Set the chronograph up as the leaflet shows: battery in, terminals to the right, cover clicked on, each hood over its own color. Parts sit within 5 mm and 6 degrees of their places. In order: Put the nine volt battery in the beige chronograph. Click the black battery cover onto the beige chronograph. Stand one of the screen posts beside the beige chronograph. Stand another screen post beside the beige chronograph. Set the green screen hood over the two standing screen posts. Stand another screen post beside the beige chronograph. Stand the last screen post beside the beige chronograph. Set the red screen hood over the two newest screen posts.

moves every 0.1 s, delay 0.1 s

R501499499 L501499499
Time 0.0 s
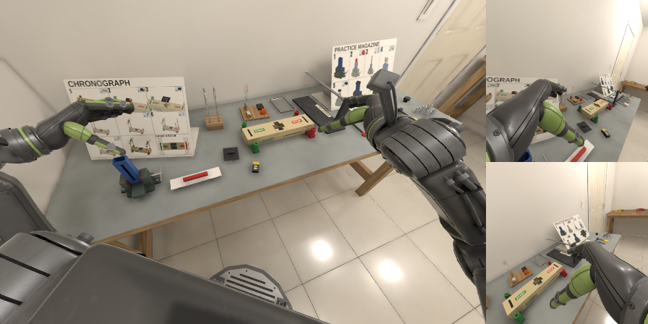C550 R561562342465564569574474562096t515488623i521606624m504606625r487607622l472604602e613584263 L428564330582552525502542409096t515512623i521394624m504394625r487393622l472396602e401614258

R501497499 L501497499
R501491499e500492500 L501490499e500492500
R500483499e500484500 L500482499e500483500
R501476499e500478501 L500476499e499478501
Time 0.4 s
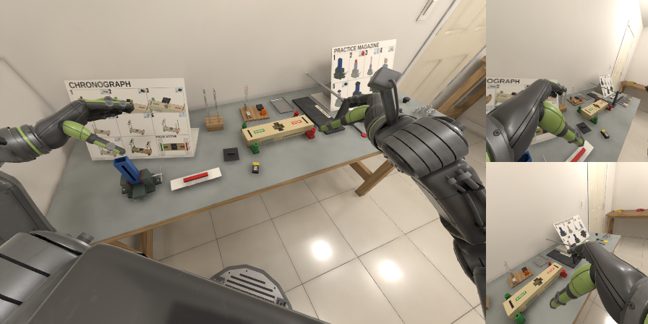C550 R561561342465564568574474562096t515488623i521606624m504606625r487607622l472604602e612584263 L428563330582552525502542409096t515512623i521394624m504394625r487393622l472396602e401613258

R501475499e500477502 L501474500e497477502
R501476500e499478502 L501475500e498478501
R500477500e499479501 L501478499e500479500
R500479499e500479500 L501479499e501480499
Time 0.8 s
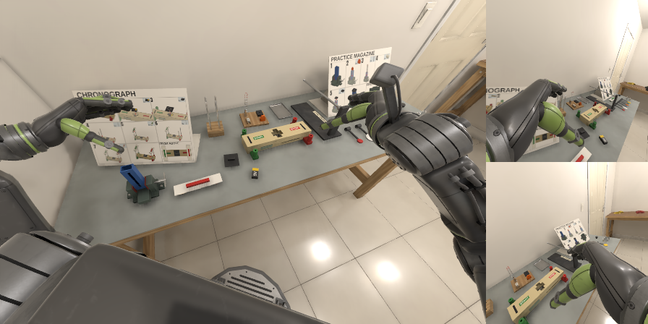C550 R561560342465564568574474562096t515488623i521606624m504606625r487607622l472604602e612584264 L428562331582552525502542409096t515512623i521394624m504394625r487393622l472396602e400614259

R501479498e501479499 L501479499e501480500
R501479498e500480499 L501479498e501480500
R501482499e500482498 L501482498e502482498
R501488499e501486496 L500488499e504486496
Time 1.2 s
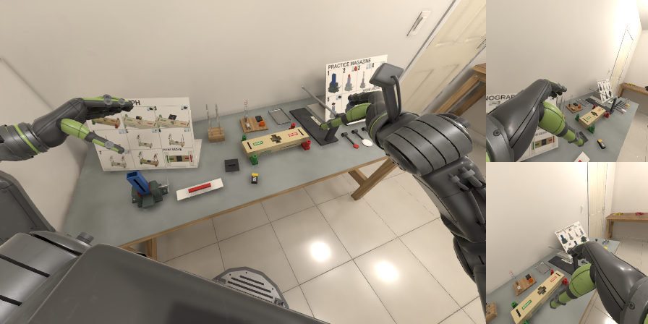C550 R561560342465564569574474562096t515488623i521606624m504606625r487607622l472604602e612584264 L428562330582552525502542409096t515512623i521394624m504394625r487393622l472396602e400614259

L500495499
L501498498
hold
hold
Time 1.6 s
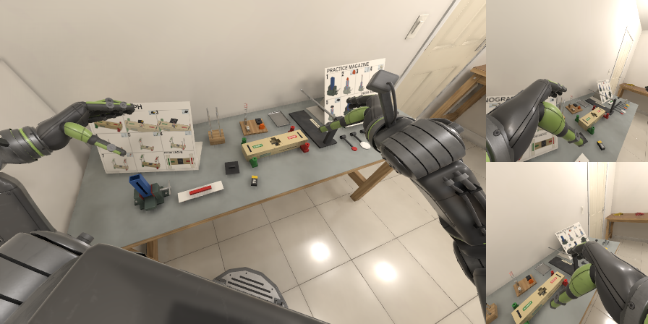C550 R561562342465564568574474562096t515488623i521606624m504606625r487607622l472604602e612584263 L428564330582552525502542409096t515512623i521394624m504394625r487393622l472396602e401614258

hold
B501499501
B504495506
B509487514
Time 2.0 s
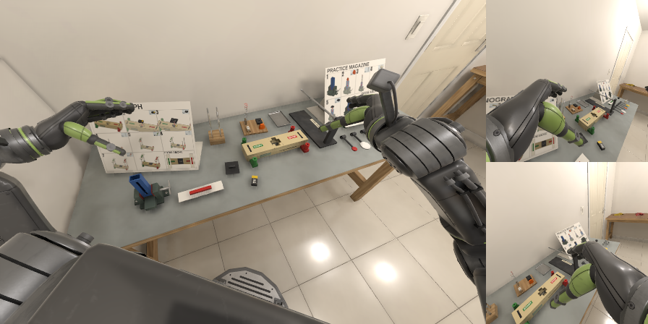C550 R561562342465564569574474562096t515488623i521606624m504606625r487607622l472604602e613584263 L428564330582552525502542409096t515512623i521394624m504394625r487393622l472396602e401614258

B514479522
B520471530
B525464538
B530458544
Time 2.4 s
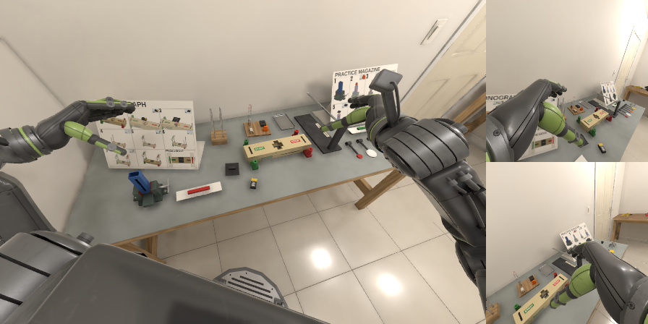C550 R562561342465564569574474562096t515488623i521606624m504606625r487607622l472604602e612584260 L429563330582552526502542409096t515512623i521394624m504394625r487393622l472396602e401614259

B533454549
B536451554
B538448557
B540446558
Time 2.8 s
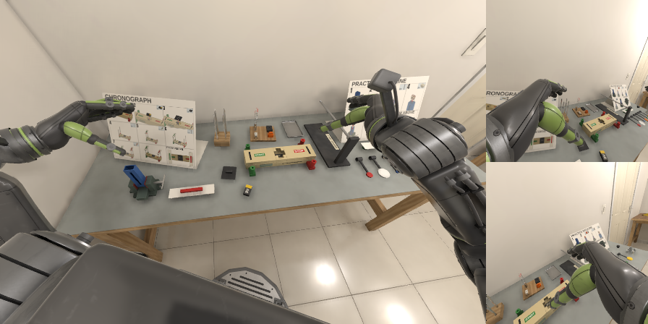C550 R561561342465564569574474562096t515488623i521606624m504606625r487607622l472604602e610584260 L428563330582552526502542409096t515512623i521394624m504394625r487393622l472396602e399614260

B540446558
B540447558
B538449556
B535452553
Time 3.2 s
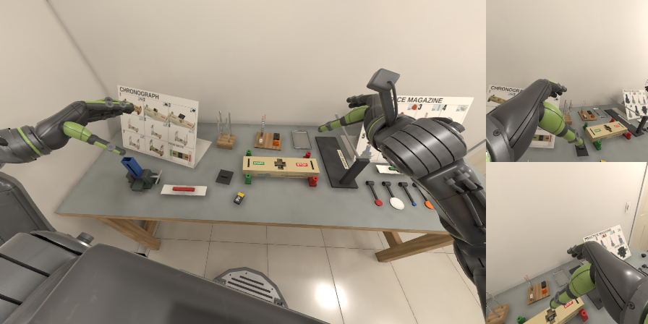C550 R561562342465564569574474562096t515488623i521606624m504606625r487607622l472604602e609584260 L428563330582552526502542409096t515512623i521394624m504394625r487393622l472396602e398614259

B532456548
B529460542
B524466536
B518473529
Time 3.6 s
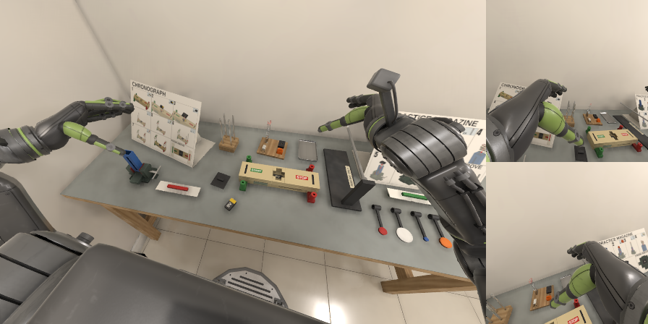C550 R561562342465564569574474562096t515488623i521606624m504606625r487607622l472604602e610584261 L428563330582552526502542409096t515512623i521394624m504394625r487393622l472396602e399614258

B513481520
B508489512
hold
hold
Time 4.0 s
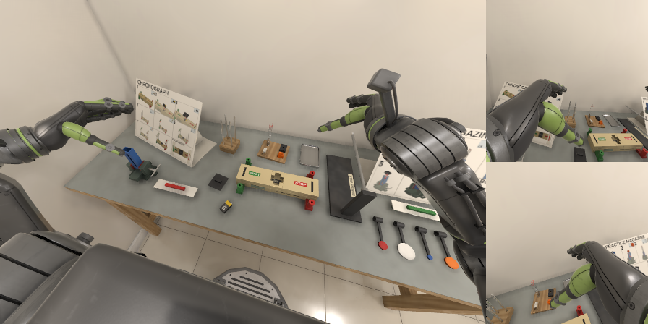C550 R560562341465564569574474562096t515488623i521606624m504606625r487607622l472604602e611584263 L428563330582552526502542409096t515512623i521394624m504394625r487393622l472396602e400614258

hold
hold
hold
hold
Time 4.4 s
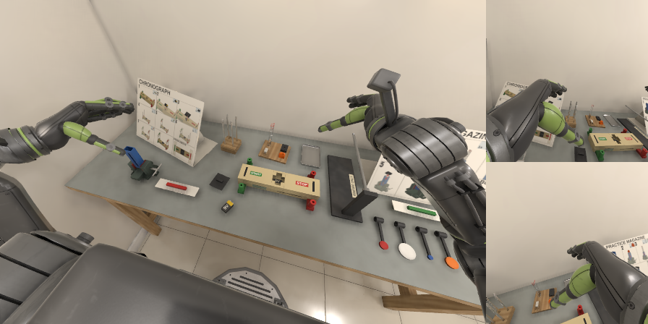C550 R561561342465564569574474562096t515488623i521606624m504606625r487607622l472604602e613584263 L428563330582552525502542409096t515512623i521394624m504394625r487393622l472396602e402614258

Rm500497500
Ri498500500m500480498r500487501l500497502
Ri496500500m501453483r500460494l502476507
Ri495500500m502445459r502440468l506444494
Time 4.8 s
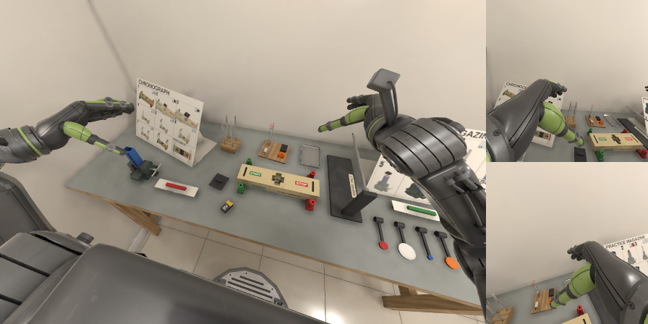C550 R561562342465564569574474562095t515488623i520606624m504591624r487597623l472602604e612584263 L428563330582552525502542409096t515512623i521394624m504394625r487393622l472396602e401613258

Rm502463455r503451451l507440465
Ri498500500m501487469r502478455l504465454
Rr501496477l501493468
hold
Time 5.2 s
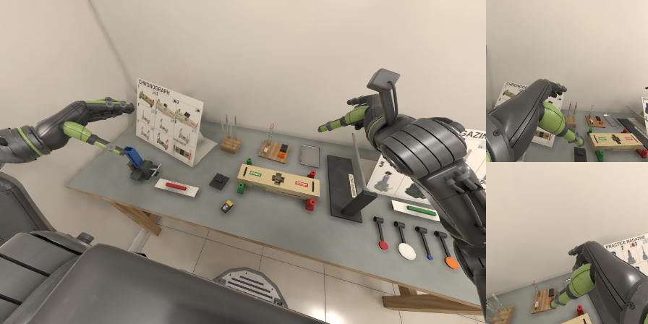C550 R561562342465564569574474562072t515488623i516605624m506544576r490540571l478537568e612584263 L428563330582552525502542409096t515512623i521394624m504394625r487393622l472396602e401613258

Rt500502501i500498501r500500497l501501495
R497502497498498499500t500511501i500489501 L503501499500502503500
R491507496496494497500t500512501i500488501 L507504501500504507500
R486511496494492494500t500513501i500487500l500500499 L511507504501506510500
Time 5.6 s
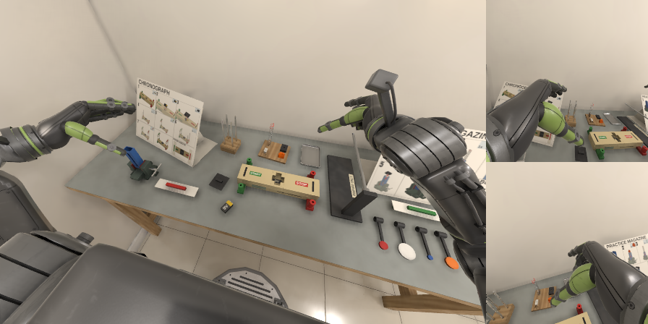C550 R560563341464566566572475564062t515493624i515597626m506544575r490540566l479539560e612584263 L429564331581554524498542409096t515512623i521394624m504394625r487393622l472396602e401613258

R482514496491490491500i500488500 L513509505501508513500
R480514496490489489500i500487500 L515510505501510516500
R480515496491490488500t500503498i500494500 L516511506502510516500
R480516495492490487500t500508499i500495500 L516512506504510516500
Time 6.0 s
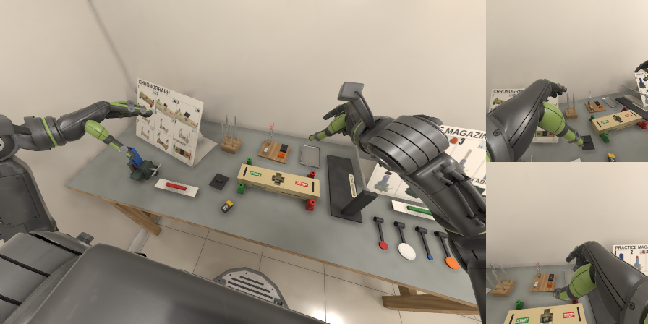C550 R552570339466579551558475577043t515504625i515581625m506544575r490540566l479539560e611582266 L435569333570570515478541411096t515512623i521394624m504394625r487393622l472396602e396609261

R479517494492490486500t500510500 L516512505505510516500
R478516494494489486500t500507500i500491499m500500499 L516512504505510515500
R478518494496489486500t500499500i500499500 L517512504506510515500
R476519493497489486500t500507499i500493499 L517512504507510515500
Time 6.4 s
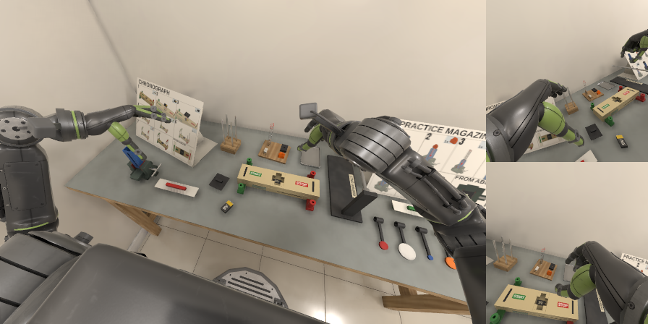C550 R543578337477590538539473588031t515514625i515575625m506544574r490540566l479539560e607580272 L441576336553584510455538419096t515512623i521394624m504394625r487393622l472396602e392603265

R475521492499488486500t500502500i500503501 L516513505507509514500
R474523492500486487500m500500501e491501507 L516514505508510514500
R472524491501485489500e492503505 L517514504509510514500
R471526491502484492500 L517515503510510513500
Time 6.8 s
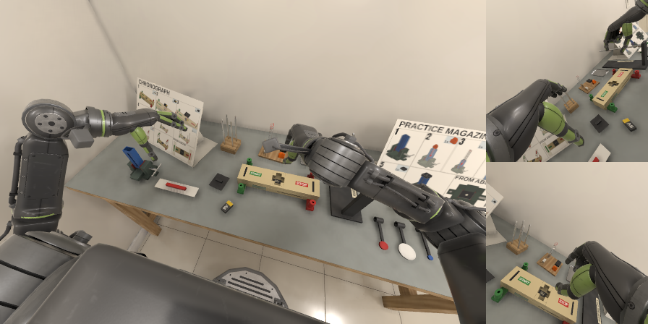C550 R532589334490594533516469594030t515516624i516577626m506544574r490540566l479539560e602581276 L447583339535593513435534432096t515512623i521394624m504394625r487393622l472396602e389599269

R470528490502482495500 L517517503510510512500
R471528490501482497500 L516517504511509511500
R471528491500482498500 L515518503511509510500
R471528492497481499500 L512517502509508508500
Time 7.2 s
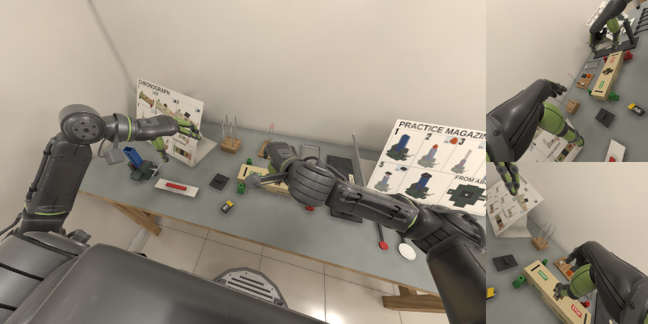C550 R520600331489594532491467594030t515515624i516578626m506544575r490540566l479539560e599585276 L453590341522595522422531446096t515512623i521394624m504394625r487393622l472396602e388598271

R472526492495482500500 L509516501507505506500
R473526492493483500500e494501504 L505511500504503503500
R474526493492483498500
R475524494492483496500
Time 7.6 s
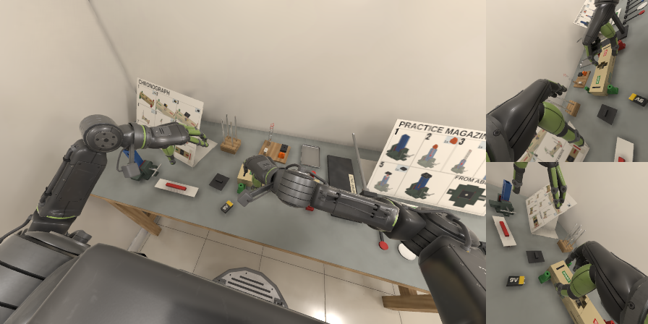C550 R506614327483597519462476589030t515515624i516578626m506544575r490540566l479539560e596588276 L456598342515594531415528456096t515512623i521394624m504394625r487393622l472396602e389599270

R475524494492484495500 L501499499
R475525493493484494500
R474526493494485492500
R476525493496486491500
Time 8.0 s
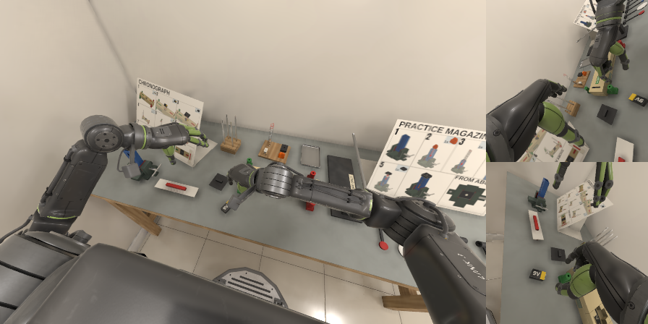C550 R495626325489599504440490579030t515515624i516578626m506544575r490540566l479539560e589587282 L457598342515594531415528456096t515512623i521394624m504394625r487393622l472396602e390599270

R478524493498487492500
R485522495500491495500
R492519497500495497500
R498512498
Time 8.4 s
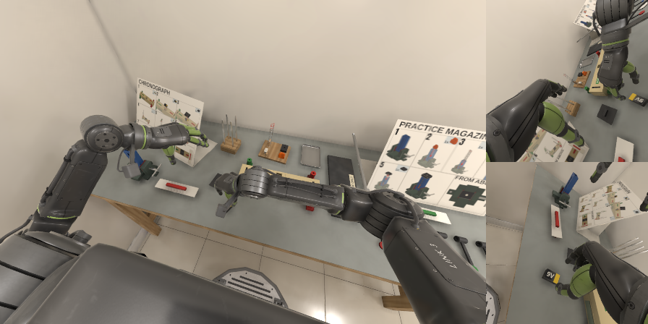C550 R487637323499600500427500568030t515515624i516578626m506544575r490540566l479539560e579587286 L457598342515594531415528456096t515512623i521394624m504394625r487393622l472396602e390599270

hold
hold
hold
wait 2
R501498498 L501498498
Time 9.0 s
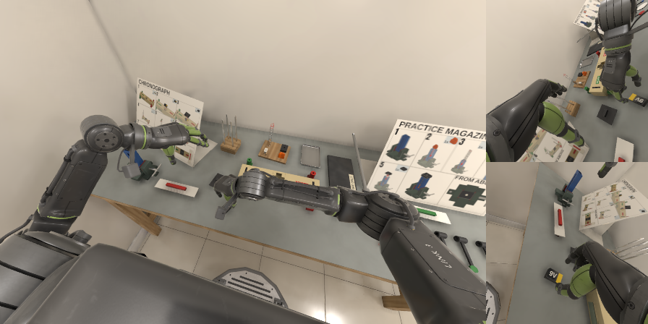C550 R486639323500600499426500568030t515515624i516578626m506544575r490540566l479539560e577589286 L457598342515594531415528456096t515512623i521394624m504394625r487393622l472396602e390599270

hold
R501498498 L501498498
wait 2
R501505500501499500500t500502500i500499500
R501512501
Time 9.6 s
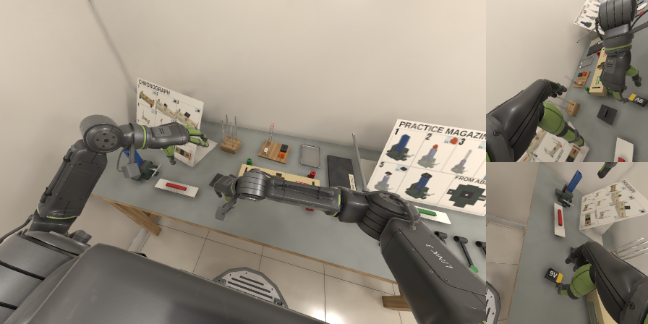C550 R486639322500600500426500568030t515515624i516578626m506544575r490540566l479539560e578589286 L457597342515594531415528456096t515512623i521394624m504394625r487393622l472396602e390599270

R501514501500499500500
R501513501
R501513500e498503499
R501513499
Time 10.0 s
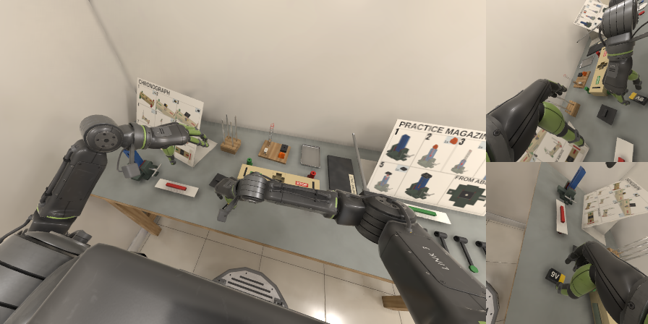C550 R487644323500600500425500567029t515517625i516577626m506544575r490540566l479539560e577591285 L457597342515594531415528456096t515512623i521394624m504394625r487393622l472396602e390599270

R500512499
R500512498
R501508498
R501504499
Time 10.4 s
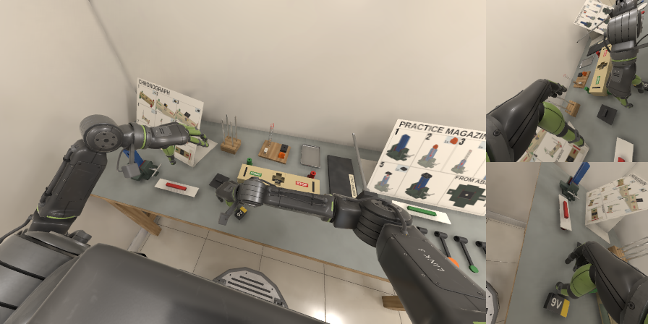C550 R487651323500600500426500567028t515517625i516577626m506544575r490540566l479539560e576593284 L457597342515594531415528456096t515512623i521394624m504394625r487393622l472396602e390599270

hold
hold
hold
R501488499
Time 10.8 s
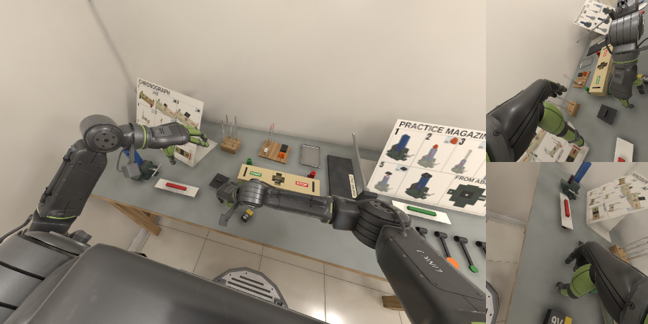C550 R487652323500600500426500567028t515517625i516577626m506544575r490540566l479539560e576594283 L457597342515594531415528456096t515512623i521394624m504394625r487393622l472396602e390599270

R501477498
R505469497
R511466494
R520471489500501500500e522485500
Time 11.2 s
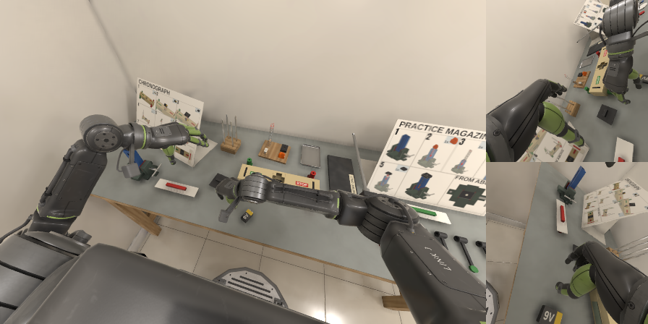C550 R488642323500600500426500567028t515517625i516577626m506544575r490540566l479539560e578590285 L457597342515594531415528456096t515512623i521394624m504394625r487393622l472396602e390599270

R528480484500502500500e528489494
R532492482500503500500e530496487 L501498498
R531501482500503500500
R523508486
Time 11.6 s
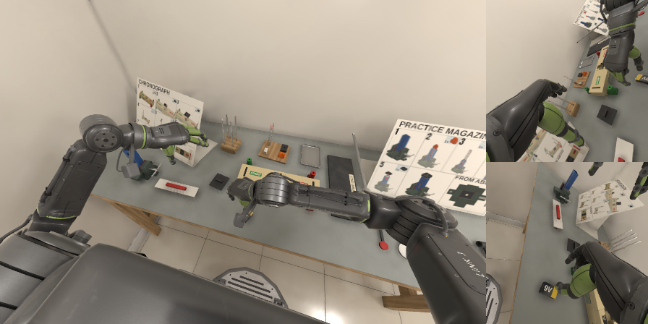C550 R500635316500600501428499569028t515517625i516577626m506544575r490540566l479539560e590586282 L457597342515594531415528456096t515512623i521394624m504394625r487393622l472396602e390599270

R514511492
R506508496
hold
hold
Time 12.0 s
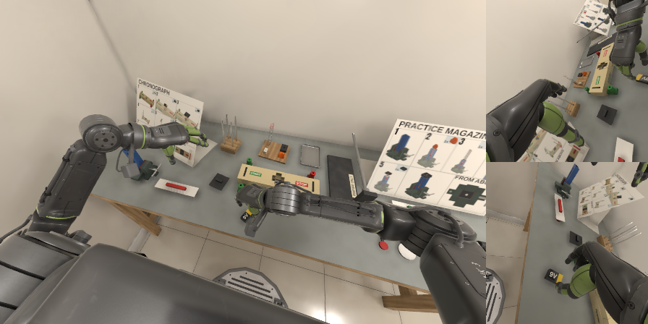C550 R505639313500600500428500570028t515517625i516577626m506544575r490540566l479539560e596588277 L457597342515594531415528456096t515512623i521394624m504394625r487393622l472396602e389599270

hold
R502505499500499500500
R503511500500498500500
R503513501500497500500
R502512500500497500500
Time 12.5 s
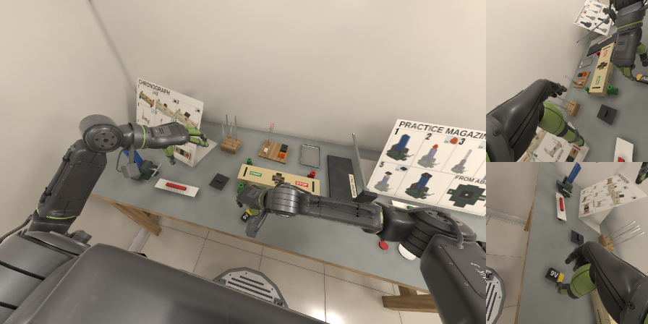C550 R506642313500600500427500569028t515517625i516577626m506544575r490540566l479539560e596589276 L457597342515594531415528456096t515512623i521394624m504394625r487393622l472396602e389599270

R501513499
R500513499
R500512499
R500511498
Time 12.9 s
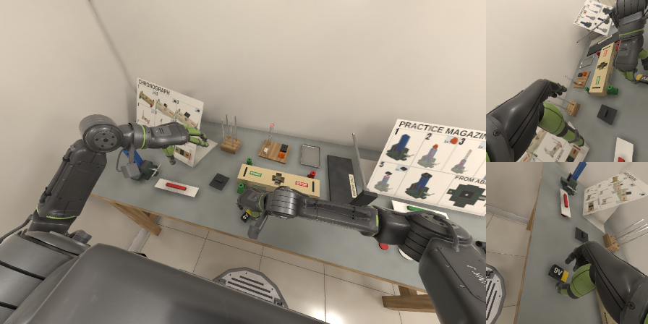C550 R506648314500600500426500567028t515517625i516577626m506544575r490540566l479539560e596591275 L457597342515594531415528456096t515512623i521394624m504394625r487393622l472396602e389599270

R501508499
R501504499
R500502499
hold
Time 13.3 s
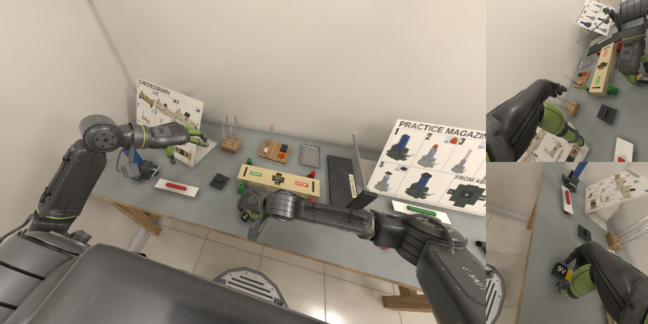C550 R506652314500600500426500567028t515517625i516577626m506544575r490540566l479539560e595593274 L457597342515594531415528456096t515512623i521394624m504394625r487393622l472396602e389599270

hold
hold
Rt500505500i500494500
hold
Rt499505500i499493500
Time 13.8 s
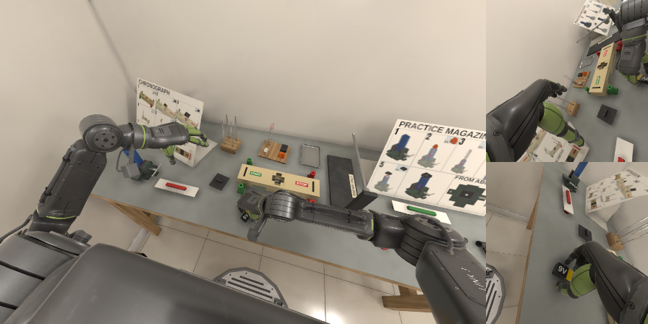C550 R506652314500600500426500567024t515519625i516574626m506544575r490540566l479539560e595593274 L457597342515594531415528456096t515512623i521394624m504394625r487393622l472396602e389599270

Rt499504500i499493500
Rt500504500i500493500
Rt500505500i500492500
Rt500505500i500492500
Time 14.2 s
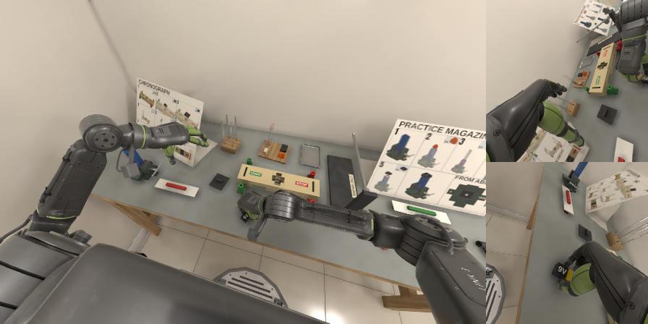C550 R506652314500600500426500567015t515525625i515566626m506544575r490540566l479539560e595593274 L457597342515594531415528456096t515512623i521394624m504394625r487393622l472396602e389599270

Rt500502500i500496499
R501499499t501507498i502491497m500500499
Rt501514496i502486495m500500497r500500497l500500497
Rt502520494i503482493l501500497
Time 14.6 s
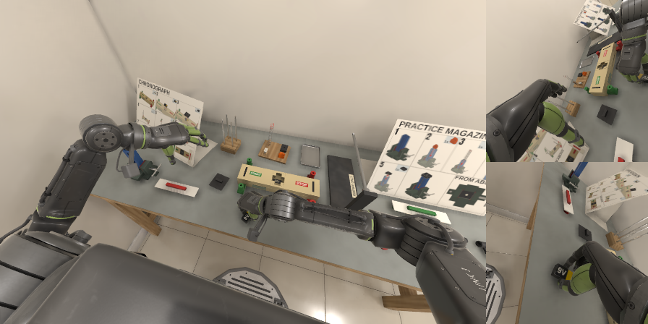C550 R506652314500600500426500567013t515525625i516562626m506544574r490540566l479539559e595593274 L457597342515594531415528456096t515512623i521394624m504394625r487393622l472396602e390599270

Ri503483494m500500497r500500497
Rt502518495m500500497r500500497l501501498
Rm500500497l501500498
R501493499m500500497r500500497l500500498
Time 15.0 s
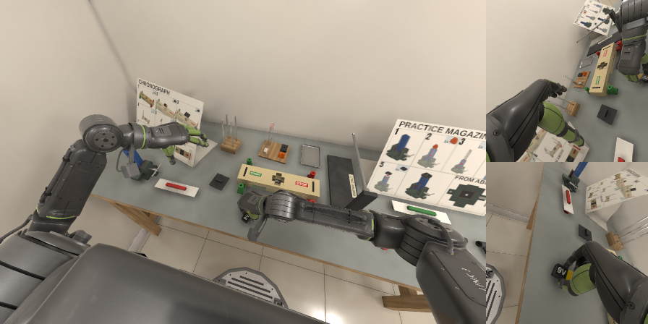C550 R506652314500600500426500567012t515526624i516562626m506544570r490540562l479540556e595593274 L457597342515594531415528456096t515512623i521394624m504394625r487393622l472396602e389599270

R501483499m500500497r500501497l500500498
R504475502501503501500e506488505
R509472507502508502500m500500497r500501498l500501498
R513474511504512503500
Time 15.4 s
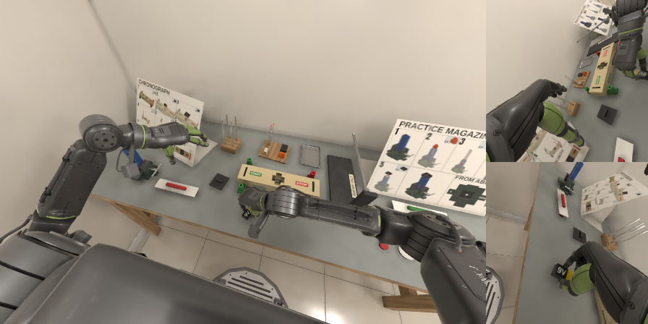C550 R507644315499600501428499569012t515526624i517562626m506544567r490540559l479540553e596590275 L457597342515594531415528456096t515512623i521394624m504394625r487393622l472396602e390599270

R516479513505514503500m500500497r500501498l500501498
R517485514506515503500
R517489515506516504500
R517492515505517504500m500501499r499502499l500501499
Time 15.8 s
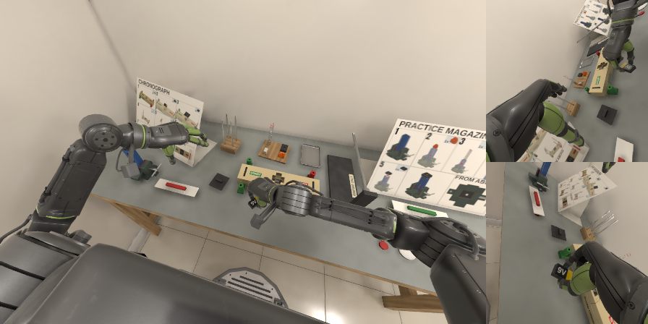C550 R513636321495599510445489583012t515526624i516562626m506544564r490541557l478541551e600590272 L457597342515594531415528456096t515512623i521394624m504394625r487393622l472396602e389599270

R517493515505517503500
R517494516504517503500
R518495516503517502500e498504497
R518496517502518501500e496502501
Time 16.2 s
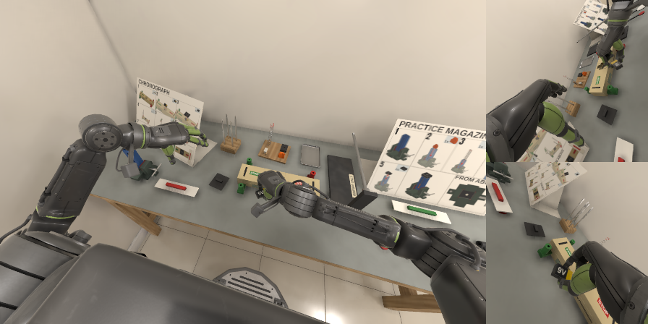C550 R520634328494598517466482592012t515526624i516562626m506545563r490543556l478542551e601594267 L457597342515594531415528456096t515512623i521394624m504394625r487393622l472396602e389599270

R517497517500518501500
R517498517499518501500
R517498517499517500500
R517498517498517500500
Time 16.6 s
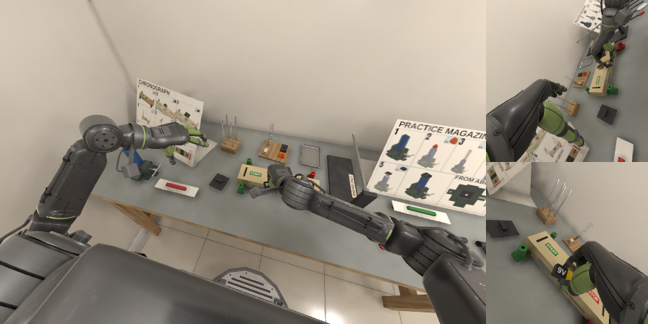C550 R527633336497598519492481598012t515526624i516562626m506545563r490543556l478542551e599595268 L457597342515594531415528456096t515512623i521394624m504394625r487393622l472396602e389599270

R516498516499517499500t503518495
R515499514499515498500
R512499511500512499500
R508501508501509499500e495499506
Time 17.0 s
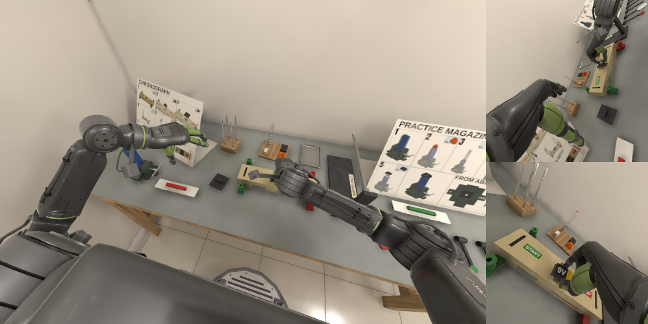C550 R535633344503599516519483597012t516526624i516562626m506545563r490543556l478542551e594597271 L457597342515594531415528456096t515512623i521394624m504394625r487393622l472396602e389599270

R505505504
R503505501500502500500
R501502499500501500500
hold
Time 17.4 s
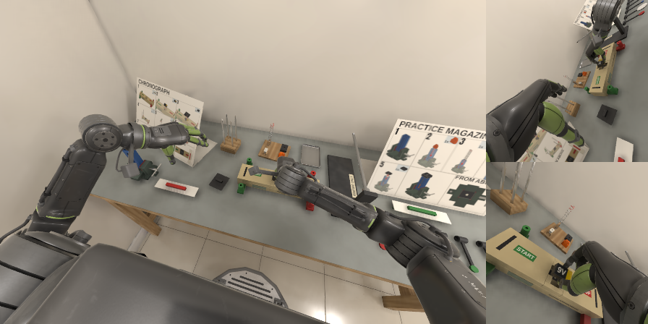C550 R537635346504599517525483595012t516526624i516562626m506545563r490543556l478542551e593596272 L457597342515594531415528456096t515512623i521394624m504394625r487393622l472396602e389599270

hold
hold
R501501501500501500500
R500502504499502499500
R500503504499502499500
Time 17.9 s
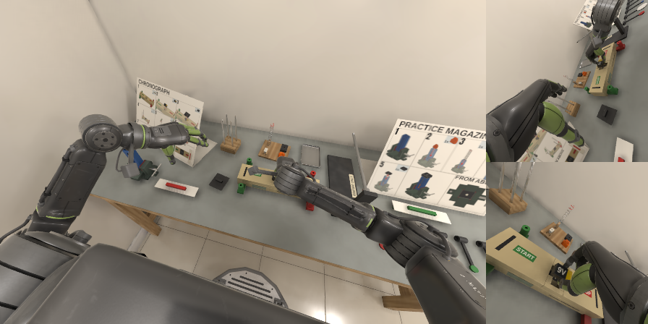C550 R537635347505599516526483595012t516526624i516562626m506545563r490543556l478542551e592597273 L457597342515594531415528456096t515512623i521394624m504394625r487393622l472396602e389599270

R501503502499502499500
R501503500
R500503499
R500503498
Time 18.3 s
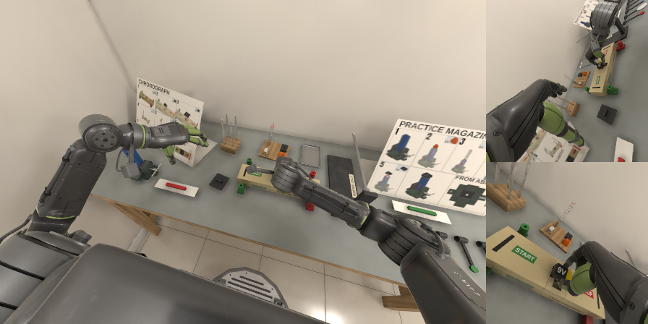C550 R537637348507599515528484595012t516526624i516562626m506545563r490543556l478542551e590597274 L457597342515594531415528456096t515512623i521394624m504394625r487393622l472396602e389599270

R500502498
R499500497
R497500497
R498501498498500501500
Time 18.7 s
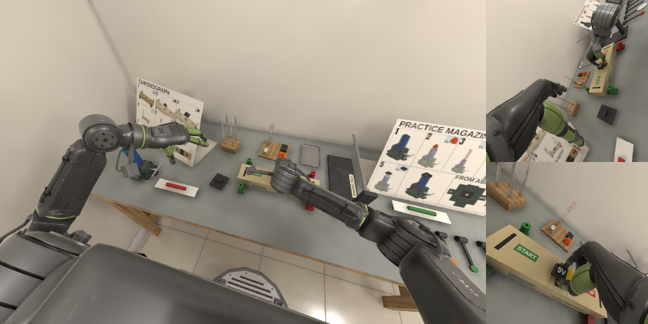C550 R536638348507599515528484595012t516526624i516562626m506545563r490543556l478542551e590598274 L457597342515594531415528456096t515512623i521394624m504394625r487393622l472396602e389599270

R500502500495500502500
R502505501492500502500
R503507502491500502500
R503509502492500502500
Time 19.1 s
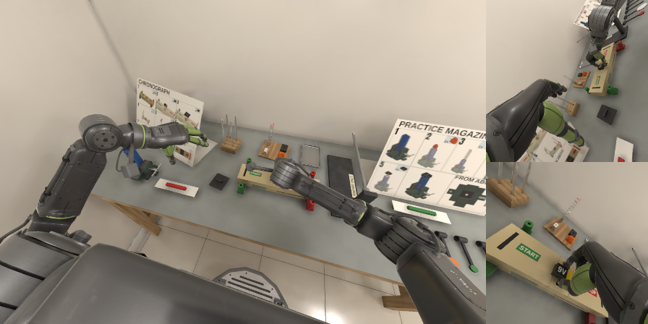C550 R536639348504600507528493596012t516527624i516562626m506545563r490543556l478542551e589597275 L457597342515594531415528456096t515512623i521394624m504394625r487393622l472396602e389599270

R503511501493500502500
R503512500
R503510500
Rt503519495i502485495
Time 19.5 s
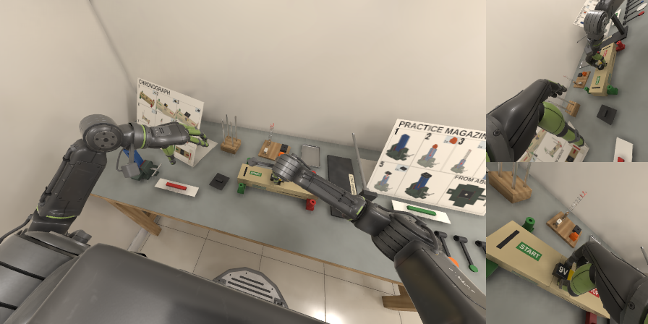C550 R536641349502600500528500596013t516525624i516561625m506545563r490543556l478542551e588597277 L457597342515594531415528456096t515512623i521394624m504394625r487393622l472396602e390599271

Rt501519495i502484494
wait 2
R503505498
R503500498
R503496499
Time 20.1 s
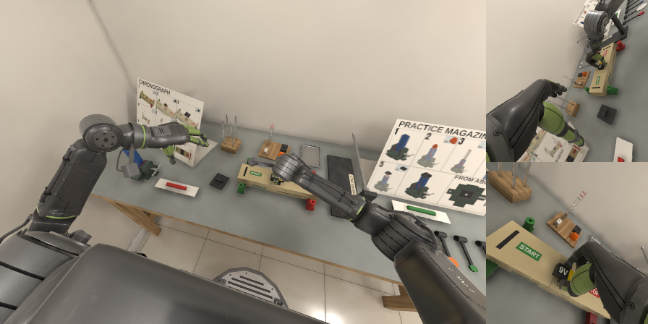C550 R536641349502600499528500596013t516525624i516560625m506545563r490543556l478542551e588597277 L457597342515594531415528456096t515512623i521394624m504394625r487393622l472396602e390599271

R502492499
R502492498504500498500e503496501
R504496498509500495500
R505498498511500494500
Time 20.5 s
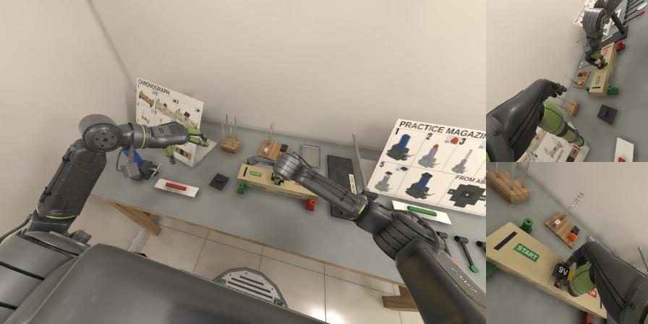C550 R537639349502600499528500596013t515525624i516561625m506545563r490543556l478542551e588596276 L457597342515594531415528456096t515512623i521394624m504394625r487393622l472396602e389599270

R504499498510500495500
R503499499506500497500
hold
hold
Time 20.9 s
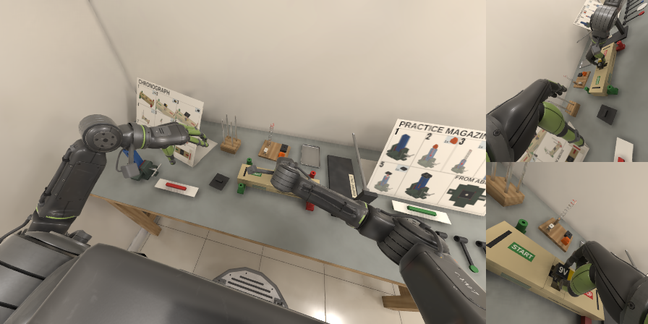C550 R539639349510598514527484595013t515525624i516561625m506545563r490543556l478542551e590597274 L457597342515594531415528456096t515512623i521394624m504394625r487393622l472396602e389599270

hold
R500494498501502500500
R499490498502503500500
hold
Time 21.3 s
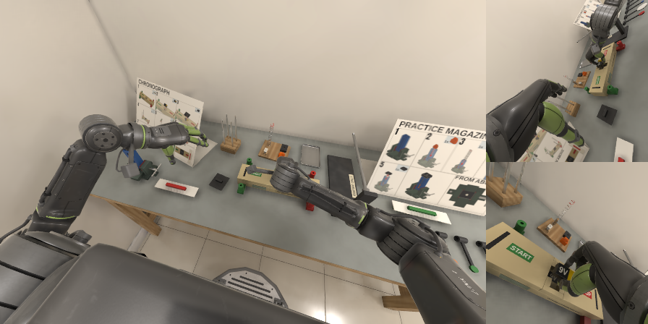C550 R539637349511598515529483594013t515525624i516561625m506545563r490543556l478542551e589597274 L457597342515594531415528456096t515512623i521394624m504394625r487393622l472396602e389599270

hold
R501499499
hold
R501499499500500501500
R501501499
R500504499501499502500
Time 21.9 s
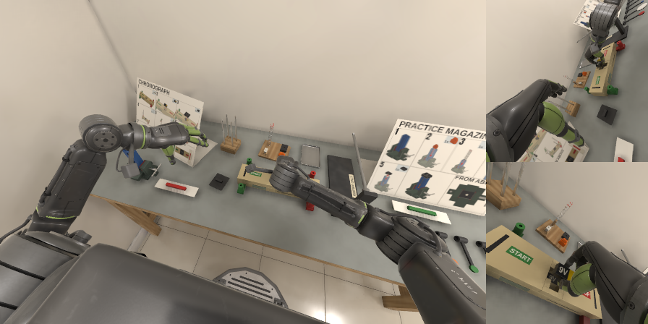C550 R539636349511598515530482594013t515525624i516561625m506545563r490543556l478542551e589597275 L457597342515594531415528456096t515512623i521394624m504394625r487393622l472396602e389599270

R500505499
R501504499500499501500
R501504499
R500503498
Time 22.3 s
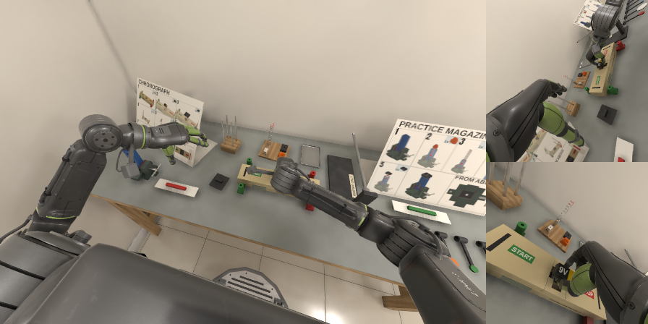C550 R538639349509598516529482594013t515525624i516561625m506545563r490543556l478542551e590598273 L457597342515594531415528456096t515512623i521394624m504394625r487393622l472396602e389599270

R499502498
R499502498
R498501497
R497500497
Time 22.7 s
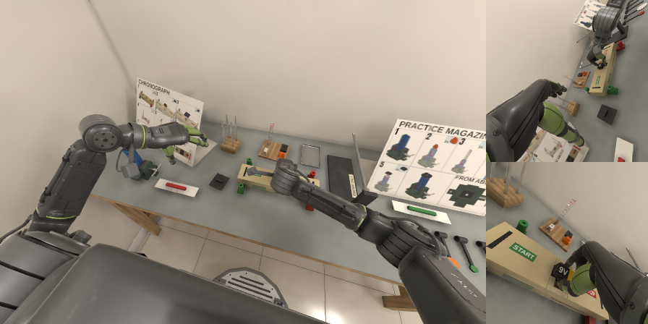C550 R538640349508598516529482594013t515525624i516561625m506545563r490543556l478542551e589599273 L457597342515594531415528456096t515512623i521394624m504394625r487393622l472396602e389599270

R498501498498500501500
R500503499495500502500
R500505500492500502500
R501506501491500502500e497494507
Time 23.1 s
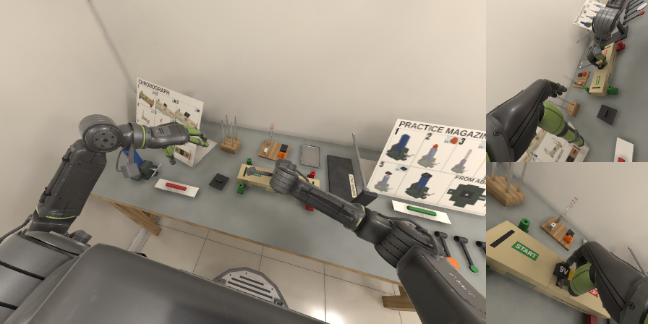C550 R537641349507599513529486595012t515527624i516562625m506545563r490543556l478542551e588599273 L457597342515594531415528456096t515512623i521394624m504394625r487393622l472396602e389599270

R501506501492499503500t503516496
R502506500494499502500
R502506500496500501500
R501505500
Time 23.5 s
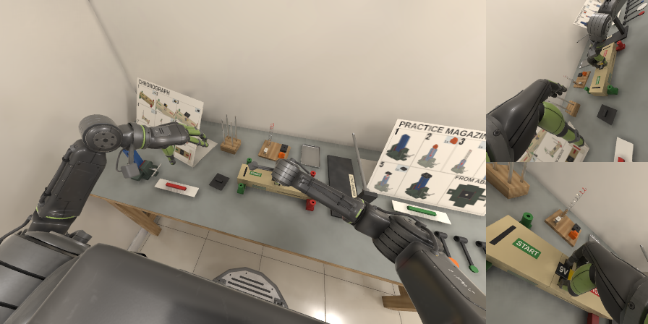C550 R538644349504600502529497596012t515526624i516562625m506545563r490543556l478542551e588597275 L457597342515594531415528456096t515512623i521394624m504394625r487393622l472396602e389599270

R501505499
Rt502518495
hold
hold
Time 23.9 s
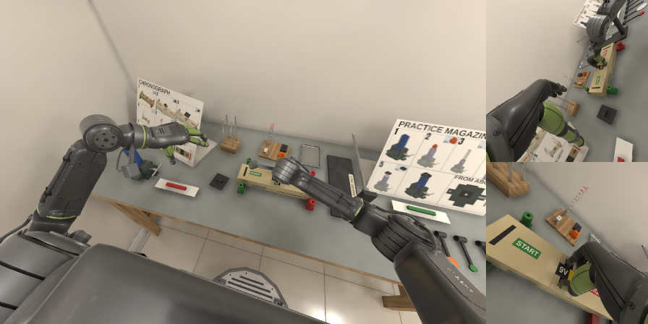C550 R538644350504600500529499596012t515526624i516561625m506545563r490543556l478542551e587597276 L457597342515594531415528456096t515512623i521394624m504394625r487393622l472396602e390599270

R502502499
R502500499t502514497i502487496
R501499499t500505499i500496499
Rt500499500i500501500
Rt500497500i500503500
Rt500496500i500504500
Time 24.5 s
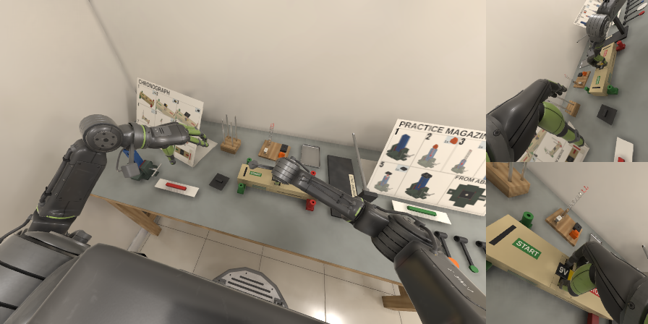C550 R538644349504600500529499596013t515525625i516561625m506545563r490543556l478542551e587597276 L457597342515594531415528456096t515512623i521394624m504394625r487393622l472396602e389599270

hold
Rt500496500i500504500
Rt500495500i499505500
hold
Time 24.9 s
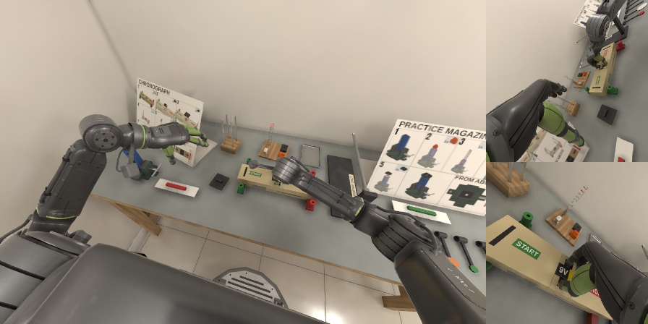C550 R538644349504600500529499596014t515525624i516562625m506545563r490543556l478542551e587597276 L457597342515594531415528456096t515512623i521394624m504394625r487393622l472396602e389599270

Rt500494500i499506501
Rt500493500
R502499498i500507501
R502496498t501492501
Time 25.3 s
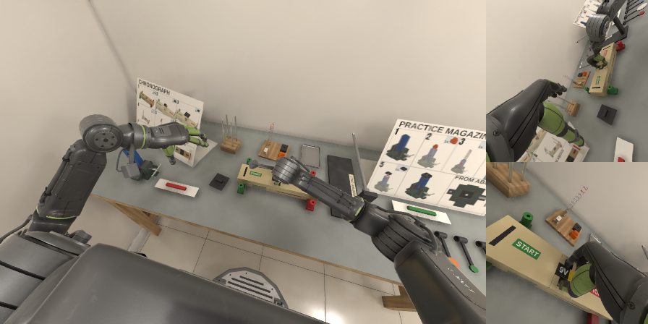C550 R538644349504600500529499596014t515524624i516562624m506545563r490543556l478542551e587597276 L457597342515594531415528456096t515512623i521394624m504394625r487393622l472396602e389599270

R501490499t500491501i499507501
R501486499t500491501i499507501
R501483499
R501482499t500504500i500498500m500498511r500497510l501497509
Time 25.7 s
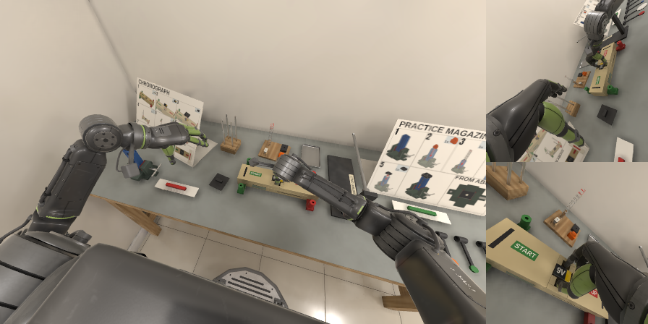C550 R538641349504600499529500596023t515519624i515569625m506545563r490543556l478542551e588596276 L457597342515594531415528456096t515512623i521394624m504394625r487393622l472396602e389599270

R501484499t500515498i501489498m500498509r500498508l501497507
R500488499t501521496i502483495m500500504r500500503l501499503
Rt500502500i499500500m500501503r500500503l500500502
R500497499i499509502m500500502r500500502
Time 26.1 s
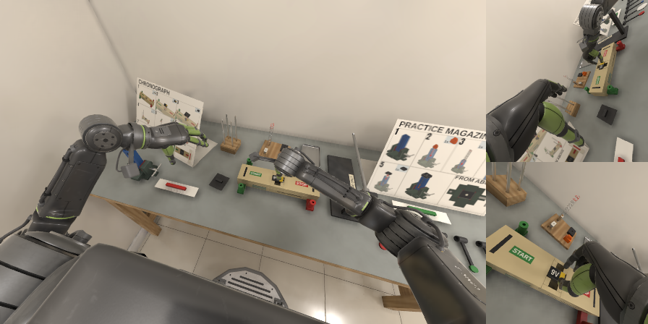C550 R538634349504600499529500596007t516530623i516560623m506543571r490541563l479539557e589594277 L457597342515594531415528456096t515512623i521394624m504394625r487393622l472396602e389599270

Rm500500503
Rr500500501
Rt500505500i500496500m500500501l501500501
R502501497501500502500i500496500
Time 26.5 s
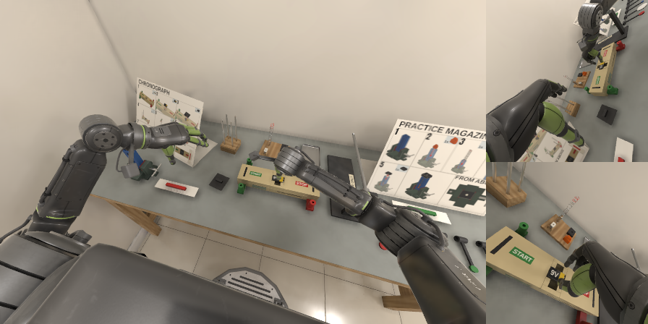C550 R538634349504600499529500596016t515525624i515568625m506544574r490541565l478539559e589594278 L457597342515594531415528456096t515512623i521394624m504394625r487393622l472396602e389599270

R502504494501500504500i500496500
R501505495t500504500i500496500
R501505497i500496500
R501503499t499503500i500495500
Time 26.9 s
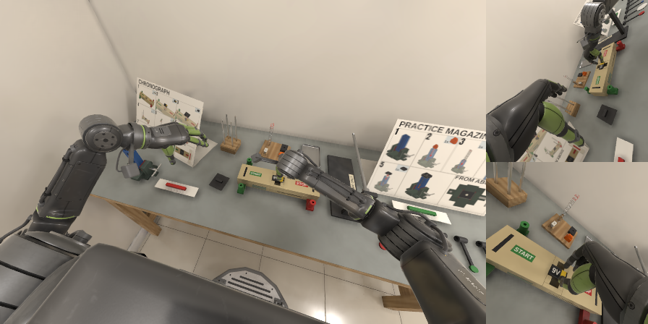C550 R538635348500600500529500596008t515531624i516563625m506544574r490541566l479539560e590595276 L457597342515594531415528456096t515512623i521394624m504394625r487393622l472396602e389599270

R501501499t499503500i500495500
R500503499t500503500i501495500
R500506499t500504500i500495500
R500507499t500504500i500495500e500500500
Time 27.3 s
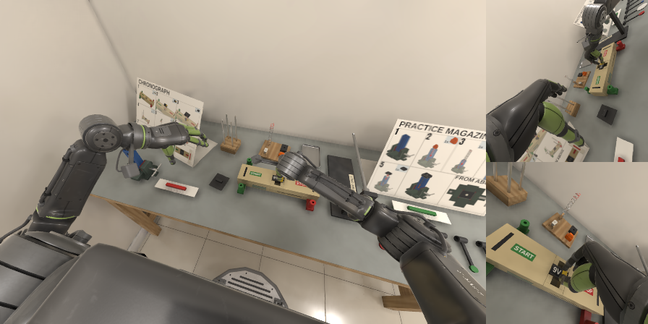C550 R538637348500600500529500596002t515534624i516558626m506544574r490541566l479539560e590596275 L457597342515594531415528456096t515512623i521394624m504394625r487393622l472396602e389599270

R501507498t500504500i501495499
R501505498t500504500i501496499
R501505498t500504500
R501505499t500503499
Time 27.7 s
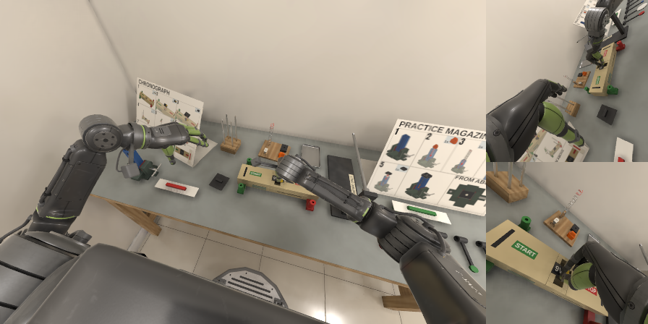C550 R538640348500600500529500596000t515538624i517552625m506544574r490541566l479539560e590596275 L457597342515594531415528456096t515512623i521394624m504394625r487393622l472396602e389599270

R500505499t501509497i501493498m500500498r500500499l500500498
R500506499t501508497m500500497r500500497
R501505499i501494498m500500497l500500497
R501501498m500500497r500500497
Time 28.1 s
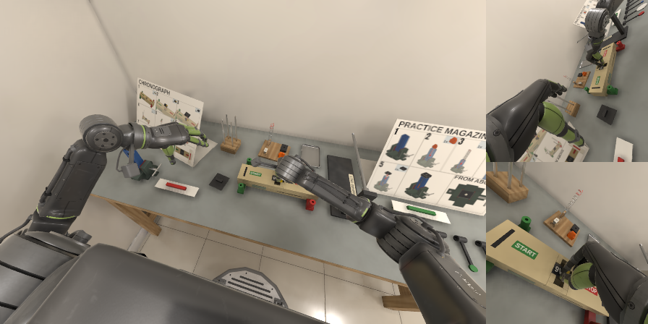C550 R538640349500600501529499596000t514538625i517549625m506544572r490541564l479539558e590596275 L457597342515594531415528456096t515512623i521394624m504394625r487393622l472396602e390599270

R501495498
R501488499l500501499
R501482499t501508498i501494498m500500499r500501499
R501480498t501509497i501493497m500500499r500501499l500501499
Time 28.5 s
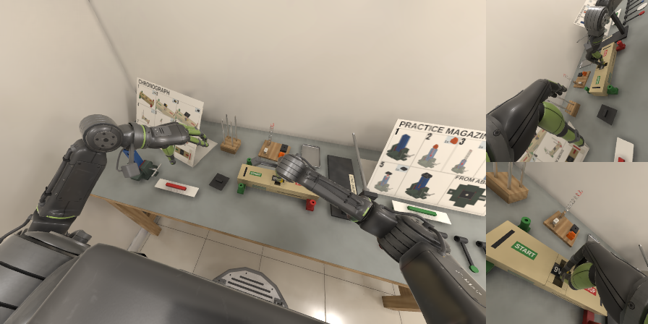C550 R538638348500600500529500596000t515539624i517550625m506544569r490540562l478539556e590596275 L457597342515594530415528456096t515512623i521394624m504394625r487393622l472396602e389599270

R501481499t501510497i501491497m500500498r500501498l501501498
R501488499t502511496i502490496m500500498
Rt502512496i502489496m500500498r500501498
Rt502514495i502487495m500501498l500500499
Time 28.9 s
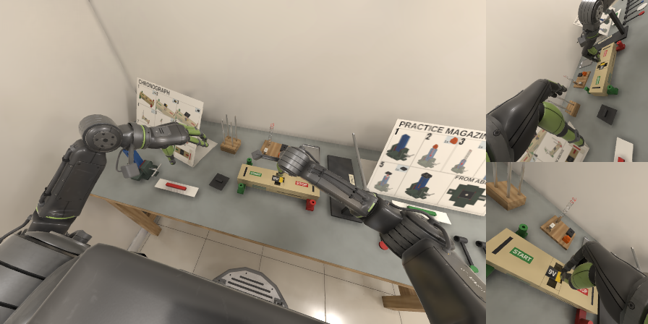C550 R538632348500600500529500596000t514540624i517550625m506544567r490542560l479541554e591594277 L457597342515594531415528456096t515512623i521394624m504394625r487393622l472396602e389599270

Rt501511496i501490496m500500497r500501497l500500498
Rt501504499i501497499m500500497
Rt501503499i501500500m500500501r500499500l501500500 Li499500500m500507500r500502500
Ri500501500m500500504r500499503l500499503 Li497500500m500533494r500520501l501508504
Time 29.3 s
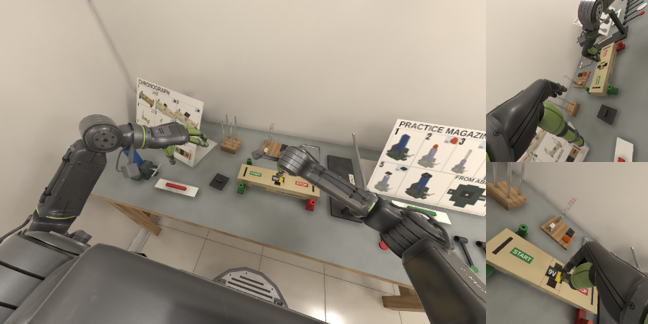C550 R538632348500600500529500596000t514539624i517548625m506544564r490543557l478541552e591593276 L457597342515594531415528456096t515512623i521394624m504394625r487393622l472396602e389599270

Ri500501500m500500505r500499505l500499504 Li495500500m501555473r501551487l503537506
Rm500500504r500499504 Lm502549457r502561457l507561486
Rm500500503l501500502 Li497500500m502525462r502540448l506552460
Rr500500501 Lm501507480l504524457
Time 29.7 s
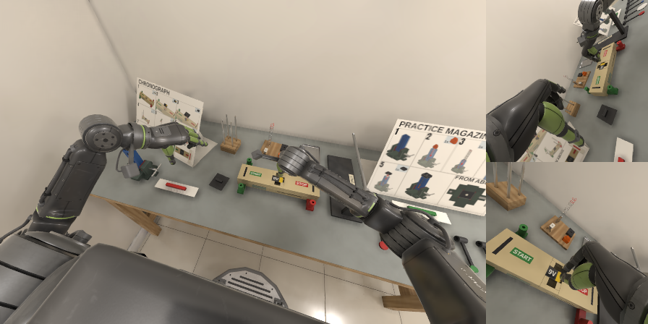C550 R538632348500600500529500596000t514538624i518549625m506544568r490541561l478540555e591593276 L457597342515594531415528456079t515512623i517395624m505442608r488434615l474423609e389599270

Lm500502493r501501488l500503472
Lm500501495r500500498l500500492
Lr500500498l501500498
Ll501500498
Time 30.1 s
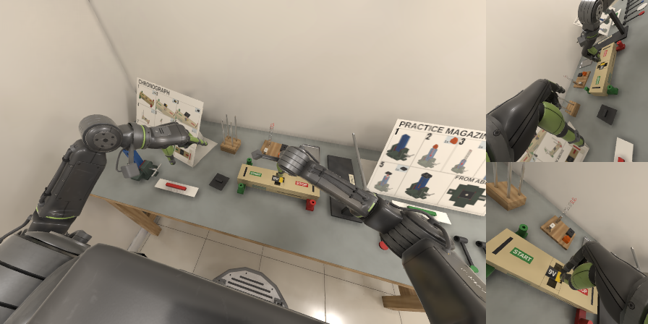C550 R538632348500600500529500596000t514538624i518549625m506544571r490541563l479540557e591593276 L457597342515594531415528456072t515512623i515395624m506457577r490460570l478462562e389599270

R502497499 L501500499500499501500t500495501i500509501r500500497l500499497
R507491496501498500500 L504505501499497501500t500488501i500516501
R515484493501496499500 L509511503497494501500t500486501i500515501
R528480492502492498500t500504499i500501500e528486489 L514517505495490502500t500487500i500513500
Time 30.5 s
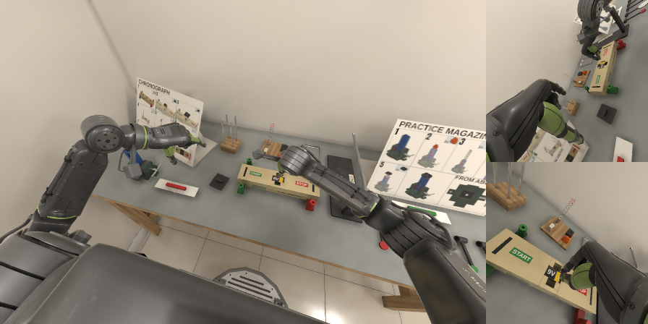C550 R539631348500600500529500596000t514538624i518549625m506544571r490541563l479540557e592593276 L457598342514594530415527455065t515509624i515401625m506457575r490460567l479461560e390599270

R538479492503489497500e537482482 L517522507494487503500t500488500i500513500
R545479492504488496500e540482475 L518525508493486503500t500487500i500512500
R547479491504487496500i500502500e539481470 L518527509492486502500t500488500i500512500
R547480488504486496500t501503498 L518528509492486501500t500489500i500505500
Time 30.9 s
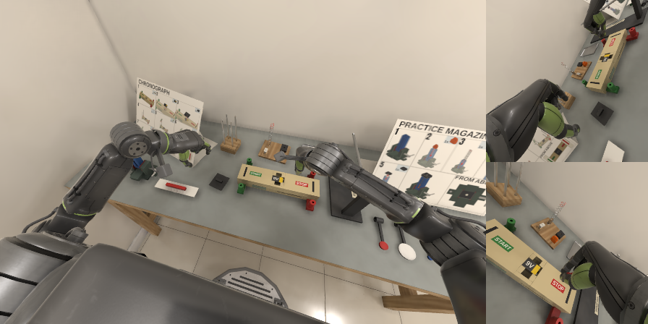C550 R552622345504600504516495599000t514538625i518549625m506544571r490541563l479540557e607586268 L462607345507597524423520440038t515492624i515420625m506457575r490460566l479461559e394602276

R546480485505486497500r500500501 L517529509492485501500t500491500i500505500
R543480479506486497500t500504499i500501500 L517530508492485501500t500490498i501513497m500500499r500499499l500500499
R540480472506486497500t500505499i500500499m500500499r500500499 L517530508492486501500t500498500i500502500r500499500l501500500
R534480465505485497500r500500498l500500499 L515530508493487500500t501489498i501511498r500500499
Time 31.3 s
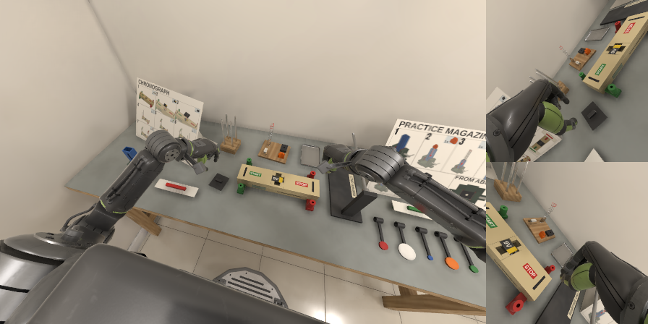C550 R574613338508599514491486599000t514537624i518549625m506544571r490541563l479540557e623577250 L470622350500600510440508420017t515477624i516432625m506457574r490460566l478461559e405610280

R529481459505485498500t501505498i500501500m500500498 L513529507494489499500t502475492i503522492m500500497r500500497l500500498
R524482456505486498500l500500499 L508524504496493500500t499503501i499495501m500500501r500500501l500500501
R520483454505487498500 L503518501499497500500t499512503r500500501l500500501
R518484456505487499500r500500499 L500509500
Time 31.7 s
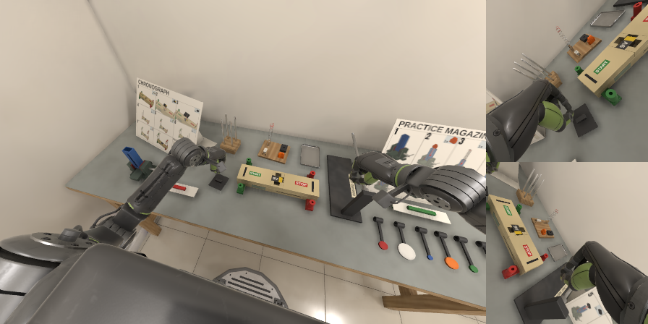C550 R587604321508597525469479593000t514538624i518548625m506544569r490541562l479540556e632564224 L476635353499600500454500411000t516462621i517446621m506457572r490460564l479461558e414615282

R517486459504488499500l500500499
R516489469503491499500
R513492480503493500500
R507496491
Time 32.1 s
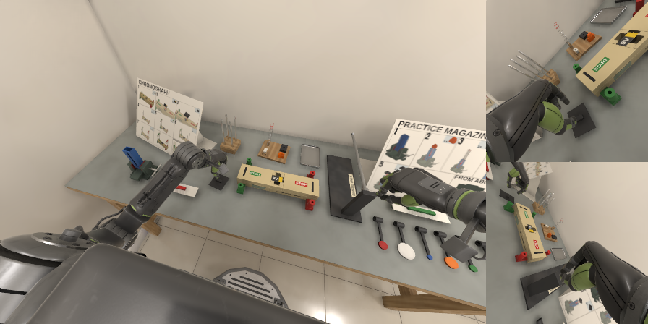C550 R594599306505595532455474585000t514538624i518548625m506544569r490541561l478540555e631549201 L476638353500600500454500411018t515476624i515430625m506457575r490460566l479461559e415616281

Rt500504499i500502500
hold
hold
hold
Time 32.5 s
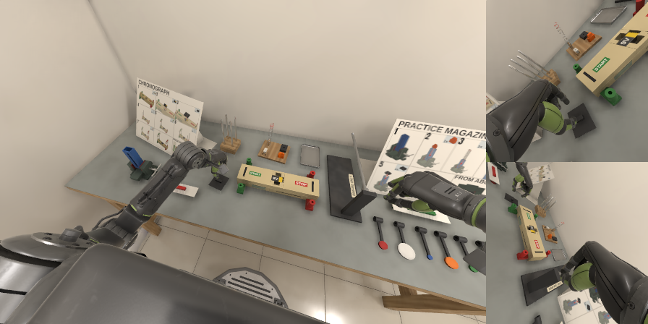C550 R596597303503594534451472583000t514538624i518548625m506544569r490541561l478540555e629546197 L476638353500600500454500411018t515477625i515430625m506457575r490460566l479461559e415616281

hold
Rt501504498 L498499499
R498499499 L497500500
hold
R498499499i500502500
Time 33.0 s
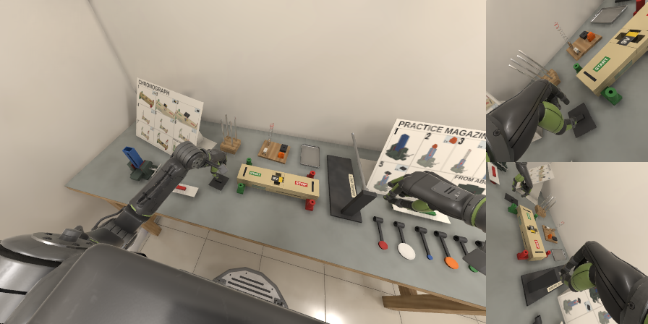C550 R596597303503594534451472583000t514537623i518548625m506544569r490541561l478540555e629546197 L476638353500600500454500411018t515477625i515430625m506457575r490460566l479461559e414616281

hold
hold
L496505498t500495499i500504499m500500499
L493511498500499500500t501491498i501508498m500500497r500500498l500500498
L492515498t500497500i500503500m500499500r500500499l501500500
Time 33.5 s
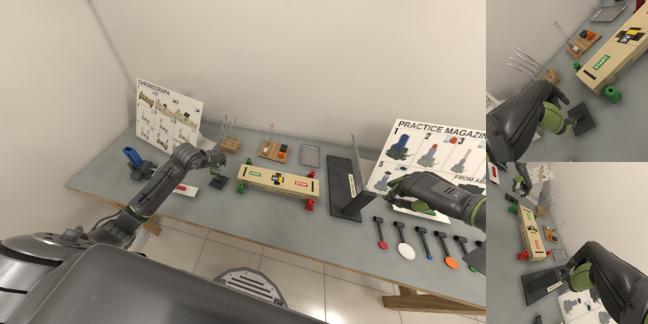C550 R596598303503594534451472583000t514537623i518548625m506544569r490541561l478540555e629546197 L475640353500600500454500411015t515474624i515433625m506457574r490460566l479461559e414616280

L493515498t500503501i500497501m500500501r500500501l500500501
L495512499l500500501
Rt500504499 L498509499
L500508500
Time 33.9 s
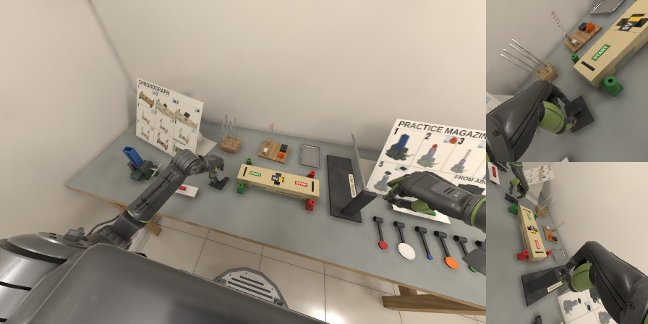C550 R596597303503594534451472583000t514537623i518548625m506544569r490541561l478540555e630546197 L473646353500600500455500411015t515474625i516432625m506457574r490460566l479461560e412616277

L499510499
Ri500503500 L499510499
Ri500503500 L499508499
Ri500502500 L500505500
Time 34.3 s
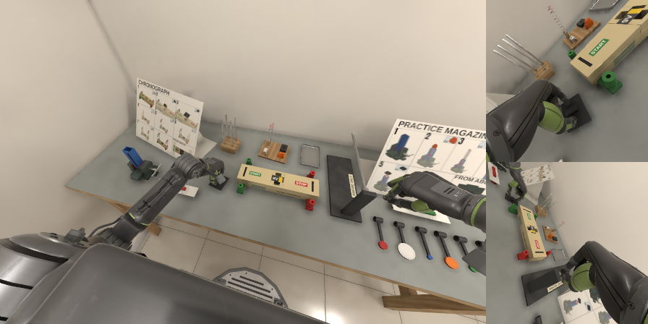C550 R596597303503594534451472583000t514537623i518549625m506544569r490541561l478540555e629546197 L473650353500600500455500411016t515475625i516432625m506457574r490460566l479461560e413617275

Ri500502500 L499503500
L499501499
L499500499
hold
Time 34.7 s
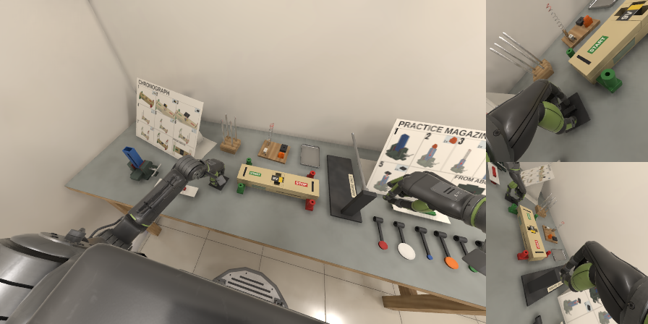C550 R596597303503594534451472583000t514538623i518549625m506544569r490541561l478540555e629546197 L473652353500600500455500411016t515475625i516432625m506457574r490460566l479461560e413618274

hold
Ri500502500 Lt500494500i500505500
Ri500502500
Ri500502500 Lt500494500i500505500
Ri500502500 Lt500495500i500505500
Ri500502500 Lt500495500i500505500
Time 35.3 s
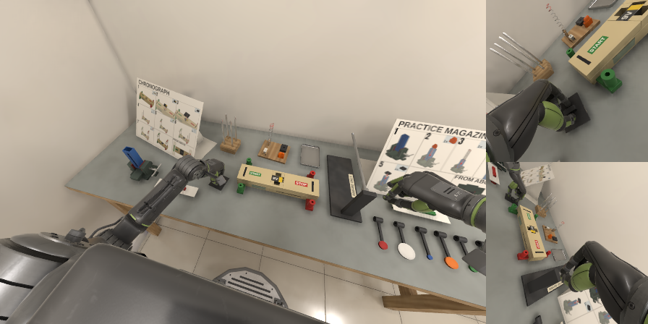C550 R596597303503594534451472583000t514538623i518549625m506544569r490541561l478540555e629546197 L473652353500600500455500411007t515469625i516437626m506457574r490460566l479461560e413618274

Ri500502500 Lt499495500i500506500
Ri500502500 Lt500495500i501506500
Ri500502500 Lt500498499i500503499
Ri500502500 Lt501494498i501506498m500500499r500500499l500500499
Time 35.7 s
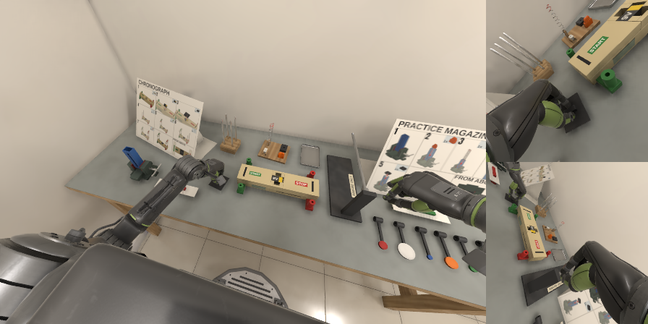C550 R596597303503594534451472583000t514538623i519549625m506544569r490541561l478540555e629546197 L473652353500600500455500411001t515465625i516441626m506457574r490460566l479461560e413618274

Ri500502500 Lt501490496i502510496m500500497r500500497l501500497
Ri500502500 Lt501487496i502511496
Ri500502500 Lt501488496m500500497r500500497l501499497
Ri500502500 Lt501488496i501512496m500500497r500500497
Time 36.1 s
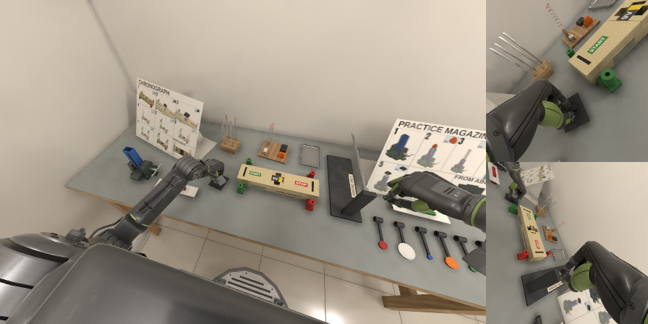C550 R596597303503594534451472583000t514538623i519549625m506544569r490541561l478540555e630546197 L473652353500600500455500411000t515464624i516442625m506457571r490460563l479461557e413618274

Ri500502500 Lm500500497r500500497l500500498
Ri500502500 L499493500m500500497r500500497l500500498
Ri500502500 L499482500
Ri500502500 L503471499500499499500m500500497r500499497l500499498
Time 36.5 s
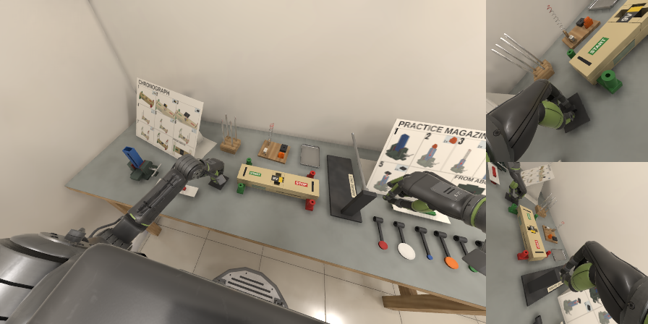C550 R596597303503594534451472583000t514538623i519549625m506544569r490541561l478540555e629546197 L473650353500600500455500411000t515464624i516442626m506456568r490460560l479460554e413617275

Ri500502500 L509463498501499499500
Ri500502500 L518461497504498498500i502512496m500500497r500499498l500499498
Ri500502500 L528465496508497496500e522508506
Ri500502500 L538473495511497494500
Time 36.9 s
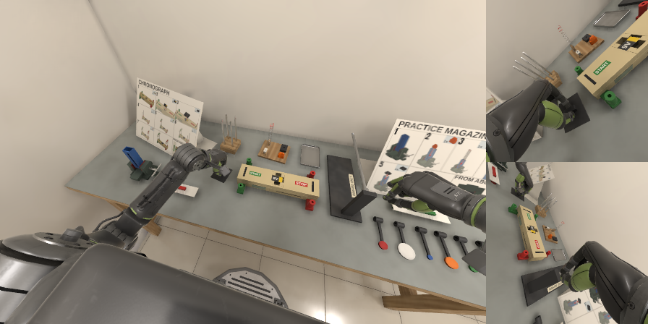C550 R596597303503594534451472583000t514538623i519549625m506544569r490541561l478540555e630546197 L479634352502600505457505410000t515464624i516442626m507456565r490459557l478459552e415617280

Ri500502500 L545481494513496492500m500499498r499499499l500499499
Ri500502500 L548487494511496491500
Ri500502500 L549493495507496492500
Ri500502500 L550498496501496494500
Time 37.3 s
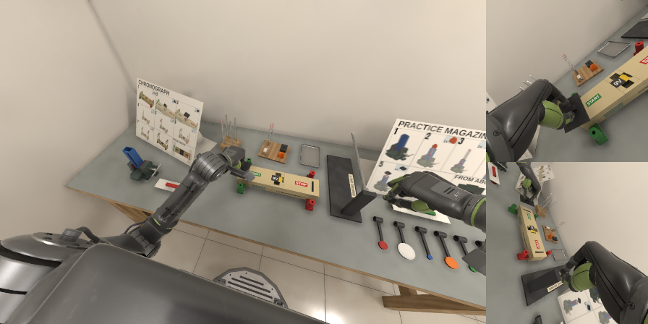C550 R596598303503594534451472583000t514538623i519549625m506544569r490541561l478540555e629546198 L499627351513597521464525410000t515464624i516442626m507455563r490458556l478458551e429623278

Ri500502500 L551502497495496497500e538498519
Ri500502500 L551505498491497499500e530488535
Ri500502500 L548507499488497500500e528482539
Ri500502500 L542507498488497500500e526480535
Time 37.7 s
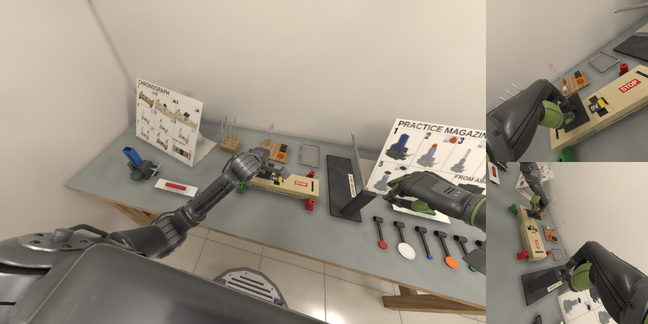C550 R596597303503594534451472583000t514538623i519549625m506544569r490541561l478540555e629546197 L522629350515598514470518406000t515464624i516442626m507455563r490458556l478458551e446622286

R498498499i500502500 L534506498491497500500e520481528
Ri500502500 L523506498495498500500e514487517
Ri500502500 L512507498e508495505
Ri500502500 L505506498e503500499
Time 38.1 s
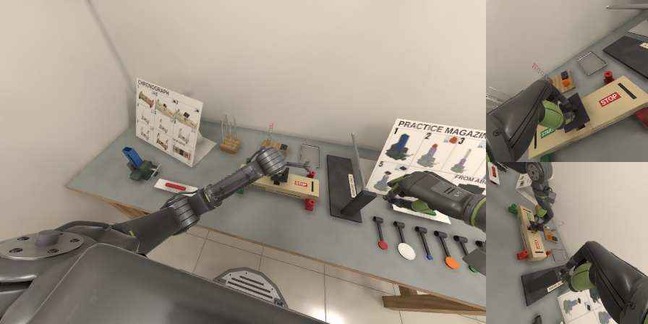C550 R595597303503594534451472583000t514538623i519549625m506544569r490541561l478540555e629546197 L536632349514599503474506404000t515464624i516442626m507455563r490458556l478458551e455614297

Ri500502500 L500503499
Ri500502500
Ri500502500
Rt501504499i500502500
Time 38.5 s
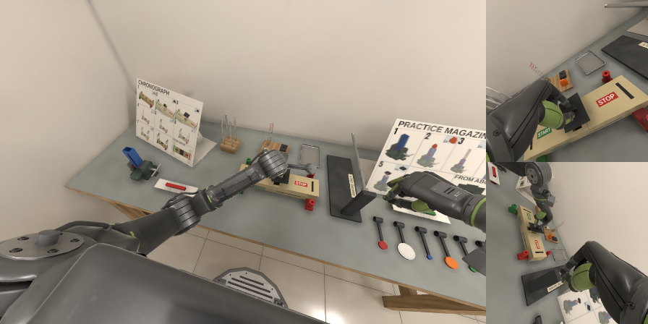C550 R596597303503594534451472583000t514538623i519549625m506544569r490541561l478540555e629546197 L537634349514599503474507404000t515464624i516442626m507455563r490458556l478458551e456615297

Ri500502500 L497501500500499499500
Ri500502500 L494504500501499499500
Ri500502500 L493506500501498499500
Ri500502500 L495507499
Ri500502500 L497506500501499499500
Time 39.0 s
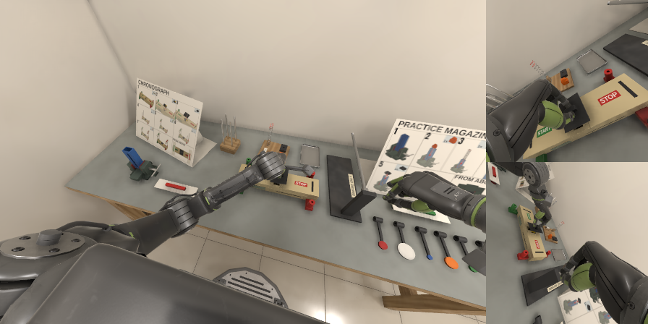C550 R595597303503594534451472583000t514538623i519549625m506544569r490541561l478540555e629546197 L535636349515599504476508403000t515464624i516442626m507455563r490458556l478458551e454616296

Ri500502500 L498505500
L498503498
L498500497
L498499498499500501500
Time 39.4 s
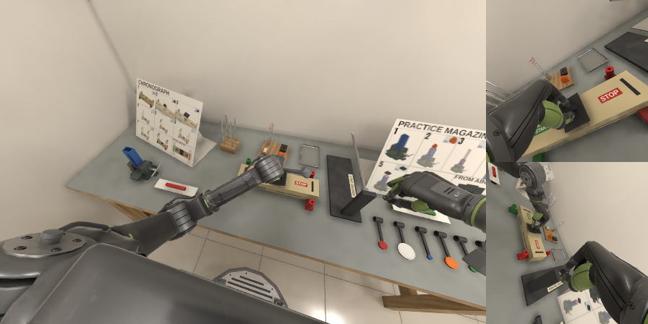C550 R596597303503594534451472583000t514538623i519549625m506544569r490541561l478540555e629546197 L535639349516599505477509403000t515464624i516442626m507455563r490458556l478458551e453617295

L499499499497500501500
L500500500495501501500
L499501501495501501500
L498500501496500501500
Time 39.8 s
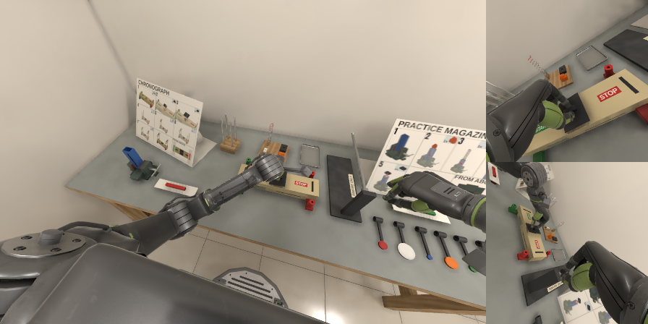C550 R596597303503594534451472583000t514538623i519549625m506544569r490541561l478540555e629546197 L534639348515599501476504403000t515464624i516442626m507455563r490458556l478458551e454616295

L497499501
L496498500501500500500
L496499500502500501500
L498500500502500504500
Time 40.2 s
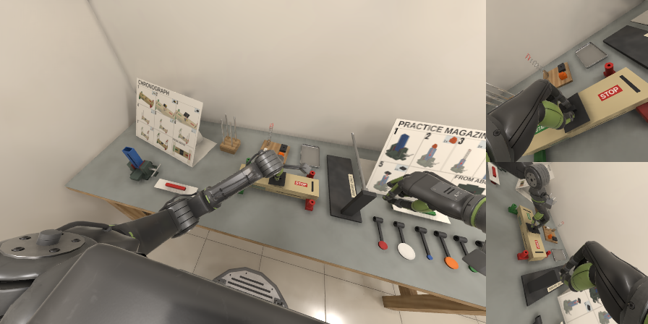C550 R595597303503594534451472583000t514538623i519549625m506544569r490541561l478540555e629546197 L534639349514599498476501403000t515464624i516442626m507455563r490458556l478458551e454616296

L500501500502500507500
L501502499502500508500
L502502499502500507500
hold
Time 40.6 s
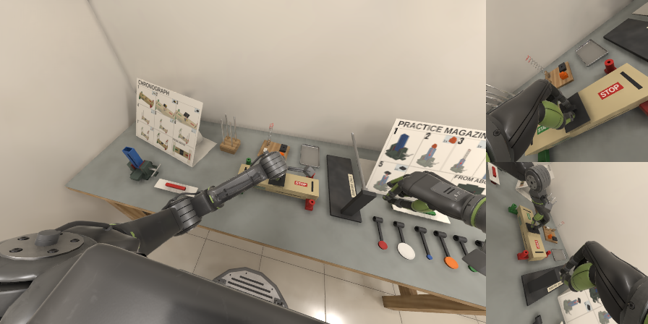C550 R595597303503594534451472583000t514538623i519549625m506544569r490541561l478540555e629546197 L534640349505600501475502403000t516464624i516442626m507455563r490458556l478458551e457614297

hold
L498500499500500500500
hold
hold
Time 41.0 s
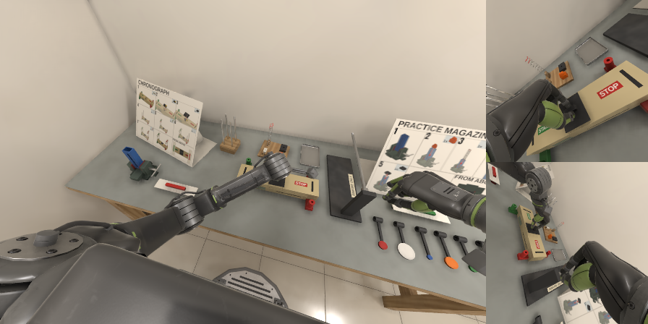C550 R595597303503594534451472583000t514538623i519549625m506544569r490541561l478540555e629546197 L534640349502600502475502403000t516464624i516442626m507455563r490458556l478458551e458614298

L499503500
L500506500
L500509499
L499512499
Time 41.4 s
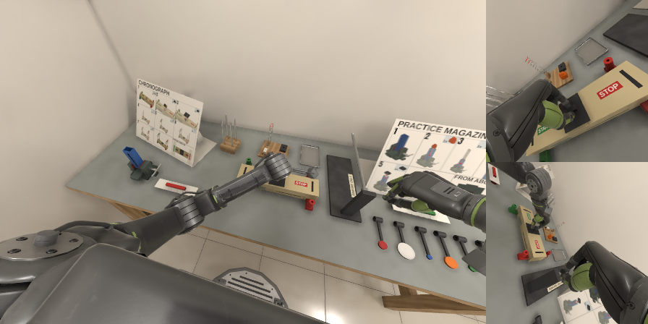C550 R596597303503594534451472583000t514538623i519549625m506544569r490541561l478540555e629546198 L535640350502600502476502403000t515464624i516442626m507455563r490458556l478458551e459614298

L499514499
L499516499
hold
hold
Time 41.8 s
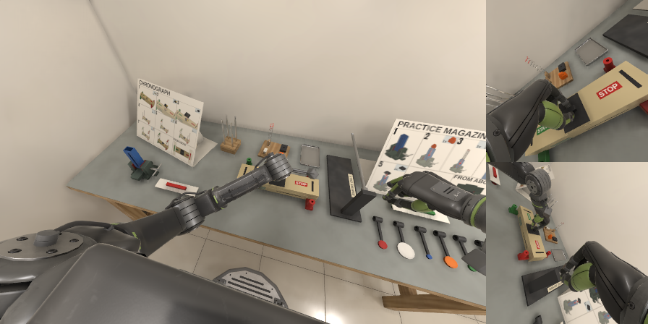C550 R596597303503594534451472583000t514538623i519549625m506544569r490541561l478540555e630546199 L535641350502600502476503403000t515464624i516442626m507455563r490458556l478458551e459614298

L498511500
L498506500
L499501500
L499497499
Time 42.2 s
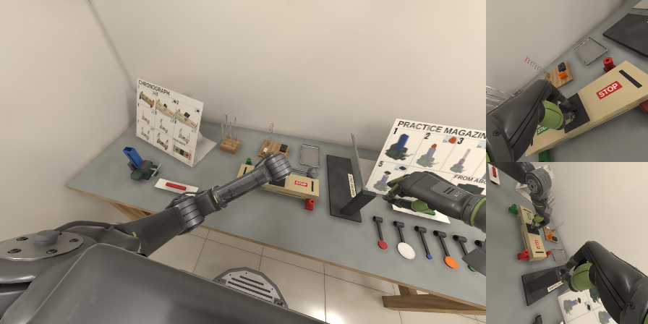C550 R596597303503594534451472583000t514538623i519549625m506544569r490541561l478540555e629546198 L535641349502600501476502403000t515464624i516443626m507455563r490458556l478458551e459614298

L499495499
L499494499
hold
hold
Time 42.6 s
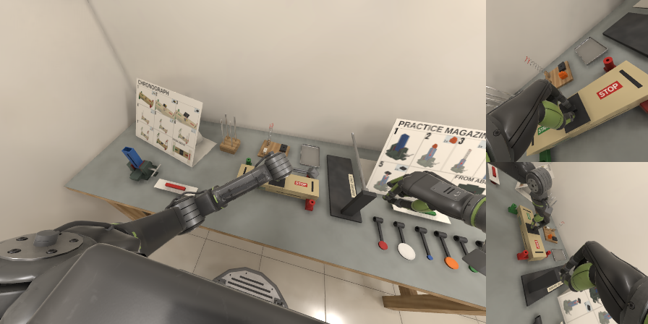C550 R595597303503594534451472583000t514538623i519549625m506544569r490541561l478540555e629546197 L535640349501600501476501403001t515464624i516442626m507455563r490458556l478458551e459614297

Lt500491497i501509497r500499500
Lt500497499i500503499
Lt500501500i500499500r500501500
Lt500503500i500497500r500501500
Ri500502500 Lt500505500i499495500
Ri500502500 Lt500507500i499492500m500501505r500500503l500502503
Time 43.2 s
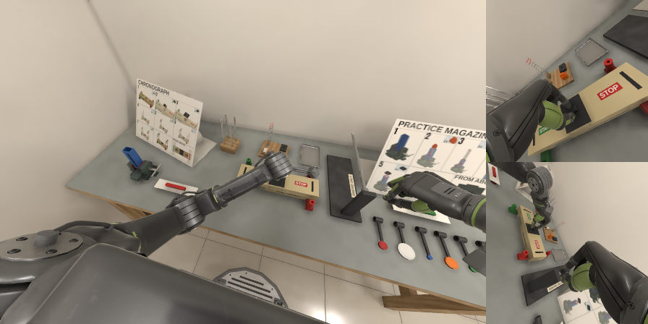C550 R595597303503594534451472583000t514538623i519549625m506544569r490541561l478540555e629546197 L535639349502600502476502403003t515466624i516441626m507455563r490458556l478458551e459614298

Ri500502500 Lm500501504r500501504l501503505
Ri500502500 Lm500501508r500501507l500501503
Rt500504499i500502500 Li500499500l501501505
Ri500502500 Lm500499504r500500504
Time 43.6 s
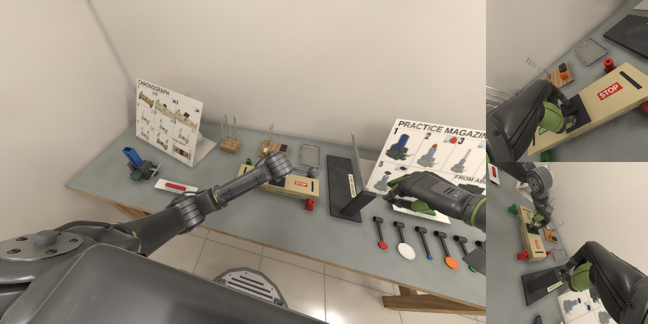C550 R595597303503594534451472583000t514538623i519549625m506544569r490541561l478540555e629546197 L535639349502600501475502403013t515473624i515433626m507457568r490460561l478460555e459614298

Ri500502500 Lm500500502l501501504
Ri500502500 L499497499m499500502r500500502
Ri500502500 L499494500m499500502l500500501
Ri500502500 L499489500
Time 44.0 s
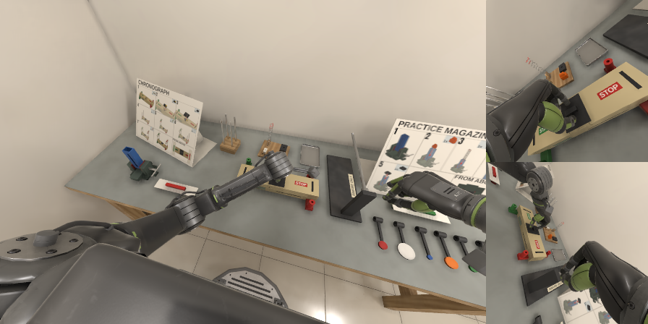C550 R595597303503594534451472583000t514538624i519549625m506544569r490541561l478540555e629546197 L535639349501600501476502403014t515473624i515433626m506457572r490460565l479461559e459614298

Ri500502500 L499486499m500500501
Ri500502500 L499483499e503494508
Ri500502500 L499483499
Ri500502500 L498485500
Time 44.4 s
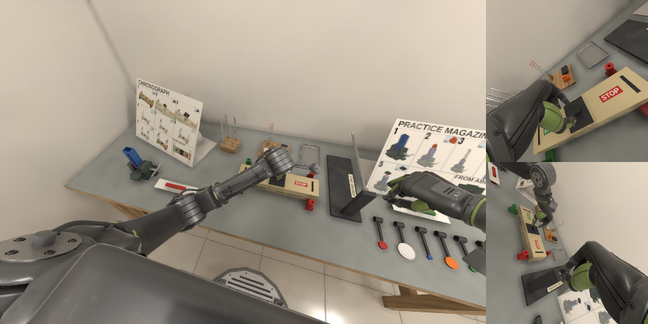C550 R595597303503594534451472583000t514538624i519549625m506544569r490541561l478540555e629546197 L535633349502600501475502403014t515473624i515433626m506457574r490460566l479461560e460612300

Ri500502500 L498488500
Ri500502500 L499493499
Ri500502500
Ri500502500
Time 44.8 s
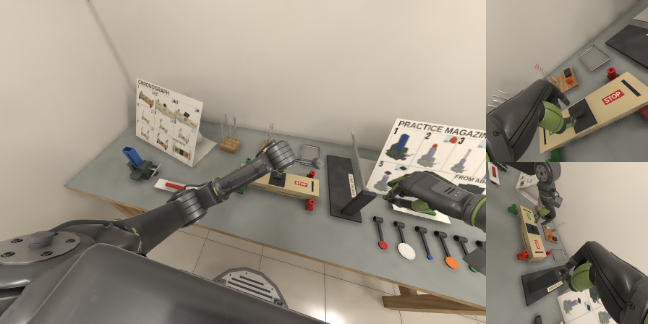C550 R595597303503594534451472583000t514538624i519549625m506544569r490541561l478540555e629546197 L535629349502600501475502403014t515473624i515433626m506457574r490460566l479461560e460611301

Ri500502500
Ri500502500
Ri500502500 Lt500504501i500495501m500500505r500500501
Ri500502500 Lt500516502i500482502m499495522r500502512l501501504
Ri500502500 Lt500529501i501471500m498473543r499491538l501500525
Ri500502500 Lt500532498i505473498m498448543r495456553l497476545
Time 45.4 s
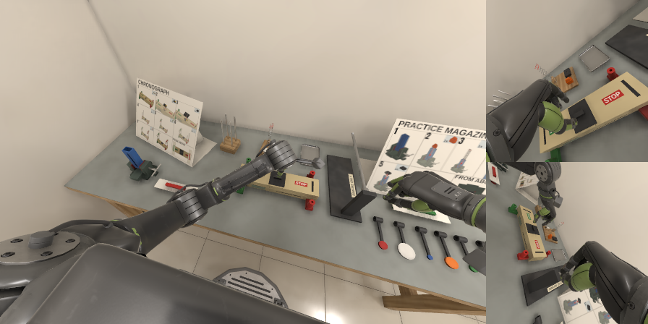C550 R595597303503594534451472583000t514538624i519549625m506544569r490541561l478540555e629546197 L535629349502600501475502403031t515483626i515419628m505455590r490462575l479462563e461611301

Ri500502500 Lt500523496i504481496m499449525r498433538l492441538
Ri500502500 Li504491497m500465506r499451515l492439515
Ri500502500 Lm500483500r501475499l497464497
Ri500502500 Lt500502500r500491498l500488495
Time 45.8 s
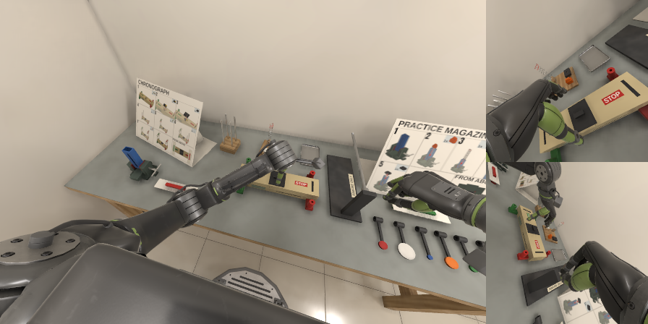C550 R595597303503594534451472583000t514538624i519549625m506544569r490541561l478540555e629546197 L535629349502600501475502403096t515511623i520399626m504399625r487400623l472404606e460611301

Ri500502500 Ll500494497
Ri500502500
Ri500502500 L497494501t500483502i500508500m500511500r500512500l500506503
Ri500502500 L495484504501502500500i500509500m500512500
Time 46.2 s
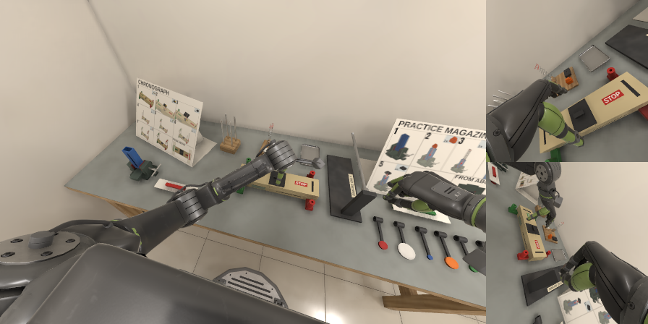C550 R595597303503594534451472583000t514538624i519549625m506544569r490541561l478540555e629546197 L535629349502600501475502403096t515513623i521399626m504394625r487393621l472396602e460611301

Ri500502500 L491475511503505499500t500486500i500509499m500512500r500512500l501507504e489488515
Ri500502500 L484473519506509497500t500491499i501508499m500512500r500512500l501507503e474484521
Ri500502500 L479475523508511495500t500488500i501511500m500512500r500512500l501509503e468490514
Ri500502500 L478480524510512494500t500486500i500512500m500512500r500512500l500512502e469498504
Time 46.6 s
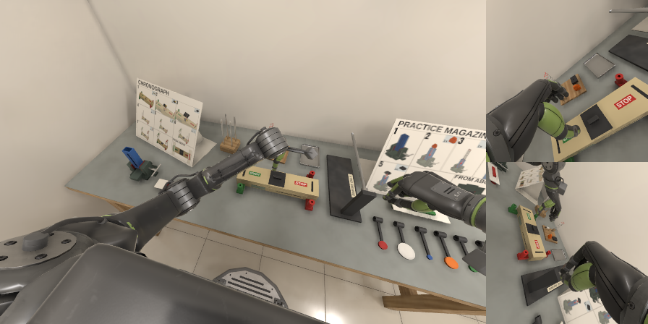C550 R595597303503594534451472583000t514538624i519549625m506544569r490541561l478540555e629546197 L531620354504600506468507405069t515494624i521411625m504409625r487410622l473406607e455606307

Ri500502500 L479483524512512495500t500488500i500512500m500512500r500512500l500513501
Ri500502500 L479486524513511496500t500491500i500512500m500512500r500512500l500511500
Ri500502500 L478488526513511498500t500491500i500512500m500512500r500512500l500510500
Ri500502500 L476488528512512500500t500499500i500501500m500501500r500505500
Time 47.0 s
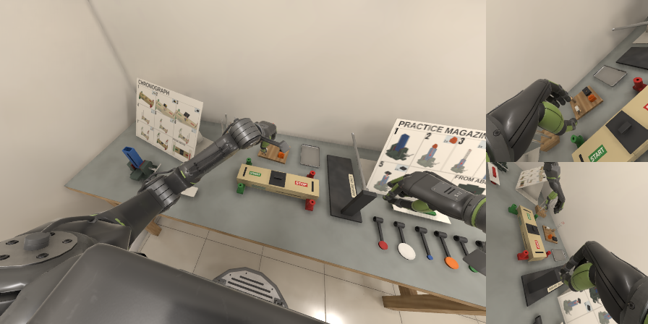C550 R596597303503594534451472583000t514538624i519549625m506544569r490541561l478540555e629546197 L522612367514596524452527417035t515478624i521428626m504427625r487428622l473423610e441605308

Ri500502500 L475488531510513502500t500499500i500503500m500503500r500503500l500501500
Ri500502500 L474488534506514505500r500502500l500504500
Ri500502500 L474489535501514508500t501494499i500506499m500504499
Ri500502500 L476490534497513510500t500499500i500501500m500501500
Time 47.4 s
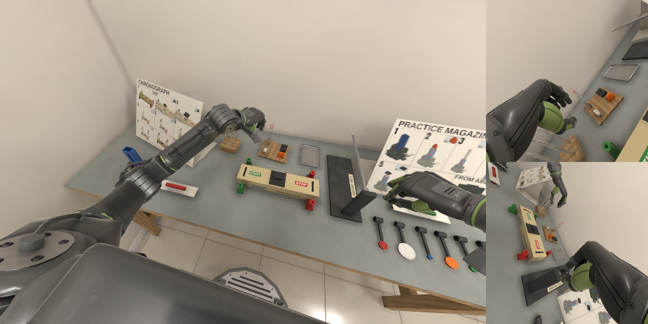C550 R596597303503594534451472583000t514538624i519549625m506544569r490541561l478540555e629546197 L511607382514594532434533432028t515475624i521433626m504432625r487433622l473429610e428598311

Ri500502500 L478491531493512510500t500495499i500503499m500502499
Ri500502500 L479491528491512509500t499500500i499500500m500500501
Ri500502500 L481492527490512508500t500496499i500502500m500501500
Ri500502500 L481492527489511508500t500501500i500499500m500501500
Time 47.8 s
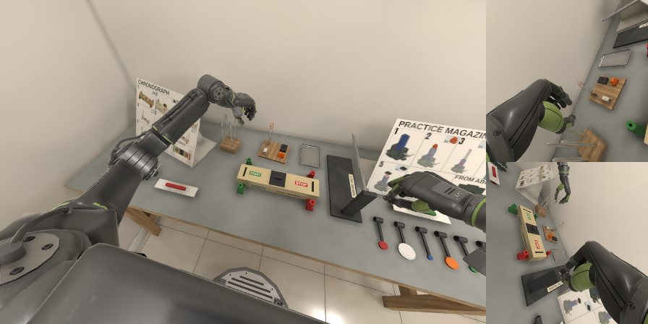C550 R596597302503594534451472583000t514538624i519549625m506544569r490541561l478540555e629546197 L501603395506598519419516443023t515472624i521435625m504433625r487434622l473431610e428584320

Ri500502500 L482493526490510507500t500498500i500501500
Ri500502500 L483494524492510505500t500502501i500499500
Ri500502500 L486497518494508503500
Ri500502500 L491502510497505501500
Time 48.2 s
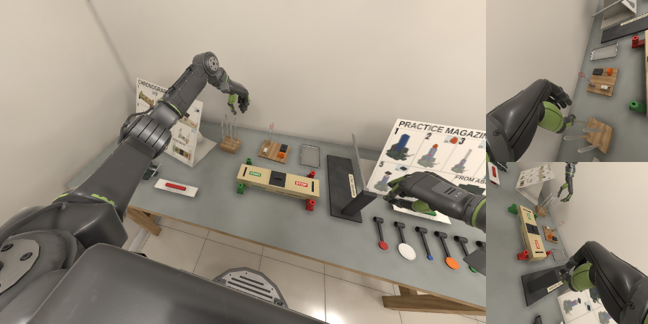C550 R596597302503594534451472583000t514538624i519549625m506544569r490541561l478540555e629546197 L494601406499600505410501456022t515471624i521435625m504434625r487434622l473431610e441569327

Ri500502500 L494505504
Ri500502500
Ri500502500 L498500499
Ri500502500
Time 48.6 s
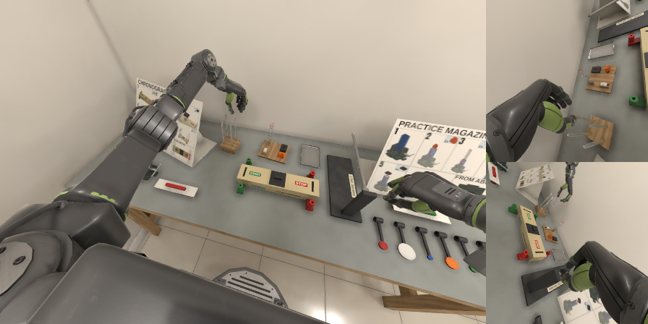C550 R596597302503594534451472583000t514538624i519549625m506544569r490541561l478540555e629546196 L492602408499600503409500459023t515472624i521435625m504434625r487434622l473431610e446564329

Ri500502500
Ri500502500 L497502499
Ri500502500 L494506499
Ri500502500 L492508500
Ri500502500 L493509500
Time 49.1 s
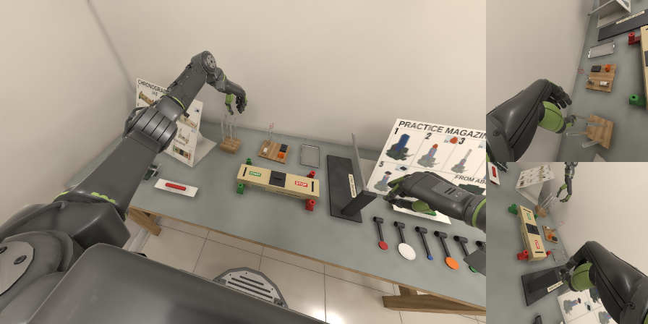C550 R596597302503594534451472583000t514538624i519549625m506544569r490541561l478540555e629546197 L491604408498600503409500458023t515472624i521435625m504434625r487434622l473431610e445565329

Ri500502500 L495511499
R499499499i500502500 L497513498
Ri500502500 L499514499
Ri500502500 L499515499
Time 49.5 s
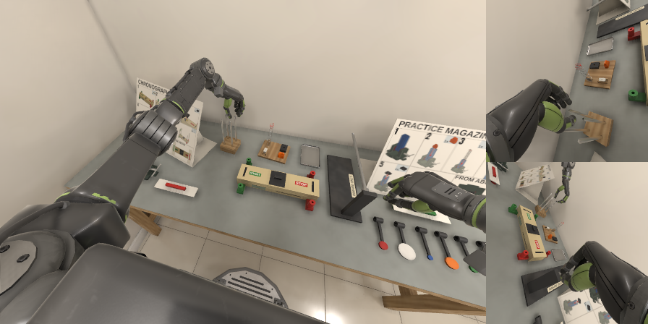C550 R596597302503594534451472583000t514538624i519549625m506544569r490541561l478540555e629546197 L490608408499600503409500458023t515472624i521435625m504434625r487434622l473431610e445567328

Ri500502500 L499514498
Ri500502500 L499511498
Ri500502500 L499507499
Ri500502500 L499503499
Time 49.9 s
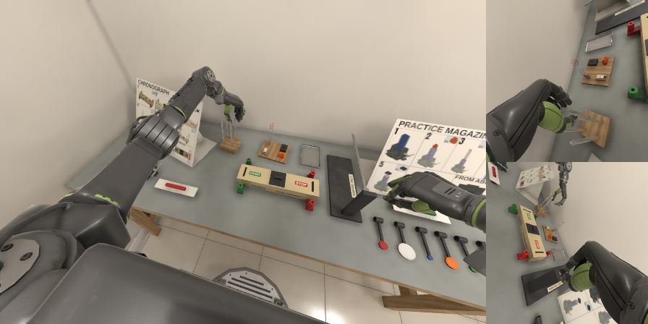C550 R596597302503594534451472583000t514538624i519549625m506544569r490541561l478540555e629546196 L490615408498600503409500458023t515472624i521435625m504434625r487434622l473431610e446570328

Ri500502500 L499501499
Ri500502500
Ri500502500
Ri500502500 Lt500495500i500503500m500504500r500505500l500505500
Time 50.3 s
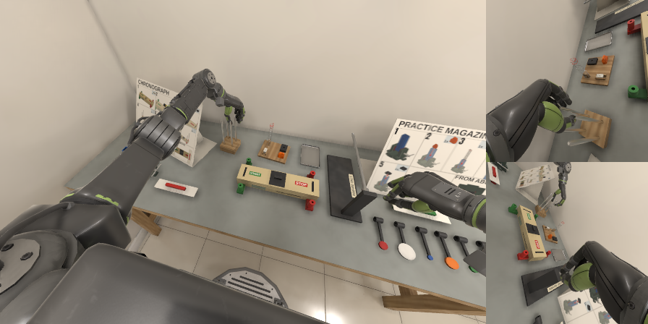C550 R596597302503594534451472583000t514538624i519549625m506544569r490541561l478540555e629546196 L490617408498600503409500458023t515472624i521435625m504434625r487434622l473431610e446570328

Ri500502500 Li500504500m500505500
Ri500502500 Lt500495500m500505500r500505500l500506499
Ri500502500 Lt500495500i500504500m500505500r500505500l500506499
Ri500502500 Lt500495500i500504500m500505500r500505500l500506500
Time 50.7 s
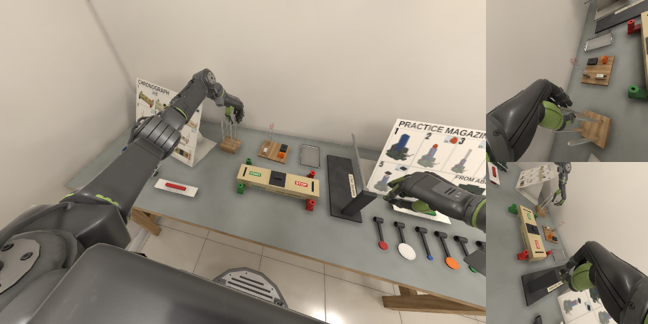C550 R596597302503594534451472583000t514538624i519549625m506544569r490541561l478540555e629546196 L490617408498600503409500458013t515467624i521439625m504439625r487440622l472438609e446570328

Ri500502500 Lt500495500i500504500m500505500r500505500
Ri500502500 L499499498t500495500i500504500m500505500r500505500l500505500
Ri500502500 Lt500495500i500504500m500505500r500505500l500505500
Ri500502500 Lt500495500i500504500m500505500
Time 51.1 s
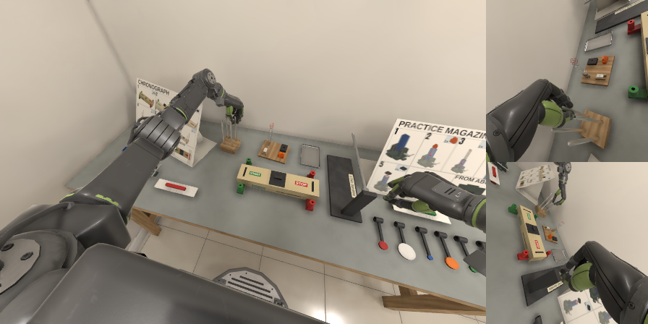C550 R596597302503594534451472583000t514538624i519549625m506544569r490541561l478540555e629546196 L490617408498600503409500458002t515461625i521443625m504445625r487446622l472444609e446570328

Ri500502500 Lt500497499i500501500m500501500r500503500l500503500
Ri500502500 Lt500496498i500501499
Ri500502500 Lm500499499
Ri500502500 Lt500497499m500500499
Ri500502500 Lm500501499
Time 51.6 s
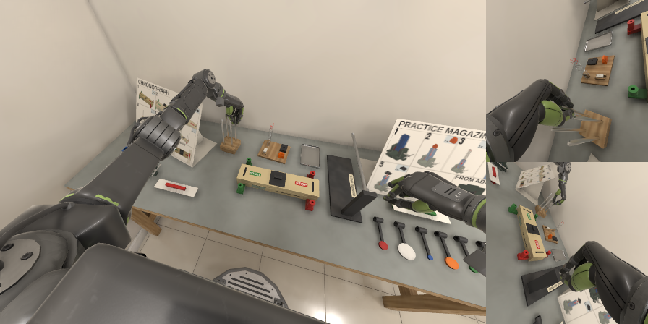C550 R596597302503594534451472583000t514538624i519549625m506544569r490541561l478540555e629546197 L490617408498600503409500458000t515459624i521444625m504446626r487450622l472448609e446570328

Ri500502500
Ri500502500
Ri500502500
Ri500502500
Ri500502500 L499497499
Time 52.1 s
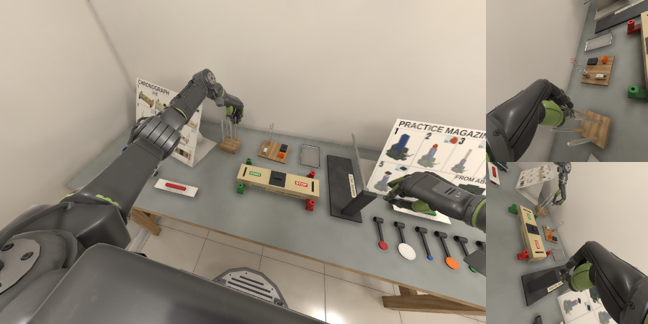C550 R596597302503594534451472583000t514538624i519549625m506544569r490541561l478540555e629546196 L490617408498600503409500458000t515459624i521444625m504446625r487450622l472448609e446570328

Ri500502500 L499495500
Ri500502500 L499487500
Ri500502500 L499479499
Ri500502500 L499475499
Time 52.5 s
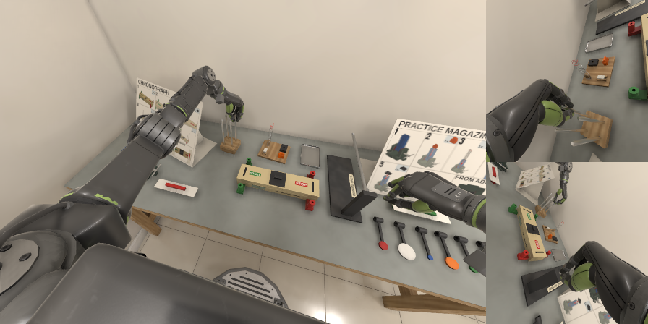C550 R596597302503594534451472583000t514538624i519549625m506544569r490541561l478540555e629546196 L490615408498600503409500458000t515459624i521444625m504446625r487450622l472448609e447569328

Ri500502500 L500475498
Ri500502500 L505477494500502500500
Ri500502500 L512481490500503500500
Ri500502500 L524484488500504500500
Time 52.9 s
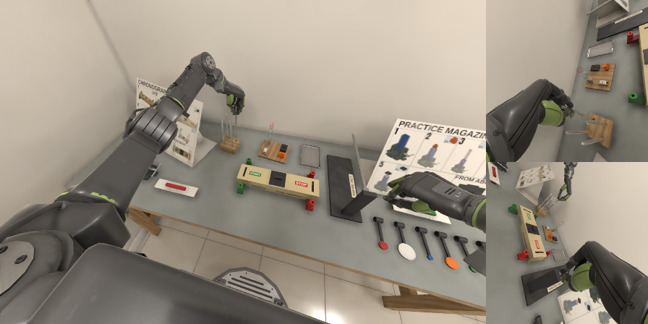C550 R596597302503594534451472583000t514538624i519549625m506544569r490541561l478540555e629546196 L492603407498600503408500460000t515459624i521444625m504446625r487450622l472448609e446565329

Ri500502500 L534486486500505500500
Ri500502500 L537487483500506500500
Ri500502500 L534489480500506500500
Ri500502500 L523491476500506500500e499504499
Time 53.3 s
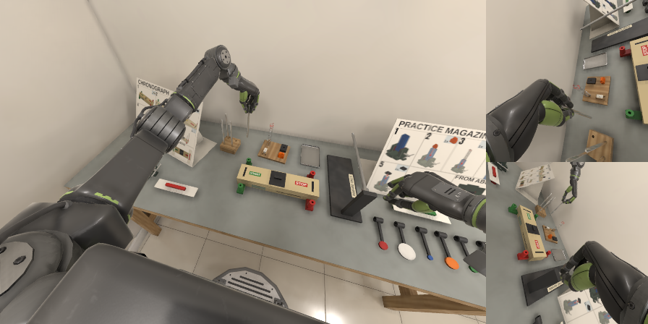C550 R596597302503594534451472583000t514538624i519549625m506544569r490541561l478540555e629546196 L506598401498600503406500467000t515459624i521444625m504446625r487450622l472448609e450564329

Ri500502500 L511493471500506500500
Ri500502500 L497495465499506499500
Ri500502500 L488496461499506499500
Ri500502500 L484498462500506500500
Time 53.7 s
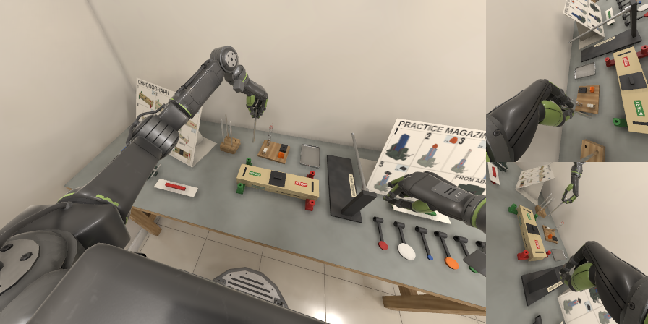C550 R595597302503594534451472583000t514538624i519549625m506544569r490541561l478540555e629546196 L510595388499600504403500476000t515459624i521444625m504446625r487450622l472448609e445569328

Ri500502500 L485501465500505500500
Ri500502500 L489505474499504500500
Ri500502500 L494508483499503499500
Ri500502500 L498512491
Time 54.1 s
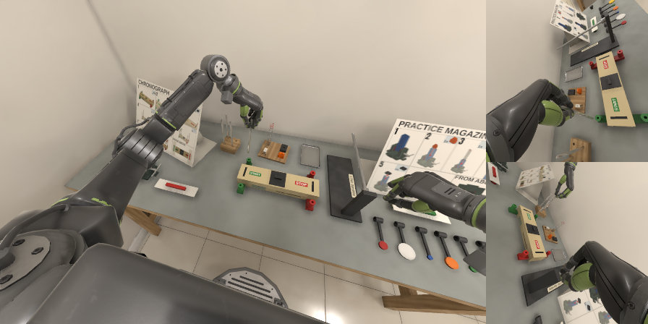C550 R596597302503594534451472583000t514538624i519549625m506544569r490541561l478540555e629546197 L506596376499600504402500482000t515459624i521444625m504446625r487450622l472448609e434577324

Ri500502500 L499514497499501500500
Ri500502500 L498509500
Ri500502500
Ri500502500 L499499499
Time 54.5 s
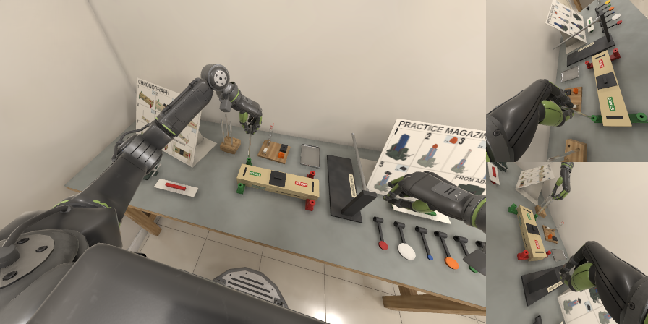C550 R596597302503594534451472583000t514538624i519549625m506544569r490541561l478540555e629546197 L506601374499600503401500484000t515459624i521444625m504446625r487450622l472448609e432580323

Ri500502500
Ri500502500
Ri500502500 L499501499
Ri500502500 L500502499
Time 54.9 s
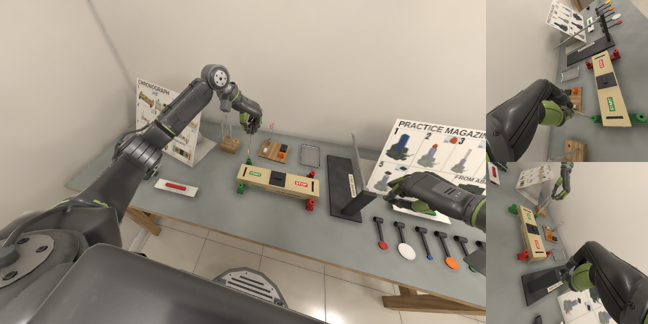C550 R596597302503594534451472583000t514538624i519549625m506544569r490541561l478540555e629546197 L506601374499600503401500484000t515459624i521444625m504446625r487450622l472448609e432580323

Ri500502500 L501503498
Ri500502500 L501503498
Ri500502500 L500502498
Ri500502500
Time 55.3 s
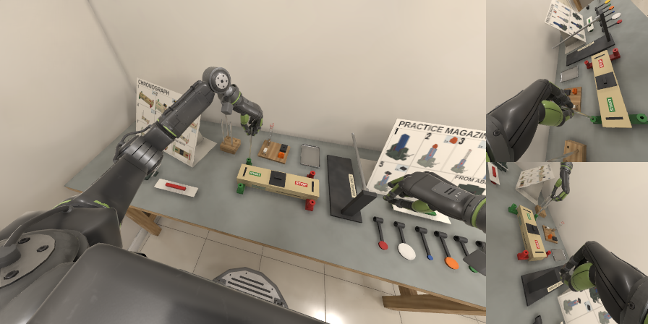C550 R596597302503594534451472583000t514538624i519549625m506544569r490541561l478540555e629546197 L507603373499600503401500484000t515459624i521444625m504446625r487450622l472448609e432581322

Ri500502500
Ri500502500
Ri500502500
Ri500502500 L498500500
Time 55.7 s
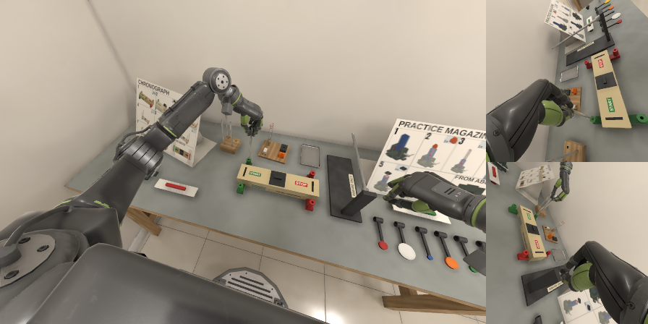C550 R596597302503594534451472583000t514538624i519549625m506544569r490541561l478540555e629546197 L507603373499600503401500484000t515459624i521444625m504446625r487450622l472448609e432581322

Ri500502500 L497500501
Ri500502500 L497500500
Ri500502500 L498500500
Ri500502500 L498502500
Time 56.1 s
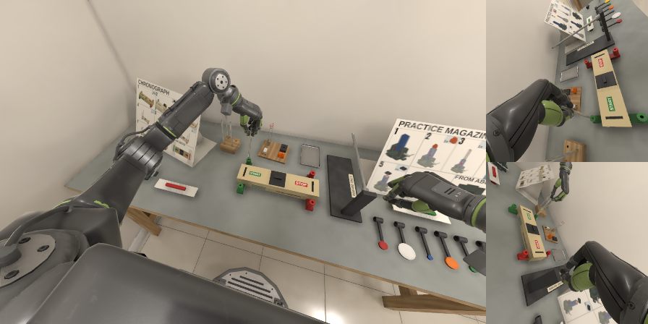C550 R596597302503594534451472583000t514538624i519549625m506544569r490541561l478540555e629546197 L506604373499600503401500484000t515459624i521444625m504446625r487450622l472448609e432581322

Ri500502500 L499502499
Ri500502500 L499503499
Ri500502500 L499503499
Ri500502500 L498505500
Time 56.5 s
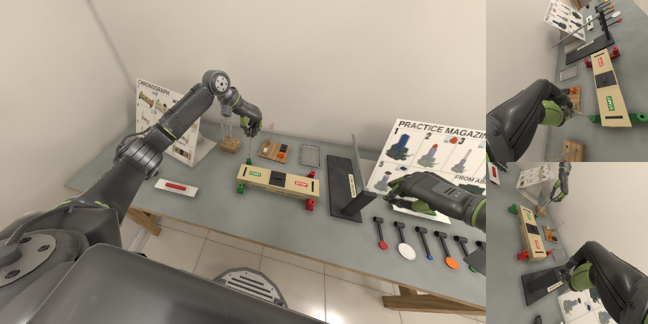C550 R596597302503594534451472583000t514538624i519549625m506544569r490541561l478540555e629546197 L506605374499600503401500484000t515459624i521444625m504446625r487450622l472448609e432582322

Ri500502500 L497506500
Ri500502500 L497508501
Ri500502500 L497510501
Ri500502500 L498510500
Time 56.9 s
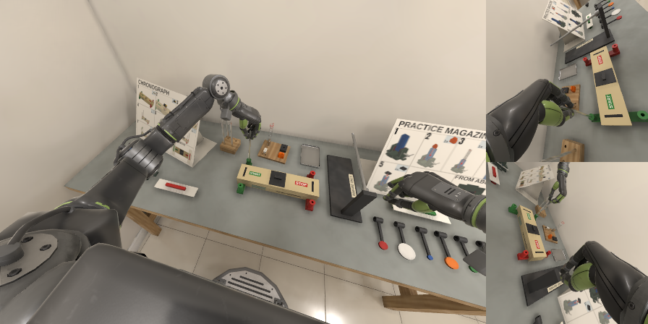C550 R596597302503594534451472583000t514538624i519549625m506544569r490541561l478540555e629546197 L505609374499600503401500484000t515459624i521444625m504446625r487450622l472448609e432583321

Ri500502500 L498509500
Ri500502500 L498507499
Ri500502500 L499506499
Ri500502500
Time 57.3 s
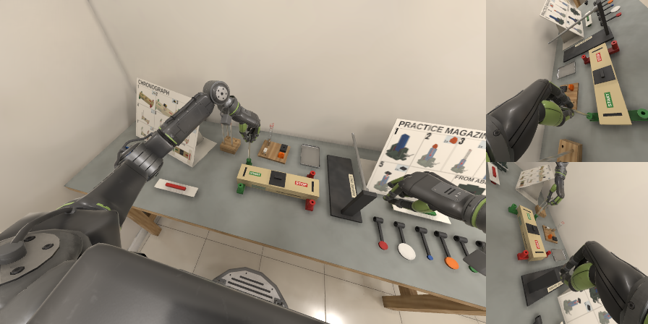C550 R596597302503594534451472583000t514538624i519549625m506544569r490541561l478540555e629546197 L505613374499600503401500484000t515459624i521444625m504446625r487450622l472448609e431585320

Ri500502500
Ri500502500
Ri500502500
Ri500502500
Ri500502500
Ri500502500 L498498499t500499500
Ri500502500 Li500501500
Ri500502500 Lt500501500i500499500m500499500r500499500l500499500
Ri500502500 Lt500503500i500497500m500497500r500497500l500497500
Ri500502500 Lt500505500i500495500m500495500r500494500l500495500
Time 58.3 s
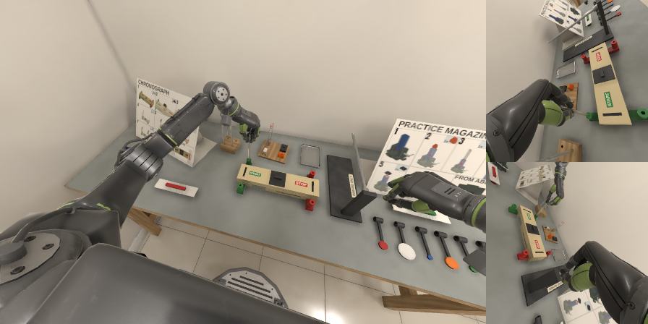C550 R596597302503594534451472583000t514538624i519549625m506544569r490541561l478540555e629546197 L505613374499600503401500484000t515460625i521444625m504447625r487450622l472448609e431585320

Ri500502500 Lt500511500i500488500m500487500r500484500l500486500
Ri500502500 Li500493500m500490500r500487500
Ri500502500 Lt500507500i500497500m500494500l500491500
Ri500502500 Ll501496500
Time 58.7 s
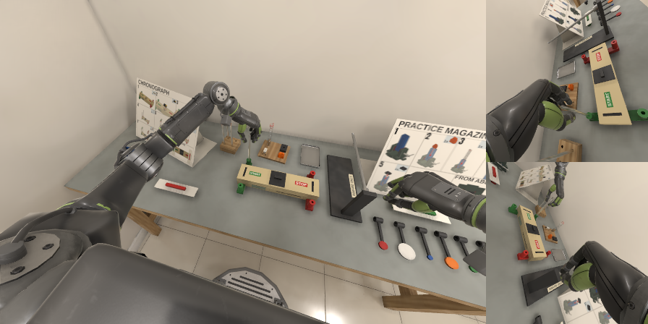C550 R596597302503594534451472583000t514538624i519549625m506544569r490541561l478540555e629546197 L505613374499600503401500484020t515469625i521434625m504435625r487436622l472436609e431585320

Ri500502500
Ri500502500
Ri500502500 L499496499
Ri500502500 L499493499
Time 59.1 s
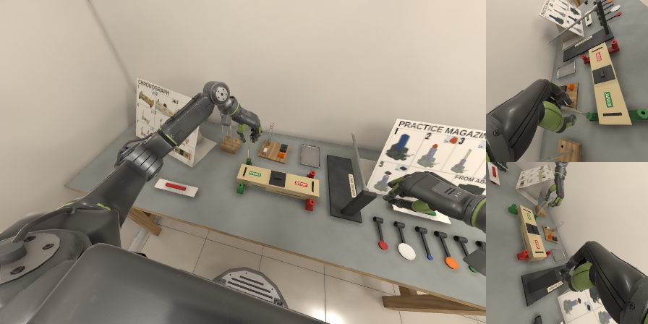C550 R596597302503594534451472583000t514538624i519549625m506544569r490541561l478540555e629546197 L505613374499600503401500484023t515472625i521434625m504434625r487434622l473432609e431585320

Ri500502500 L499488499
Ri500502500 L499484499
Ri500502500 L499481500
Ri500502500 L499479500
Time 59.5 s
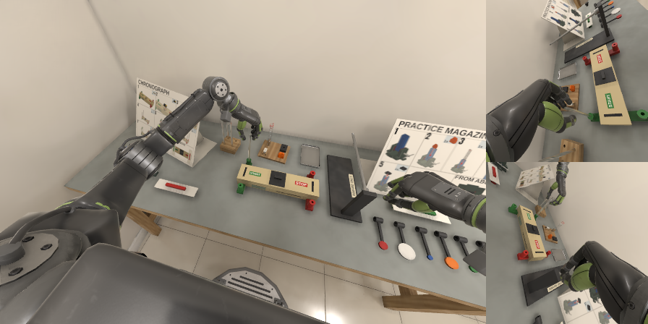C550 R596597302503594534451472583000t514538624i519549625m506544569r490541561l478540555e629546197 L505609374499600503401500484023t515472625i521434625m504434625r487434622l473432609e432584321

Ri500502500 L499482499
Ri500502500 L499485499
Ri500502500 L499492499
Ri500502500 L499497499
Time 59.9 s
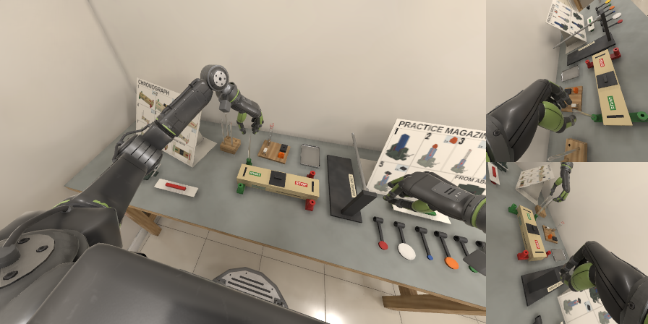C550 R596597302503594534451472583000t514538624i519549625m506544569r490541561l478540555e629546197 L505601374499600503401500484023t515472625i521434625m504434625r487434622l473432609e432580323

hold
hold
L494492504501499500500
L489485511501498500500
L482485521502498499500
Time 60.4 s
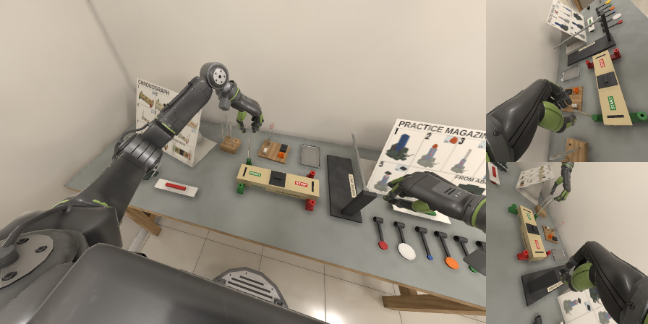C550 R596597302503594534451472583000t514538624i519549625m506544569r490541561l478540555e629546197 L504600375499600503401500484023t515472625i521434625m504434625r487434622l473432609e432579323

L476491529503497498500
L472496535502496499500
L471502536500496501500
L475507531498496501500
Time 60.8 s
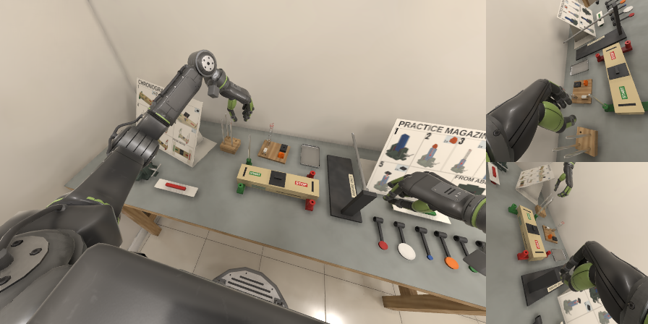C550 R596597302503594534451472583000t514538624i519549625m506544569r490541561l478540555e629546197 L495596388500600506402502479023t515472625i521434625m504434625r487434622l473432609e432574325

L481512524498497501500
L488514514
L495514505
L498508500
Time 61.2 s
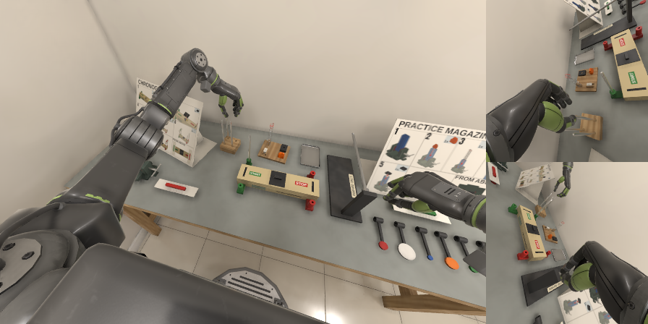C550 R596597302503594534451472583000t514538624i519549625m506544569r490541561l478540555e629546196 L487601398499600503403500475023t515472625i521434625m504434625r487434622l473432609e436570327

hold
hold
hold
L497503500
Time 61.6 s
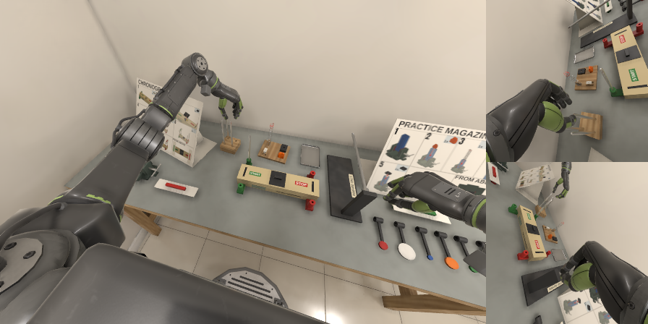C550 R596597302503594534451472583000t514538624i519549625m506544569r490541561l478540555e629546197 L487603399499600504403500475023t515472625i521434625m504434625r487434622l473432609e436571326

L496507501
L496508501
L497508500
L498510499
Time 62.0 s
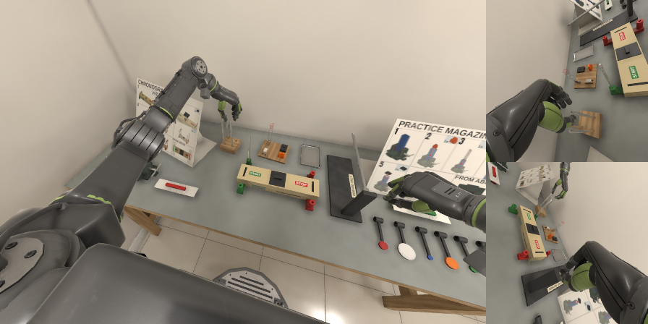C550 R596597302503594534451472583000t514538624i519549625m506544569r490541561l478540555e629546197 L485606399499600504403500475023t515472625i521434625m504434625r487434622l473432609e436572326

L499513499
Ri500502500 L499515499
L499515499
L499511499
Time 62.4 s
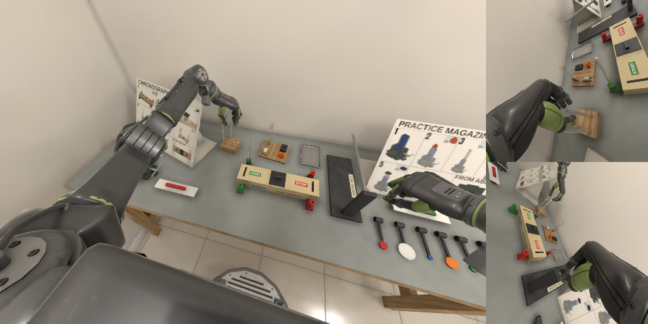C550 R596597302503594534451472583000t514538624i519549625m506544569r490541561l478540555e629546197 L485613399499600504403500475023t515472625i521434625m504434625r487434622l473432609e436574326

L499508499
L499505499
L499502499
hold
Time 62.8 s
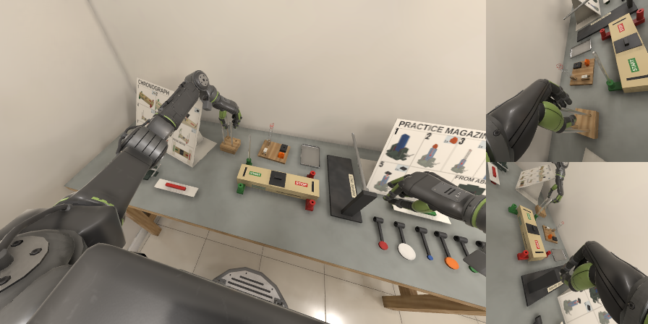C550 R596597302503594534451472583000t514538624i519549625m506544569r490541561l478540555e629546197 L485616399499600504403500475023t515472625i521434625m504434625r487434622l473432609e437576325

hold
Lt500494500i500505500m500505500r500505500l500505500
hold
Lt500494500i500505500m500505500r500506500l500505500
Lt500495500i500505500m500505500r500506500l500505500
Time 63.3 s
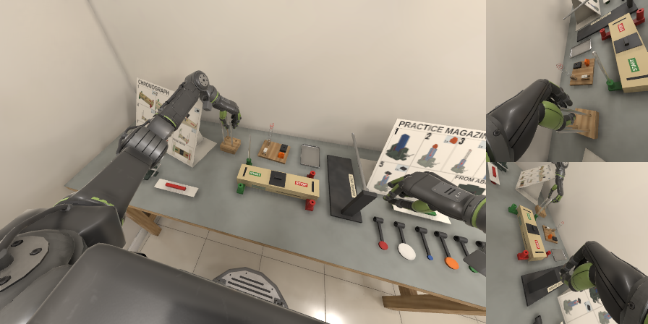C550 R596597302503594534451472583000t514538624i519549625m506544569r490541561l478540555e629546197 L485616399499600504403500475014t515467625i521439625m504438625r487438622l473436609e437576325

Lt500495500i500505500m500505500r500506500l500505500
Lt500495500i500505500m500505500r500506500l500505500
Lt500495500i500505500m500505500r500506500l500505500
Lt499495500i500505500m500505500l500505500
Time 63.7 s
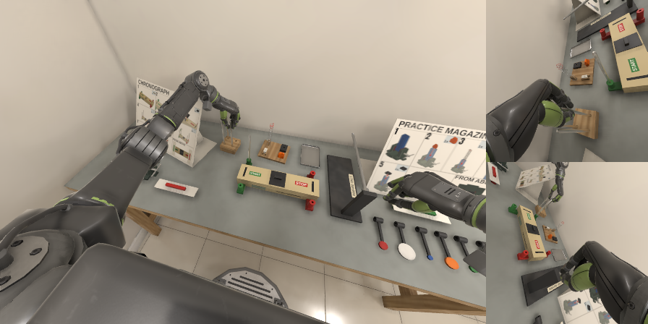C550 R596597302503594534451472583000t514538624i519549625m506544569r490541561l478540555e629546197 L485616399499600504403500475002t516461625i521444626m504444625r487446622l473442609e437576325

Lt499498499i500502499m500501499r500504500l500505500
Lt500496498
L499500499
Lt500496499i499502500m501502500r500502500l500502500
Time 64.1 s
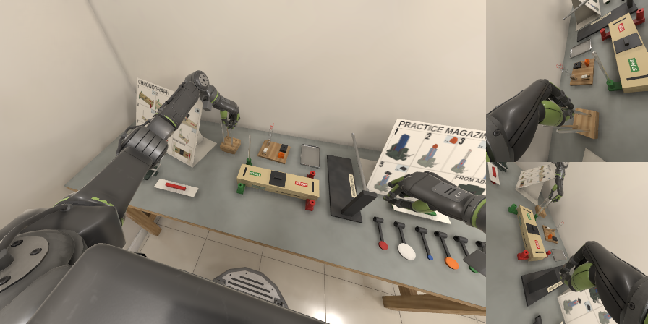C550 R596597302503594534451472583000t514538624i519549625m506544569r490541561l478540555e629546197 L485616399499600504403500475000t515459624i522446625m503445625r487450622l472448609e437576325

hold
hold
hold
L500498498
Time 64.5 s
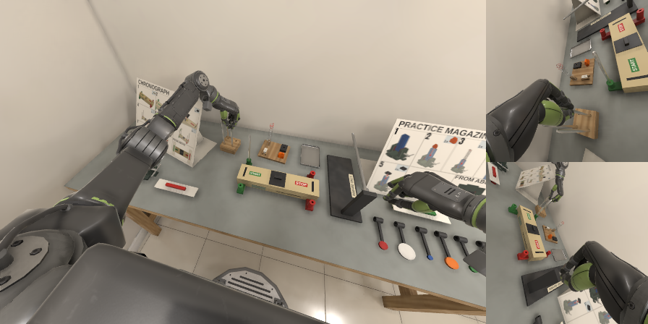C550 R596597302503594534451472583000t514538624i519549625m506544569r490541561l478540555e629546197 L485617399499600504403500475000t515459625i521447626m504445626r487452622l472450610e437576325

L500495498
L499486498
L499477499
L499475499e498487504
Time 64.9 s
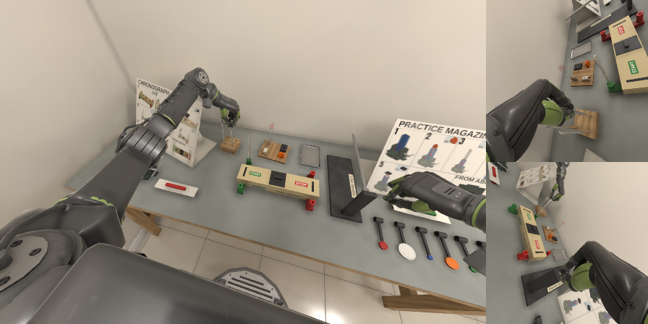C550 R596597302503594534451472583000t514538624i519549625m506544569r490541561l478540555e629546196 L486613399499600504403500475000t515459625i521447626m504445626r487452622l472450609e436575325

L499476497
L500479490
L503483482
L504486471499501500500
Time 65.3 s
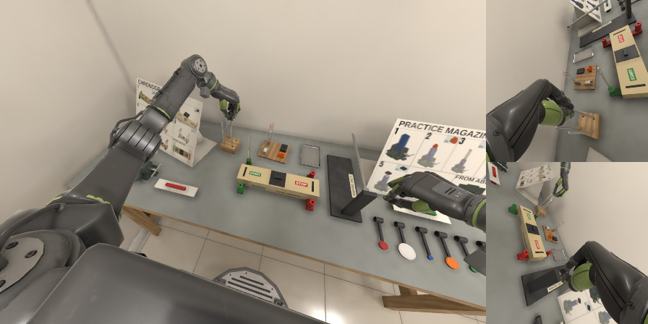C550 R596597302503594534451472583000t514538624i519549625m506544569r490541561l478540555e629546196 L486603396499600504403500475000t515459625i521447626m504445626r487452622l472450609e434572326

L506487462499502499500
L507488454500502499500
L508489449500502500500
L508490446499502500500
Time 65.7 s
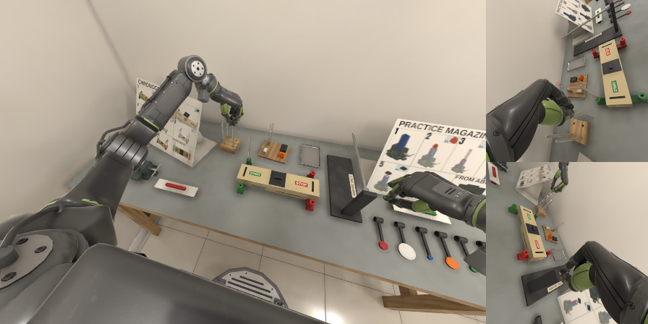C550 R596597302503594534451472583000t514538624i519549625m506544569r490541561l478540555e629546197 L490598379499600504403500478000t515459625i521447626m504445626r487452622l472450609e424577321

Ri500502500 L509492446499503499500
L509494447e484506490
L509496448499502500500
L508499453499502500500
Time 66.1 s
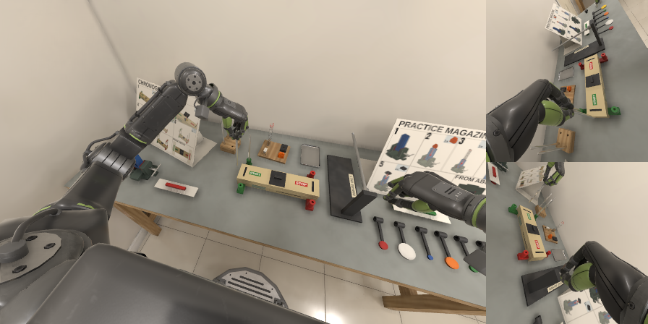C550 R596597302503594534451472583000t514538624i519549625m506544569r490541561l478540555e629546197 L493595359500600504402500480000t515459625i521447626m504445626r487452622l472450609e416581316

L506502461499502500500
L504506472
L503509482499501499500
L501512491
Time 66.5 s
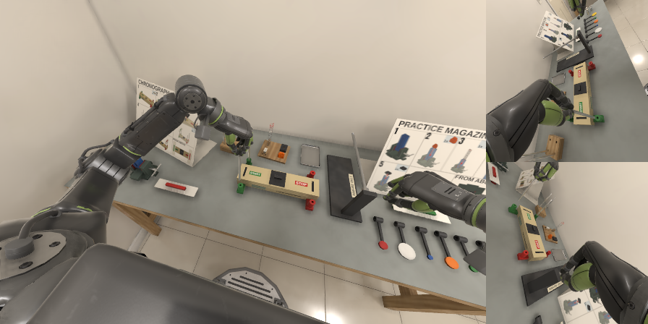C550 R596597303503594534451472583000t514538624i519549625m506544569r490541561l478540555e629546197 L497597341499600504401500483000t515459625i521447626m504445626r487452622l472450609e412584313

L499512497
L499508499
L499502500
hold
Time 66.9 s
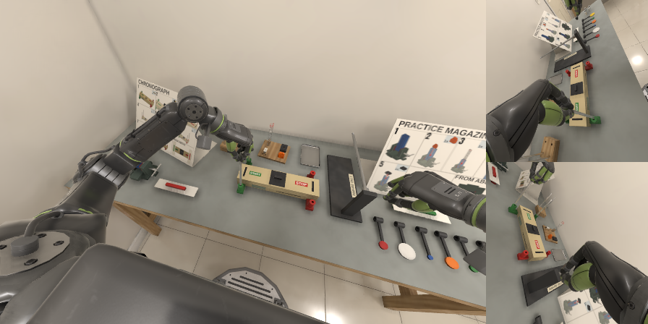C550 R596597303503594534451472583000t514538624i519549625m506544569r490541561l478540555e629546197 L497601340500600503401501483000t515459625i521447626m504445626r487452622l472450609e411586311

hold
L499500501
L499502502
L500503503
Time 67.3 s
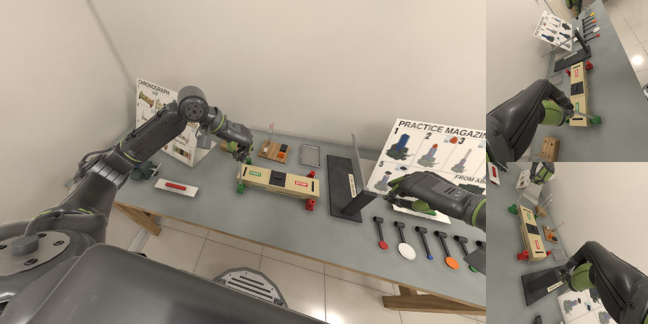C550 R596597303503594534451472583000t514538624i519549625m506544569r490541561l478540555e629546197 L497601341500600503401501483000t515459625i521447626m504445626r487452622l472450609e411586311

L500503502
L499501501
hold
hold
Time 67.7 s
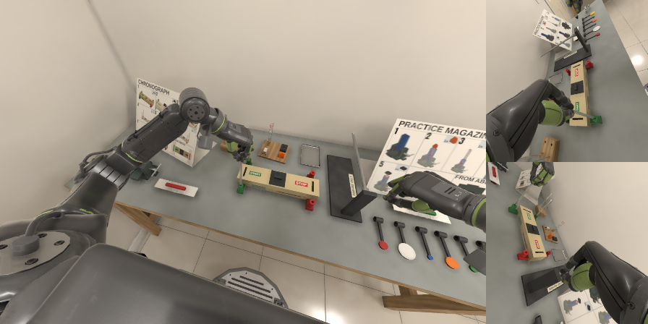C550 R596597303503594534451472583000t514538624i519549625m506544569r490541561l478540555e629546197 L497603342500600503401501483000t515459625i521447626m504445626r487452622l472450609e411587311

hold
L499501499
Ri500502500 L498503499
L498503499
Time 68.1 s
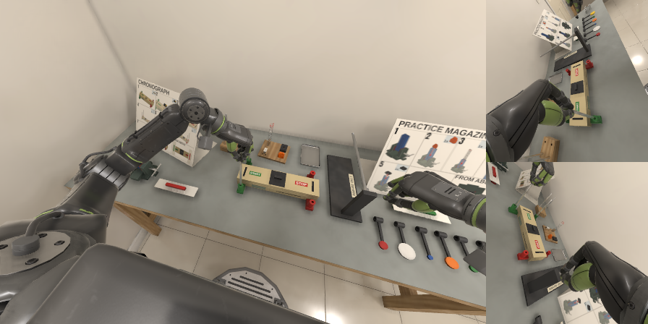C550 R596597303503594534451472583000t514538624i519549625m506544569r490541561l478540555e629546197 L497603342500600503401501483000t515459625i521447626m504445626r487452622l472450609e411587311

L499502499
L499503499
L499504499
L499505498
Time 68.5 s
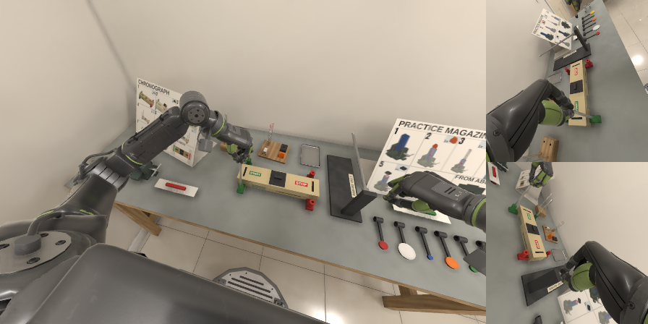C550 R596597303503594534451472583000t514538624i519549625m506544569r490541561l478540555e629546197 L497605341500600503401501483000t515459625i521447626m504445626r487452622l472450609e411588310

L498506498
L498508497
L498510497
L498510497
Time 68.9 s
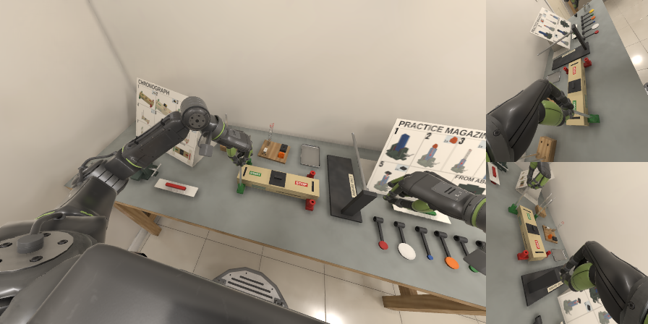C550 R596597303503594534451472583000t514538624i519549625m506544569r490541561l478540555e629546197 L497608341500600503401501483000t515459625i521447626m504445626r487452622l472450609e410589309

L498509498
L499507499
L499506500
hold
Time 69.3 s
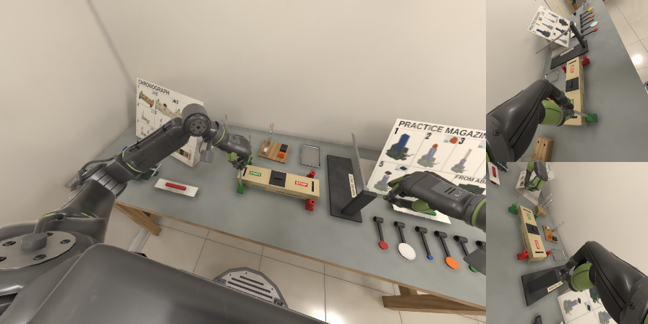C550 R596597303503594534451472583000t514538624i519549625m506544569r490541561l478540555e629546197 L497612340500600503401501483000t515459625i521447626m504445626r487452622l472450609e409591307

L499501499
Ri500502500
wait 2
L499499499
Lm500502499
Lt500500499i500498500m500499500r500496500l499496500
L499499500t500507500i500492500m500494499r500492499l499491500
Lt500512500i500487500m500490499r499481501l500485500
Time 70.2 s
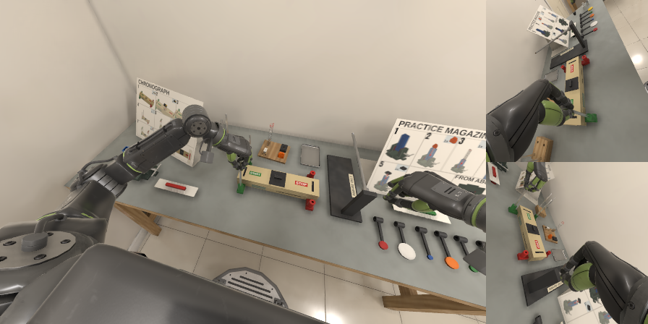C550 R596597303503594534451472583000t514538624i519549625m506544569r490541561l478540555e629546197 L497613340500600503401501483000t515459624i521447626m504444626r487451622l472449609e409591307

Lt499511500r500486500
L499498499r501491500l500492500
Lt500503500l501496500
hold
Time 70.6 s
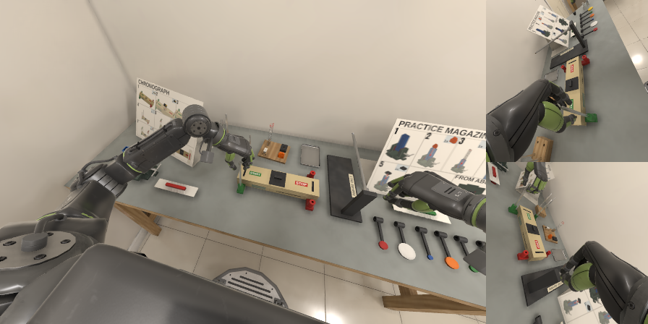C550 R596597303503594534451472583000t514538624i519549625m506544569r490541561l478540555e629546197 L497613340500600503401501483022t515471624i521434626m504435625r487435622l472434610e409591307

Ri500502500
L499496499
L499493499
L499488499
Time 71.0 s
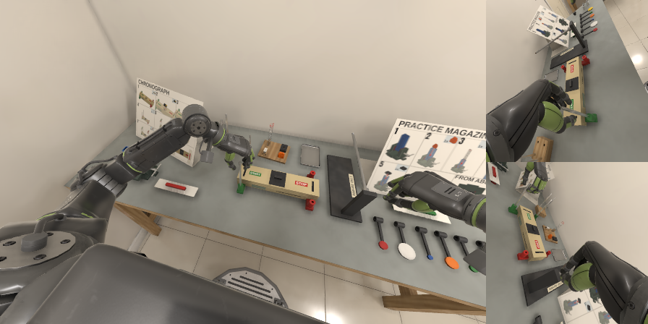C550 R596597303503594534451472583000t514538624i519549625m506544569r490541561l478540555e629546197 L497612340500600503401501483023t515472624i521434626m504434625r488434622l473432610e409591307

L499484499
L499481499
L499480500
L500482500
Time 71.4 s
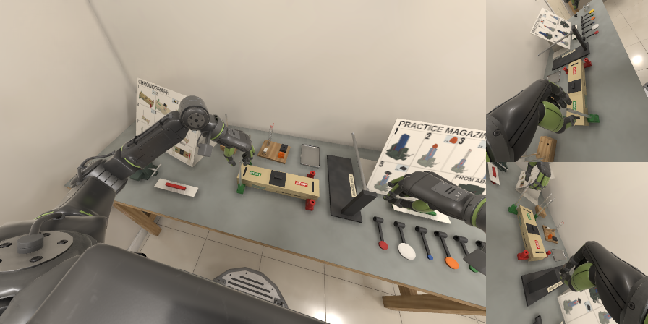C550 R596597303503594534451472583000t514538624i519549625m506544569r490541561l478540555e629546197 L496607340500600503401501483023t515472624i521434626m504434625r488434622l473432610e410588309

L499486499
Ri500502500 L499492499
L499497499
L499499499
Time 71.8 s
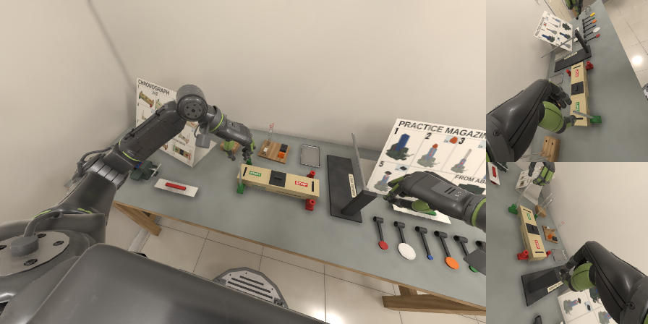C550 R596597303503594534451472583000t514538624i519549625m506544569r490541561l478540555e629546197 L497600340500600503401501483023t515472624i521434626m504434625r488434622l473432610e411586311

hold
R501500500t500503499i500503500 L498498499
R510503502499504498500t500499499i499507501m500500501r500500501l501500501 L493491499501499499500
R520508504498508496500t500491500i498515502m500500504r500500502l500500502 L487482500502497498500
R531513506497512495500t500486500i498521501m500500505r500500505 L477476500504494496500
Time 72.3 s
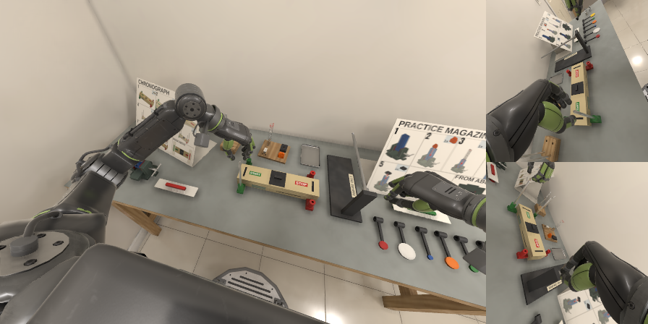C550 R598598303505594533453473584000t514537623i519549625m506544569r490541561l479540555e629546197 L496599340501600504401501483023t515472624i521434626m504434625r488434622l473432610e410585311

R540517508497514495500i497518501m500500504l500500502 L468473500505493495500
R544519509498515496500t500494500i498509498l500500502 L461473500506492494500
R546520509500516497500t501499501i499502499 L459473500506490494500
R546520509502516499500t501501501l500500501 L458474500507490494500
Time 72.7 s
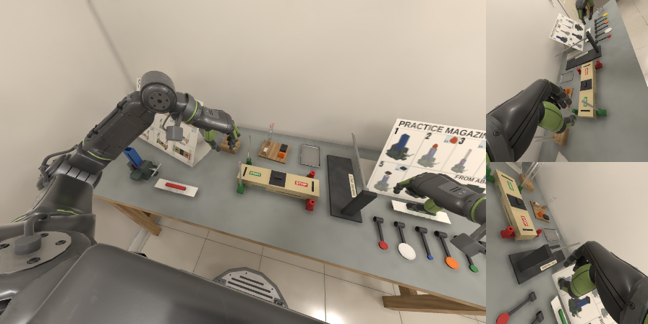C550 R615605307517595527469479593017t514524623i516569627m506544574r490541566l478540558e630548200 L483588341507599512404510473023t515472624i521434626m504434625r488434622l473432610e397580304

R545520509503514500500 L460476500507491494500
R537517507502511499500t500502500i499500500 L468482500506493496500
R528512505501509499500l501499501 L477488500504494497500e475470469
R524510505500508500500t500501500 L484490500503496498500e483478477
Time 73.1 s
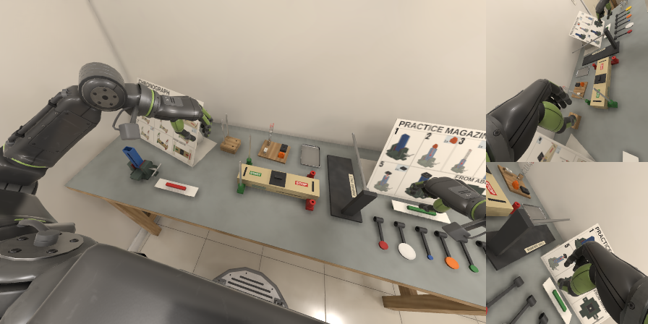C550 R635614311523594525489477597016t515525624i515569626m506544574r490541566l478540559e632552204 L467577342513596523410521462023t515472624i521434626m504434625r488434622l473432610e381568288

R525511505499509500500 L484490499503497498500e496508487
R532515507496511499500 L482490500503496498500e502527491
R539519509492514499500 L482492500503495498500e503524492
R539520511490514498500t500501500e501518530 L489495500e501512495
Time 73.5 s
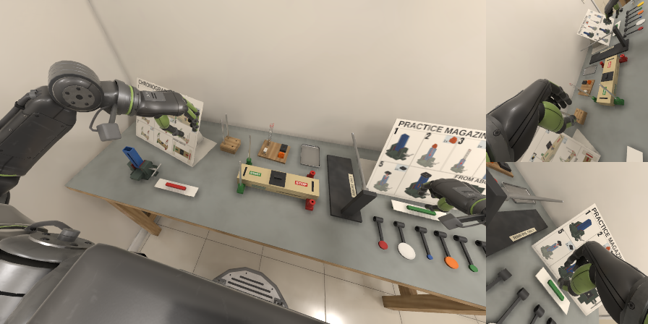C550 R647620313526595519503479598015t515526624i515569626m506544574r490541566l479539560e632557209 L460573342515595529413526458023t515472624i521434626m504434625r488434622l473432610e377569281

R536520510488514498500
R532518508489512498500
R526519506491510499500
R516517503494507499500
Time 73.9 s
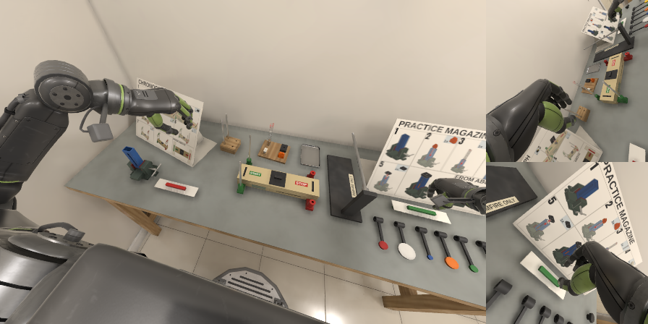C550 R662628316529596500521493597014t515527624i515569626m506544574r490541566l479539560e632565223 L457572342515594531415528456023t515472624i521434626m504434625r488434622l473432610e378572280

R507514501
R502508499
hold
L499499499
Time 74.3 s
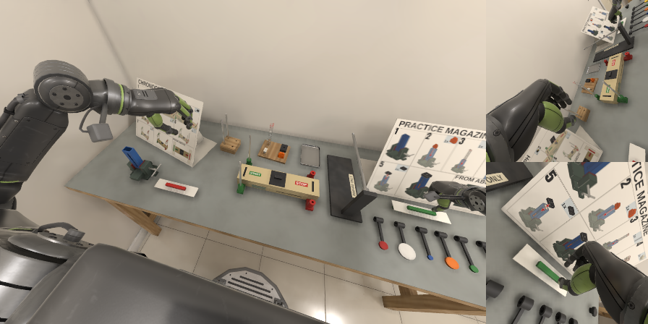C550 R669636317529595491529500596014t515527624i515569626m506544574r490541566l479539560e631569228 L457572342515594531415528456023t515472624i521434626m504434625r488434622l473432610e377572279

hold
R499500500i500499500
R499506499500501500500t501504499i501494499m500500499
R498513498500502500500t500502500i500498500m500499500
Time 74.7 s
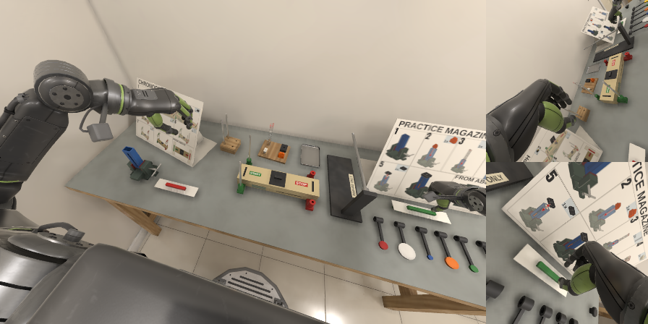C550 R669636318529595491529500596014t515527624i515568626m506544574r490541566l479539560e631569229 L457572342515594531415528456023t515472624i521434626m504434625r488434622l473432610e377572279

R499515498500502500500t501505499i501495498r500500499l500500499
R499514498t500500501i500502500m500500501r500499500l500501500
R499512499t500503499i500496499m500500499r500500499
R499511499t501509498i501491498m500500497r500500497l500500498
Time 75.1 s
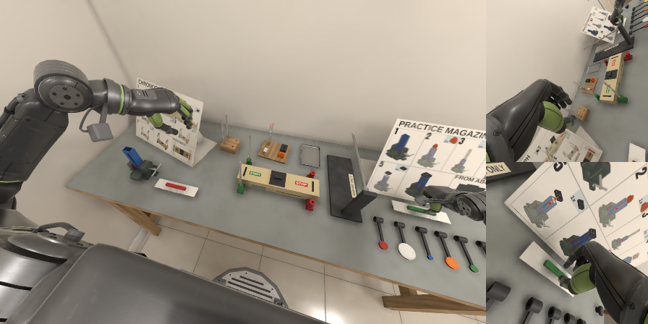C550 R668643317529595490531500595008t515531624i516565625m506543574r490540566l479539559e630572230 L457572342515594531415528456023t515472624i521434626m504434625r488434622l473432610e377572279

R499508499t501514495i502486495l500500497
R499505499t499495501i499506501m500500502r500500502l500499501
Rt500493502i499509502m500500502r500500502l500500502
Rt500492503i498509503m500500502r500500502
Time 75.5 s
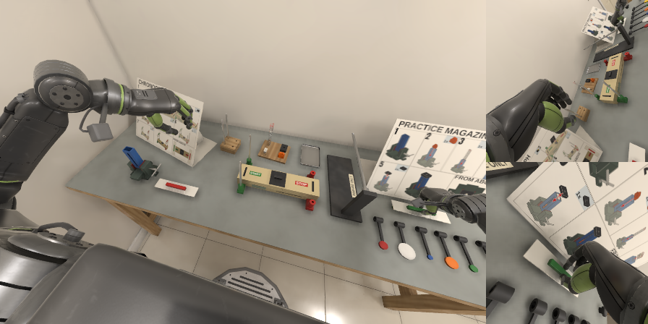C550 R669646317529595490531500595004t515533623i516562624m507543573r491540565l479539558e630573231 L457572342515594531415528456023t515472624i521434626m504434625r488434622l473432610e378572280

Rt501501500i500501500
Rt501508498i501494498m500500498r499500498l500500498
Ri501492498m500500497r500500497l501500497
R501500498t500497500i500502501m500500501r500500501l500500501
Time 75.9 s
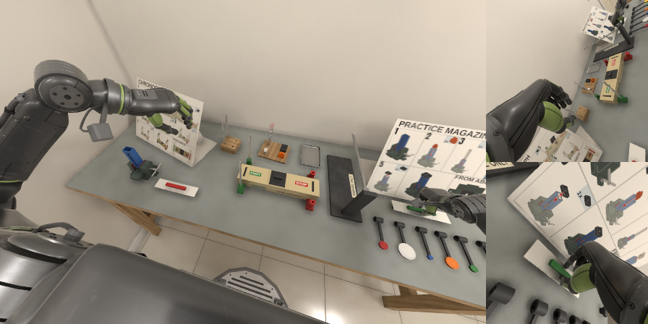C550 R669647317529595490531500595004t515533624i516562624m507543573r490540564l479539558e629573231 L457572342515594531415528456023t515472624i521434626m504434625r488434622l473432610e378572279

R502501499t500497501
Rt500502500i500501500m500500501r500500501l500500501
Rt501509498i501495498m500500497r500500497l501500497
Rt501511497i501492498
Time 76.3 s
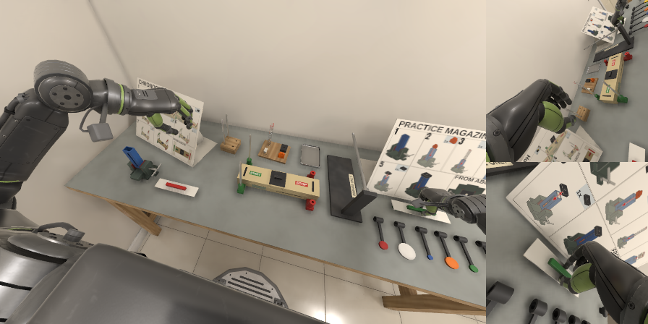C550 R669647318529595490531500595004t515533624i516562624m507543574r490540565l479539559e629574231 L457572342515594531415528456023t515472624i521434626m504434625r488434622l473432610e378572280

Rm500500497r500500497
Rm500500497r500500497l500500498
R500499499i501494498m500500497l500500498
R500489499t501509497m500500497r500500497l500501498
R499476499m500500497r500500497l501501498
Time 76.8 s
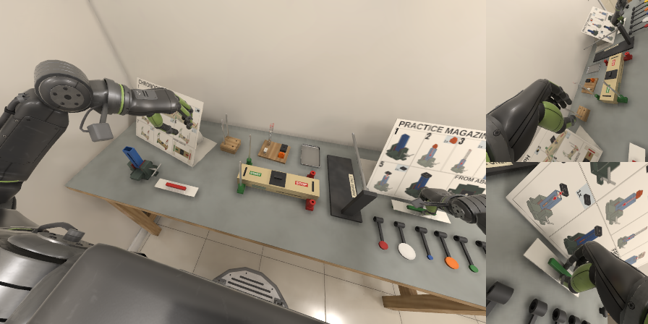C550 R669647317529595490531500595002t515535623i516559624m507543569r491540561l479539555e629574231 L457572343515594531415528456023t515472624i521434626m504434625r488434622l473432610e378572280

R495463501501499500500t501505499i500497499m500500497l500501498
R489454502501497500500t501502500i500499500m500501498r499501499
R480452504502494500500t500503500i500497500r499502500
R473454506502492500500t500505499i500496499l500501500
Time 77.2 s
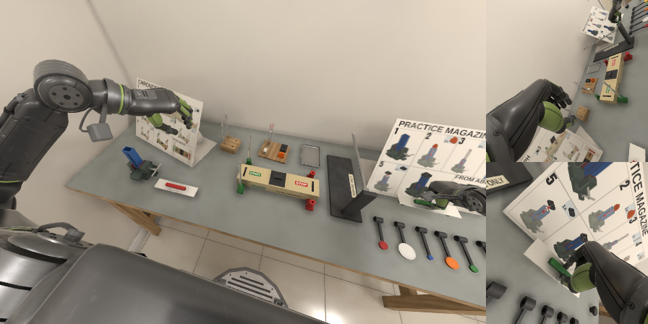C550 R667633318529595491529500596002t515535624i516561624m507544565r490540558l479541553e631568227 L457572342515594531415528456023t515472624i521434626m504434625r488434622l473432610e377572279

R467458507503490500500t500506498i501494498m500501499r500502499l500501499
R463461508504489501500t500507498i501493498
R460465508505488501500i501492498m500501498r500501498e502487493
R457469509506487501500t501508497i501492497l500500499
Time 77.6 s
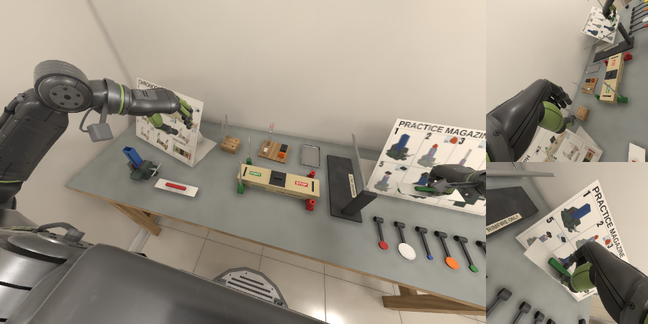C550 R653615321530595500515495599002t515535624i516560624m507545564r490543557l478542552e632562222 L457572342515594530415528456023t515472624i521434626m504434625r488434622l473432610e377572279

R455471509507487502500t501509497i501491497
R454474509506487503500t501510497
R454476509506486503500
R453478510506486502500
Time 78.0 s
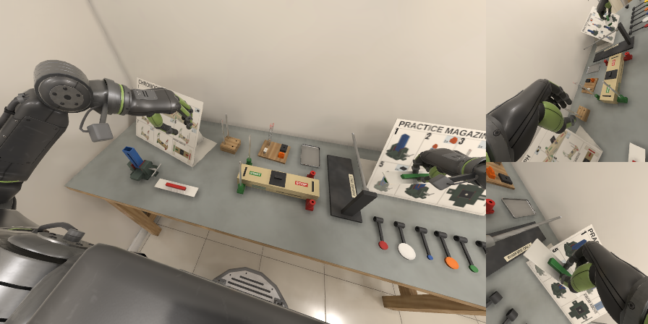C550 R633602326527595515495486599002t515535624i516560624m507545563r490543556l478542551e633559220 L457572342515594531415528456023t515472624i521434626m504434625r488434622l473432610e378572280

R452480510505486502500
R451481510504485503500
R451482510504485503500
R451484511503486502500
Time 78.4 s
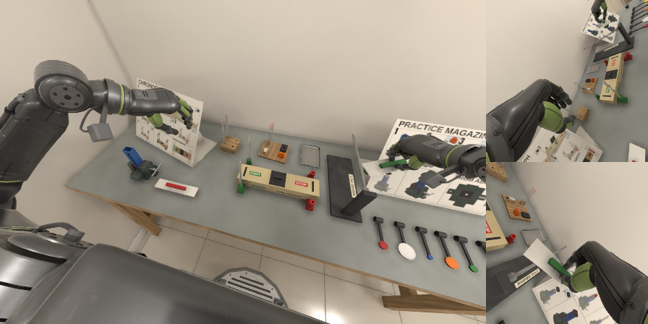C550 R612594331519594527474478594002t515536624i516560624m507545563r490543556l478542551e633560224 L457572342515594531415528456023t515472624i521434626m504434625r488434622l473432610e378572280

R450485511502486501500
R450486511501485501500e495502530
R450487511501486500500
R450488511500486500500
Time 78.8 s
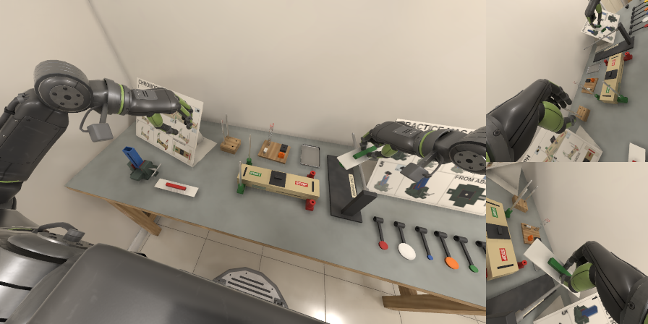C550 R590588336510594533454475585002t515536624i516560624m507545563r490543556l478542551e631562235 L457572342515594531415528456023t515472624i521434626m504434625r488434622l473432610e378572279

R449490511499486499500
R449491511499486498500
R448492511498486497500
R448493512498487496500
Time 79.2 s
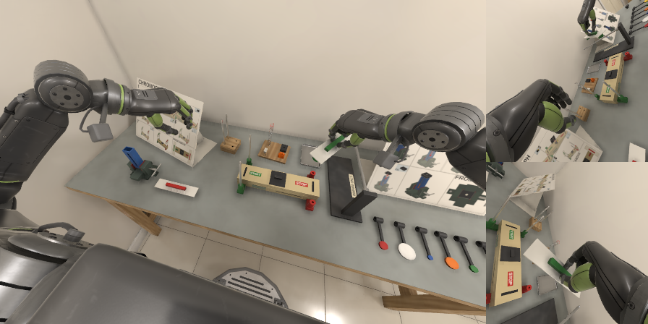C550 R567584342505594534437477574002t515536624i516560624m507545563r490543556l478542551e626563252 L457572342515594531415528456023t515472624i521434626m504434625r488434622l473432610e378572279

R448494512498487495500e474492544
R448495511498487495500
R448496510498486494500
R448499510498486494500
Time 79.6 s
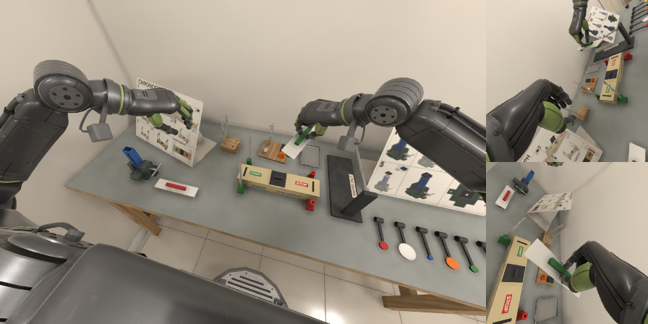C550 R544582347506595531422485560002t515536624i516560624m507545563r490543556l478542551e615560271 L457572342515594530415528456023t515472624i521434626m504434625r488434622l473432610e378572279

R448501511499487494500
R449504511499487494500
R450507510499487495500
R453511509499487496500
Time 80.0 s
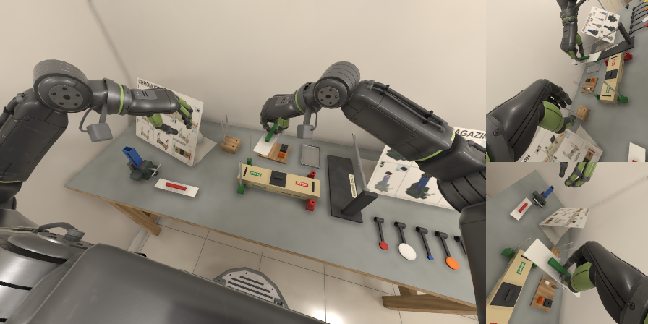C550 R521583353509595530410495543002t515536624i516560624m507545563r490543556l478542551e597558287 L457572342515594531415528456023t515472624i521434626m504434625r488434622l473432610e378572279

R461517507500489497500
R471522505500492499500
R485521502500495500500
R495517499t500507498i501492498
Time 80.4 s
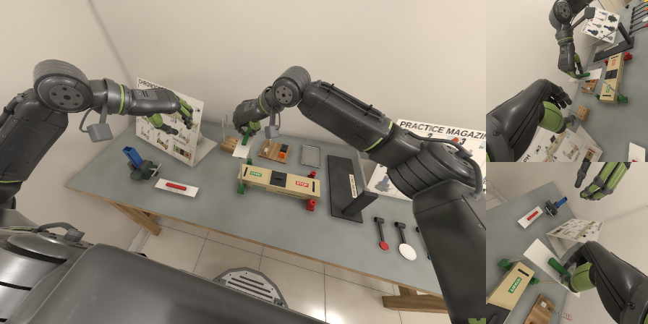C550 R504590357509595529404500527002t515536624i516560624m507545563r490543556l478542551e582560294 L457572342515594530415528456023t515472624i521434626m504434625r488434622l473432610e378572279

R500510498t500506499i501493498e499503500
Rt500502500i501496499m499499501l501500501
Rm499499502r500499502
Rt500504499m500499503l501499502
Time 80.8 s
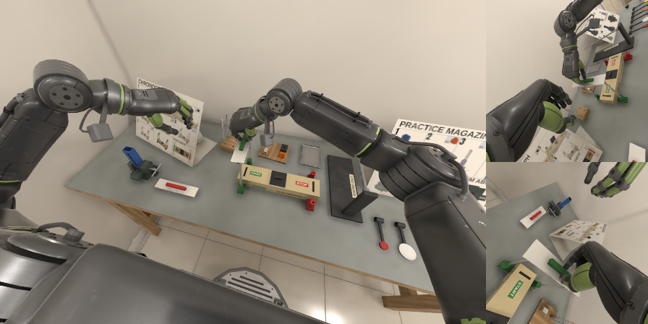C550 R502596357508595530403500526003t514535624i516560625m507545563r490543556l478542551e580562294 L457572342515594531415528456023t515472624i521434626m504434625r488434622l473432610e378571279

Rr500499502
hold
R502499498
R503499498
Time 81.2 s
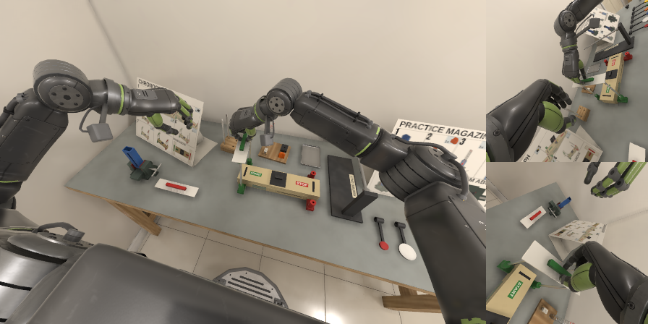C550 R502596357508595530403500526003t514534624i516560625m507544566r490542558l479541553e580562294 L457572342515594530415528456023t515472624i521434626m504434625r488434622l473432610e378572279

hold
hold
hold
R502499499499503500500
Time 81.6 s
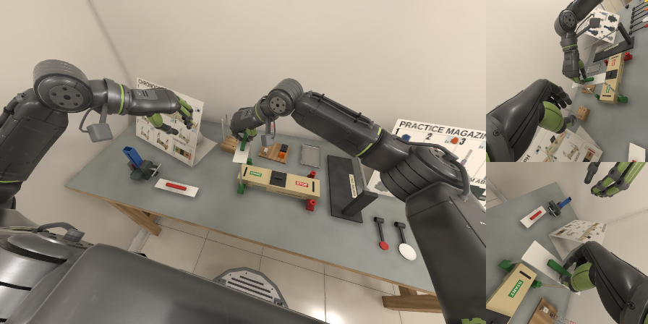C550 R503596357508595530403500526003t514534624i516560625m507544566r490542559l479541553e581562294 L457572342515594531415528456023t515472624i521434626m504434625r488434622l473432610e378572279

R504499499499506501500
R504499498499506501500
R503500498499504501500t501505499i500496499m500500501r500500501l500500501
R502501499
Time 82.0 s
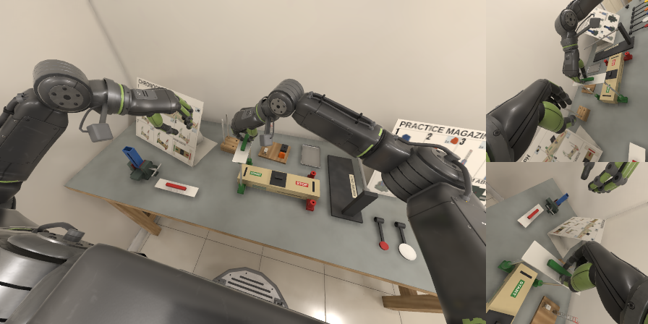C550 R504596357509596528405500531003t514534624i516560625m507544566r490542559l479541553e582562294 L457572342515594531415528456023t515472624i521434626m504434625r488434622l473432610e378572279

R501503498
R501504498
R501504499
R501504499
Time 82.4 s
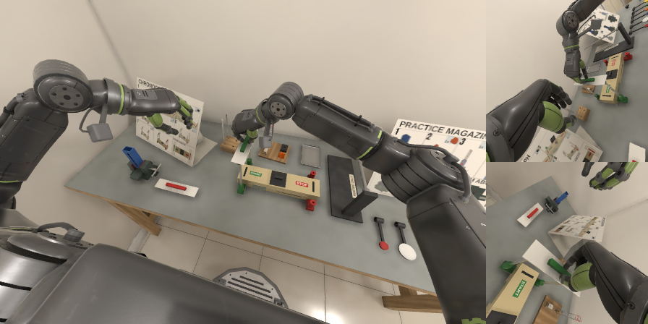C550 R504598357509596527406500533002t514535624i516560625m507544566r490542559l478541554e582563294 L457572342515594531415528456023t515472624i521434626m504434625r488434622l473432610e378572279

R500505498
R500506498
R501505498i501494498
R501502499t501506498i501493498m500500499r500500499l500500499
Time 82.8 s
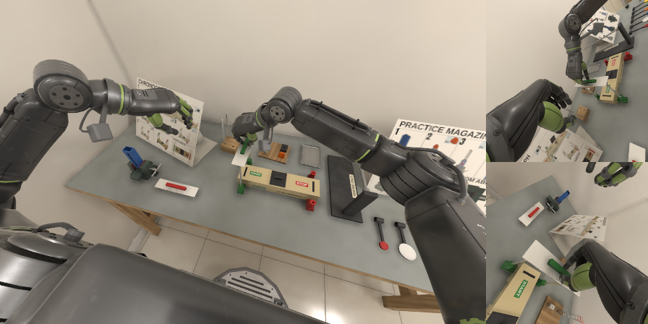C550 R504600357509596527406500533002t514535624i516560625m507544566r490542560l478541554e582565293 L457572342515594531415528456023t515472624i521434626m504434625r488434622l473432610e378572279

Rt502508498i501492498m500501498r500501498l500501498
Rt502509497i501492497
Rt502510497i502491497m500501498r500501498
Rt501508498i501493498m500500499
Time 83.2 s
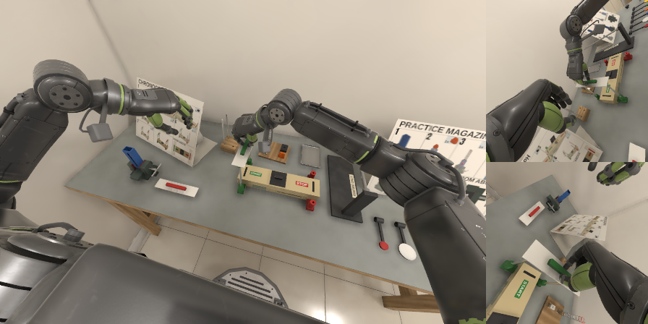C550 R504601357509596527406500533002t515535624i516559625m507545565r490542558l478541552e582565293 L457572342515594531415528456023t515472624i521434626m504434625r488434622l473432610e378572279

Rt500502499i500498499r500499500
Rt500499500i500501500m500500501r500499501
Rt500497500i500503500r500500501
Rt500495500i499505500m500500501
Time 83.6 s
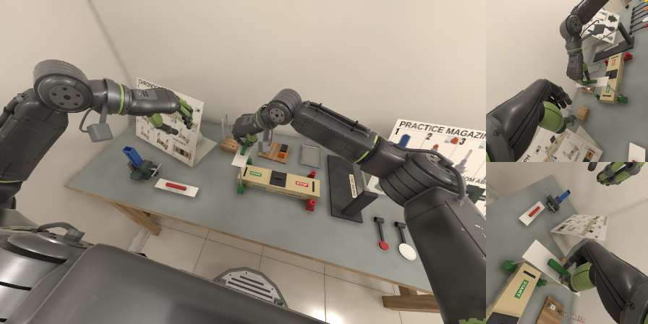C550 R504601357509596527406500533003t515534624i516560625m507545564r490542557l478541552e582565293 L457572342515594531415528456023t515472624i521434626m504434625r488434622l473432610e378572279

Rt500493500i499506500m500500502r500500502l501498503
Ri499503501m500497505l500499503
Rm500498505r500497504l501498503
Rm499500502r500498504l501498503
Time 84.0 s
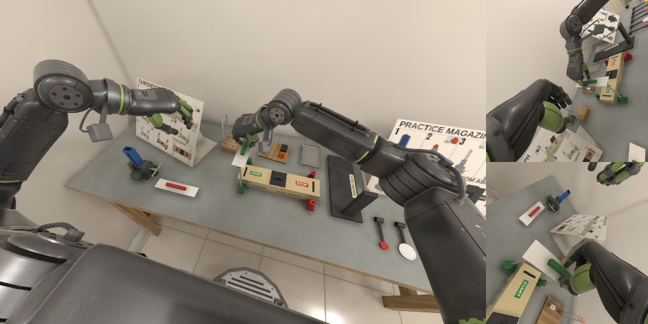C550 R504601357509596527406500533012t514528624i515566625m507545566r490542559l479540554e582565293 L457572342515594531415528456023t515472624i521434626m504434625r488434622l473432610e378572279

R501496498m499500502l501498503
R501493498m500500502r500500502l500500502
R501489499i500500499m500500502r500500502
R501486499m500500502r500500502l500501501
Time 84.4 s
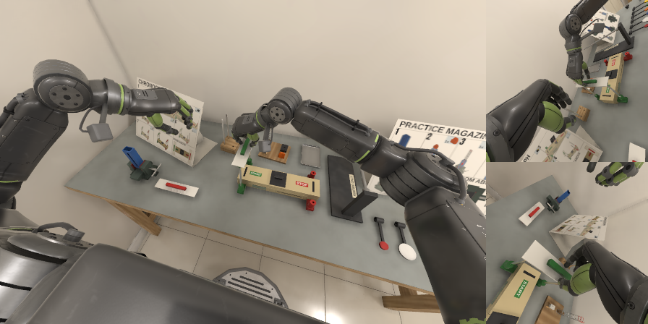C550 R504600357509596527406500533013t514526624i515567626m506543570r490540564l479538558e582565293 L457572342515594531415528456023t515472624i521434626m504434625r488434622l473432610e378572279

R501484499m500500502l500500501
R501483499m500500502r500500501l500500501
R500485499i500500501m500501502l500500501
R500488498
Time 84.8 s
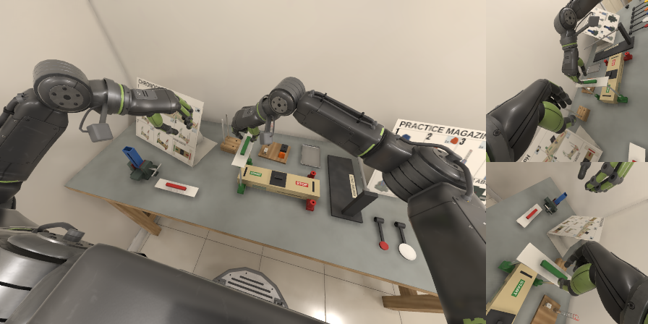C550 R504594357509596527406500533013t514526624i515567625m507543573r490540565l479539559e582561294 L457572342515594531415528456023t515472624i521434626m504434625r488434622l473432610e378572279

R501493498
hold
hold
R508495495500501500500 L505500507499496501500
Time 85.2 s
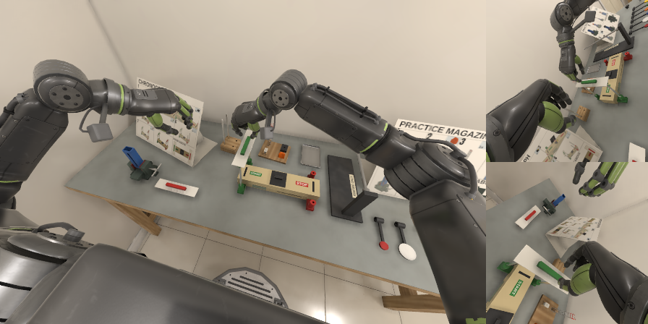C550 R504591357509596527406500533014t514526624i515567626m507544574r490540566l478539559e582560294 L457572342515594531415528456023t515472624i521434626m504434625r488434622l473432610e378572279

R515491491500503501500 L508501515499492502500
R519492489500504502500 L508501518499491502500e500476512
R520495488500504502500 L507502517499491501500e511505520
R520496488500504502500 L508502518499491501500e516521525
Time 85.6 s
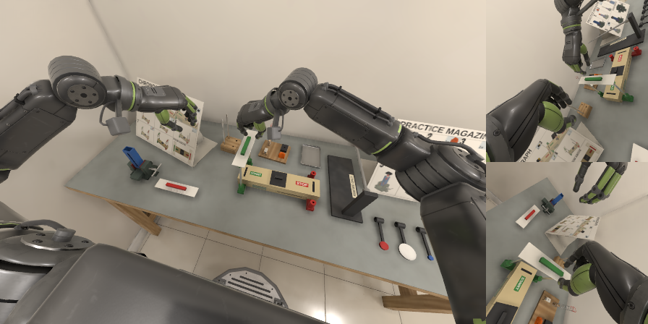C550 R509589354509596527407498537014t514526624i515567626m507544574r490540566l478539559e587560292 L459573348510595530418525448023t515472624i521434626m504434625r488434622l473432610e377562282

R522497486500505502500 L508503520500490501500e519522526
R532497480500507503500e532502480 L510503527501487499500
R542497475501508504500e541501471 L514505533502484497500
R547499473501509504500 L516506535503483495500
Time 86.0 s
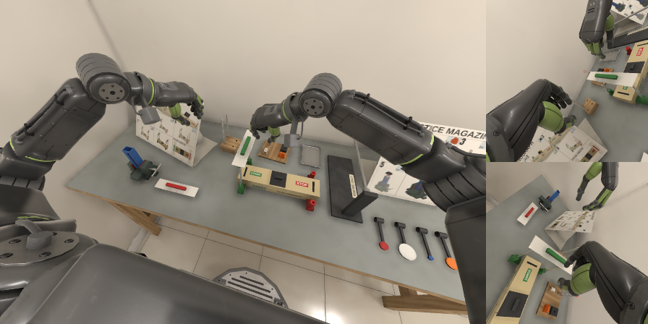C550 R520588347508596527410495544014t514526624i515567626m507544574r490540566l478539559e599561285 L462575358505595530428524435023t515472624i521434626m504434625r488434622l473432610e386571293

R547500472500510504500 L515507535503484494500
R545500473500510504500 L513508535503484493500
R544501473501509504500 L512509536502483493500
R545501473501509503500 L512509538500483494500
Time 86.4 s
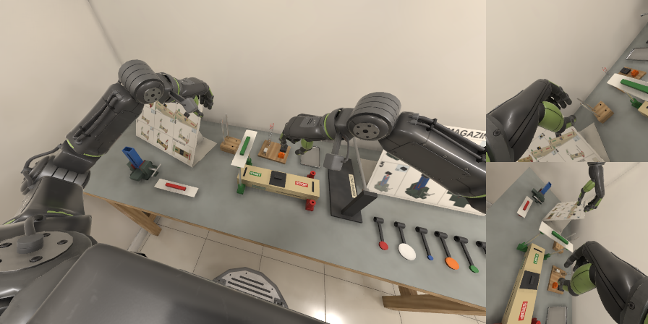C550 R537588337506596527417489555014t514526624i515567626m507544574r490540566l478539559e616563268 L468578372505594534446531422023t515472624i521434626m504434625r488434622l473432610e397580303

R546502473501509503500 L513510538498483495500
R545503473501509504500 L513511536494484497500
R545504473501509504500 L512511533491485499500
R545504473502509503500 L511510531490485501500
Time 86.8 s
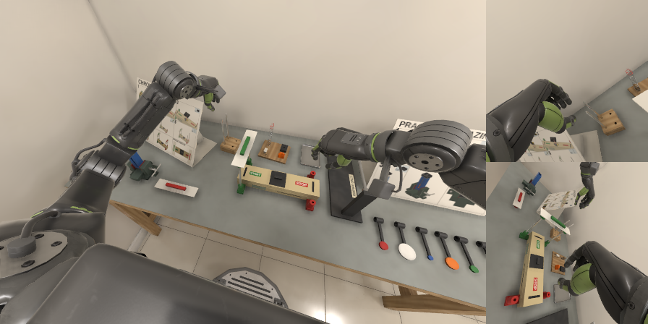C550 R559589324504596529428483567014t514526624i515567626m507544574r490540566l478539559e628563245 L474584391504595531472530409023t515472624i521434626m504434625r488434622l473432610e413584313

R545505473502510503500 L510512529489486501500
R544506472502510503500 L509513528488487501500
R544506473502509503500 L507516528488487501500
R541508474502508503500 L507521527489488501500
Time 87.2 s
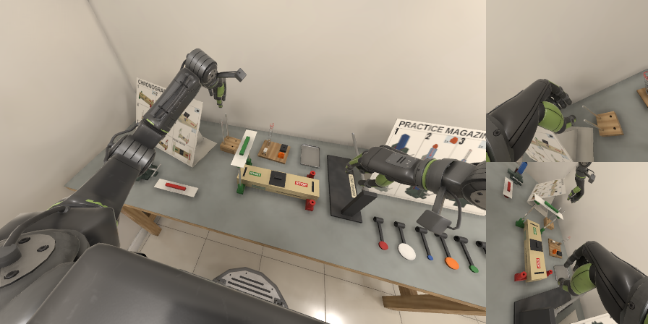C550 R578592313503595531440477576014t514526624i515567626m507544574r490540566l478539559e633557217 L478589404498599514492513401023t515472624i521434626m504434625r488434622l473432610e430579323

R536510477501508502500 L506526523491489500500
R527510483501506501500 L503526514495493500500
R517509489501504501500 L499522505
R506505494 L497512501
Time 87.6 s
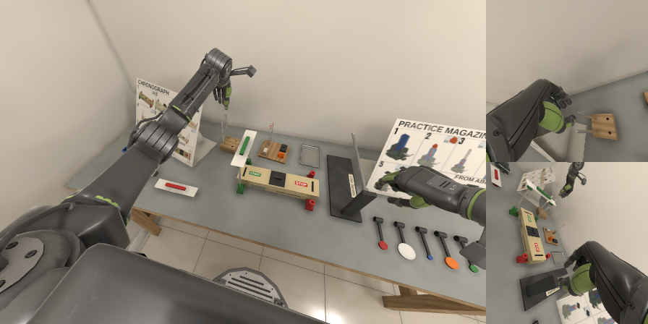C550 R594596304503594534450472582014t514526624i515567626m507544574r490540566l478539559e629548198 L481600413496600499507500400023t515472624i521434626m504434625r488434622l473432610e445573327

R500501498 L497504500
hold
hold
hold
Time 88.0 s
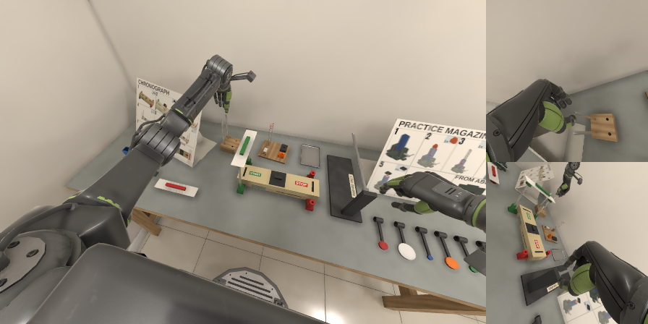C550 R596597302503594534451472583014t514526624i515567626m507544574r490540566l478539559e629546196 L481603414496600500508500400023t515472624i521434626m504434625r488434622l473432610e445574326

hold
R497498499
R496498499
R497499500
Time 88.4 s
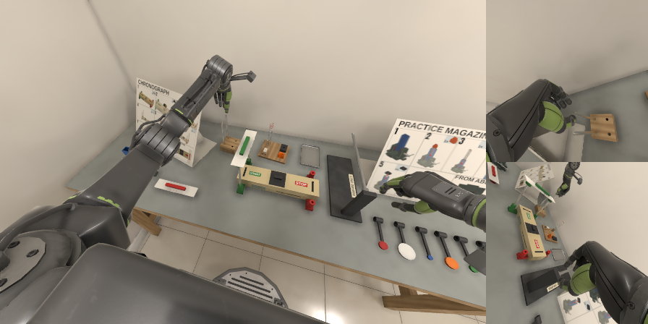C550 R596597302503594534451472583014t514526624i515567626m507544574r490540566l478539559e629546197 L481603414496600500508500400023t515472624i521434626m504434625r488434622l473432610e445575326

hold
L499499499
hold
L499501499
L498504498
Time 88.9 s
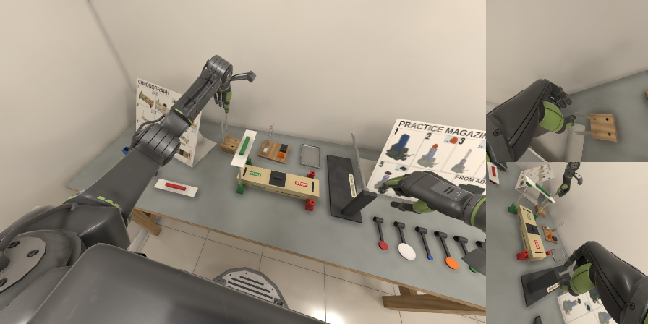C550 R596597303503594534451472583014t514526624i515567626m507544574r490540566l478539559e629547197 L481603414496600500508500400023t515472624i521434626m504434625r488434622l473432610e445575326

L497508498
L497508499
L498510499
L499513499
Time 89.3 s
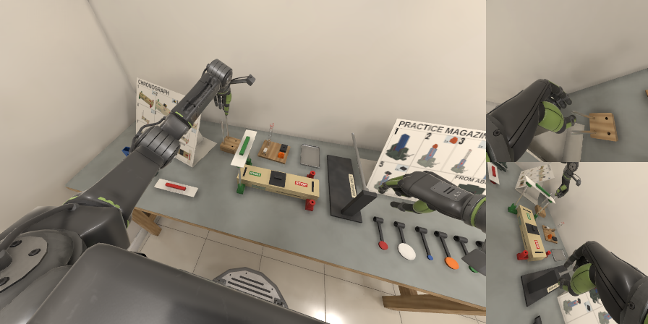C550 R596597303503594534451472583014t514526624i515567626m507544574r490540566l478539559e629547197 L481606413496600500508500400023t515472624i521434626m504434625r488434622l473432610e445576326

L499514499
L499514499
L499514499
L499511499
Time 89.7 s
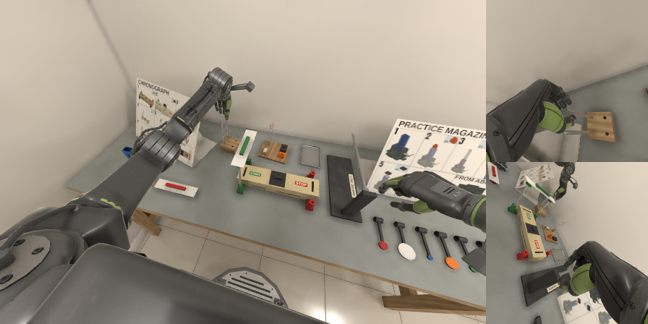C550 R596597303503594534451472583014t514526624i515567626m507544574r490540566l478539559e629547197 L481612413496600500508500400023t515472624i521434626m504434625r488434622l473432610e445579325

L499507499
L499504499
hold
hold
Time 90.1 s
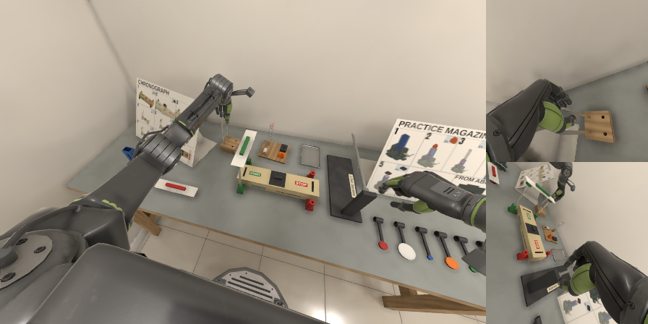C550 R596597303503594534451472583014t514526624i515567626m507544574r490540566l478539559e629547197 L481617413496600500508500400023t515472624i521434626m504434625r488434622l473432610e445581324

L498499499t500495500i500505500m500504500r500505500l500505500
Lt500494500i500506500m500505500
Li500506500m500505500r500506500l500506500
Lt500496500i500506500m500505500r500506500l500506500
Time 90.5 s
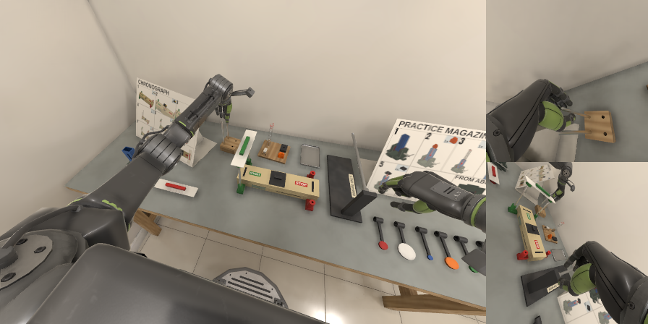C550 R596597303503594534451472583014t514526624i515567626m507544574r490540566l478539559e629547197 L481617413496600500508500400014t515468624i521439626m504438625r488438622l473436610e445581324

Lt500496500i500506500m500505500r500506500l500506500
Lt500496500i500506500m500505500r500506500l500506500
Lt500496500i500507500m500505500r500506500l500506500
Lt500496500m500505500
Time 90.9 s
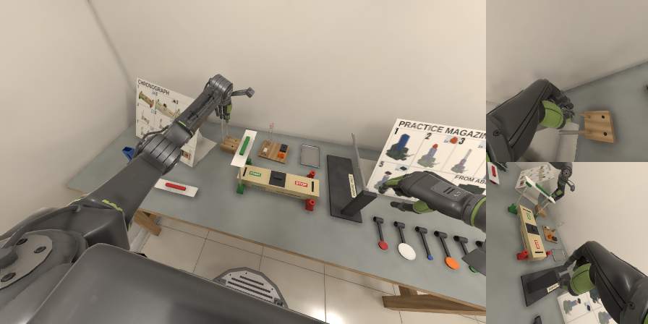C550 R596597303503594534451472583014t514526624i515567626m507544574r490540566l478539559e629547197 L481617413496600500508500400003t515463624i521446626m504444625r488445622l472444610e445581324

Lm500505500
Lt500497499i500502499m500500499r500505500l500504500
hold
hold
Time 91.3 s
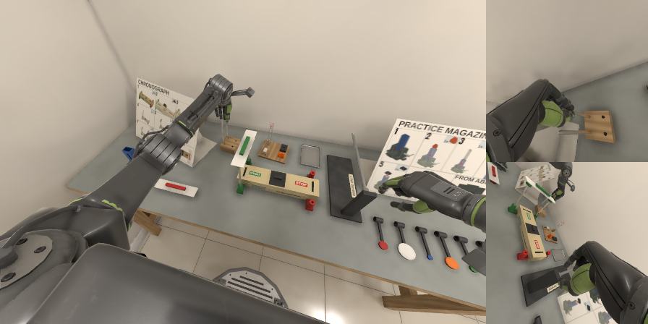C550 R596597303503594534451472583014t514526624i515567626m507544574r490540566l478539559e629547197 L481617413496600500508500400000t515462625i521449626m504446626r488451622l472449610e445581324

Lt500496499i500502500m500503499
hold
hold
hold
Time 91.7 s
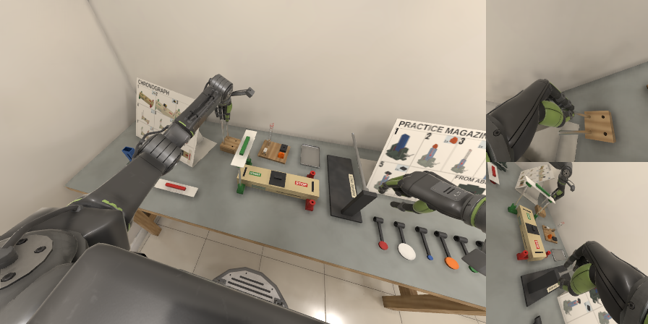C550 R596597303503594534451472583014t514526624i515567626m507544574r490540566l478539559e629547197 L481617413496600500508500400000t515461624i521450626m503446625r488453622l472451610e445581324

L499498499
L499495499
L499486499
L499478499
L500468499
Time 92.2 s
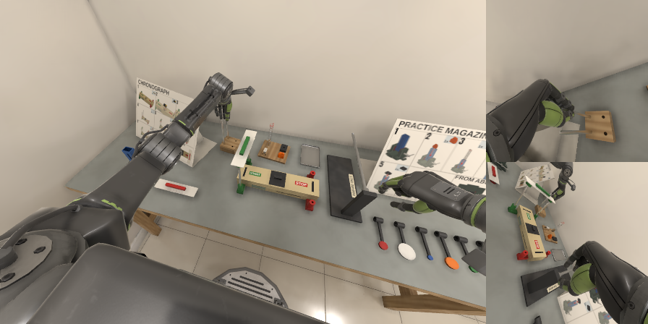C550 R596597303503594534451472583014t514526624i515567626m507544574r490540566l478539559e629547197 L481614413496600499508500400000t515461624i521450626m503446625r488453622l472451610e445580324

L501462498500501500500e501481507
L508461493500504500500e500482506
L516462487500508500500
L526466482500513500500
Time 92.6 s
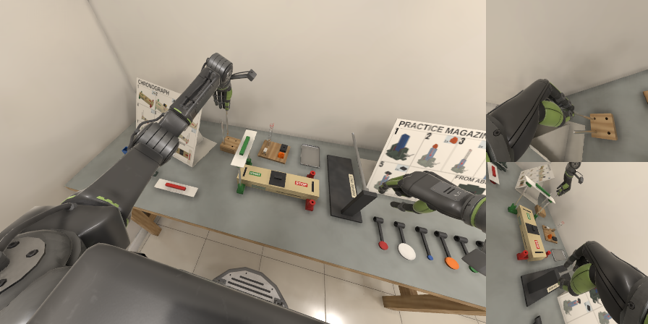C550 R596597303503594534451472583014t514526624i515567626m507544574r490540566l478539559e629547197 L483599412496600500505500400000t515461624i521450626m503446625r488453622l472451610e444573327

L534471478500516500500
L538478475499517500500
R499499499 L538482474499517499500
L538487474500518499500
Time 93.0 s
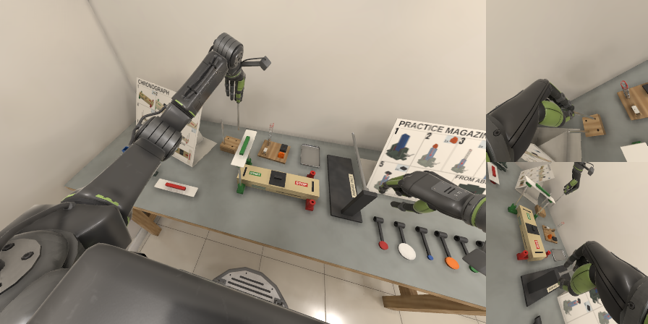C550 R596597303503594534451472583014t514526624i515567626m507544574r490540566l478539559e629547197 L497587403496600501483500402000t515461624i521450626m503446626r488453622l472451610e448570328

L537490474500518500500
L538493474499518500500
L538494475499518500500
L538496475500518499500
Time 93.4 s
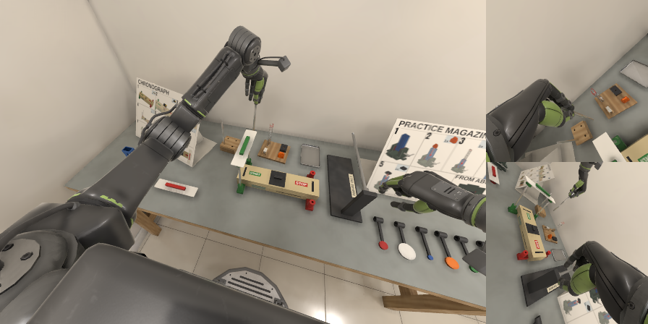C550 R596597303503594534451472583014t514526624i515567626m507544574r490540566l478539559e629547197 L515582392496600501456500410000t515461624i521450626m503446626r488453622l472451610e454570327

L538497474500518499500
L538499474500518500500
L538500475500518500500
L538502475499518500500e520497495
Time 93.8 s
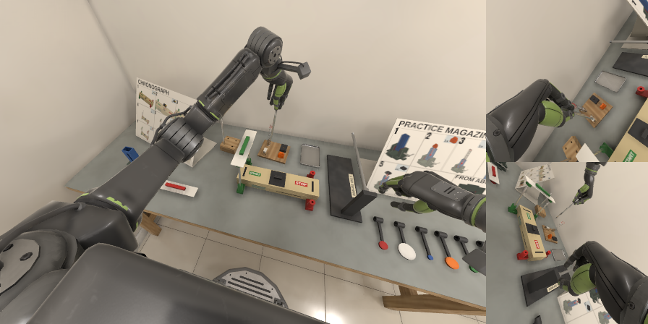C550 R595597303503594534451472583014t514526624i515567626m507544574r490540566l478539559e629547197 L532581381497600502433500425000t515461624i521450626m503446626r488453622l472451610e462570326

L538503475499518499500e521496495
L538504475500518499500e523497494
L537506474500518500500e521493495
L537509474500518500500e518489496
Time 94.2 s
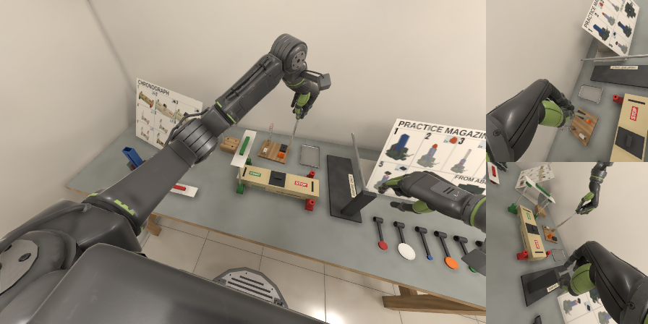C550 R595597303503594534451472583014t514526624i515567626m507544574r490540566l478539559e629547197 L550584371498600502415499447000t515461624i521450626m503446626r488453622l472451610e471569324

L537511475500518499500e518485497
L536515476500517499500e518484496
L532518478500515500500e519485494
L523520483500511500500e515491494
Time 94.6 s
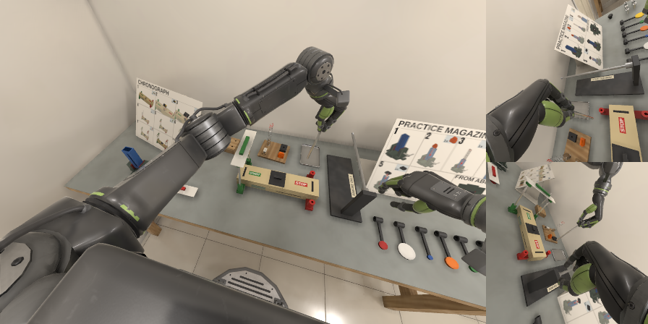C550 R595597303503594534451472583014t514526624i515567626m507544574r490540566l478539559e629547197 L567589360498600503404499472000t515461624i521450626m503446626r488453622l472451610e479563323

L514521489499507499500e508495496
L506519495e503498498
L500516498500501499500e501501500
L498509499
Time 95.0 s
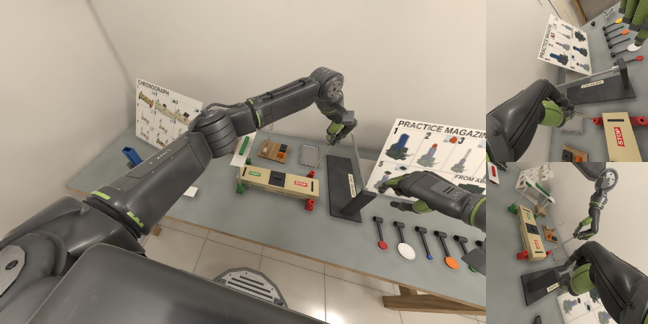C550 R595597303503594534451472583014t514526624i515567626m507544574r490540566l478539559e629547197 L575598355499600502401499483000t515461624i521450626m503446626r488453622l472451610e483560321

hold
hold
hold
hold
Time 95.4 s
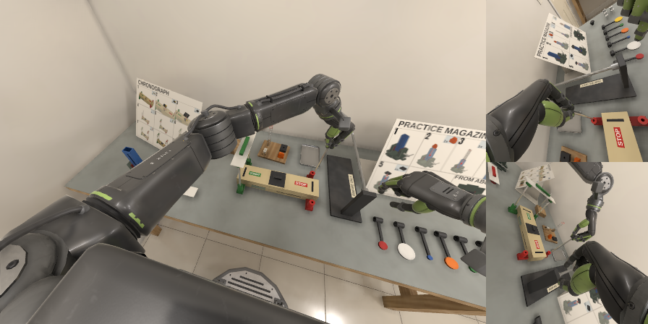C550 R595598303503594534451472583014t514526624i515567626m507544574r490540566l478539559e629547197 L575601355499600503401500484000t515461624i521450626m503446626r488453622l472451610e482561321

L497499499
L497501499e500497501
L496502499e500496502
L496502498e497498501
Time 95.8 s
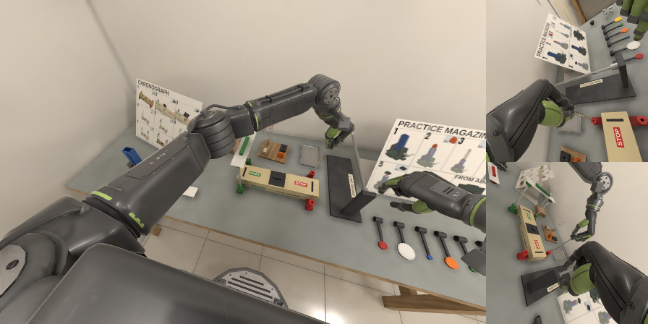C550 R595597303503594534451472583014t514526624i515567626m507544574r490540566l478539559e629547197 L575601355499600503401500484000t515461624i521450626m503446626r488453622l472451610e482561322

L496502498e497499501
Le501496501
L498500499
hold
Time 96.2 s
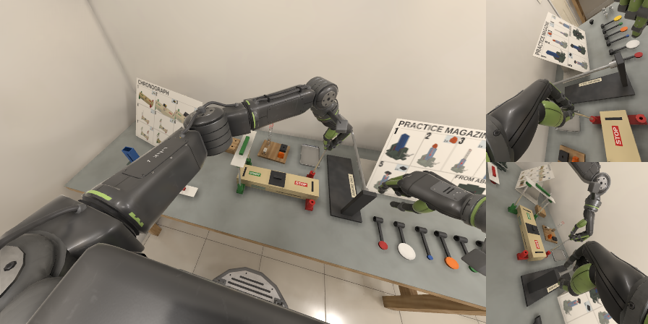C550 R595597303503594534451472583014t514526624i515567626m507544574r490540566l478539559e629547197 L574603355499600503401500484000t515461624i521450626m503446626r488453622l472451610e480560323

hold
hold
L498498500
L499498502
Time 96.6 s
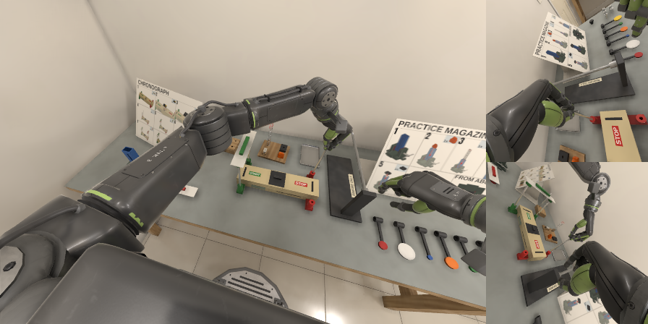C550 R595597303503594534451472583014t514526624i515567626m507544574r490540566l478539559e629547197 L574603355499600503401500484000t515461624i521450626m503446626r488453622l472451610e480559323

L500499502t499497499e504495498
L500499502e506492499
hold
hold
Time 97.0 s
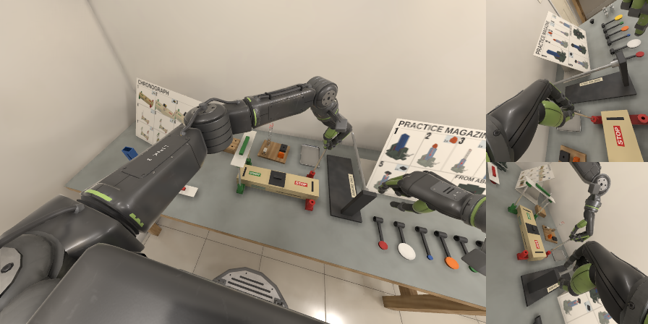C550 R595597303503594534451472583014t514526624i515567626m507544574r490540566l478539559e629547197 L574603356499600503401499483000t515461624i521450626m503446626r488453622l472451610e481557323

hold
L499499498
L499500497
L499501497e503496500
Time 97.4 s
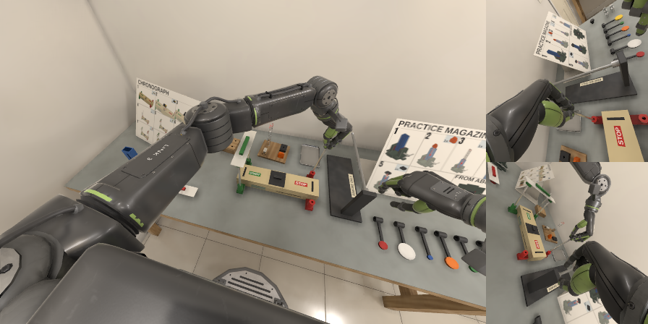C550 R595597303503594534451472583014t514526624i515567626m507544574r490540566l478539559e629547197 L574603356499600503401500483000t515461624i521450626m503446626r488453622l472451610e481557323

L499501498e504494500
L499501499
L499502499
L498503499
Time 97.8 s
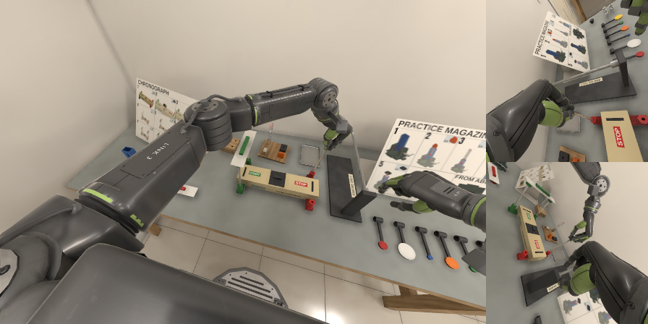C550 R595597303503594534451472583014t514526624i515567626m507544574r490540566l478539559e629547197 L575604356499600503401500484000t515461624i521450626m503446626r488453622l472451610e481556323

L498503499
L497505499
L497506499
L496508498
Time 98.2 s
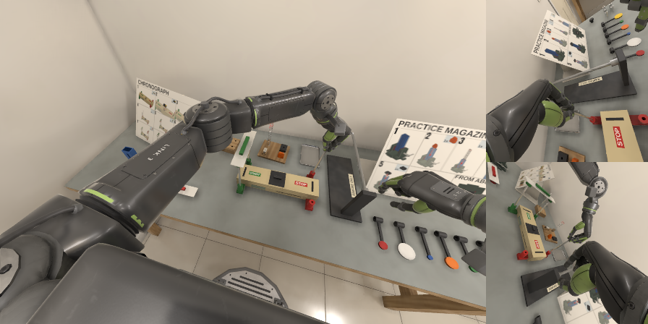C550 R595597303503594534451472583014t514526624i515567626m507544574r490540566l478539559e629547197 L574606356499600503401500484000t515461624i521450626m503446626r488453622l472451610e481557323

L495509498
L495509499
L497509500
L498507499
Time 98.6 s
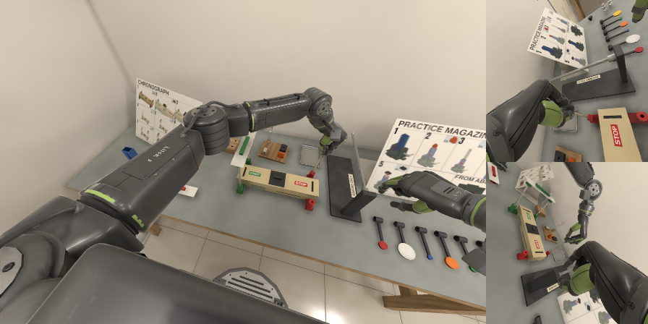C550 R595597303503594534451472583014t514526624i515567626m507544574r490540566l478539559e629547197 L573610355499600503401500484000t515461624i521450626m503446626r488453622l472451610e479560323

L499505499
hold
hold
hold
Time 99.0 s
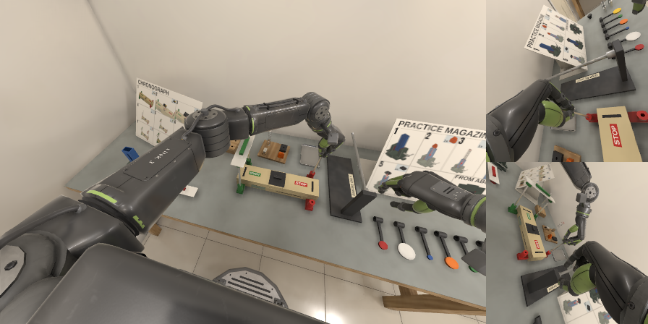C550 R595597303503594534451472583014t514526624i515567626m507544574r490540566l478539559e629547197 L573613356499600503401500484000t515461624i521450625m503446625r488453622l472451610e480561323

Lt500499500m500501500
Lt501500500m500501500
Lt500502500i500498500m500498500r500498500l500498500
Lt500504500i500495501m500496500r500495500l500495500
Lt500510500i501484501m500489499r500481502l500487500
Lt500511500i500483499m500488499r500485500l500483500
Lt500507500i500489499m501493500r500491499l500488500
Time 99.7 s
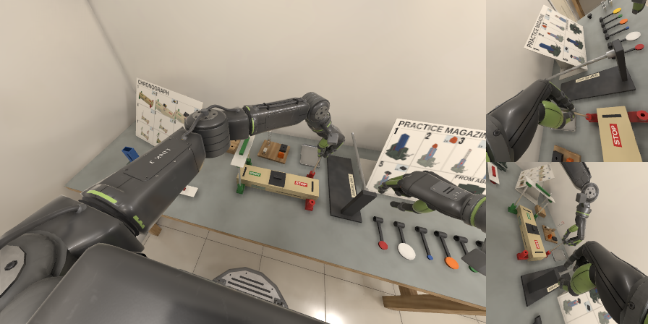C550 R595597303503594534451472583014t514526624i515567626m507544574r490540566l478539559e629547197 L573613356499600503401500484008t515466624i521444626m503441625r488445623l472445610e480561323

Lt500502500i499497500r500496499l500493499
hold
Li500501500r500498500l500499500
L498497499
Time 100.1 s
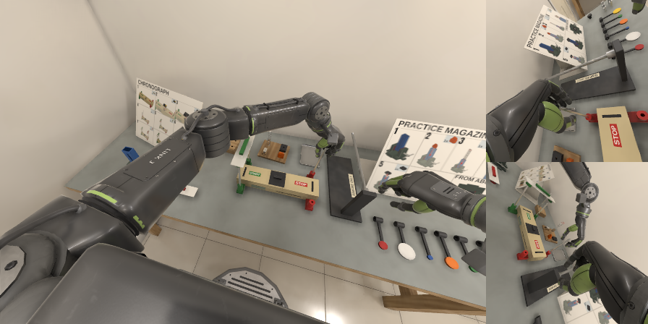C550 R595597303503594534451472583014t514526624i515567626m507544574r490540566l478539559e629547197 L573613356499600503401500484024t515472624i521434626m504434625r488435622l472432609e480561323

L498494499
L499489499
L499485499
L499482499
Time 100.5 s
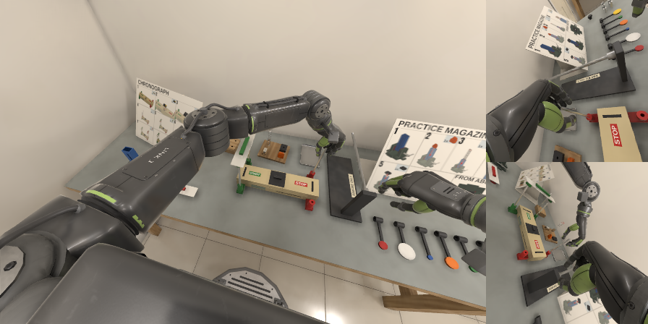C550 R595597303503594534451472583014t514526624i515567626m507544574r490540566l478539559e629547197 L573611356499600503401500483023t515472625i521434625m504434625r488434622l472432609e479560323

L498480499
L498480499
L498483499
L499489499
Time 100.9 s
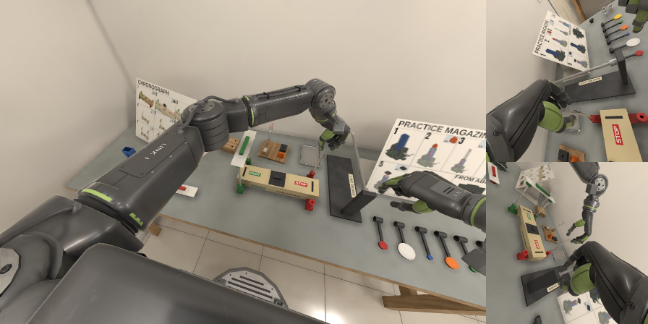C550 R595597303503594534451472583014t514526624i515567626m507544574r490540566l478539559e629547197 L573603356499600503401500483023t515472625i521434625m504434625r488434622l472432609e479556324

L499494499
hold
hold
hold
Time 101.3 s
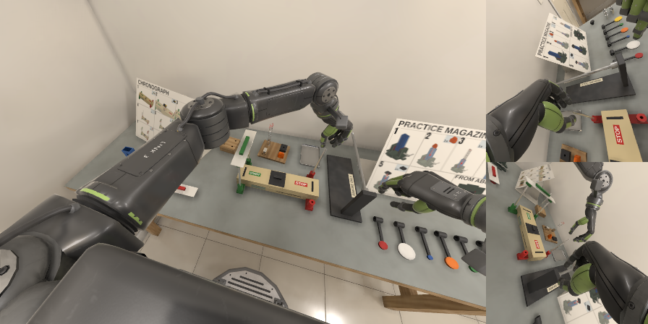C550 R595597303503594534451472583014t514526624i515567626m507544574r490540566l478539559e629547197 L573600356499600503401500484023t515472625i521434625m504434625r488434622l472432609e479555324

L491494502501497499500e491494504
L482489507502494498500
L470487512503491495500
L462488515505489493500
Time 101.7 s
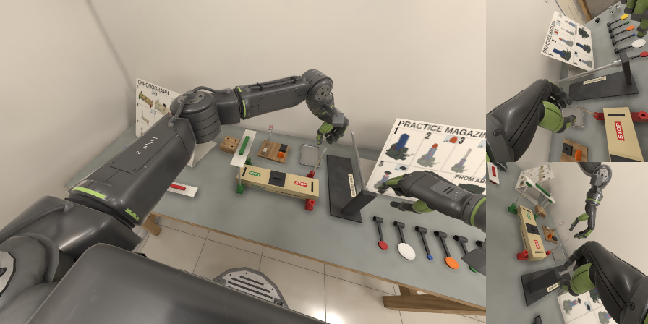C550 R595597303503594534451472583014t514526624i515567626m507544574r490540566l478539559e629547197 L568597358501600505403502478023t515472625i521434625m504434625r488434622l472432609e474553326

L458490517507488491500
L458492517508487490500
L458494516508487490500e450501502
L459494517508487490500e452504498
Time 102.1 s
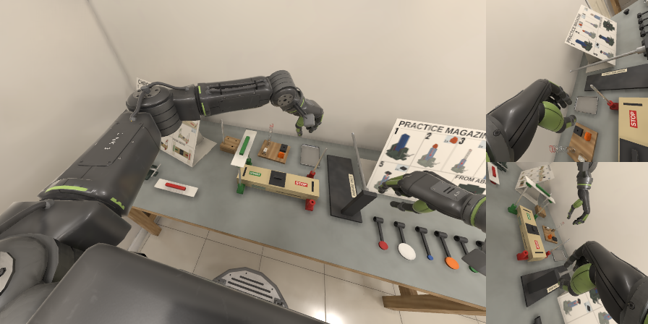C550 R595597303503594534451472583014t514526624i515567626m507544574r490540566l478539559e629547197 L553594365512598516409517463023t515472625i521434625m504434625r488434622l472432609e452552330

Re500503501 L457494519507486490500e457508495
L454495520506485492500
L451496521504485494500
L451495523502484496500
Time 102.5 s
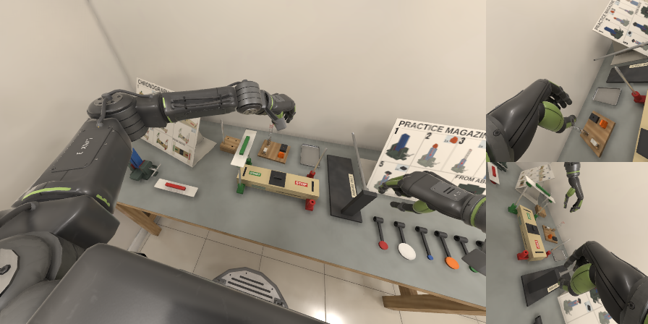C550 R595597303503594534451472583014t514526624i515567626m507544574r490540566l478539559e629547197 L532591375521593531424535445023t515472625i521434625m504434625r488434622l472432609e431555328

L452498523498484499500
L453498524494484502500e482494494
L455499523491485503500e487488496
L457499522490485504500
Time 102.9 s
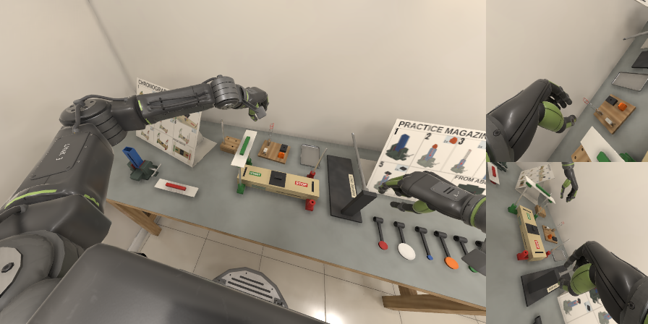C550 R596597303503594534451472583014t514526624i515567626m507544574r490540566l478539559e629547197 L511591386513594530440532427023t515472625i521434625m504434625r488434622l472432609e420557325

L459501521489486505500
L461501521488487505500
L462504520488487504500
L462507520489486504500
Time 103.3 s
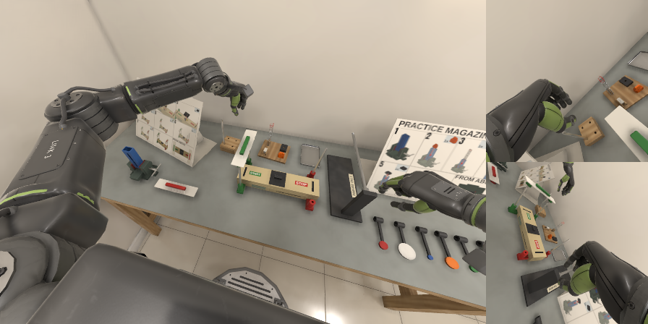C550 R596597303503594534451472583014t514526624i515567626m507544574r490540566l478539559e629547197 L493592395502599515455514412023t515472625i521434625m504434625r488434622l472432609e417552324

L463512519490487504500
L467517517493489502500e503502501
L478520510496493501500e502503501
L489519504499497501500
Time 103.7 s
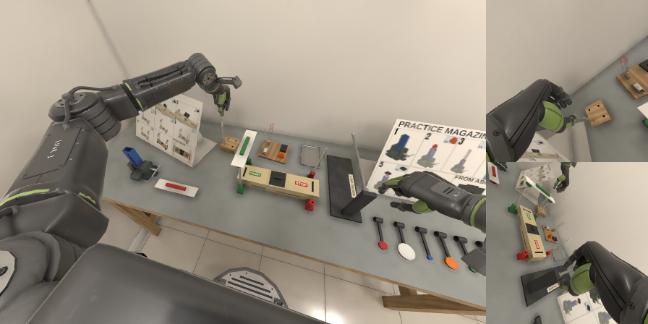C550 R596598303503594534451472583014t514526624i515567626m507544574r490540566l478539559e629547197 L478599402497600501472500404023t515472625i521434625m504434625r488434622l472432609e418553324

L497513500
hold
hold
hold
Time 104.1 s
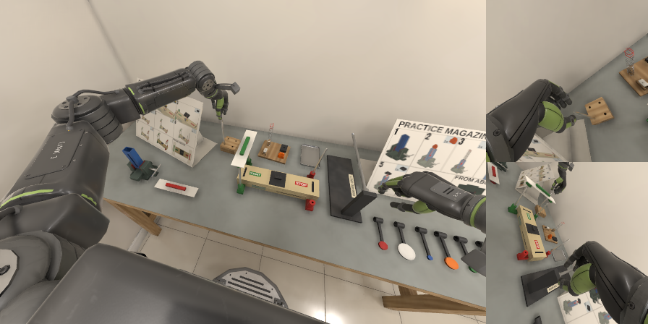C550 R596598303503594534451472583014t514526624i515567626m507544574r490540566l478539559e629547197 L477604403496600501473500404023t515472625i521434625m504434625r488434622l472432609e418555324

L499502499
L498505499
L498507499
L498507499
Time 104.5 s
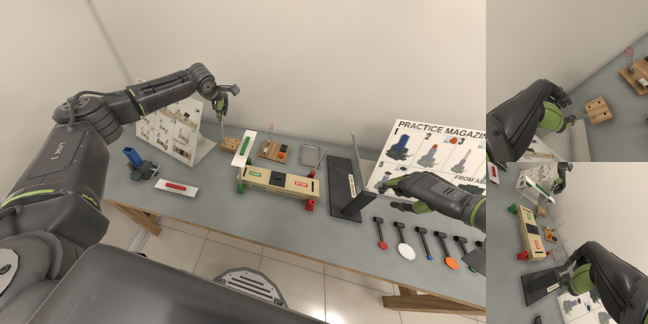C550 R596598303503594534451472583014t514526624i515567626m507544574r490540566l478539559e629547197 L477605403496600501473500404023t515472625i521434625m504434625r488434622l472432609e418555324

L499510499
L499513499
L500515499
L499515499
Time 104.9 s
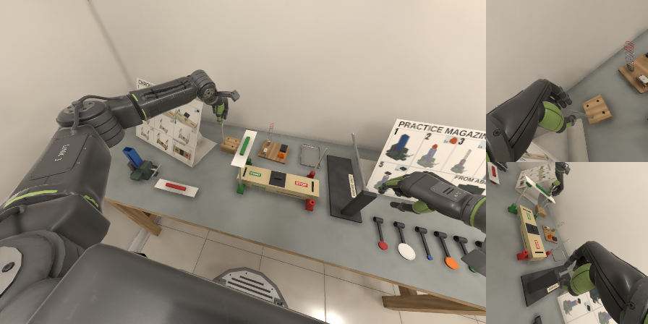C550 R596598303503594534451472583014t514526624i515567626m507544574r490540566l478539559e629547197 L476610403496600501473500404023t515472625i521434625m504434625r488434622l472432609e418557324

L499512499
L499508499
L500505499
L500502499
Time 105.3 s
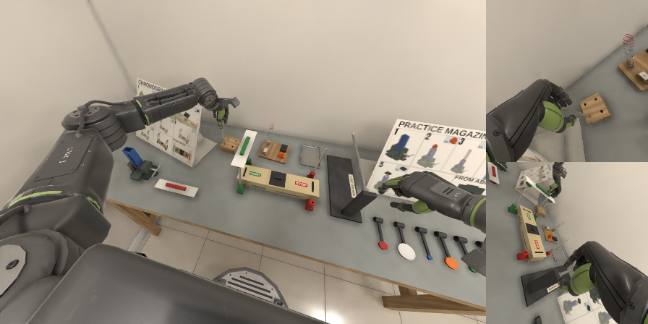C550 R596598303503594534451472583014t514526624i515567626m507544574r490540566l478539559e629547197 L476616403496600501473500404023t515472625i521434625m504434625r488434622l472432609e418560324

hold
hold
Lt500494500i500505500m500505500r500506500l500506500
hold
Lt500495500i500505500m500505500r500506500l501506500
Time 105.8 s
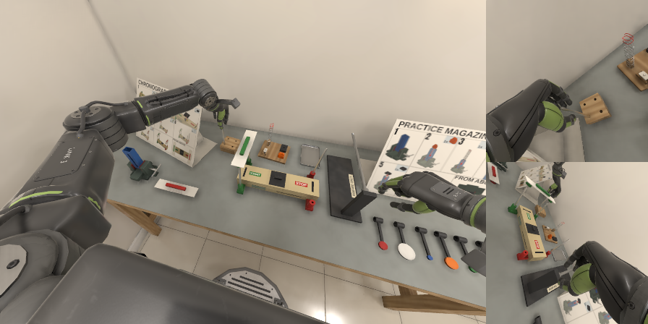C550 R596598303503594534451472583014t514526624i515567626m507544574r490540566l478539559e629547197 L477616403496600501473500404018t515469625i521437626m504436626r488437622l472435609e419560324

Lt500495500i500505500m500505500r500506500l501506500
Lt500495500i500505500m500505500r500506500l500506500
Lt500495500i500506500m500506500r500506499l500506500
Lt500495500i500506500m500506500r500505499l500505500
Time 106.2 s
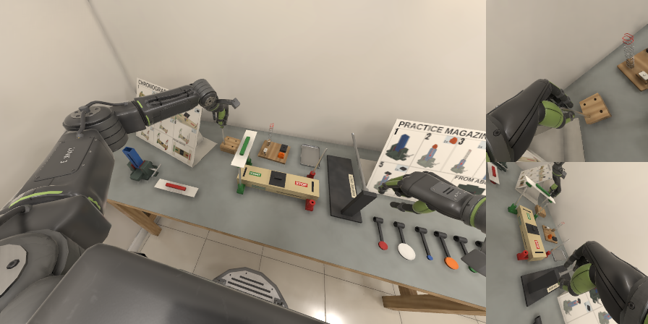C550 R596598303503594534451472583014t514526624i515567626m507544574r490540566l478539559e629547197 L477616403496600501473500404005t515463625i521443626m504443626r488445622l472443610e419560324

Lt500495500i500506500m500506500
Lt500497499i500502499m500501499r500504500l500504500
Lt500497498i499500498
hold
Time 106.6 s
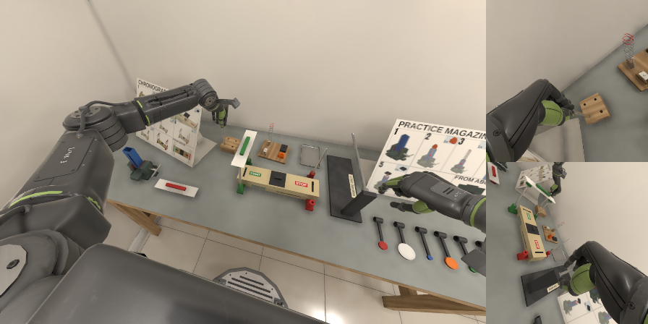C550 R596598303503594534451472583014t514526624i515567626m507544574r490540566l478539559e629547197 L477616403496600501473500404000t515461625i521448626m504446626r487450621l472448610e419560324

Lt500498499i500499499
L499499499
hold
hold
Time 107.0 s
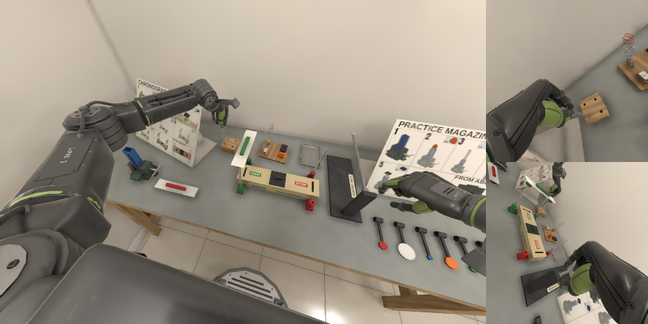C550 R596598303503594534451472583014t514526624i515567626m507544574r490540566l478539559e629547197 L477616403496600501473500404000t515461624i521446625m504445626r488451621l472449610e419560324

L499498499
L499495499
L499486499
L500476499
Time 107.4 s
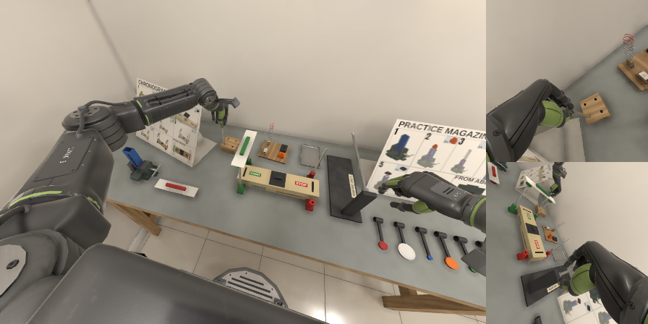C550 R596598303503594534451472583014t514526624i515567626m507544574r490540566l478539559e629547197 L477616403496600501473500404000t515461624i521446625m504445626r488451621l472449610e418560324

L501467498
L503462497e500482501
L509462492500503500500e503481503
L518465487500506500500
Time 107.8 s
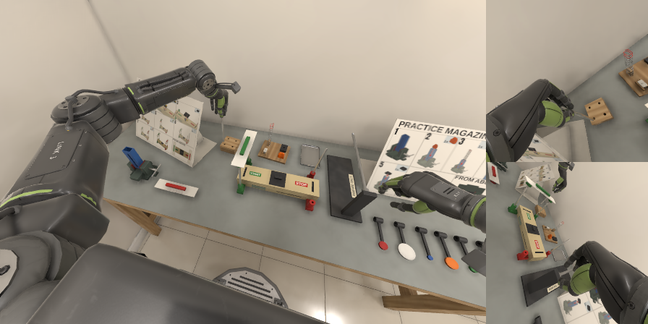C550 R596597303503594534451472583014t514526624i515567626m507544574r490540566l478539559e629547197 L478601402496600501472500404000t515461624i521446625m504445626r488451621l472449610e418554324

L531471482500510500500
L540477479500512500500
L545482479500513500500
L547486478499513500500e524493507
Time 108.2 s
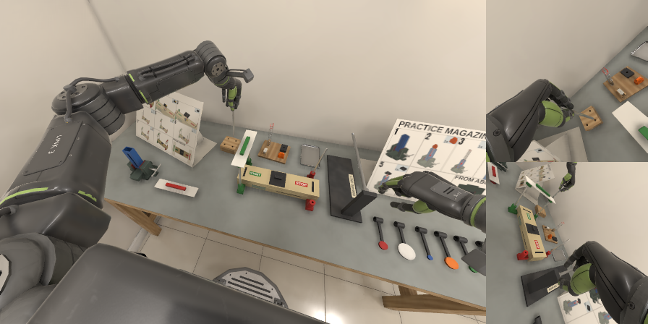C550 R596597303503594534451472583014t514526624i515567626m507544574r490540566l478539559e629547197 L493589395496600502458500409000t515461624i521446625m504445626r488451621l472449610e422549326

L548490478499514500500e525492506
L548493477500514499500
L547496474500514499500
L545498471500514499500
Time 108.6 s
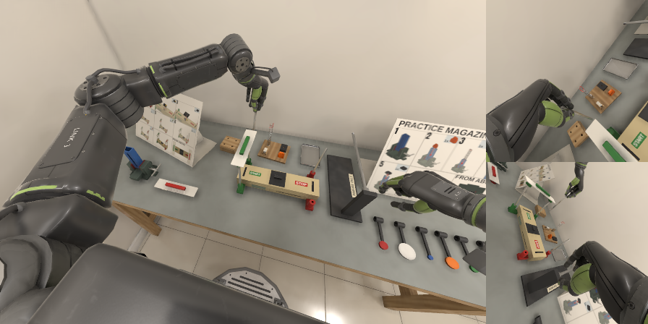C550 R596597303503594534451472583014t514526624i515567626m507544574r490540566l478539559e629547197 L514585385497600502440500420000t515461624i521446625m504445626r488451621l472449610e432546328

L542499469500515499500
L539501466500515500500
L536502461500514500500e519499501
L534503458500514499500
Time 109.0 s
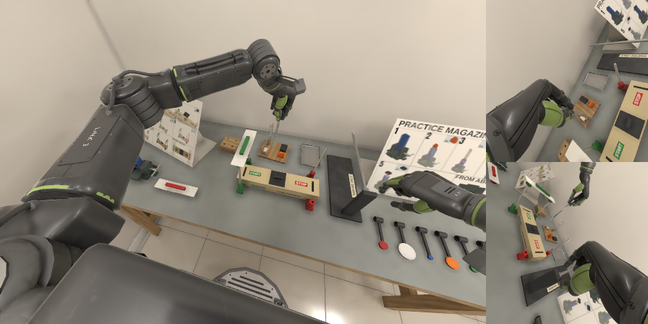C550 R596597303503594534451472583014t514526624i515567626m507544574r490540566l478539559e629547197 L533585371498600502423500436000t515461624i521446625m504445626r488451621l472449610e443547330

L530504457500514499500
L528505455499515500500
L525506453499514500500
L524507452500513499500
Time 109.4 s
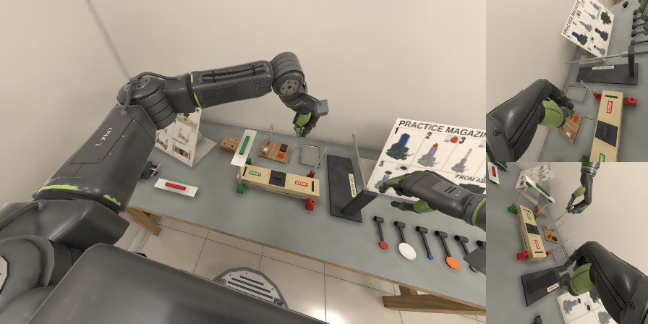C550 R595597303503594534451472583014t514526624i515567626m507544574r490540566l478539559e629547197 L547588352498600503411500454000t515461624i521446625m504445626r488451621l472449610e450548330

L523508453500514499500e518504499
L522510454500514500500e521503498
L521510460500512500500
L519511466499510500500
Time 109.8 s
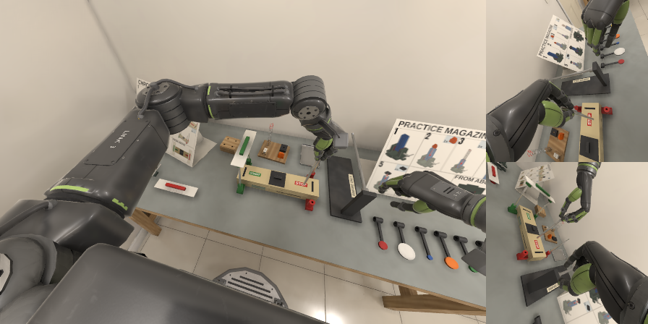C550 R595597303503594534451472583014t514526624i515567626m507544574r490540566l478539559e629547197 L557592334499600503404500471000t515461624i521446625m504445626r488451621l472449610e458550330

L514510476499507499500
L509511485500505499500
L504512493
L500512498
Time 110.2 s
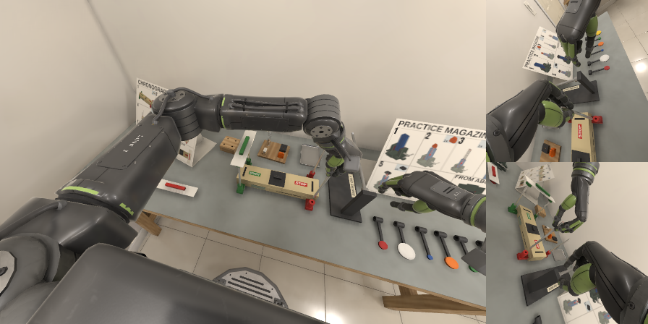C550 R595597303503594534451472583014t514526624i515567626m507544574r490540566l478539559e629547197 L564598322500600503401500483000t515461624i521446625m504445626r488451621l472449610e464554329

L499507499
hold
L499499499
L498499499
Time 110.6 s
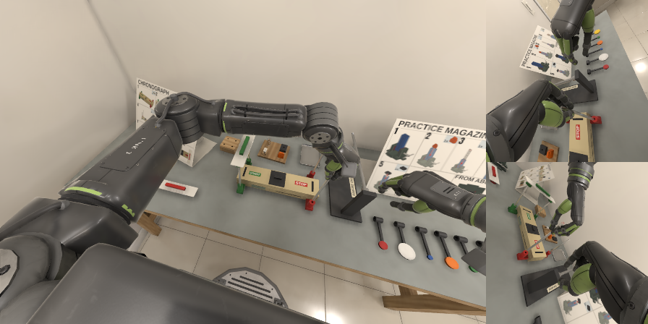C550 R595597303503594534451472583014t514526624i515567626m507544574r490540566l478539559e629547197 L565601322500600503401500483000t515461624i521446625m504445626r488451621l472449610e465556328

hold
L499501499
L500503499
L500505499
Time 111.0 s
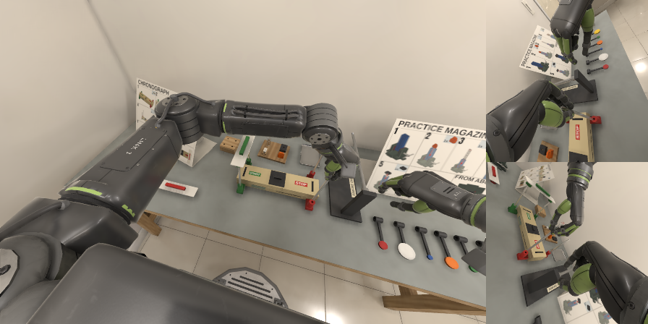C550 R595597303503594534451472583014t514526624i515567626m507544574r490540566l478539559e629547197 L565601322500600503401501483000t515461624i521446625m504445626r488451621l472449610e465556328

L500505499
L499503500
L499502500
L498503499
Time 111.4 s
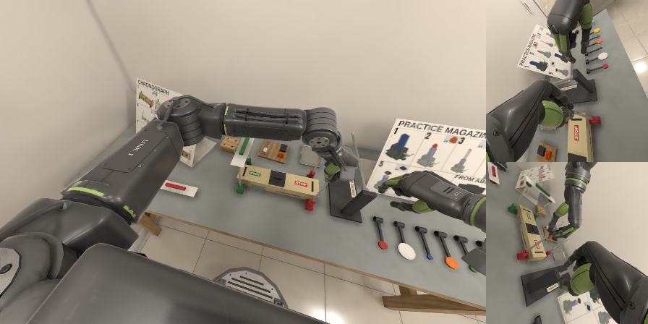C550 R595597303503594534451472583014t514526624i515567626m507544574r490540566l478539559e629547197 L565604322500600503401501483000t515461624i521446625m504445626r488451621l472449610e465557328

L498504499
L498504500
L497506500
L496508499
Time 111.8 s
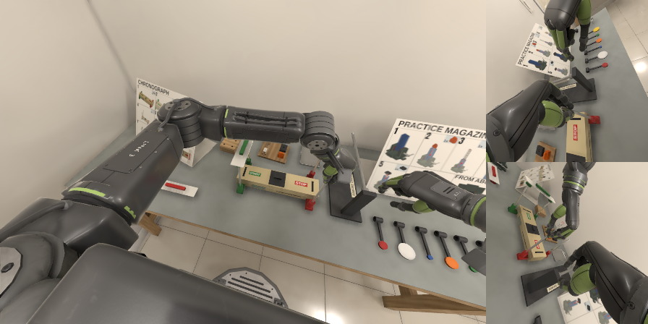C550 R595597303503594534451472583014t514526624i515567626m507544574r490540566l478539559e629547197 L565606322500600503401500483000t515461624i521446625m504445626r488451621l472449610e465559328

L496509499
L497509499
L498509499
L498508500
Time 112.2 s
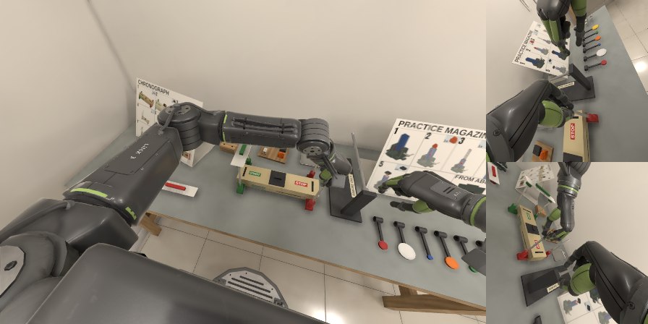C550 R595597303503594534451472583014t514526624i515567626m507544574r490540566l478539559e629547197 L564610322500600503401501483000t515461624i521446625m504445626r488451621l472449610e464561328

L498505500e501499500
L499502499e502498500
L499500499
hold
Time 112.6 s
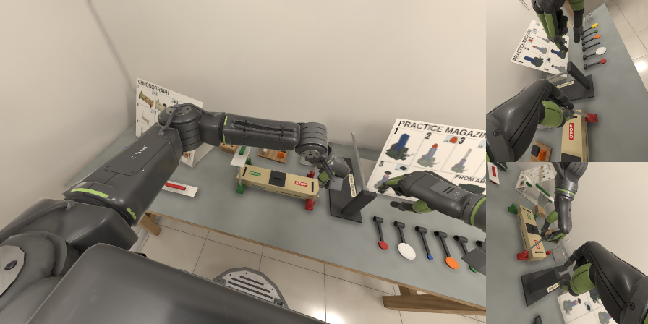C550 R595597303503594534451472583014t514526624i515567626m507544574r490540566l478539559e629547197 L564612322500600503401501483000t515461624i521446625m504445625r488451621l472449610e464562328

hold
Lt499499500
L498498499t499500500m500501500
L498495499t500502500i500498500m500498500r500498500l500498500
L499492499t500504500i500495500m500495500r500495500l500495500
L499487499t500511500i500488500m500489500r500483500l500485500
L499483499m500491500l500486500
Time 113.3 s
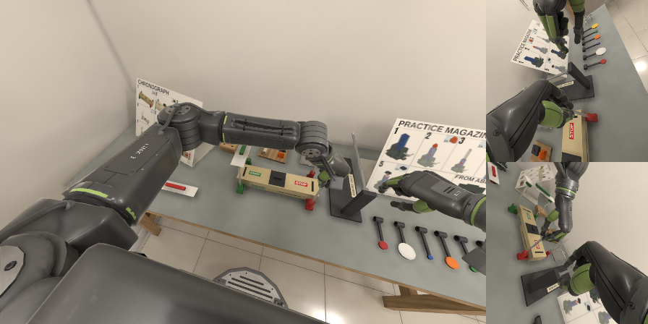C550 R595597303503594534451472583014t514526624i515567626m507544574r490540566l478539559e629547197 L564611322500600503401500483004t515463624i521444625m504443625r488449621l472447610e464561328

L499480500t500506500
L499480500t500502500i500498500l500495500
L499482499
L499486499
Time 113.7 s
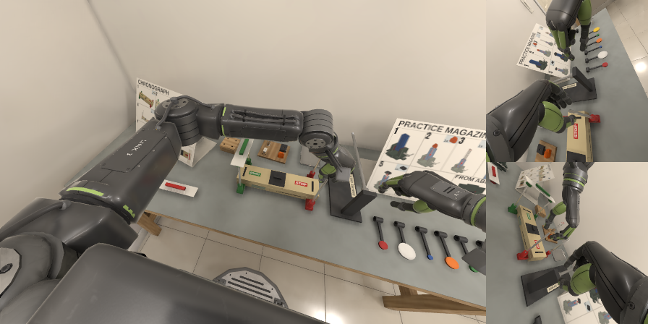C550 R595597303503594534451472583014t514526624i515567626m507544574r490540566l478539559e629547197 L564603323500600503401501483023t515472624i521434625m504434626r488434621l472433610e464557328

L498492499
hold
hold
hold
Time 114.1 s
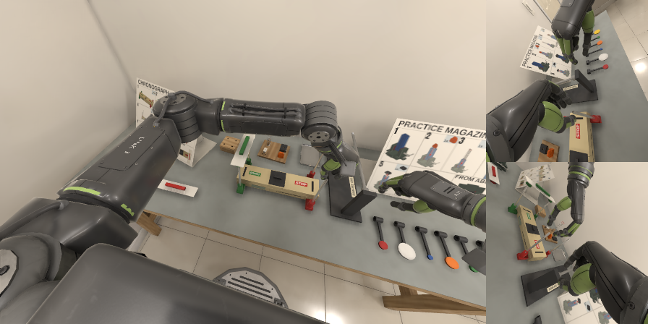C550 R595597303503594534451472583014t514526624i515567626m507544574r490540566l478539559e629547197 L564600322500600503401501483023t515472624i521434625m504434626r488434621l472431610e464555329

Lt500501500i500498501m500501499
Lt500509502i499488503m500508494r500505498l501501499
Lt500524502i497474502m501521476r501518485l504513494
Lt500533499i495468498m502521461r502527464l506525480
Lt500530496i495474495m502511461r502519455l506526463
Lm501501476r501506468l502514460
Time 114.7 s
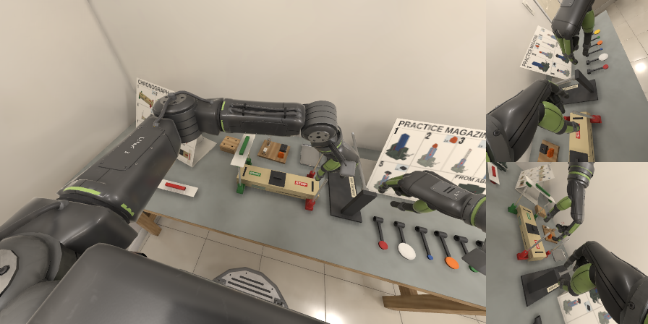C550 R595597303503594534451472583014t514526624i515567626m507544574r490540566l478539559e629547197 L564600322500600503401501483048t515494626i518408628m505455599r489454603l476447601e464555329

Lt500508498m500499490r500499483l501504476
Lm500500496r500498494
Lr500499496l501500498
Lr500500498l500500498
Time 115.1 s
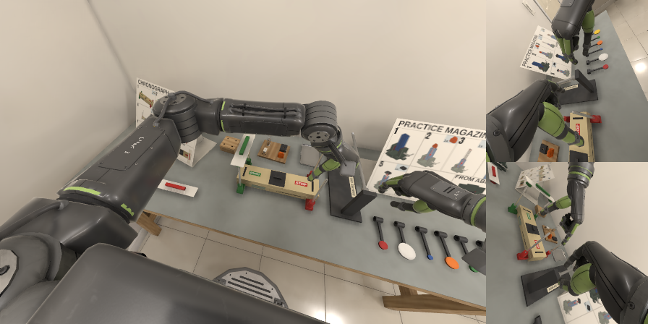C550 R595597303503594534451472583014t514526624i515567626m507544574r490540566l478539559e629547197 L564600322500600503401501483072t515512623i515394623m506456575r490460568l479462563e464555329

L499498499t500494502i500506502l500499497
L497487500t500483502i500518502r500500499
L494474501501499500500
L485466504502496499500i500511500
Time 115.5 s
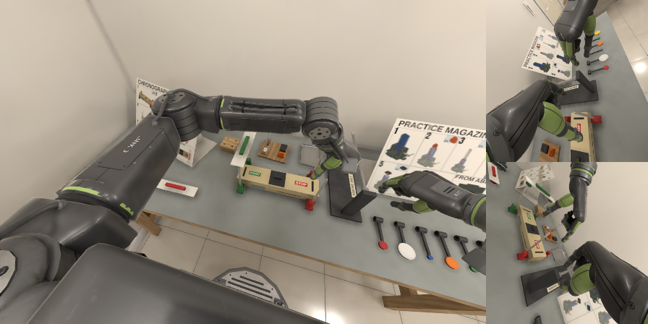C550 R595597303503594534451472583014t514526624i515567626m507544574r490540566l478539559e629547197 L563596323500600503401501483054t515501625i515407626m506457574r490460566l479461560e464554329

L473464507503494498500t500492499i500510500e475479504
L462470513504491496500t500490500i500511500e462482504
L454480518505489494500t500489500i500511500
L450490521506488492500t500490500i500512500
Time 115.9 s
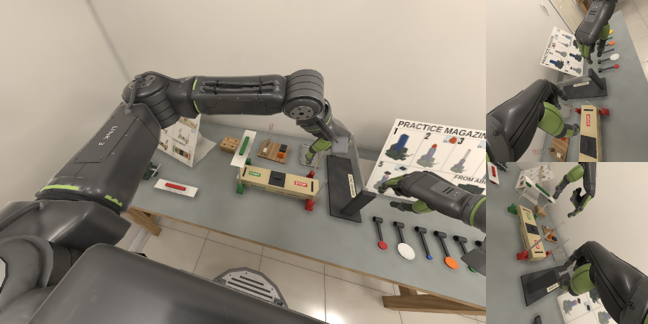C550 R595598303503594534451472583014t514526624i515567626m507544574r490540566l478539559e629547197 L551583328504600509404507472035t515489625i515421626m506457574r490460566l479461560e453547330

L450496522507488492500t500491500i500511500
L450503521506488492500t500491500i500506500
L450506521506488493500t500501499i500503499
L450509519505488494500t500499499i500505499m500500499r500500499l500500499e447511482
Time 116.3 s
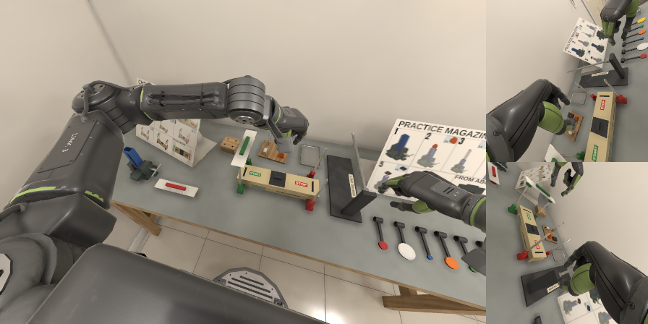C550 R596597303503594534451472583014t514526624i515567626m507544574r490540566l478539559e629547197 L529583338514597520413522456018t515478625i515432626m506457574r490460566l479461560e429550328

L450511518504488494500t500498500i500501500m500500501r501500500l500501500
L450514515503488496500t500496500i500502500m500500499r500500499l500500499
L450515513502488498500t500497500m500500498r500500498l500500498
L450516510501488499500t500498500i500499500m500500501r500500501l501500500
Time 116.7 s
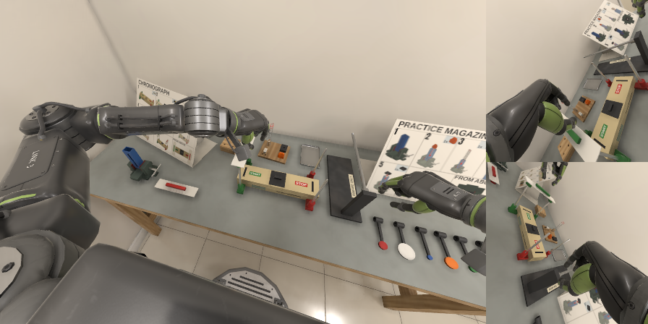C550 R596598303503594534451472583014t514526624i515567626m507544574r490540566l478539559e630547197 L508588346517594529424531443016t515476624i515435625m506457573r490460565l478461559e407556318

L450518507499488501500t500497500i500502500m500500501r500500501
L451519503498488503500m500500499r500500499l500499500
L451519501497488504500t500499500i500501500m500500501r500500501l500500501
L451520499496487506500t500499500i499498500m500500501r500500501
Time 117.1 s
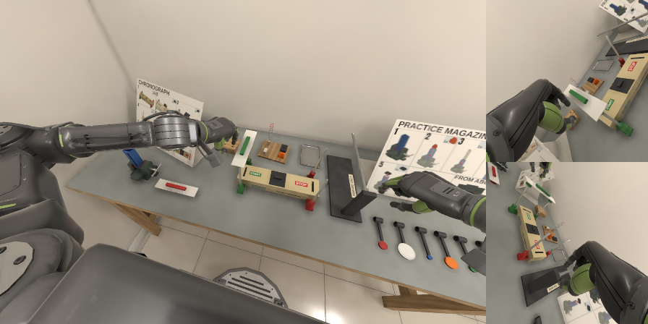C550 R596598303503594534451472583014t514526624i515567626m507544574r490540566l478539559e630547197 L486597349509595530435528429012t515473624i516436625m506457573r490460565l479461559e391558305

L452522497496487507500l500500501
L453523495496488508500
L454523494495488509500
L455524493495487509500
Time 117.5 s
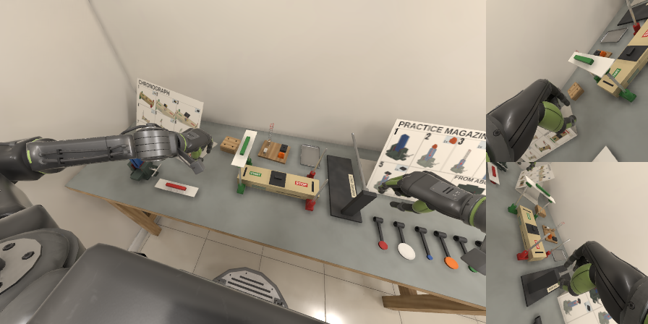C550 R596598303503594534451472583014t514526624i515567626m507544574r490540566l478539559e630547198 L464607347494597524448517417013t515473624i515434625m506457574r490460566l479461560e382557293

L455526493495488509500
L456528494495489508500
L457529496496488508500
L461532497497489507500
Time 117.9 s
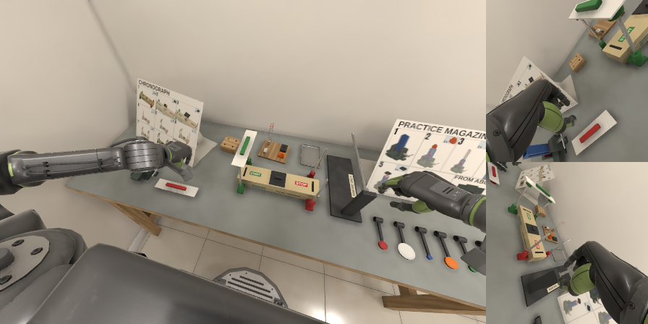C550 R596598303503594534451472583014t514526624i515567626m507544574r490540566l478539559e630547198 L446617345480597515460506408013t515473624i515434625m506457574r490460566l479461560e377556285

L467533499498491505500
L478530500499495503500
L489524500500498502500
L497514500500499501500
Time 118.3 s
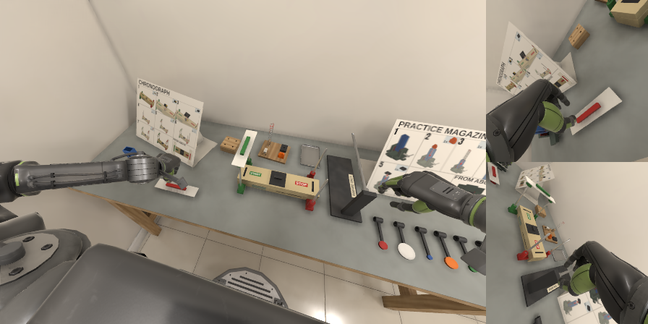C550 R596597303503594534451472583014t514526624i515567626m507544574r490540566l478539559e630547198 L431633344470595508473500404013t515473624i515434625m506457574r490460566l479461560e376556282

L500504500
hold
L500499499
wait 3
L501499500
hold
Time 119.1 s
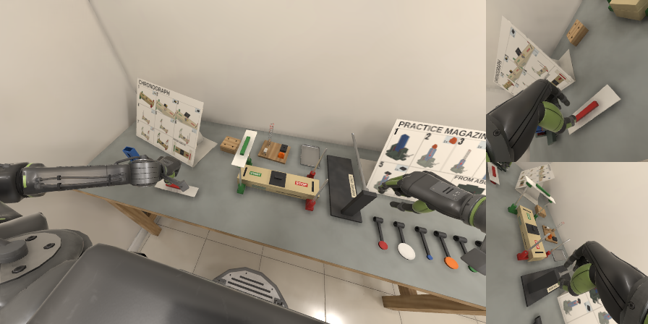C550 R596597303503594534451472583014t514526624i515567626m507544574r490540566l478539559e630547198 L431636344470595508473500404013t515473624i515434625m506457574r490460566l479461560e376558283

hold
hold
L498506499t500498500i500502500
L497512499t500497499i501503499m500500498r500500498l500500498
L497514499500499500500t500498500m499500500r500500499l500500499
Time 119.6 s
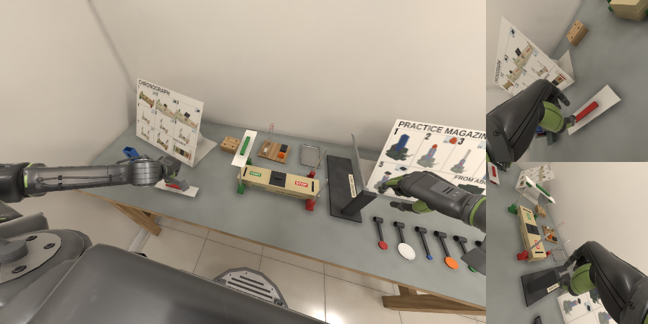C550 R596598303503594534451472583014t514526624i515567626m507544574r490540566l478539559e630547198 L431637344470595508473500404012t515472624i515434625m506457574r490460566l479461560e377558284

L497514499t500498500i500502500m500500499r500500499l500500499
L498514499m500500498r500500499l501500499e502502505
L499513499r500499498l501500498
L500512500t500501500i500499500m500500502r500500502l500500501
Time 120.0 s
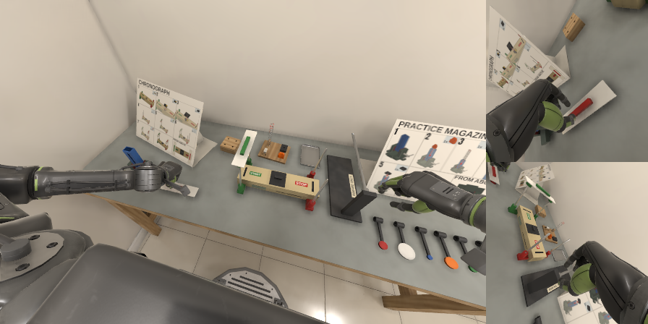C550 R596597303503594534451472583014t514526624i515567626m507544574r490540566l478539559e630547198 L430643344470595508474499403008t515470624i515437625m506457572r490460565l479461558e378560285

L500512499m500500502r500500502
L499508499m500500502
L500505499
hold
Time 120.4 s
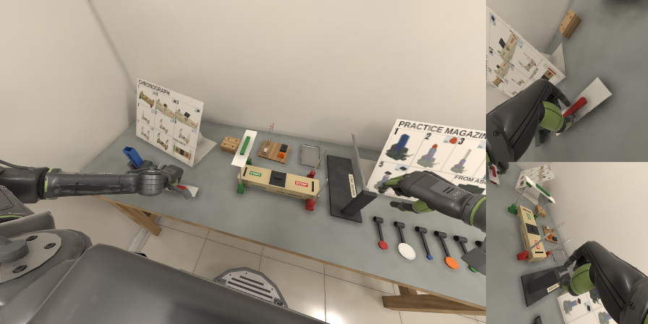C550 R596597303503594534451472583014t514526624i515567626m507544574r490540566l478539559e630547197 L429648344470595508474500403009t515470624i516436625m506457574r490460566l478461559e379562287

hold
hold
Lt500496500i500503500
hold
Lt500496500i500503500
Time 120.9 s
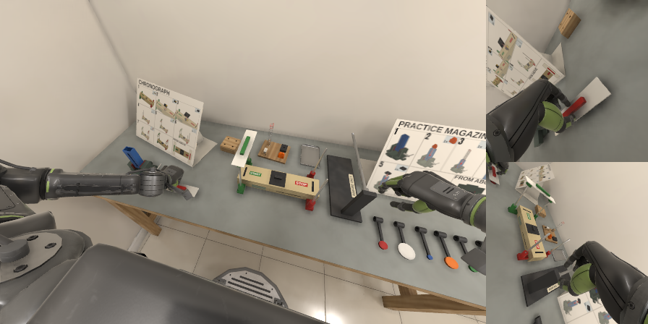C550 R596597303503594534451472583014t514526624i515567626m507544574r490540566l478539559e630547198 L430649344470595508474500403008t515470624i516437625m506457574r490460566l478461559e379562288

Lt500501500i500504500
hold
Li500504500
Li500504500
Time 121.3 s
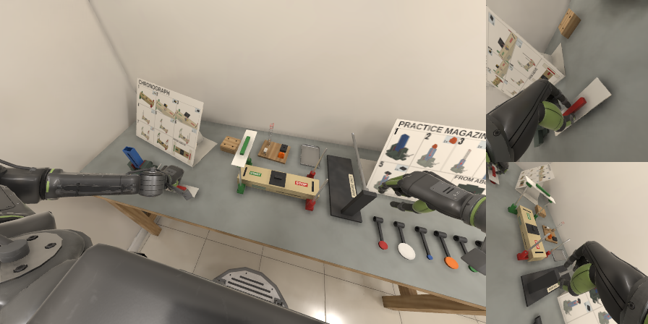C550 R596597303503594534451472583014t514526624i515567626m507544574r490540566l478539559e630547198 L430649344470595508474500403005t515469624i516441625m506457574r490460566l478461559e379562288

Li500504500
Li501505500
Lt500497499i500502499
Lt501492498i501506497m500500499r500500499l501500499
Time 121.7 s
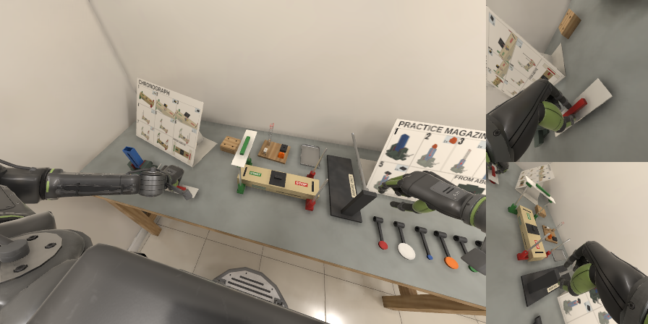C550 R596597303503594534451472583014t514526624i515567626m507544574r490540566l478539559e630547198 L430649344470595508474500403006t515471624i516444626m506457574r490460566l478461559e379562288

Lt501487497i502509496m500500497r500500497l501500497
Lt501487497i502510496
Lm500500497r500500497l501500497
L499494500m500500497r500500497
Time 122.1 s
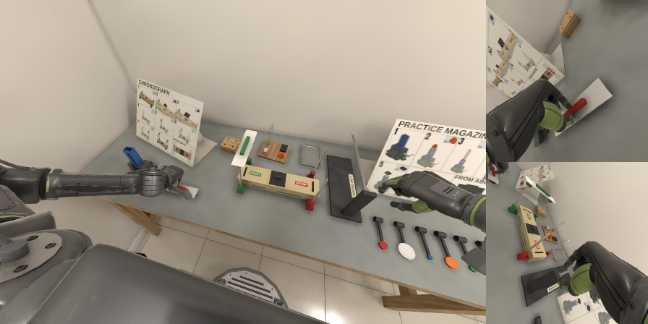C550 R596597303503594534451472583014t514526624i515567626m507544574r490540566l478539559e630547198 L430649344470595508474500403003t515469624i516445625m506457572r491460563l479461557e379562288

L500483500t501489497m500500497l500500498
L502469500501501500500t501493498i501507498m500500497r499500497l500500498
L506459500501502500500t500496499i500504499m500500497
L512453502500504499500t501495498i501506498r500499498l500499499
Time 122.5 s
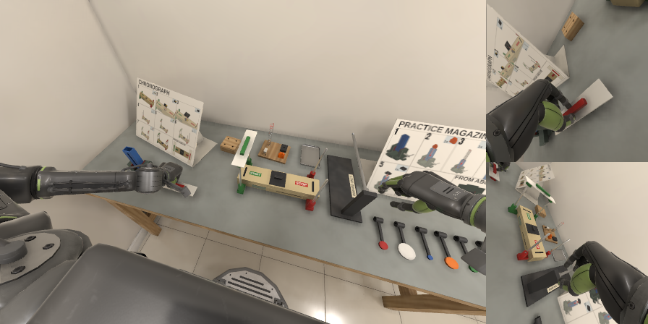C550 R596597303503594534451472583014t514526624i515567626m507544574r490540566l478539559e630547197 L430642344470595508474500404003t515468624i517444625m507457568r490460560l479461554e377559285

L519452505501506498500t501493498i501508497m500499498l500499499
L524454509502508498500t501492498i501509497m500499498r500499499l500499499
L528457513502510497500t501490498i501509497m500499498r499499498l500499499
L531461516503511496500t501489497i502510496m500499498l500499499
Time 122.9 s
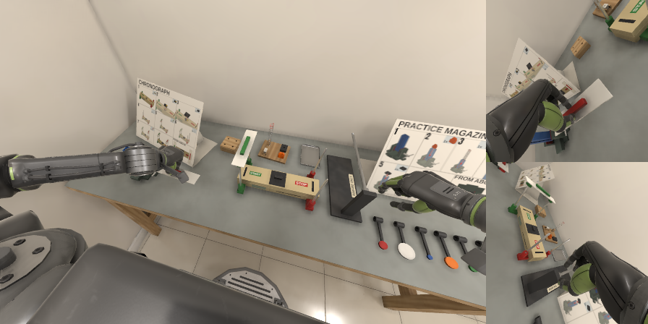C550 R596597303503594534451472583014t514526624i515567626m507544574r490540566l478539559e630547198 L438622347473595513465503406004t515469624i516444625m507456565r490459558l479460553e376555284

L532464519504512496500r500499499l500499499
L533467522504512495500t501489497r500499499
L535469523504512494500e512496522
L536471523504513494500e513495522
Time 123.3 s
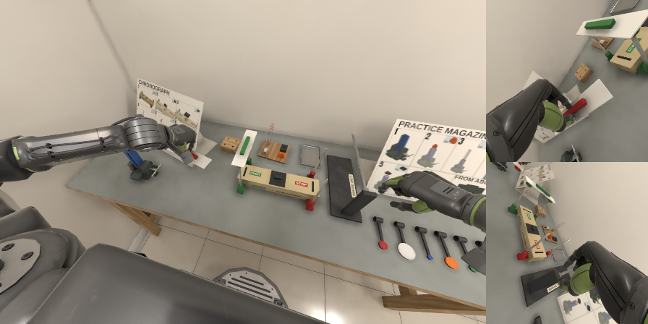C550 R596597303503594534451472583014t514526624i515567626m507544574r490540566l478539559e630547197 L452606355482596521450510414004t515469624i517444625m507455563r490458557l478458552e380555290

L536472524504513494500
L537474524505514494500
L539475522505514494500
L541476520504514495500
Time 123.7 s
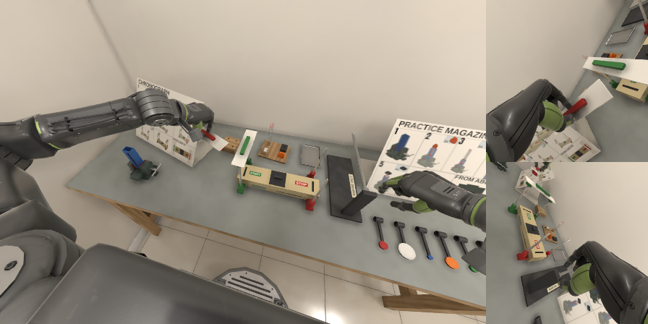C550 R596597303503594534451472583014t514526624i515567626m507544574r490540566l478539559e630547197 L469594366496595530435520427004t515469624i517444625m507455563r490458556l478458551e387554301

L542477518504515496500
L544478514504515497500
L546479509503515498500
L547480503502516499500
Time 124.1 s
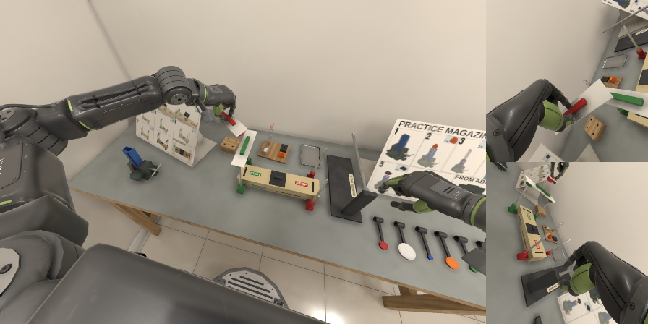C550 R596597303503594534451472583014t514526624i515567626m507544574r490540566l478539559e630547197 L486585374507594534423527442004t515469624i517444625m507455563r490458556l478458551e398553312

L548481498502516501500e533490523
L548484491502515503500
L548486484501515505500
L547488479500515505500
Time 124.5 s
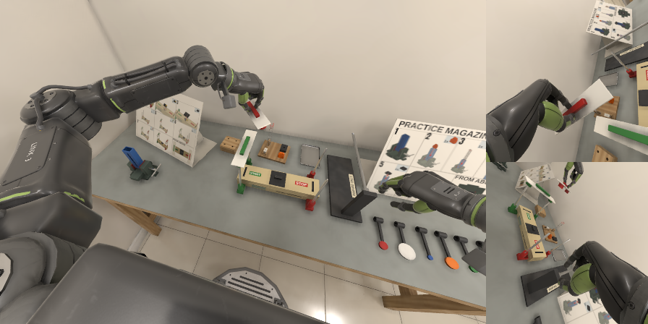C550 R596597303503594534451472583014t514526624i515567626m507544574r490540566l478539559e629547197 L511576375515593534410527465004t515469624i517444625m507455563r490458556l478458551e412550322

L545490475501514506500
L543493472501514506500e540487511
L542495469500513507500
L541498468500513507500
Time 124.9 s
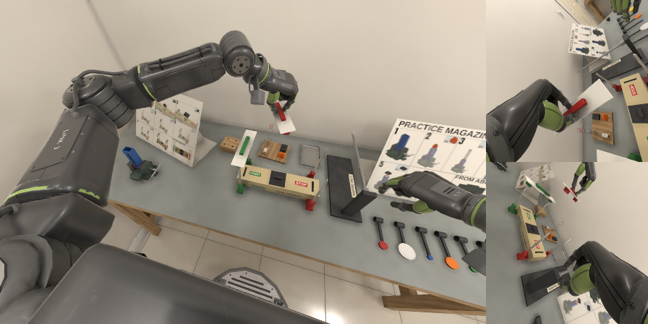C550 R596597303503594534451472583014t514526624i515567626m507544574r490540566l478539559e629547197 L531573364513594531403518487004t515469624i517444625m507455563r490458556l478458551e430545328

L541501467501513506500
L541504468501513506500t502489497i501510497r500499499l500500499
L540509469501513506500
L538516472501512505500e541501497
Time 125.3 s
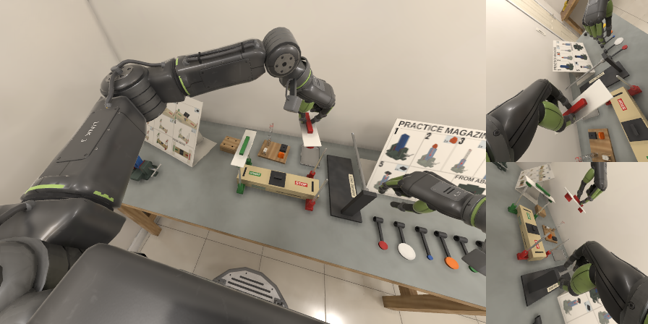C550 R596597303503594534451472583014t514526624i515567626m507544574r490540566l478539559e629547197 L550573350509595529400508506004t515468624i516444625m507455563r490458556l478458551e448542330

L536523477501511503500
L529529484501510502500
L519534491500507501500
L509532496500504500500t501491498i501509497
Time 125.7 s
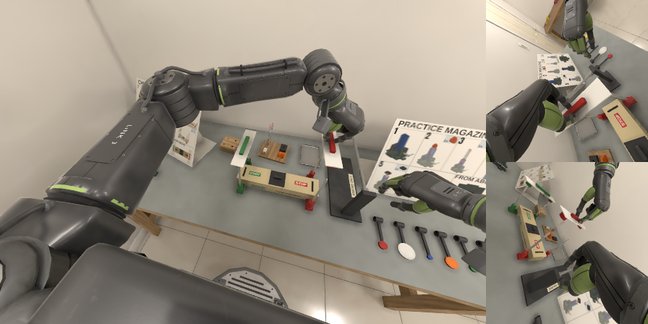C550 R595597303503594534451472583014t514526624i515567626m507544574r490540566l478539559e629547197 L566584341508595529403501524004t516468624i516444625m507455563r490457556l478458550e464546328

L502525498t501492498i501508497
L499516499t501493498i501507497
L499506499t501495499i501504499m500501501r500500501l501500501
L499500499m500501502r500501502l501501502
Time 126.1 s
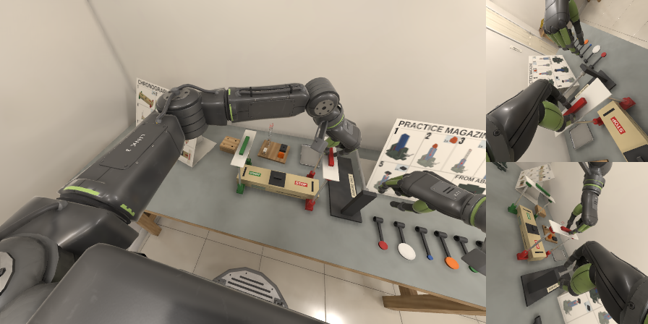C550 R595597303503594534451472583014t514526624i515567626m507544574r490540566l478539559e629547197 L569595340509595529404501527004t515469624i516444625m507455563r490457556l478458550e467553328

Lm500501502r500501503l501501503
Lt500496499i500506498m500500502
hold
hold
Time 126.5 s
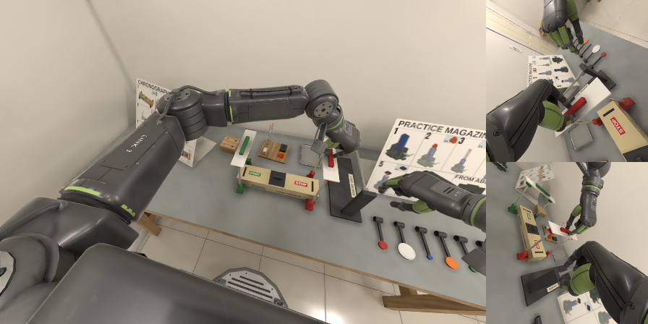C550 R595597303503594534451472583014t514526624i515567626m507544574r490540566l478539559e629547197 L569596340509595529404501527004t516468624i516443626m507456565r490458559l479459553e467553328

L497498499
hold
hold
L498498499
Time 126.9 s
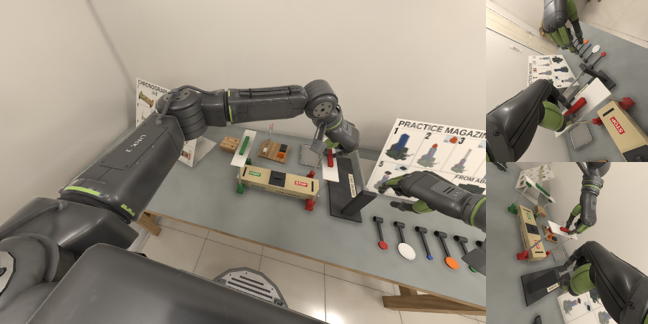C550 R595597303503594534451472583014t514526624i515567626m507544574r490540566l478539559e629547197 L569596340509595529404501527005t516469624i516444626m507456566r490458559l479459554e467553328

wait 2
L499500499500501499500
L500501499500502499500
L500502499500502499500
L500502498
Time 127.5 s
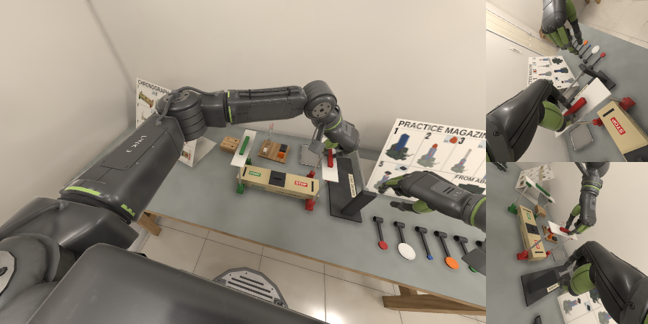C550 R595597303503594534451472583014t514526624i515567626m507544574r490540566l478539559e629547197 L569596340510595529404502529005t516469624i516444626m507456566r490458559l479459554e467554328

L499503498
L499503499
L499503499
L498504499
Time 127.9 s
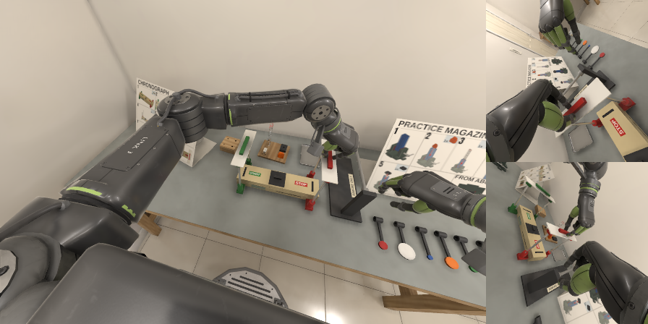C550 R595597303503594534451472583014t514526624i515567626m507544574r490540566l478539559e629547197 L569598340511595528404502529005t516469624i516444626m507456566r490458559l479459554e467555328

L498505499
L498505500
L499505499t500494498i501505498m500500501e501501499
Re500501501 L499505499t500493498i501507498e501501499
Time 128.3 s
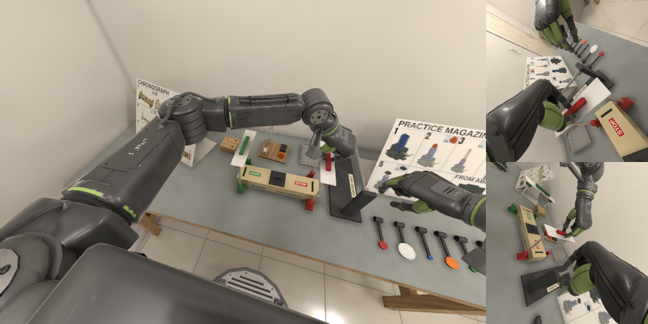C550 R595597303503594534451472583014t514526624i515567626m507544574r490540566l478539559e629547197 L569601340511595529404502529005t516469624i516444626m507456566r490458559l479459554e467556328

L499503499t500492498m500500499r500500499l500500499e502500500
Lt500491498i501509497m500500497r500499498
Lt501490497i502510496l500499498
Lt501489497i502511496r500499498
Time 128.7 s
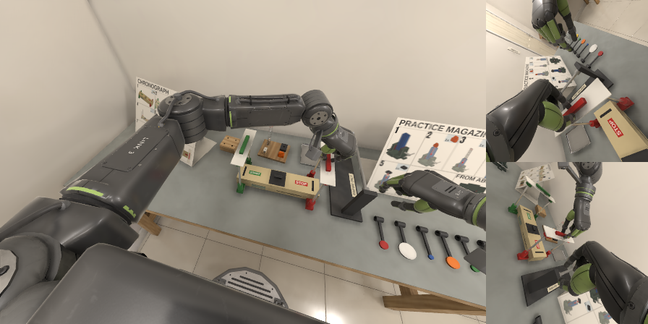C550 R595596303503594534451472583014t514526624i515567626m507544574r490540566l478539559e629547197 L569601339511595529404502529004t515468624i516444626m507455565r490457558l478459553e467555328

Lm500500499
hold
Lt501495498i501505498
L498498499t500501500i500501500r500500501
L498493499t500502500i500498500
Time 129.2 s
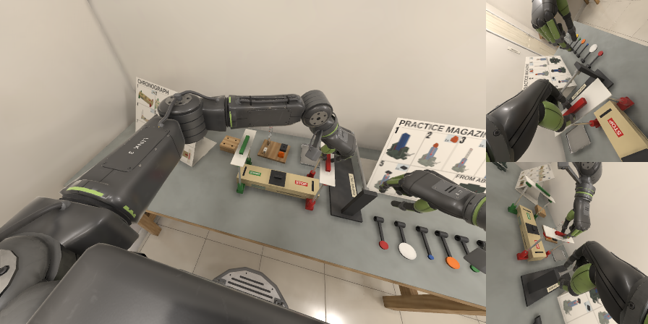C550 R595596303503594534451472583014t514526624i515567626m507544574r490540566l478539559e629547197 L569601339511595528404502529004t515468624i516444625m507455564r490457556l478458551e467555328

L499486500t500504500i500496500m500500501
L498481500500499499500t500506500i499490500m500500502r500501502l500501501
L495480500499497498500t500503500i499491500r500502503l500500503
L490477501498495496500m500501507r500501503l500501504
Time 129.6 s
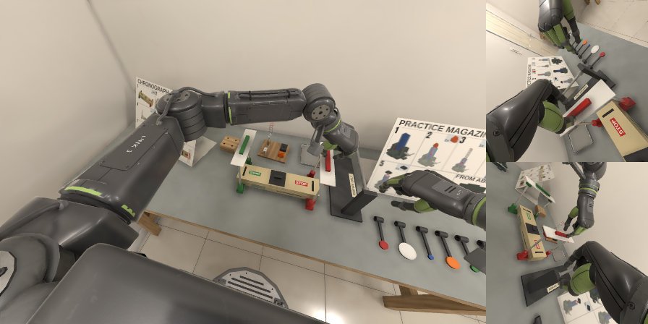C550 R595596303503594534451472583014t514526624i515567626m507544574r490540566l478539559e629547197 L569597340511595529404503529011t515473624i516439625m507455564r490457558l478459552e466553328

L485475503497492493500t500499500m500500505r500503504
L481473504496490491500m499499504r500502504l501503504
L479472505496489490500m499500502l501502503
L479473505496489490500m500500502r500500502l501501503
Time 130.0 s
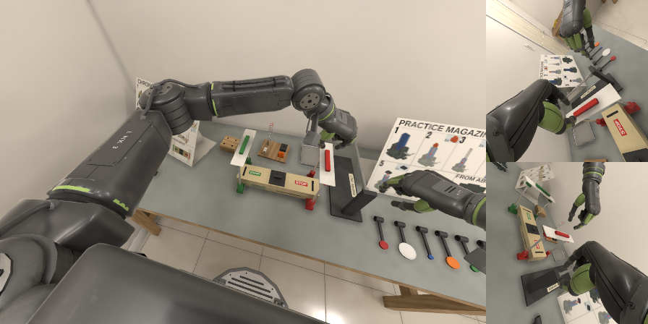C550 R595596303503594534451472583014t514526624i515567626m507544574r490540566l478539559e629547197 L564586341517595526402513517015t515474624i515433625m507456570r490461563l478460556e457550330

L481476504497490491500m500500502r500500502e473494501
L485480503498492492500m500500502
L488486502499494494500r500499501
L492493501499496496500m500500502
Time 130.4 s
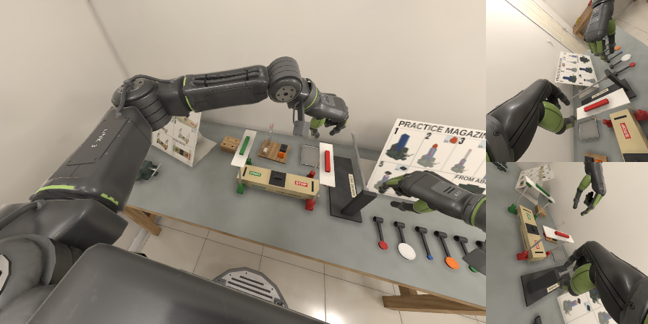C550 R596597303503594534451472583014t514526624i515567626m507544574r490540566l478539559e629547197 L557576343527593525404527502014t515474624i515433625m506456573r490461565l479461559e446549330

L496496500m500500501
hold
hold
hold
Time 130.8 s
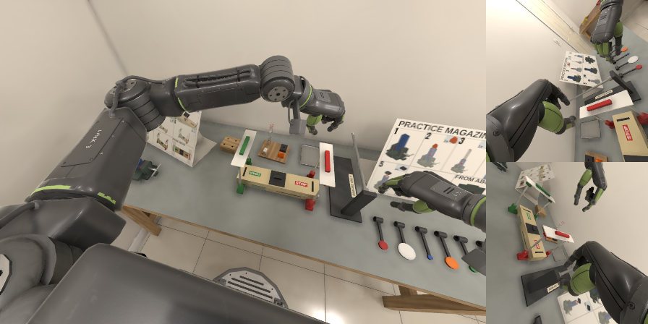C550 R595597303503594534451472583014t514526624i515567626m507544574r490540566l478539559e629547197 L555575344529592525405530498014t515474624i515433625m506456574r490460566l479461559e443549330

hold
hold
hold
hold
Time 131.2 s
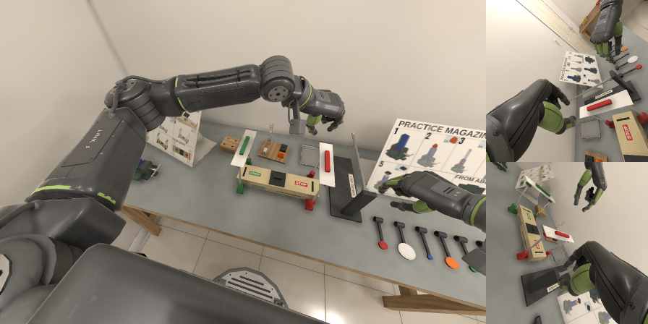C550 R595597303503594534451472583014t514526624i515567626m507544574r490540566l478539559e629547197 L555575344529592525405530498014t515474624i515433625m506456574r490460566l479461559e443549330

hold
hold
hold
hold
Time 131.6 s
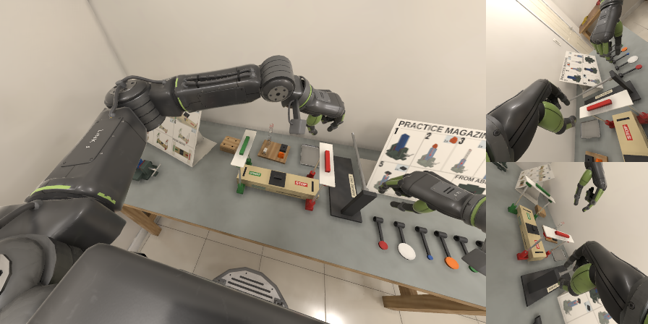C550 R595597303503594534451472583014t514526624i515567626m507544574r490540566l478539559e629547197 L555575344529592525405530498014t515474624i515433625m506456574r490460566l479461559e443549330

done
